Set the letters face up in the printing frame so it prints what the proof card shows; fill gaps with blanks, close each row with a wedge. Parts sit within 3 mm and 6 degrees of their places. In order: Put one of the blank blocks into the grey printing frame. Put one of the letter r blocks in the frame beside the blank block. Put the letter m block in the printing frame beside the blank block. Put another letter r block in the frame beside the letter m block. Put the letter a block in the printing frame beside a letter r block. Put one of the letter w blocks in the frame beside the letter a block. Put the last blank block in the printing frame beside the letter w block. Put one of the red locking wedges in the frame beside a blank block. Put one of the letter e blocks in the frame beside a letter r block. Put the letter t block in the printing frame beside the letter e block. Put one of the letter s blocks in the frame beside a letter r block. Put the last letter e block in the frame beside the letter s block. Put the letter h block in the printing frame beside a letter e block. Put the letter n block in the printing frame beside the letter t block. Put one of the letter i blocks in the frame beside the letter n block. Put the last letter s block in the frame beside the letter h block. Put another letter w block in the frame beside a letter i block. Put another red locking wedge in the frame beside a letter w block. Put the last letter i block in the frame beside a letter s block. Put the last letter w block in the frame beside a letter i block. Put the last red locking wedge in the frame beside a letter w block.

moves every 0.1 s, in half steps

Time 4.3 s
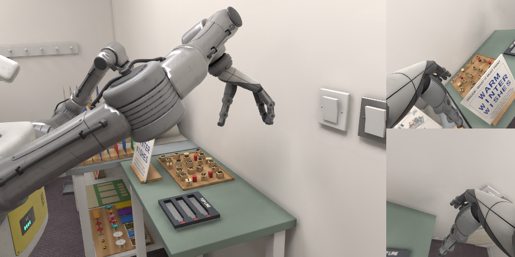C517 R532560465500600500599500510103t509490633i525612635m507613635r489613631e481529380 L451573577500600500401500490104t509510633i525388635m507387635r489387631e367585587

R497498497 L497498497
R497492497 L497492497
R497480497e500484506 L497478497e500480500
R497462497e500468506 L499462499e500464500
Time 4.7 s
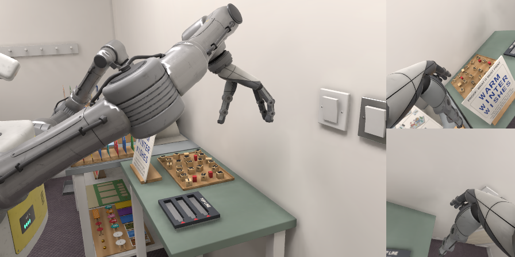C517 R532559465500600500599500511103t509490633i525612635m507613635r489613631e481527380 L451571577500600500401500490104t509510633i525388635m507387635r489387631e367584587

R497448497e500458506 L497448497e503452500
R497446497e499456507 L497446497e503450500
R500454497e500458506 L498452496e501454501
R500456497e500460506 L500456497e500456500
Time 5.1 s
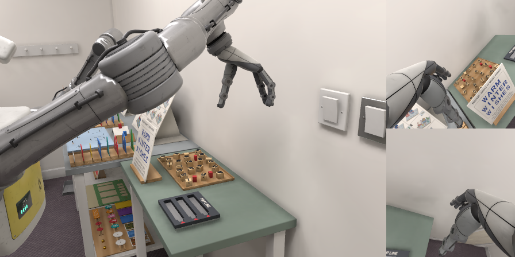C517 R533547465500600500599500510103t509490633i525612635m507613635r489613631e480517380 L451560577500600500401500490104t509510633i525388635m507387635r489387631e367573587

R497462497e502462504 L499460499e500462500
R497474497e504470501 L497474497e497472500
hold
hold
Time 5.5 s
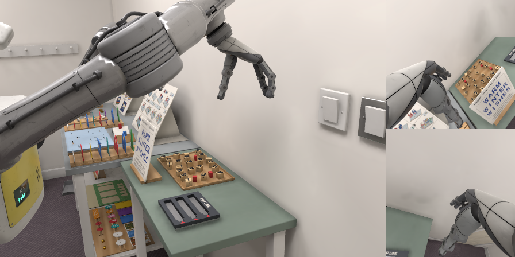C517 R533543464500600500599500510103t509490633i525612635m507613635r489613631e481511380 L451556577500600500401500490104t509510633i525388635m507387635r489387631e366568587

hold
hold
hold
R492496476
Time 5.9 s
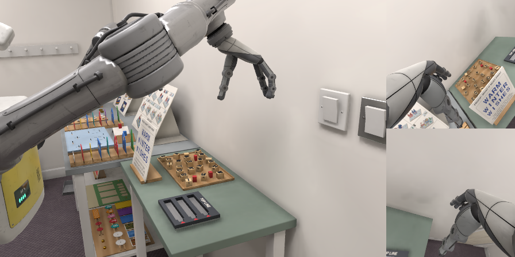C517 R532543464500600500599500511103t509490633i525612635m507613635r489613631e481511380 L451556577500600500401500490104t509510633i525388635m507387635r489387631e367568587

R488498451500504500500
R485498421500506500500
R482498402500506500500
R481496393500506500500
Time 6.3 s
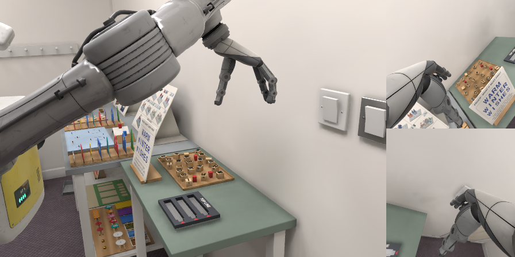C517 R530543447501600500600499507103t509490633i525612635m507613635r489613631e480511365 L451555577500600500401500490104t509510633i525388635m507387635r489387631e367568587

R480498395499506501500
R480498395500506503500
R480498395500506503500
R481498393499508501500
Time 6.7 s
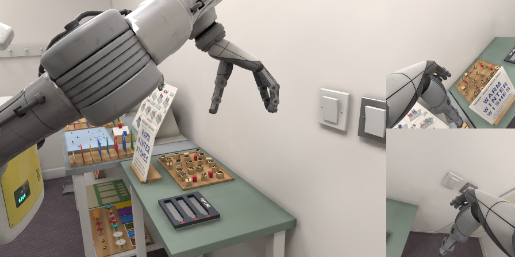C517 R526543425500600501600500502103t509490633i525612635m507613635r489613631e476512345 L451556577500600500401500490104t509510633i525388635m507387635r489387631e366568587

R481498393499508501500
R480498395499506501500
R479498393499506501500
R481498393499508501500
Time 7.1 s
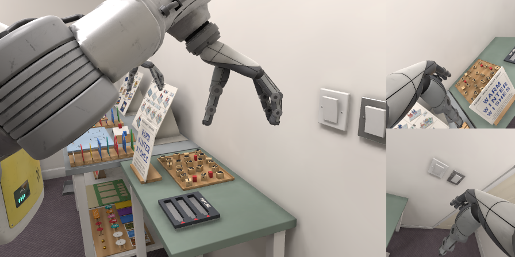C517 R522543403501600500600499497103t509490633i525612635m507613635r489613631e467514326 L451555577500600500401500490104t509510633i525388635m507387635r489387631e366568587

R481498393499508501500
R480498395499506501500
R480498395500506500500
R480498395500506500500
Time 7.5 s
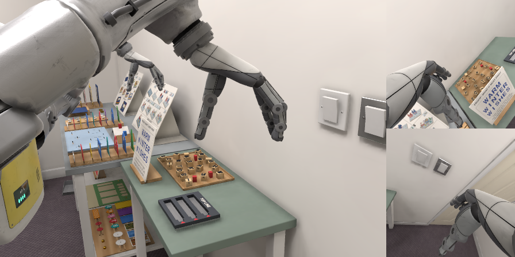C517 R518543381501600500600499492103t509490633i525612635m507613635r489613631e455517310 L451555577500600500401500490104t509510633i525388635m507387635r489387631e366568587

R480500395500508503500
R482500396500508503500
R482498396499506501500
R482498396500506500500
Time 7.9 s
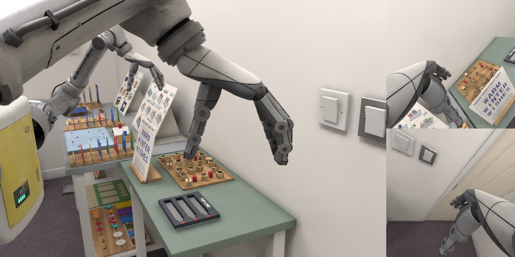C517 R515543361500600500599500488103t509490633i525612635m507613635r489613631e440521298 L451555577500600500401500490104t509510633i525388635m507387635r489387631e366568587

R480498395500508500500
R480500395499508501500
R482500396500506500500
R482500396500506500500
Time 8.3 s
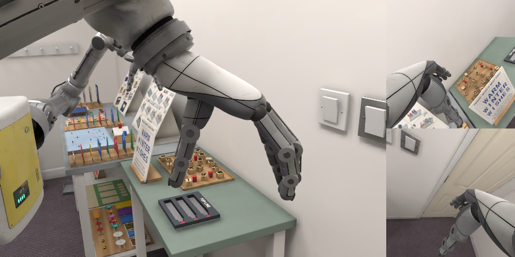C517 R511543336500600501598500482103t509490633i525612635m507613635r489613631e425524290 L451555577500600500401500490104t509510633i525388635m507387635r489387631e367568587

R480498395499508499500
R479498396499508499500
R480498400500506500500
R485500419499506501500
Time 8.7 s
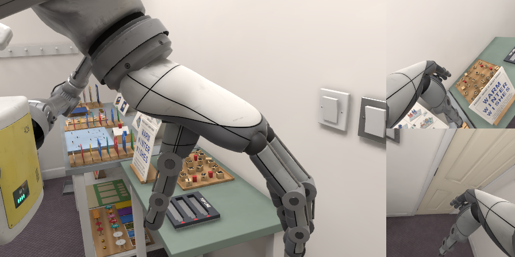C517 R507543317500600501598500478103t509490633i525612635m507613635r489613631e411525286 L451555576500600500401500490104t509510633i525388635m507387635r489387631e367568587

R489500441
R493498469
hold
R497498500
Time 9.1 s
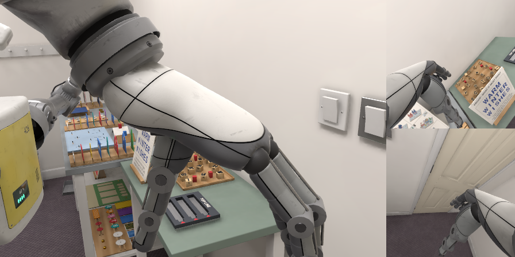C517 R506543309500600500597500476103t509490633i525612635m507613635r489613631e407526285 L451555576500600500401500490104t509510633i525388635m507387635r489387631e367568587

hold
L497498500
hold
L496496499
R494496500
hold
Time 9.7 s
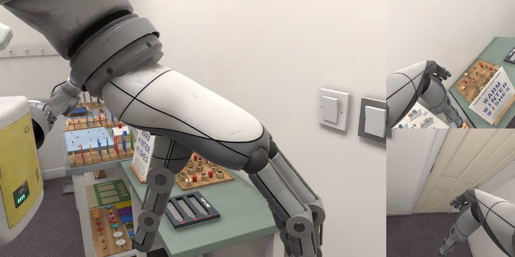C517 R506543309500600500597500476103t509490633i525612635m507613635r489613631e407526285 L451555576500600500401500490104t509510633i525388635m507387635r489387631e367568587

hold
L497498500
hold
B501503504
B503511517
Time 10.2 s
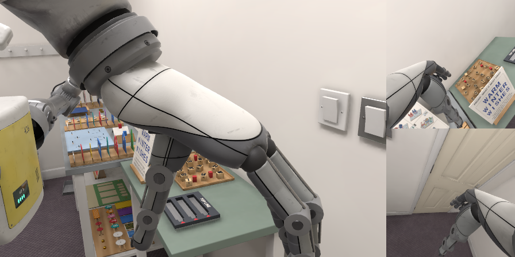C517 R506543310500600500597500477103t509490633i525612635m507613635r489613631e408526286 L450555577500600500401500489104t509510633i525388635m507387635r489387631e366568587

B505522535
B507531551
B509537560
B510540563
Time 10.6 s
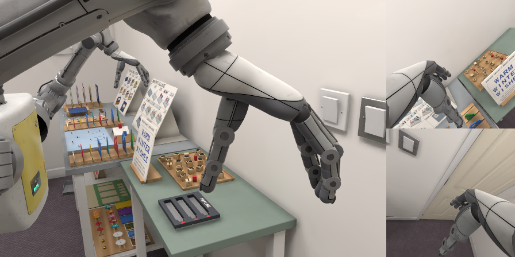C517 R523543343500600500600500490103t509490633i525612635m507613635r489613631e429526305 L431555600500600500403500476104t509510633i525388635m507387635r489387631e346568598

B509538559
R497500492 B507531550
B505521535
B502510517
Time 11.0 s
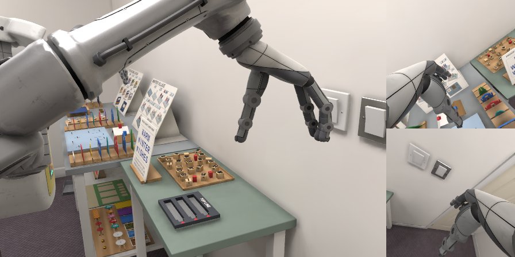C517 R535542381500600499600500505103t509490633i525612635m507613635r489613631e448526329 L407556622500600499408500462104t509510633i525388635m507387635r489387631e323568607

hold
hold
hold
hold
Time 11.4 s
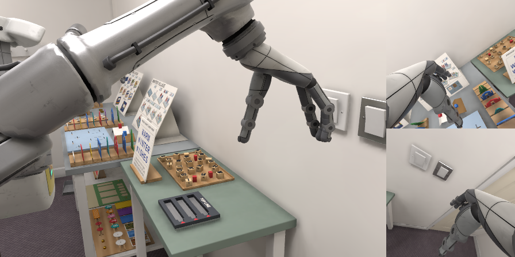C517 R536543381500600500600500505103t509490633i525612635m507613635r489613631e448526330 L406554621500600500408500461104t509510633i525388635m507387635r489387631e322568607

hold
hold
hold
hold
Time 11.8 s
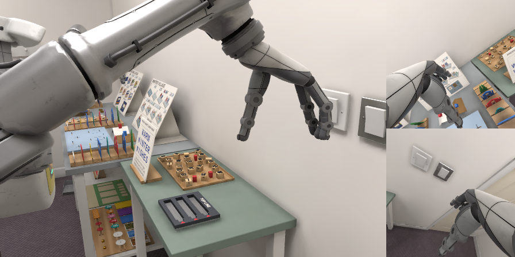C517 R536543382500600500600500505103t509490633i525612635m507613635r489613631e448526330 L405555622500600500408500461104t509510633i525388635m507387635r489387631e322568607

hold
E499500
E484504
E456512
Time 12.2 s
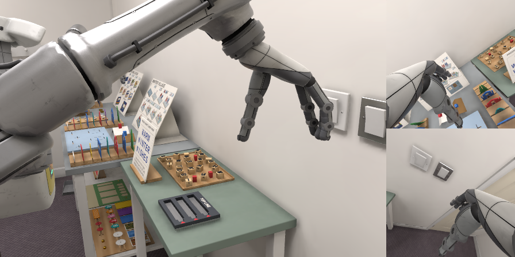C517 R536543381500600500600500505103t509490633i525612635m507613635r489613631e448526330 L406555622500600500408500461104t509510633i525388635m507387635r489387631e322568607

E421521
E393528
E380531
E386530
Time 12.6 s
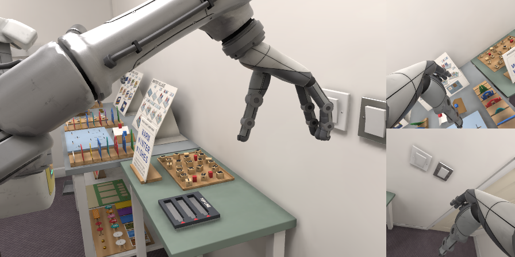C517 R536543381500600500600500505103t509490633i525612635m507613635r489613631e448526330 L406555621500600500408500461104t509510633i525388635m507387635r489387631e322568607

E410524
E445515
hold
hold
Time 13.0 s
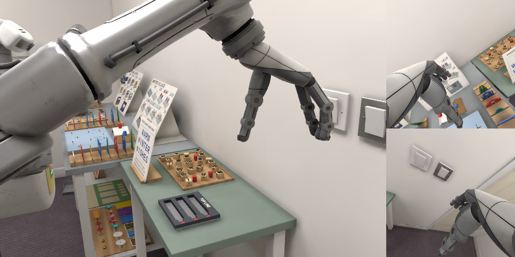C517 R536543381500600500600500505103t509490633i525612635m507613635r489613631e448526330 L406555621500600500408500461104t509510633i525388635m507387635r489387631e322568607

hold
hold
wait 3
L501500498500502500500
L506500494500506500500
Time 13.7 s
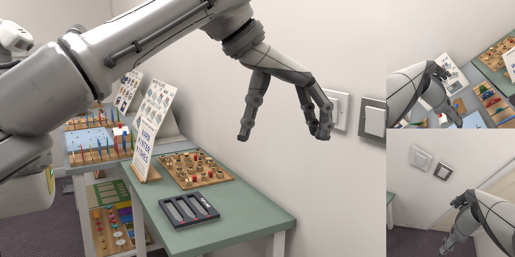C517 R536543381500600500600500505103t509490633i525612635m507613635r489613631e448526330 L406555621500600500408500461104t509510633i525388635m507387635r489387631e322568607

L517502487502510501500e513498506
Re502500501 L525504481501514503500e520496509
L533506475501520503500e524494510
L540506467501526503500e526490511
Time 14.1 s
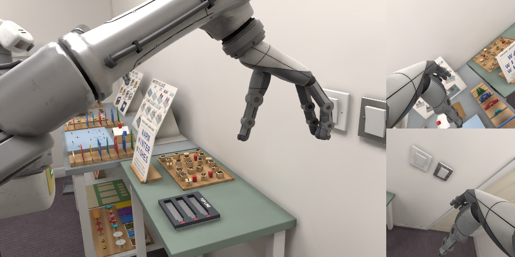C517 R536543381500600500600500505103t509490633i525612635m507613635r489613631e449526330 L410556619498600501405498470104t509510633i525388635m507387635r489387631e325566608

L544508462503530505500e534486513
L549506455503534505500e537482514
L550508449503536503500e537482514
L552508445503540503500e544480514
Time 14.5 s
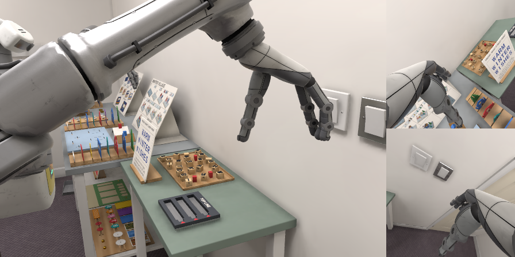C517 R536543381500600500600500505103t509490633i525612635m507613635r489613631e448526330 L422558609494600504400494496104t509510633i525388635m507387635r489387631e333563611

L549508440503542505500e544476513
L546508437504542506500e545468511
L542508436505544504500e539468509
L538508437503544505500e540464507
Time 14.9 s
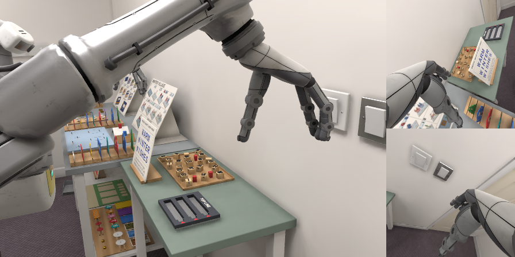C517 R536543381500600500600500505103t509490633i525612635m507613635r489613631e448526330 L432560596491599511404489527104t509510633i525388635m507387635r489387631e342555613

L531508437503542505500e534462505
L524510439501542504500e531460502
L517508442501540504500e523458499
L511508447499538504500e518454496
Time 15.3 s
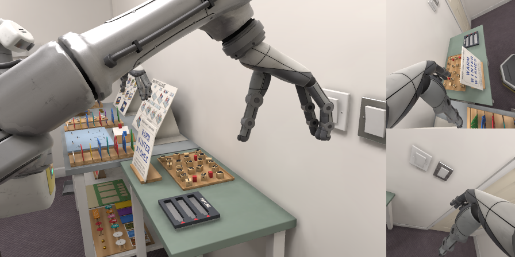C517 R536543381500600500600500505103t509490633i525612635m507613635r489613631e448525330 L438562583490598516418483554104t509510633i525388635m507387635r489387631e349546614

L506508451499534504500e513452494
L501506458497532503500e507452492
L495506463495528503500e503456491
L490506465494526500500e497460489
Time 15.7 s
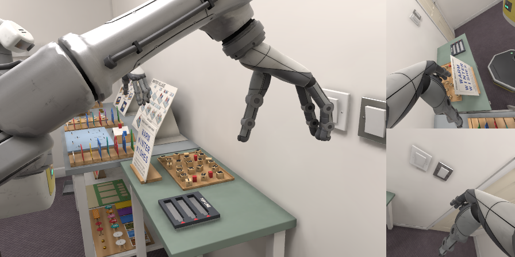C517 R536543381500600500600500505103t509490633i525612635m507613635r489613631e448526330 L439564575490598517432481570104t509510633i525388635m507387635r489387631e351536612

L489506471492524499500e491462489
L487504475492520499500e489466488
L486504479492516499500e487472489
L485502480491514497500e487478489
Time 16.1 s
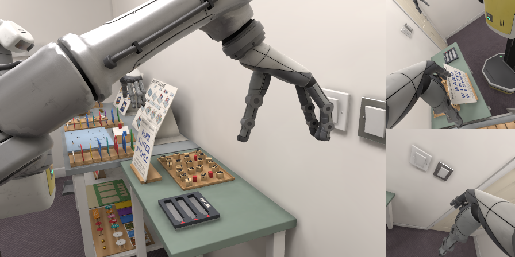C517 R536543381500600500600500505103t509490633i525612635m507613635r489613631e448526330 L437566568493599514445485582104t509510633i525388635m507387635r489387631e348528610

L485502482489512496500e484480491
L484502484489510496500e486484491
L487502487491508497500e485488493
L489500488491508495500e489494494
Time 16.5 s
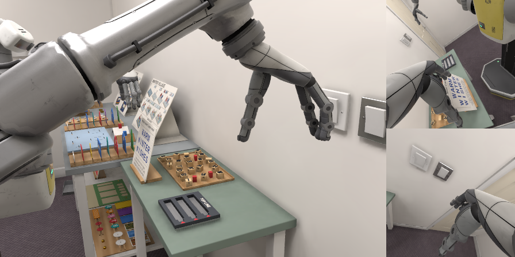C517 R536543381500600500600500505103t509490633i525612635m507613635r489613631e448525330 L435566565496600507452493587104t509510633i525388635m507387635r489387631e344525608

L491500489493506496500e491494495
L490500491492504497500e493494496
L492500493494504498500e492496497
L493500496495504496500e499498497
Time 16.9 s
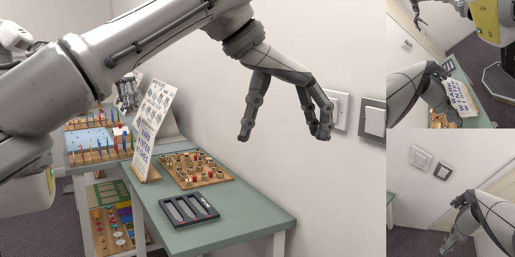C517 R536543381500600500600500505103t509490633i525612635m506613635r489613631e448526330 L433566562499600502455498590104t509510633i525388635m507387635r489387631e342524607

L495498496e498500499
L496498499498500499500e500498500
hold
hold
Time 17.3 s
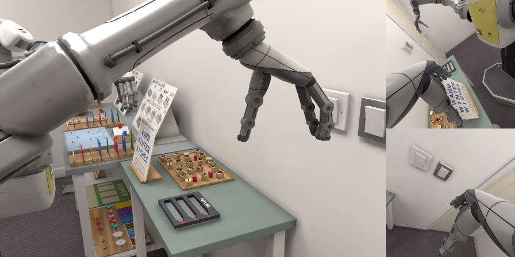C517 R536543381500600500600500505103t509490633i525612635m506613635r489613631e448525330 L433566562500600500456500590104t509510633i525388635m507387635r489387631e341524606

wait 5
Lm500501500
Li498500500m499513501r500507501
Li495500500m498546486r499535497
Li493500500m499557464r499564471
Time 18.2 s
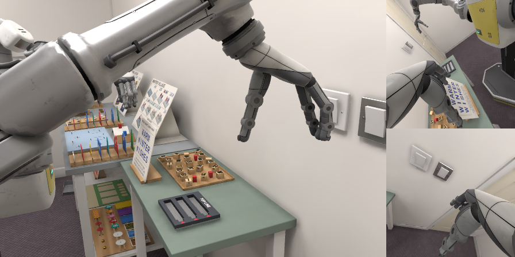C517 R536543381500600500600500505103t509490633i525612635m507613635r489613631e448525330 L433566562500600500456500590096t509510633i522388635m505409634r488401632e341524606

Li494500500m501544452r501556448
Lm501519465r500528448
Lm501505485r501506474
Lm501502493r501501493
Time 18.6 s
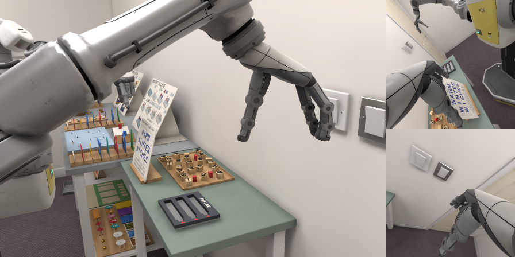C517 R536543381500600500600500505103t509490633i525612635m507613635r489613631e448525330 L433566562500600500456500590074t509510633i517388634m506453585r489457575e341524606

Lm501500495r500500496
Lm500500496r500499496
hold
hold
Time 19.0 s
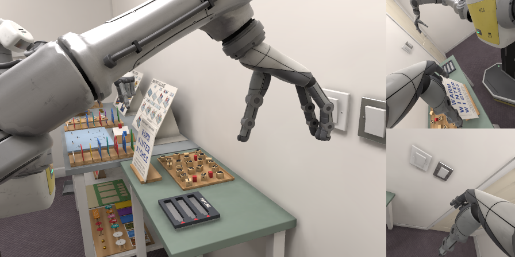C517 R536543381500600500600500505103t509490633i525612635m507613635r489613631e448525330 L433566562500600500456500590074t509510633i517388634m506453580r489456571e341524606

L501490503t501495501i500507501
L513480506500502500500t501492501i499511501
L540484519500506500500t502490501i500512501
L569498533500510500500t502490500i500510500
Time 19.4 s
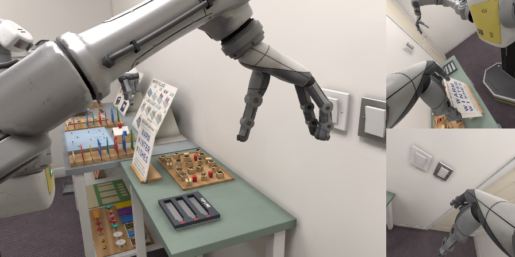C517 R535543381500600500600500505103t509490633i525612635m507613635r489613631e448525330 L439564565500600500459500591057t510500634i516401635m506453580r489456571e346523607

L595526544500512500500t502491500i500510500
L608554548500512500500t502491500i500510500e611508514
L608576550501512498500t502491500i500511500e613516510
L600584548503512497500t502490500i500511500e609528507
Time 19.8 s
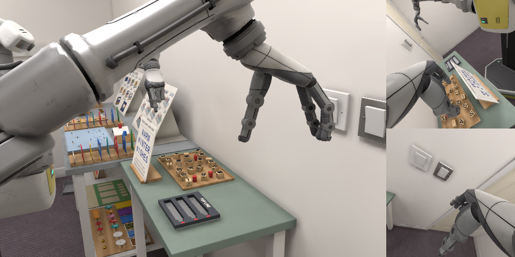C517 R536543381500600500600500505103t509490633i525612635m506613635r489613631e448526330 L462576575499600499467501595038t512488634i516414635m506453580r489456571e369524610

L593594543503512497500t502491500i500511500e606540503
L587602541503510499500t502491500i500505500e604548498
L582610540503510499500t501492500i500505500e597554494
L575614535501508496500t500501500i500501500e594560491
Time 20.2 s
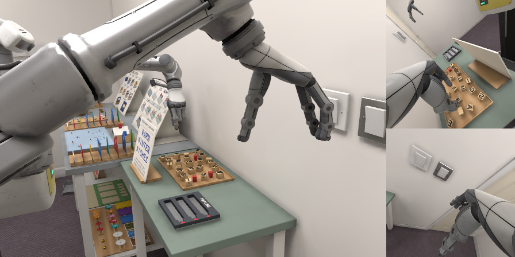C517 R536543381500600500600500505103t509490633i525612635m507613635r489613631e448526330 L481598583499600499475500597024t514478634i517423636m506453580r489456571e391534610

L558604528501506496500t500494499i501512498m500500499r500500499
L541588522503504497500t500499500i500502500m500500501r500501500
L522560511503504497500t501496500m500500501
L509538505t500490498i500506498m500500499r500500499
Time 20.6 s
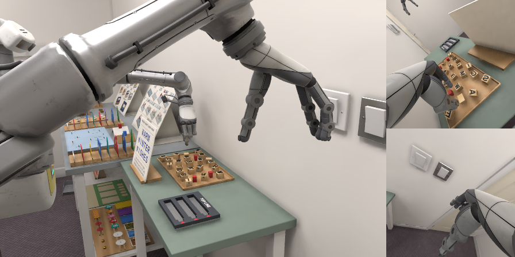C517 R536543381500600500600500505103t509490633i525612635m507613635r489613631e448526330 L489615587500600500479500598019t514475634i517426635m507453580r489457571e403545608

L501516503t500498500i499498500m500499500r500499500
L497504501
Lm500500501r500500501
hold
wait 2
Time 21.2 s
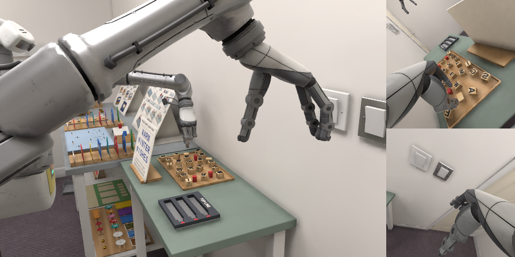C517 R536543381500600500600500505103t509490633i525612635m506613635r489613631e448526330 L489616587500600500479500598019t515474634i516424635m507453580r489456571e403546608

hold
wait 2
L496512505500498500500
L494526506
L494536506e509516499
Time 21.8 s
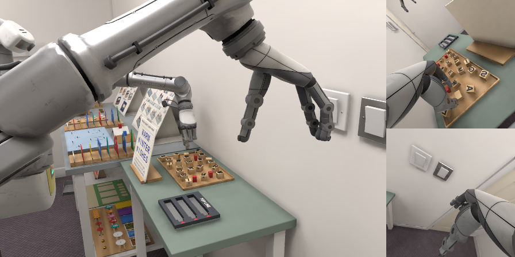C517 R536543381500600500600500505103t509490633i525612635m507613635r489613631e448526330 L489619588500600500478500597019t515474634i516424635m507453580r489456571e403548608

L497536503e511516497
L497532501e511516497
L498526499
L498518499
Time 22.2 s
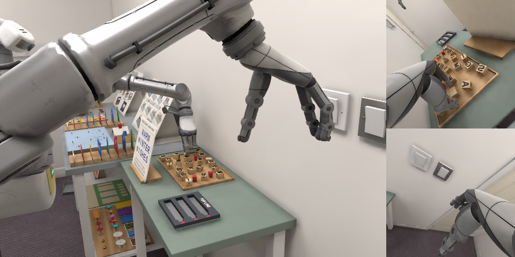C517 R536543381500600500600500505103t509490633i525612635m507613635r489613631e448526330 L489627588500600500478500598019t515474634i516424635m507453580r489456571e404551608

L498510499
hold
hold
hold
Lt500497500i500503500
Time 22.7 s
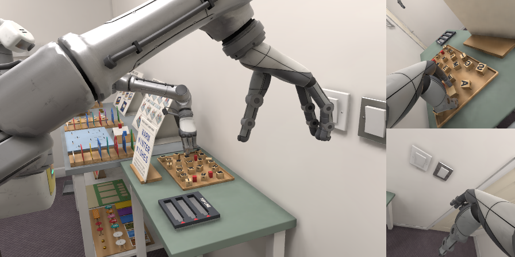C517 R536543381500600500600500505103t509490633i525612635m506613635r489613631e448525330 L489628588500600500478500598019t515474634i516424635m507453580r489456571e404551608

Lt501495500i500505500
Li500505500
Lt501496500i500505500
Lt500497500i500505500
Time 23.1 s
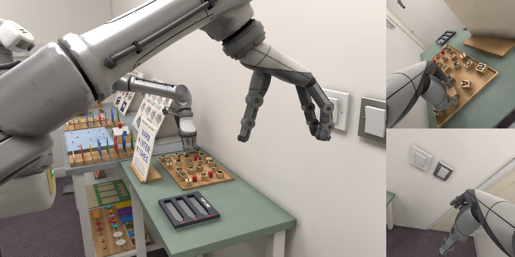C517 R536543381500600500600500505103t509490633i525612635m507613635r489613631e448525330 L489628588500600500478500598011t515469634i516430636m507453580r489456571e404551608

Lt500497500i500505500
Lt500499499i500503499
Lt500494498i501506498m500500498r500500498
Lt501489497i502510497m500500496r500500497
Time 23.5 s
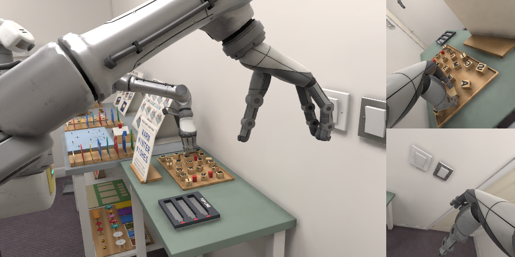C517 R536543381500600500600500505103t509490633i525612635m507613635r489613631e448526330 L489628588500600500478500598010t515468634i517432635m507453579r489456570e404551608

Lt501488497r500500497
Lt501489497i502510497m500500497r500500497
Lt501489497m500500497r500500497
L497492501t501490498i501511497m500500497r500500497
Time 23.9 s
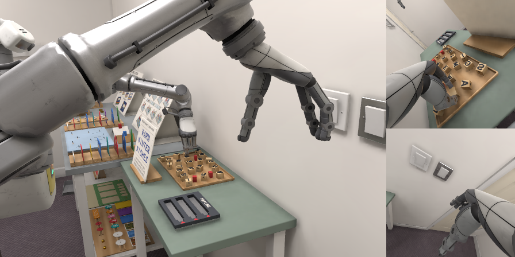C517 R536543381500600500600500505103t509490633i525612635m506613635r489613631e448526330 L489628588500600500478500598009t516467634i518432635m507453575r489456567e404551608

L497482501t501490498m500500497r500499497
L499466496498498499500t501489497m500500497r500499497
L502450488498494499500
L510440470500482500500t501489497i501510497m500500497r500499497
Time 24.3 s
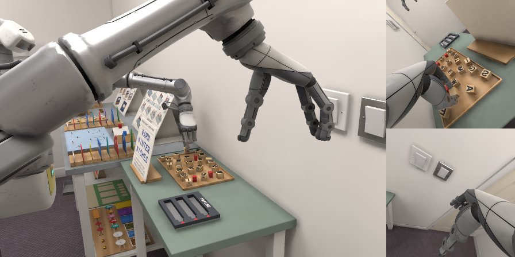C517 R536543381500600500600500505103t509490633i525612635m507613635r489613631e448525330 L490620587500600500474500597009t516467634i517432635m507453571r489455563e403548608

L521438444500468500500e495456496
L528442415500454500500e499442491
L534450391500440500500t501490497m500499498r500499499e503430484
L532462384500438500500
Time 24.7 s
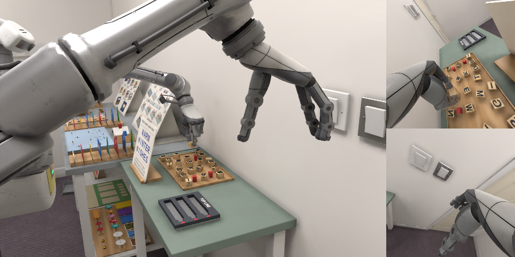C517 R536543381500600500600500505103t509490633i525612635m507613635r489613631e448526330 L497609567499600501441499581009t516467634i516432635m507452568r489454561e402536607

L522478394499444497500
L517488404499450497500e531420458
L512494413499454497500
L504496419499458497500e533458464
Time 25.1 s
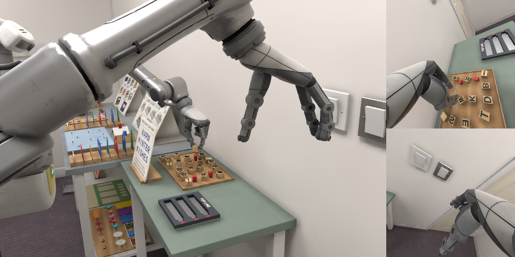C517 R536543381500600500600500505103t509490633i525612635m507613635r489613631e448526330 L500607550499600501418499557009t516467634i516432635m507452568r489454560e408519598

L499500420499460497500e527518494
L500502422499458497500e535552503
L500504405499448497500
L496508379499436497500
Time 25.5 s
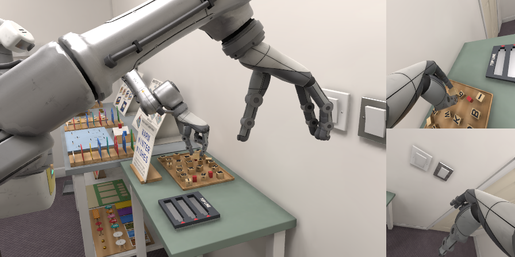C517 R536543382500600500600500505103t509490633i525612635m507613635r489613631e448526330 L501607528499600500402499521009t516467634i516432635m507452568r489454560e416525596

L489518362501428498500e618538423
L483532362501428498500e628528393
L477540379501438498500e617526383
L475544403501450498500e593528392
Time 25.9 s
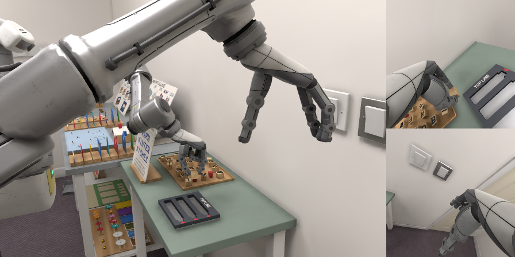C517 R536543381500600500600500505103t509490633i525612635m506613635r489613631e448526330 L497614501500600499404500473009t516467634i516432635m507452568r489454560e440532577

L480540439500466500500e563528418
L486532466502482501500t501490498m500499500e538526449
L492516487502492501500t501490498
L495506496t501489497
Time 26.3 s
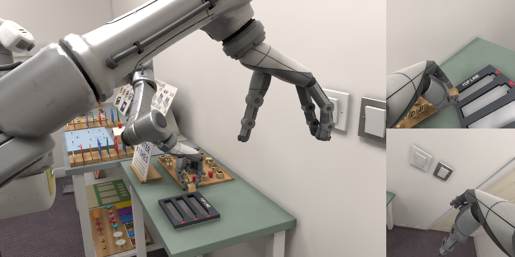C517 R536543381500600500600500505103t509490633i525612635m506613635r489613631e448526330 L495620494500600500408500461010t516468634i516432635m507451568r489454560e449536565

Lt501489497
Lt501489497
Lt501490497
Lt501490497
Lt501490497
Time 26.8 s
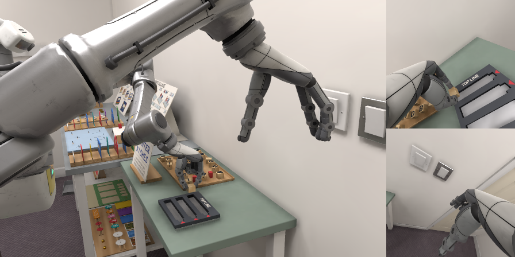C517 R536543381500600500600500505103t509490633i525612635m506613635r489613631e448526330 L495620494500600500408500461010t516467634i516432635m507451568r489454560e449536565

Lt501490497
Lt501490498
Lt501490498
L497508501t501490498
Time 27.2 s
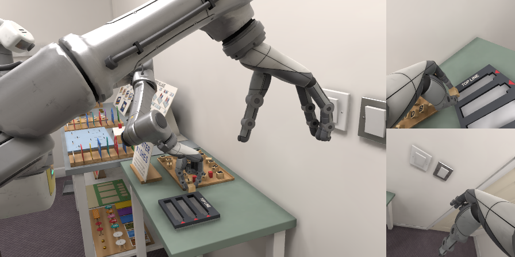C517 R536543381500600500600500505103t509490633i525612635m506613635r489613631e448526330 L495620494500600500408500461010t516467634i516432635m507451568r489454560e449536565

L497518501t501489497
L497518501500502500500t501489497
L497512501t501489497
L497508501t501490497
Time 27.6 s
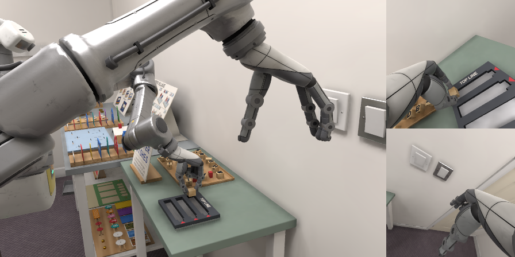C517 R536543381500600500600500505103t509490633i525612635m506613635r489613631e448526330 L495624494500600500408500462010t516467634i516432635m507451568r489454560e450539565

L497504501t501490497
L497504501t501490497
L497506501t501490497
L497508501t501490497
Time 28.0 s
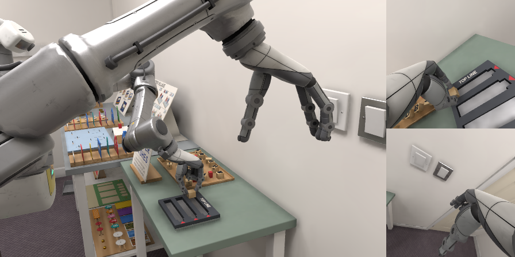C517 R536543381500600500600500505103t509490633i525612635m506613635r489613631e448526330 L495625494500600500408500462010t516467634i516432635m507451568r489454560e450541565

L497508501t501489497
L497508501t501489497
L497506501t501489497
L497504501t501489497
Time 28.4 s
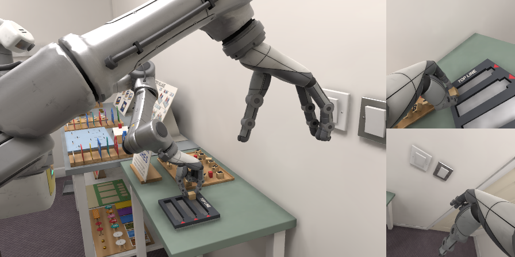C517 R536543381500600500600500505103t509490633i525612635m506613635r489613631e448526330 L495627494500600500408500462010t516468634i516432635m507451568r489454560e450542565

Lt501490497
Lt501489497
Lt501489497
Lt500491498i501508498
L497502501t500496499i500504499
L497500501t500501500i500499500
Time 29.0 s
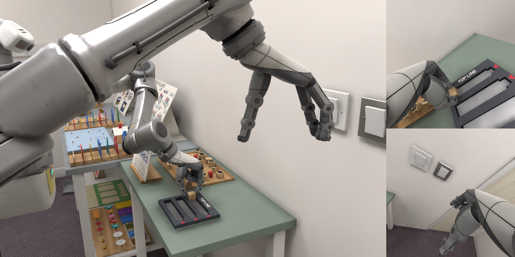C517 R536543381500600500600500505103t509490633i525612635m507613635r489613631e448526330 L495627494500600500408500462010t515468634i516432635m507451568r489454560e450542565

hold
L497498501i500499500
Lt500500499i500498500
Lt500501500i500498500
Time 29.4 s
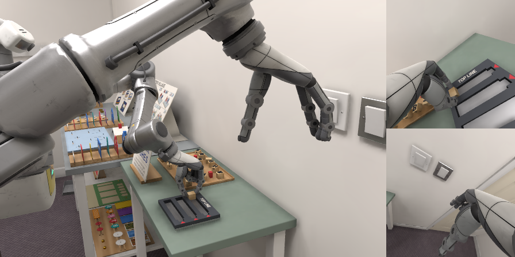C517 R536543381500600500600500505103t509490633i525612635m507613635r489613631e448526330 L495626494500600500408500462013t515470634i517431635m507451568r489454560e450542565

L497494501
L497492501i500499500
L496484501i500498500m500500502r500501504
L497476501m500501506r500501506
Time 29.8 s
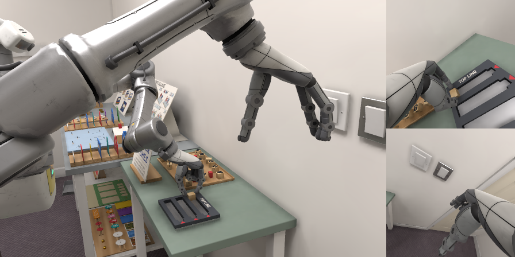C517 R536543381500600500600500505103t509490633i525612635m507613635r489613631e448526330 L495625494500600500408500462015t515471634i517429635m507451568r489454561e450541565

L501466504m500500506r500501506e494470500
L507456511500502500500m500503506r500501506
L520452528500508500500m500502505r500502505
L536450550500512500500m500501504
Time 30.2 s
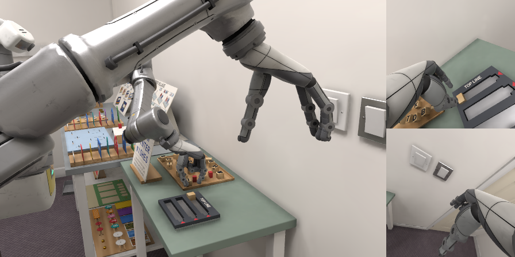C517 R536543381500600500600500505103t509490633i525612635m507613635r489613631e448526330 L498617497500600500407500464014t515471634i517427635m507454576r489456570e447534567

L549458575500516500500
L555470594500518500500m500500502e452490562
L553482606498520499500m499499502e448494563
L545490612499520497500e446500560
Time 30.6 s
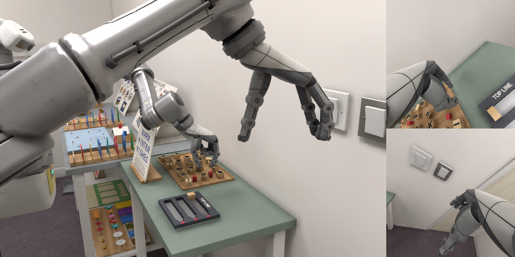C517 R536543381500600500600500505103t509490633i525612635m507613635r489613631e448525330 L509610515499600500403499477014t515471634i517427635m507454579r489457571e437531580

L535496619499518497500
L525502622501514498500
L514514623501512498500
L504528623500510500500e449520546
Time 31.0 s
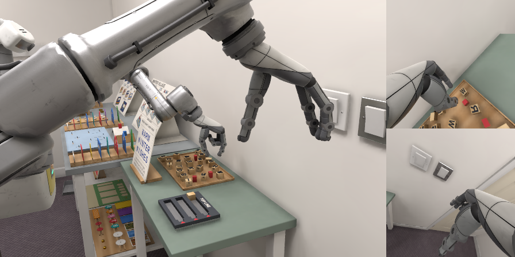C517 R536543381500600500600500505103t509490633i525612635m506613635r489613631e448525330 L516611540500600500401500488015t515471634i517427635m506453580r489457571e424533593

L495536610498506499500e456520538
L491540590499504497500e464528532
L491538560e479524520
L493530534e492522510
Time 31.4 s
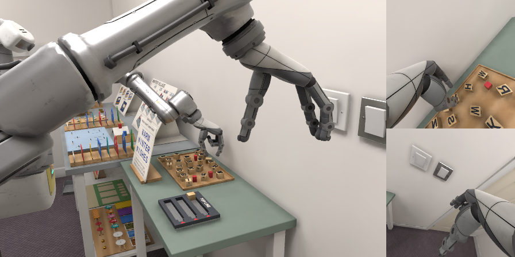C517 R536543381500600500600500505103t509490633i525612635m507613635r489613631e448526330 L515620560500600500400500492015t515471634i517427635m506453580r489457571e416537600

L496516513
L496506505
hold
hold
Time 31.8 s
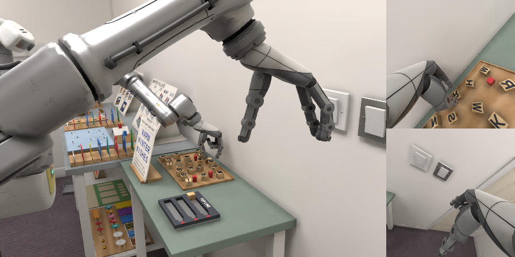C517 R536543381500600500600500505103t509490633i525612635m507613635r489613631e448525330 L515622561500600500400500492015t515471634i517427635m506453580r489457571e416539601

L497506501t500502500i500498500
L497514501
L497520501
L498520499t500501500i499500500
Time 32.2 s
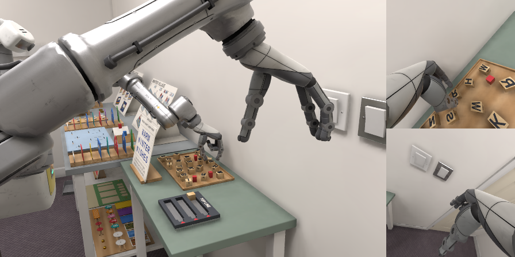C517 R536543381500600500600500505103t509490633i525612635m507613635r489613631e448525330 L515625562500600500400500492017t515473634i517426635m506453580r489457571e416541601

L496514499
L496510501
hold
hold
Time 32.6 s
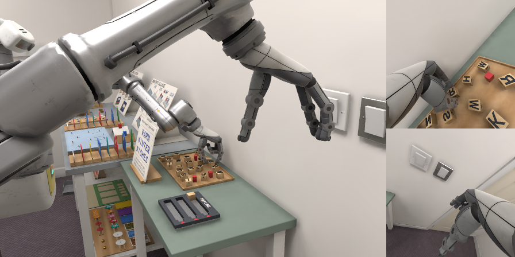C517 R536543381500600500600500505103t509490633i525612635m507613635r489613631e448525330 L514627562500600500400500492018t515473634i516426635m506453580r489457571e416543601

L498498499
hold
Lt500499500i500501500
Lt501496500i500504500
Li500504500
Lt501497500i500504500
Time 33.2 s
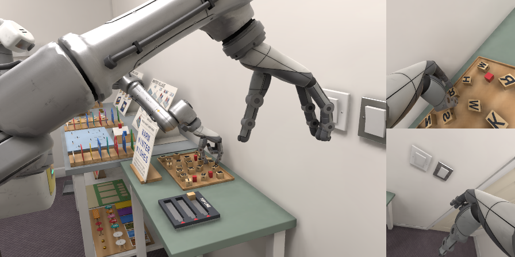C517 R536543381500600500600500505103t509490633i525612635m507613635r489613631e448525330 L515627561500600500400500492013t515470634i516428635m506453580r489457571e416543601

Lt500497500i500505500
hold
Lt500501500i500501500
Lt500497499i500504498
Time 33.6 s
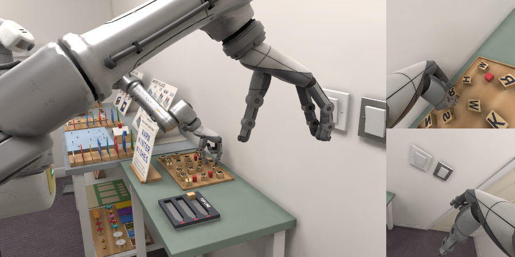C517 R536543381500600500600500505103t509490633i525612635m507613635r489613631e448525330 L515627561500600500400500492011t515469634i517431636m506453580r489457571e416543601

Lt500492498i501508497m500500497r500499497
Lt501489497i502510497r500500497
Lt501489497m500500497r500500497
Lt501490498i501509498m500500497r500500497
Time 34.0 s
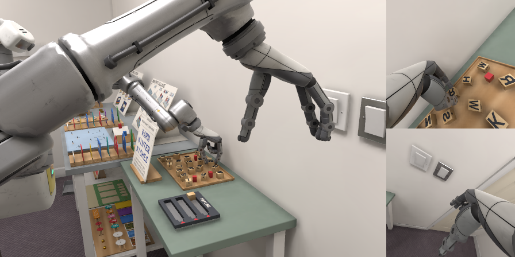C517 R536543381500600500600500505103t509490633i525612635m506613635r489613631e448525330 L515627561500600500400500492009t516468633i517432635m506453577r489457568e416543601

L497496501t500490498m500500497r500500497
L497486501t501490498m500500497r500499497
L496474499500502500500t501490497m500500497r500499497
L494464492500510500500t500490497m500500497r500499497
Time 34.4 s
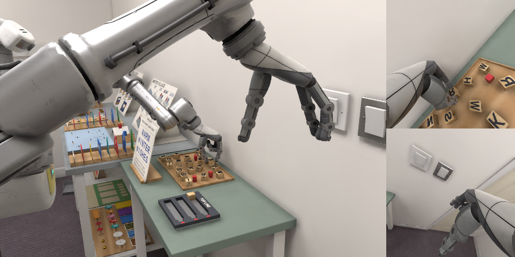C517 R536543381500600500600500505103t509490633i525612635m507613635r489613631e448525330 L514625561500600500400500492009t516468634i517432635m507452573r489456564e416542601

L491458482500522500500
L483458463500544500500t500491498m500500497r500499498e494454492
L474464445500564500500e502440482
L471474440500570500500t500491497m500499497r500499499e511438474
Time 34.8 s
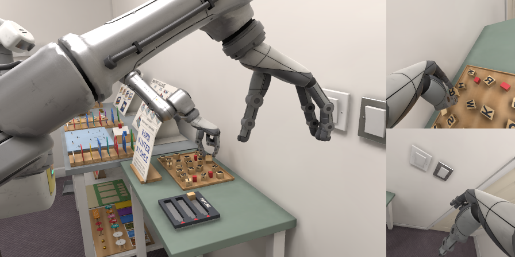C517 R536543381500600500600500505103t509490633i525612635m507613635r489613631e448526330 L511617554500600500403500523009t516468634i517432635m507452570r489455561e414532599

L473482441499568502500t500490497r500499499e522440465
L476488444499566502500e525464470
L475492437500572500500t500491498e520528496
L468496424499584502500t500491498e523584514
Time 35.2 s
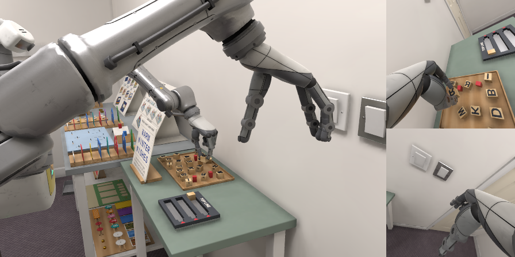C517 R536543381500600500600500505103t509490633i525612635m506613635r489613631e448526330 L507614541501600501426500568010t516468634i517432635m507451568r489454560e417527596

L462500418499594504500t500491498
L459498408499604502500t500490497
L457498400499612502500t500490497e576566454
L458498398499614504500t500490497e590554431
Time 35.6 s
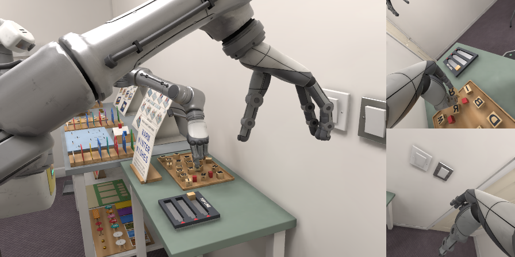C517 R536543381500600500600500505103t509490633i525612635m507613635r489613631e448526330 L499614522502600501492499600010t516467634i517432635m507451568r489454560e428543593

L458502398499614504500t500491498e593546415
L457510400499614504500t500491498e595542399
L460518405499608502500t500491498e589536388
L464522417501594503500t500490497e574530392
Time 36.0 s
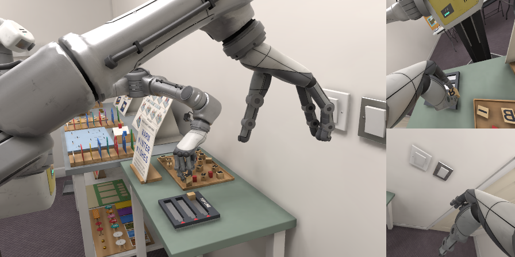C517 R536543381500600500600500505103t509490633i525612635m507613635r489613631e448525330 L491616501501600499568500574010t516468634i517432635m507451568r489454560e446551573

L469520433501576503500t500490497e557522405
L478516457501552503500t500490497e535520433
L487510477502530501500t500491498e520514458
L492506491t500491498e509510480
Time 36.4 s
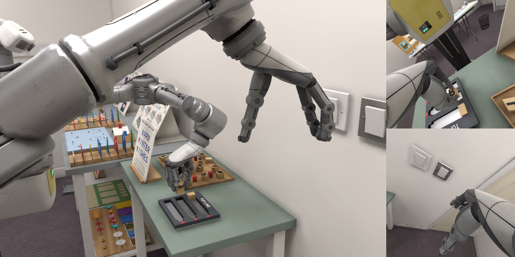C517 R536543381500600500600500505103t509490633i525612635m507613635r489613631e448526330 L486619491500600500591500541010t516467633i517432635m507451568r489454560e454554560

Lt500491498e506504489
Lt500490497
Lt500490497
Lt500491497
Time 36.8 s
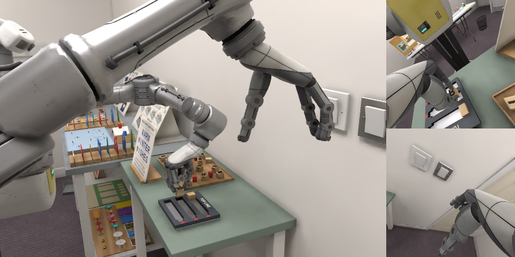C517 R536543381500600500600500505103t509490633i525612635m507613635r489613631e448526330 L486620490500600500592500539010t516467634i517432635m507451568r489454560e454555559

Lt500491498
Lt500491498
Lt500491498
Lt500490497
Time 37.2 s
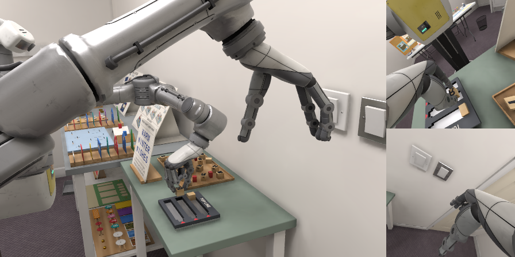C517 R536543381500600500600500505103t509490633i525612635m506613635r489613631e448526330 L486620490500600500592500539010t516468634i517432635m507451568r489454560e454555559

Lt500490497
L496506501t500491497
L496512501500498500500t500491498
L496512501t500491498
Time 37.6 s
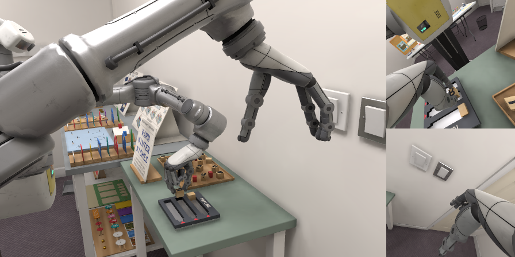C517 R536543381500600500600500505103t509490633i525612635m507613635r489613631e448526330 L486622490500600501592500540010t516468633i517432635m507451568r489454560e454556559

L497508501t500491498
L497504501t500490497
L497504501t500490497
L497504501t500491498
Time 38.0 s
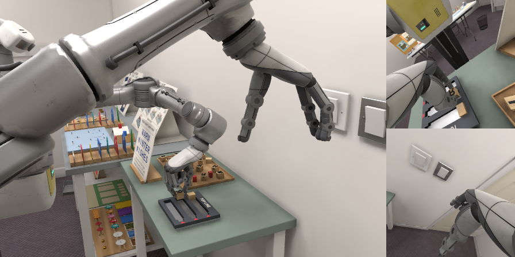C517 R536543381500600500600500505103t509490633i525612635m506613635r489613631e448526330 L486623490500600501592500540010t516467633i517432635m507451568r489454560e454557559

L497506501t500491498
L497508501t500491498
L497510501t500490497
Lt500490497
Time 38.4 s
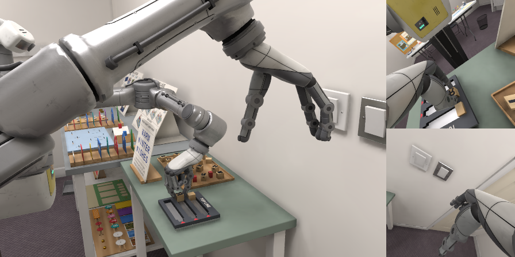C517 R536543381500600500600500505103t509490633i525612635m506613635r489613631e448526330 L486625490500600501592500540010t516468634i517432635m507451568r489454560e454558559

L497502501t500491497
Lt500491498
Lt500491498
Lt500491498
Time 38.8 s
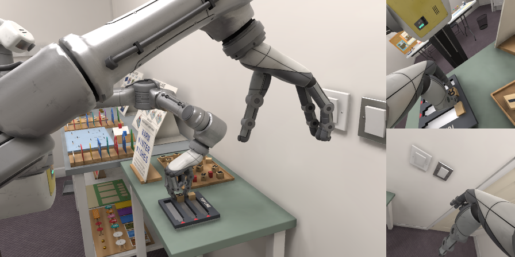C517 R536543381500600500600500505103t509490633i525612635m507613635r489613631e448526330 L486626490500600501592500540010t516468634i517432635m507451568r489454560e454558559

Lt500490497
Lt500493498i501507498
L496498501t500498500i500502500
Lt500501500i500499500
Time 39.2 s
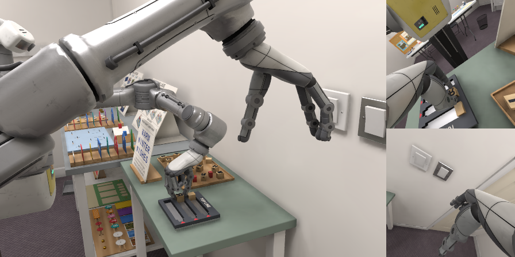C517 R536543381500600500600500505103t509490633i525612635m507613635r489613631e448526330 L486626490500600501592500540010t516468634i517432635m507451568r489454560e454558559

hold
Lt500501500i500499500
Lt500501500i500499500
Lt500501500i500499500
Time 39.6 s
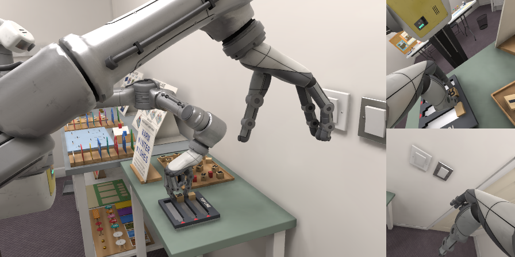C517 R536543381500600500600500505103t509490633i525612635m507613635r489613631e448526330 L486626490500600501592500540013t515470634i517430636m507451568r489454560e454558559

hold
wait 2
L496498501
hold
L496496499i500499500m500500501r500501501
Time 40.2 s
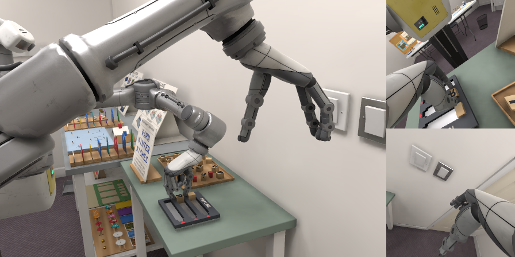C517 R536543381500600500600500505103t509490633i525612635m507613635r489613631e448526330 L486626490500600501592500540014t515470634i517429635m507451568r489454560e454558559

L498494499
L497490501r500500501
L497482501m500500502r500500502
L499474504i500499500r500501506e499480497
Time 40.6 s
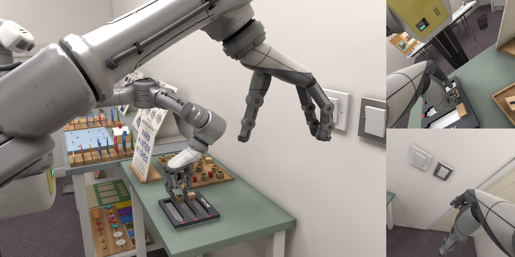C517 R536543381500600500600500505103t509490633i525612635m507613635r489613631e448526330 L486623490500600500592500540014t515470634i517428636m507451570r489454562e454557559

L502468513t500501500m500503505
L508468528500504500500m500501504r500501506
L517476552500508500500m500500507r500501504
L521486576500510500500m500500506r500501503
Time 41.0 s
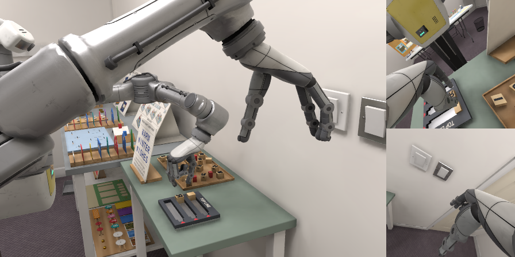C517 R536543381500600500600500505103t509490633i525612635m507613635r489613631e448526330 L489617498500600500593500536015t515471634i517427636m507453576r489456570e453553562

L521492602500514500500m500500505r500501502e486498529
L520496618500518500500e480500535
L511498626500518500500e476496541
L502500627502518501500e475474536
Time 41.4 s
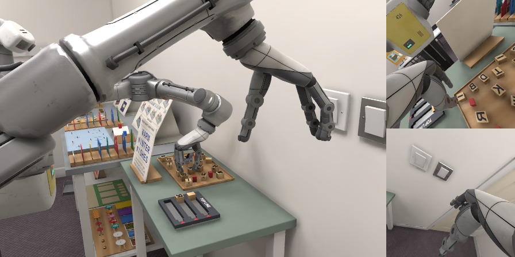C517 R536543381500600500600500505103t509490633i525612635m506613635r489613631e448526330 L492617523500600499597500525015t515471634i517427636m507453580r489457571e448553571

L492500628503520499500m500500501e470462539
L481498627503520499500e467466542
L469506625502518501500e460466544
L462512620502518501500e461472542
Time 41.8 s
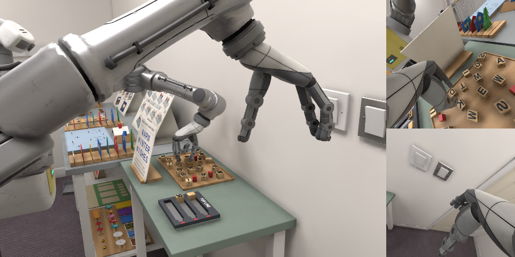C517 R536543381500600500600500505103t509490633i525612635m507613635r489613631e448526330 L488618550500600499599500511015t515471634i517427636m507453580r489457571e440545581

L462514603502516501500e462488540
L463516580502512501500e467504536
L472514554502508501500e477508524
L484510530503506499500e487506513
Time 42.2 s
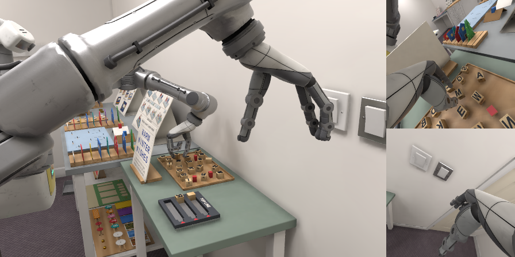C517 R536543381500600500600500505103t509490633i525612635m507613635r489613631e448526330 L482621564500600499600500504015t515471634i517427636m507453580r489457571e432544589

L492504512e497502503
hold
hold
L497500501
hold
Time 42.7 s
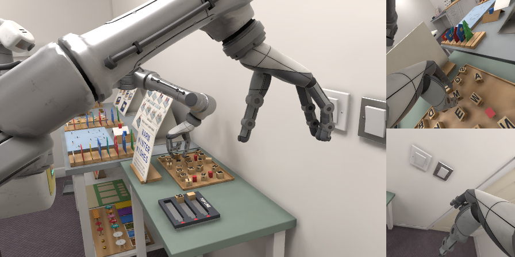C517 R536543381500600500600500505103t509490633i525612635m507613635r489613631e448525330 L482622566500600500600500502015t515471634i517427636m507453580r489457571e431544590

hold
L497502503
L497510503
L497518503
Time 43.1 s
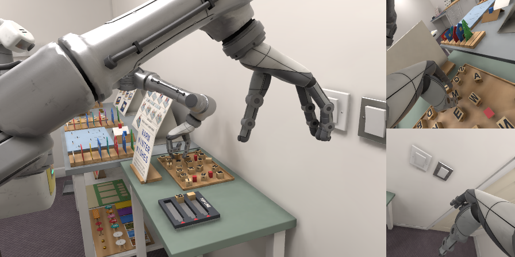C517 R536543381500600500600500505103t509490633i525612635m506613635r489613631e448525330 L482623566500600500600500502015t515471634i517427636m507453580r489457571e431544590

L497522503
L497518501
L497512501
L497506501
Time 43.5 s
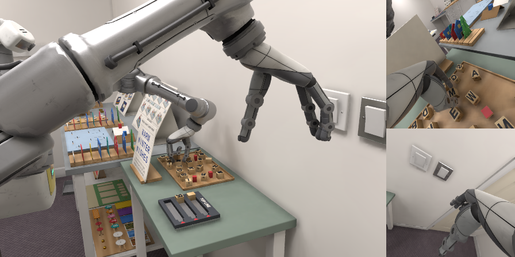C517 R536543381500600500600500505103t509490633i525612635m507613635r489613631e448525330 L482627566500600500600500502015t515471634i517427636m507453580r489457571e432547590

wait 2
Lt500501501
Lt500498501i499504500
Lt501496500i500505500
Lt501494500i500506500
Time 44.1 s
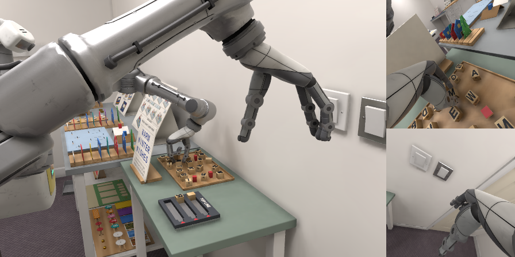C517 R536543381500600500600500505103t509490633i525612635m507613635r489613631e448525330 L482627566500600500600500502011t515469634i517430636m507453580r489457571e432547590

Lt501495500i501506500
Lt500497499i500504499
Lt501493497i501508497m500500498r500499498
Lt501489496i502511496m500500496r500500497
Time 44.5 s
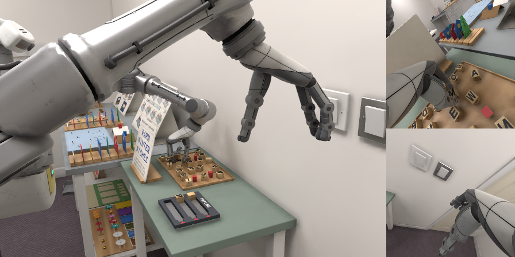C517 R536543381500600500600500505103t509490633i525612635m506613635r489613631e448525330 L482627566500600500600500502010t515468634i517433635m507453579r489456570e432547590

Lt501488497r500500497
Lt501488497i501510497m500500497r500500497
Lt501489497m500500497r500500497
Lt501489497m500500497r500500497e504514499
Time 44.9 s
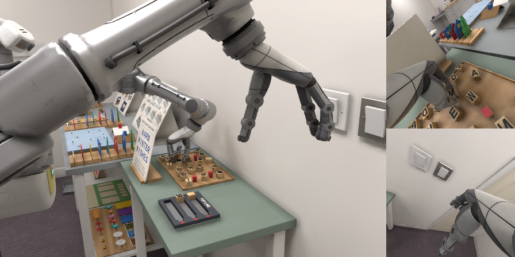C517 R536543381500600500600500505103t509490633i525612635m506613635r489613631e448525330 L482627566500600500600500502009t516468634i517433635m507453575r489457566e432547590

L498500499t501489497m500500497r500499497e498534506
Lt501489497m500500497r500499497e492548510
Lt501489497m500500497r500499497e495552509
Re504498501 L497494501t501489497m500500497e494548506
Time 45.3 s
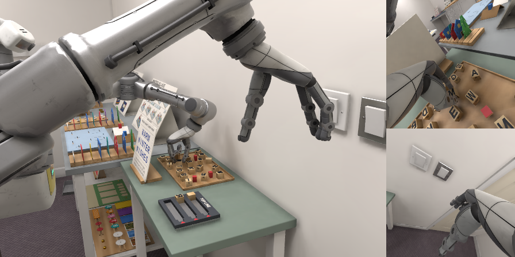C517 R536543381500600500600500505103t509490633i525612635m507613635r489613631e448525330 L482627566500600500600500502009t516468634i517433635m507453571r489455562e430555592

L496486501t501489497m500500497r500499498e496530505
L496472499500496500500t501489497m500499498e497510501
L501454492500490500500t501489497m500499498r500498499e503488497
L501444484500476500500t501489497m500499499e506472496
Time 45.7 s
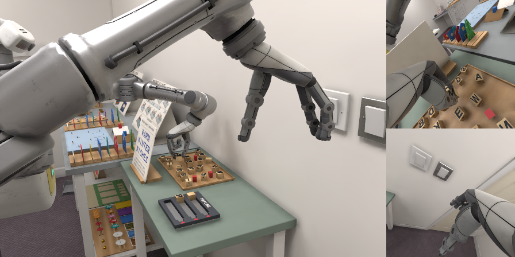C517 R536543381500600500600500505103t509490633i525612635m507613635r489613631e448526330 L482620565500600500600500508010t516468634i517433635m507452568r489454560e429557593

L505442466500454500500t501489497
L509444448498432499500t501489497
L512454432498410499500t501489497
L512464424497396501500t501489497e479478514
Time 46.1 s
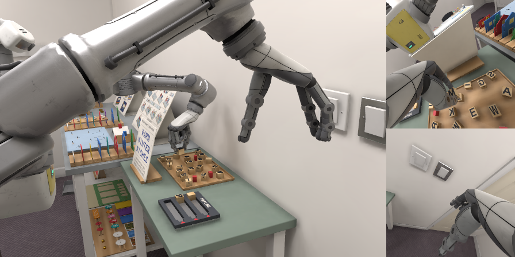C517 R536543381500600500600500505103t509490633i525612635m506613635r489613631e448525330 L485610553500600501581499559010t516468634i517433635m507452568r489453560e428552594

L514476418497392501500t501489497e470478520
L514484418496390499500t501489497e464480526
L513490416497390497500t501489497e457476528
L512494418497392497500t501489497e458470524
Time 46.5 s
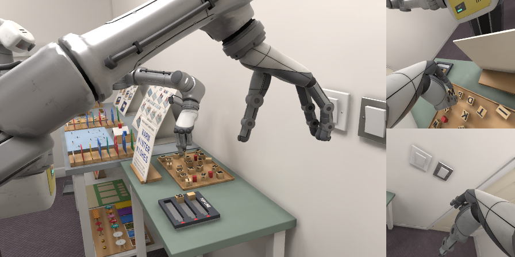C517 R536543381500600500600500505103t509490633i525612635m507613635r489613631e448526330 L488607535499600503514498599010t516468634i516433635m507452568r489453560e421546598

L512496424497400497500t501489497e468462515
L512498430495406496500t501489497e478448503
L510500438496416494500t501489497e490444492
L508500444497426495500t501489497i502511497
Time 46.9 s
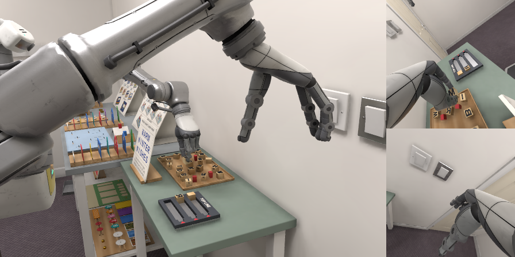C517 R536543381500600500600500505103t509490633i525612635m507613635r489613631e448525330 L491607521499600502450498587010t516468634i517433635m507452568r489453560e417535599

L505500447497434497500t501489497e515494488
L504504442497430497500t501489498e526554498
L506506437499420497500t500489498e549580487
L512510430499410496500t500489498e575570459
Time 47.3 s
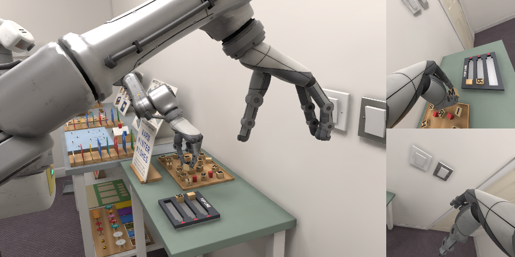C517 R536543381500600500600500505103t509490633i525612635m507613635r489613631e448525330 L493608508498600501412498547010t516468634i517433635m507452568r489453560e423540596

L516520421499402496500t500489497e602558422
L515530416499398496500t500489497e614548390
L512536426501406496500t500489497
L509538442503424497500t500489497
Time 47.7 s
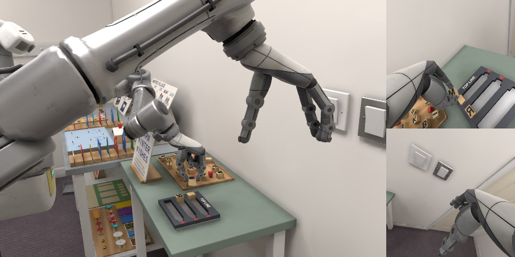C517 R536543381500600500600500505103t509490633i525612635m507613635r489613631e448526330 L497615492499600499402499479010t516468634i517432635m507452568r489453560e444551576

L504534461503450497500t500489497
L499530479503472499500t500489497
L498528493501488498500t500489497
L498524499t500489497
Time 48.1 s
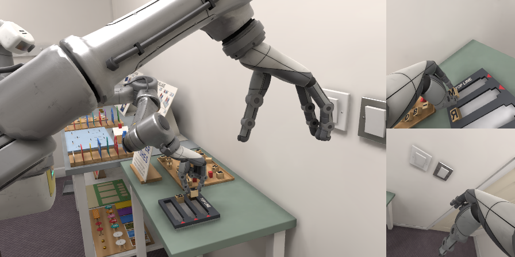C517 R536543381500600500600500505103t509490633i525612635m507613635r489613631e448526330 L498621488500600500408500461010t516468634i517432635m507452568r489453560e452557565

L498514499t500489497
Lt500489497
Lt500489497
Lt500489497
Lt500489497
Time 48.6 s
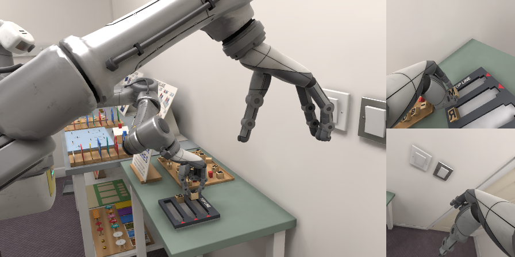C517 R536543381500600500600500505103t509490633i525612635m507613635r489613631e448526330 L498623488500600500408500462010t516468634i517432635m507452568r489453560e452558564

Lt500489497
L497496503t500489497
Lt500489497
Lt500489497
Lt500489497
Lt501489497
Lt501489497
L497500503500496500500t501489497
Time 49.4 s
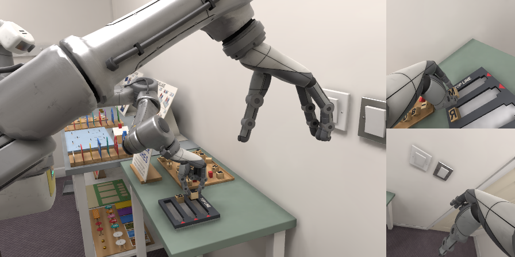C517 R536543381500600500600500505103t509490633i525612635m507613635r489613631e448526330 L498622488500600500408500461010t516468634i517432635m507452568r489453560e452558564

L496502505500492500500t501489497
L496502505500494500500t501489497
L497502503t501489497
L497504503
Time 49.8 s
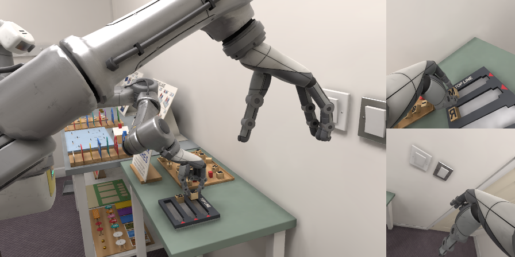C517 R536543381500600500600500505103t509490633i525612635m507613635r489613631e448526330 L497623489500600500409500458009t516468634i517432635m507452568r489453560e452559564

L497506501
L497508501
L497512501
L497512501
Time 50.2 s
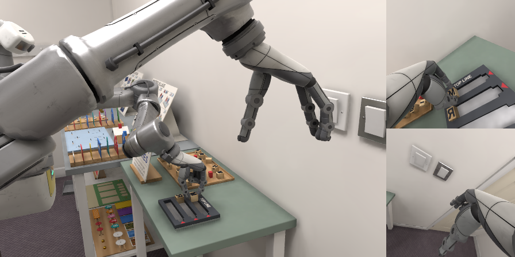C517 R536543381500600500600500505103t509490633i525612635m506613635r489613631e448526330 L497626489500600500409500458010t516468634i517433635m507452568r489453560e452560564

hold
L497500501e501498498
Le504494495
hold
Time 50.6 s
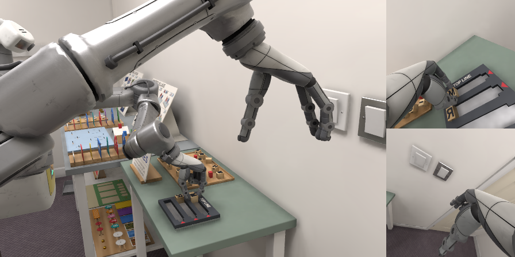C517 R536543381500600500600500505103t509490633i525612635m507613635r489613631e448525330 L497626489500600500409500458010t516468634i517433635m507452568r489453560e452560564

hold
hold
hold
Lt501492498i501507498
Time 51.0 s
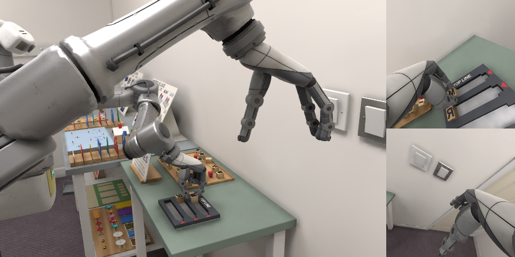C517 R536543381500600500600500505103t509490633i525612635m507613635r489613631e448526330 L497626489500600500409500458010t516468634i517433635m507452568r489453560e452560564

Lt500498499i500502499
Lt500501500i500499500
hold
Lt500501500i500499500
hold
Lt500503500i500497500
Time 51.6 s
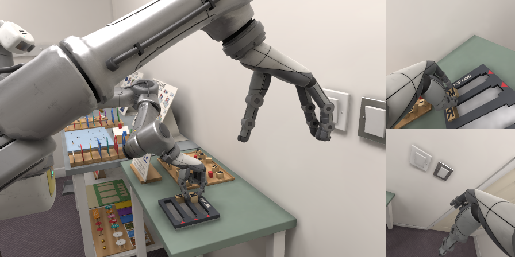C517 R536543381500600500600500505103t509490633i525612635m506613635r489613631e448526330 L497626489500600500409500458013t515470634i517431635m507452568r489453560e452560564

Lt500502500i500498500
Lt500501500i500498500m500501503r500501503
Lm500501507r500501505
Lm500502508r500501506
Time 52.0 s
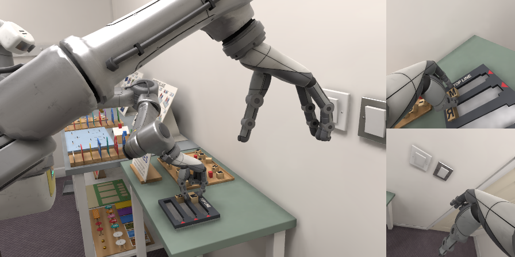C517 R536543381500600500600500505103t509490633i525612635m506613635r489613631e448526330 L497626489500600500409500458015t515472634i517428635m507453573r489454564e452560564

Li499500500m500502505r500501506
Lt500499500m500501504r500502505
Lr500502504
hold
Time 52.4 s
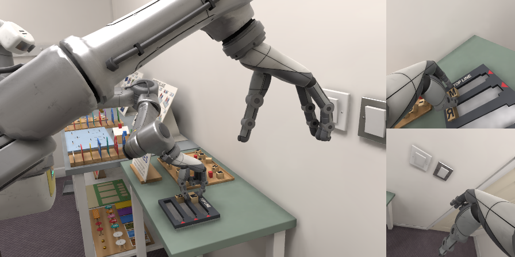C517 R536543381500600500600500505103t509490633i525612635m506613635r489613631e448526330 L497626489500600500409500458014t515471634i516427635m507454578r489457571e452560564

L497494501m499499502
L497490501
L497482501
L497472501m500499501
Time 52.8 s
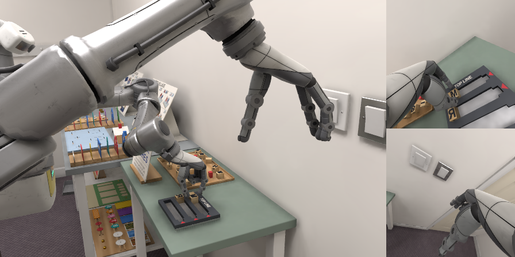C517 R536543381500600500600500505103t509490633i525612635m507613635r489613631e448526330 L498624489500600500409500458014t515471634i516427636m506454579r489457571e452559564

L498460506500506500500
L499450515500518500500
L503450528500538500500
L506456544500558500500e446464579
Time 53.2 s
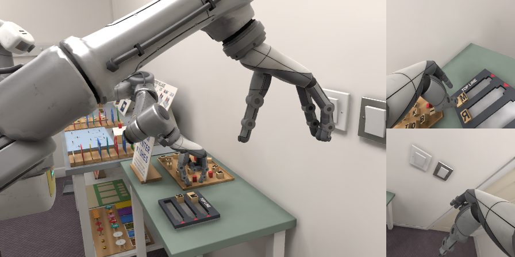C517 R536543381500600500600500505103t509490633i525612635m507613635r489613631e448526330 L498614493500600500403500477015t515471634i516427636m507453580r489457571e448553571

L510466560500580500500e426470598
Re502498501 L509478568497592501500e412474601
L510488571497598501500e416472582
L511492569497596501500e431454555
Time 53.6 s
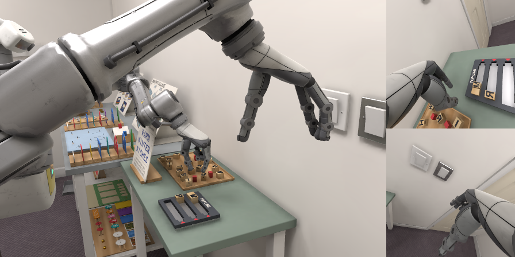C517 R536543381500600500600500505103t509490633i525612635m507613635r489613631e448526330 L501610507499600501410498543015t515471634i516427636m507453580r489457571e432546590

L513494561496584499500e456436524
L512498552496570499500e477450507
L511500550498564499500e492492504
L510510552500568500500e505562510
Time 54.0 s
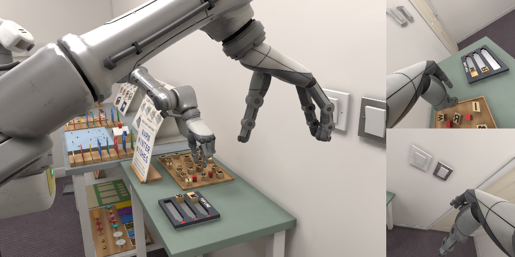C517 R536543381500600500600500505103t509490633i525612635m507613635r489613631e448526330 L504610518500600501444499583015t515471634i516427636m507453580r489457571e425537593

L508522553500574500500e514610509
L506532552497574501500e525608494
L506538551499570504500
L505538537499556502500
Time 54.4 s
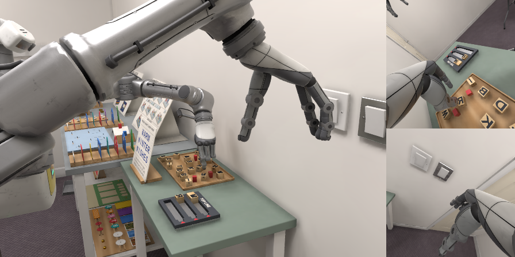C517 R536543381500600500600500505103t509490633i525612635m507613635r489613631e448526330 L506617529501600500493501600014t515471634i516428636m507453580r489457571e429556593

L501536521501536503500
L498526512501518503500
hold
hold
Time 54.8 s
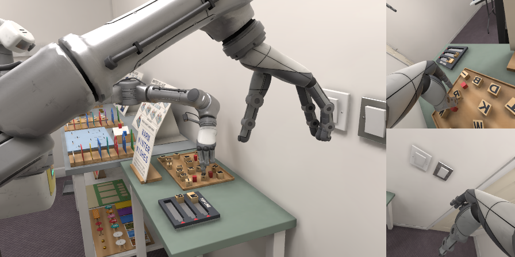C517 R536543381500600500600500505103t509490633i525612635m507613635r489613631e448526330 L506622531500600499506501600014t515471634i516427636m507453580r489457571e432562590

hold
hold
hold
L497506503500502500500
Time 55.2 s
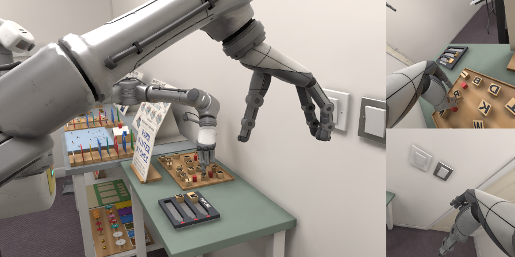C517 R536543381500600500600500505103t509490633i525612635m507613635r489613631e448526330 L506622531500600500506500600014t515471634i516427636m507453580r489457571e432561590

L495514503500504500500
L496520501
L497520501501502498500
L497518501
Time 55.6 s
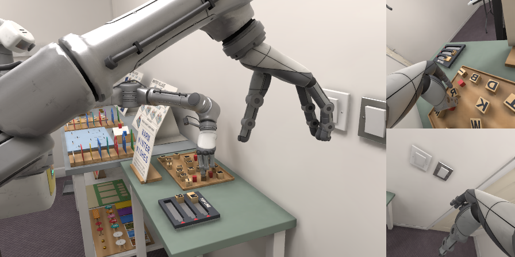C517 R536543381500600500600500505103t509490633i525612635m507613635r489613631e448526330 L506626531500600500508500600014t515471634i516428636m507453580r489457571e432564590

L497510501500500500500
L497504501
hold
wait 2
Lt500496500i500504500
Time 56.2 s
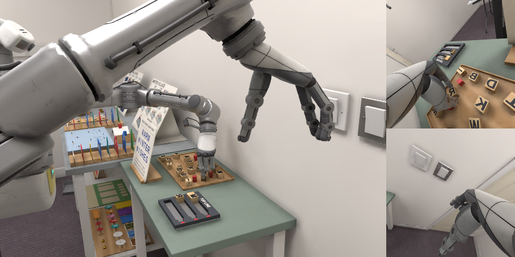C517 R536543381500600500600500505103t509490633i525612635m507613635r489613631e448526330 L506628531500600500508500600014t515471634i516427636m507453580r489457571e432565590

Lt501495500i501505500
Lt501495500i501506500
Lt500499500i500502500
Lt500495498i500506498m500500499r500500499
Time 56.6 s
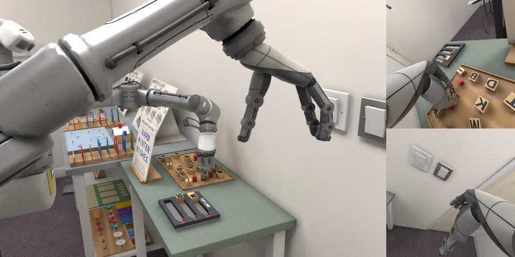C517 R536543381500600500600500505103t509490633i525612635m507613635r489613631e448526330 L506627531500600500508500600010t515468635i517431636m507453580r489457571e432565590

Lt501490497i501510497m500500497r500500497
Lt501488496i502511496m500500496
Lt501489497r500500497
Lt501488497i502511497m500500497r500500497
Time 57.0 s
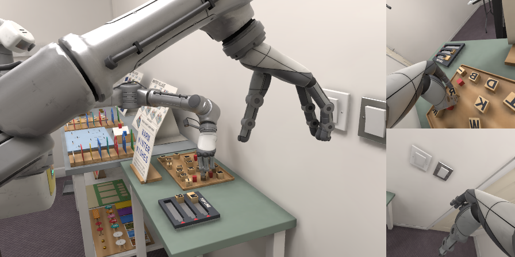C517 R536543381500600500600500505103t509490633i525612635m507613635r489613631e448526330 L506627531500600500508500600009t516467634i517432635m507453576r489457568e432565590

Lt501489497i501511497m500500497r500500497
L497492501t501489497m500500497r500499497
L497480501t501489497m500500497r500499497
L501468496500496500500e503478499
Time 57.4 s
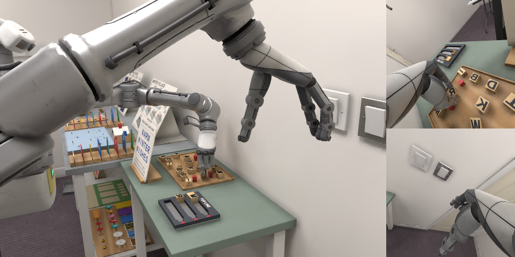C517 R536543381500600500600500505103t509490633i525612635m506613635r489613631e448526330 L506626532500600500508500600009t516467634i516432635m507453572r489456564e432564590

L506460487500488500500t501489497m500500497r500499497
L517458474500474500500
L526460460500454500500t501489497m500499497r500499498
L524468447500436500500
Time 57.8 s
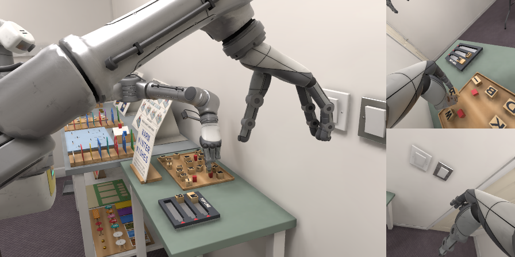C517 R536543381500600500600500505103t509490633i525612635m507613635r489613631e448526330 L511617525499600501481499598009t516467634i516432635m507452569r489454561e433558590

L516476440501426498500e498444499
L506482437501422498500e497424495
L492490441499428497500e499428491
L480496445497434495500e501456492
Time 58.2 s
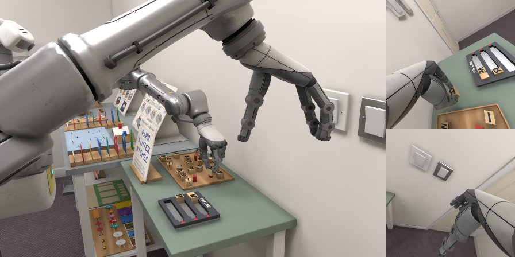C517 R536543381500600500600500505103t509490633i525612635m506613635r489613631e448525330 L512614512499600501433498575009t516467634i516432635m507452568r489454560e433544588

L475500448499434497500
L469500441499426497500
L464502436499416497500
L462506429499410497500
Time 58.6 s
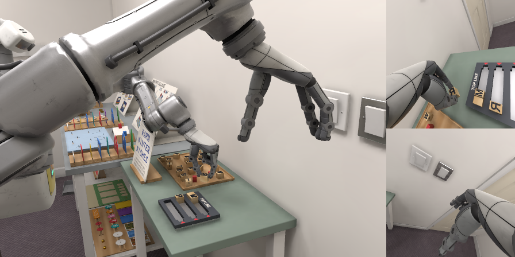C517 R536543381500600500600500505103t509490633i525612635m507613635r489613631e448526330 L506614499499600500404499526009t516467634i516432635m507452568r489454560e437547585

L461514426501408498500e574532411
Re506500502 L468516432501416498500t501489497r500499500
L476518446503430499500t501489497
L485514463503450499500t501489497
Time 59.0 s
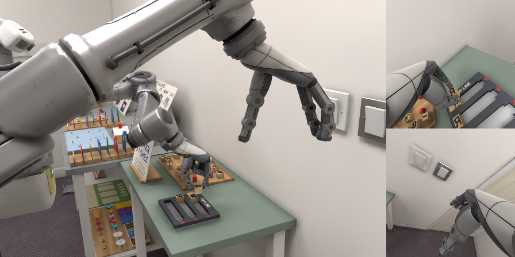C517 R536543381500600500600500505103t509490633i525612635m507613635r489613631e448525330 L500618486500600499405500470009t516467634i516432635m507452568r489454560e450552567

L490516480503470499500t501489497
L495516490502486501500t501489497
L497522497t501489497
L496516501t501489497
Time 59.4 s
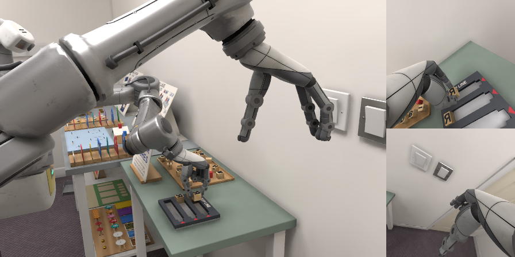C517 R536543381500600500600500505103t509490633i525612635m507613635r489613631e448525330 L500622484500600500408500461009t516467634i516432635m507452568r489453560e454556560

Lt501489497
Lt501489497
Lt501489497
Lt501489497
L497500503t501489497
L496502505500498500500t501489497
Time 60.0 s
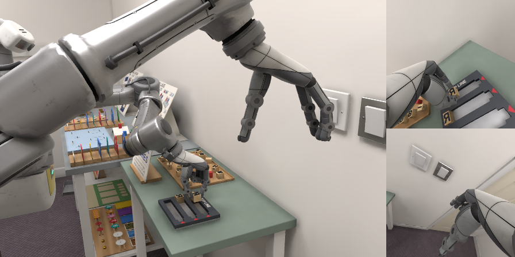C517 R536543381500600500600500505103t509490633i525612635m507613635r489613631e448525330 L499623484500600500408500461009t516467634i516432635m507452568r489453560e454557560

L494504504t501489497
L495504503500498500500t501489497
L497504501t501489497
L497506501t501489497
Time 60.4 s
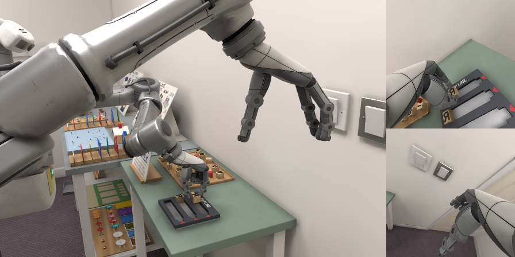C517 R536543381500600500600500505103t509490633i525612635m507613635r489613631e448525330 L499624485500600500408500460009t516467634i516432635m507452568r489453560e454558560

L497510501t501489497
L497512501t501489497
L497508501t501489497
Lt501489497
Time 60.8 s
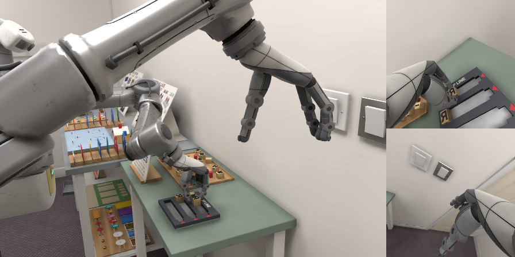C517 R536543381500600500600500505103t509490633i525612635m507613635r489613631e448525330 L499626485499600500408500460009t516467634i516432635m507452568r489453560e454559560

Lt501489497
L497498501t501489497
Lt501489497
Lt501489497
Lt500491498i501509498
Lt500497499i500503499
Lt500501500i500500499
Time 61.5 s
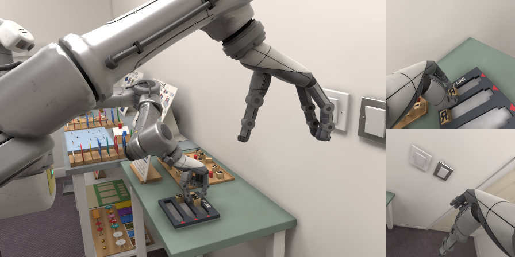C517 R536543381500600500600500505103t509490633i525612635m507613635r489613631e448525330 L499626485500600500408500460010t516468634i516431635m507452568r489453560e454559560

Li500499500
hold
Lt500501500i500499500
Lt500502500i500499500
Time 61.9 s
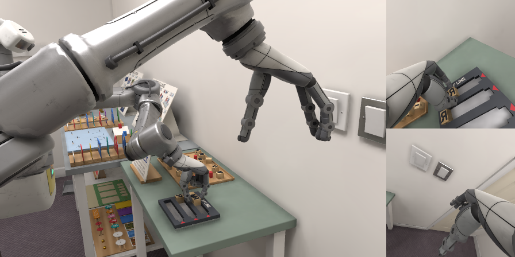C517 R536543381500600500600500505103t509490633i525612635m507613635r489613631e448525330 L499626485500600500408500460012t515469634i516429635m507452568r489453560e454559560

hold
Lm500500501r500501501
Li500499500m500499504r500502505
Lm500501504r500501506
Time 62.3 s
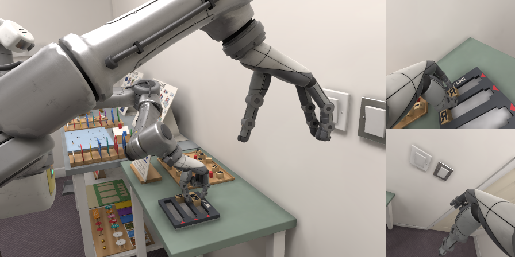C517 R536543381500600500600500505103t509490633i525612635m507613635r489613631e448525330 L499626485500600500408500460015t515470634i516428635m507451570r489455564e454559560

L497494501m500501508r500501506
L497490501t500501500m500500505r500501505
L497484501m500499504r500501504
L496476501m500500502r500501503
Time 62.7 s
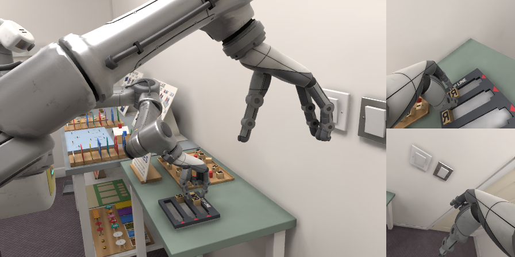C517 R536543381500600500600500505103t509490633i525612635m507613635r489613631e448525330 L499624485500600500408500460015t515471634i516428635m507452577r489456570e454558560

L495458503m500500502
L496440505500498500500m499500502e498458499
L494418517500488500500m499500502e494442504
L491402533500478500500m500500502
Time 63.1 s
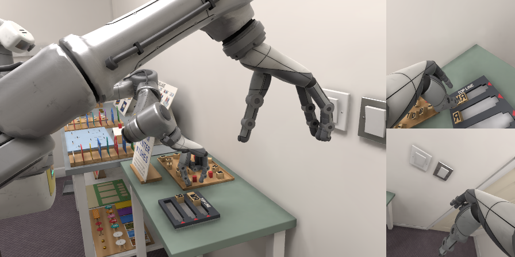C517 R536543381500600500600500505103t509490633i525612635m506613635r489613631e448526330 L499613486500600500410500457015t515471634i516428635m506453579r489457571e453550562

L486396561500460500500e478408516
L481402590502440501500m500500501e463366517
L474422616502424501500e449356515
L469446631501412503500e442376515
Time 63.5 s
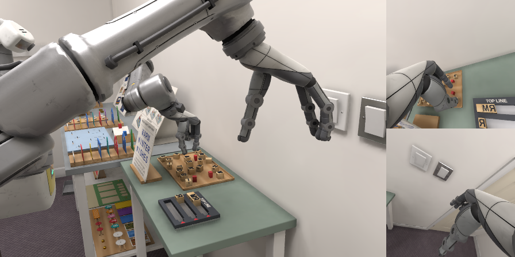C517 R536543381500600500600500505103t509490633i525612635m507613635r489613631e448525330 L495593504501600499434500425015t515471634i516428635m507453580r489457571e445526566

L468476641501404503500e446402512
L469500646501402503500e455430508
L471522646502402501500e466462514
L469538644502404501500e475478513
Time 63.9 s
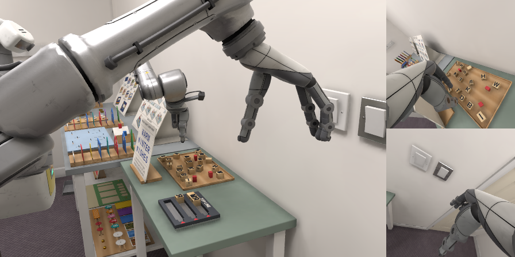C517 R536543381500600500600500505103t509490633i525612635m506613635r489613631e448526330 L489593534501600499499499400015t515471634i516428635m507453580r489457571e434510571

L472544630501414503500e487496515
L474546611503424503500e497490497
L474554605503428503500e509458448
L474566616502422501500e527458418
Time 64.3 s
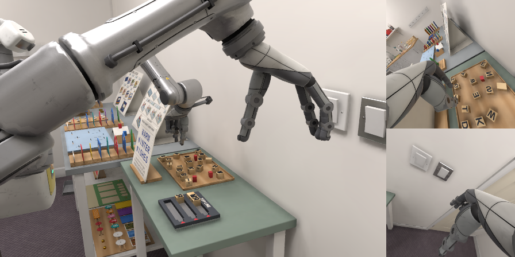C517 R536543381500600500600500505103t509490633i525612635m507613635r489613631e448525330 L483606562499600499561499420015t515471634i516428635m507453580r489457571e432505569

L476570625503418499500e541494433
L477568615504426499500e544532468
L479560594502440501500e539548492
L486544563502460501500e528544499
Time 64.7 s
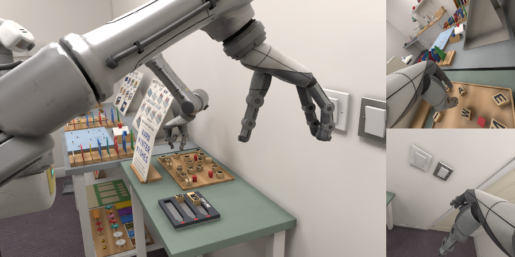C517 R536543381500600500600500505103t509490633i525612635m506613635r489613631e448525330 L479620584500600499592500460015t515471634i516428635m507453580r489457571e439508561

L491524535503478499500e516530501
L494508513e511516497
L495500503e507508498
hold
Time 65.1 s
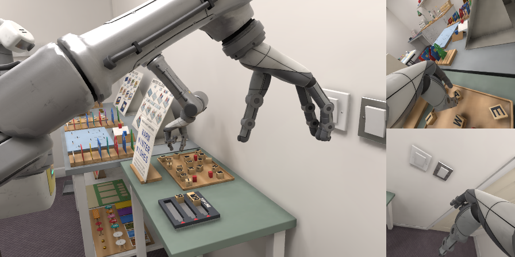C517 R536543381500600500600500505103t509490633i525612635m506613635r489613631e448526330 L479622586500600500594500465015t515471634i516428635m507453580r489457571e441511561

L497500503500500500500
hold
hold
L498504499
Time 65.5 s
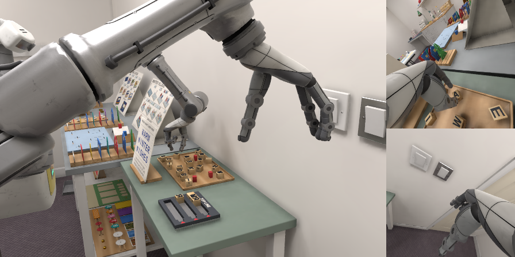C517 R536543381500600500600500505103t509490633i525612635m507613635r489613631e448526330 L479622586500600500594500465015t515471634i516428635m507453580r489457571e441511561

L496510501500498500500
L496518501
L497522501e515520494
L497520501
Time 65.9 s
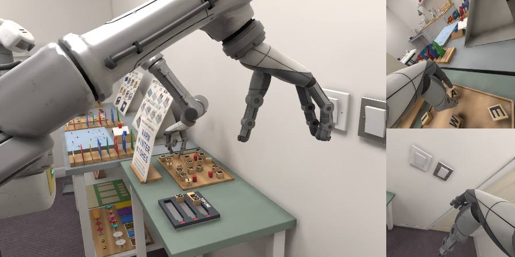C517 R536543381500600500600500505103t509490633i525612635m507613635r489613631e448526330 L478626586500600500594500466015t515471634i516428635m507453580r489457571e442514561

L497512501
L497504501
hold
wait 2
L497500501t501497500i500504500
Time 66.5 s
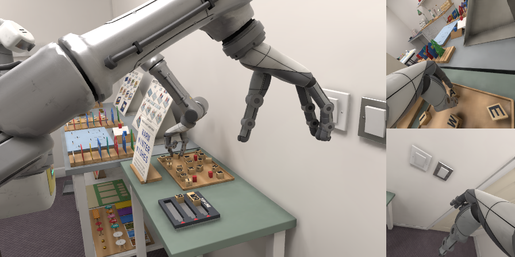C517 R536543381500600500600500505103t509490633i525612635m507613635r489613631e448526330 L479627586500600500594500466015t515471634i516428635m507453580r489457571e443515561

Lt501496500i500505500
Li500505500
Lt500501500i500501500
Lt500497499i501505498m500500499
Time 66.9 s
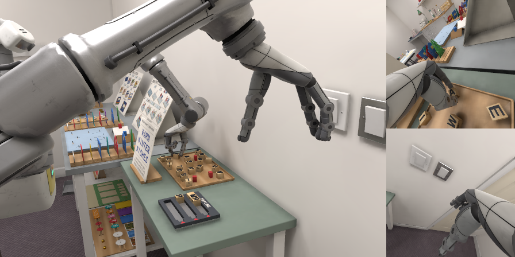C517 R536543381500600500600500505103t509490633i525612635m507613635r489613631e448526330 L479627586500600500594500466012t515469634i517431636m507453580r489457571e443515561

Lt500492498i501509497m500500497r500499497
Lt501488497i501510497m500500496r500500497
Lt501489497r500500497
Lt501489497m500500497r500500497
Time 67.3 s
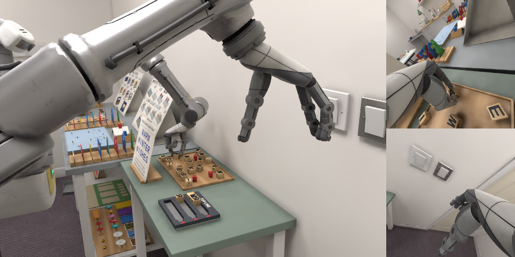C517 R536543381500600500600500505103t509490633i525612635m507613635r489613631e448526330 L479627586500600500594500466009t516468634i517432635m507453576r489457568e443515561

Lt501490498m500500497r500500497
L497490501t501490498m500500497r500500497
L497478501t501490497m500500497r500499497
L498466493500506500500t501490497m500500497r500499497
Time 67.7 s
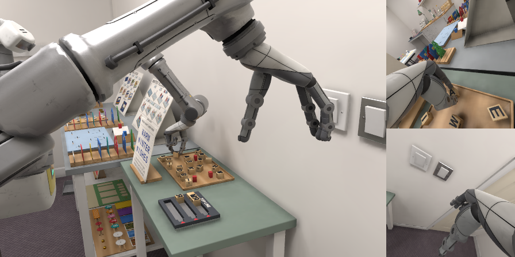C517 R536543381500600500600500505103t509490633i525612635m507613635r489613631e448526330 L479624586500600500594500466009t516468634i516432635m507452572r489456563e442514561

L500460481500512500500t500490497m500500497r500499497e489476496
L506458458500526500500t500490497m500500497r500499498e491468482
L512462432500544500500t500490497m500500497
L519468405500562500500t500490497m500499498r500498499
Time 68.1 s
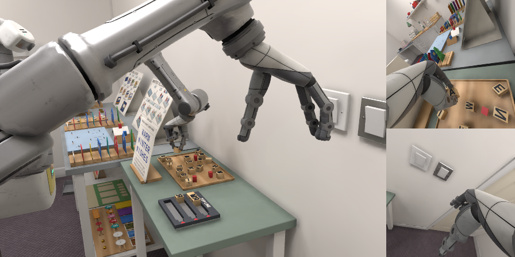C517 R536543381500600500600500505103t509490633i525612635m507613635r489613631e448525330 L481616575500600500582500443009t516468633i516432635m507452569r489454561e440505557

L524476384500574500500t500490498
L525486373500580500500t500490498
L526494372498582499500t500490498
L525498373498582499500t500490497e504478419
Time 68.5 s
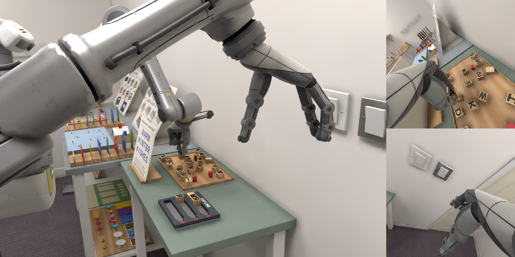C517 R536543381500600500600500505103t509490633i525612635m507613635r489613631e448525330 L486614551499600501543501410010t516468634i516432635m507451568r489453560e440497540

L525500373498582499500t500490497e503480421
L526500372498582499500t500490497
L526498372498584499500t500490497i502510497
L525498373497584497500t500490497
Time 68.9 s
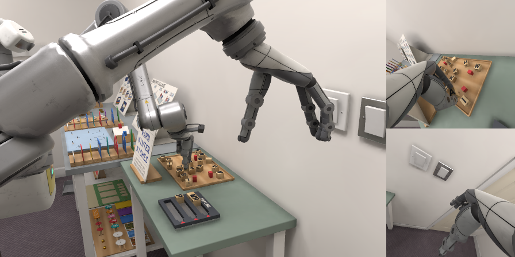C517 R536543381500600500600500505103t509490633i525612635m507613635r489613631e448525330 L493614520499600501475501403010t516468634i517432635m507451568r489453560e440493525

L527498374497582497500t500490497e498496455
L527506372496582499500t500490497e510512476
L526512372498582499500t500490498e522530503
L523516385496576499500t500490498e527536509
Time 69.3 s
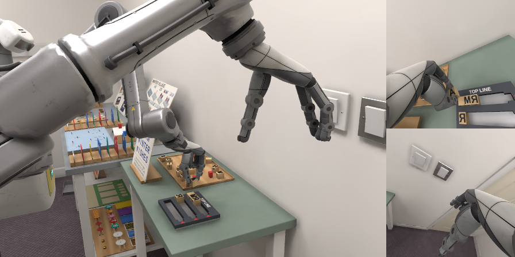C517 R536543381500600500600500505103t509490633i525612635m507613635r489613631e448526330 L498616493499600502424501435010t516468634i517432635m507451568r489453560e442495518

L521518406496564499500t500490498e525534502
L516516432496546499500t500490497e524534510
L510512457496528499500t500490497e525538527
L506514483496514499500t500490497e522536528
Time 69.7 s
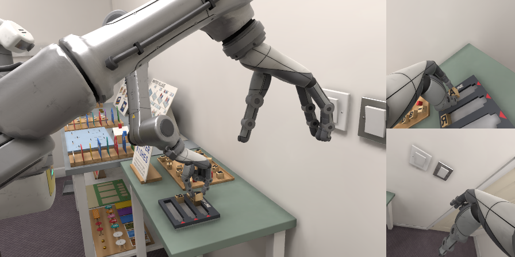C517 R536543381500600500600500505103t509490633i525612635m506613635r489613631e448526330 L501620479499600501408500460010t516468634i517432635m507451568r489453560e446502520

L503520497t500490497
L499516502t500490497
L497506501t501490497
L497500501499500497500t501490498
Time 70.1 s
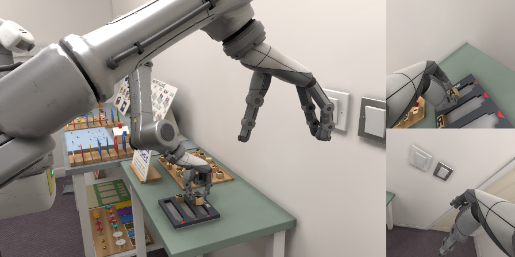C517 R536543381500600500600500505103t509490633i525612635m507613635r489613631e448526330 L501622479500600500408500461010t516468633i517432635m507451568r489453560e448505522

Lt501490498
Lt501490498
Lt501490497
L497500503500496500500t501490497
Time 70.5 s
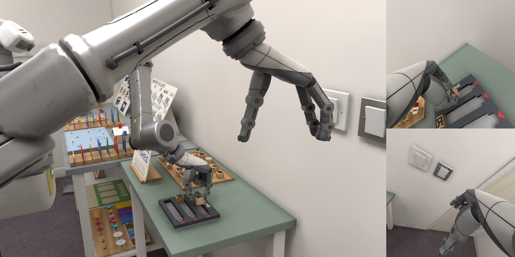C517 R536543381500600500600500505103t509490633i525612635m507613635r489613631e448526330 L502623479500600500408500461010t516468634i517432635m507451568r489453560e449506522

L496500507500494500500t501490497
L496502507500494500500
L496504505
L497504503
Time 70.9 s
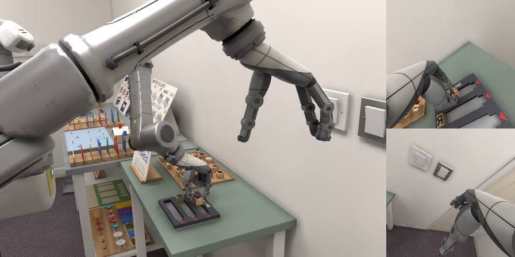C517 R536543381500600500600500505103t509490633i525612635m506613635r489613631e448526330 L501624480500600500409500458010t516468634i517432635m507451568r489453560e449506522

L497504501e510516509
L496508501e513524517
L497514501e513528517
L497512501e510520509
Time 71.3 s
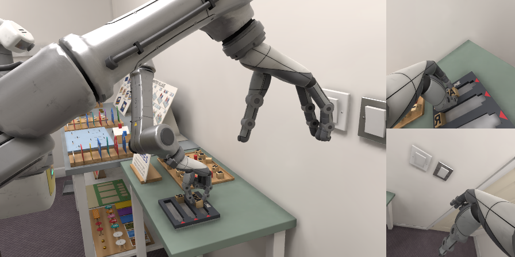C517 R536543381500600500600500505103t509490633i525612635m506613635r489613631e448526330 L501626480500600500409500458010t516468634i517432635m507451568r489453560e451510525

Le507512504
hold
hold
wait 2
Lt501493499i501506499
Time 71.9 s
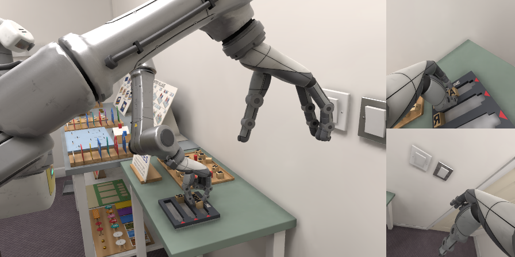C517 R536543381500600500600500505103t509490633i525612635m507613635r489613631e448525330 L501626480500600500409500458010t516468634i517432635m507451568r489453560e452511526

Lt500498500i500501500
Lt500501500i500499500
hold
Lt500501500
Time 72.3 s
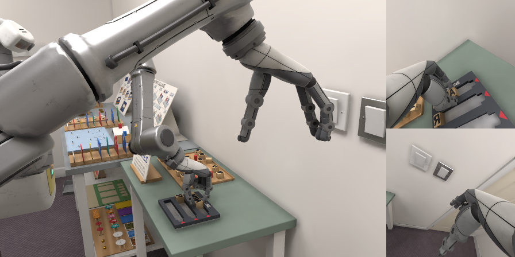C517 R536543381500600500600500505103t509490633i525612635m507613635r489613631e448525330 L501626480500600500409500458012t515469634i517431635m507451568r489453560e452511526

Lt500501500i500499500
Lt500501500
hold
Li500498500m500501503r500501503
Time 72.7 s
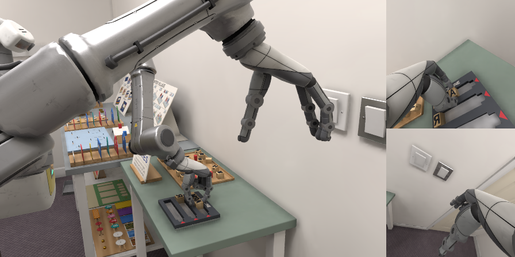C517 R536543381500600500600500505103t509490633i525612635m507613635r489613631e448525330 L501626480500600500409500458014t515470634i517430635m507451568r489453560e452511526

Lt500501500m500501506r500503507
Li499498500m500500506r500503507
Lt500501500m500499505r500502506
L497496501m500499504r500501504
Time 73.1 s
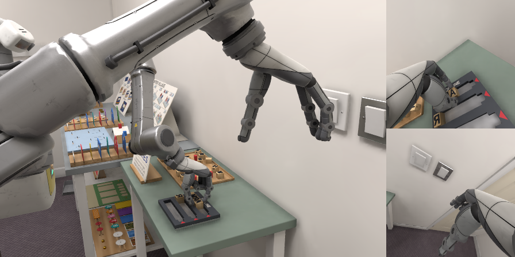C517 R536543381500600500600500505103t509490633i525612635m507613635r489613631e448525330 L501626480500600500409500458015t515471634i516427635m507452575r489456568e452511526

L497494501r500500503
L497490501m500500502
L497482501m500500502
L499474504500502500500
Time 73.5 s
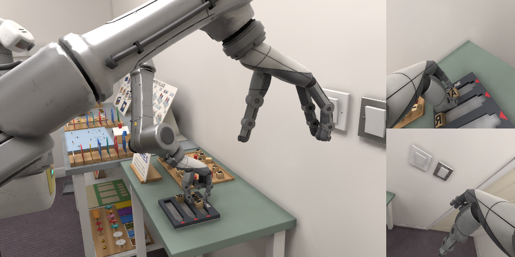C517 R536543381500600500600500505103t509490633i525612635m507613635r489613631e448525330 L501624480500600500409500458016t515471634i516427635m507452578r489456571e451510526

L505468510500510500500m499501502
L518468523502522501500
L536472544504542501500m500501501e483490558
L549480562504562501500e483502585
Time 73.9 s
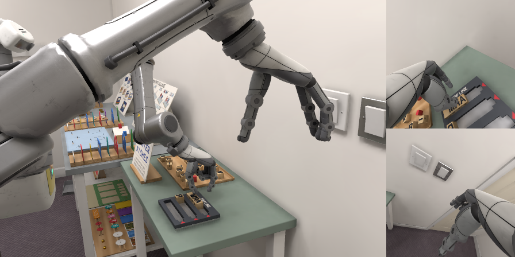C517 R536543381500600500600500505103t509490633i525612635m506613635r489613631e448525330 L506618485500600502403500474015t515471634i516427635m507453580r489456571e448506534

L555490581506582500500e480518611
L553496595507594498500e476528618
L540500602505598497500e473532609
L528500602506600496500
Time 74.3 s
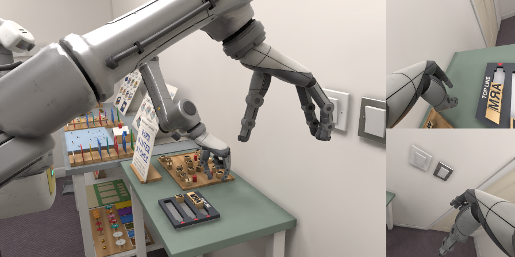C517 R536543381500600500600500505103t509490633i525612635m507613635r489613631e448525330 L517617503503600507408500539015t515471634i516427635m507453580r489456571e442509556

L511498601506600494500
L497498604504600495500
L483500604502600494500
L470502604500600494500e485574571
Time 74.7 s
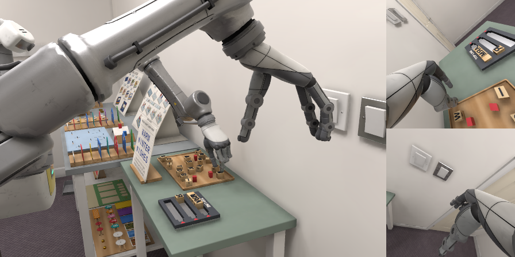C517 R536543381500600500600500505103t509490633i525612635m507613635r489613631e448525330 L518617524513599506458500591015t515471634i516427635m507453580r489456571e437516571

L455508605500600494500e479600582
L443518608502596494500e482596566
L441520596501582496500
L446518573499566497500
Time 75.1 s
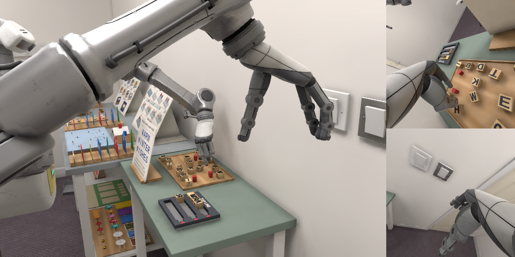C517 R536543382500600500600500505103t509490633i525612635m507613635r489613631e448526330 L508620545520598495525500597015t515471634i516427635m507453580r489456571e432533586

L460514544500544500500
L475510523499526502500
L488504511
hold
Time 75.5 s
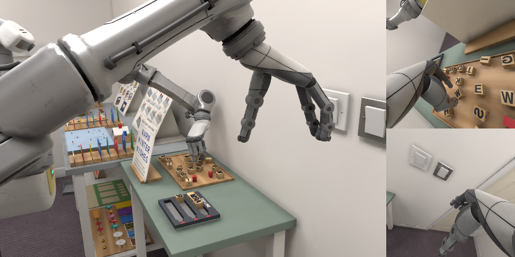C517 R536543381500600500600500505103t509490633i525612635m507613635r489613631e448526330 L503622551519598489546501589015t515471634i516427635m507453580r489456571e432536587

L497500501502500501500
hold
L498500499
L497508501
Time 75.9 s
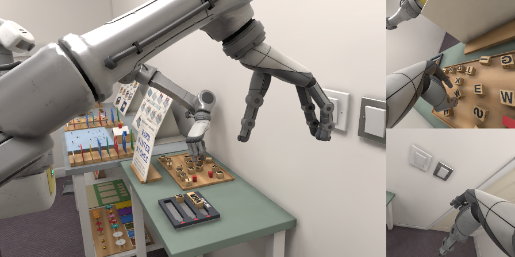C517 R536543381500600500600500505103t509490633i525612635m507613635r489613631e448526330 L503622551518598490547500589015t515471634i516427635m507453580r489456571e432536587

L497516501500498500500
L499520502
L497518501
L496514501
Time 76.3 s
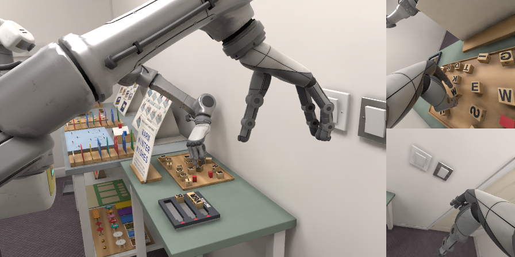C517 R536543381500600500600500505103t509490633i525612635m507613635r489613631e448526330 L503626552518598490546500589015t515471634i516427635m507453580r489456571e433539587

L496510501
hold
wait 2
Lt500499500i500502500
Lt501496500i500505500
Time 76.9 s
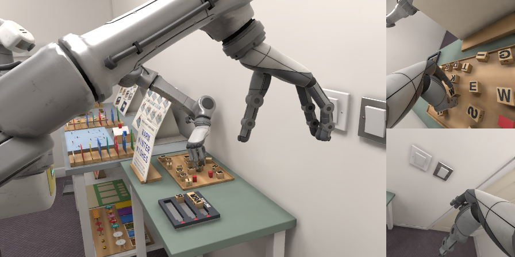C517 R536543381500600500600500505103t509490633i525612635m506613635r489613631e448526330 L503628552518598490546500589015t515471634i516427635m507453580r489456571e433540587

hold
Lt500497500i500505500
Lt499500500i500502499
Lt500496499i501506498m500500499r500500499
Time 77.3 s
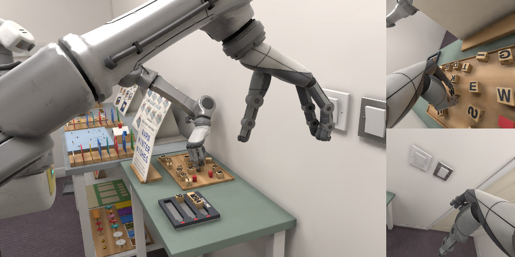C517 R536543381500600500600500505103t509490633i525612635m507613635r489613631e448526330 L503627552518598490546500589011t515469634i516431636m507453580r489456571e433540587

Lt501491497i502509497m500500496r500500497
Lt501488497i502510497
Lt501489497m500500497r500500497
Lt501490498m500500497r500500497
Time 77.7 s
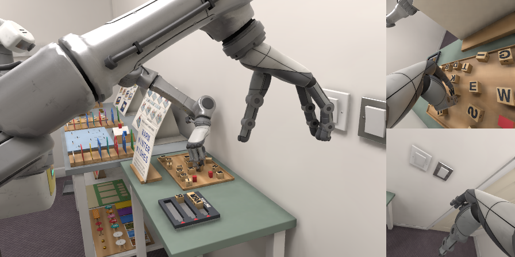C517 R536543381500600500600500505103t509490633i525612635m507613635r489613631e448526330 L503628552518598491546500589009t516468634i517432635m507453576r489456568e433540587

Lt501490498m500500497r500500497
Lt501490497m500500497r500499497e510492489
Lt501490497m500500497r500499497e512482483
L498494499e512482483
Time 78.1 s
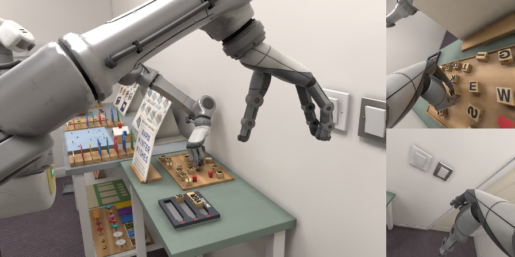C517 R536543381500600500600500505103t509490633i525612635m507613635r489613631e448525330 L503627552518598490546500589009t516468634i517432635m507453573r489456564e434537586

L497486501t501490498m500500497r500499497e505490491
L498474499500498500500e498492499
L501464490500488500500
L509456473500476500500t501490497m500499498r500499499
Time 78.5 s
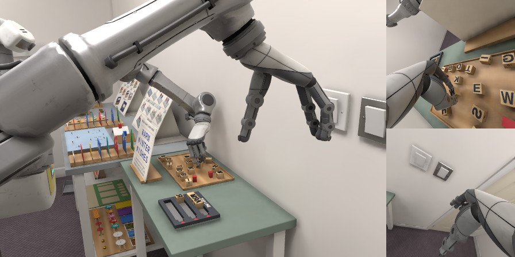C517 R536543381500600500600500505103t509490633i525612635m506613635r489613631e448525330 L503623551519598491542500591009t516468634i517432635m507453569r489455561e433533585

L518458447500454500500
L524462422501430498500
L528470396499408497500
L527478378499392497500
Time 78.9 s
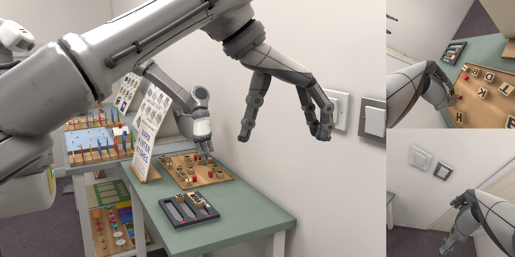C517 R536543381500600500600500505103t509490633i525612635m507613635r489613631e448525330 L509616535520598502496499600010t516468634i517432635m507452568r489454560e430523584

L520488370499386497500
L510492367499386497500
L499496369499386497500e554420343
L492498371499384496500e554430305
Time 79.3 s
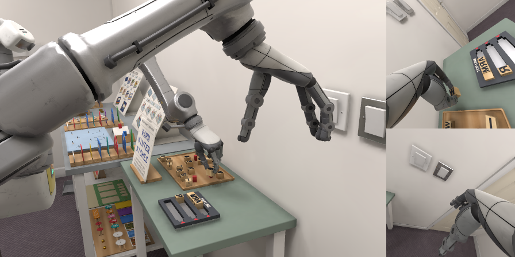C517 R536543381500600500600500505103t509490633i525612635m507613635r489613631e448525330 L512614508511598515423499563010t516468634i517432635m507452568r489454560e438505560

L484506377501384496500e553466301
L474514382505388497500e544492297
L466524398504402499500e537524335
L465524415504422499500e538554397
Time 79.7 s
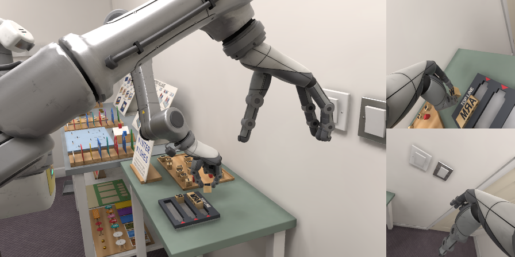C517 R536543381500600500600500505103t509490633i525612635m506613635r489613631e448525330 L508616483497598519401500488010t516468634i517432635m507452568r489454560e446502522

L471518442503446499500e535560451
L481514468502468501500e527550477
L490520486502486501500e519538487
L496522494
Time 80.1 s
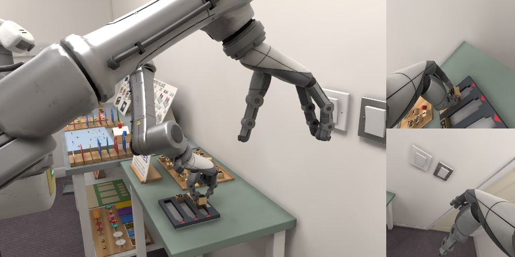C517 R536543381500600500600500505103t509490633i525612635m507613635r489613631e449526330 L504620475492598518408500461010t516468634i517432635m507452568r489454560e452512516

hold
L498502499
hold
hold
L494502504500496500500
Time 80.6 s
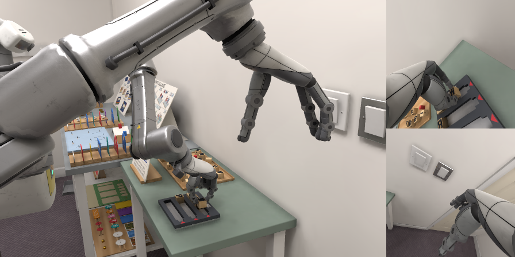C517 R536543381500600500600500505103t509490633i525612635m506613635r489613631e448526330 L504622474492598519408500461010t516468634i517432635m507452568r489454560e453513515

L494504506500492500500
L496504507
L496504505
L497504503
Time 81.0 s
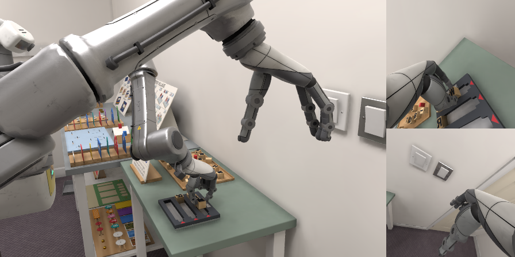C517 R536543381500600500600500505103t509490633i525612635m507613635r489613631e448526330 L503624475491598519409500458010t516468634i517432635m507452568r489454560e453514515

L497506501
L497508501
L497510501
L497506501
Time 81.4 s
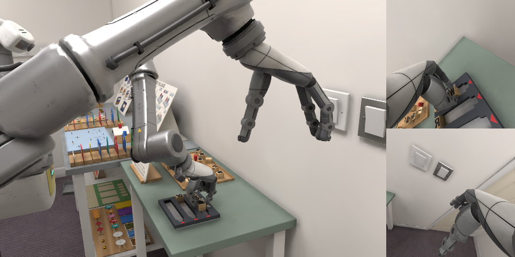C517 R536543381500600500600500505103t509490633i525612635m507613635r489613631e448526330 L503626476491598519409500458010t516468634i517432635m507452568r489454560e454515515

L497502501
hold
hold
hold
Lt501495499i500505499
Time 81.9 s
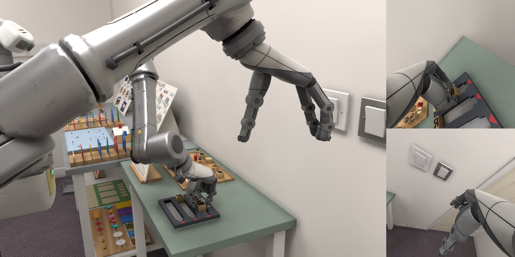C517 R536543381500600500600500505103t509490633i525612635m506613635r489613631e448526330 L503626476491598519409500458010t516468634i517432635m507452568r489454560e454516515

Lt500501500i500501500
Li500499500
hold
Lt500500499i500499500
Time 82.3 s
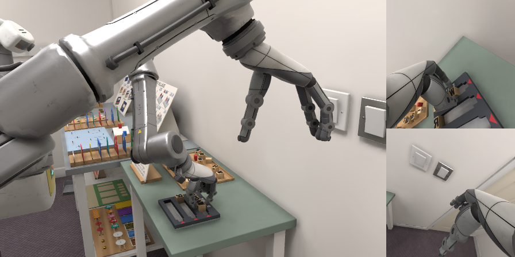C517 R536543381500600500600500505103t509490633i525612635m507613635r489613631e448526330 L503626476491598519409500458012t515469634i517431635m507452568r489454560e454516515

Lt500501500i500499500
Li500499500
hold
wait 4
L497496501
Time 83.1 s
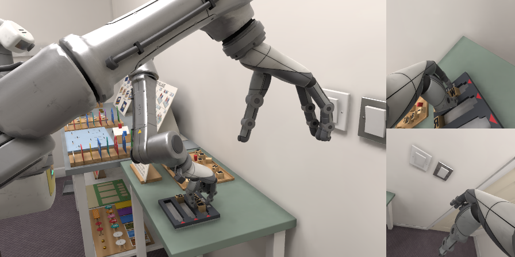C517 R536543381500600500600500505103t509490633i525612635m507613635r489613631e448526330 L503626476491598519409500458014t515470634i517430635m507452568r489454560e454516515

L497492501
L497486501i500499500m500501504r500501504
L497478501t500501500i500498500m500502507r500501506
L497466503m500501509r500501506
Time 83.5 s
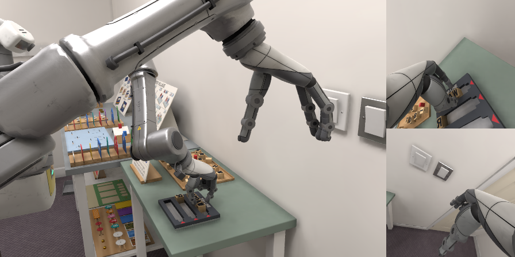C517 R536543381500600500600500505103t509490633i525612635m507613635r489613631e448526330 L503624476491598519409500458014t515471634i517429635m507453571r489455564e453514516

L497450508i499499500m500500503r500501505
L500438525502504501500i499499500m500500502r500502505e478458522
L501432553502508501500m499500502e470448545
L505434586504514501500e467452575
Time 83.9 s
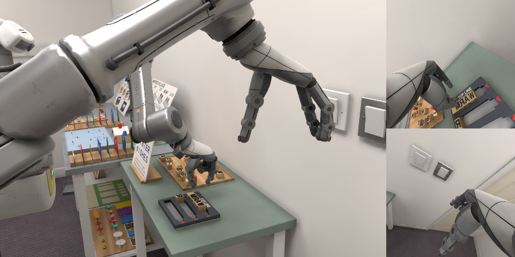C517 R536543381500600500600500505103t509490633i525612635m506613635r489613631e448526330 L504610483492598520408500462015t515471634i516427635m507454577r489457571e448505522

L509444614504518501500m500500502e463460599
L509458633506522502500m500500503e459472611
L511470640506522502500e456484614
L510480642506522502500m500499502e454496613
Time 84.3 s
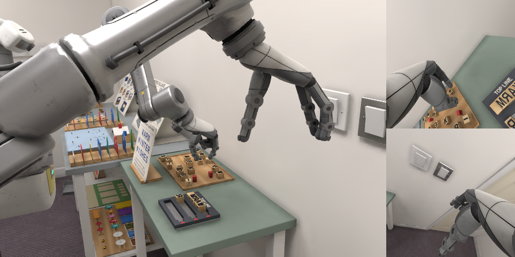C517 R536543381500600500600500505103t509490633i525612635m507613635r489613631e448526330 L507602512495597525403500477015t515471634i516426635m507454580r489457571e439498545

L510490642506524502500e453508611
L509500644506524502500e453528617
L509512644506524500500e452552625
L511526645506522500500e451576629
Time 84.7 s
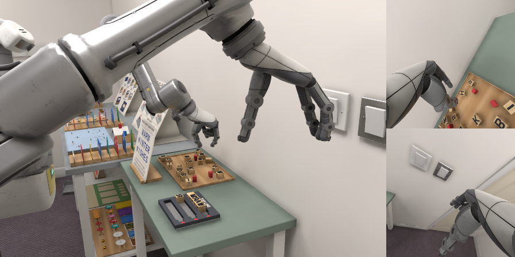C517 R536543381500600500600500505103t509490633i525612635m506613635r489613631e448525330 L510603543499595531400500496015t515471634i516426635m507453580r489457571e428503571

L509546644504522499500e454578609
L509562627504520499500e462584589
L507570601505518497500e475588570
L504564571503512499500e487574546
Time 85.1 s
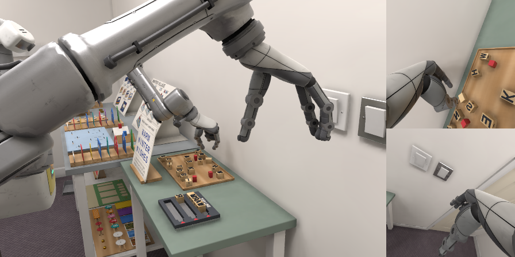C517 R536543381500600500600500505103t509490633i525612635m506613635r489613631e448526330 L512616568503594534400499510015t515471634i516426635m507453580r489457571e419520591

L500548538501506498500e498552525
L498530512e505532510
L499512504
hold
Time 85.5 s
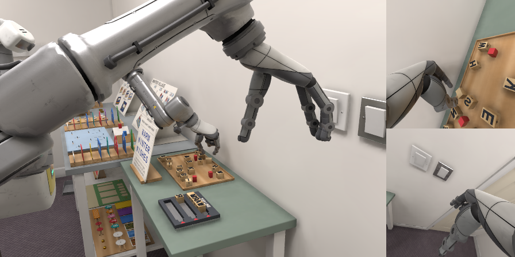C517 R536543381500600500600500505103t509490633i525612635m506613635r489613631e448525330 L512622571504594534401500511015t515471634i516426635m507453580r489457571e419527595

hold
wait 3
L496498499
hold
L498498499
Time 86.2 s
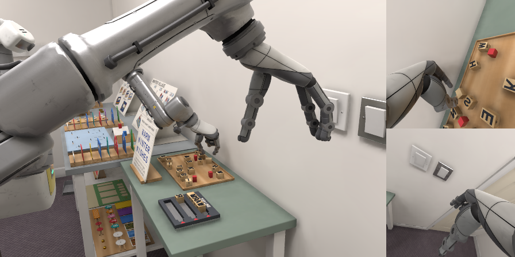C517 R536543381500600500600500505103t509490633i525612635m507613635r489613631e448525330 L512622571504594534401500511015t515471634i516426635m507453580r489457571e419527595

hold
hold
L497508501
L497516501500502500500
L497522501
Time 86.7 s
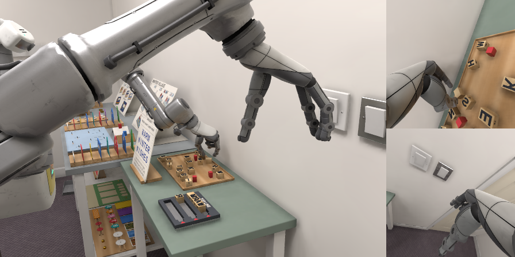C517 R536543381500600500600500505103t509490633i525612635m507613635r489613631e448525330 L512624571504594534401500512015t515471634i516426635m507453580r489457571e419529595

L497522501
L497518501
L497510501
hold
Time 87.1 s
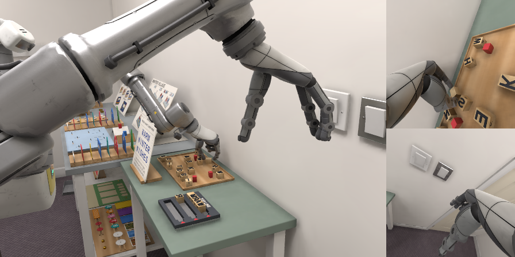C517 R536543381500600500600500505103t509490633i525612635m506613635r489613631e448525330 L512628571504594534401500512015t515471634i516426635m507453580r489457571e420532596

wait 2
Lt500498500i500503500
Lt500497500i500505500
hold
Lt500497501i500505500
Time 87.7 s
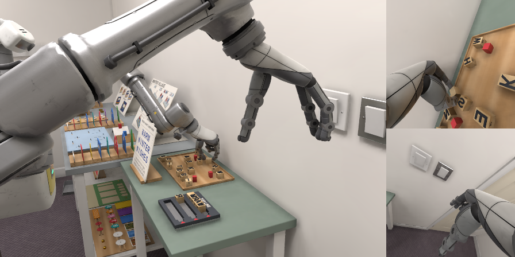C517 R536543381500600500600500505103t509490633i525612635m507613635r489613631e448525330 L512628571504594534401500512012t515469634i516430635m507453580r489457571e420532596

Lt500500501i501505500
Lt500499499i500502499
Lt501494498i501505498m500500498r500499499
Lt501489497i501509497m500500496r500500497
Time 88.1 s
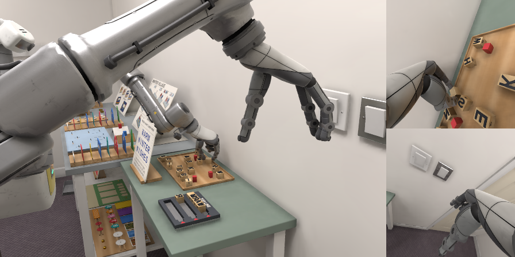C517 R536543381500600500600500505103t509490633i525612635m506613635r489613631e448525330 L512628571504594534401500512011t515469634i517432635m507453580r489457571e420532596

Lt501489497r500500497
Lt501489497i501510497m500500497r500500497
L497492501t501489497m500500497r500500497
L497482501t501490497m500500497r500500497
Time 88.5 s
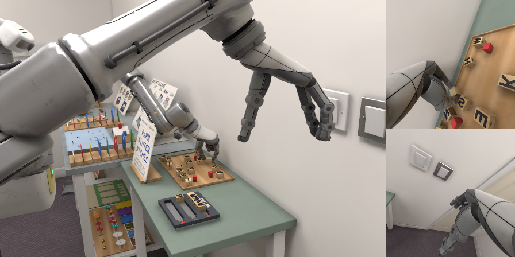C517 R536543381500600500600500505103t509490633i525612635m507613635r489613631e448525330 L512627571504594534401500512009t516468634i517433635m507453576r489456567e420532596

L498464499t501490497m500500497r500499497
L498444493t501490497m500500497r500499497e496456486
L495428475500496500500t501490497m500500497r500499497e499442477
L495418452500492500500t501490498m500500497r500499497e504436468
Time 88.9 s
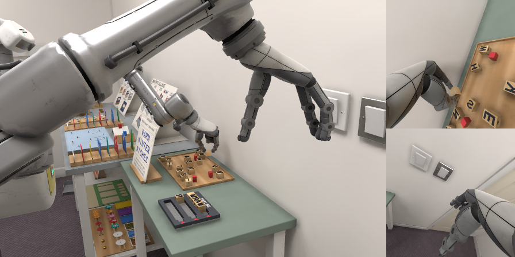C517 R536543381500600500600500505103t509490633i525612635m507613635r489613631e448526330 L512617569504594534401500511009t516468633i517433635m507453572r489455563e418523594

L493420424500488500500e517436455
L491426398500486500500t501490498m500499497r500499499e533438437
L491440381502482501500t501489497r500499499
L489458372501480503500t501489497
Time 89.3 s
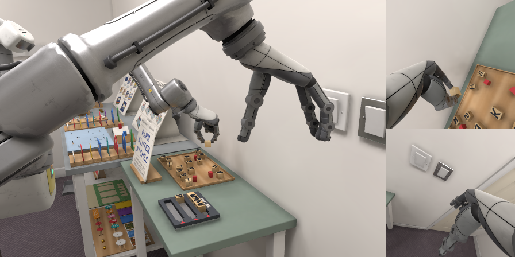C517 R536543381500600500600500505103t509490633i525612635m506613635r489613631e448526330 L511602549501594534400501501010t516468634i517433635m507452568r489454560e424510582

L491474368499480502500t501490497e563466405
L489484368500482500500t501490497e564472395
L489492368502482501500t501490497e564482388
L489500368500480500500t501490497e564494384
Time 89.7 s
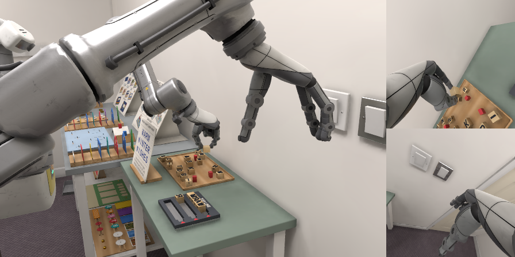C517 R536543381500600500600500505103t509490633i525612635m507613635r489613631e448526330 L509598524496594534401500488010t516468634i517433635m507452568r489454560e436504561

L489508368500480500500t501490497e559502378
L489514368500480500500t501490497e554512375
L488528370500482500500t501490498e550526373
L490548370500482500500e549544371
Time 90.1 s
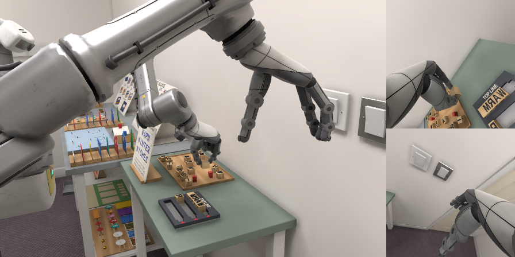C517 R536543381500600500600500505103t509490633i525612635m507613635r489613631e448525330 L507602492490594533404500472010t516468633i517433635m507452568r489454560e448506535

L491562386500484500500t501490498e544558380
L491570406500486500500t501489497e535566400
L492564436t501489497e528566435
L494550466498496499500t501489497e525564477
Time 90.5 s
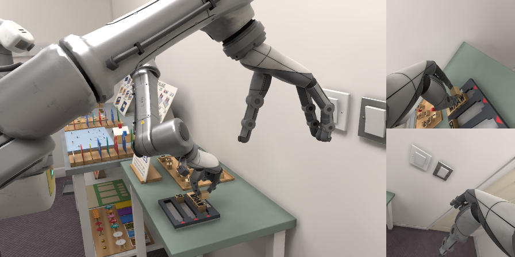C517 R536543381500600500600500505103t509490633i525612635m507613635r489613631e448526330 L505616471486594532407500462010t516468634i517433635m507452568r489454560e455519514

L497534491499498497500t501490497e519552500
L498528499t501490497
L497520501t501490497
Lt501490497
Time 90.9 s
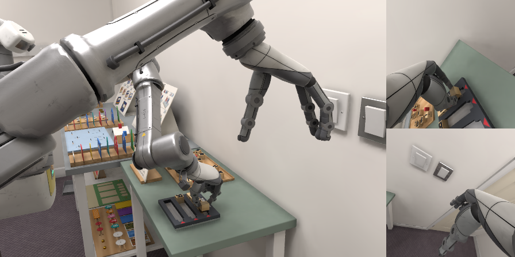C517 R536543381500600500600500505103t509490633i525612635m507613635r489613631e448526330 L505623470487594532408500461010t516468634i517433635m507452568r489454560e458526514

Lt501490497
Lt501490498
L497498501t501490498
L497500503t501489498
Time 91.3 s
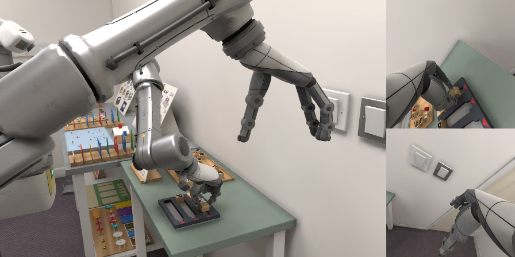C517 R536543381500600500600500505103t509490633i525612635m506613635r489613631e448526330 L505623470487594532408500461010t516468634i517433635m507452568r489454560e458526514

L496502505500498500500t501489497
L496502507t501489497
L494502504t501490497
L497504503t501490497
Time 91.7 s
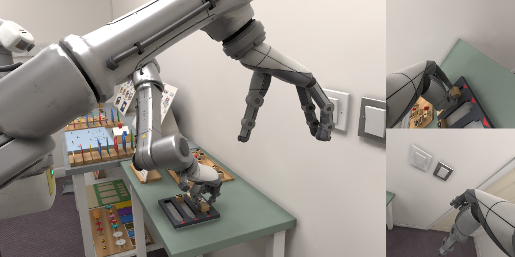C517 R536543381500600500600500505103t509490633i525612635m506613635r489613631e448526330 L505624471487594532408500461010t516468634i517432635m507452568r489454560e458527515

L497506501t501490497
L497506501t501490497
L497508501t501490497
L497506501t501490497
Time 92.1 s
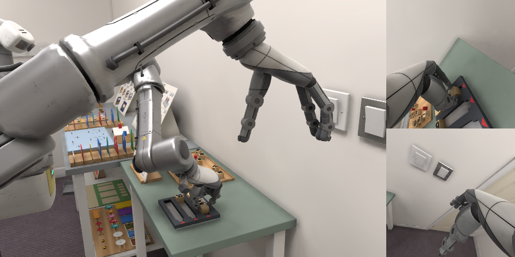C517 R536543381500600500600500505103t509490633i525612635m507613635r489613631e448526330 L505626471487594532408500461010t516468633i517433635m507452568r489454560e458528514

L497504501t501490497
Lt501490498
Lt501490498
Lt501489498
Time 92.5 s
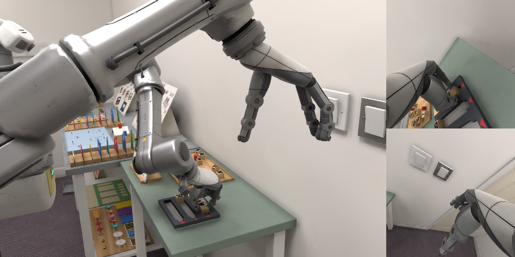C517 R536543381500600500600500505103t509490633i525612635m507613635r489613631e448526330 L505626471487594532408500461010t516468634i517433635m507452568r489454560e458529514

Lt501489497
Lt501489497
Lt500495499i501505499
Lt500501500i500501500
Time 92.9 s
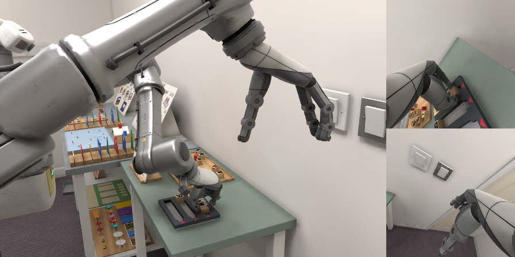C517 R536543381500600500600500505103t509490633i525612635m507613635r489613631e448526330 L505626471487594532408500461010t515468634i517432635m507452568r489454560e458529514

Li500499500
hold
Lt500500499i500499500
Lt500501500i500499500
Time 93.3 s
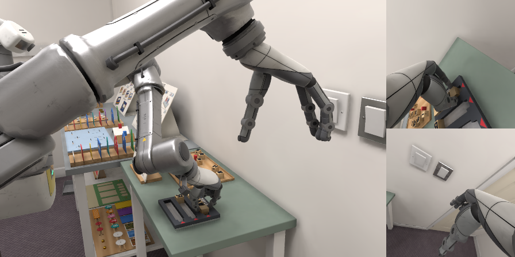C517 R536543381500600500600500505103t509490633i525612635m506613635r489613631e448526330 L505626471487594532408500461013t515470634i516431635m507452568r489454560e458529514

Li500498500
Lt500501500
Li500499500
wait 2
Lt500499500
L496494501
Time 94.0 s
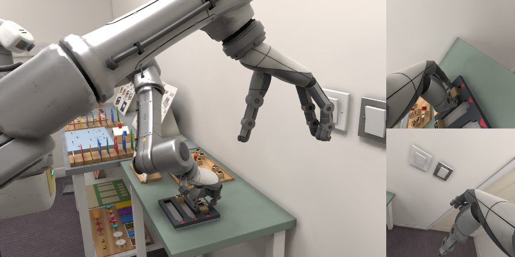C517 R536543381500600500600500505103t509490633i525612635m507613635r489613631e448526330 L505626471487594532408500461014t515471634i516429635m507452568r489454560e458529514

L496492501
L497486501i500499500m500501504r500501504
L497480501t500501500m500502507r500503506
L497472508500496500500i500499500m500502508r500503507
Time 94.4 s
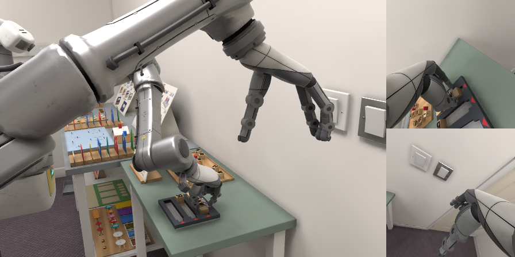C517 R536543381500600500600500505103t509490633i525612635m507613635r489613631e448526330 L505624471487594531408500461013t515470634i517428635m507453572r489455564e458527515

L500466519498490499500m499500504r500501506
L504468539495476496500m499500502r500500505
L505474567491458495500m500500502e496486537
L509484595488442492500e496490551
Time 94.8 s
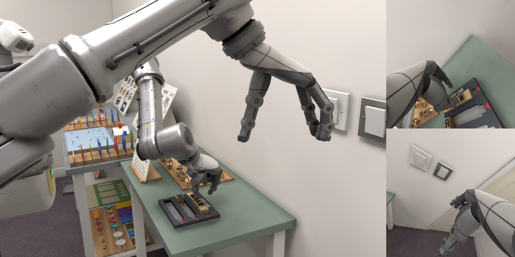C517 R536543381500600500600500505103t509490633i525612635m506613635r489613631e448526330 L506618479484595525417500445014t515471634i517428635m507454576r489457570e457523521

L512492618487428487500m500500502r500500501
L512496630490420486500m500500502
L511498634490416484500
L511502632493416483500m500499502
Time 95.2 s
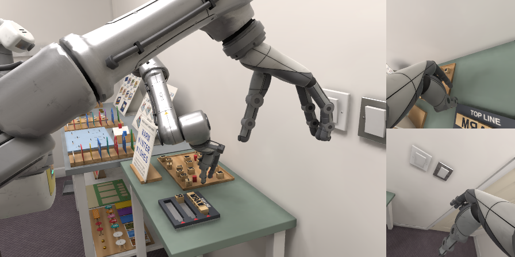C517 R536543381500600500600500505103t509490633i525612635m507613635r489613631e448525330 L509617504485599506460500408014t515471634i517428635m507454579r489457571e455523537

L509508632497416482500e493516554
L509512621499422483500e494518542
L508516604503432484500
L503514579504450489500
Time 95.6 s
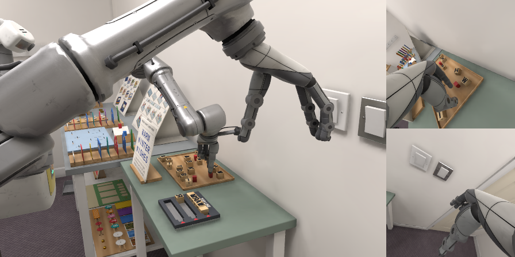C517 R536543381500600500600500505103t509490633i525612635m507613635r489613631e448525330 L512620529496600499516499401014t515471634i517428635m507453580r489457571e453526548

L500510551503468492500
L500506525501484496500
L499502510503494499500
hold
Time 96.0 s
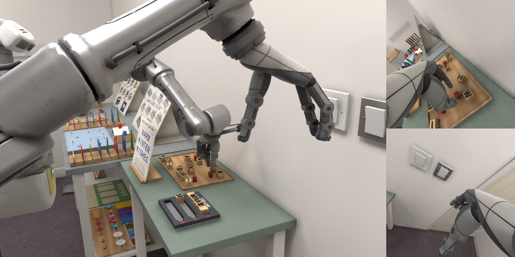C517 R536543381500600500600500505103t509490633i525612635m507613635r489613631e448525330 L513622536500600500531500405014t515471634i517428635m507453580r489457571e453529551

hold
L497506501t500498500i499503500
L499514502500498500500t500499500i500502500
L499520502t500495499i501506499m500500498r500500498
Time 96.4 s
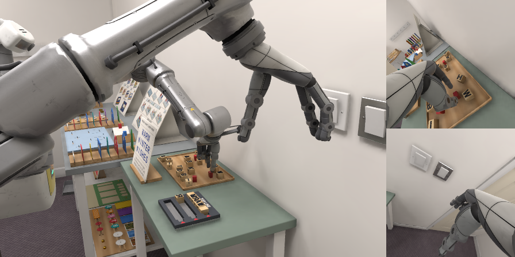C517 R536543381500600500600500505103t509490633i525612635m507613635r489613631e448525330 L513623536500600500532500405012t515470634i516429635m507453580r489457571e454530551

L498520499t500499501i500501500m499500500r501500500
L497516501t499500500i500502500r500500501
L497510501t500496499i500505499m500500499r500500499
Lt500499500i499500500m500500501r499500500
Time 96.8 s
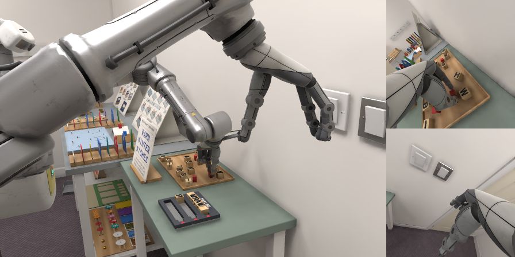C517 R536543381500600500600500505103t509490633i525612635m507613635r489613631e448525330 L513627536499600500532500405008t516468633i517433635m506453579r489457571e455533550

Lt500501501i500497501
Lr500500501
Li500498500
Lt500498500i499502500
Lt501494500i500505500
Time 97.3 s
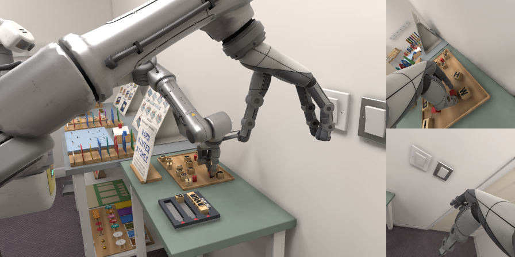C517 R536543381500600500600500505103t509490633i525612635m507613635r489613631e448525330 L513627536500600500532500405011t515469634i517430635m506453580r489457571e455533550

Li500505500
Lt501495500i501506500
hold
Lt500496498i500505498m500500499
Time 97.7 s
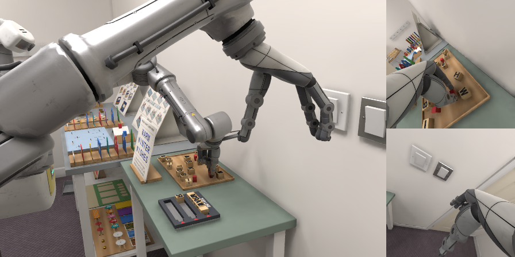C517 R536543381500600500600500505103t509490633i525612635m506613635r489613631e448525330 L513627536500600500532500405003t516464635i517435636m506453580r489457571e455533550

Lt501491497i501509497m500500497r500500497
Lt501488496i502511496m500500496
Lt501488496r500500497
Lt501488496i502511496m500500497r500500497
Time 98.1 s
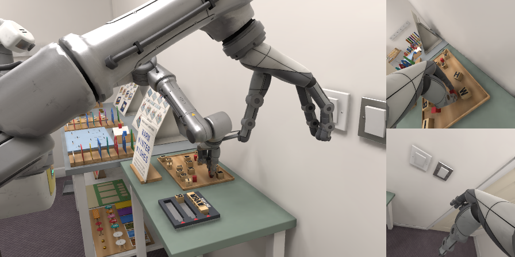C517 R536543381500600500600500505103t509490633i525612635m506613635r489613631e448525330 L513627536500600500532500405002t516463634i517437636m507453577r489457568e455533550

L497496501t501488497m500500497r500500497
L497486501t501489497m500500497r500500497
L496474499t501489497m500500497r500499497
L495464490501506498500
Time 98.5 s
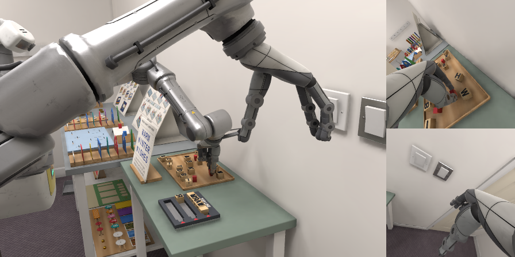C517 R536543381500600500600500505103t509490633i525612635m507613635r489613631e448525330 L513625536500600500532500405002t516463634i518437635m507453573r489456564e454531550

L494458475500516500500t501488496m500500497r500499497
L493458445500534500500e495464477
L492464417500550500500t501488497m500500497r500499498e498464468
L490472389500566500500e500468462
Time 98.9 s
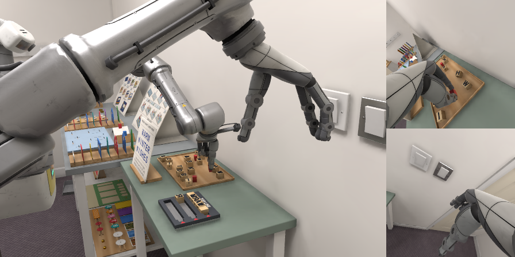C517 R536543381500600500600500505103t509490633i525612635m507613635r489613631e448526330 L512617525500600500509500400002t516462634i517436635m507453570r489455561e453523547

L488480372498578499500t501489497m500499498r500498499e503474459
L486490363498584499500e504482455
L486496363498586499500
L486506363498586499500
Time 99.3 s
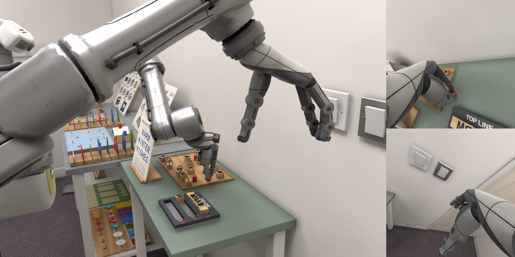C517 R536543381500600500600500505103t509490633i525612635m507613635r489613631e448526330 L510614500500600501458501409002t516463634i517436635m507452568r489453560e453518538

L486512365498582499500
L487518380498572499500e513516460
L488518401498560499500e511516468
L492516434498542499500e508516482
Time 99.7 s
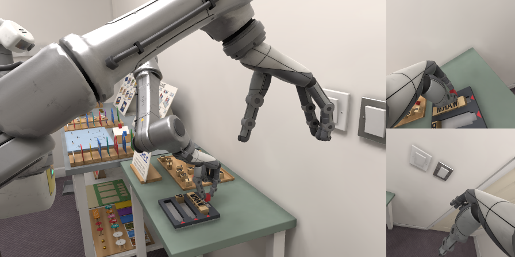C517 R536543381500600500600500505103t509490633i525612635m507613635r489613631e448526330 L508618471500600501413501451002t516463634i517436635m507452568r489453560e455521529

L495514463496526499500
L497518484
L497520497
L497514501498500499500
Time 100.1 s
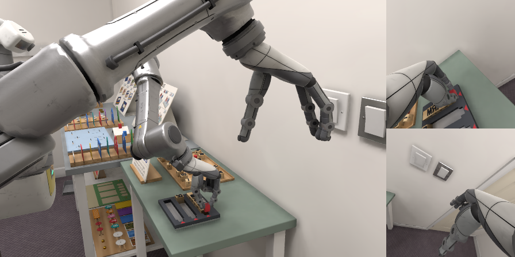C517 R536543381500600500600500505103t509490633i525612635m507613635r489613631e448526330 L507622465500600500408500461002t516463634i517436635m507452568r489453560e457524528

hold
hold
hold
L496500505500496500500
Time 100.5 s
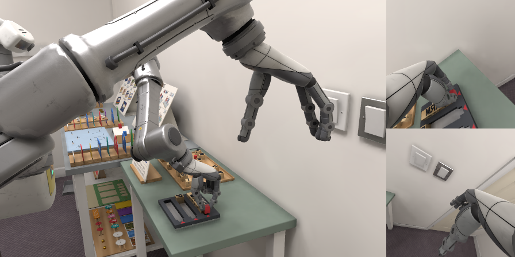C517 R536543381500600500600500505103t509490633i525612635m506613635r489613631e448526330 L507622465500600500408500461002t516463634i517436635m507452568r489453560e457525528

L496504507500492500500
L496506507
L496504505
L497504503
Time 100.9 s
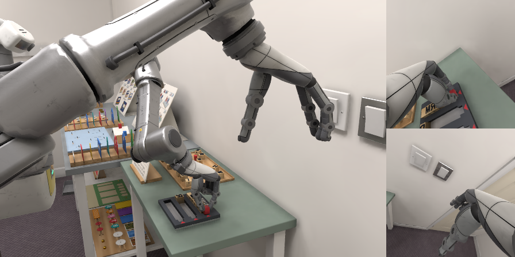C517 R536543381500600500600500505103t509490633i525612635m507613635r489613631e448526330 L507624467500600500409500458002t516463634i517436635m507452568r489453560e457526528

L496506501
L496510501
L497514501
hold
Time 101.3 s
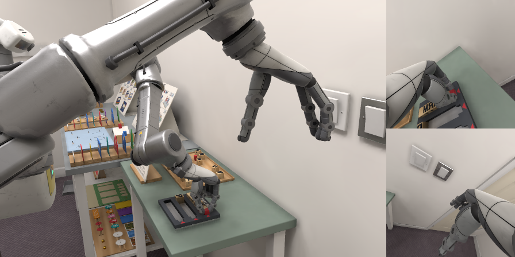C517 R536543381500600500600500505103t509490633i525612635m507613635r489613631e448526330 L507626467500600500409500458002t516463634i517437635m507452568r489453560e458527528

L497502501
L497500501
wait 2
Lt501494498i500505498
Lt500499500i500501500
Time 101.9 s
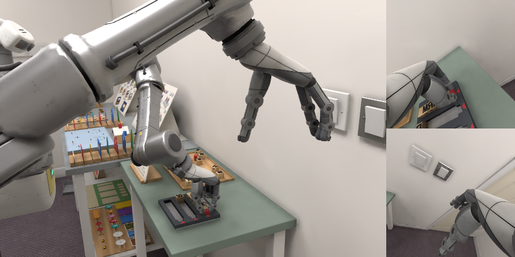C517 R536543381500600500600500505103t509490633i525612635m507613635r489613631e448526330 L507626467500600500409500458003t516463634i517436635m507452568r489453560e458528528

Lt500501500i500499500
Lt500501500
Lt500501500i500499500
Lt500501500i500499500
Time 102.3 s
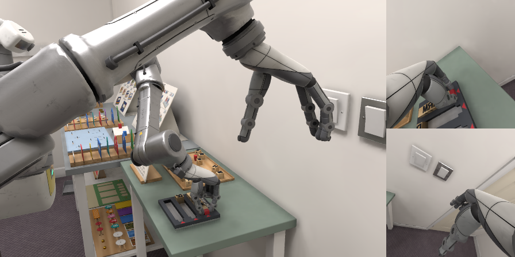C517 R536543381500600500600500505103t509490633i525612635m507613635r489613631e448526330 L507626467500600500409500458005t516464634i517435635m507452568r489453560e458528528

Lt499505500i499495500m500500501
Lt499509500i499491500m500501505r500502505
Lt499509500i499490500m500501504
Lt499508500i499492500m500501508r500501506
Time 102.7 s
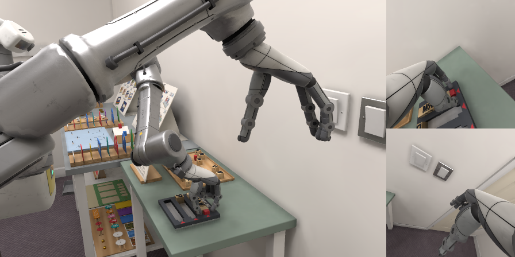C517 R536543381500600500600500505103t509490633i525612635m507613635r489613631e448526330 L507627467500600500409500458016t515472634i517426635m507453573r489455565e458528528

Li499495500r500501506
Lt500501500m500500506r500501506
Lt500497500i500501500
Lt501492499i501506499m500500501r500501500
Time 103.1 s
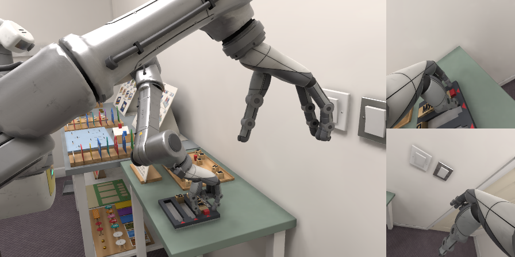C517 R536543381500600500600500505103t509490633i525612635m506613635r489613631e448526330 L507627467500600500409500458019t515473634i516424635m507453579r489456571e458528528

Lt501487498i501511498m500500497r500500497
Lt501488497i501510498
Lt500492498i501507499m500500496r500500497
L497496501t498508502i499495502m500500502r500500503
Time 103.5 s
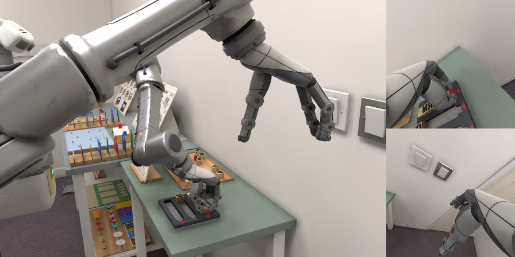C517 R536543381500600500600500505103t509490633i525612635m507613635r489613631e448526330 L507627467500600500409500458003t517462632i517433633m507453576r489456568e458528528

Lt498511502i499493502
L497496501t498510502r500500503
L497494501t499503500i499498500m500500502
L497492501m500499502
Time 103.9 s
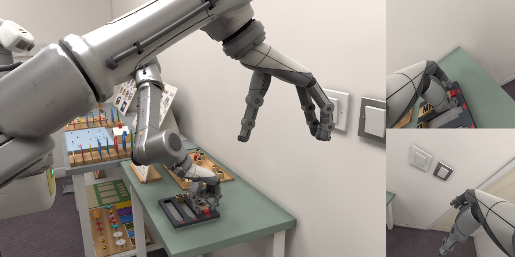C517 R536543381500600500600500505103t509490633i525612635m507613635r489613631e448526330 L507626467500600500409500458016t515472634i516427635m507454579r489456571e458528528

L498486499t500499500i500501500
L498480499
L496470505e494480500
L495460515500498500500e489468509
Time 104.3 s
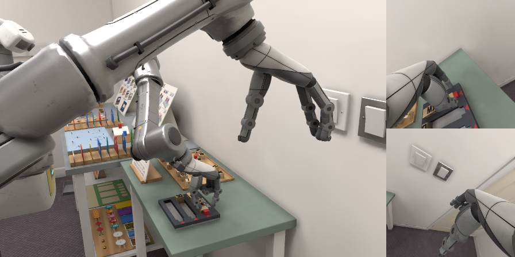C517 R536543381500600500600500505103t509490633i525612635m507613635r489613631e448526330 L507621467500600500409500458015t515472634i516427635m507453580r489456571e457525528

L496454539500494500500
L495454566500490500500
L493462597500488500500
L494472620500484500500e467472582
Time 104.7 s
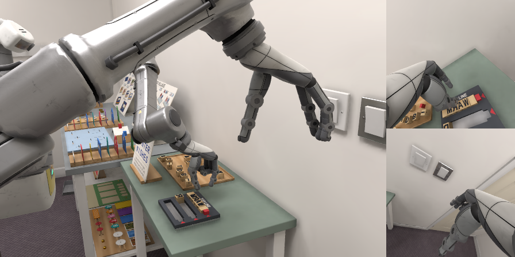C517 R536543381500600500600500505103t509490633i525612635m507613635r489613631e448525330 L506613483501600500413501451015t515471634i516427635m507453580r489456571e452517540

L493480635500482500500e461478586
L490484638500480500500e458484589
L490490638501480503500e457492587
L492492639501480503500e454496582
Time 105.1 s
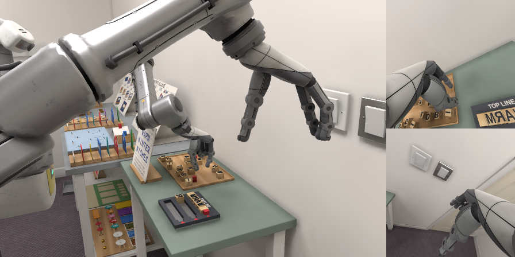C517 R536543381500600500600500505103t509490633i525612635m507613635r489613631e448526330 L505610513500600499421500439015t515471634i516427635m507453580r489456571e443513559

L492496639502482501500e450500580
L492496639502482501500e450504576
L492500640500480500500e448506569
L492502640500480500500e448508563
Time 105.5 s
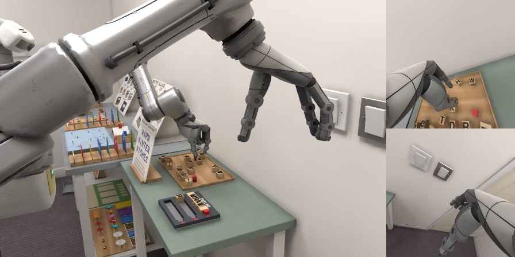C517 R536543381500600500600500505103t509490633i525612635m507613635r489613631e448525330 L504610543500600499430499428015t515471634i516427635m507453580r489456571e431513577

L492504639502480501500e451516560
L492506639502482501500e453516554
L492514640503482499500e457520549
L492522639501480498500e463526542
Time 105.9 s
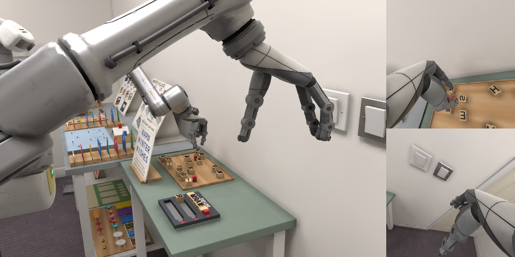C517 R536543381500600500600500505103t509490633i525612635m506613635r489613631e448525330 L502612573500600500441500419015t515471634i516427635m507453580r489456571e420516589

L492532628501482498500e474534535
L491538609500484500500e482534528
L495534578503488499500e494530517
L497528547503494499500
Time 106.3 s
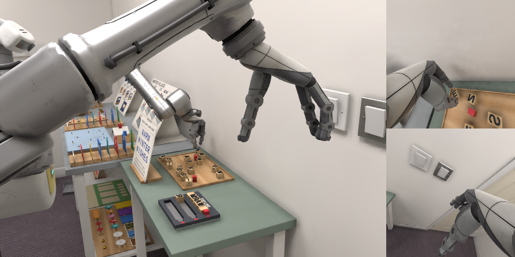C517 R536543381500600500600500505103t509490633i525612635m507613635r489613631e448526330 L502620593500600500450500414015t515471634i516427635m507453580r489456571e415523596

L497518522
L497506508
hold
hold
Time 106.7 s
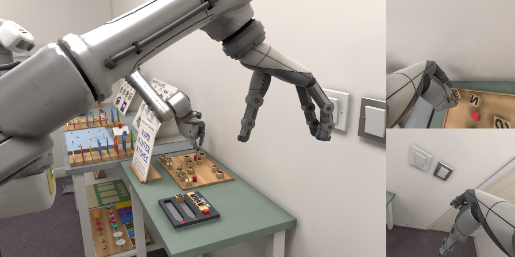C517 R536543381500600500600500505103t509490633i525612635m507613635r489613631e448526330 L502622595500600500450500414015t515471634i516427635m507453580r489456571e415525596

L497506501500498500500
L497516501
L497520501
L497520501
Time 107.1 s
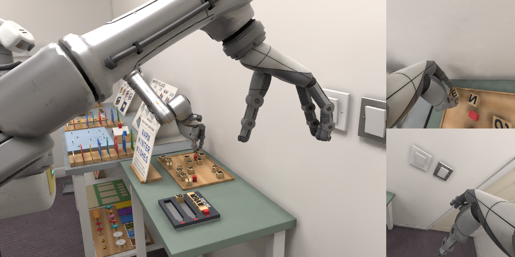C517 R536543381500600500600500505103t509490633i525612635m507613635r489613631e448526330 L502625595500600500450500413015t515471634i516427635m507453580r489456571e416526597

L497516501
L496510501e503518505
L498504499
hold
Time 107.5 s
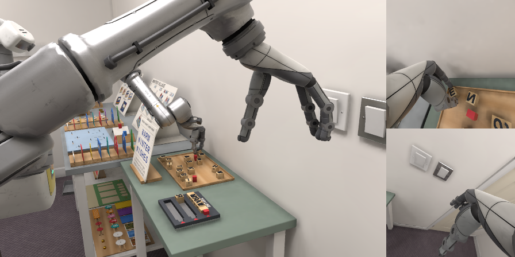C517 R536543381500600500600500505103t509490633i525612635m507613635r489613631e448526330 L501627595500600500450500413015t515471634i516427635m507453580r489456571e416529597

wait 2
Lt501497500i500503500
Lt501495500i500505500
Li500505500
Lt500496500i500505500
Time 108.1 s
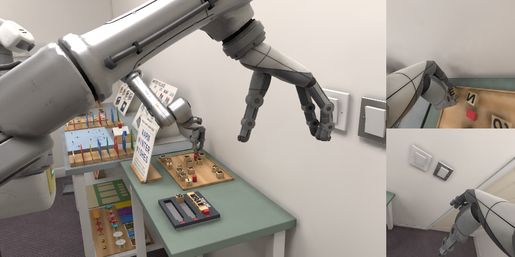C517 R536543381500600500600500505103t509490633i525612635m506613635r489613631e448526330 L502628595500600500450500413011t515469634i516430636m507453580r489456571e416529597

Lt500497499i500504499
Lt500492498i501508498m500500497r500500497
Lt501489496i502511496
Lt501489497m500500496r500500497
Lt501487497i502512497m500500497r500500497
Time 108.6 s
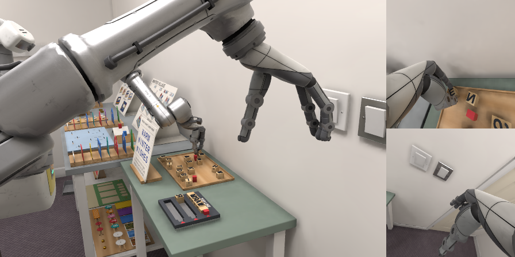C517 R536543381500600500600500505103t509490633i525612635m506613635r489613631e448526330 L502628595500600500450500413009t516468634i517432635m507452577r489456568e416529597

Lt501487497m500500497r500500497
L497492501t501488497m500500497r500500497
L497480501t501488497m500500497r500499497
L496464499500502500500t501488497m500500497r500499497
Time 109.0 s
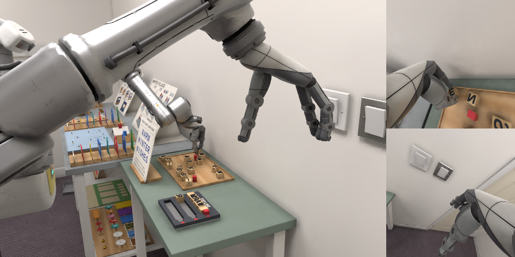C517 R536543381500600500600500505103t509490633i525612635m507613635r489613631e448526330 L502627595500600500450500413009t516467634i517432636m507452574r489456565e415528597

L496444492500508500500t501488497m500500497r500499497
L494430475500524500500t501488497m500500497
L490420453500548500500t501488497m500500497r500499498e456454505
L488422429500572500500t501488497m500499497e447454508
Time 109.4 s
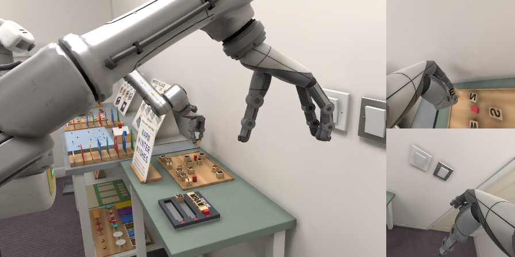C517 R536543381500600500600500505103t509490633i525612635m506613635r489613631e448526330 L501612590500600501435500424009t516467634i517432636m507452569r489455561e408521598

L486432409498592499500t501488497r500499499e446464510
L486450396497604501500t501488497e456474506
L484466394497606501500t501488497r500499500e473476498
L486476401498600499500t501488497e494470485
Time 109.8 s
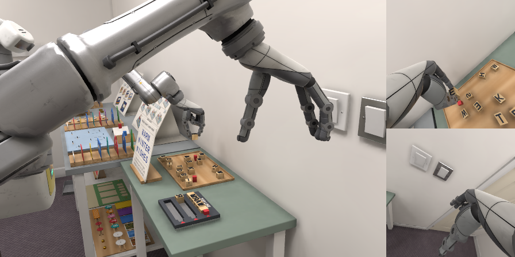C517 R536543381500600500600500505103t509490633i525612635m507613635r489613631e448526330 L498601569499600501401500486009t516467634i517432636m507451567r489454560e399514599

L488484414498586499500t501488497
L489488425497576501500t501488497
L490492429497572501500t501488497e531476470
L492492430498570499500t501488497e526526504
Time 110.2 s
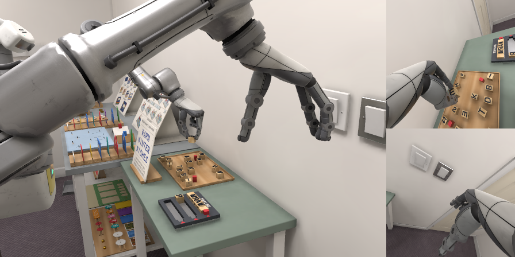C517 R536543381500600500600500505103t509490633i525612635m506613635r489613631e448526330 L496598552500600501410499544009t516467634i517432636m507451567r489453560e402506594

L490498429497568501500t501488497e530562523
L487500424497576501500t501488497e544574519
L486502407497592501500t501488497e566582505
L485502392497604501500t501488497e589584485
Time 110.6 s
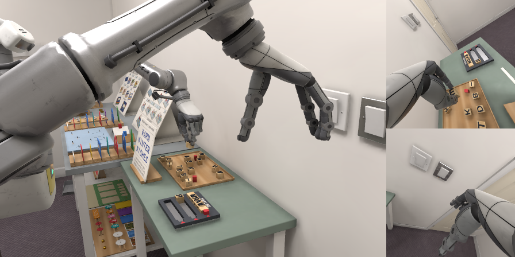C517 R536543381500600500600500505103t509490633i525612635m507613635r489613631e448526330 L494598535501600501449499586009t516467634i517432636m507451567r489453560e410519597

L484506387497608503500t501488497e607580464
L484512389499608504500t501488497e614572441
L484520389499608502500t501488497e617564419
L484530389499608502500t501488497e618562398
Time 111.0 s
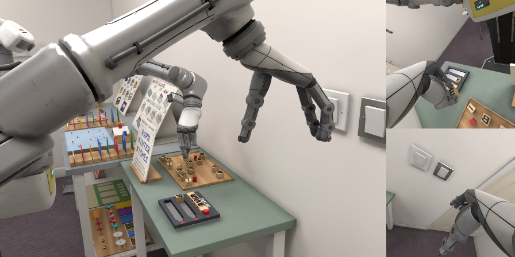C517 R536543381500600500600500505103t509490633i525612635m507613635r489613631e448526330 L492601511501600501526499597009t516467634i517432636m507451567r489453560e433533585

L484542389499608502500t501488497e613564379
L486556396499600502500t501488497e599564373
L487566411499586502500t501488497e577562380
L488562435501564503500t501488497e553552402
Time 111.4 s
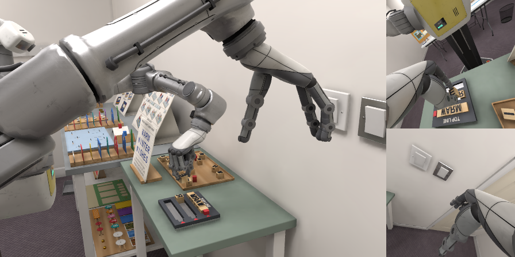C517 R536543381500600500600500505103t509490633i525612635m506613635r489613631e448526330 L489612490500600499584500555009t516467634i517432636m507451567r489453560e453546561

L491550463502538501500t501488497e530534436
L495538484501518498500t501488497
L497528497t501488497
L496520501t501488497
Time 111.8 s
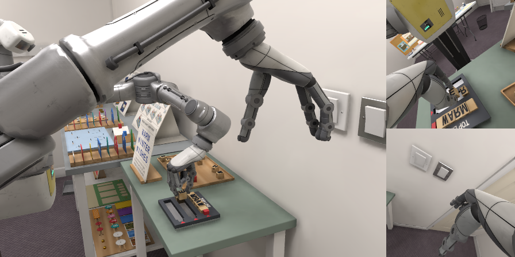C517 R536543381500600500600500505103t509490633i525612635m507613635r489613631e448526330 L488621485500600500592500538009t516467634i517432636m507451567r489453560e457552553

L496510501t501488497
Lt501488497i502512496
Lt501488497
Lt501488497
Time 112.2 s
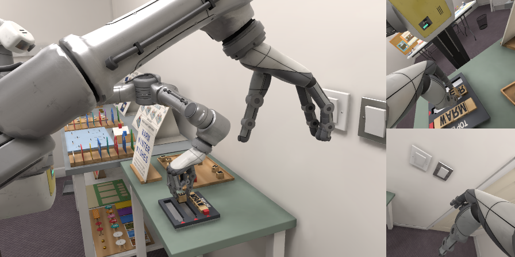C517 R536543381500600500600500505103t509490633i525612635m507613635r489613631e448526330 L488623484500600500592500539009t516467634i517432636m507451567r489453560e457553553

L497500501t501488497
L496502505500498500500
L496504507
L496504505500498500500
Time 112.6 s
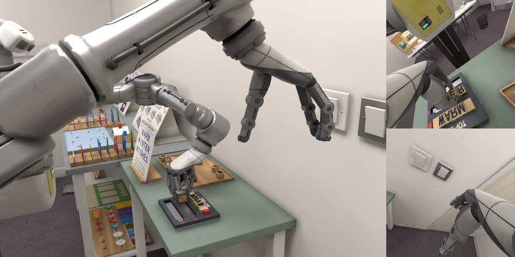C517 R536543381500600500600500505103t509490633i525612635m507613635r489613631e448526330 L488623485500600500592500539009t516467634i517432636m507451567r489453560e456553554

L497504503
L496506501
L496508501
L497508501
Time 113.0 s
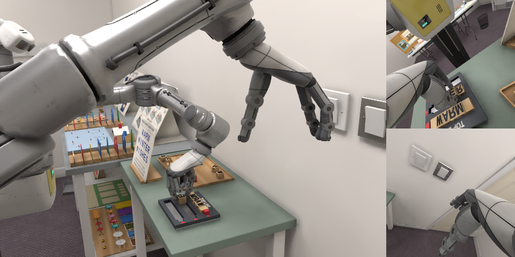C517 R536543381500600500600500505103t509490633i525612635m507613635r489613631e448526330 L488625485500600500592500540010t516467634i517432635m507451567r489453560e456554554

L497506501
hold
L497500501
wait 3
Lt501493498i501506498
L496498501t500499500i500501500
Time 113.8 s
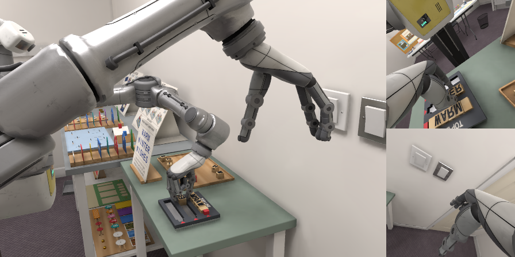C517 R536543381500600500600500505103t509490633i525612635m507613635r489613631e448526330 L488626485500600500592500540010t516467634i517432635m507451567r489453560e456555554

Lt500501500i500499500
hold
Lt500501500i500499500
Lt500501500
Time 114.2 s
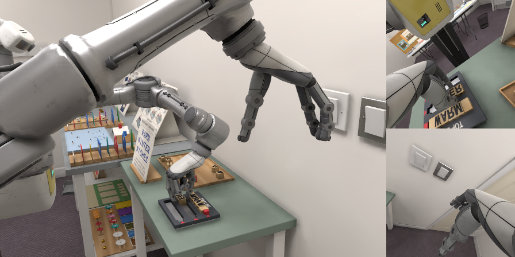C517 R536543381500600500600500505103t509490633i525612635m507613635r489613631e448526330 L488626485500600500592500540012t515469635i517430636m507451567r489453560e456555554

Lt499503500i500497500
Lt499504500
hold
Lt499505500
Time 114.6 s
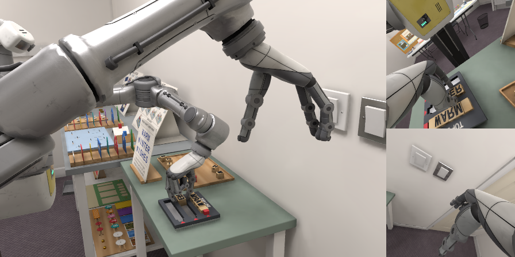C517 R536543381500600500600500505103t509490633i525612635m507613635r489613631e448526330 L488626485500600500592500540014t515470634i517427636m507451567r489453560e456555554

hold
L498500499t499505500
hold
L497498501t499505501
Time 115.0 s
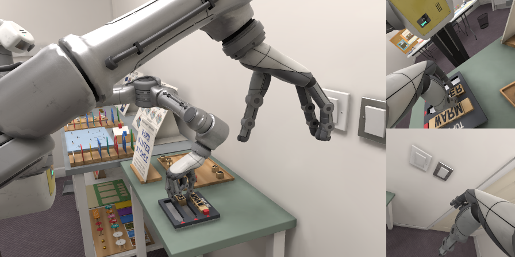C517 R536543381500600500600500505103t509490633i525612635m507613635r489613631e448526330 L488626485500600500592500540015t515471634i517427636m507451567r489453560e456555554

L497496501t499505501
L497494501t499505501
L497488501t499505501
L497480501
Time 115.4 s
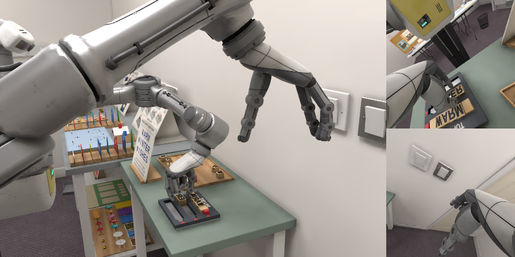C517 R536543381500600500600500505103t509490633i525612635m507613635r489613631e448526330 L487625485500600500592500540017t515472634i517427636m507451567r489453560e456554554

L502472507
L505468516500502500500t500499500m500500501r500501501e501480498
L511468535500504500500t501496500m500501506r500502505
L519476563500506500500i499500500m500502508r500501506
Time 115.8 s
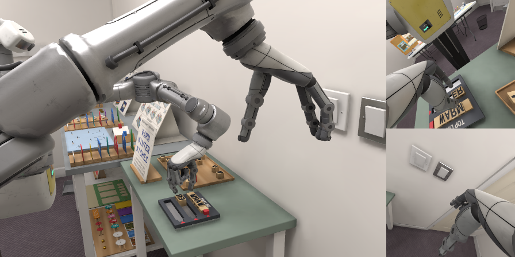C517 R536543381500600500600500505103t509490633i525612635m507613635r489613631e448525330 L489619489500600500592500539018t514474635i517427636m507452569r489454562e456550556

L522486592500510500500m499502508r500501506
L522494617500512500500m499500506r500501505e480502542
L514498631500514500500m500500504r500502504e475500549
L500498635502516501500r500501503e470498553
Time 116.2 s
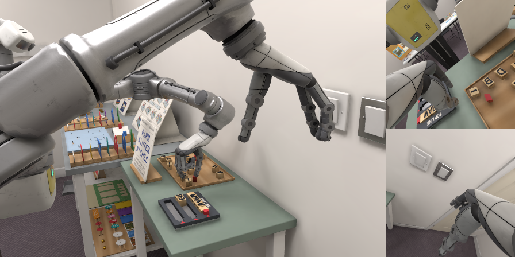C517 R536543381500600500600500505103t509490633i525612635m507613635r489613631e448526330 L494617512500600499595500531016t515472635i516427636m507453578r489456570e451550566

L483502635502516501500m500500502e463496560
L469508633502516501500
L459514623502514501500e453504565
L457518604502512501500e458484549
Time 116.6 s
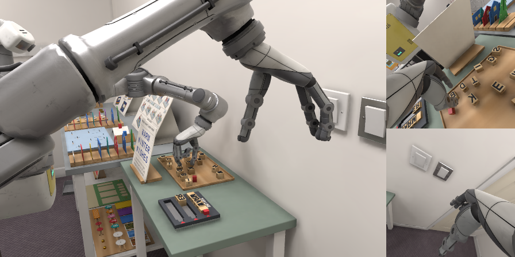C517 R536543381500600500600500505103t509490633i525612635m507613635r489613631e448526330 L490618536500600499598500521016t515472635i516427636m507453580r489457571e441550580

L462516578502510501500e465478535
L472512548
L484506524502502501500
L491504510
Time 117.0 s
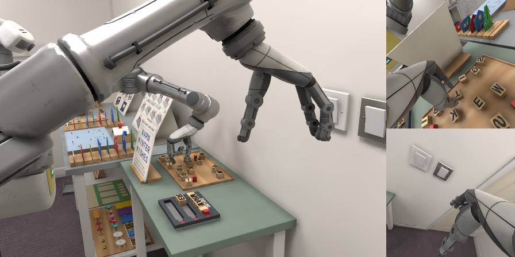C517 R536543381500600500600500505103t509490633i525612635m506613635r489613631e448526330 L484622551500600500599500516016t515472635i516427636m507453580r489457571e435547587

hold
hold
hold
L497506501
L497514501
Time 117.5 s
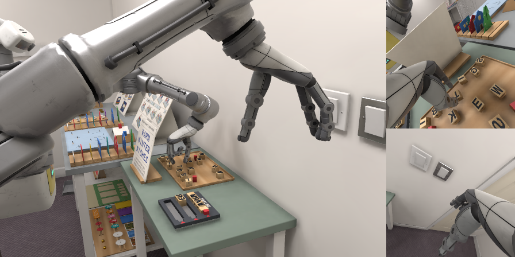C517 R536543381500600500600500505103t509490633i525612635m507613635r489613631e448526330 L483622552500600500599500516016t515472635i516427636m507453580r489457571e435548587

L497520501
L497520501
L497516501
L497510501
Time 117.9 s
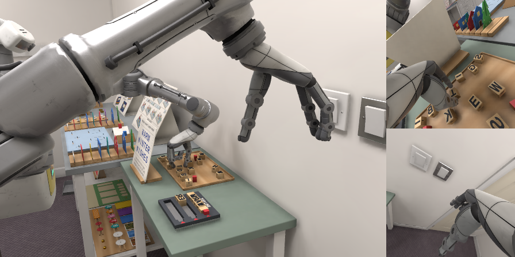C517 R536543381500600500600500505103t509490633i525612635m507613635r489613631e448526330 L483627552500600500599500516016t515472635i516427636m507453580r489457571e435550587

hold
hold
hold
Lt501495500i500505500
Lt501493500i500506500
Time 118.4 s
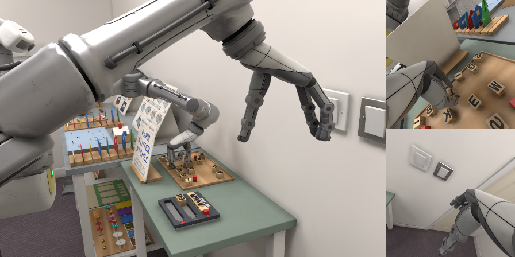C517 R536543381500600500600500505103t509490633i525612635m507613635r489613631e448526330 L483627552500600500599500516012t515469635i516429636m507453580r489457571e435551587

Lt501493500i500507500
Lt500497499i500503499
Lt500493498i501507498m500500499r500500499
Lt501489496i502511496m500500497r500500497
Lt501487496i502513496m500500496
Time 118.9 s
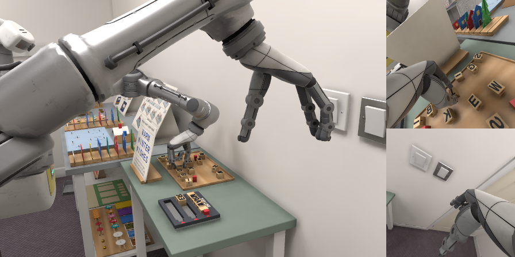C517 R536543381500600500600500505103t509490633i525612635m507613635r489613631e448526330 L483627552500600500599500516009t516467635i516431636m507453580r489457570e435551587

Lt501487496r500500497
Lt501487497m500500497r500500497
Lt501488497m500500497r500500497
L498492499t501488497m500500497r500499497
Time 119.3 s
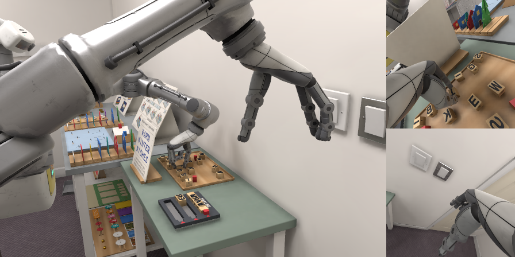C517 R536543381500600500600500505103t509490633i525612635m507613635r489613631e448526330 L483627552500600500599500516009t516467634i516432635m507453575r489456566e435551587

L498482499t501488497i502511497m500500497r500499497
L499470496501498498500t501488497m500500497r500499497
L507460485t501487497m500500497r500499497
L518456464500496500500t501488497m500500497e525476470
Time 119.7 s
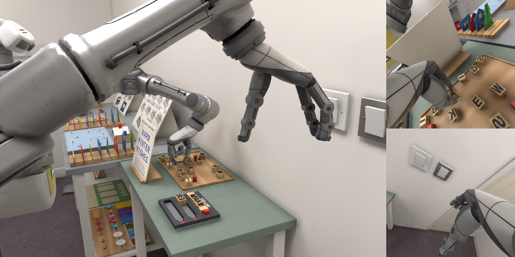C517 R536543381500600500600500505103t509490633i525612635m507613635r489613631e448526330 L484623551500600500599500516009t516467634i517432636m507453571r489455562e435548586

L530460436499494502500t501488497m500499497r500499498e539480452
L540468406500490500500t501488496i501512496r500499499e553492435
L542476379500488500500t501488496m500499499e558496420
L534484364498486499500t501488497e558500414
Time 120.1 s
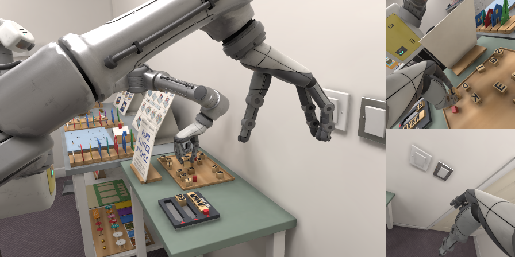C517 R536543381500600500600500505103t509490633i525612635m507613635r489613631e448525330 L492615531500600501597500523009t516467634i516432635m507452568r489454560e445545573

L522492358498486499500t501488497e552504414
L507502357499486497500t501488497e543510421
L493510355499486497500t501487497i502511497e535512425
L481516367498488499500t501487497e529512432
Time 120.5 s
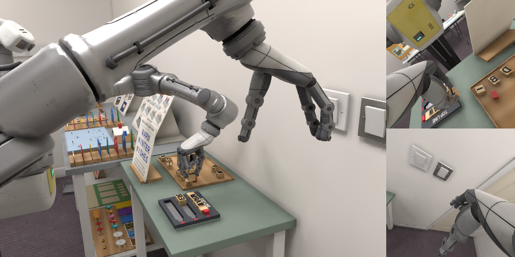C517 R536543381500600500600500505103t509490633i525612635m507613635r489613631e448526330 L495615500500600501594500533009t516467634i516432635m507452568r489454560e455545556

L474518386498490499500t501488497e521510444
L475516416498492499500t501488497
L479514449496494499500t501488497
L487516477t501488497
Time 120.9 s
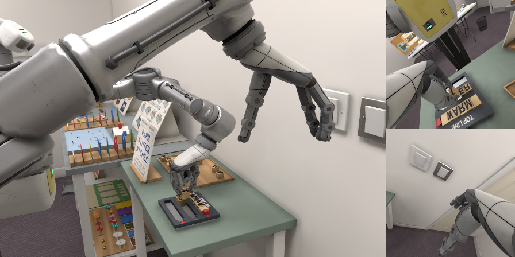C517 R536543381500600500600500505103t509490633i525612635m507613635r489613631e448525330 L491619481499600501592500538009t516467634i517432635m507452568r489454560e458547547

L494520494t501488497
L496518499t501488497
Lt501488497
L497500501t501488497
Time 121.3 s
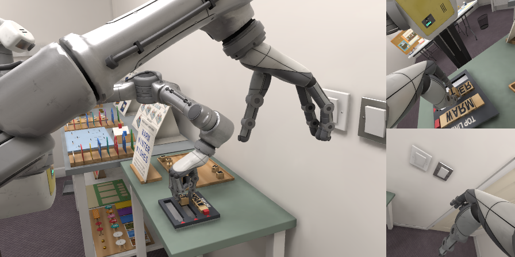C517 R536543381500600500600500505103t509490633i525612635m507613635r489613631e448525330 L490623480500600500592500539009t516467634i517432635m507452568r489454560e459550547

Lt501488497
Lt501488497
Lt501488497
Lt501488497
L497500503500498500500t501488497
L497504508500496500500t501488497
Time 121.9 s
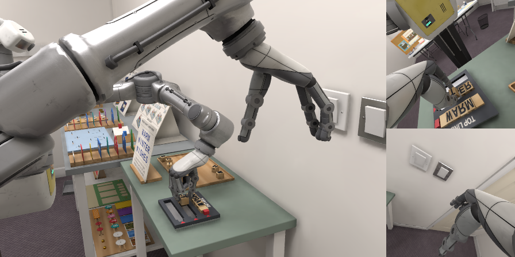C517 R536543381500600500600500505103t509490633i525612635m507613635r489613631e448525330 L490623480500600500592500539009t516467634i517432635m507452568r489454560e458550547

L497504508t501488497
L496504505t501488497
L496504501t501488497
L496506501t501488497
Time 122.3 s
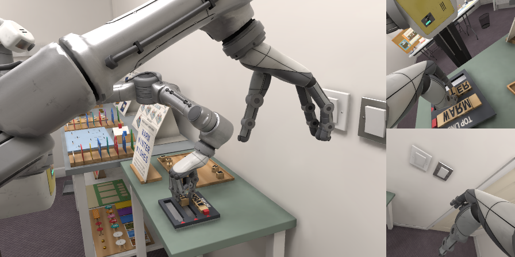C517 R536543381500600500600500505103t509490633i525612635m507613635r489613631e448525330 L490624481500600500591501540009t516467634i517432635m507452568r489454560e458551548

L497508501t501488497
L497508501t501488497
L497506501t501488497
Lt501488497
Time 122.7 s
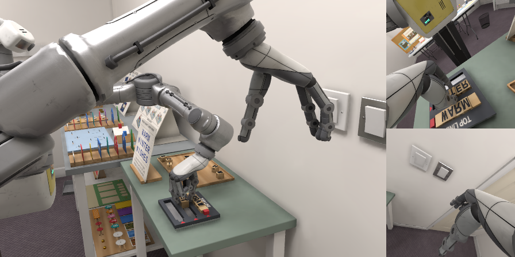C517 R536543381500600500600500505103t509490633i525612635m507613635r489613631e448525330 L490626481500600500591500540009t516467634i517432635m507452568r489454560e458552548

Lt501488497
Lt501488497
Lt501488497
Lt501488497
Lt501491498i501509498
Lt500497499i500503499
L496500501t500501500i500500499
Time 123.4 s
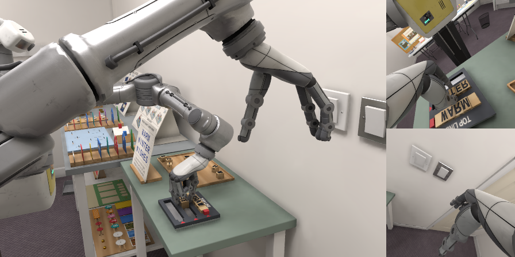C517 R536543381500600500600500505103t509490633i525612635m506613635r489613631e448525330 L490626481500600500591500540010t516467635i517431636m507452568r489454560e458552548

Li500499500
Lt500501500
L497498501t500501500i500499500
Lt499503500i500498500
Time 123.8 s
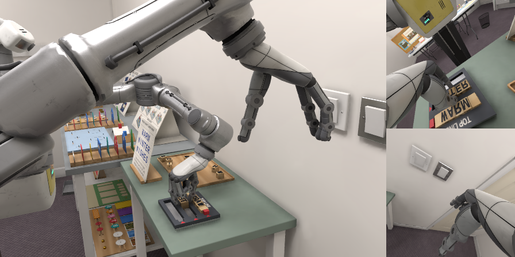C517 R536543381500600500600500505103t509490633i525612635m506613635r489613631e448525330 L490626481500600500591500540012t515468634i517429635m507452568r489454560e458552548

Lt499504500i500497500
Lt499505500i500498500
Li501500500
Lt499505500i500501500
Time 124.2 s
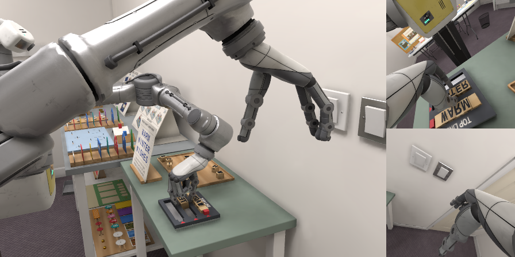C517 R536543381500600500600500505103t509490633i525612635m506613635r489613631e448525330 L490626481500600500591500540014t515469634i517427636m507452568r489454560e458552548

Lt499505501
L497498501t499506501
hold
L497498501t499506501
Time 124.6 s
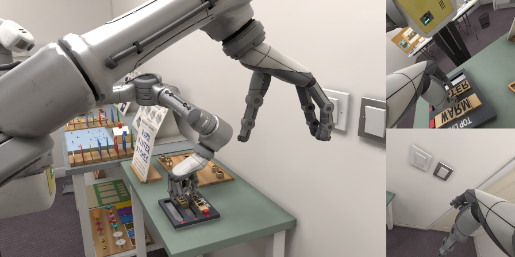C517 R536543381500600500600500505103t509490633i525612635m506613635r489613631e448525330 L490626481500600500591500540014t515470634i517428636m507452568r489454560e458552548

L497496501t499506501
L499492502t499506501e503494492
L499484502e499488496
L499474504e498486499
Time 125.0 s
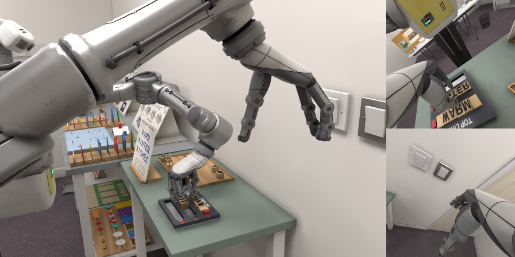C517 R536543381500600500600500505103t509490633i525612635m507613635r489613631e448525330 L490624481500600500591500540017t515473635i517428636m507452568r489454560e458550548

L500468513500494500500e495482509
L503466528500488500500t500499500m500501502r500501502
L508472558500474500500t501496500m500501506r500501506
L509482587500462500500t501496499m500502508r500503507
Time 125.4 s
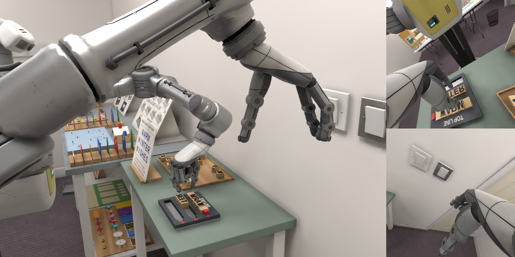C517 R536543381500600500600500505103t509490633i525612635m506613635r489613631e448525330 L491618489500600500585500553017t515473635i517428636m507453572r489455564e455546555

L512490616500448500500m500500506r500502507e451488598
L515496633500438500500m499499504r500501505e438486604
L517498640500434500500m499499504e431492601
L516498642500436500500m500500502r500500502e430496591
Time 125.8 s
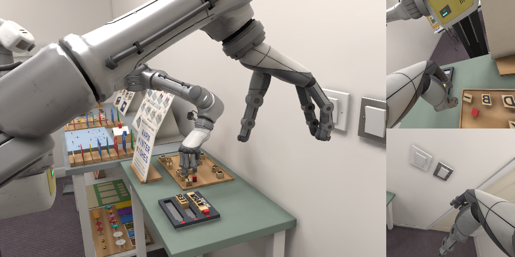C517 R536543381500600500600500505103t509490633i525612635m507613635r489613631e448526330 L495617518500600500553500585015t515472634i517428636m507453578r489457570e442543577

L518498643500436500500m500500502e428492579
L517500640500434500500m500500502e431498570
L517506640500434500500e432498560
L516512638501438498500e442502548
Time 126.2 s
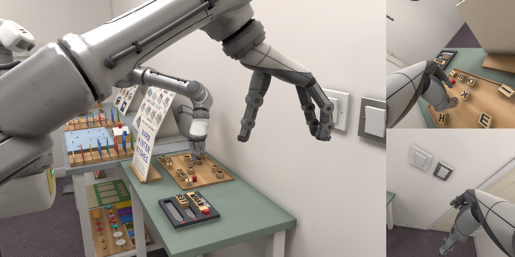C517 R536543381500600500600500505103t509490633i525612635m507613635r489613631e448525330 L499618544499600500513501599015t515472634i517428636m507453580r489457571e427542593

L514514623501446498500e454510537
L511516601500454500500e468512525
L509512568503468499500
L504510539503482499500
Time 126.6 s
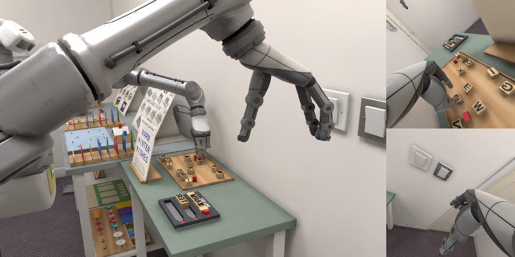C517 R536543381500600500600500505103t509490633i525612635m507613635r489613631e448526330 L502621567500600500477500597015t515472634i517428636m507453580r489457571e418543600

L499504516
hold
L498498499501500498500
hold
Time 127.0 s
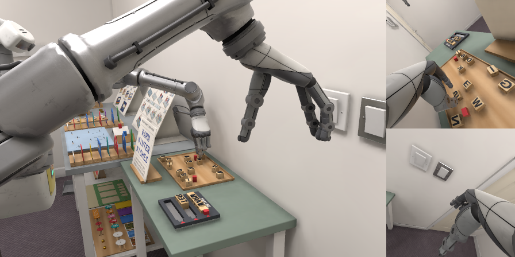C517 R536543381500600500600500505103t509490633i525612635m507613635r489613631e448526330 L503622568500600500475500597015t515472634i517428636m507453580r489457571e418544600

L497498501500500500500
hold
hold
L496506499
L496516499500498500500
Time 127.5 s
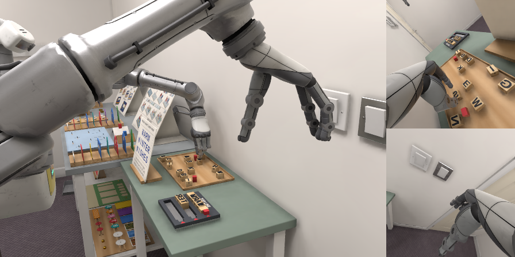C517 R536543381500600500600500505103t509490633i525612635m507613635r489613631e448526330 L502622568500600500475500597015t515472634i517428636m507453580r489457571e418544600

L498520499
L498520499
L497516501
L497510501
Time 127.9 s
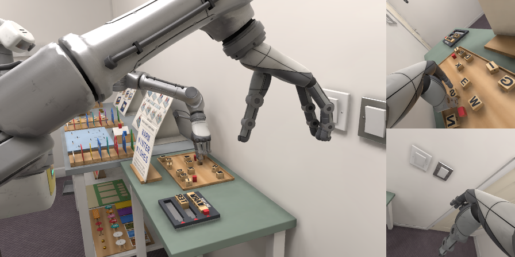C517 R536543381500600500600500505103t509490633i525612635m507613635r489613631e448526330 L503627568500600500474500597015t515472634i517428636m507453580r489457571e418546600

L497504501
hold
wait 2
Lt501497500i500504500
Lt501496500i500505500
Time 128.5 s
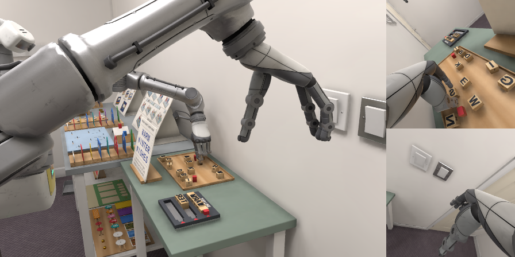C517 R536543381500600500600500505103t509490633i525612635m506613635r489613631e448526330 L503627568500600500474500597014t515471634i517429636m507453580r489457571e418547600

Li500506500
Lt500499501i500501500
Lt500497499i500505498m500500499
Lt500492498i501509497m500500497r500499497
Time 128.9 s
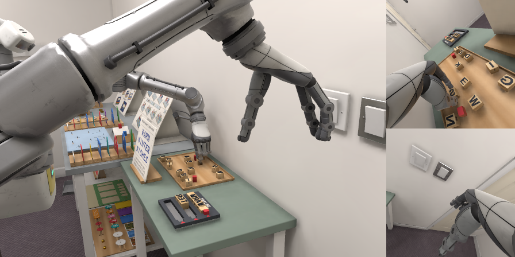C517 R536543381500600500600500505103t509490633i525612635m507613635r489613631e448526330 L503627568500600500474500597011t515469635i517432636m507453580r489457571e418547600

Lt501489497i502511497m500500496r500500497
Lt501488497r500500497
Lt501488497i501510497m500500497r500500497
Lt501488497m500500497r500500497
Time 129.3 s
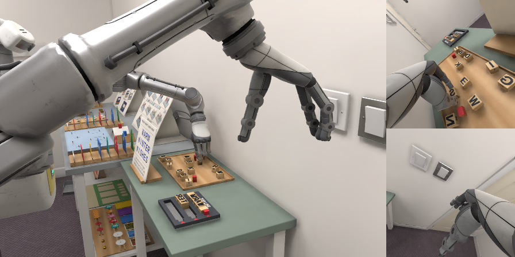C517 R536543381500600500600500505103t509490633i525612635m507613635r489613631e448526330 L503627568500600500474500597010t515469634i517433635m507453577r489457568e418547600

L496492501t501489497m500500497r500500497
L496480501t501488497m500500497r500499497
L498462499t501489497m500500497r500499497e497480497
L496442499500498500500t501489497i502511497m500500497r500499497e497468497
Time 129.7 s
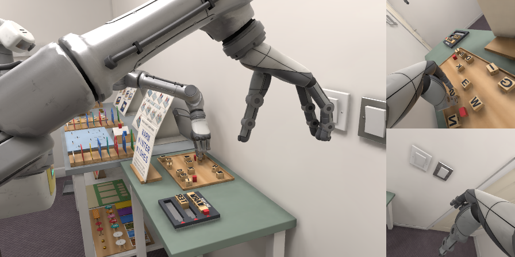C517 R536543381500600500600500505103t509490633i525612635m506613635r489613631e448526330 L503623568500600500474500597010t515468634i517433635m507452572r489456563e417544600

L494416492500490500500t501489497m500500497e485450499
L492392480500480500500t501489497m500500497r500499498e472436501
L484378459500460500500t500489497m500499498e456412500
L476376433500436500500t500489497m500499498r500498499e438382490
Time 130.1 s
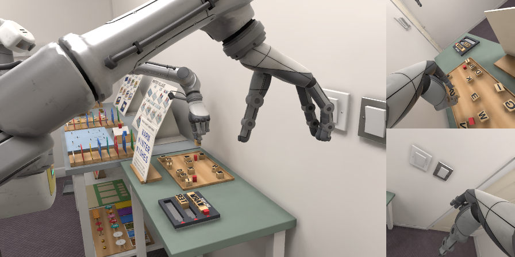C517 R536543381500600500600500505103t509490633i525612635m506613635r489613631e448525330 L502606565500600501463499593010t515468634i517433635m507452569r489455561e410529601

L473402424498428499500t500489497e445378476
L476446431498440499500t500489497
L481478443498452499500t500489497
L484488446500456500500t500489497
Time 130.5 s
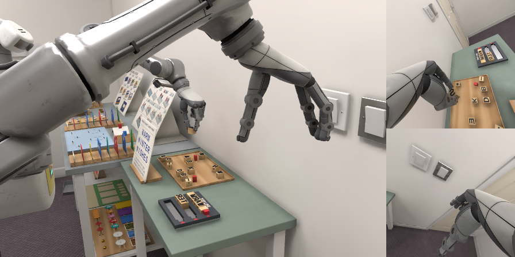C517 R535543381500600500600500505103t509490633i525612635m506613635r489613631e448525330 L497589550500600501426499567010t515468634i517433635m507451567r489453560e402506594

L484488446501454498500t500489497e510376392
L482488454501460498500t500489497e514388387
L479494461498472499500t500489497e507448441
L481506468497478501500t500489497e503512509
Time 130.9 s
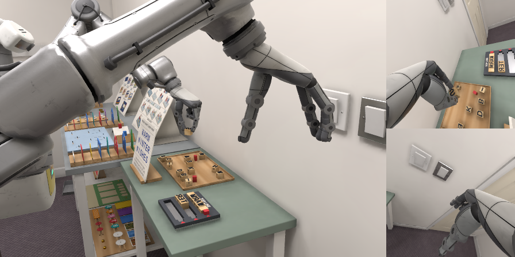C517 R536543380500600500600500505103t509490633i525612635m506613635r489613631e448526330 L493586538500600501408499540010t515468634i517433635m507451567r489453560e402486576

L487512477498478499500t500489497
L490510478499480497500t500489497
L490506472499480497500t500489497e513538530
L490504467500480500500t500489497e518532521
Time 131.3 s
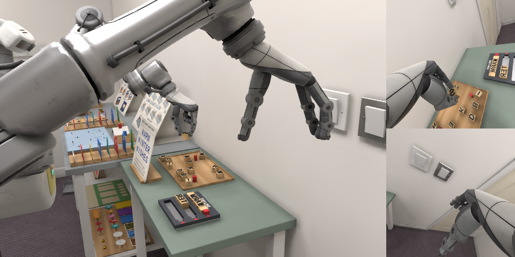C517 R536543382500600500600500506103t509490633i525612635m507613635r489613631e448526330 L491589533500600500403500525010t515468634i517433635m507451567r489453560e403494584

L489504469500480500500t500489497e521528513
L489506471498480499500t500489497e522522505
L486510466498478499500t500489497
L476532431500460500500t500489497
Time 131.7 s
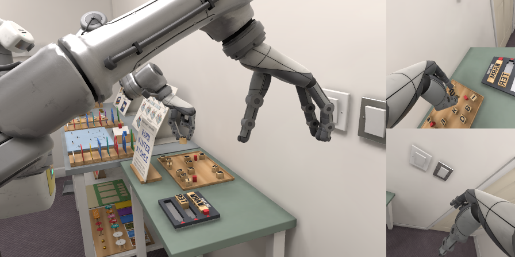C517 R536543381500600500600500505103t509490633i525612635m506613635r489613631e448526330 L490590527500600500401500512010t515468634i517433635m507451567r489453560e407499585

L464558391500442500500t500489497
L460580371500442500500t500489497e646524382
L462592374500454500500t500489497e643534360
L462590391500468500500t500489497e619548369
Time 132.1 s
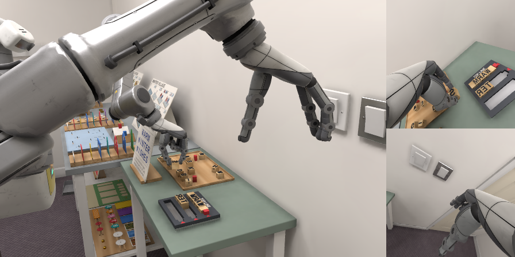C517 R536543381500600500600500505103t509490633i525612635m506613635r489613631e448525330 L482606501500600499404500471010t515468634i517433635m507451567r489453560e435504563

L467578413500480500500t500489497e589554390
L477554442500490500500t500489497e559546425
L483536467500496500500t500489497
L492526487t500489497
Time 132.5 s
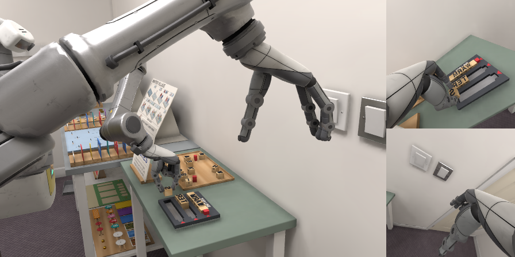C517 R536543381500600500600500505103t509490633i525612635m507613635r489613631e448525330 L477619487500600500408500461010t515468634i517433635m507451567r489453560e448513546

L495522496t500489497
L497514501t500489497
Lt500489497
Lt501489497
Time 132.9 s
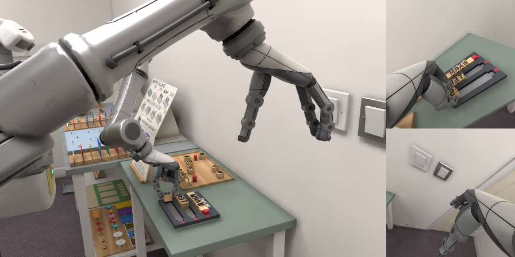C517 R536543381500600500600500505103t509490633i525612635m507613635r489613631e448525330 L477623486500600500408500461010t516468634i517433635m507451567r489453560e450516546

Lt501489497
Lt501489497
L500502500500496500500t500489497
L500504500500494500500t500489497
L499504502t500489497i501511497
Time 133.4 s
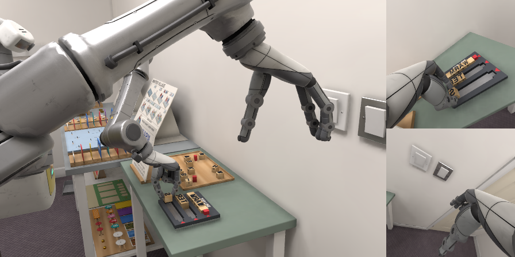C517 R536543381500600500600500505103t509490633i525612635m507613635r489613631e448525330 L477623486500600500409500459010t516468634i517433635m507451567r489453560e451517545

L497504501t500489497
L497506501t501489497
L497506501t501489497
L497508501t501489497
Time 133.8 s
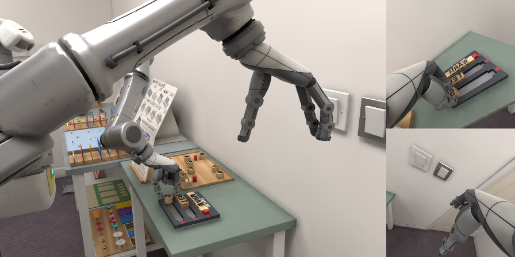C517 R536543381500600500600500505103t509490633i525612635m507613635r489613631e448525330 L477625486500600500409500459010t516468634i516433636m507451567r489453560e451518545

L497508501t501489497
Lt501489497
L497502501t501489497
Lt500489497
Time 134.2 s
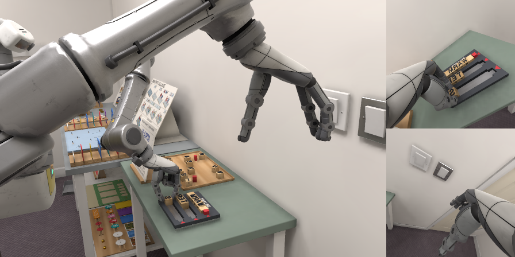C517 R536543381500600500600500505103t509490633i525612635m507613635r489613631e448525330 L477626486500600500409500459010t516468634i516433636m507451567r489453560e452520545

Lt500489497
Lt500489497
Lt500489497
Lt500492498i501508498
Lt500497499i500503499
Lt500501500i500499500
L496498499
Lt500501500i500499500
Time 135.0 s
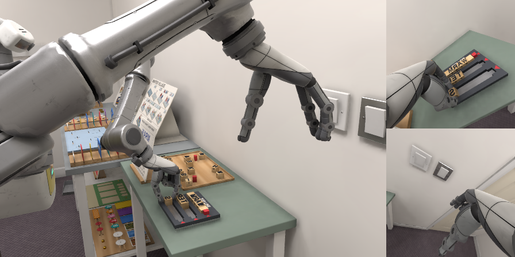C517 R536543381500600500600500505103t509490633i525612635m507613635r489613631e448525330 L477626486500600500409500459012t515470634i516431636m507451567r489453560e452520545

L497498501i500499500
Lt500502500i500498500
Li500497500
hold
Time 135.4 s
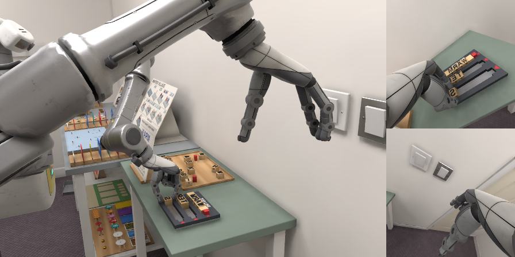C517 R536543381500600500600500505103t509490633i525612635m507613635r489613631e448525330 L477626486500600500409500459014t515471634i517430635m507451567r489453560e452520545

Li499497500
Lt500499500i499497500
Li499496500
hold
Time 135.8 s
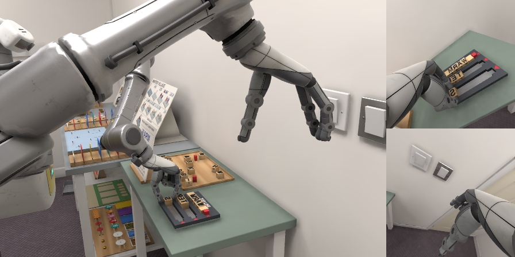C517 R536543381500600500600500505103t509490633i525612635m507613635r489613631e448525330 L477626486500600500409500459014t515471634i516430635m507451567r489453560e452520545

L497498501i499496501
hold
L497496501i499496501
L497492501
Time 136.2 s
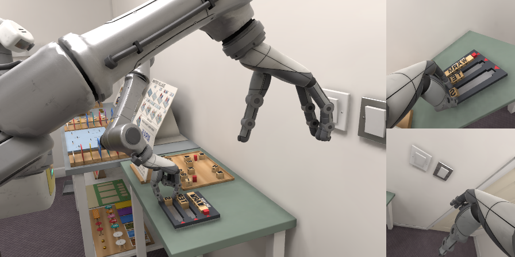C517 R536543381500600500600500505103t509490633i525612635m507613635r489613631e448525330 L477626486500600500409500459014t515471634i516429635m507451567r489453560e452519545

L497484501
L497474501e489476496
L499462502i500499500m500500501r500501501
L499458502m500501506r500502505
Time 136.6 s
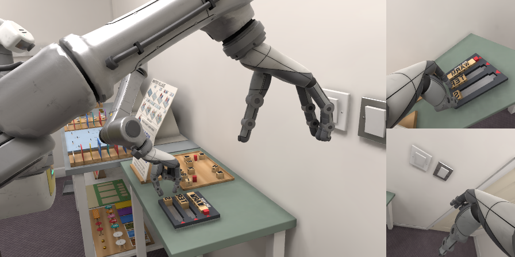C517 R536543381500600500600500505103t509490633i525612635m507613635r489613631e448526330 L478620486500600500409500459016t515471634i516426636m507452568r489454561e449515545

L497470501i501501499m500502508r500503507
Lm500501508r500502507
Lt500501500i500501500m500499504r500501506
Lm500499504
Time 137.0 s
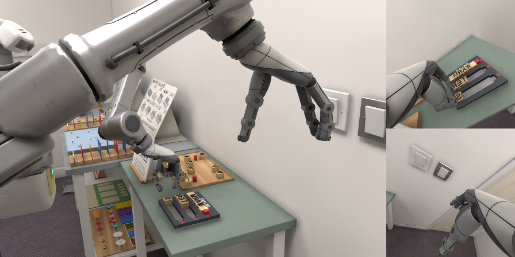C517 R536543381500600500600500505103t509490633i525612635m507613635r489613631e448526330 L477617486500600500409500459015t515471634i516426635m507453577r489456570e448512546

hold
Li500501500r500500501e508530520
Lm499500502e515558539
Le515572545
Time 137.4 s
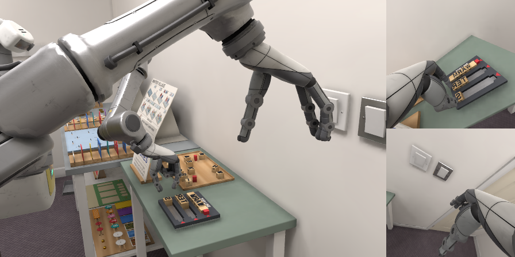C517 R536543381500600500600500505103t509490633i525612635m506613635r489613631e448525330 L477617486500600500409500459015t515471634i516427635m507453580r489456571e449517550

L499500502e513580542
Le511580535
Le508554521
hold
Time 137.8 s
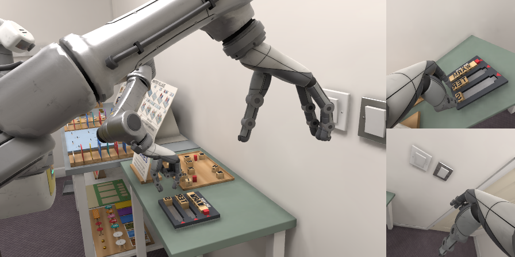C517 R536543381500600500600500505103t509490633i525612635m507613635r489613631e448526330 L478617486500600500409500459015t515471634i516427636m506453580r489456571e451531558

hold
hold
hold
L501490509500508500500
L509482518500520500500
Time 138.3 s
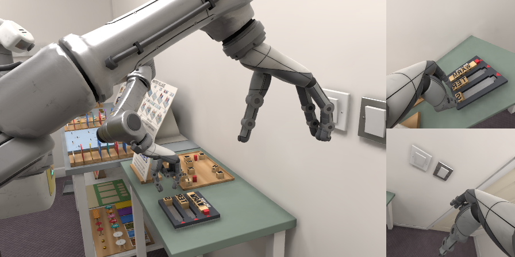C517 R536543381500600500600500505103t509490633i525612635m507613635r489613631e448526330 L478617487500600500408500461015t515471634i516427636m506453580r489456571e451531559

L520478536499540502500
L529478554499562504500
L535478573499584504500e406490625
L539480585499598504500e396480611
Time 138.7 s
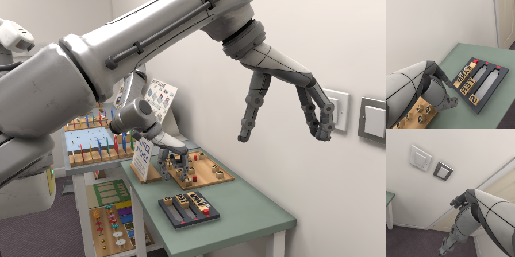C517 R536543381500600500600500505103t509490633i525612635m506613635r489613631e448526330 L484613497497600501400497503015t515471634i516427636m506453580r489456571e437529578

L534484581499596504500e409466577
L526488569499586504500e437444530
L520490559497574501500e464412482
L517490550497558501500e485406455
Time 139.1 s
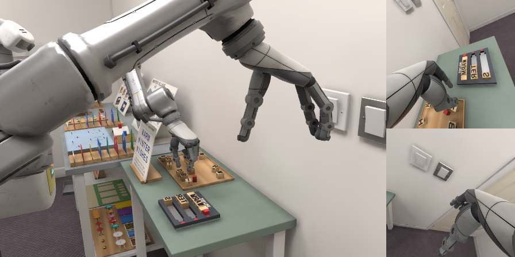C517 R536543381500600500600500505103t509490633i525612635m507613635r489613631e448526330 L490611512495600504423494563015t515471634i516427636m506453580r489456571e423516586

L515490543500544500500e498440461
L511494537503538499500e502502501
L506498534502538501500e496560543
L503498535501540503500e496590556
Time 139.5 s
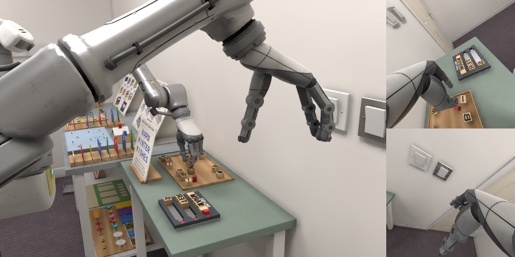C517 R536543381500600500600500505103t509490633i525612635m507613635r489613631e448525330 L493610520497600506446494584015t515471634i516427636m506453580r489456571e422515586

L505500550503556503500e500618557
L507500570506580502500
L503502587506598502500
L499506592506606502500
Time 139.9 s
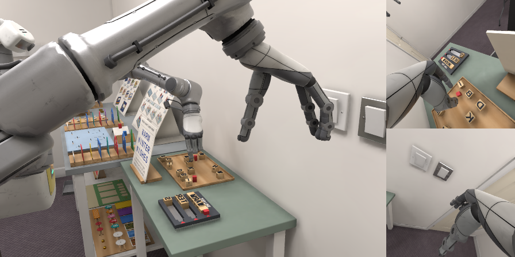C517 R536543381500600500600500505103t509490633i525612635m507613635r489613631e448525330 L495610534501600509497491600016t515472634i516427636m506453580r489456571e423536595

L496514596506608502500e543552478
L491524598506608500500e540538475
L486534592506600500500e533528477
L483540583506588500500e523518482
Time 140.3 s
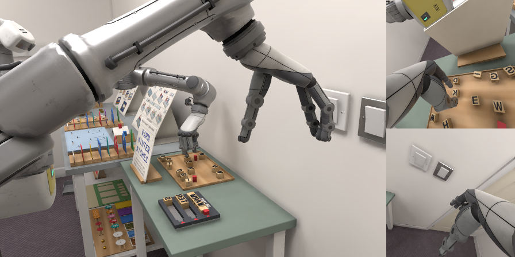C517 R536543381500600500600500505103t509490633i525612635m507613635r489613631e448526330 L494615554510599507567488573016t515472634i516427636m506453580r489456571e429545592

L485538565506566500500
L489530541506540500500
L493520521506520500500
L497510509504508499500
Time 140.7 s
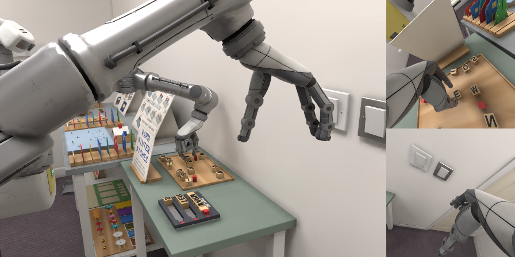C517 R536543381500600500600500505103t509490633i525612635m507613635r489613631e448525330 L492621563512599505588487546016t515472634i516427636m506453580r489456571e430548592

hold
hold
L497498501
L497502501
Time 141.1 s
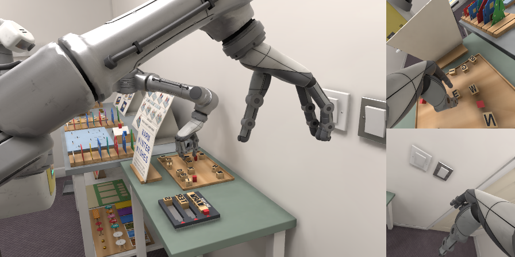C517 R536543381500600500600500505103t509490633i525612635m507613635r489613631e448525330 L492622564512599506588486545016t515472634i516427636m506453580r489456571e430548592

L500510500
L500518500
L498522499
L496520501
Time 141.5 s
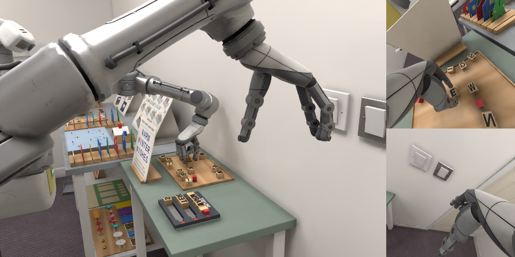C517 R536543381500600500600500505103t509490633i525612635m507613635r489613631e448525330 L493626563512599506588486545016t515472634i516427636m506453580r489456571e431550591

L497514501
L498506499
hold
hold
hold
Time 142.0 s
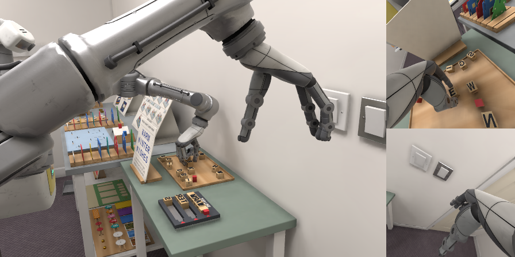C517 R536543381500600500600500505103t509490633i525612635m506613635r489613631e448525330 L493628563512599506588486545016t515472634i516427636m506453580r489456571e431552591

Lt501498500i500504500
Lt501496500i500505500
Li500505500
Lt500497501i500506500
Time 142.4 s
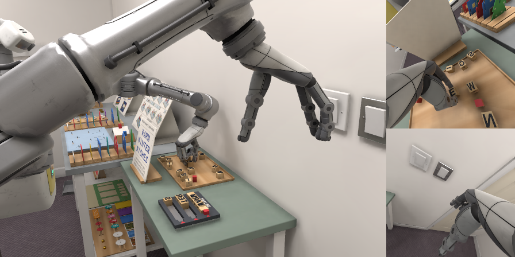C517 R536543381500600500600500505103t509490633i525612635m507613635r489613631e448525330 L493628563512599506588486545011t515469634i517431636m506453580r489456571e431552591

Lt500498500i500504499
L497500501t500493498i501508497m500500497r500500498
Lt501488496i502510496r500500497
Lt501488496m500500497r500500497
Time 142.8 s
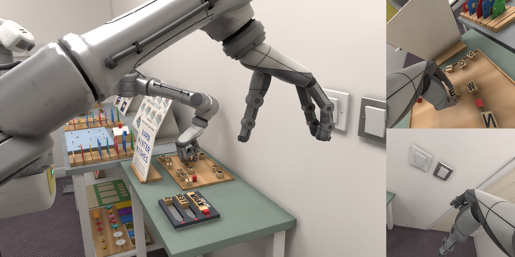C517 R536543381500600500600500505103t509490633i525612635m507613635r489613631e448525330 L493628563512599506588486545010t515468634i517433635m506452578r489456569e431552591

Lt501488497i501511497m500500497r500500497
Lt501489497m500500497r500500497
L497492501t500489497m500500497r500500497
L497480501t501489497m500500497r500499497
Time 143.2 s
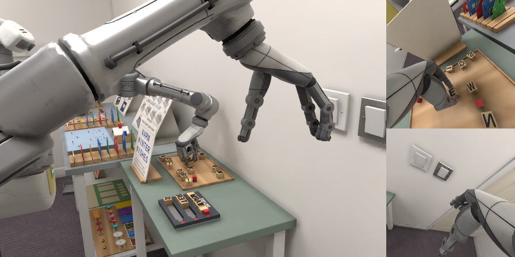C517 R536543381500600500600500505103t509490633i525612635m507613635r489613631e448525330 L493627563512599506588486545010t516468634i516433635m507452574r489456565e431552591

L496468494t501489497m500500497r500499497e504478495
L493460483t501489497m500500497r500499497
L492458461499500502500t501489497m500500497r500499497
L487460437499502504500t501489498m500500497
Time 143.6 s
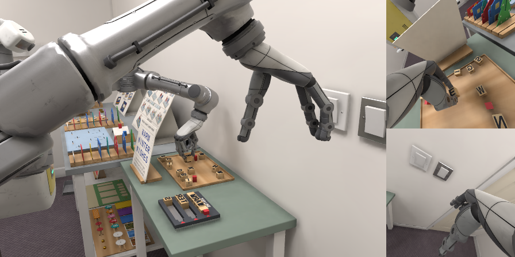C517 R536543381500600500600500505103t509490633i525612635m507613635r489613631e448525330 L492619557512599506588487545010t516468634i516432635m507452570r489455561e431546591

L484468408499502504500t501489498m500500497r500499499
L481476384498502506500t501489497m500499498r500499499e533486464
L479482371496504507500t501489497e543488453
L476490368496504507500t501489497e547496448
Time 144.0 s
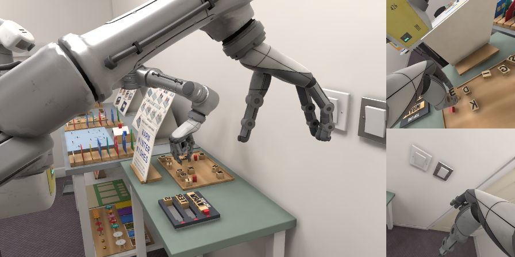C517 R536543381500600500600500505103t509490633i525612635m506613635r489613631e448526330 L488614532508600505590491543010t516468634i516432635m507451568r489454560e437543584

L477498366496504507500t500489497e545506445
L476500368494504504500t500489497e550508438
L476502368494504504500t500489497e550510432
L477508366496504507500t500489497e551514422
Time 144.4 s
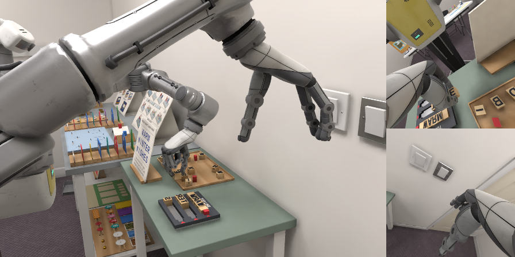C517 R536543381500600500600500505103t509490633i525612635m507613635r489613631e448526330 L483615504504600503591495541010t516468634i516432635m507451568r489454560e446543571

L478516375496502507500t500489497e547520423
L482520395496502505500t500489497e537522432
L485518424t500489497e528522446
L491514451496502501500t500489497e515518467
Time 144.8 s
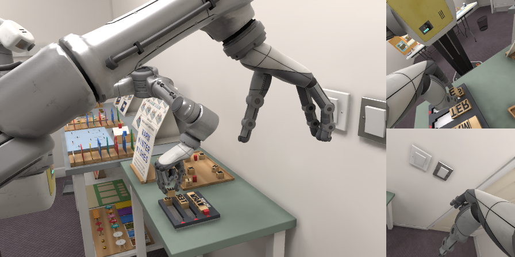C517 R536543381500600500600500505103t509490633i525612635m507613635r489613631e448525330 L480619483500600502592499539010t516468634i516432635m507451568r489454560e455547557

L494514475t500489497
L496520492t500489497
L498518499t500489497
L497508501t500489497
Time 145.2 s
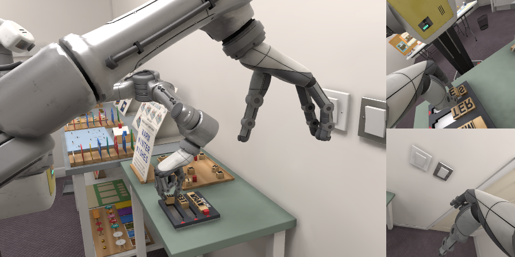C517 R536543381500600500600500505103t509490633i525612635m507613635r489613631e448526330 L479622481500600500592500539010t516468634i516432635m507451568r489454560e456550555

Lt500489497
Lt500489497
Lt500489497
L497502501501500496500t500489497
L495506503503498491500t500489497
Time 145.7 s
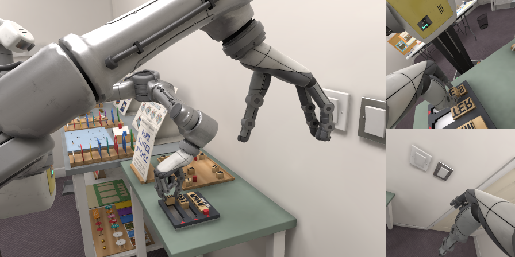C517 R536543381500600500600500505103t509490633i525612635m507613635r489613631e448526330 L479623481502600501592498539010t516468634i516432635m507451568r489454560e456550555

L493506502505498491500t500489497
L495504503502500494500t500489497
L497504503t500489497
L497506503500500500500t500489497
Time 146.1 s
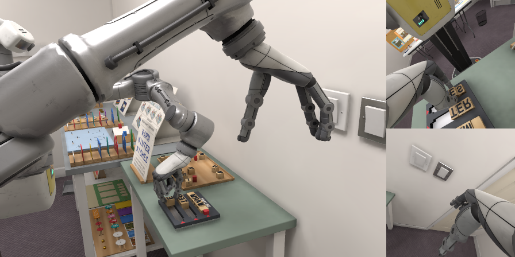C517 R536543381500600500600500505103t509490633i525612635m507613635r489613631e448526330 L479624481505600503592494539010t516468634i516432635m507451568r489454560e455549556

L497506501t500489497
L497506501t500489497
L497504501t500489497
L497502501t500489497
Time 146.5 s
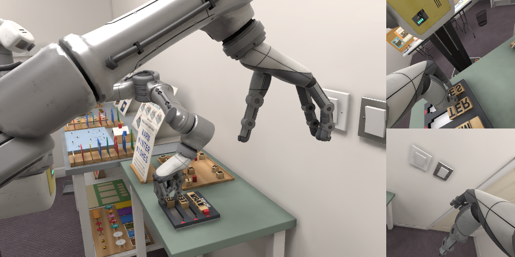C517 R536543381500600500600500505103t509490633i525612635m506613635r489613631e448526330 L479626482505600503592494539010t516468634i516432635m507451568r489454560e455550556

Lt500489497
Lt500489497
Lt499489497
Lt499489497
Lt499489497
Lt499489497e503512497
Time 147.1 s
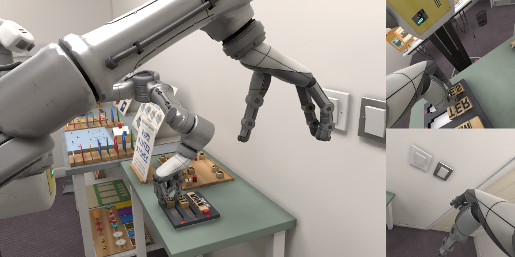C517 R536543381500600500600500505103t509490633i525612635m507613635r489613631e448526330 L479626482505600503592494539010t516468634i516432635m507451568r489454560e455550556

Lt499489497e501536504
Re503502503 Lt499489497e497562509
L496500501t499489497e495578509
Lt499494498i501506498e497560501
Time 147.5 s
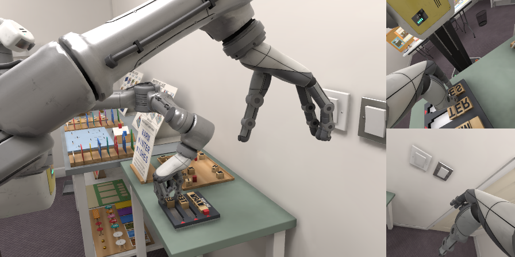C517 R536543381500600500600500505103t509490633i525612635m506613635r489613631e448525330 L479626481505600502592494539010t516468634i516432635m507451568r489454560e455561558

Lt500499500i500501500
Lt500501500i500499500
hold
Lt500501500i500499500
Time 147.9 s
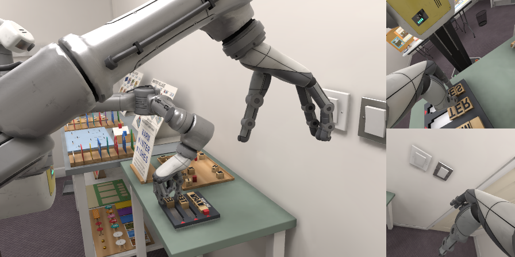C517 R536543381500600500600500505103t509490633i525612635m507613635r489613631e448526330 L479626481505600503592494539012t515469634i516430636m507451568r489454560e454564558

Lt500502500
Lt500503500i500498500
hold
Lt499504500
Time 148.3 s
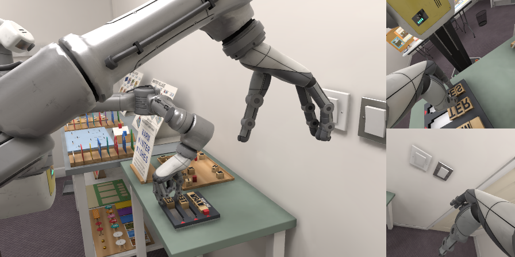C517 R536543381500600500600500505103t509490633i525612635m507613635r489613631e448526330 L479626481505600503592494539014t515470634i516429636m507451568r489454560e454564558

hold
L497500501
Lt499504501
L497498501
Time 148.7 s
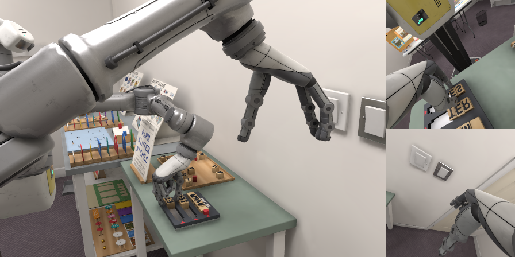C517 R536543381500600500600500505103t509490633i525612635m507613635r489613631e448526330 L479626481505600503592494539014t515470633i516428636m507451568r489454560e454564558

Lt499505501
L497496501
L497494501t499505501
L497488501
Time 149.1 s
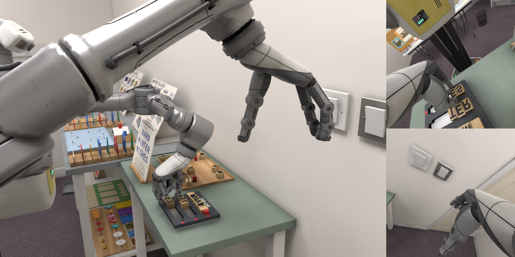C517 R536543381500600500600500505103t509490633i525612635m507613635r489613631e448526330 L479625481505600503592494539016t515472634i516428636m507451568r489454560e454564558

L497482501
L499468502
L502452507t500498500m500501502r500501502
L508438520500496500500t501496500m500499504r500501505
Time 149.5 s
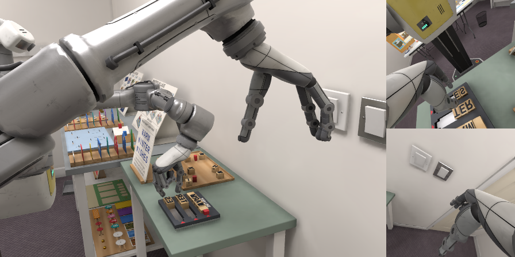C517 R536543381500600500600500505103t509490633i525612635m507613635r489613631e448526330 L479619482505600503592494539019t514475635i516428636m507451568r489454560e454560559

L520432540500486500500m500500505r500503507
L535434566500464500500m500503506r500502507
L550442590499434502500m500502507r500501506e460466571
L557454603499410502500e441470588
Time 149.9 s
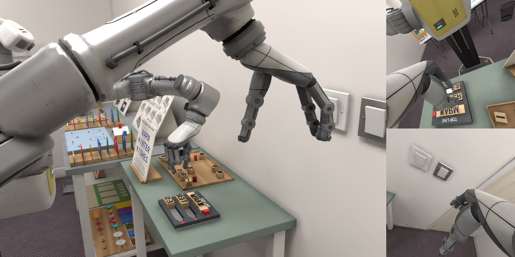C517 R536543381500600500600500505103t509490633i525612635m507613635r489613631e448525330 L489604498503600504572495569014t515471635i516428636m507454577r489457570e449553570

L552470597498396499500m500499504e434478590
L545484587498390499500r500500501e430482584
L540490576498390499500e426478577
L536498569498390499500e428472565
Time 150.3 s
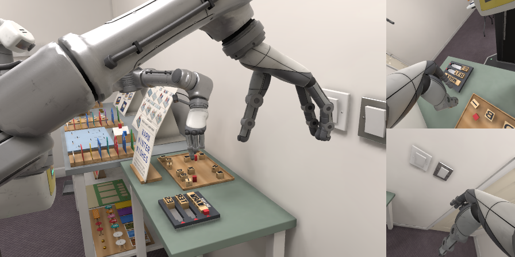C517 R536543381500600500600500505103t509490633i525612635m506613635r489613631e448526330 L499601516499600505499495600015t515471635i516428636m507453580r489457571e434548588

L536502564499388497500
L532506561497390495500
L528508556497392495500
L523510552499394496500
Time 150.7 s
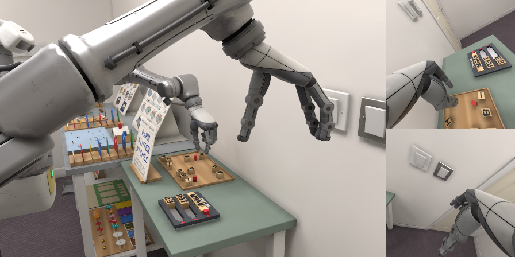C517 R536543381500600500600500505103t509490633i525612635m507613635r489613631e448526330 L506602529496600502427496568015t515471635i516428636m507453580r489457571e421540597

L522512547499396496500
L523516545500394494500
L525522546502390494500
L525528544501390496500
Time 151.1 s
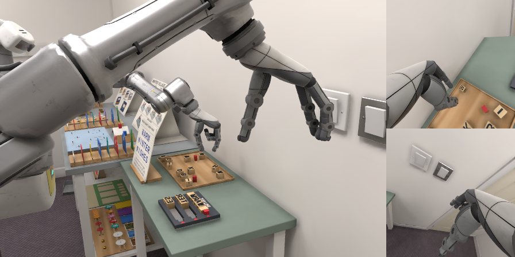C517 R536543381500600500600500505103t509490633i525612635m507613635r489613631e448526330 L511605538497600500400497505015t515471635i516428636m507453580r489457571e420543599

L524538542501390496500e556530464
L520546540503392497500
L518550533505406497500
L513552525505426497500
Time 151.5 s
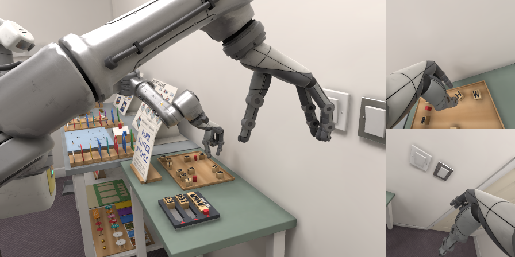C517 R536543381500600500600500505103t509490633i525612635m506613635r489613631e448526330 L517616547500600498429499429015t515471635i516428636m507453580r489457571e431550591

L508546515504452499500
L502534507504474501500
L497518501
L496506501503498499500
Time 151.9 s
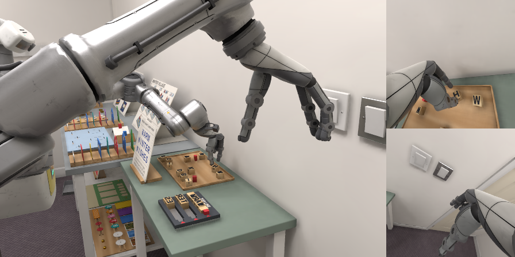C517 R536543381500600500600500505103t509490633i525612635m507613635r489613631e448526330 L518622549500600500443500418015t515471635i516428636m507453580r489457571e436555587

hold
hold
L496506499
L496514499500502500500e503506497
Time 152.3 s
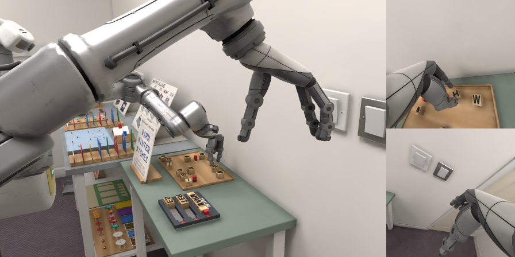C517 R536543381500600500600500505103t509490633i525612635m506613635r489613631e448526330 L517623549500600500443500418015t515471635i516428636m507453580r489457571e436556586

L496520499e505506497
Re504498501 L498520499
L498516499
L496512501
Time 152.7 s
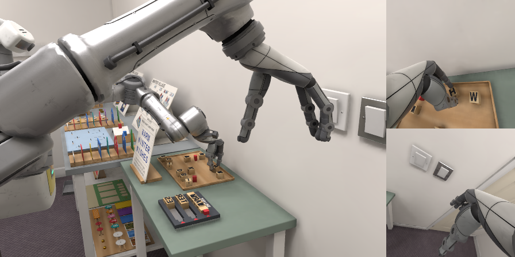C517 R536543381500600500600500505103t509490633i525612635m507613635r489613631e448526330 L517627549500600500442500418015t515471635i516428636m507453580r489457571e436558586

L497502501
hold
hold
Lt501497500i500503500
Lt501494500i500506500
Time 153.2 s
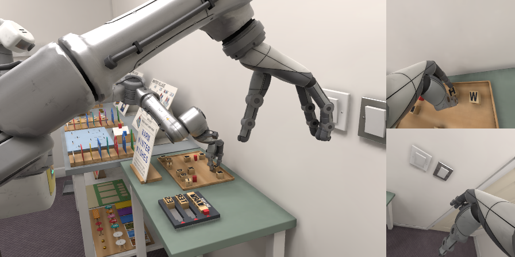C517 R536543381500600500600500505103t509490633i525612635m506613635r489613631e448525330 L517627549500600500442500418012t515470635i517429636m507453580r489457571e436558586

Lt501494500i500506500
Lt500499499i500502499
Lt501495498i501506498r500500499
Lt501490497i502510497m500500497r500500497
Lt501487497i502512497
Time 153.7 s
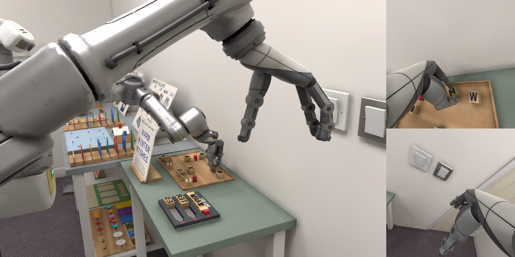C517 R536543381500600500600500505103t509490633i525612635m507613635r489613631e448525330 L517627549500600500442500418010t516468634i517432635m507453579r489457570e436558586

Lt501487497m500500496r500500497
L497496501t501488497m500500497r500500497
L497486501t501488497m500500497r500500497
L496474499t501488497m500500497r500500497
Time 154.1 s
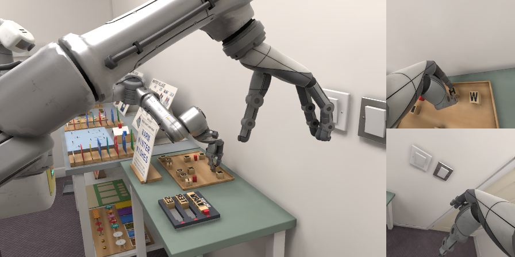C517 R536543381500600500600500505103t509490633i525612635m507613635r489613631e448525330 L517626549500600500442500418009t516467634i517432636m507453575r489456566e436558586

L492464491500502500500t501488497m500500497r500499497
L486458479500506500500t501488497m500500497r500499497
L475458454500510500500t501489497m500500497r500499497e504472495
L464462431499516502500t501489497m500500497r500499498e511472487
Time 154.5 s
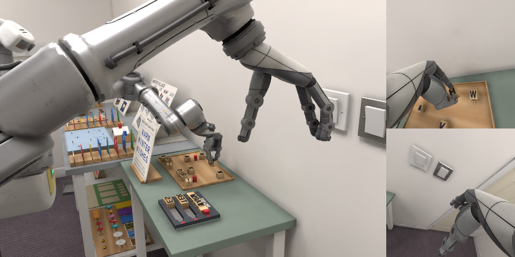C517 R536543381500600500600500505103t509490633i525612635m506613635r489613631e448526330 L516620545501600500440501420009t516467634i517432636m507453571r489455563e436553586

L452470408499520502500t501489497m500499497e518478478
L443478391500524500500t501488497r500498499
L440490383500526500500
L440496381499526502500
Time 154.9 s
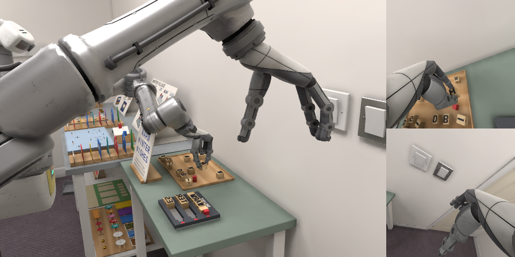C517 R536543381500600500600500505103t509490633i525612635m506613635r489613631e448526330 L504614521501600501426501432009t516467634i517432636m507452568r489453560e440550581

L440500381499526502500e542500444
L440500381499526502500
L438506383499526502500
L441514386499526502500
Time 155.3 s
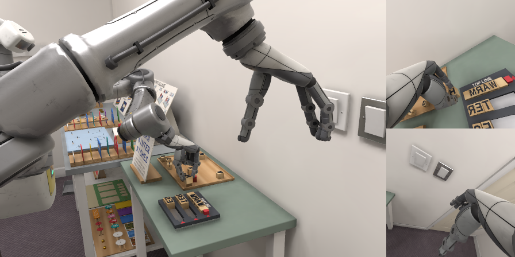C517 R536543381500600500600500505103t509490633i525612635m507613635r489613631e448526330 L491615496500600501415501448009t516467634i517432636m507452568r489453560e449551568

L447518398497522501500
L455520418497518501500e529514438
L469516446500512500500e521508456
L481514468500508500500
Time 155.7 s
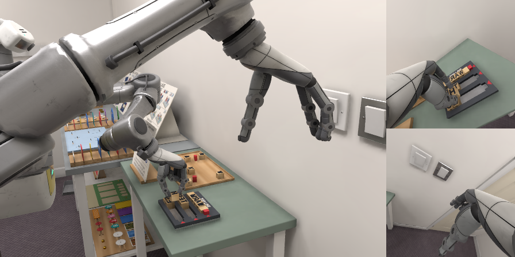C517 R536543381500600500600500505103t509490633i525612635m507613635r489613631e448525330 L482619478500600501409501459009t516467634i517432636m507452568r489453560e456554555

L490518486
L494520498
L497514501
hold
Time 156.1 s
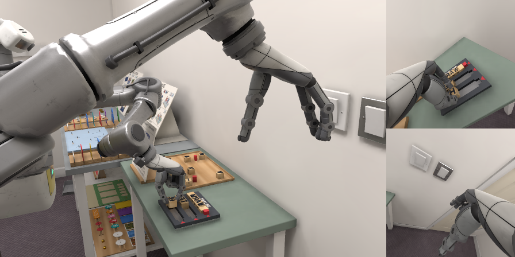C517 R536543381500600500600500505103t509490633i525612635m507613635r489613631e448525330 L481623476500600501408500461009t516467634i517432636m507452568r489453560e456557554

hold
hold
L496500505500498500500
L496502507500496500500
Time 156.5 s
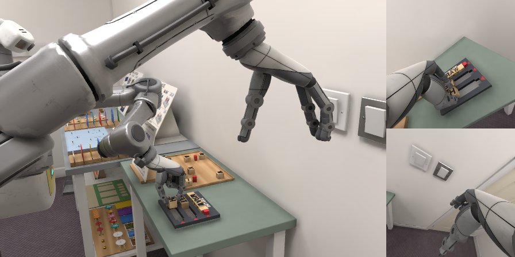C517 R536543381500600500600500505103t509490633i525612635m506613635r489613631e448525330 L481623476500600501408500460009t516467634i517432636m507452568r489453560e456557554

L496504507
L496504505
L497506503
L497506501
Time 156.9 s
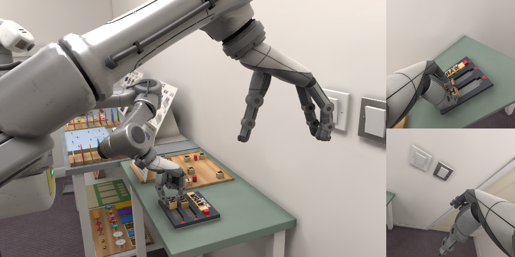C517 R536543381500600500600500505103t509490633i525612635m507613635r489613631e448525330 L481624477500600500409500459009t516467634i517432636m507452568r489453560e456558554

L496508499
L497510501
L497506501
hold
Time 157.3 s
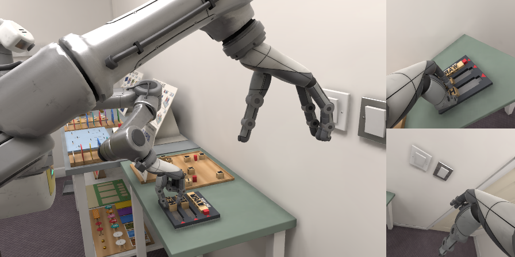C517 R536543381500600500600500505103t509490633i525612635m506613635r489613631e448525330 L481626477500600500409500459009t516467634i517432636m507452568r489453560e456559554

hold
Lt501491498i501509497
Lt500497499i500503499
Lt500501500i500499500
L496500501
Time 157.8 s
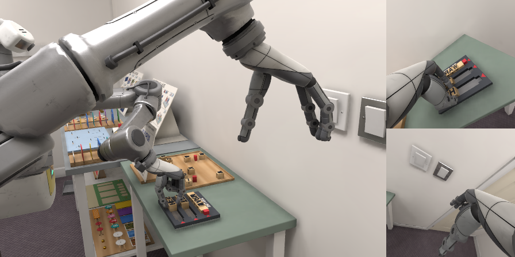C517 R536543381500600500600500505103t509490633i525612635m506613635r489613631e448525330 L481626477500600501409500459011t515468634i517431636m507452568r489453560e456559554

Li500499500
L497498501t500501500i500499500
Lt500503500i500497500
Lt499503500i500496500
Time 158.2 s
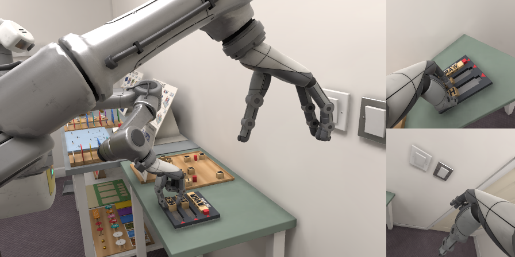C517 R536543381500600500600500505103t509490633i525612635m507613635r489613631e448525330 L481626477500600501409500459013t515470634i517430636m507452568r489453560e456559554

hold
Li500496500
Li500495501
L497500501
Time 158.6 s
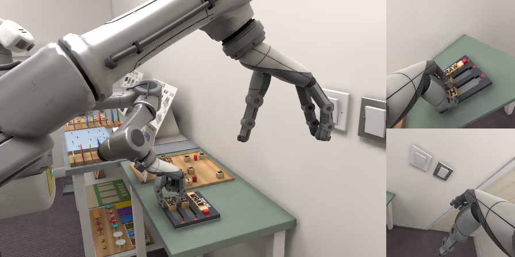C517 R536543381500600500600500505103t509490633i525612635m507613635r489613631e448525330 L481626477500600501409500459015t515472634i517429635m507452568r489453560e456559554

hold
Li499495501
L498498499
L497494501i499495501
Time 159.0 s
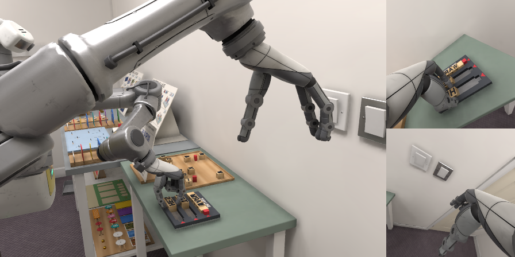C517 R536543381500600500600500505103t509490633i525612635m507613635r489613631e448525330 L480626477500600501409500459016t515472634i517428636m507452568r489453560e456559554

L499490502
L499484502i500496500
L497476501t500499500i500496500e500480500
L497464501i500498500m500500501r500501501e500452494
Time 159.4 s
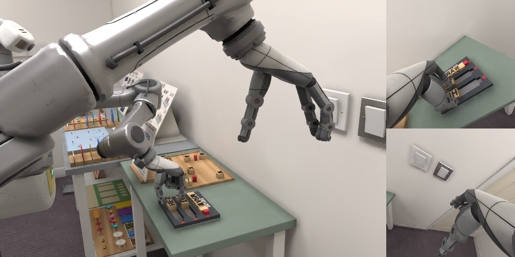C517 R536543381500600500600500505103t509490633i525612635m507613635r489613631e448526330 L481623477500600501409500459018t515472634i517424636m507452568r489453560e456557554

L500458500i500503500m500501506r500502505e499434496
L499468502r500503507e497450495
Li500503500m500500507r500502507
Lm500500502r500501505
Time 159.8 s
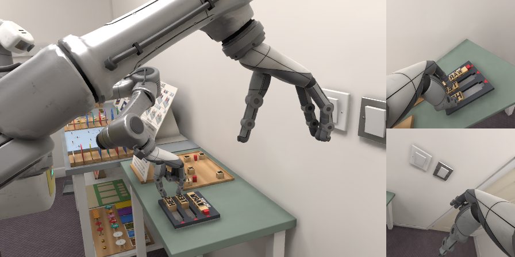C517 R536543381500600500600500505103t509490633i525612635m507613635r489613631e448526330 L481617477500600501409500459016t515471634i517426636m507453573r489456566e456547554

Lm500500502r500500504
Lm499500502
hold
Lm500500502e500480494
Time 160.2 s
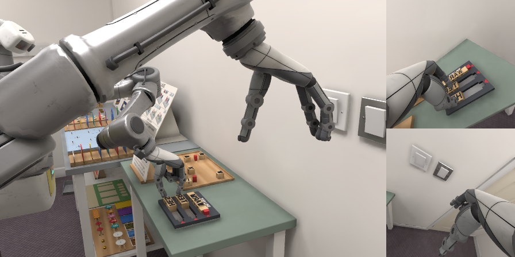C517 R536543381500600500600500505103t509490633i525612635m507613635r489613631e448526330 L481617477500600501409500459015t515471634i517427636m506453577r489456571e456547554

Lm500500502e498440480
L498498499m500500502e495412471
Lm500500502e491406463
Le487408458
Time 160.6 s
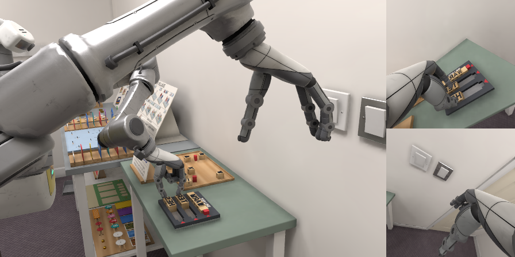C517 R536543381500600500600500505103t509490633i525612635m506613635r489613631e448526330 L481618477500600501409500459015t515471634i517427636m507453579r489456571e455531548

Lm500500501e484410453
Le481416448
Le482434454
L497496501
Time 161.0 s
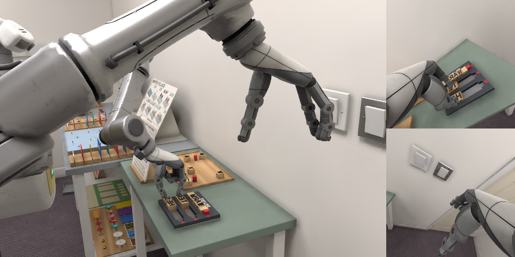C517 R536543381500600500600500505103t509490633i525612635m507613635r489613631e448526330 L481617477500600501409500459015t515471634i517427636m507453580r489456571e451514538

hold
hold
hold
hold
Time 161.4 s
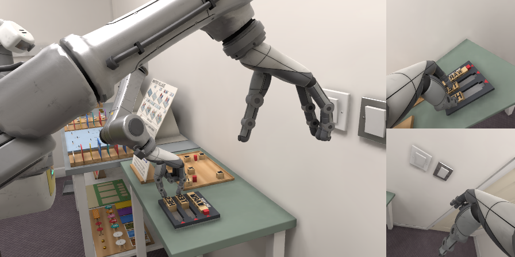C517 R536543381500600500600500505103t509490633i525612635m507613635r489613631e448526330 L481617477500600500409500459015t515471634i517427636m507453580r489456571e451513538

L503498509500496500500
L509498524500492500500
L522498547498482499500e494498525
L535498573499472497500
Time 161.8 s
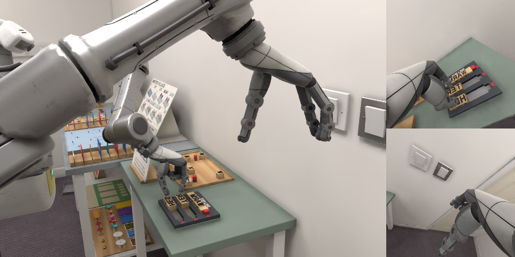C517 R536543381500600500600500505103t509490633i525612635m507613635r489613631e448526330 L484617482500600500412500453015t515471634i517427636m507453580r489456571e450513541

L545498595499464497500
L549498613499458497500
L548498621499454497500e481504557
L543498626499454497500e479504550
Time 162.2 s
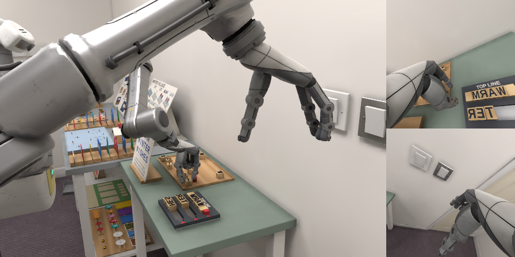C517 R536543381500600500600500505103t509490633i525612635m506613635r489613631e448525330 L495617505501600498430500429015t515471634i517427636m507453580r489456571e446514553

L537496624499454497500e480506548
L532498626501452498500e481510546
L527498629501452498500e481512544
L523498630501454496500e482514542
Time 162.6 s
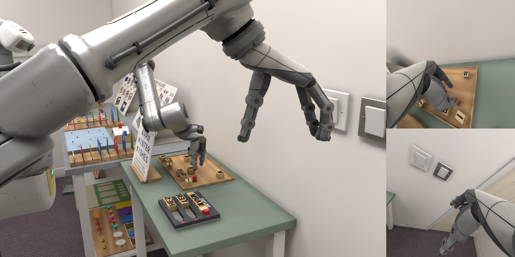C517 R536543381500600500600500505103t509490633i525612635m507613635r489613631e448526330 L502617532503600498458499409015t515471634i517427636m507453580r489456571e441515565

L516496632501454496500e480512542
L509500632501454496500e481516538
L505504630501454496500e484520535
L502512629501454496500e489526532
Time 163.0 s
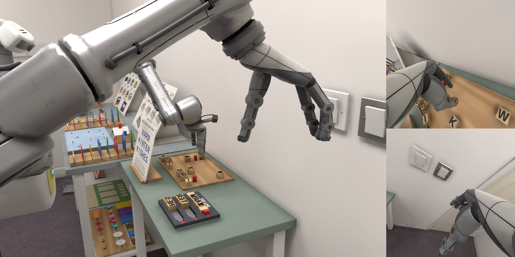C517 R536543381500600500600500505103t509490633i525612635m507613635r489613631e448526330 L506618560505600499492499400015t515471634i517427636m507453580r489456571e436518574

L498514613501460496500
L495516593503468499500
L492512563503478499500
L494508536503488499500
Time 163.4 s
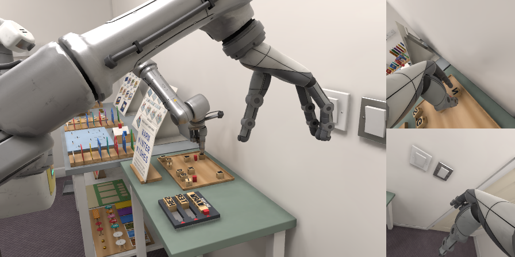C517 R536543381500600500600500505103t509490633i525612635m507613635r489613631e448525330 L505621581506600500516499401015t515471634i517427636m507453580r489456571e434523580

L497502516
hold
hold
hold
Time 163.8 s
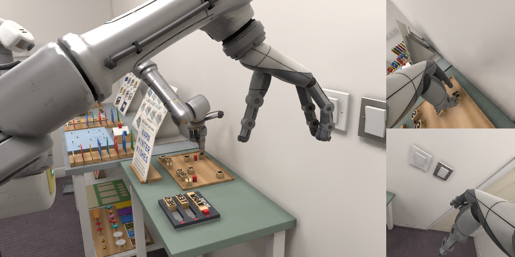C517 R536543381500600500600500505103t509490633i525612635m506613635r489613631e448525330 L505622583507600502518500402015t515471634i517427636m507453580r489456571e434524580

L497508501t500499500i499502500
L498516499498504499500
L498522499i500502499
L497522501
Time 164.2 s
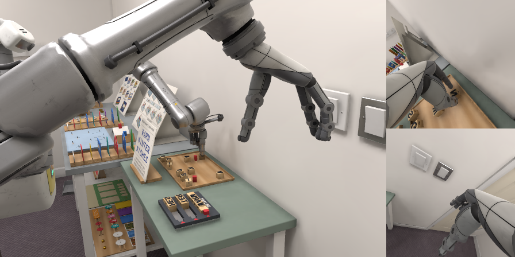C517 R536543381500600500600500505103t509490633i525612635m507613635r489613631e448525330 L505626582507600501516500401013t515470634i516429635m507453580r489456571e434526581

L497516501
L497510501
hold
hold
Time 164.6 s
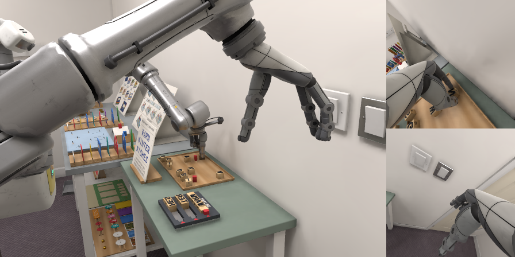C517 R536543381500600500600500505103t509490633i525612635m507613635r489613631e448525330 L505628582507600501516500401013t515470634i517429635m507453580r489456571e435528581

hold
Lt501496500i500502500
Lt501495500i500504500
Lt501495500
Lt501495500i500504500
Lt500498499i500501499
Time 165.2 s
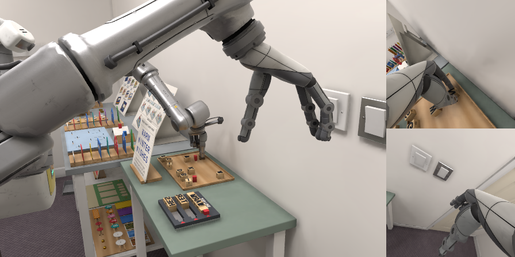C517 R536543381500600500600500505103t509490633i525612635m507613635r489613631e448525330 L505627582507600501516500401007t516465635i517432636m507453580r489456571e435528581

Lt501494498i501506498m500500499r500500499
Lt501490497i502510497m500500496r500500497
Lt501489497
Lt501489497i501510497m500500497r500500497
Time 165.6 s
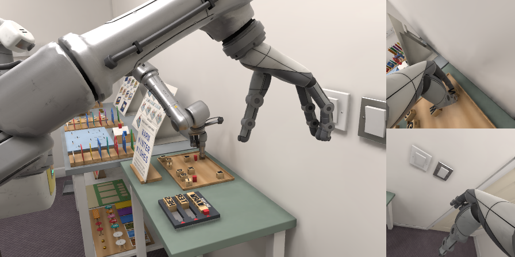C517 R536543381500600500600500505103t509490633i525612635m506613635r489613631e448525330 L505628583507600501516500401005t516465634i517433635m507453576r489456568e435528581

Lt501489497m500500497r500500497
L497492501t501489497m500500497r500500497e505494491
L497482501t501489497m500500497r500500497
L498470493t501489497m500500497r500499497
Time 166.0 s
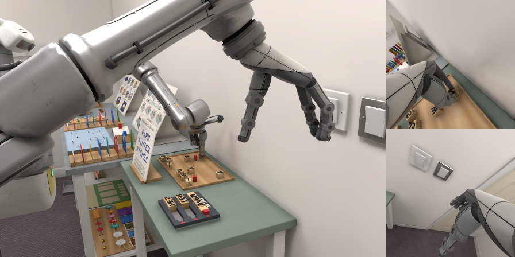C517 R536543381500600500600500505103t509490633i525612635m506613635r489613631e448526330 L505625582507600501516500401005t516464634i517433635m507452573r489456565e435526580

L500460481500502500500t501489497m500500497r500499497
L503456459500506500500t501489497m500500497r500499497
L509460429500512500500t501490497m500500497
L515466397500518500500t501490497m500499497r500499498e528478452
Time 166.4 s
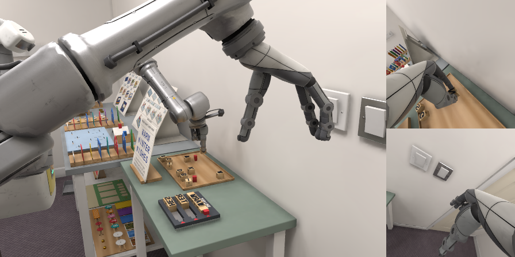C517 R536543381500600500600500505103t509490633i525612635m506613635r489613631e448526330 L507617571507600500510500400005t516464634i517433635m507452569r489455561e435521577

L517476373500520500500t501490497e540482435
L519484359500522500500t501490497r500499499e545490428
L520492355500524500500t500490497e547498423
L520496355500524500500t500490497e548506419
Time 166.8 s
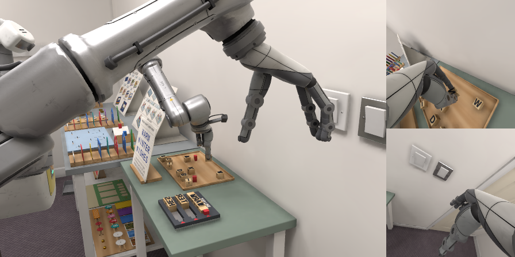C517 R536543381500600500600500505103t509490633i525612635m506613635r489613631e448526330 L512614540507600500493501400006t516464634i517433635m507451568r489454560e444517562

L520498357500524500500t500490497e545510416
L520508357498524499500t500490497e544518411
L519524354498524499500t500490497e543530407
L517532367498522499500t500490497e540540410
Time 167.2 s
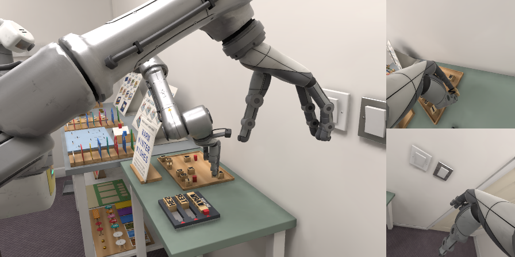C517 R536543381500600500600500505103t509490633i525612635m507613635r489613631e448525330 L516616513507600499478501403006t516464634i517433635m507451568r489454560e453521543

L514528387498518499500t500490497e531538420
L511520417498514499500t500490497e520528439
L507512447498510499500t500490497
L502506473t500490497
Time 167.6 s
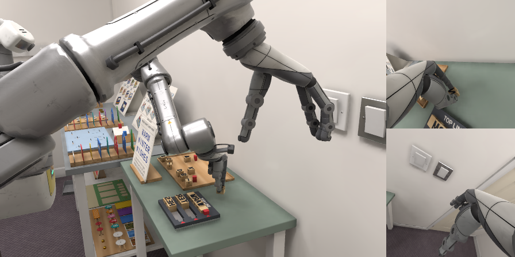C517 R536543381500600500600500505103t509490633i525612635m507613635r489613631e448525330 L519622493506600498467500406006t516464634i517433635m507451568r489454560e457526529

Lt500490497
L497500501t500490497
Lt500490497
L497498501t500490497
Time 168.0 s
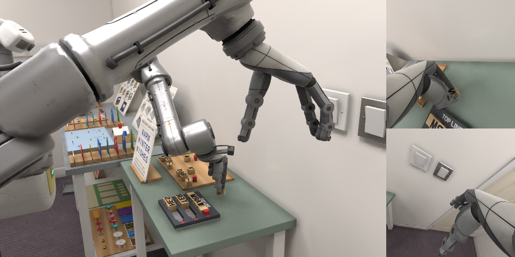C517 R536543381500600500600500505103t509490633i525612635m507613635r489613631e448525330 L519622492506600498467500406006t516464634i517433635m507451568r489454560e458527529

L497502501t500490497
L497514501t500490497
L497522501t500490497
L497522501t500490497
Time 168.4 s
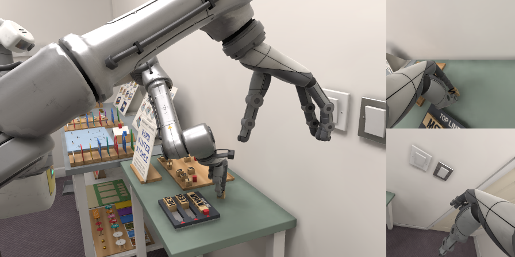C517 R536543381500600500600500505103t509490633i525612635m507613635r489613631e448525330 L519626492506600498467500406006t516464634i517433635m507451568r489454560e458529529

L497518501t500490497
L497512501t500490497
L497506501t500490497
Lt500490497
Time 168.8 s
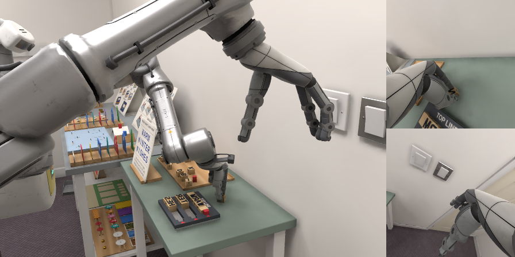C517 R536543381500600500600500505103t509490633i525612635m507613635r489613631e448525330 L519628492506600498467500406006t516464634i517433635m507451568r489454560e459531528

Lt500490497
Lt500490497
Lt500490497
Lt500495499i501505499
Lt500501500i500501500
Li500499500
hold
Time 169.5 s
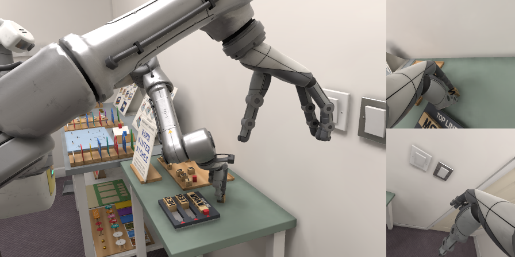C517 R536543381500600500600500505103t509490633i525612635m507613635r489613631e448525330 L519628492506600498467500406009t516466634i517432635m507451568r489454560e459531528

Lt500500499i500499500
Lt500501500i500499500
Lt500504500i500496500
Lt500503500i500497500
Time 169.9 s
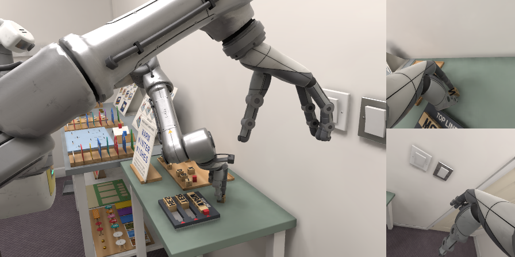C517 R536543381500600500600500505103t509490633i525612635m506613635r489613631e448525330 L519628492506600498467500406012t515468634i517429635m507451568r489454560e459531528

Lt500503500m500501505r500502504
Lt500502500m500502508r500503507
Lm500502508r500503507
Lm500502504r500501506
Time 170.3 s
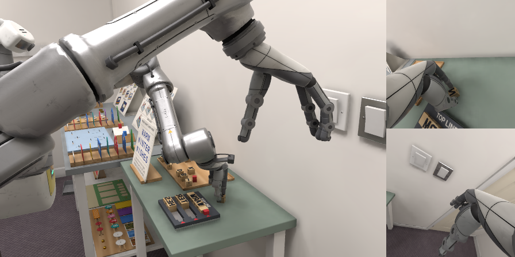C517 R536543381500600500600500505103t509490633i525612635m507613635r489613631e448525330 L519628492506600498467500406014t515471634i517428635m507454575r489457566e459531528

Lm500500502r500500504
Lm500500502r500499503
L497496501m500500502
L497492501m500500502r500500501
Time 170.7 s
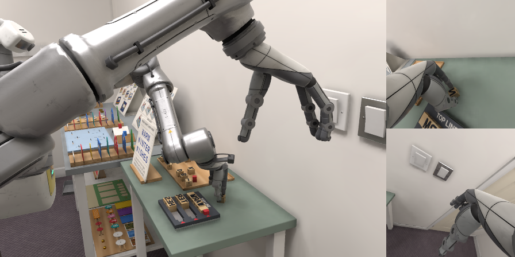C517 R536543381500600500600500505103t509490633i525612635m507613635r489613631e448525330 L519628492506600498467500406013t515471634i517428635m507455578r489456571e459531528

L497486501
L496478501m499499501
L496472501500506500500m499499501
L497468501500514500500m500499501
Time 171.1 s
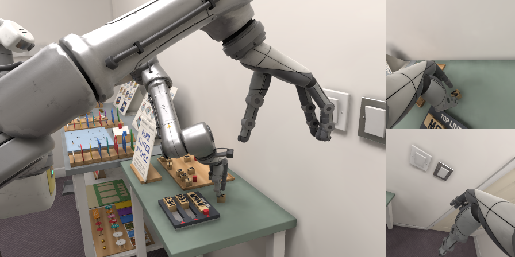C517 R536543381500600500600500505103t509490633i525612635m507613635r489613631e448525330 L519624492506600498464500407014t515471634i517428635m506454579r489457571e458529529

L497468501500532500500m500499501e489472520
L499470502502554501500e484468537
L497476501501578503500e479472558
L497482501503598503500e474480580
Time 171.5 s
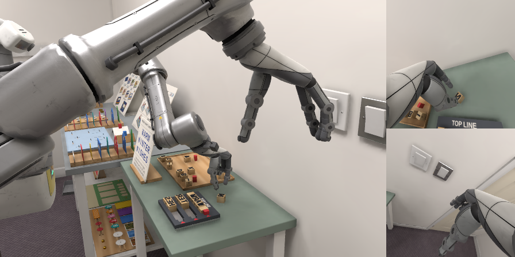C517 R536543381500600500600500505103t509490633i525612635m507613635r489613631e448526330 L519618492503600497426500432014t515471634i517428635m507453580r489457571e455522537

L499492502503610503500e472494590
L497510501503614503500e476514591
L496520501502606501500e480524580
L497520503501590498500e484524560
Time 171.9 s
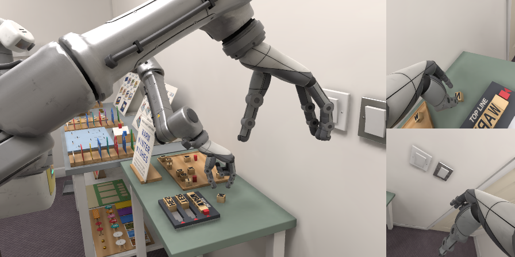C517 R536543381500600500600500505103t509490633i525612635m506613635r489613631e448525330 L519620492500600500400500505014t515471634i517428635m507453580r489457571e449522555

L497518501500568500500
L497512501500544500500
L497506501498524499500
L497502501
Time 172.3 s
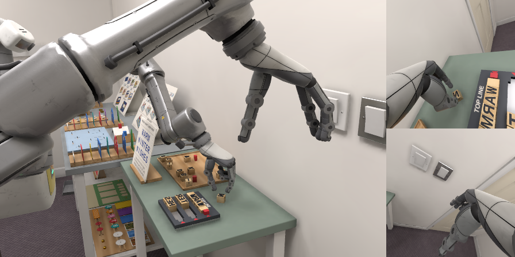C517 R536543381500600500600500505103t509490633i525612635m506613635r489613631e448525330 L519623492500600501406500533014t515471634i517428635m507453580r489457571e448524560

hold
hold
hold
L497506501500502500500
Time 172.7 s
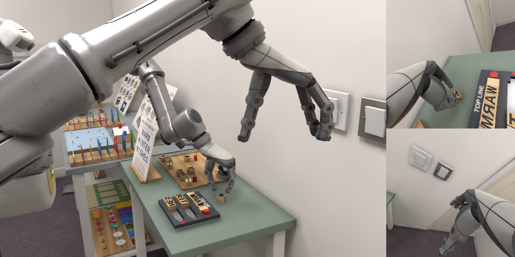C517 R536543381500600500600500505103t509490633i525612635m507613635r489613631e448525330 L519623492500600500406500533014t515471634i517428635m507453580r489457571e448525560

L497514501
L497520501500502500500
L497520501
L497514501
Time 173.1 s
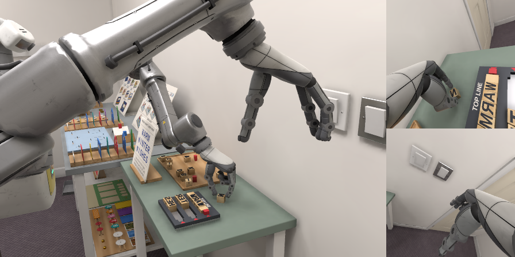C517 R536543381500600500600500505103t509490633i525612635m507613635r489613631e448525330 L519627492500600500406500535014t515471634i517428635m507453580r489457571e449528561

L497510501
hold
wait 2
Lt500497500i499503500
Lt501496500i500504500
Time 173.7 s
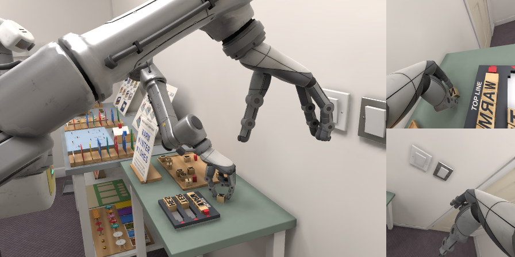C517 R536543381500600500600500505103t509490633i525612635m507613635r489613631e448525330 L519628492500600500406500535014t515471634i517428635m507453580r489457571e449530561

Li500504500
Lt500499500
Lt500497499i500504499
Lt501493498i501508498m500500497r500500497
Lt501489497i502511497
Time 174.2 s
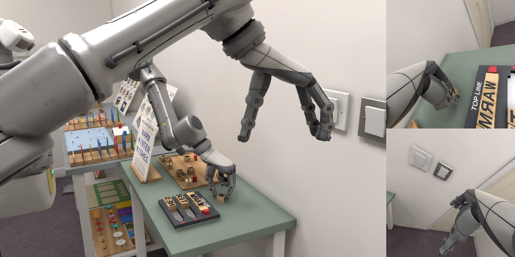C517 R536543381500600500600500505103t509490633i525612635m507613635r489613631e448525330 L519628492500600500406500535010t515468634i516431635m507453580r489457571e449530561

Lt501490497m500500496r500500497
Lt501489498i501511497m500500497r500500497
Lt501490498m500500497r500500497
L497492501t501490498m500500497r500500497
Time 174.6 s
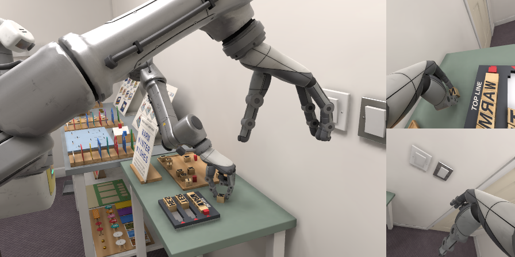C517 R536543381500600500600500505103t509490633i525612635m507613635r489613631e448525330 L519628492500600500406500535009t516467634i517432635m507453575r489457567e449530561

L497480501t501489497m500500497r500499497
L491468497500494500500
L478460489500486500500t501489497m500500497r500499497e494466487
L456458475500468500500e497464478
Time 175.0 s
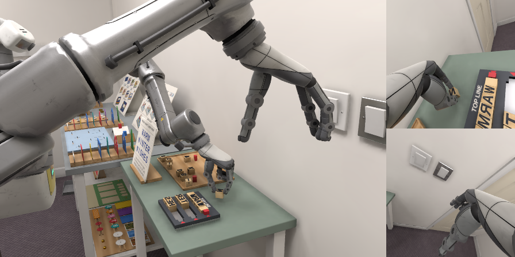C517 R536543381500600500600500505103t509490633i525612635m507613635r489613631e448525330 L518624492500600500405500532009t516467634i516432635m507453572r489456563e448525561

L426462455500444500500t501489497m500500497r500499498e506464458
L407474442500428500500e517468428
L402494438502422501500t501489497m500499498r500498499e528478402
L416508447502434501500t501489497e529490400
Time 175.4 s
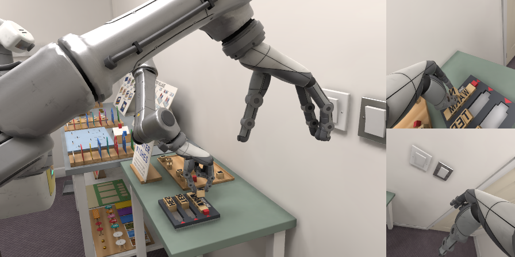C517 R536543381500600500600500505103t509490633i525612635m506613635r489613631e448526330 L500617480501600499402500482009t516467634i516432635m507452568r489454561e450519548

L442512466502456501500t501489497
L468516483502476501500t501489497
L485522495501490503500t501489497
L494520500t501489497
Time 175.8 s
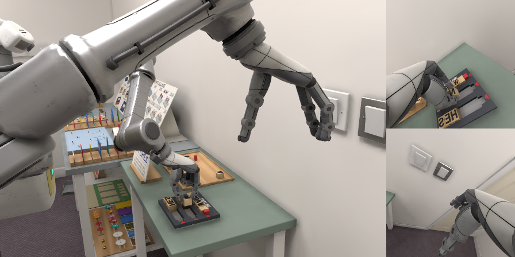C517 R536543381500600500600500505103t509490633i525612635m507613635r489613631e448526330 L492620475501600499408501462009t516467634i516432635m507452568r489453560e454520538

Lt501489497
L498500499t501489497
Lt501489497
Lt501489497
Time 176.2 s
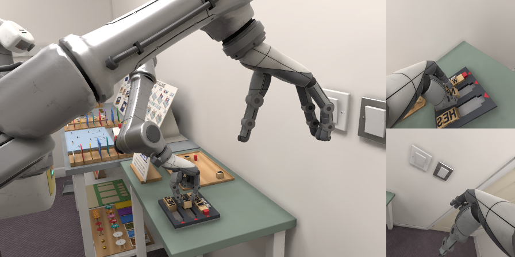C517 R536543381500600500600500505103t509490633i525612635m507613635r489613631e448526330 L492622475500600500408500461009t516467634i516432635m507452568r489453560e454521538

L497500503t501489497
L496504505t501489497
L496506505t501489497
L496504505t501489497
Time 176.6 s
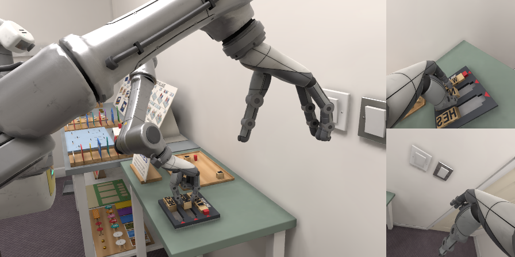C517 R536543381500600500600500505103t509490633i525612635m507613635r489613631e448526330 L492624476500600500408500461009t516467634i516432635m507452568r489453560e454522538

L497504503t501489497
L497506503t501489497
L497508501t501489497
L497508501t501489497
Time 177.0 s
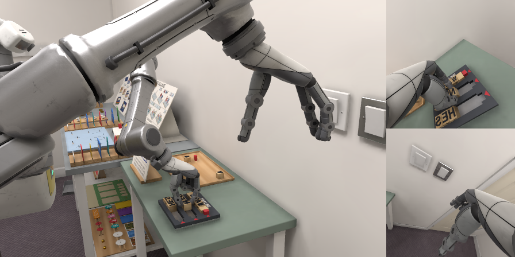C517 R536543381500600500600500505103t509490633i525612635m507613635r489613631e448526330 L492625476500600500408500461009t516467634i516432635m507452568r489453560e455523538

L497506501t501489497
L497504501t501489497
Lt501489497
Lt501489497
Lt501489497
Lt501489497
Lt501489497
Lt500495499i501505499
L496498501t500499500i500501500
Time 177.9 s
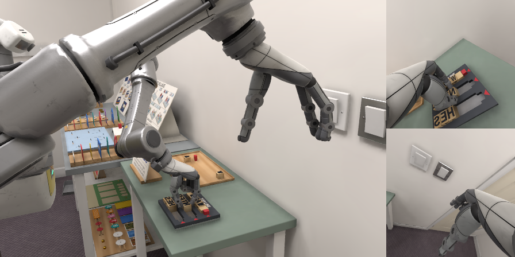C517 R536543381500600500600500505103t509490633i525612635m507613635r489613631e448526330 L492626476500600500408500461009t516467634i516432635m507452568r489453560e455524538

Lt500501500i500499500
hold
Lt500501500i500499500
Lt500501500
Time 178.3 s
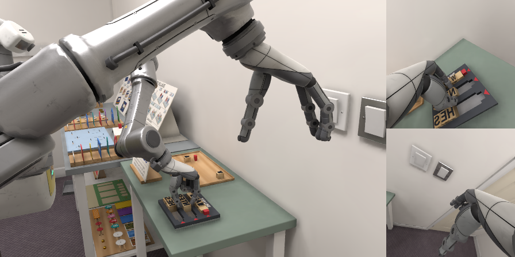C517 R536543381500600500600500505103t509490633i525612635m507613635r489613631e448526330 L492626476500600500408500461012t515469634i516430636m507452568r489453560e455524538

Lt500502500i500498500
Li500497500
hold
hold
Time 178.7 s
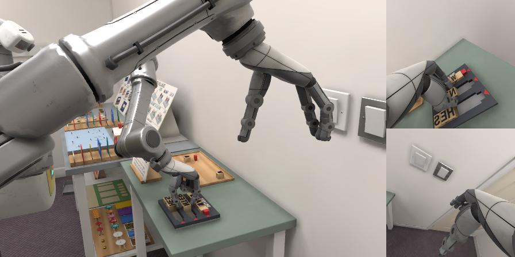C517 R536543381500600500600500505103t509490633i525612635m507613635r489613631e448526330 L492626476500600500408500461014t515471634i517430635m507452568r489453560e455524538

Li499497500
hold
L497498501
Li500496500
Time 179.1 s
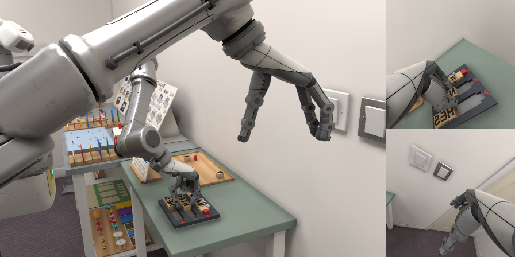C517 R536543381500600500600500505103t509490633i525612635m506613635r489613631e448526330 L492626476500600500408500461014t515471634i516429635m507452568r489453560e455524538

L497496501
L497494501
L497488501
L497480501i499498501e495482496
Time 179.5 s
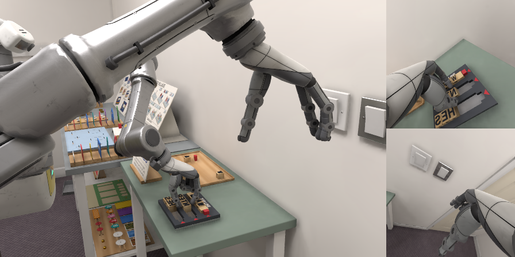C517 R536543381500600500600500505103t509490633i525612635m507613635r489613631e448526330 L492625476500600500408500461015t515471634i516427635m507452568r489453560e455523538

L498472506500496500500
L499466515500488500500i500501501m500501505r500502504
L499468534500472500500i501502500m500502508r500501505
L498476556500454500500m500501509r500501506
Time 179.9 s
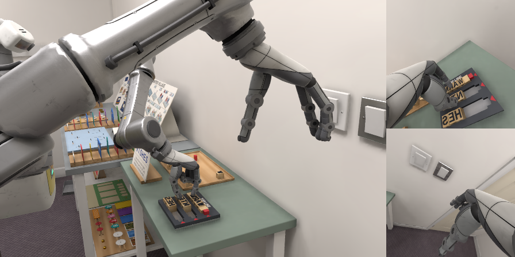C517 R536543381500600500600500505103t509490633i525612635m507613635r489613631e448525330 L492619480500600500412500452015t515471634i516426636m507453572r489455564e452518540

L500486578500434500500r500501506e491486508
L500492597500416500500m500499504e493492508
L498500607502408501500r500501504e497502516
L499508611502404501500m500500502r500501502e501514521
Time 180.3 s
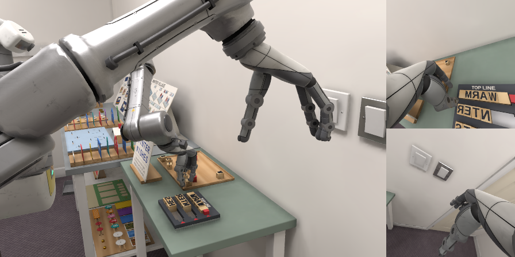C517 R536543381500600500600500505103t509490633i525612635m506613635r489613631e448526330 L492617499501600499452499412015t515471634i517427636m507453579r489456570e451516544

L500514603502410501500e503522522
L498518590501422503500e503520516
L497516566501442503500e500488481
L496512543504462501500e498462449
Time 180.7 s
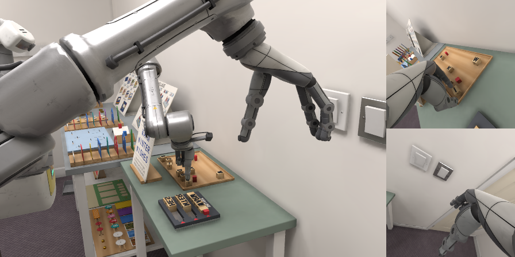C517 R536543381500600500600500505103t509490633i525612635m507613635r489613631e448526330 L493621518500600498507498400015t515471634i517427636m507453580r489457571e450517547

L497504522503480499500e500468449
Le501486473
L499498504
hold
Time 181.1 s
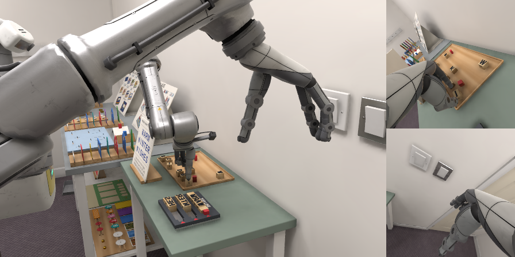C517 R536543381500600500600500505103t509490633i525612635m506613635r489613631e448526330 L492622520501600499516499401015t515471634i517427636m507453580r489457571e449512541

hold
hold
L498506499502502501500
L498514499500504500500
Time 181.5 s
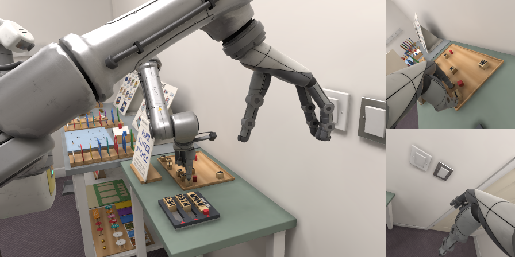C517 R536543381500600500600500505103t509490633i525612635m507613635r489613631e448526330 L493622520500600500515500401015t515471634i517427636m507453580r489457571e450512540

L498520499e508512488
L497520501e508506477
L497514501e508504477
L497508501e506502483
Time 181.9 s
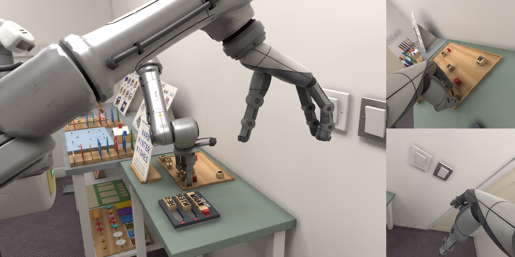C517 R536543381500600500600500505103t509490633i525612635m507613635r489613631e448526330 L493626520500600500514500401015t515471634i517427636m507453580r489457571e451513537

L497504501e505504491
hold
hold
hold
Lt500498500i499502500
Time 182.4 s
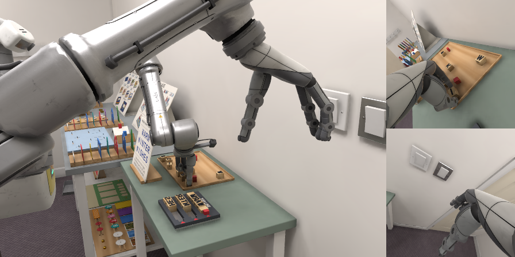C517 R536543381500600500600500505103t509490633i525612635m507613635r489613631e448525330 L493628520500600500514500401015t515471634i517427636m507453580r489457571e451513536

Lt501495500i500505500
Li500505500
Lt501496500i501506500
Lt500498499i500504499
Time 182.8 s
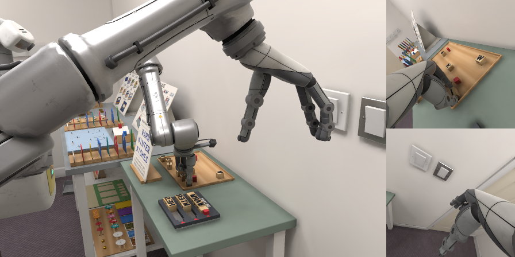C517 R536543381500600500600500505103t509490633i525612635m507613635r489613631e448525330 L493627520500600500514500401010t515468635i517431636m507453580r489457571e451513536

Lt501493498i501508498m500500498r500500498
Lt501489496i502511496m500500496r500500497
Lt501488497r500500497
Lt501488497i501511497m500500497r500500497
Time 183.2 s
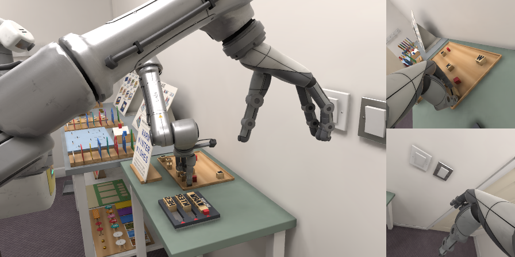C517 R536543381500600500600500505103t509490633i525612635m507613635r489613631e448525330 L493627520500600500514500401009t516467634i517432635m507453576r489456568e451513536

Lt501488497m500500497r500500497
L497496501t501488497m500500497r500500497
L497486501t501489497m500500497r500499497
L496474499t501489497m500500497r500499497
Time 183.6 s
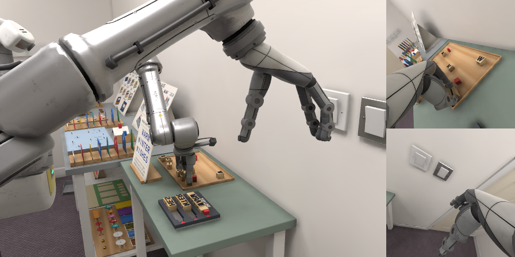C517 R536543381500600500600500505103t509490633i525612635m506613635r489613631e448525330 L493626520500600500514500401009t516467634i516432636m507453573r489456564e451512536

L497464491500508500500t501489497m500500497r500499497
L499458479500518500500t501489497m500500497
L501458452500536500500t501489497m500499498r500499498
L499464426502556501500t501489497i502512496m500499498
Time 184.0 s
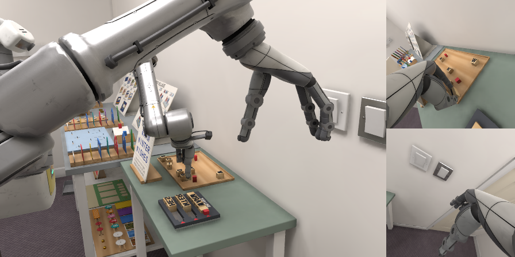C517 R536543381500600500600500505103t509490633i525612635m506613635r489613631e448525330 L493618515500600500499500400009t516467634i516432636m507453569r489455561e448507535

L500472403500574500500t501489497m500499499r500498499
L502482387500586500500t501488497e494482460
L502496379498594499500t501489497i502511497e501494460
L502510380498592499500t501489497
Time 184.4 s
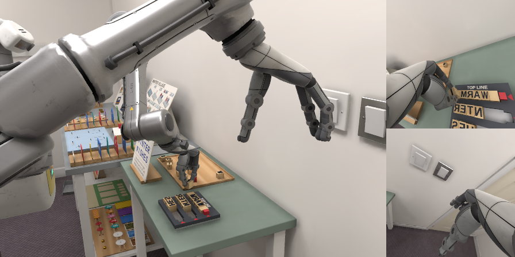C517 R536543381500600500600500505103t509490633i525612635m507613635r489613631e448525330 L494615491500600501442500419009t516467634i517432635m507452568r489453560e447503526

L501518395498582499500t501488497
L499520413496568499500t501488497
L499516441496546499500t501488497
L498514468496526499500t501489497
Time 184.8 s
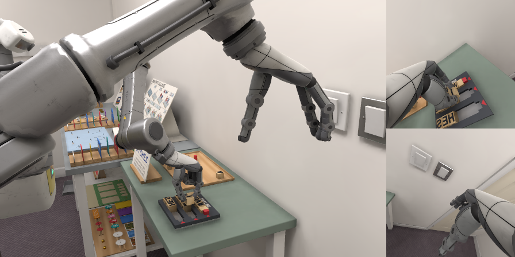C517 R536543381500600500600500505103t509490633i525612635m507613635r489613631e448525330 L494619472500600501409500458009t516467634i517432635m507452568r489453560e449507522

L498518487496512499500t501489497
L497522497498504499500e515528507
L498514499e512524508
L497504501498500499500e505512504
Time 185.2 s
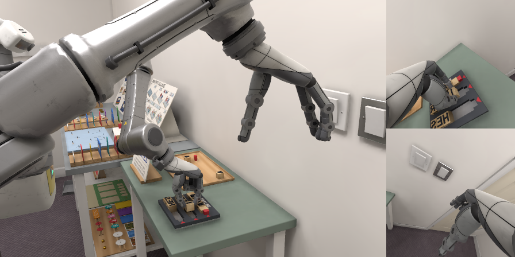C517 R536543381500600500600500505103t509490633i525612635m507613635r489613631e448526330 L494623470500600500408500461009t516467634i517432635m507452568r489453560e452511524

hold
hold
L497502503500498500500
L496504505500496500500
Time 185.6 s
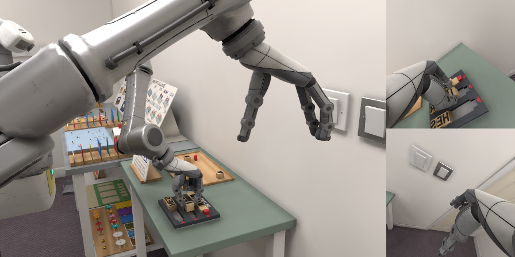C517 R536543381500600500600500505103t509490633i525612635m507613635r489613631e448526330 L494623471500600500408500460009t516467634i517432635m507452568r489453560e452511524

L494506504
L494504504
L497504503e506514506
L497506503e511522512
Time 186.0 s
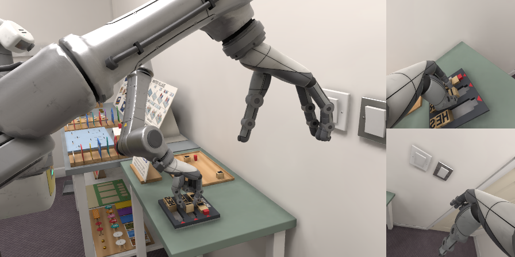C517 R536543381500600500600500505103t509490633i525612635m507613635r489613631e448526330 L494624471500600500409500459009t516467634i517432635m507452568r489453560e452513525

L497508501e512528515
L497508501e511526512
L497508501e508520509
hold
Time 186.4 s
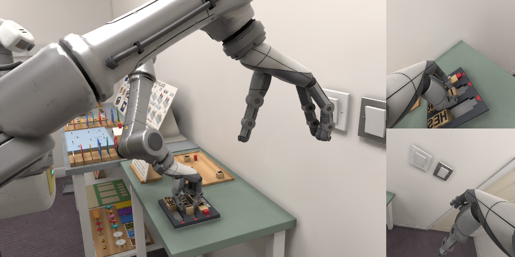C517 R536543381500600500600500505103t509490633i525612635m506613635r489613631e448525330 L494626471500600500409500459009t516467634i517432635m507452568r489453560e454517527

hold
hold
Lt501494499i501506499
Lt500499500i500501500
L496498501t500501500i500499500
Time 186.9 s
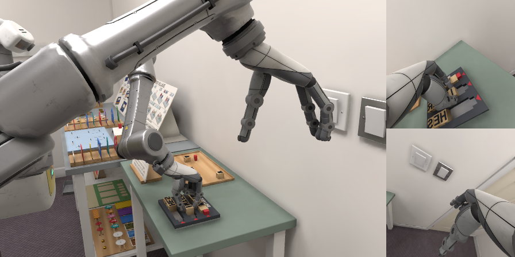C517 R536543381500600500600500505103t509490633i525612635m507613635r489613631e448525330 L494626471500600500409500460010t516468634i517431636m507452568r489453560e454518528

hold
Lt500501500i500499500
Lt500501500
Lt500502500i500498500
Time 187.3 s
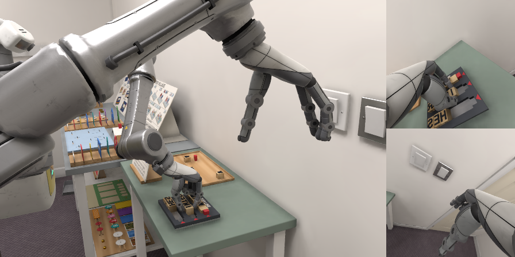C517 R536543381500600500600500505103t509490633i525612635m506613635r489613631e448525330 L494626471500600500409500459012t515469634i517429636m507452568r489453560e454518527

hold
hold
Li500498500
hold
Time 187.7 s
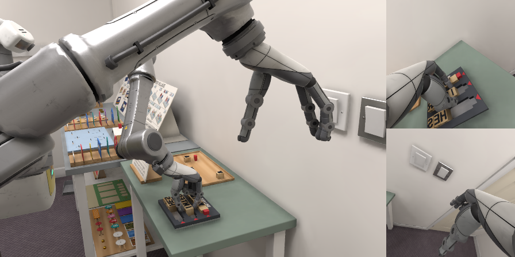C517 R536543381500600500600500505103t509490633i525612635m507613635r489613631e448525330 L494626471500600500409500459014t515471634i517429636m507452568r489453560e454518527

hold
Li500498500
hold
L497496501
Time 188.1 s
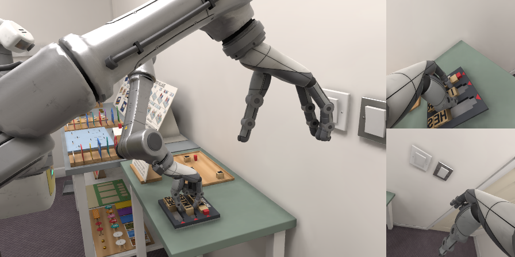C517 R536543381500600500600500505103t509490633i525612635m507613635r489613631e448525330 L494626471500600500409500459014t515470634i517429635m507452568r489453560e454518527

L497492501i499497500
L497486501
L496480501
L497470501i500499500m500500501
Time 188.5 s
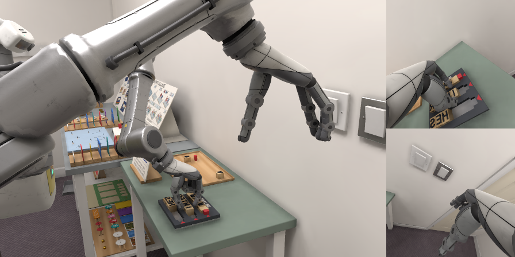C517 R536543381500600500600500505103t509490633i525612635m507613635r489613631e448526330 L494624471500600500409500460015t515470634i516426635m507452568r489453560e454516528

L499458502i500501500m500501506r500502505
L499462502
L498480499m499500507r500501506
Li500501500m499500502r500501506
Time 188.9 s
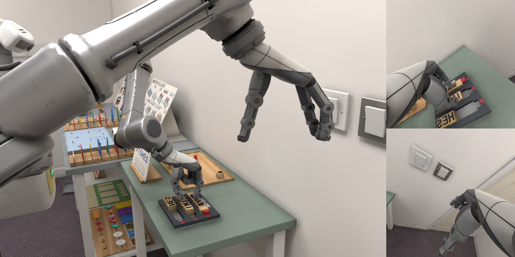C517 R536543381500600500600500505103t509490633i525612635m507613635r489613631e448525330 L494617471500600500409500459015t515471634i516427635m507453574r489455566e451511529

L499498502m500500502
Lm500500502r500501503
Lr500501502e504510506
Lm500500502e513534525
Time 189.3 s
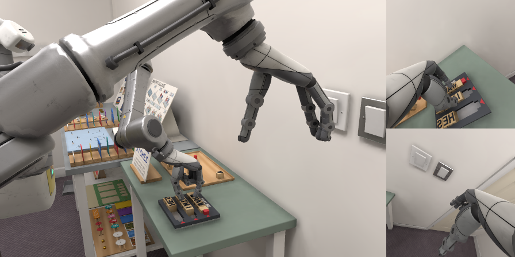C517 R536543381500600500600500505103t509490633i525612635m506613635r489613631e448525330 L494617471500600500409500459015t515471634i516427635m507453577r489456571e451512530

Lm500500502e520558540
Lm500500502e521568545
Lm500500502e517564537
hold
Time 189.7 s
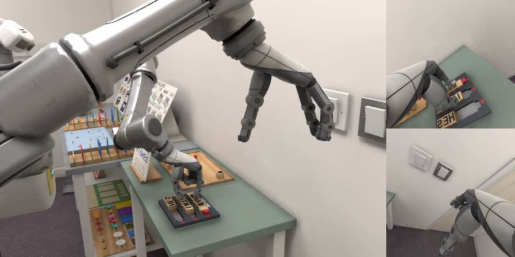C517 R536543381500600500600500505103t509490633i525612635m507613635r489613631e448525330 L494617472500600500409500459014t515471634i516427635m507453579r489457571e455524539

hold
hold
hold
hold
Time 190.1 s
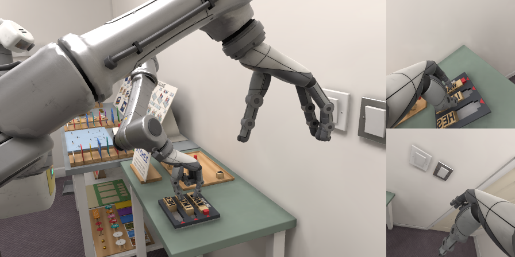C517 R536543381500600500600500505103t509490633i525612635m506613635r489613631e448525330 L494617471500600500409500459014t515471634i516427635m507453580r489457571e455525539

L499488508
L503476518
L508462545500506500500
L515454575500512500500
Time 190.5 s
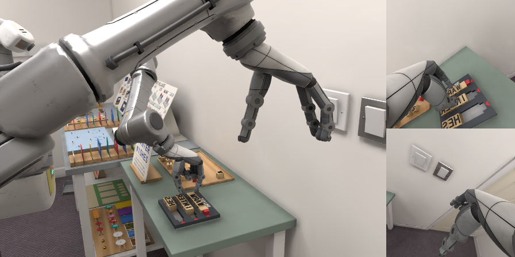C517 R536543381500600500600500505103t509490633i525612635m507613635r489613631e448525330 L495614474500600500408500460014t515471634i516427635m507453580r489457571e453522544

L517452609500524500500
L517456632500538500500e421482643
L511462645498554499500e397490653
L500472645500566500500
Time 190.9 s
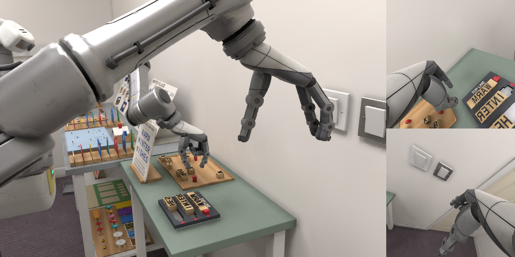C517 R536543381500600500600500505103t509490633i525612635m507613635r489613631e448525330 L499604502500600500401500487014t515471634i516427635m507453580r489457571e436518573

L488482637500576500500
L481488627499580502500e384476584
L481492603498570499500e415454533
L483494570498554499500e451448501
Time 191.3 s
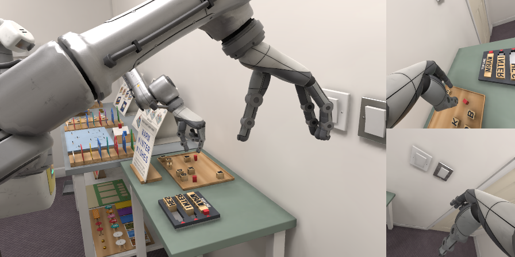C517 R536543381500600500600500505103t509490633i525612635m507613635r489613631e448525330 L496601528500600500409500541014t515471634i516427635m507453580r489457571e413513592

L486498550500542500500e477450482
L487498546500538500500e484472492
L485500546500538500500e481524525
L481502544500540500500e478572554
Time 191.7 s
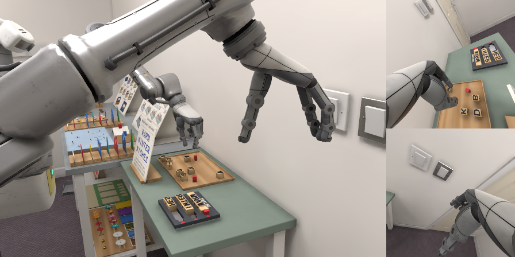C517 R536543381500600500600500505103t509490633i525612635m507613635r489613631e448526330 L494601537501600500423501564014t515471634i516427635m507453580r489457571e407510594

L471506556501554503500e472616571
L462508570501570503500e476634566
L455510578501582503500e487616544
L447516586501596503500e506584521
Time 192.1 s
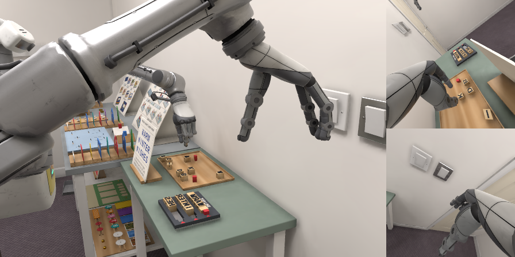C517 R536543382500600500600500505103t509490633i525612635m507613635r489613631e448526330 L487603553501600500464500593014t515471634i516427635m507453580r489457571e401533607

L437522589501608503500e522558505
L431536589501616503500e533546496
L430550584501614504500e536546493
L436558572503600505500e528532492
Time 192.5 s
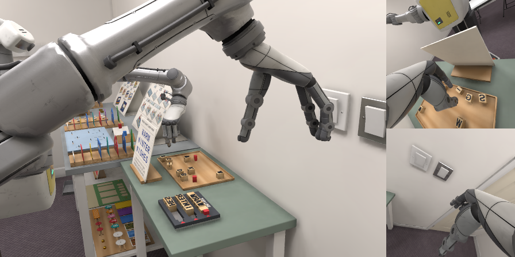C517 R536543381500600500600500505103t509490633i525612635m506613635r489613631e448526330 L473610571502600499543500590014t515471634i516427635m507453580r489457571e403544608

L446558556505582504500e523522493
L461550536505554504500
L477538518503530503500
L491520508
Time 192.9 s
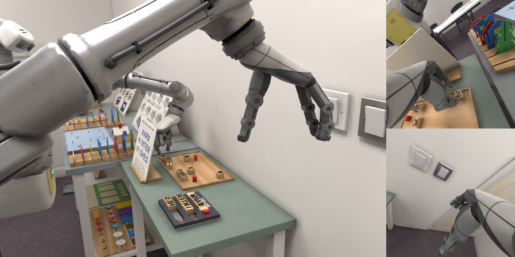C517 R536543381500600500600500505103t509490633i525612635m507613635r489613631e448526330 L465621579501600499577500564014t515471634i516427635m507453580r489457571e405548607

hold
L497500501
L497500501502500501500
hold
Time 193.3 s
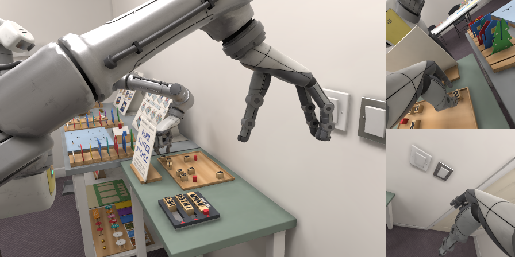C517 R536543381500600500600500505103t509490633i525612635m506613635r489613631e448526330 L465622579500600500577500563014t515471634i516427635m507453580r489457571e406549607

L497506503
L497514503
L499518502500498500500
L497520501
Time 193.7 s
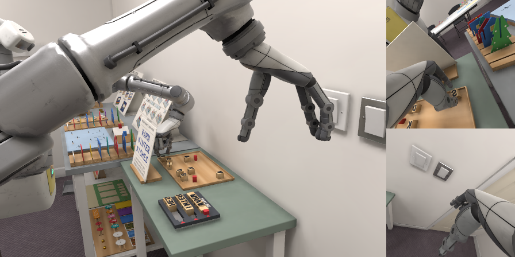C517 R536543381500600500600500505103t509490633i525612635m507613635r489613631e448526330 L465625580500600500577500564014t515471634i516427635m507453580r489457571e406550607

L497516501
L497510501
hold
hold
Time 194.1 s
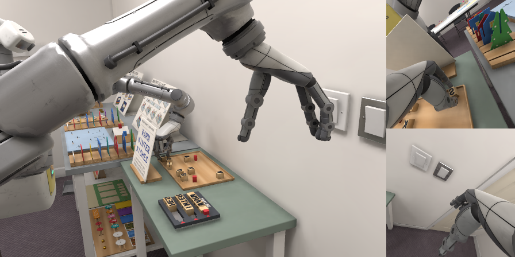C517 R536543381500600500600500505103t509490633i525612635m507613635r489613631e448526330 L465627580500600500577500564014t515471634i516427635m507453580r489457571e407552607

hold
Lt501497500i500503500
L498500499t501496500i500504500
Lt501496500i500504500
Lt500496500i500505500
Lt500497499i500503499
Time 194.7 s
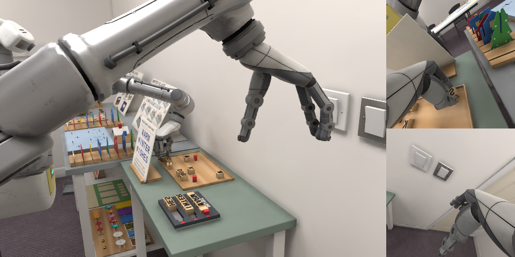C517 R536543381500600500600500505103t509490633i525612635m507613635r489613631e448526330 L465627580500600500577500564010t516467634i516430636m507453580r489457571e407552607

Lt500493498i501507498m500500498r500499497
Lt501489497i502511497m500500496r500500497
Lt501490497r500500497
Lt501489497m500500497r500500497
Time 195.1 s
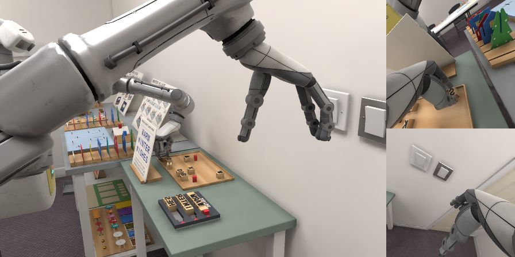C517 R536543381500600500600500505103t509490633i525612635m507613635r489613631e448526330 L465628580500600500577500564008t516467634i517431635m507453576r489456568e407552607

Lt501489497i501511497m500500497r500500497
L497492501t500489497m500500497r500500497
L497482501t500489497m500500497r500499497
L501470496t501489497m500500497r500499497
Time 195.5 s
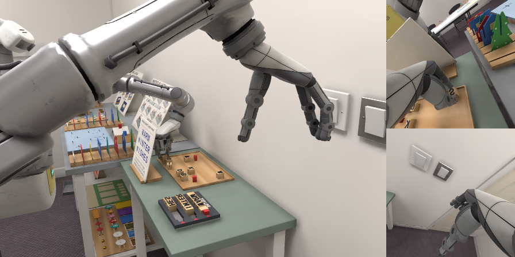C517 R536543381500600500600500505103t509490633i525612635m507613635r489613631e448526330 L465625580500600500577500564008t516467634i516431635m507453572r489456564e406551607

L508460488500502500500t501489497m500500497r500499497e513480492
L523458470500504500500t501489497m500500497e531480483
L541460446500504500500t501489497m500499497r500499498e554484471
L558468420500506500500t501489497
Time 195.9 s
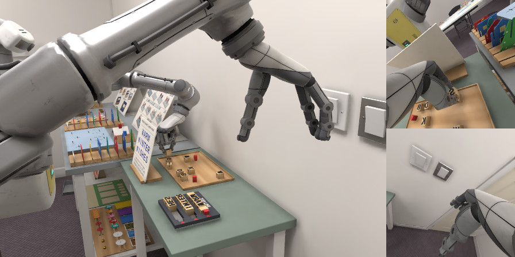C517 R536543381500600500600500505103t509490633i525612635m507613635r489613631e448526330 L472617571500600500579500562009t516467634i516431635m507452568r489455561e412547604

L567476398500510500500t501489497r499499499
L568484383500510500500t501489497e591502435
L560492376500510500500t501489497m500499500e591502427
L551496371501510498500t501489497e584506424
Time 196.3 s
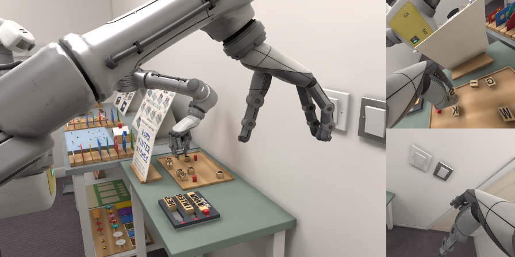C517 R536543381500600500600500505103t509490633i525612635m507613635r489613631e448525330 L487614546499600501583500556009t516467634i516431635m507451568r488454560e430547591

L539500368499510497500t500489497e576510424
L527500366499510497500t500489497e565508425
L515500364498510499500t500489497e562506420
L503498362498510499500t500489497e556506420
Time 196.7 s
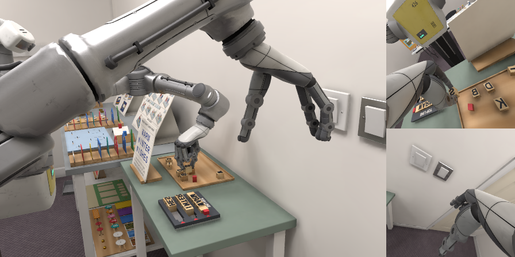C517 R536543381500600500600500505103t509490633i525612635m507613635r489613631e448526330 L492614516499600501587500549009t516467634i516431635m507451568r488454560e445548574

L493498363499510497500t500489497e549504421
L482502363499510497500t500489497e543504421
L471510364498510499500t500489497e539512420
L465516375498510499500t500489497e534514423
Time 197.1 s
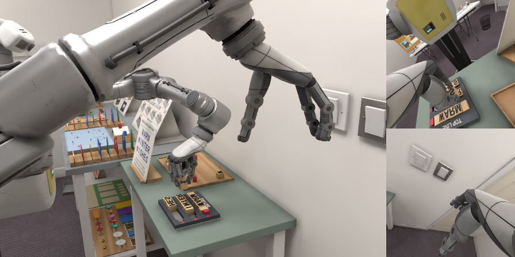C517 R536543381500600500600500505103t509490633i525612635m507613635r489613631e448525330 L489616487499600501591500542009t516467634i516431635m507451568r488454560e455549557

L465520396496508499500t500489497e525516437
L470520425496504499500t500489497
L478514453498502499500t500489497
L487514477498502499500t500489497
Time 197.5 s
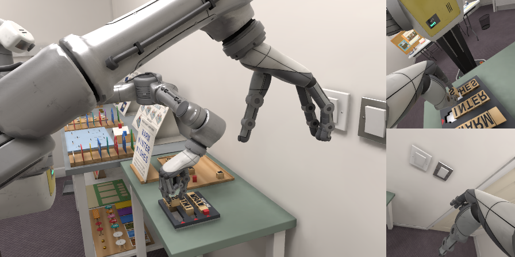C517 R536543381500600500600500505103t509490633i525612635m507613635r489613631e448526330 L483620472500600501592500539009t516467634i516431635m507451568r488454560e459551547

L492520493t500489497
L496518501t500489497
L497508501t500489497
Lt500489497
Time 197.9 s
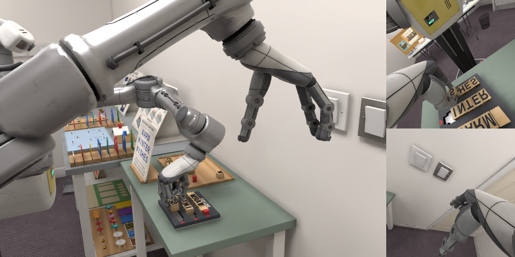C517 R536543381500600500600500505103t509490633i525612635m507613635r489613631e448526330 L483623471500600500592500539009t516467634i516431635m507451568r488454560e459554546

Lt500489497
Lt500489497
L497500503t500489497
L497502508500498500500t500489497
L497502508500496500500t500489497
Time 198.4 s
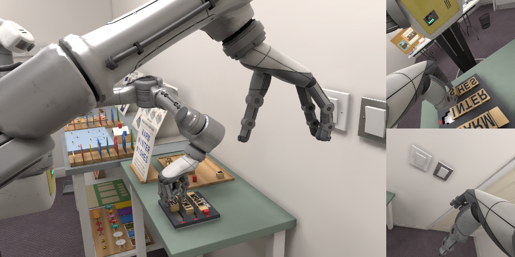C517 R536543381500600500600500505103t509490633i525612635m507613635r489613631e448526330 L483623472500600500592500540009t516467634i516431635m507451568r488454560e459554547

L496502505t500489497
L497504503t500489497
L497506501t500489497
L497508501t500489497
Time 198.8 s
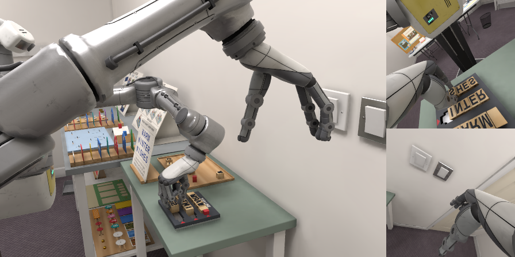C517 R536543381500600500600500505103t509490633i525612635m507613635r489613631e448526330 L483625473500600500592500540009t516467634i516431635m507451568r488454560e459555547

L497510501t500489497
L497508501t500489497
Lt500489497
L497500501t499489497
Lt499489497
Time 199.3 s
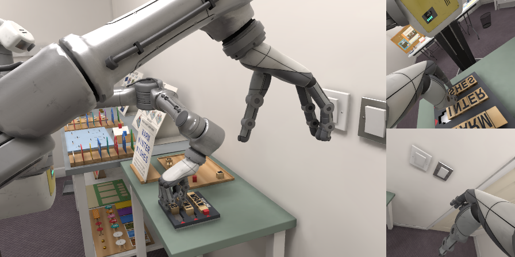C517 R536543381500600500600500505103t509490633i525612635m507613635r489613631e448526330 L483626473500600500592500540009t516467634i516431635m507451568r488454560e459556547

Lt499489497
Lt499489497
Lt499489497
Lt500495499i501506499
L496498501t500501500i500501500
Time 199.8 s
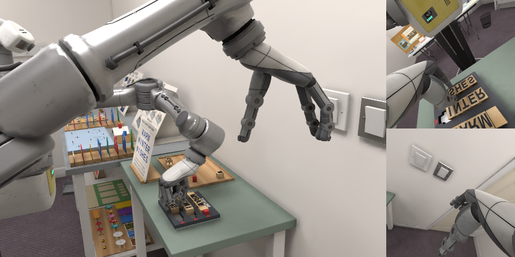C517 R536543381500600500600500505103t509490633i525612635m507613635r489613631e448526330 L483626473500600500592500540010t516467634i516431636m507451568r488454560e459556547

Li500499500
hold
Lt500501500i500499500
hold
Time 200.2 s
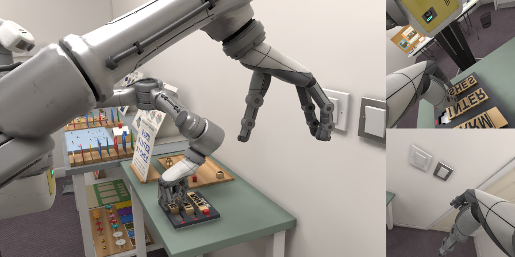C517 R536543381500600500600500505103t509490633i525612635m507613635r489613631e448526330 L483626473500600500592500540012t516468634i516429636m507451568r488454560e459556547

Lt500503500i500498500
Li500499500
hold
Lt499503500
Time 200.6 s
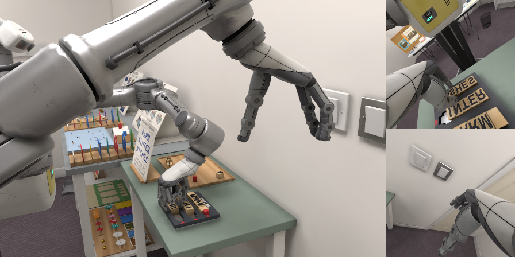C517 R536543381500600500600500505103t509490633i525612635m506613635r489613631e448526330 L483626472500600500592500540013t515468634i516428636m507451568r488454560e459556547

hold
Lt499504501
L496498501
hold
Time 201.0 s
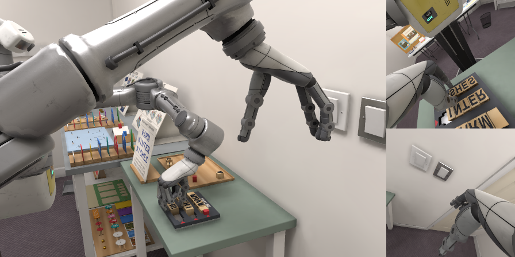C517 R536543381500600500600500505103t509490633i525612635m507613635r489613631e448526330 L483626472500600500592500540014t515470634i516428636m507451568r488454560e459556547

L497496501
L499494502e503492492
L497488501
L497480501
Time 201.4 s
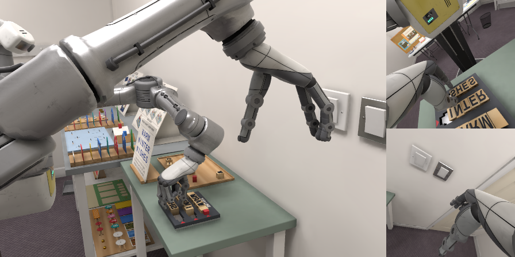C517 R536543381500600500600500505103t509490633i525612635m507613635r489613631e448526330 L483624472500600500591500540016t515471634i516428636m507451568r488454560e459554547

L499470508
L500466519t500499500m500501505r500502505
L501470542501500498500m500502508r501503507
L501478572501500496500m499501507r501502507e482478547
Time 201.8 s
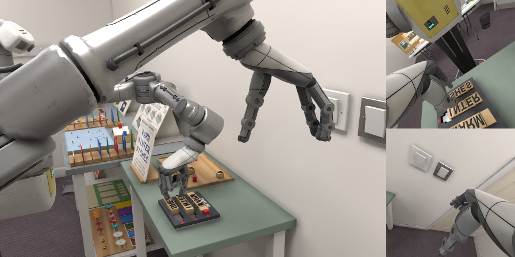C517 R536543381500600500600500505103t509490633i525612635m507613635r489613631e448526330 L483618479501600500592499540015t515471634i516428636m507453574r489457566e457551551

L504486602502502494500m499499504r500500506
L505492626503502492500m500500502r500500504
L504498640504500493500m500500502e455494584
L505498643504500495500m500500502e451490579
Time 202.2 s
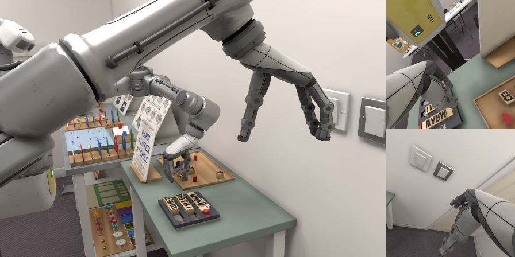C517 R536543381500600500600500505103t509490633i525612635m507613635r489613631e448526330 L485617506506600502592493540015t515471634i516428636m507453577r489457571e449547569

L505498643504502495500m500500502e452494570
L505500643504502493500m500500502e448496567
L507498644504502493500m500500502e448500561
L507498645506500494500e451496551
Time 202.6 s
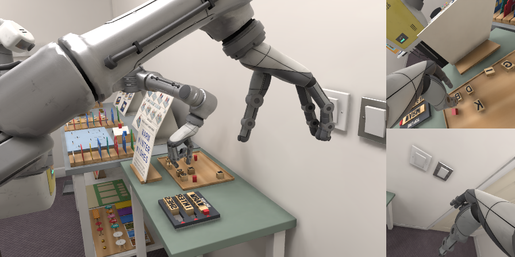C517 R536543381500600500600500505103t509490633i525612635m507613635r489613631e448525330 L487617537511599503592489539015t515471634i516428636m507453580r489457571e437546584

L505504645506500494500e453498546
L506508643504502493500
L507514633504502493500
L504518615504500493500
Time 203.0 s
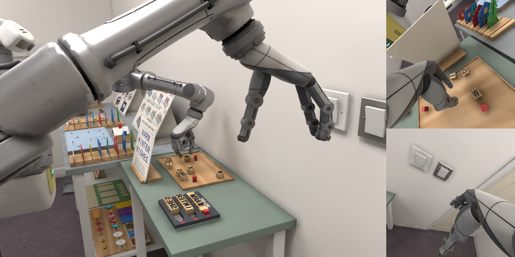C517 R536543381500600500600500505103t509490633i525612635m507613635r489613631e448525330 L489619563515599505591484538015t515471634i516428636m507453580r489457571e427547594

L503516585504500495500e483508513
L501512555
L501506528
L499502510503500499500
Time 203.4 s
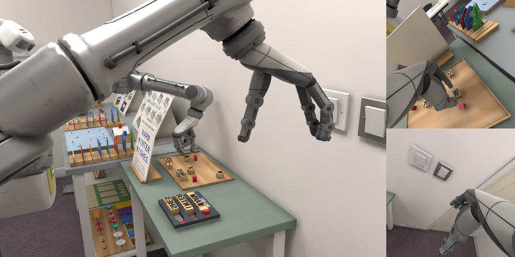C517 R536543381500600500600500505103t509490633i525612635m507613635r489613631e448526330 L490622576517598506591482538015t515471634i516428636m507453580r489457571e424549597

hold
hold
hold
L497508501
L496518501500502500500
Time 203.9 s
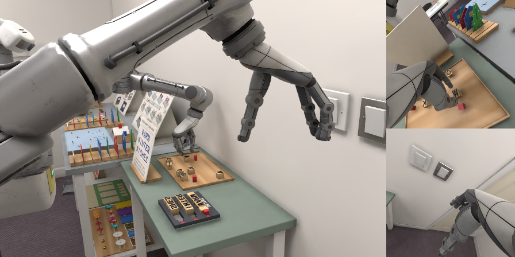C517 R536543381500600500600500505103t509490633i525612635m507613635r489613631e448526330 L490622576518598507591481538015t515471634i516428636m507453580r489457571e424549597

L496522501
L496522501
L497518501
L497510501
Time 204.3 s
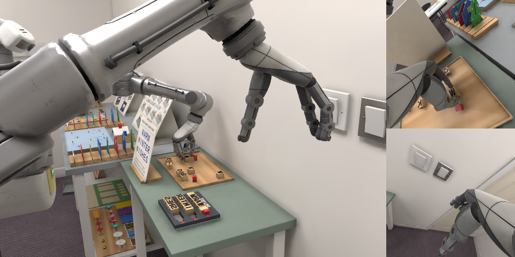C517 R536543381500600500600500505103t509490633i525612635m507613635r489613631e448526330 L490627576517598507591481537015t515471634i516428636m507453580r489457571e424552597

L497504501
hold
hold
hold
Lt501496500i500505500
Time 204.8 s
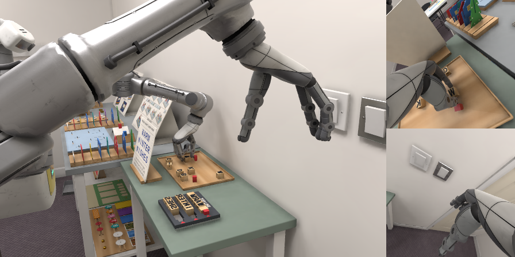C517 R536543381500600500600500505103t509490633i525612635m507613635r489613631e448526330 L490628576517598507591481537015t515471634i516428636m507453580r489457571e424552597

Lt501495500i500506500
Lt501495500i501507500
Lt500497499i500505499
Lt500493498i501508497m500500498r500500498
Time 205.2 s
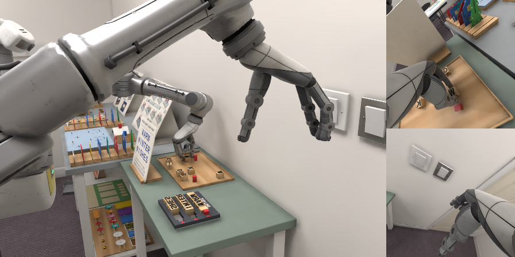C517 R536543381500600500600500505103t509490633i525612635m507613635r489613631e448526330 L490628576517598507591481537011t515469635i516431637m507453580r489457571e424552597

Lt501488497i502512496m500500496r500500497
Lt501487496r500500497
Lt501487497i502512497m500500497r500500497
L496492499t501487497m500500497r500500497
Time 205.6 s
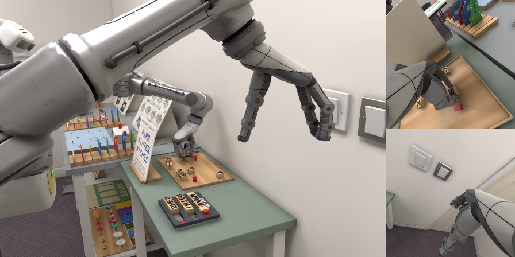C517 R536543381500600500600500505103t509490633i525612635m506613635r489613631e448526330 L490628576517598507591481537009t516468634i517432636m507453576r489457568e424552597

L496480499t501488497m500500497r500500497
L497466495501496498500t501488497m500500497r500499497
L500450487500490500500t501488497m500500497r500499497
L501440465497472501500t501488497m500500497r500499497e507468492
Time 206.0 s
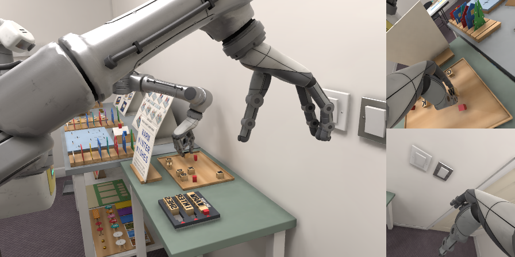C517 R536543381500600500600500505103t509490633i525612635m507613635r489613631e448526330 L490621575517598508590481540009t516467634i517432636m507452572r489456563e423549597

L502440435497448503500t501488497m500500497r500499498e510464489
L505446407497424503500t501488497m500500497r500499498e503464491
L507452382495404503500t501488497m500499498r500499499e502472494
L509464370492392504500e492472499
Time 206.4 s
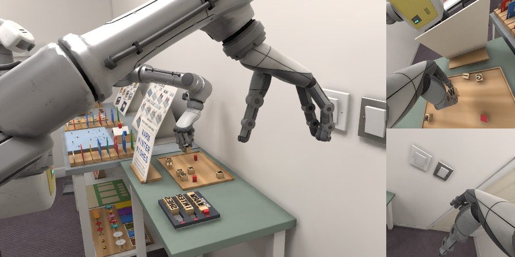C517 R536543381500600500600500505103t509490633i525612635m506613635r489613631e448526330 L491610556510599514558483580009t516467634i517432636m507452568r489454561e424541595

L508476368491388501500e489468501
L506488373490392499500e488462498
L505494382489400496500e493450489
L506496392489410494500e502430473
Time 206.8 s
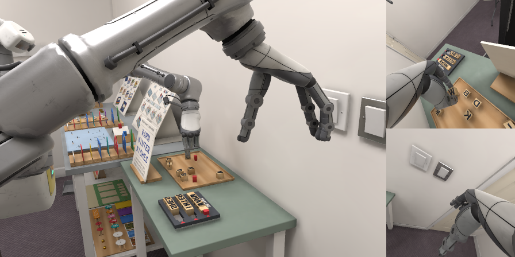C517 R536543381500600500600500505103t509490633i525612635m507613635r489613631e448526330 L493607529498599513484487598010t516467634i517432636m507451568r489454561e422531594

L503496408491424495500e511424461
L500498424493438496500e515430454
L501500433494444494500e518444451
L499502432495444496500e525490470
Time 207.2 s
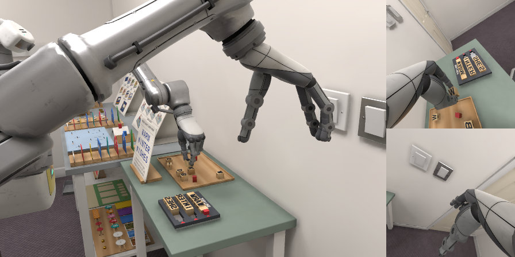C517 R536543381500600500600500505103t509490633i525612635m506613635r489613631e448526330 L494607514494599508443490581010t516467634i517432636m507451568r489454561e425516584

L496504423495440496500e537556497
L500506418496432492500e554602501
L504508413496426492500e573612476
L505516394497412491500e598590419
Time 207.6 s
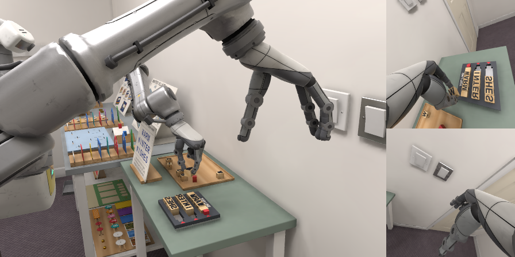C517 R536543381500600500600500505103t509490633i525612635m507613635r489613631e448526330 L494608495494600503409493540010t516467634i517432636m507451568r489454561e436531581

L507526376497400491500e614560359
L504534379499404489500
L501538401503422492500
L498536436502446494500
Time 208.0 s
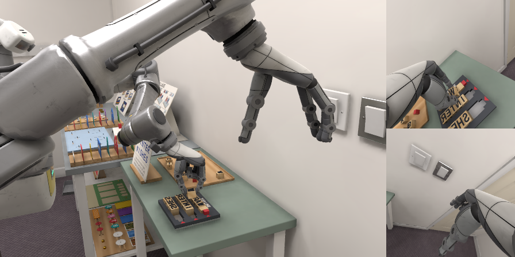C517 R536543381500600500600500505103t509490633i525612635m506613635r489613631e448526330 L496614473498600499402498481010t516467634i517432636m507451568r489454561e456541551

L499530466501470496500
L498528487501486496500
L497526497
L496514499
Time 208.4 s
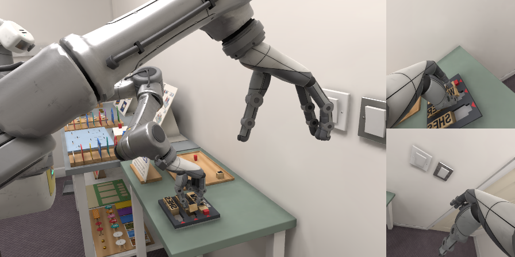C517 R536543381500600500600500505103t509490633i525612635m507613635r489613631e448526330 L496621467500600500408500461010t516467634i517432636m507451568r489454561e460547542

hold
hold
L497498501
L497500501499500502500
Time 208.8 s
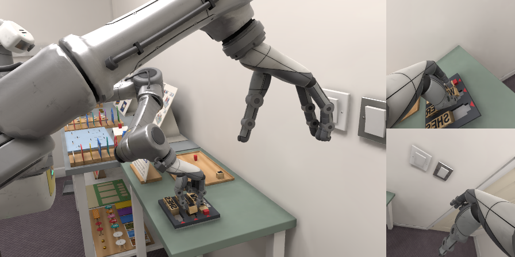C517 R536543381500600500600500505103t509490633i525612635m506613635r489613631e448526330 L496622466500600500408500461010t516467634i517432636m507451568r489454561e460547542

L499502502497498509500e500498500
L499504502493498515500
L499504504495498509500
L496506507
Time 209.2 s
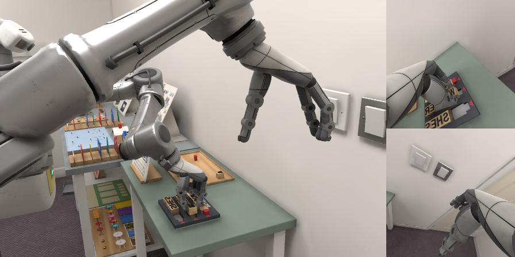C517 R536543381500600500600500505103t509490633i525612635m507613635r489613631e448525330 L496623466493600497409493460010t516467634i517432636m507451568r489454561e459548543

L494506506
L494504504
L497504503
L499506502
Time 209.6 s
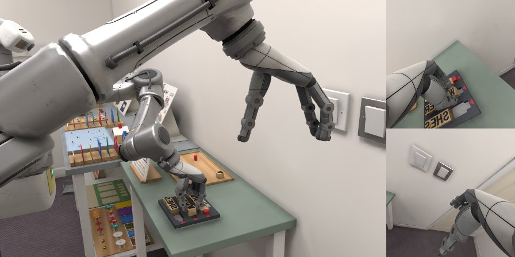C517 R536543381500600500600500505103t509490633i525612635m507613635r489613631e448525330 L496625467493600497409493460010t516467634i517432636m507451568r489454561e459549543

hold
L497502501
hold
L497500501
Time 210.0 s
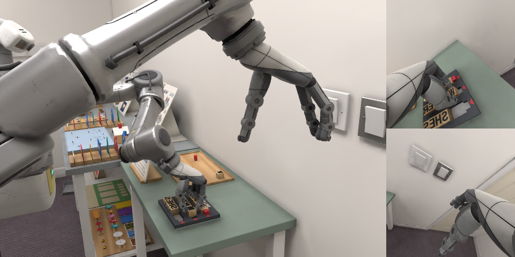C517 R536543381500600500600500505103t509490633i525612635m507613635r489613631e448525330 L496626467493600497409493460010t516467634i517432636m507451568r489454561e459549543

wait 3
Lt501494498i501507498
L496498501t500501500i500501500
Li500499500
hold
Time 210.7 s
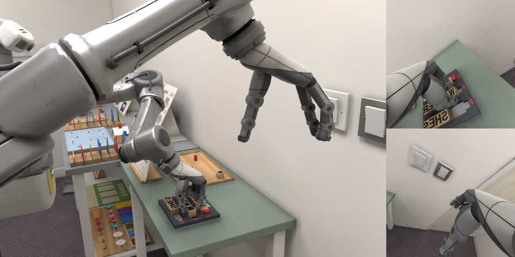C517 R536543381500600500600500505103t509490633i525612635m507613635r489613631e448525330 L496626467493600497409493460012t515469634i517430636m507451568r489454561e459549543

Lt500501500i500499500
hold
Lt500504500i500496500
hold
Lt500501500
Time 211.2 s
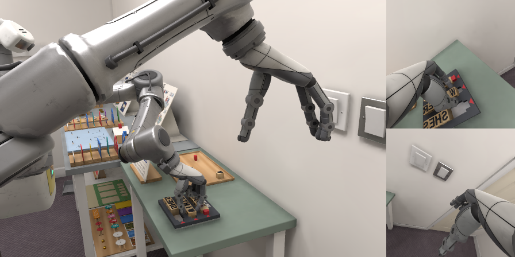C517 R536543381500600500600500505103t509490633i525612635m507613635r489613631e448525330 L496626467493600497409493460017t515473634i517428636m507451568r489454561e459549543

hold
Li499497500
L498500499
hold
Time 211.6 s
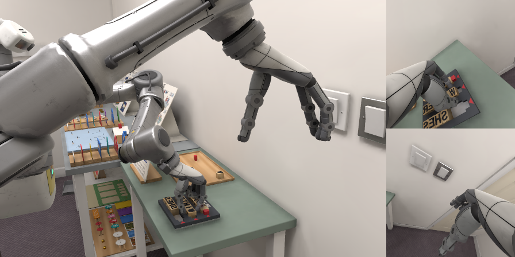C517 R536543381500600500600500505103t509490633i525612635m506613635r489613631e448525330 L495626467493600497409493460016t515472634i516428636m507451568r489454561e459549543

L497498501i500497500
L497496501i500496500
L497492501
L497486501
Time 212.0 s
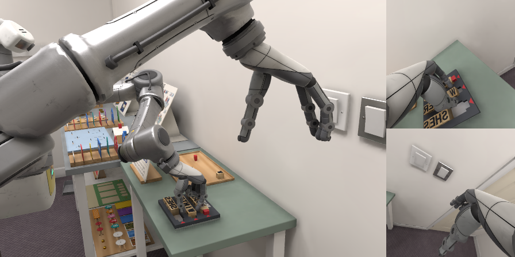C517 R536543381500600500600500505103t509490633i525612635m507613635r489613631e448525330 L495625467493600497409493460017t515472634i516426635m507451568r489454561e459549543

L497480501i500497501
L499472508500498500500m500500501
L500468519500494500500i500502500m500501505r500502505
L499470542500486500500i500504499m500500506r500501506
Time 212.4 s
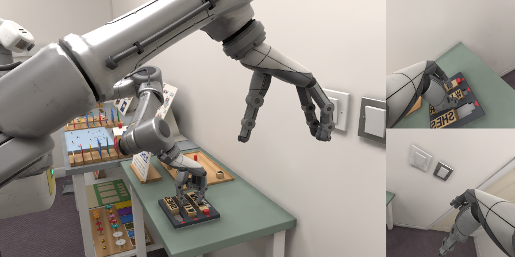C517 R536543381500600500600500505103t509490633i525612635m506613635r489613631e448525330 L496619470494600497410493457017t515472634i516425636m507452571r489456563e459546545

L499476567500478500500m500500506r500501506e484480541
L500486597501468498500m499501506r500501506e478484554
L500494620503460499500e473494569
L500498633503456499500m500501504e467498575
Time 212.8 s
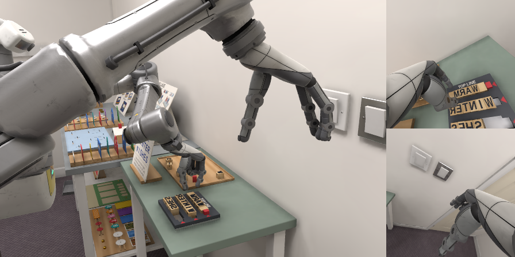C517 R536543381500600500600500505103t509490633i525612635m507613635r489613631e448526330 L496617491496600496424494436016t515472634i517427635m507453578r489457570e454543558

L499500637503454499500r500500501e463500574
L500500635503454499500e461502567
L502498635504454499500e457496566
L502500635504454499500e457498561
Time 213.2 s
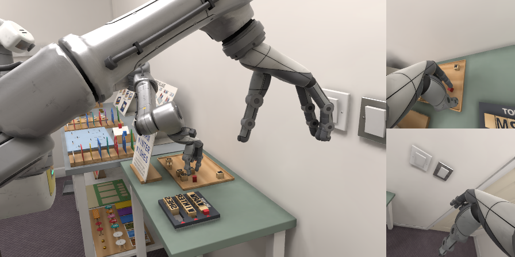C517 R536543381500600500600500505103t509490633i525612635m507613635r489613631e448526330 L497617520498600496449495414015t515472634i517427635m507454580r489457571e445542574

L501498637504452499500e459500554
L501498637504452499500e458500551
L499500637504454499500e460502544
L500504635504454499500e462504540
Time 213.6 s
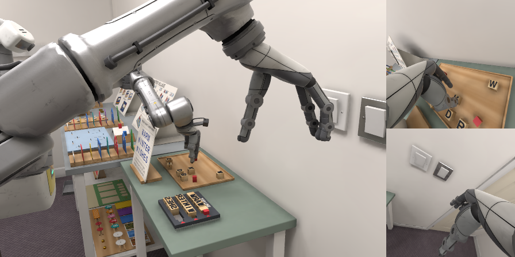C517 R536543381500600500600500505103t509490633i525612635m507613635r489613631e448526330 L498617546500600497478497403015t515472634i517427635m507454580r489457571e435542586

L502508635504454499500e468510534
L501514625504458499500e477514524
L500516609504464499500
L499514580503472499500
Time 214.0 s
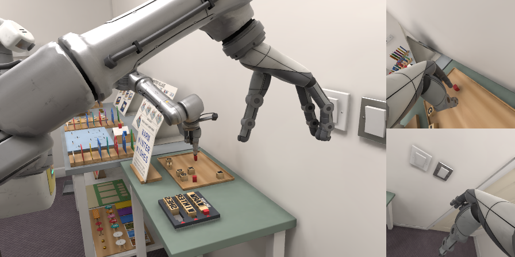C517 R536543381500600500600500505103t509490633i525612635m506613635r489613631e448525330 L499620574500600499511499401015t515472634i517427635m507454580r489457571e428544593

L498512552502482501500
L498506527502492501500
hold
L497500501
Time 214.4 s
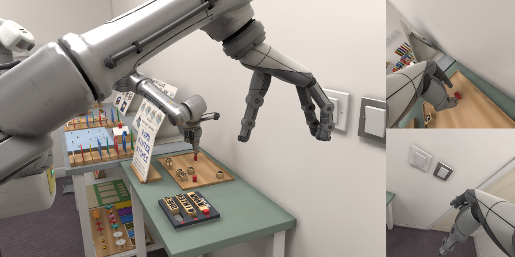C517 R536543381500600500600500505103t509490633i525612635m506613635r489613631e448525330 L499622579500600500517500401015t515472634i517427635m507454580r489457571e427546594

hold
hold
L499506502t501497500i500503500
L501514503t500496499
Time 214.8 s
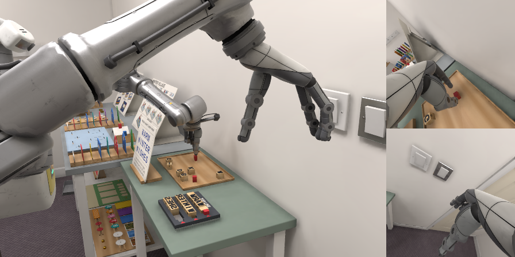C517 R536543381500600500600500505103t509490633i525612635m506613635r489613631e448525330 L499622579500600500517500401014t515471634i517427635m507454580r489457571e427546594

L500520500t501492498i501507498m500499498r500500498
L498520499t500499500i500502500m500499500r500500501
L497514501t500499500i500502500r500500501
L497508501t500496499i500504499m500500499r500499499
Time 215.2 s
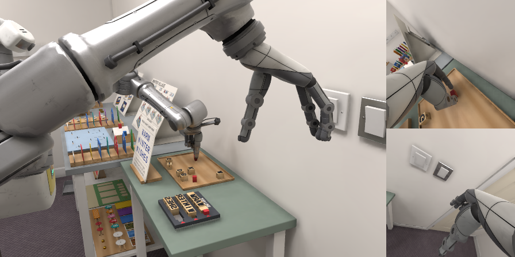C517 R536543381500600500600500505103t509490633i525612635m507613635r489613631e448525330 L499627579500600500517500401008t516467634i517432635m507453580r489457571e428549593

L497504501t499502500i499499500m499500501r500499500
Lr500500501
Lt499504501
hold
Lt500499501
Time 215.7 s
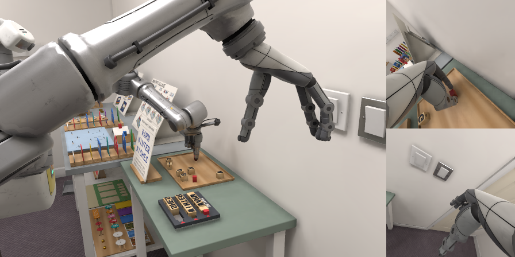C517 R536543381500600500600500505103t509490633i525612635m507613635r489613631e448525330 L499627579500600500517500401011t515469634i516431635m506453580r489456572e428549593

Lt500496500i500503500
Lt501495500
Lt501495500i500504500
Lt501496500i501504500
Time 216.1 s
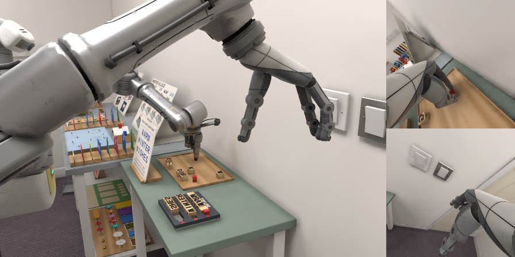C517 R536543381500600500600500505103t509490633i525612635m506613635r489613631e448525330 L499627579500600500517500401004t516464634i517434635m506453580r489456572e428549593

Lt501496500
Lt500498499i500502499
Lt500494498i500505498m500500498r500500498
Lt501490497i501510497m501500496r500500497
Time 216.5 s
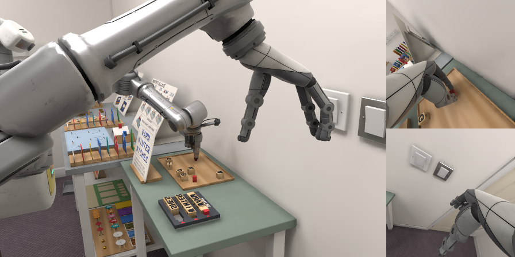C517 R536543381500600500600500505103t509490633i525612635m507613635r489613631e448525330 L499627579500600500517500401003t516463634i517435635m506452579r489456571e428549593

Lt501489497r500500497
Lt501489497i502510497m500500497r500500497
Lt501489497m500500497r500500497
Lt501489497m500500497r500500497
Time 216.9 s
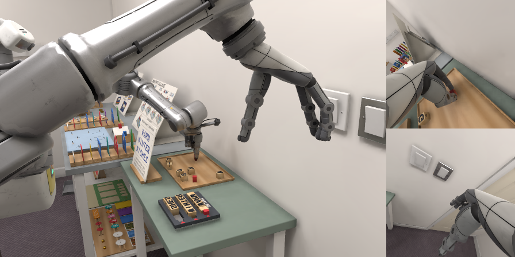C517 R536543381500600500600500505103t509490633i525612635m507613635r489613631e448525330 L499627579500600500517500401002t517462634i517435635m507452575r489456567e428549593

L497488501t501490497m500500497r500500497
L496474499t501490497m500500497r500499497
L497462489500504500500
L498458474500510500500t501490497m500500497r500499497e505470491
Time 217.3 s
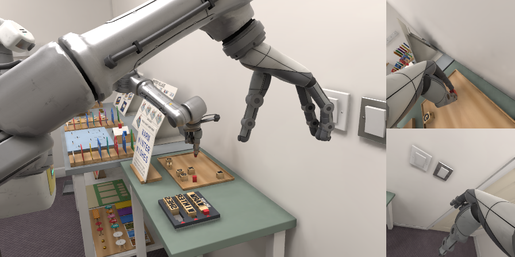C517 R536543381500600500600500505103t509490633i525612635m507613635r489613631e448525330 L499622578500600500515500401002t517462634i518435635m507452572r489455563e428547593

L497458444500518500500
L497462415500528500500t501490497m500500497r500499498
L497472389500536500500
L498482371500542500500
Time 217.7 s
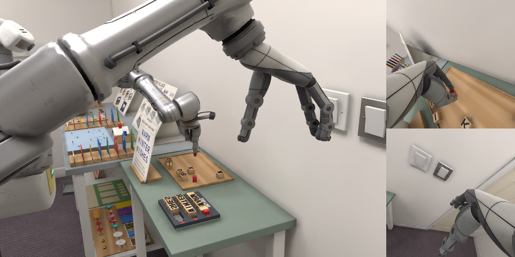C517 R536543381500600500600500505103t509490633i525612635m507613635r489613631e448525330 L499615558500600500492501400002t517462634i518435635m507452568r489454561e431541590

L497492362500546500500e545492454
L496496358497546501500e550494445
L496498360497546501500e549498442
L498498360498546499500e551502435
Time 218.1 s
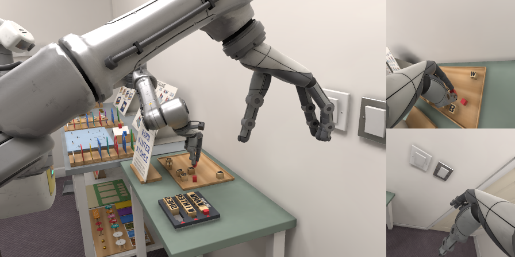C517 R536543381500600500600500505103t509490633i525612635m507613635r489613631e448526330 L499614527500600501459501409002t517462634i518435635m507452568r489454561e441540578

L498498360498546499500e551506428
L496498360498546499500e548504425
L496500360498546499500e545504420
L498500360498546499500e542506417
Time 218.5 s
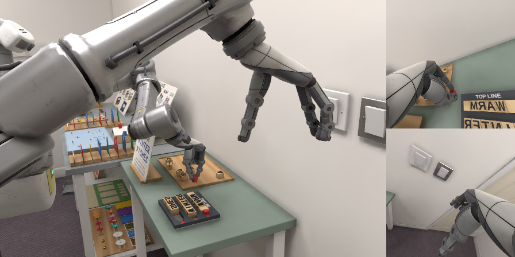C517 R536543381500600500600500505103t509490633i525612635m507613635r489613631e448525330 L498614501500600501434501425002t517462634i518435635m507452568r489454561e451540562

L498506360498548499500e538512418
L496512364498546499500e533514412
L497516381498540499500
L498518403498532499500
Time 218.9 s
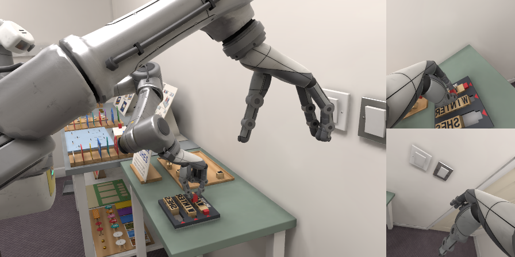C517 R536543381500600500600500505103t509490633i525612635m506613635r489613631e448526330 L498617469500600501412500453002t517462634i518435635m507452568r489454561e459542544

L499516434498522499500
L498512461496514499500
L498516487
L499520497498502499500
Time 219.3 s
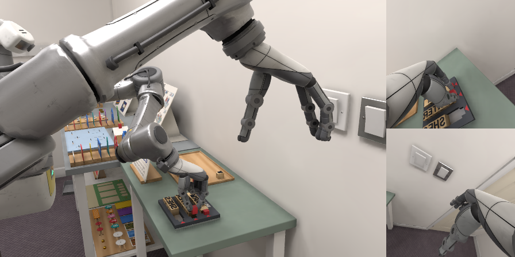C517 R536543381500600500600500505103t509490633i525612635m507613635r489613631e448526330 L498620462500600500408500461002t517462634i518435635m507452568r489454561e460546537

L497514501
L497504501
hold
hold
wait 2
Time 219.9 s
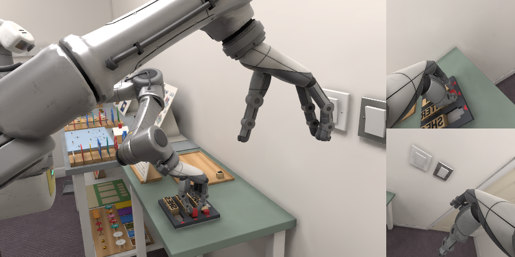C517 R536543381500600500600500505103t509490633i525612635m507613635r489613631e448526330 L498622462500600500408500461002t517462634i518435635m507452568r489454561e461547537

hold
L499498504
hold
L497498501
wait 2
L495500503500498500500
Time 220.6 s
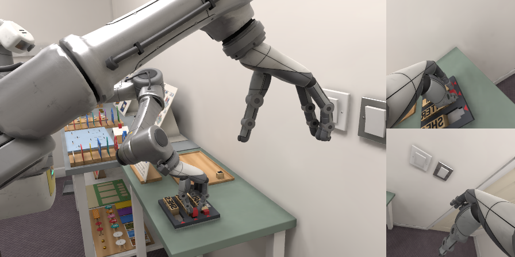C517 R536543381500600500600500505103t509490633i525612635m507613635r489613631e448526330 L498622462500600500408500461002t517462634i518435635m507452568r489454561e461547537

L494502504500494500500
L494504504
L494504504
L497506503
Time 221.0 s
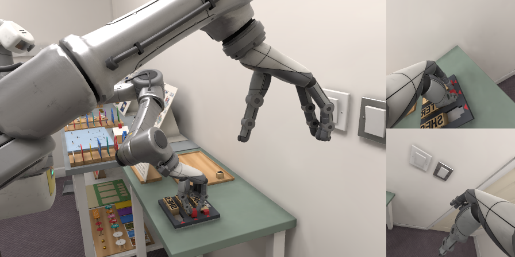C517 R536543381500600500600500505103t509490633i525612635m507613635r489613631e448526330 L498623463500600500409500459002t517462634i518435635m507452568r489454561e461548537

L497506501e501500496
L497510501
L497512501
L497510501
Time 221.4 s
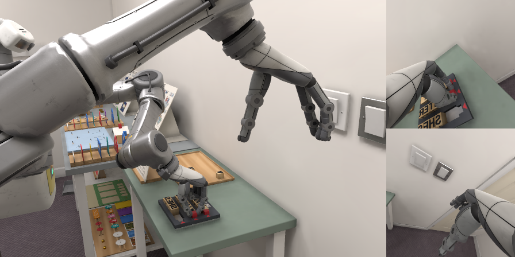C517 R536543381500600500600500505103t509490633i525612635m507613635r489613631e448525330 L498626463500600500409500459002t517462634i518436635m507452568r489454561e461549537

hold
L497500501
hold
hold
Lt501495499i500505499
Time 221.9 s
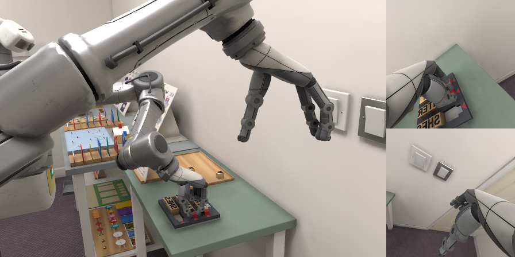C517 R536543381500600500600500505103t509490633i525612635m506613635r489613631e448525330 L498626463500600500409500459002t516462634i518436635m507452568r489454561e461550537

Lt500501500i500501500
Li500499500
hold
Lt500500499i500499500
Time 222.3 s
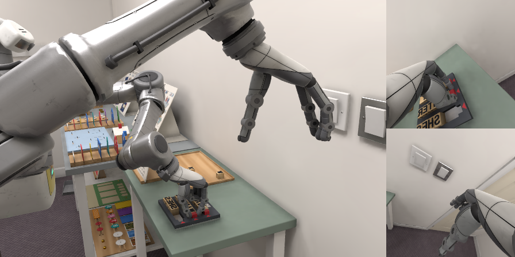C517 R536543381500600500600500505103t509490633i525612635m506613635r489613631e448525330 L498626463500600500409500459004t516464634i517434635m507452568r489454561e461550537

Lt500501500i500498500
Lt499505500i500494500m500500501r500500501
Lt499508500i499491500m500502504r500502505
Lt499509500i499490500m500501507r500502507
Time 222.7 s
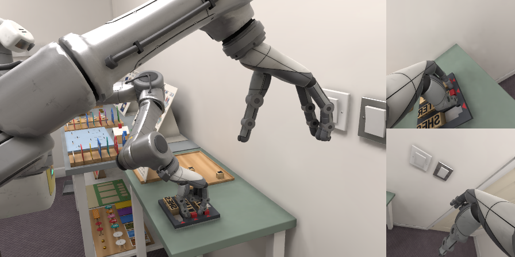C517 R536543381500600500600500505103t509490633i525612635m506613635r489613631e448525330 L498627463500600500409500459010t516468634i517430635m507453570r489455562e461550537

Lt499507500i499492500m500501508r500502507
Lt500503500i499495500m500499507r500500505
Lt500499500i499500501m499499505r500500504
Lt501495499r500500502
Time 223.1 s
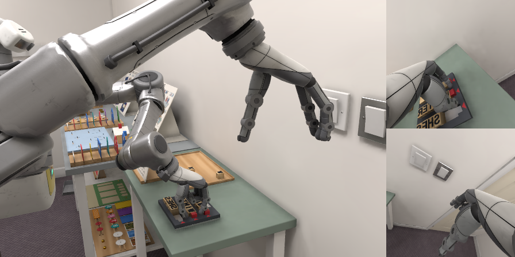C517 R536543381500600500600500505103t509490633i525612635m507613635r489613631e448525330 L498627463500600500409500459017t515473634i516426635m507453579r489457571e461550537

Lt501491498i501505499m500500499r500500499
L497496501t501487498i501509498m500500496r500500497
L497494501t500490498r500500497
L496486501t500494499m500500497r500500497
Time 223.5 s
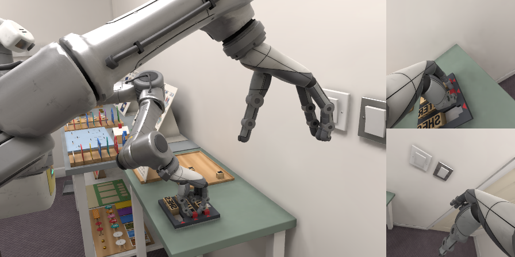C517 R536543381500600500600500505103t509490633i525612635m507613635r489613631e448525330 L498626463500600500409500459003t517462632i517433634m507453576r489457568e461549537

L496478501t498510502i499494502m500500502r500500503
L496470505500504500500t498513503i499493502
L496464518500510500500t498511502
L493462540500520500500t500503500i500499500m500500502
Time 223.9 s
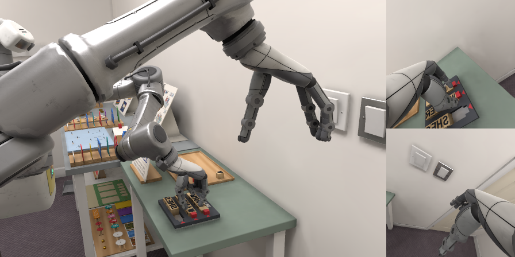C517 R536543381500600500600500505103t509490633i525612635m506613635r489613631e448525330 L497621464500600500407500462017t515473635i516427636m507453578r489457571e460546540

L489464566500534500500t500499500m500500502e469468593
L493470592500550500500m500500502e450470627
L498476615498562499500t500499500e425482656
L502480629497568501500t500499500e403484660
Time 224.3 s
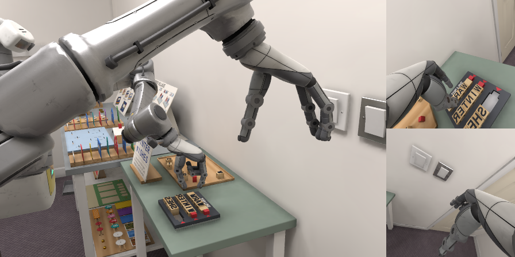C517 R536543381500600500600500505103t509490633i525612635m506613635r489613631e448525330 L497614486500600500400500502016t515472635i517427636m507453580r489457571e449540566

L506482635500568500500e392482643
L509484633500568500500e390474617
L509486633499570502500
L506488622499564502500
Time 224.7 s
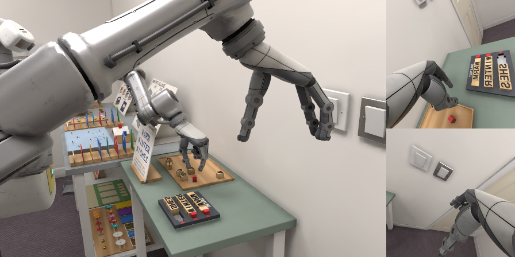C517 R536543381500600500600500505103t509490633i525612635m506613635r489613631e448525330 L498611514500600501414499551015t515471635i517427636m507453580r489457571e427533591

L502490597497552501500e445424513
L498490582498542499500e466426493
L496492577500538500500e472474508
L483496585500544500500e460550546
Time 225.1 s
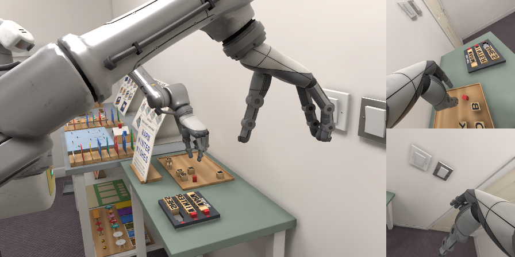C517 R536543381500600500600500505103t509490633i525612635m507613635r489613631e448525330 L498610531501600501435500576015t515471635i517427636m507453580r489457571e416522594

L463502593499554502500e451600566
L444510599499560502500e450596557
L424522597499562502500e448568542
L414532583501558503500
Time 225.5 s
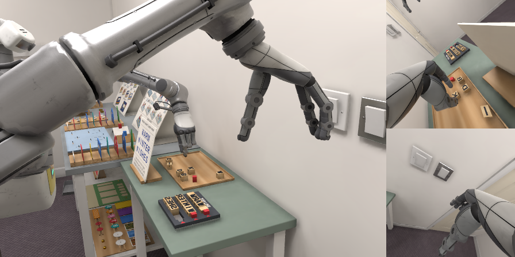C517 R536543382500600500600500506103t509490633i525612635m506613635r489613631e448526330 L486613552502600500472501596015t515471635i517427636m507453580r489457571e404539607

L416540563501546503500
L431542543501532504500
L454536525501520504500
L475526511501510503500
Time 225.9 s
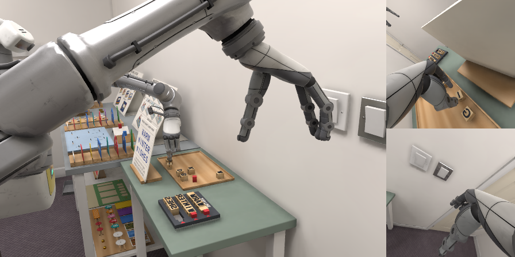C517 R536543381500600500600500505103t509490633i525612635m506613635r489613631e448526330 L474621559501600500493501600015t515471635i517427636m507453580r489457571e396545611

hold
L496502501
hold
hold
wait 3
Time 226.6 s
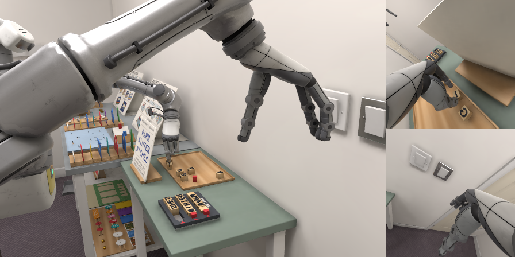C517 R536543381500600500600500505103t509490633i525612635m507613635r489613631e448526330 L473622560500600500494500600015t515471635i517427636m507453580r489457571e396546611

hold
L496508501
L496516501
L497520501
L498520499
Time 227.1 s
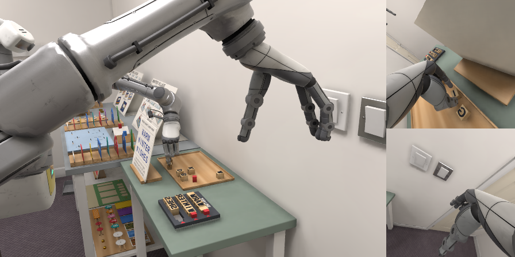C517 R536543381500600500600500505103t509490633i525612635m507613635r489613631e448526330 L473625560500600500494500600015t515471635i517427636m507453580r489457571e396548611

L498516499e507504498
L497510501
hold
hold
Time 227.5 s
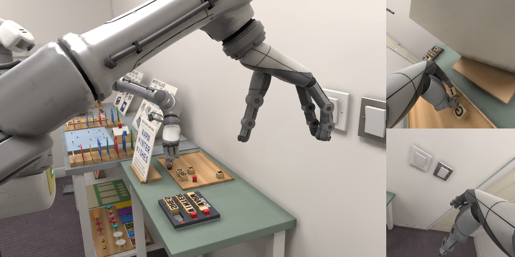C517 R536543381500600500600500505103t509490633i525612635m506613635r489613631e448525330 L473627560500600500494500600015t515471635i517427636m507453580r489457571e397548611

hold
Lt501496500i500504500
Lt501494500i500505500
Li500505500
Lt500499500i499501500
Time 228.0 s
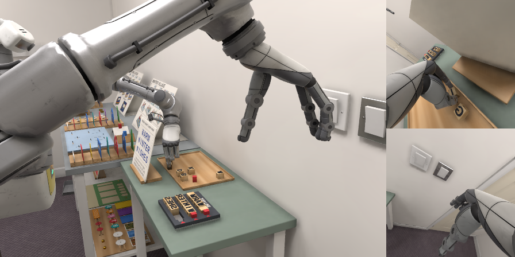C517 R536543381500600500600500505103t509490633i525612635m507613635r489613631e448525330 L473627560500600500494500600010t515468635i517430636m507453580r489457571e397548611

Lt500495498i500505498m500500499r500500499
Lt501491497i501510497m500500497r500500497
Lt501488496i502512496m500500496
Lt501488497i502511497r500500497
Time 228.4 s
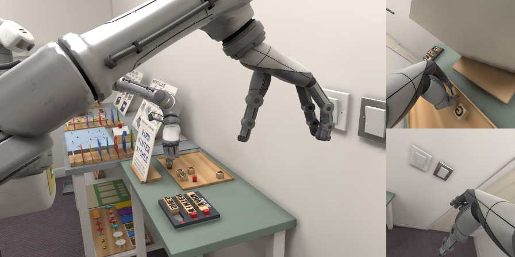C517 R536543381500600500600500505103t509490633i525612635m507613635r489613631e448525330 L473627560500600500494500600008t516467634i516431635m507453577r489457569e397548611

Lt501489497m500500497r500500497
Lt500489497m500500497r500500497
L498494499t500489497m500500497r500500497
L498482499t500489497m500500497r500499497
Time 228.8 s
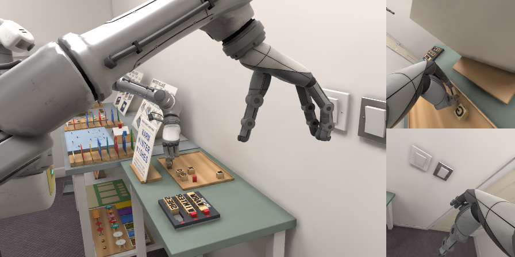C517 R536543381500600500600500505103t509490633i525612635m507613635r489613631e448525330 L473627560500600500494500600008t516467634i517431635m507453573r489456565e397548611

L499466496t500489497m500500497r500499497
L502450488t500489497m500500497r500499497
L512440470499498502500t500489497m500500497r500499498
L524438445499492502500t500489497m500499498e533468483
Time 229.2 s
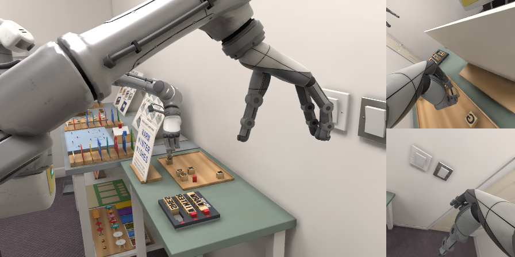C517 R536543381500600500600500505103t509490633i525612635m507613635r489613631e448525330 L475616555500600500492500600009t516467634i517431635m507453569r489455561e397544610

L536444415500482500500t500489497m500499498r500498499e545466477
L543454390500470500500t500489497m500499499e552462471
L541468375500456500500t500489497e556454464
L537480369501442498500t500489497e557440456
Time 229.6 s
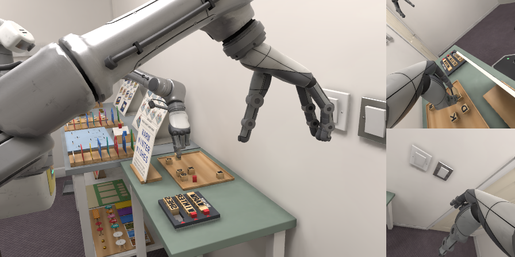C517 R536543381500600500600500505103t509490633i525612635m507613635r489613631e448526330 L483608535499600501472499596009t516467634i517431635m507452568r489453560e408535604

L527490380499438496500t500489497e557424443
L514494401497444495500t500489497e547432446
L504496417497450497500t500489497e544468456
L501500420497452497500t500489497e547516473
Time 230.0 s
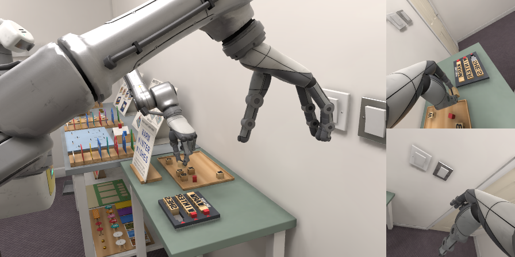C517 R536543381500600500600500505103t509490633i525612635m507613635r489613631e448525330 L488607510499600502432498573009t516467634i517431635m507452568r489453560e419522593

L502506412499442497500t500489497
L501506401499428497500t500489497
L498510390497416497500t500489497
L491522379499404496500t500489497e626546367
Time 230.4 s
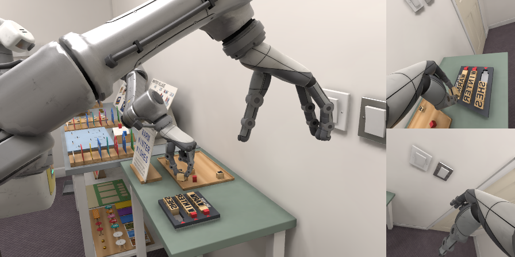C517 R536543381500600500600500505103t509490633i525612635m506613635r489613631e448525330 L488609489498600500404498526009t516467634i517431635m507452568r489453560e436533582

L487534380501400496500t500489497e625534331
L483540398501410496500t500489497e599532328
L483538423501430496500t500489497e566532357
L487534456501454498500t500489497
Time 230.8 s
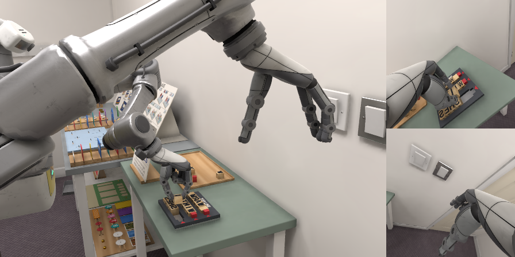C517 R536543381500600500600500505103t509490633i525612635m506613635r489613631e448526330 L486616470500600499404499472009t516467634i517431635m507452568r489453560e456539549

L490530478501476498500t500489497
L494528492503490499500t500489497
L496522499t500489497
L498510499t500489497
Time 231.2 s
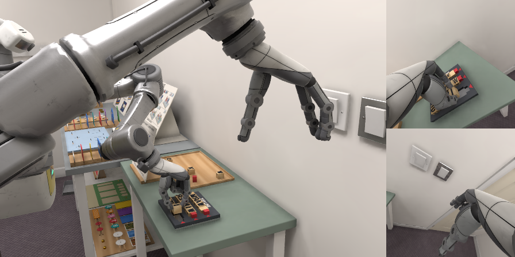C517 R536543381500600500600500505103t509490633i525612635m506613635r489613631e448526330 L485623467500600500408500461009t516467634i517431635m507452568r489453560e459544542

Lt500489497
L497498501t500489497
Lt500489497
L497500503t500489497
L496502505500498500500t500489497
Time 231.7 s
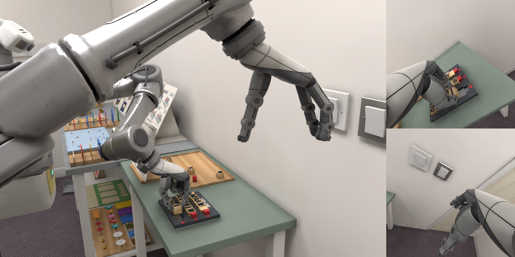C517 R536543381500600500600500505103t509490633i525612635m507613635r489613631e448526330 L485623467500600501408500461009t516467634i517431635m507452568r489453560e459545542

L494504504500496500500t500489497
L494504504t500489497
L497504503t500489497
L497506503t500489497
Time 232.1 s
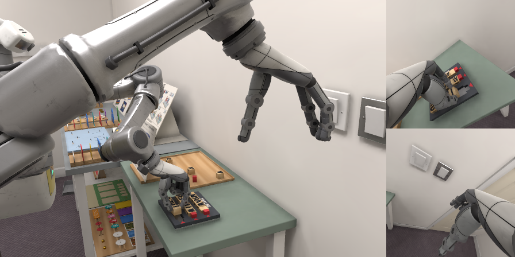C517 R536543381500600500600500505103t509490633i525612635m506613635r489613631e448526330 L485624468500600501409500460009t516467634i517431635m507452568r489453560e459545542

L497508501t500489497
L497508501t500489497
L497508501t500489497
Lt500489497
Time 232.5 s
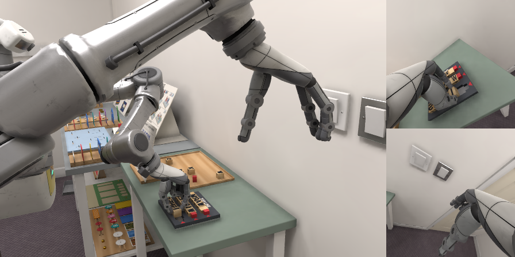C517 R536543381500600500600500505103t509490633i525612635m507613635r489613631e448526330 L485626468500600501409500460009t516467634i517431635m507452568r489453560e460547542

Lt500489497
Lt500489497
Lt500489497
Lt500489497
L497500501t500489497
Lt500493498i501507498
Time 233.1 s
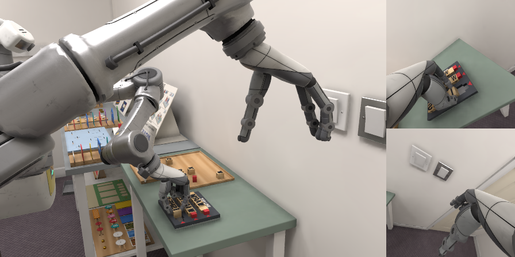C517 R536543381500600500600500505103t509490633i525612635m507613635r489613631e448526330 L485626468500600501409500460009t516467634i517431635m507452568r489453560e460547542

Lt500499500i500501500
L496498499t500501500i500499500
hold
Lt500501500i500499500
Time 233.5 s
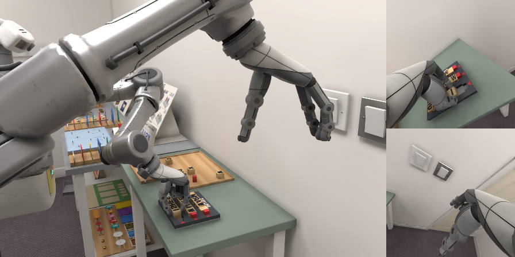C517 R536543381500600500600500505103t509490633i525612635m507613635r489613631e448526330 L485626468500600501409500460012t515468634i517430635m507452568r489453560e460547542

Li500499500
Lt500501500
Li500498500
hold
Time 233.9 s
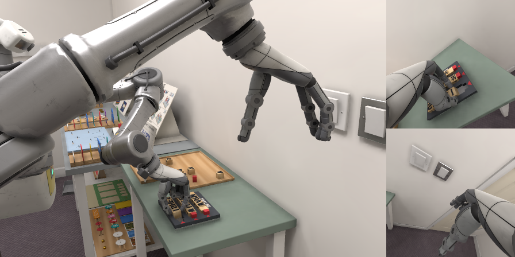C517 R536543381500600500600500505103t509490633i525612635m507613635r489613631e448526330 L485626468500600501409500460013t515469634i517429635m507452568r489453560e460547542

L497498501
hold
L497498501i500498500
L497496501
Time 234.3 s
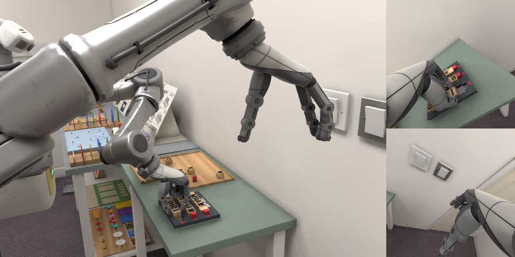C517 R536543381500600500600500505103t509490633i525612635m507613635r489613631e448526330 L485626468500600501409500460013t515470634i517429635m507452568r489453560e460547542

L497492501
L497488501
L497482501t500501500m500500501r500501501
L501474504500502500500i500501500m500501505r500502504
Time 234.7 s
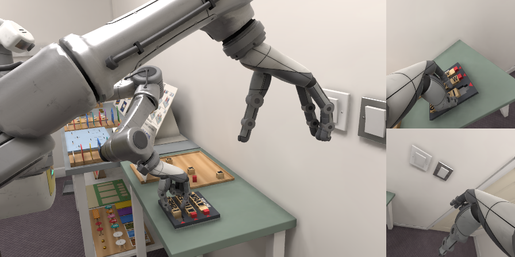C517 R536543381500600500600500505103t509490633i525612635m507613635r489613631e448526330 L485623468500600501408500460014t515470634i517427635m507452569r489454561e459546542

L509468511500508500500t500501500m500500506r500503507e492470518
L524468523500518500500t500501500m500500507r500502507
L542474539500532500500i499500500m500500503r500501506
L559482557500548500500m500500502
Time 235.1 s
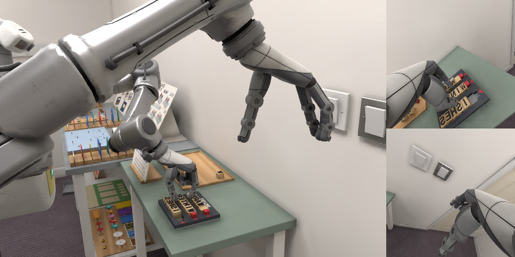C517 R536543381500600500600500505103t509490633i525612635m507613635r489613631e448526330 L492618474500600501403500477015t515471634i516428635m507452576r489457570e456540550

L573492579498562499500m499500502r500500502e450496612
L580498596498572499500
L575498605498576499500m500500502
L564498605498576499500m500500502
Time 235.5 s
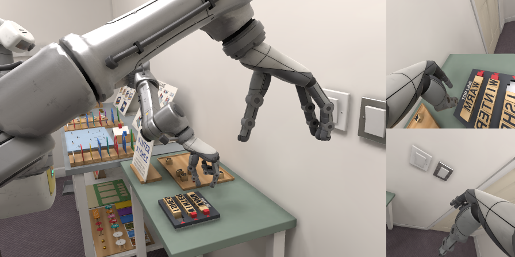C517 R536543381500600500600500505103t509490633i525612635m507613635r489613631e448526330 L508617493500600502404499529015t515471634i516427635m507453578r489457571e445539573

L549498600498568499500m500500502e451462551
L540500595496562501500m500500502e470426509
L531498584496552499500e488420479
L525496571499540497500e492464491
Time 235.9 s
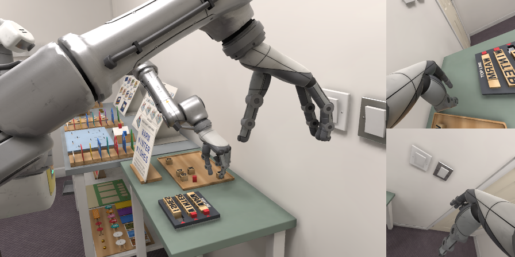C517 R536543381500600500600500505103t509490633i525612635m507613635r489613631e448525330 L517618512500600500425500566015t515471634i516428635m507453580r489457571e437526577

L520500561501534498500e494536523
L513506557500536500500e491586546
L508510564500540500500e491610547
L508514577500544500500e493604534
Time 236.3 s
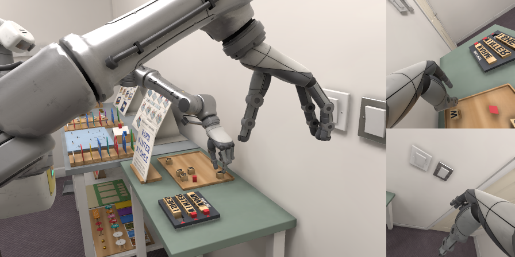C517 R536543381500600500600500505103t509490633i525612635m506613635r489613631e448526330 L520619525501600500446500584015t515471634i516428635m507453580r489457571e434540586

L506514571499540502500e502582513
L501512549501530503500
L498508527502516501500
hold
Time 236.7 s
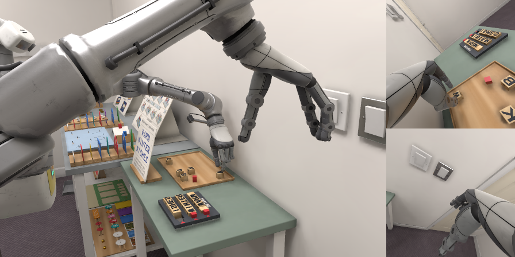C517 R536543381500600500600500505103t509490633i525612635m506613635r489613631e448526330 L521622535500600500462500593015t515471634i516428635m507453580r489457571e434551588

L497500503500502500500
hold
hold
L497506501
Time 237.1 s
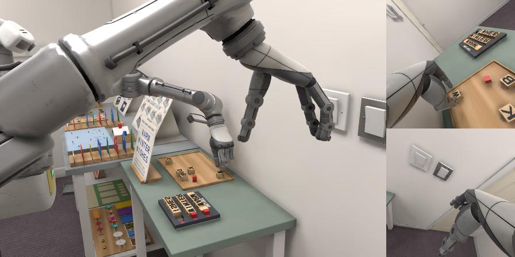C517 R536543381500600500600500505103t509490633i525612635m507613635r489613631e448526330 L521622535500600500463500593015t515471634i516428635m507453580r489457571e434552588

L495514503
L495518503
L497520501
L497516501
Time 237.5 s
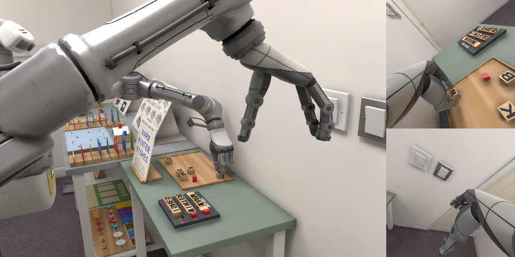C517 R536543381500600500600500505103t509490633i525612635m507613635r489613631e448526330 L521626535500600500463500593015t515471634i516428635m507453580r489457571e434554588

L497510501
hold
L496500499
hold
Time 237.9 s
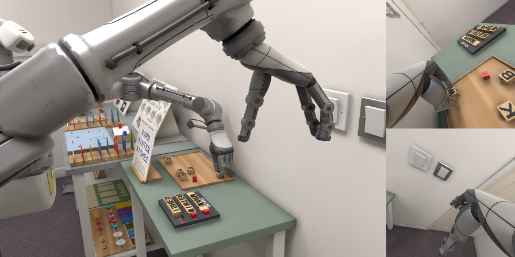C517 R536543381500600500600500505103t509490633i525612635m507613635r489613631e448526330 L521628535500600500463500593015t515471634i516428635m507453580r489457571e434555588

hold
Lt500498500
Lt501495500i500504500
L497498501
Lt500496500i500504500
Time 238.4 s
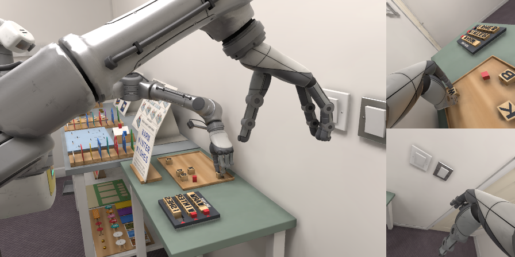C517 R536543381500600500600500505103t509490633i525612635m507613635r489613631e448526330 L521628535500600500463500593009t516466634i516431635m507453580r489457571e434555588

Lt501496500i501504500
Li501504500
Lt500499500i500501500
Lt500495498i500505498m500500499r500500499
Lt501491497i501509497m500500496r500500497
Lt501489497i502511497
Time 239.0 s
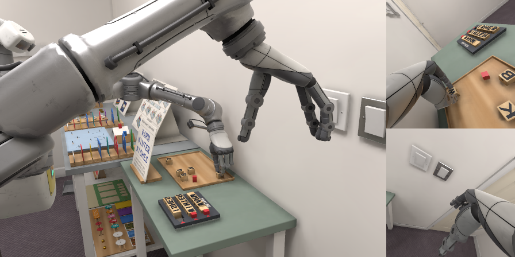C517 R536543381500600500600500505103t509490633i525612635m507613635r489613631e448526330 L521628535500600500463500593006t516465634i517433635m507453579r489457570e434555588

Lt501489497m500500497r500500497
Lt501490497m500500497r500500497
L497496501t501490497i501510497m500500497r500500497
L497486501t501490497m500500497r500500497
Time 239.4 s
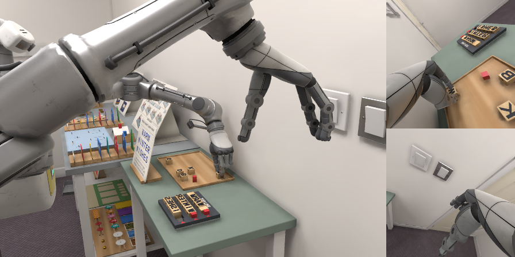C517 R536543381500600500600500505103t509490633i525612635m506613635r489613631e448526330 L521627535500600500463500593005t516464634i517433635m507453574r489456566e434555588

L496474499t501490497m500500497r500499497
L493464483e502472494
L489460463t501490497m500500497r500499498e508468490
L483476425e514474482
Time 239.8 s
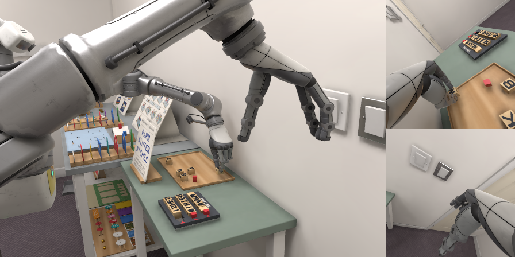C517 R536543381500600500600500505103t509490633i525612635m507613635r489613631e448526330 L520621531500600500463500593005t516464634i517433635m507452571r489455562e434550587

L475498397t501490497m500499497r500499498
L477510410
L485510444500500500500
L490506478
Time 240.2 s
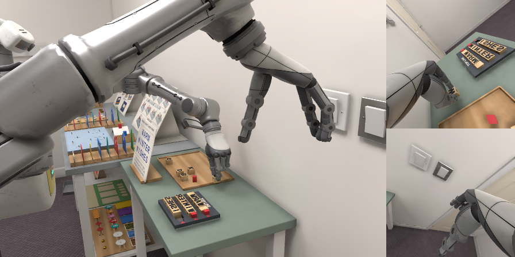C517 R536543381500600500600500505103t509490633i525612635m506613635r489613631e448526330 L516622513500600500463500593006t516464634i517433635m507451568r489454561e438547583

L496500494
hold
hold
L497510501
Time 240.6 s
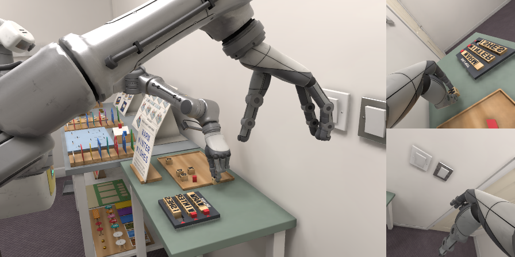C517 R536543381500600500600500505103t509490633i525612635m507613635r489613631e448526330 L516622513500600500463500593006t516464634i517433635m507451568r489454560e439547583

L497520501
L497524501
L497520501
L497516501
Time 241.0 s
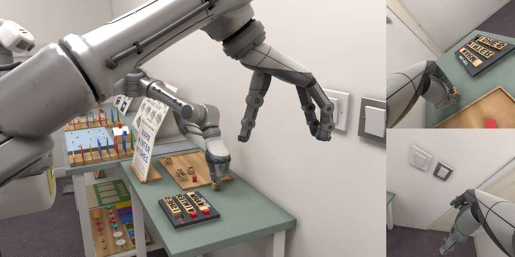C517 R536543381500600500600500505103t509490633i525612635m507613635r489613631e448526330 L516627512500600500463500593006t516464634i517433635m507451568r489454560e439550582

L497510501
hold
hold
hold
Lt501495499i501505499
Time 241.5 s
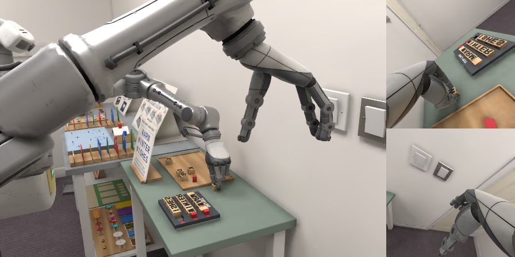C517 R536543381500600500600500505103t509490633i525612635m507613635r489613631e448526330 L516628513500600500463500593006t516464634i517433635m507451568r489454560e439551582

Lt500501500i500501500
Li500499500
hold
Lt500500499i500499500
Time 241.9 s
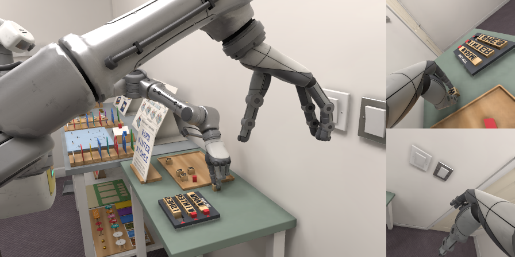C517 R536543381500600500600500505103t509490633i525612635m507613635r489613631e448526330 L516628513500600500463500593008t516466634i517431636m507451568r489454560e439551582

Lt500501500i500499500
Lt500504500i500496500
hold
Li500498500m500501504r500501504
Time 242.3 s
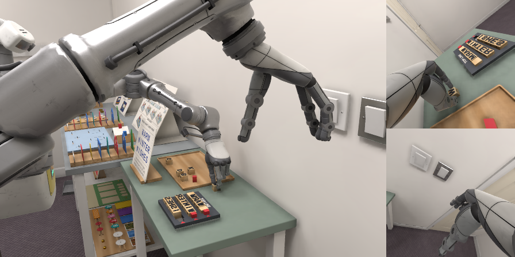C517 R536543381500600500600500505103t509490633i525612635m507613635r489613631e448526330 L516628513500600500463500593014t515469634i517428636m507452568r489454561e439551582

Lt500502500m500502507r500501506
Lm500502508r500502507
Lm500500506r500501506
Lm499499505r500501504
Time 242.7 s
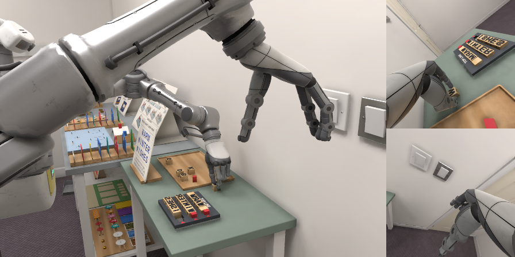C517 R536543381500600500600500505103t509490633i525612635m506613635r489613631e448526330 L516628513500600500463500593014t515471634i517428636m507453577r489457569e439551582

Li499500500m499500502r500500503
L496496501m500500502
L496492501e504492495
L497486501
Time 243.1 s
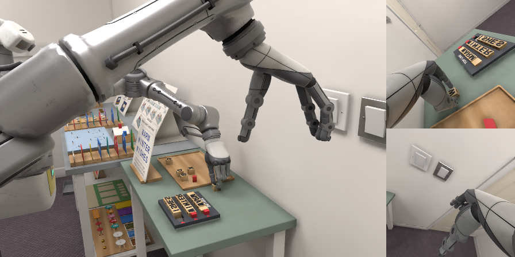C517 R536543381500600500600500505103t509490633i525612635m507613635r489613631e448526330 L516628512500600500463500593014t515471634i516427636m507453579r489457571e439550582

L497478501
L497472497500506500500
L492466491500514500500
L487468483502532501500
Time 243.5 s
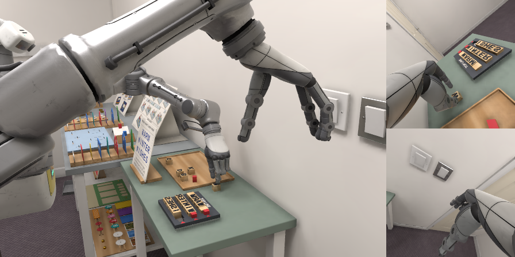C517 R536543381500600500600500505103t509490633i525612635m507613635r489613631e448526330 L515622511500600500470500595014t515471634i516427636m507453579r489457571e439548582

L482470471506554500500
L482478467508578501500e544520443
L482482471510598501500e559518418
L488494485511608499500e560524408
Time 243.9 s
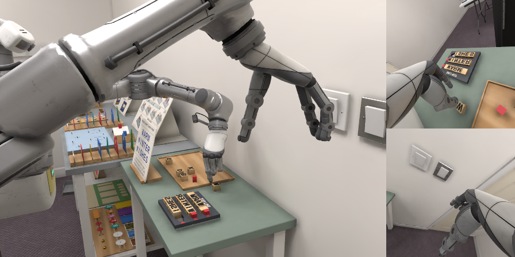C517 R536543381500600500600500505103t509490633i525612635m507613635r489613631e448526330 L512618506502600505521494598014t515471634i516427636m507453579r489457571e447551572

L499510504509612497500e555528402
L506518521508606496500e547524408
L509520530508590496500e536516423
L511516531508568496500
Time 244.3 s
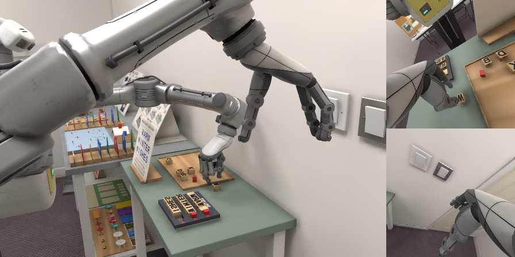C517 R536543381500600500600500505103t509490633i525612635m507613635r489613631e448525330 L514621509510599505582489557014t515471634i516427636m507453579r489457571e455556556

L509512524505544497500
L504506514503524497500
hold
L497500503
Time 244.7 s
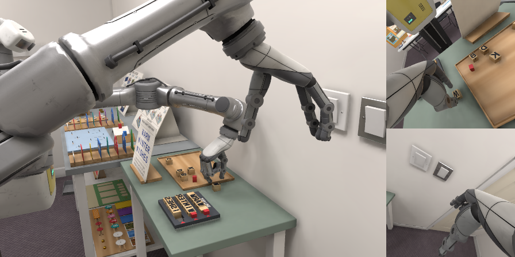C517 R536543381500600500600500505103t509490633i525612635m507613635r489613631e448525330 L516623512513599505592486538014t515471634i516427636m507453579r489457571e457557553

L497498503502500501500
hold
hold
L499508502500502500500
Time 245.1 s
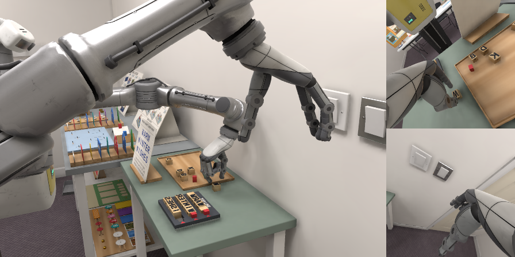C517 R536543381500600500600500505103t509490633i525612635m507613635r489613631e448525330 L516623513513599505592486537014t515471634i516427636m507453579r489457571e457557552

L499516502
L497522501500502500500
L498520499
L497516501
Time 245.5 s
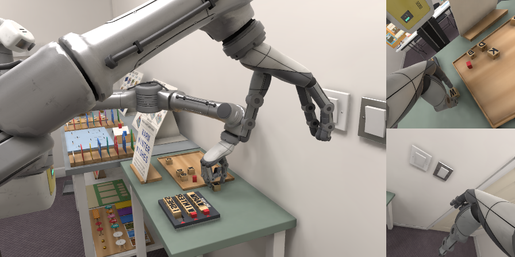C517 R536543381500600500600500505103t509490633i525612635m507613635r489613631e448525330 L516628513512599505592487536014t515471634i516427636m507453579r489457571e458560551

L497510501
hold
hold
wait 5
Lt500498501i500504500
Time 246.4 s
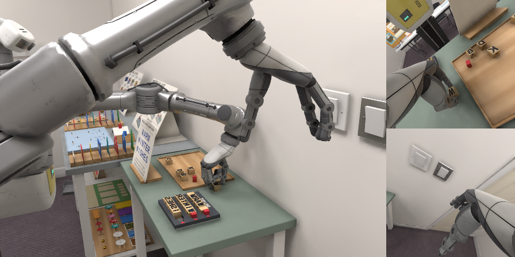C517 R536543381500600500600500505103t509490633i525612635m507613635r489613631e448525330 L516629513513599505592486536014t515471634i516427636m507453579r489457571e458561551

Lt501496501i501506500
Li501506500
Lt500499500i500502500
Lt500494498i500505498r500500499
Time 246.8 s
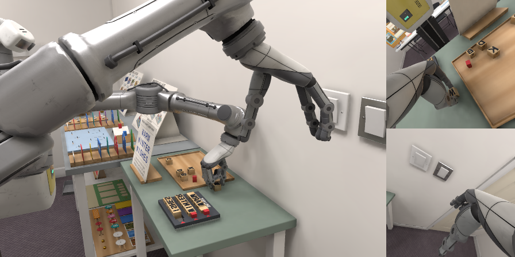C517 R536543381500600500600500505103t509490633i525612635m507613635r489613631e448525330 L516629513513599505592486536011t515469635i517431636m507453580r489457571e458561551

Lt501490497i501509497m500500497r500500497
L496498501t501487496i502512496
Lt501488497m500500496r500500497
Lt501489497m500500497r500500497
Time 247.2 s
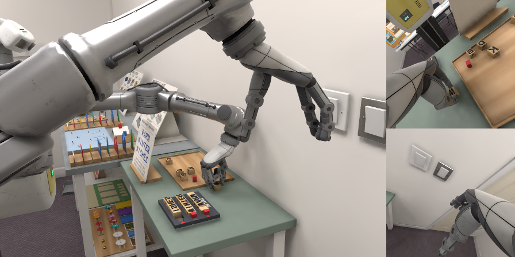C517 R536543381500600500600500505103t509490633i525612635m507613635r489613631e448525330 L516629513513599505592486536009t516467634i517432635m507453576r489457568e458561551

Lt501489497m500500497r500500497
L497492501t501489497m500500497r500500497
L497480501t501489497m500500497r500499497
L493468496t501489497m500500497r500499497
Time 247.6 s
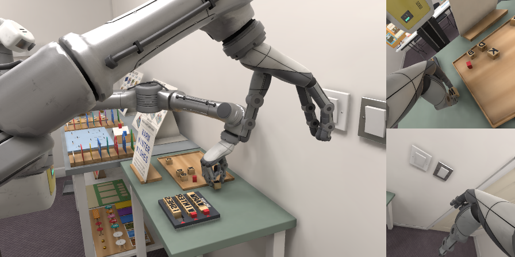C517 R536543381500600500600500505103t509490633i525612635m507613635r489613631e448525330 L516626513513599505592486536009t516467634i517432635m507453572r489456563e457560551

L485460487t501489497m500500497r500499497e503474499
L476458465499500502500t501489497m500500497r500499498e503474492
L463458439498500506500t501489497m500499498e502478486
L449464414496498507500t501489497m500499498r500498499e506484483
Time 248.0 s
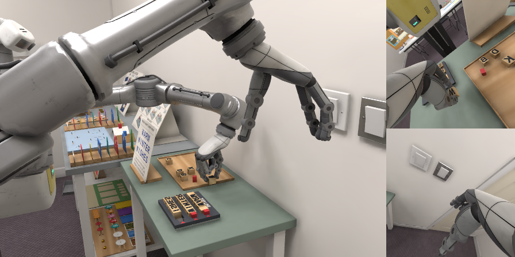C517 R536543381500600500600500505103t509490633i525612635m506613635r489613631e448525330 L510618503511599505592488536009t516467634i517432635m507452569r489455561e457554551

L435468392496498507500t501489497e511486474
L426480379495498509500e512494464
L425496376494498511500e513504456
L432512387494498511500
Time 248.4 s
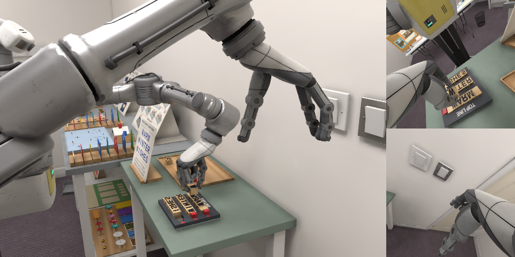C517 R536543381500600500600500505103t509490633i525612635m507613635r489613631e448526330 L495615477504600502592495538009t516467634i517432635m507452568r489453560e459552545

L442518403495498509500
L455518426496498507500
L470514452
L483516475
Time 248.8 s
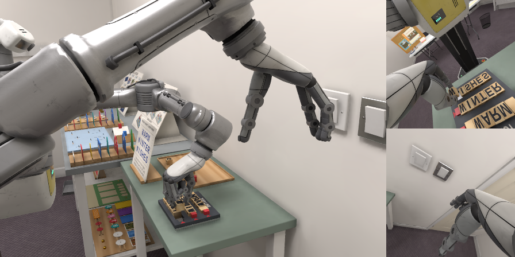C517 R536543381500600500600500505103t509490633i525612635m507613635r489613631e448525330 L487619463500600501592499539009t516467634i517432635m507452568r489453560e461556538

L492520493
L496518501
Le502504494
Re504500501
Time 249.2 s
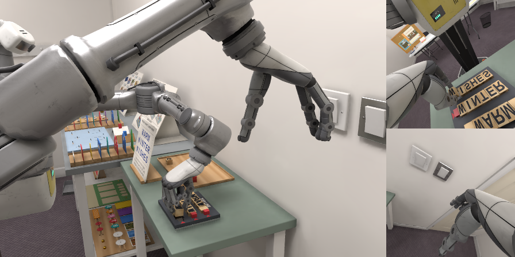C517 R536543381500600500600500505103t509490633i525612635m507613635r489613631e448526330 L487622463500600500592500539009t516467634i517432635m507452568r489453560e461558537

hold
hold
hold
hold
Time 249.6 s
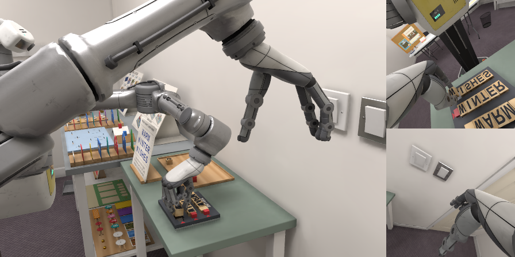C517 R536543381500600500600500505103t509490633i525612635m506613635r489613631e448525330 L487622463500600500592500539009t516467634i517432635m507452568r489453560e461557537

L498500499501498496500
L498502499502496494500
L497504503
L496506507501498498500
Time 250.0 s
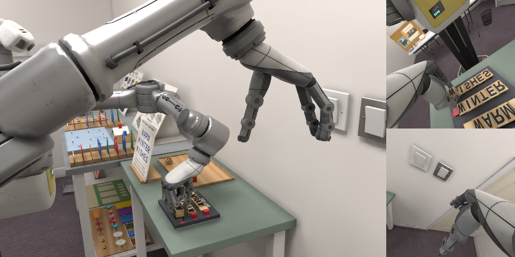C517 R536543381500600500600500505103t509490633i525612635m506613635r489613631e448525330 L487623463503600501591497541009t516467634i517432635m507452568r489453560e461557538

L496506507
L496504505
L497506501
L496506501
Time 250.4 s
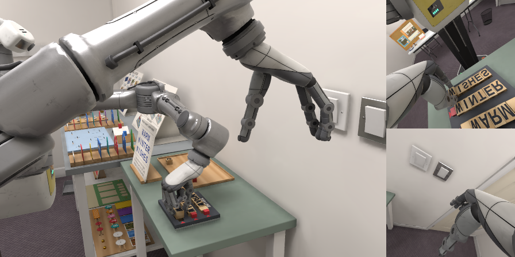C517 R536543381500600500600500505103t509490633i525612635m507613635r489613631e448525330 L487625463503600501591497541009t516467634i517432635m507452568r489453560e461558539

L496506501
L497504501
L497502501
L497500501
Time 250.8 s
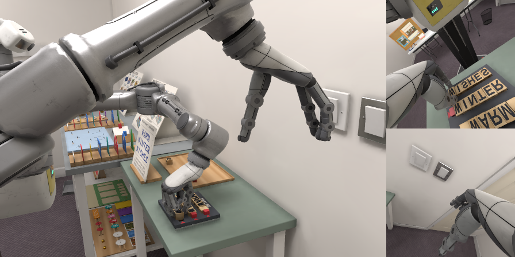C517 R536543381500600500600500505103t509490633i525612635m506613635r489613631e448525330 L487626463503600501591497541009t516467634i517432635m507452568r489453560e461558539

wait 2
Lt501494499i501506499
L496498501t500501500i500501500
Li500499500
Lt500501500
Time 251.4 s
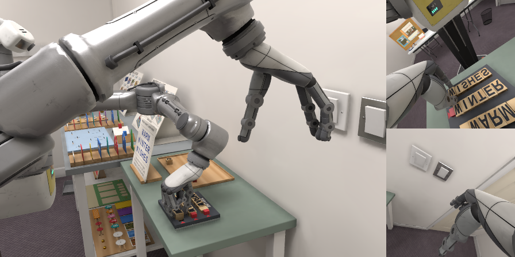C517 R536543381500600500600500505103t509490633i525612635m507613635r489613631e448525330 L487626463503600501591497541011t515468634i517431636m507452568r489453560e461558539

Lt500501500i500499500
Lt500502500
Lt500503500i500498500
hold
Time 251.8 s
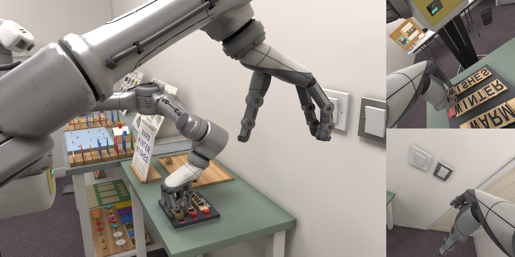C517 R536543381500600500600500505103t509490633i525612635m507613635r489613631e448525330 L487626463503600501591497541012t515469634i517429636m507452568r489453560e461558539

Lt499503500
Lt499504500
hold
Li500501500
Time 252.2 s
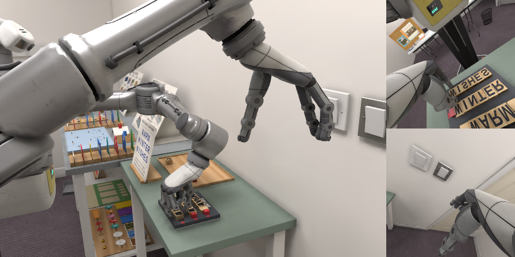C517 R536543381500600500600500505103t509490633i525612635m507613635r489613631e448525330 L486626463503600501591497541014t515470633i517428636m507452568r489453560e461558539

Lt499504501
L497498501
L497496501
L497494501t499504501
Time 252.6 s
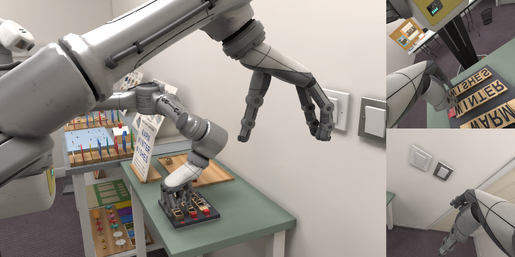C517 R536543381500600500600500505103t509490633i525612635m507613635r489613631e448525330 L486625463503600501591497541014t515470634i517429636m507452568r489453560e461558539

L497488501t499504501
L497480501
L498472506500502500500
L501468517500504500500t500498500i500499500m500501504r500502503
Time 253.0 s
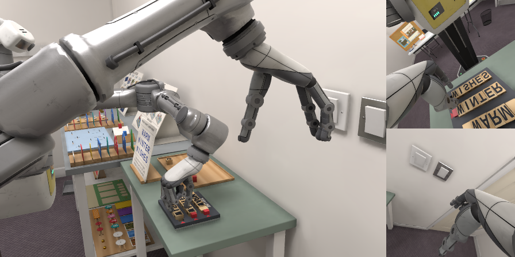C517 R536543381500600500600500505103t509490633i525612635m507613635r489613631e448525330 L487622464503600501591496541017t514474635i517429636m507452568r489453560e461556539

L506470538500506500500m500501506r500503507
L510478564500510500500m499500506r500503507e492490531
L512486590499514502500m500502505r500501506e488490542
L516494613499518502500m500502504r500500504e485498552
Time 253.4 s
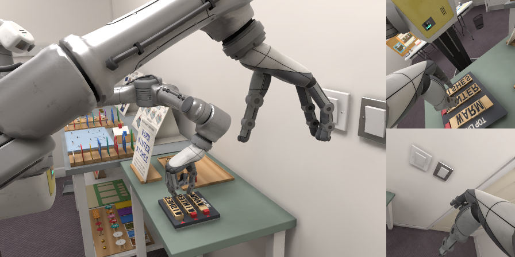C517 R536543381500600500600500505103t509490633i525612635m507613635r489613631e448526330 L490617479503600500595497532015t515472635i517428636m507454575r489457569e459554547

L520498625501520503500m500501504r500500503e483504551
L521500629501520503500e482502549
L519502628501520503500e481502546
L519508626501522503500m500499502e484490535
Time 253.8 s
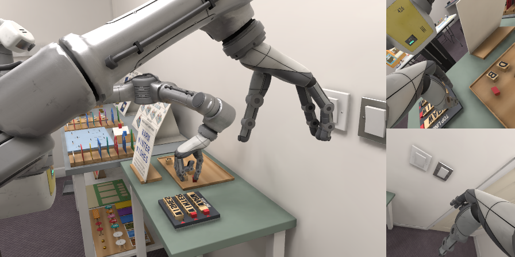C517 R536543381500600500600500505103t509490633i525612635m507613635r489613631e448525330 L494617506501600499598499518015t515472635i517428636m507454578r489457571e454554560

L518514618501520503500e489470520
L515516602502516501500e491472514
L510514577502512501500m500499501e498488506
L505512550502508501500e500496500
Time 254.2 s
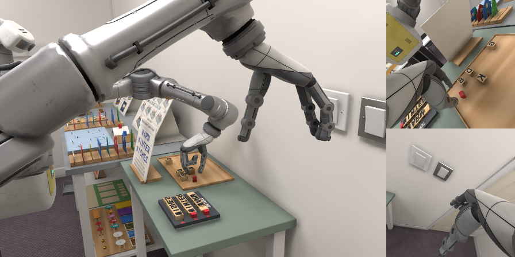C517 R536543381500600500600500505103t509490633i525612635m507613635r489613631e448526330 L497621526500600499600500507015t515472635i517428636m507453580r489457571e451549565

L502506526503506499500e504498495
L499502510e504502495
Le504500493
hold
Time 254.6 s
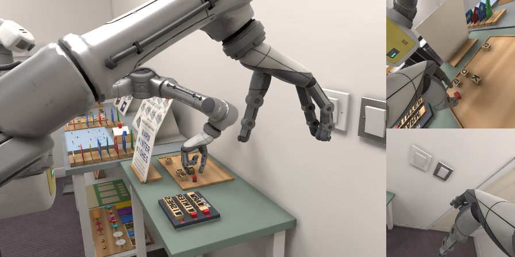C517 R536543381500600500600500505103t509490633i525612635m507613635r489613631e448525330 L498622528500600500600500505015t515472635i517428636m507453580r489457571e451548565

hold
L498506499t501497499i500503499
L498514499t501492498i500507498m500500498r500500499
L498518499t500498500i499501500m499500500r500500501
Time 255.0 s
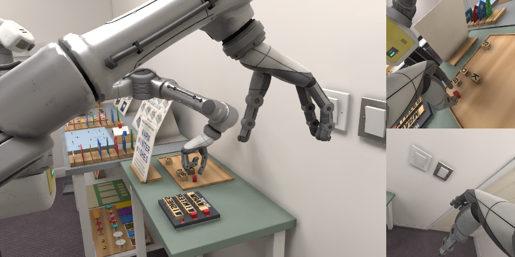C517 R536543381500600500600500505103t509490633i525612635m507613635r489613631e448525330 L498624528500600500600500505008t516467633i517432634m507453579r489457571e451549565

L497518501t500496499i500503499m500500499r500500499
L496516501t500493498i501506498m500500497r500500497
L496510501t500501501i500499501m500500501r500500501
L497504501t500501501i500499501m500500501r500500501
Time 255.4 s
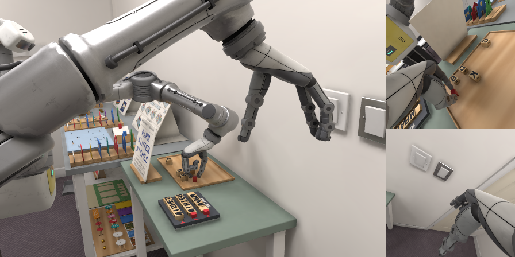C517 R536543381500600500600500505103t509490633i525612635m506613635r489613631e448525330 L498627528500600500600500505006t516465634i517433635m507453579r489457570e451551564

Lt499497499i500503499m500500499r500499499
Lt499502500i499498500m500500501r500500501
Li499497501r500500501
Lt499505501i499496501
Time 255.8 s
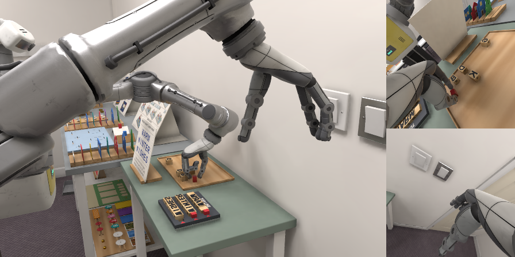C517 R536543381500600500600500505103t509490633i525612635m507613635r489613631e448525330 L498627528500600500600500505010t516468634i516431635m507453580r489456571e452552564

Lt500500501i500500501
Lt501496500i501504500
Lt501495500i501505500
Lt501495500i501506500
Lt501496500i500505500
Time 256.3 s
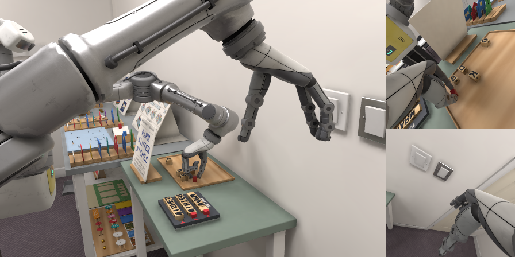C517 R536543381500600500600500505103t509490633i525612635m507613635r489613631e448525330 L498627528500600500600500505004t516464634i517434636m507453580r489456571e452552564

Lt500499499i500502499
Lt500495498i500506497m500500499r500500499
Lt501490497i502510497m500500496r500500497
Lt501488497i502510497r500500497
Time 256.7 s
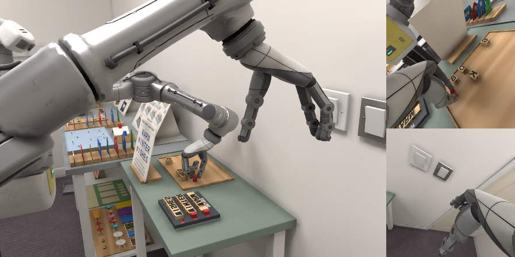C517 R536543381500600500600500505103t509490633i525612635m507613635r489613631e448525330 L498627528500600500600500505003t516464634i517437635m507453579r489456570e452552564

Lt501489497m500500496r500500497
L496496499t501489497i501511497m500500497r500500497
L496486501t501489496i501511496m500500497r500500497
L496476499t501489496m500500497r500500497
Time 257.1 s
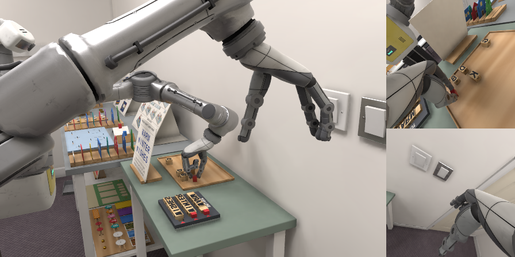C517 R536543381500600500600500505103t509490633i525612635m506613635r489613631e448525330 L498627527500600500600500505002t516463634i517437636m507453575r489456566e451551565

L495464490500498500500t501489497m500500497r500499497
L494458475500496500500t501489497m500500497r500499497
L492458449500492500500t501489497m500500497r500499497e511474474
L488462420500488500500t501488497m500500497e517476461
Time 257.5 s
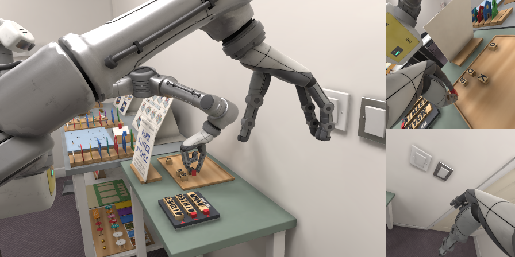C517 R536543381500600500600500505103t509490633i525612635m506613635r489613631e448525330 L497619523501600500600499507002t516463634i517437635m507453571r489455562e452546563

L483472391500484500500t501488497m500499498r499499499e520486452
L481482374499482502500t501489497m500499498r499498499e522490440
L479490367497480501500t501489497e526498433
L479496365498480499500t501489497e525506430
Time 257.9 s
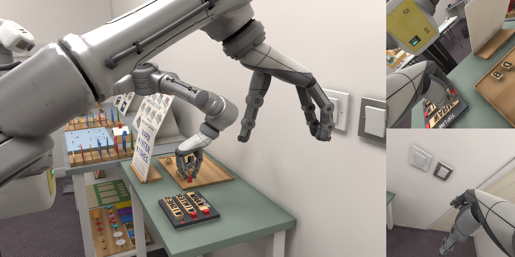C517 R536543381500600500600500505103t509490633i525612635m507613635r489613631e448525330 L494614496500600501598500521003t516463634i517437635m507452568r489453560e456543551

L479506365498480499500t501489497e526510422
L481512367498480499500t501489496e522514421
L482518382498482499500t501489496e515516429
L483520404496486499500t501489497e511516441
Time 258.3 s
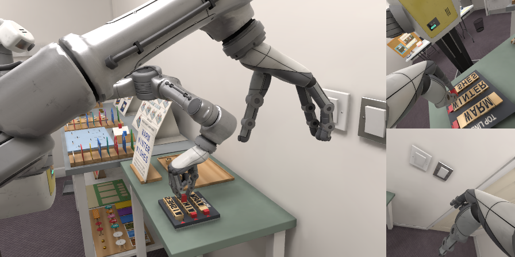C517 R536543381500600500600500505103t509490633i525612635m507613635r489613631e448525330 L490617468500600502594500534003t516463634i517437635m507452568r488453560e461545535

L490516436496490499500t501489497
L494512462498494499500t501489497
L497516484t501489497
L497520497t501489497
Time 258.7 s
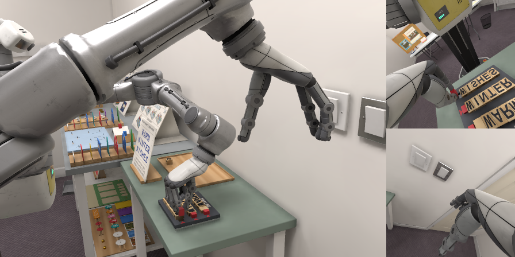C517 R536543381500600500600500505103t509490633i525612635m507613635r489613631e448525330 L489620458499600501592500538003t516463634i517437635m507452568r488453560e462547529

L496514501t500489497
Lt500489497
L497500501499500497500t500489497
Lt500488496
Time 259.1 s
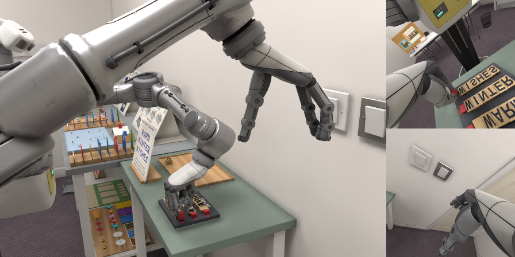C517 R536543381500600500600500505103t509490633i525612635m506613635r489613631e448525330 L489622458500600500592500538003t516463634i517437635m507452568r488453560e462548529

Lt500488496
Lt500489496
L497500503t500489497
L494502504t500489497
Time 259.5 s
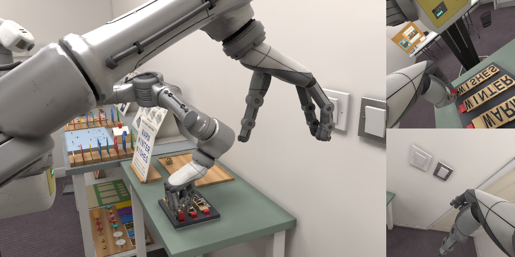C517 R536543381500600500600500505103t509490633i525612635m507613635r489613631e448525330 L489623458501600500592500538003t516463634i517437635m507452568r488453560e462549529

L494504506t500489497
L496504505t500489497
L497504503t500489497
L497506501t500489497
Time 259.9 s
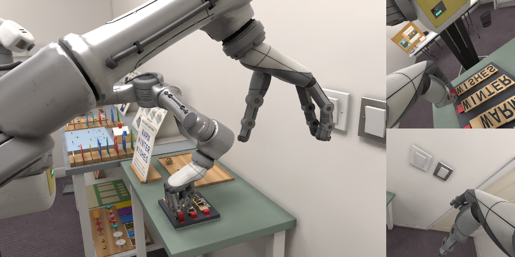C517 R536543381500600500600500505103t509490633i525612635m506613635r489613631e448525330 L489624459500600500592500538003t516463634i517437635m507452568r488453560e462549530

L496510501t500489497
L496512501t500489496
L497510501t500489496
Lt500489497
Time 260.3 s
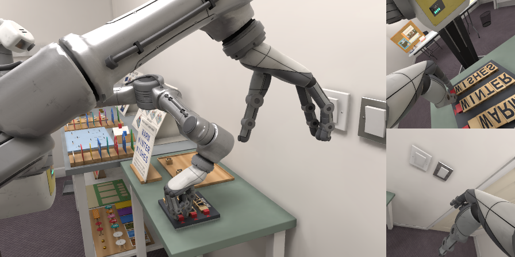C517 R536543381500600500600500505103t509490633i525612635m507613635r489613631e448525330 L488626459501600500592499538003t516463634i517437635m507452568r488453560e462551530

Lt500489497
Lt500489497
Lt500488496
Lt500488496
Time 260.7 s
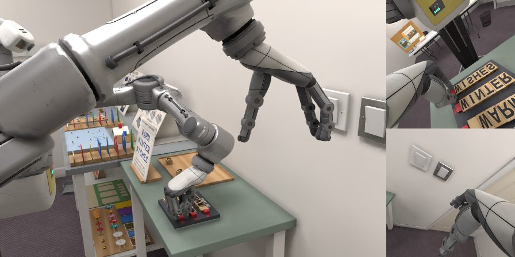C517 R536543381500600500600500505103t509490633i525612635m507613635r489613631e448525330 L489626459501600500592499538003t516463634i517437635m507452568r488453560e462551530

Lt500491498i502508498
Lt500497499i501503499
Lt500501500i499500500
Li499500500
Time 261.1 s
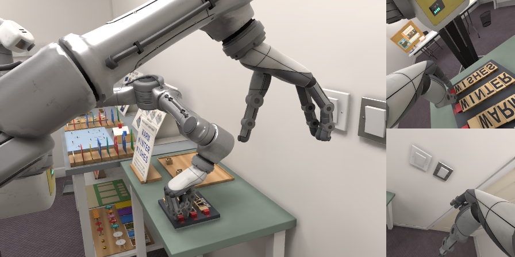C517 R536543381500600500600500505103t509490633i525612635m507613635r489613631e448525330 L489626459501600500592499538004t516464634i517436635m507452568r488453560e462551530

Lt500501500i500499500
hold
Lt500503500i500497500
Lt499507500i499492500m500501503r500501503
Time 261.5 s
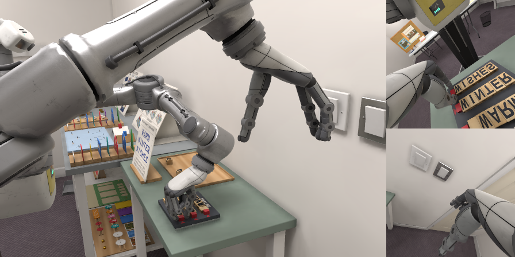C517 R536543381500600500600500505103t509490633i525612635m507613635r489613631e448525330 L489626459501600500592500538007t516466634i517435635m507452568r488453560e462551530

Lt499505500i499491500m500501504r501503507
Li499492500m499499506r501503507
Li499495500m499500506r500502506
Lm500500503r500500504
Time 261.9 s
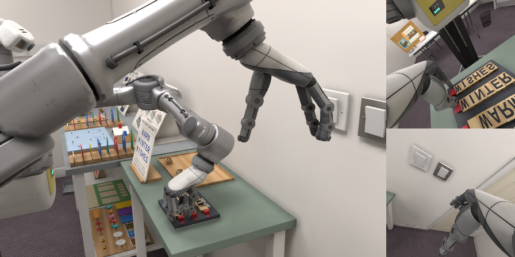C517 R536543381500600500600500505103t509490633i525612635m506613635r489613631e448525330 L489626459501600500592500538016t515471634i516424635m507452574r489457568e462551530

Li500502500m500500502r500500503
Li500504500m500500502
hold
Lm500500502
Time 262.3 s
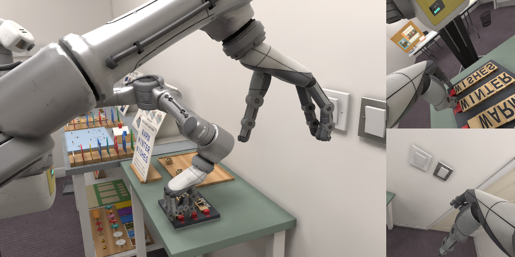C517 R536543381500600500600500505103t509490633i525612635m507613635r489613631e448525330 L489626459501600500592500538016t515471634i516426636m507453576r489457571e462551530

L497496501i500502500m500500502
L497494501m500500502
L497490501m500500502e501492492
L496484501m500500502
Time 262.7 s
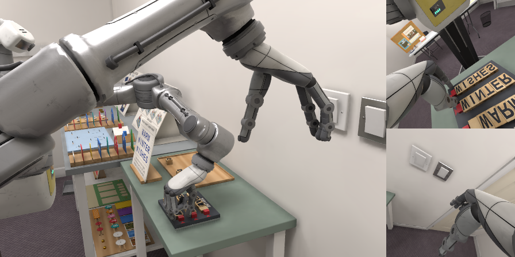C517 R536543381500600500600500505103t509490633i525612635m507613635r489613631e448525330 L489625459500600500592500539015t515471634i516427636m507453579r489457571e462550530

L497472501
L497452501500498500500
L497430501500494500500e495460503
L495394503500486500500e490436511
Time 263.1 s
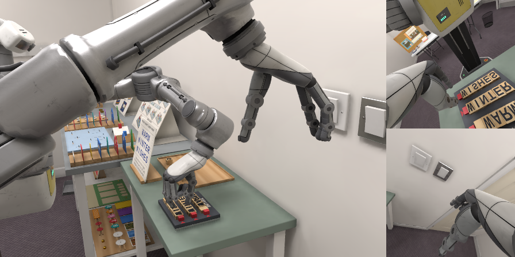C517 R536543381500600500600500505103t509490633i525612635m507613635r489613631e448526330 L488613459501600500591499542014t515471634i516428636m507453580r489457571e461544531

L494362506500472500500e480416527
L492340512500450500500e471420556
L490332518499428502500e460424577
L491350522499410502500e448430592
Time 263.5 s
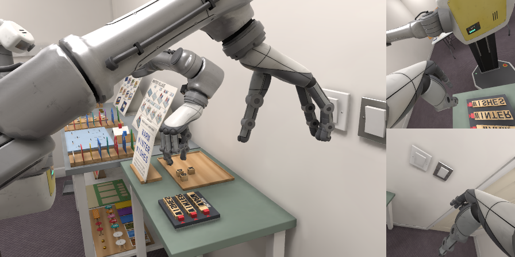C517 R536543381500600500600500505103t509490633i525612635m506613635r489613631e448526330 L487584461501600501572499569014t515471634i516428636m507453580r489457571e455526543

L488376523497398501500e435416590
L487402525497394501500e416396576
L486420525498394499500e399378551
L486436525498394499500e386368521
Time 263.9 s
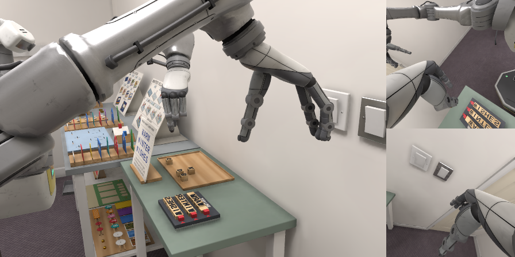C517 R536543381500600500600500505103t509490633i525612635m507613635r489613631e448525330 L486562466500600502504498600014t515471634i516428636m507453580r489457571e437503559

L486446525498394499500e370356485
L487460527499394497500e357348434
L486470531499394497500e357360396
L485482533501394498500e365384365
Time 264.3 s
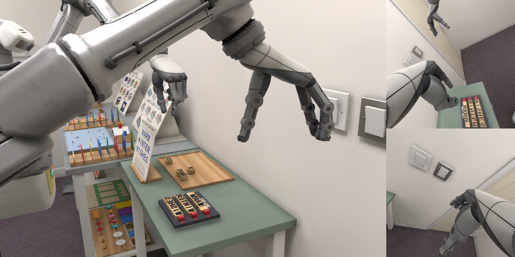C517 R536543381500600500600500505103t509490633i525612635m506613635r489613631e448526330 L483553472499600500426499567014t515471634i516428636m507453580r489457571e408473548

L484496535501398498500e380412340
L484514535501406496500e405442336
L484530537503414497500e445472372
L485552539503420499500e486494413
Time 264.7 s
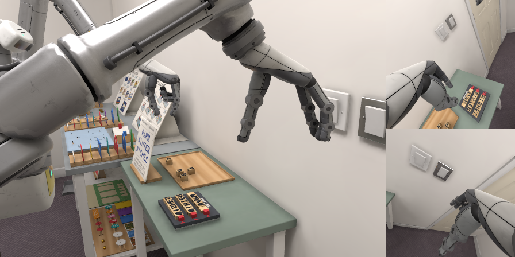C517 R536543381500600500600500505103t509490633i525612635m506613635r489613631e449526330 L479557479499600499400499506014t515471634i516428636m507453580r489457571e388459520

L485594546503424499500e538512447
L483630545503432499500e595532498
L484646537501452498500e649560560
L487644525499474497500e668588591
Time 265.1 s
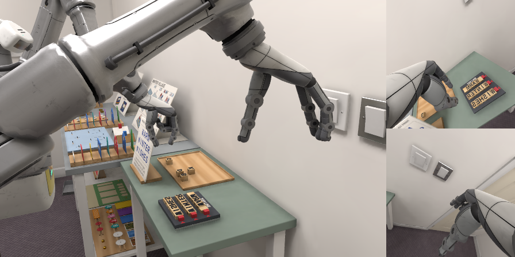C517 R536543381500600500600500505103t509490633i525612635m507613635r489613631e449526330 L477581487499600501406500466014t515471634i516428636m507453580r489457571e406466520

L492624516499488497500e641590563
L493598508e599574524
L491562501e559548505
L492536499e535530503
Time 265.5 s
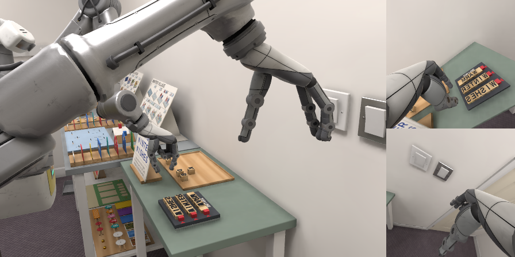C517 R536543381500600500600500505103t509490633i525612635m507613635r489613631e448526330 L476603489500600501408501461014t515471634i516428636m507453580r489457571e428481528

Le516516501
L499504504
hold
hold
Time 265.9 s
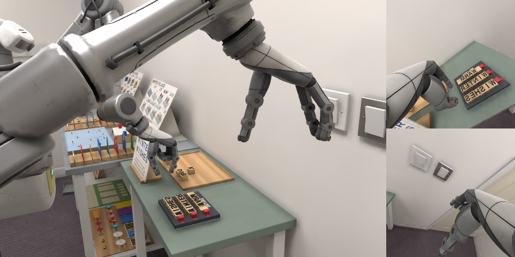C517 R536543381500600500600500505103t509490633i525612635m507613635r489613631e448526330 L476605489500600500408500461014t515471634i516428636m507453580r489457571e430483528

L497486501t500502500i500499500
L496472499t499505500i500495500
L496458499t499508500i500492500
L496450501t499510500i500490500e460466495
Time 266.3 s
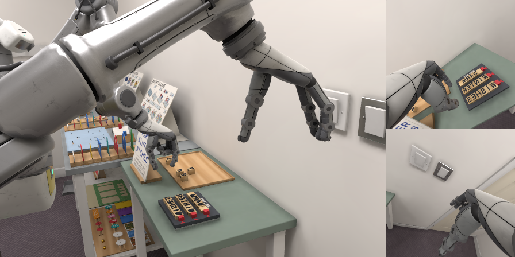C517 R536543381500600500600500505103t509490633i525612635m507613635r489613631e448526330 L476598489500600500408500461024t514477634i516421636m507453580r489457571e426480529

L497446503t498510500i500489500e454462493
L497448501t499509500i500491500
L497456501
L497468501e482490511
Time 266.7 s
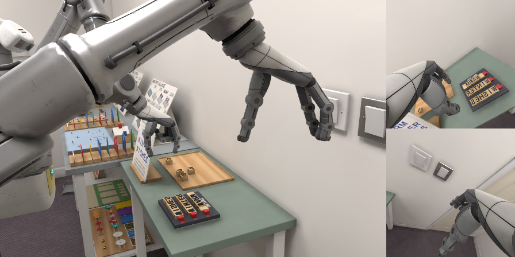C517 R536543381500600500600500505103t509490633i525612635m507613635r489613631e448525330 L476588489500600500408500461039t512487634i516411636m507453580r489457571e416473528

L499482502e496500513
Le501502504
L497498501
hold
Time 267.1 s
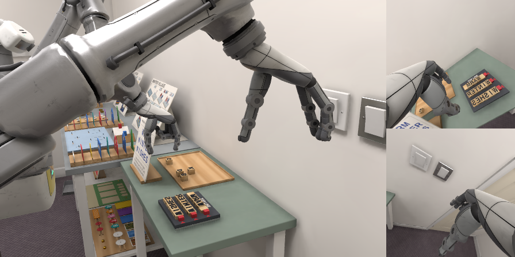C517 R536543381500600500600500505103t509490633i525612635m507613635r489613631e448526330 L476587489500600500408500461040t512487634i516411636m507453580r489457571e415472530

hold
hold
hold
hold
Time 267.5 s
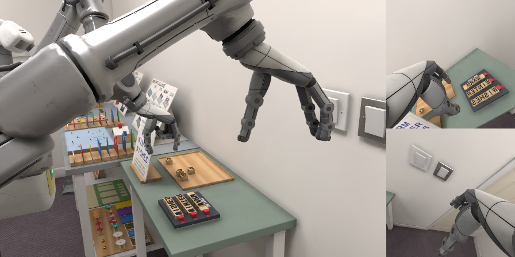C517 R536543381500600500600500505103t509490633i525612635m507613635r489613631e448526330 L476587489500600500408500461040t512487634i516411636m507453580r489457571e415472530

hold
hold
hold
hold
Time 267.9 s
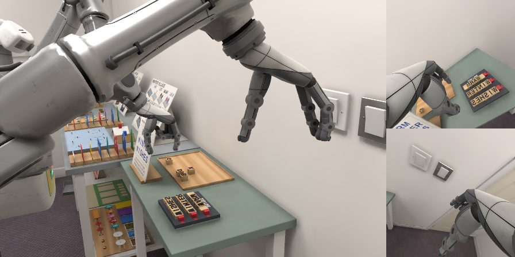C517 R536543381500600500600500505103t509490633i525612635m507613635r489613631e448526330 L476587489500600500408500461040t512487634i516411636m507453580r489457571e415472530

done
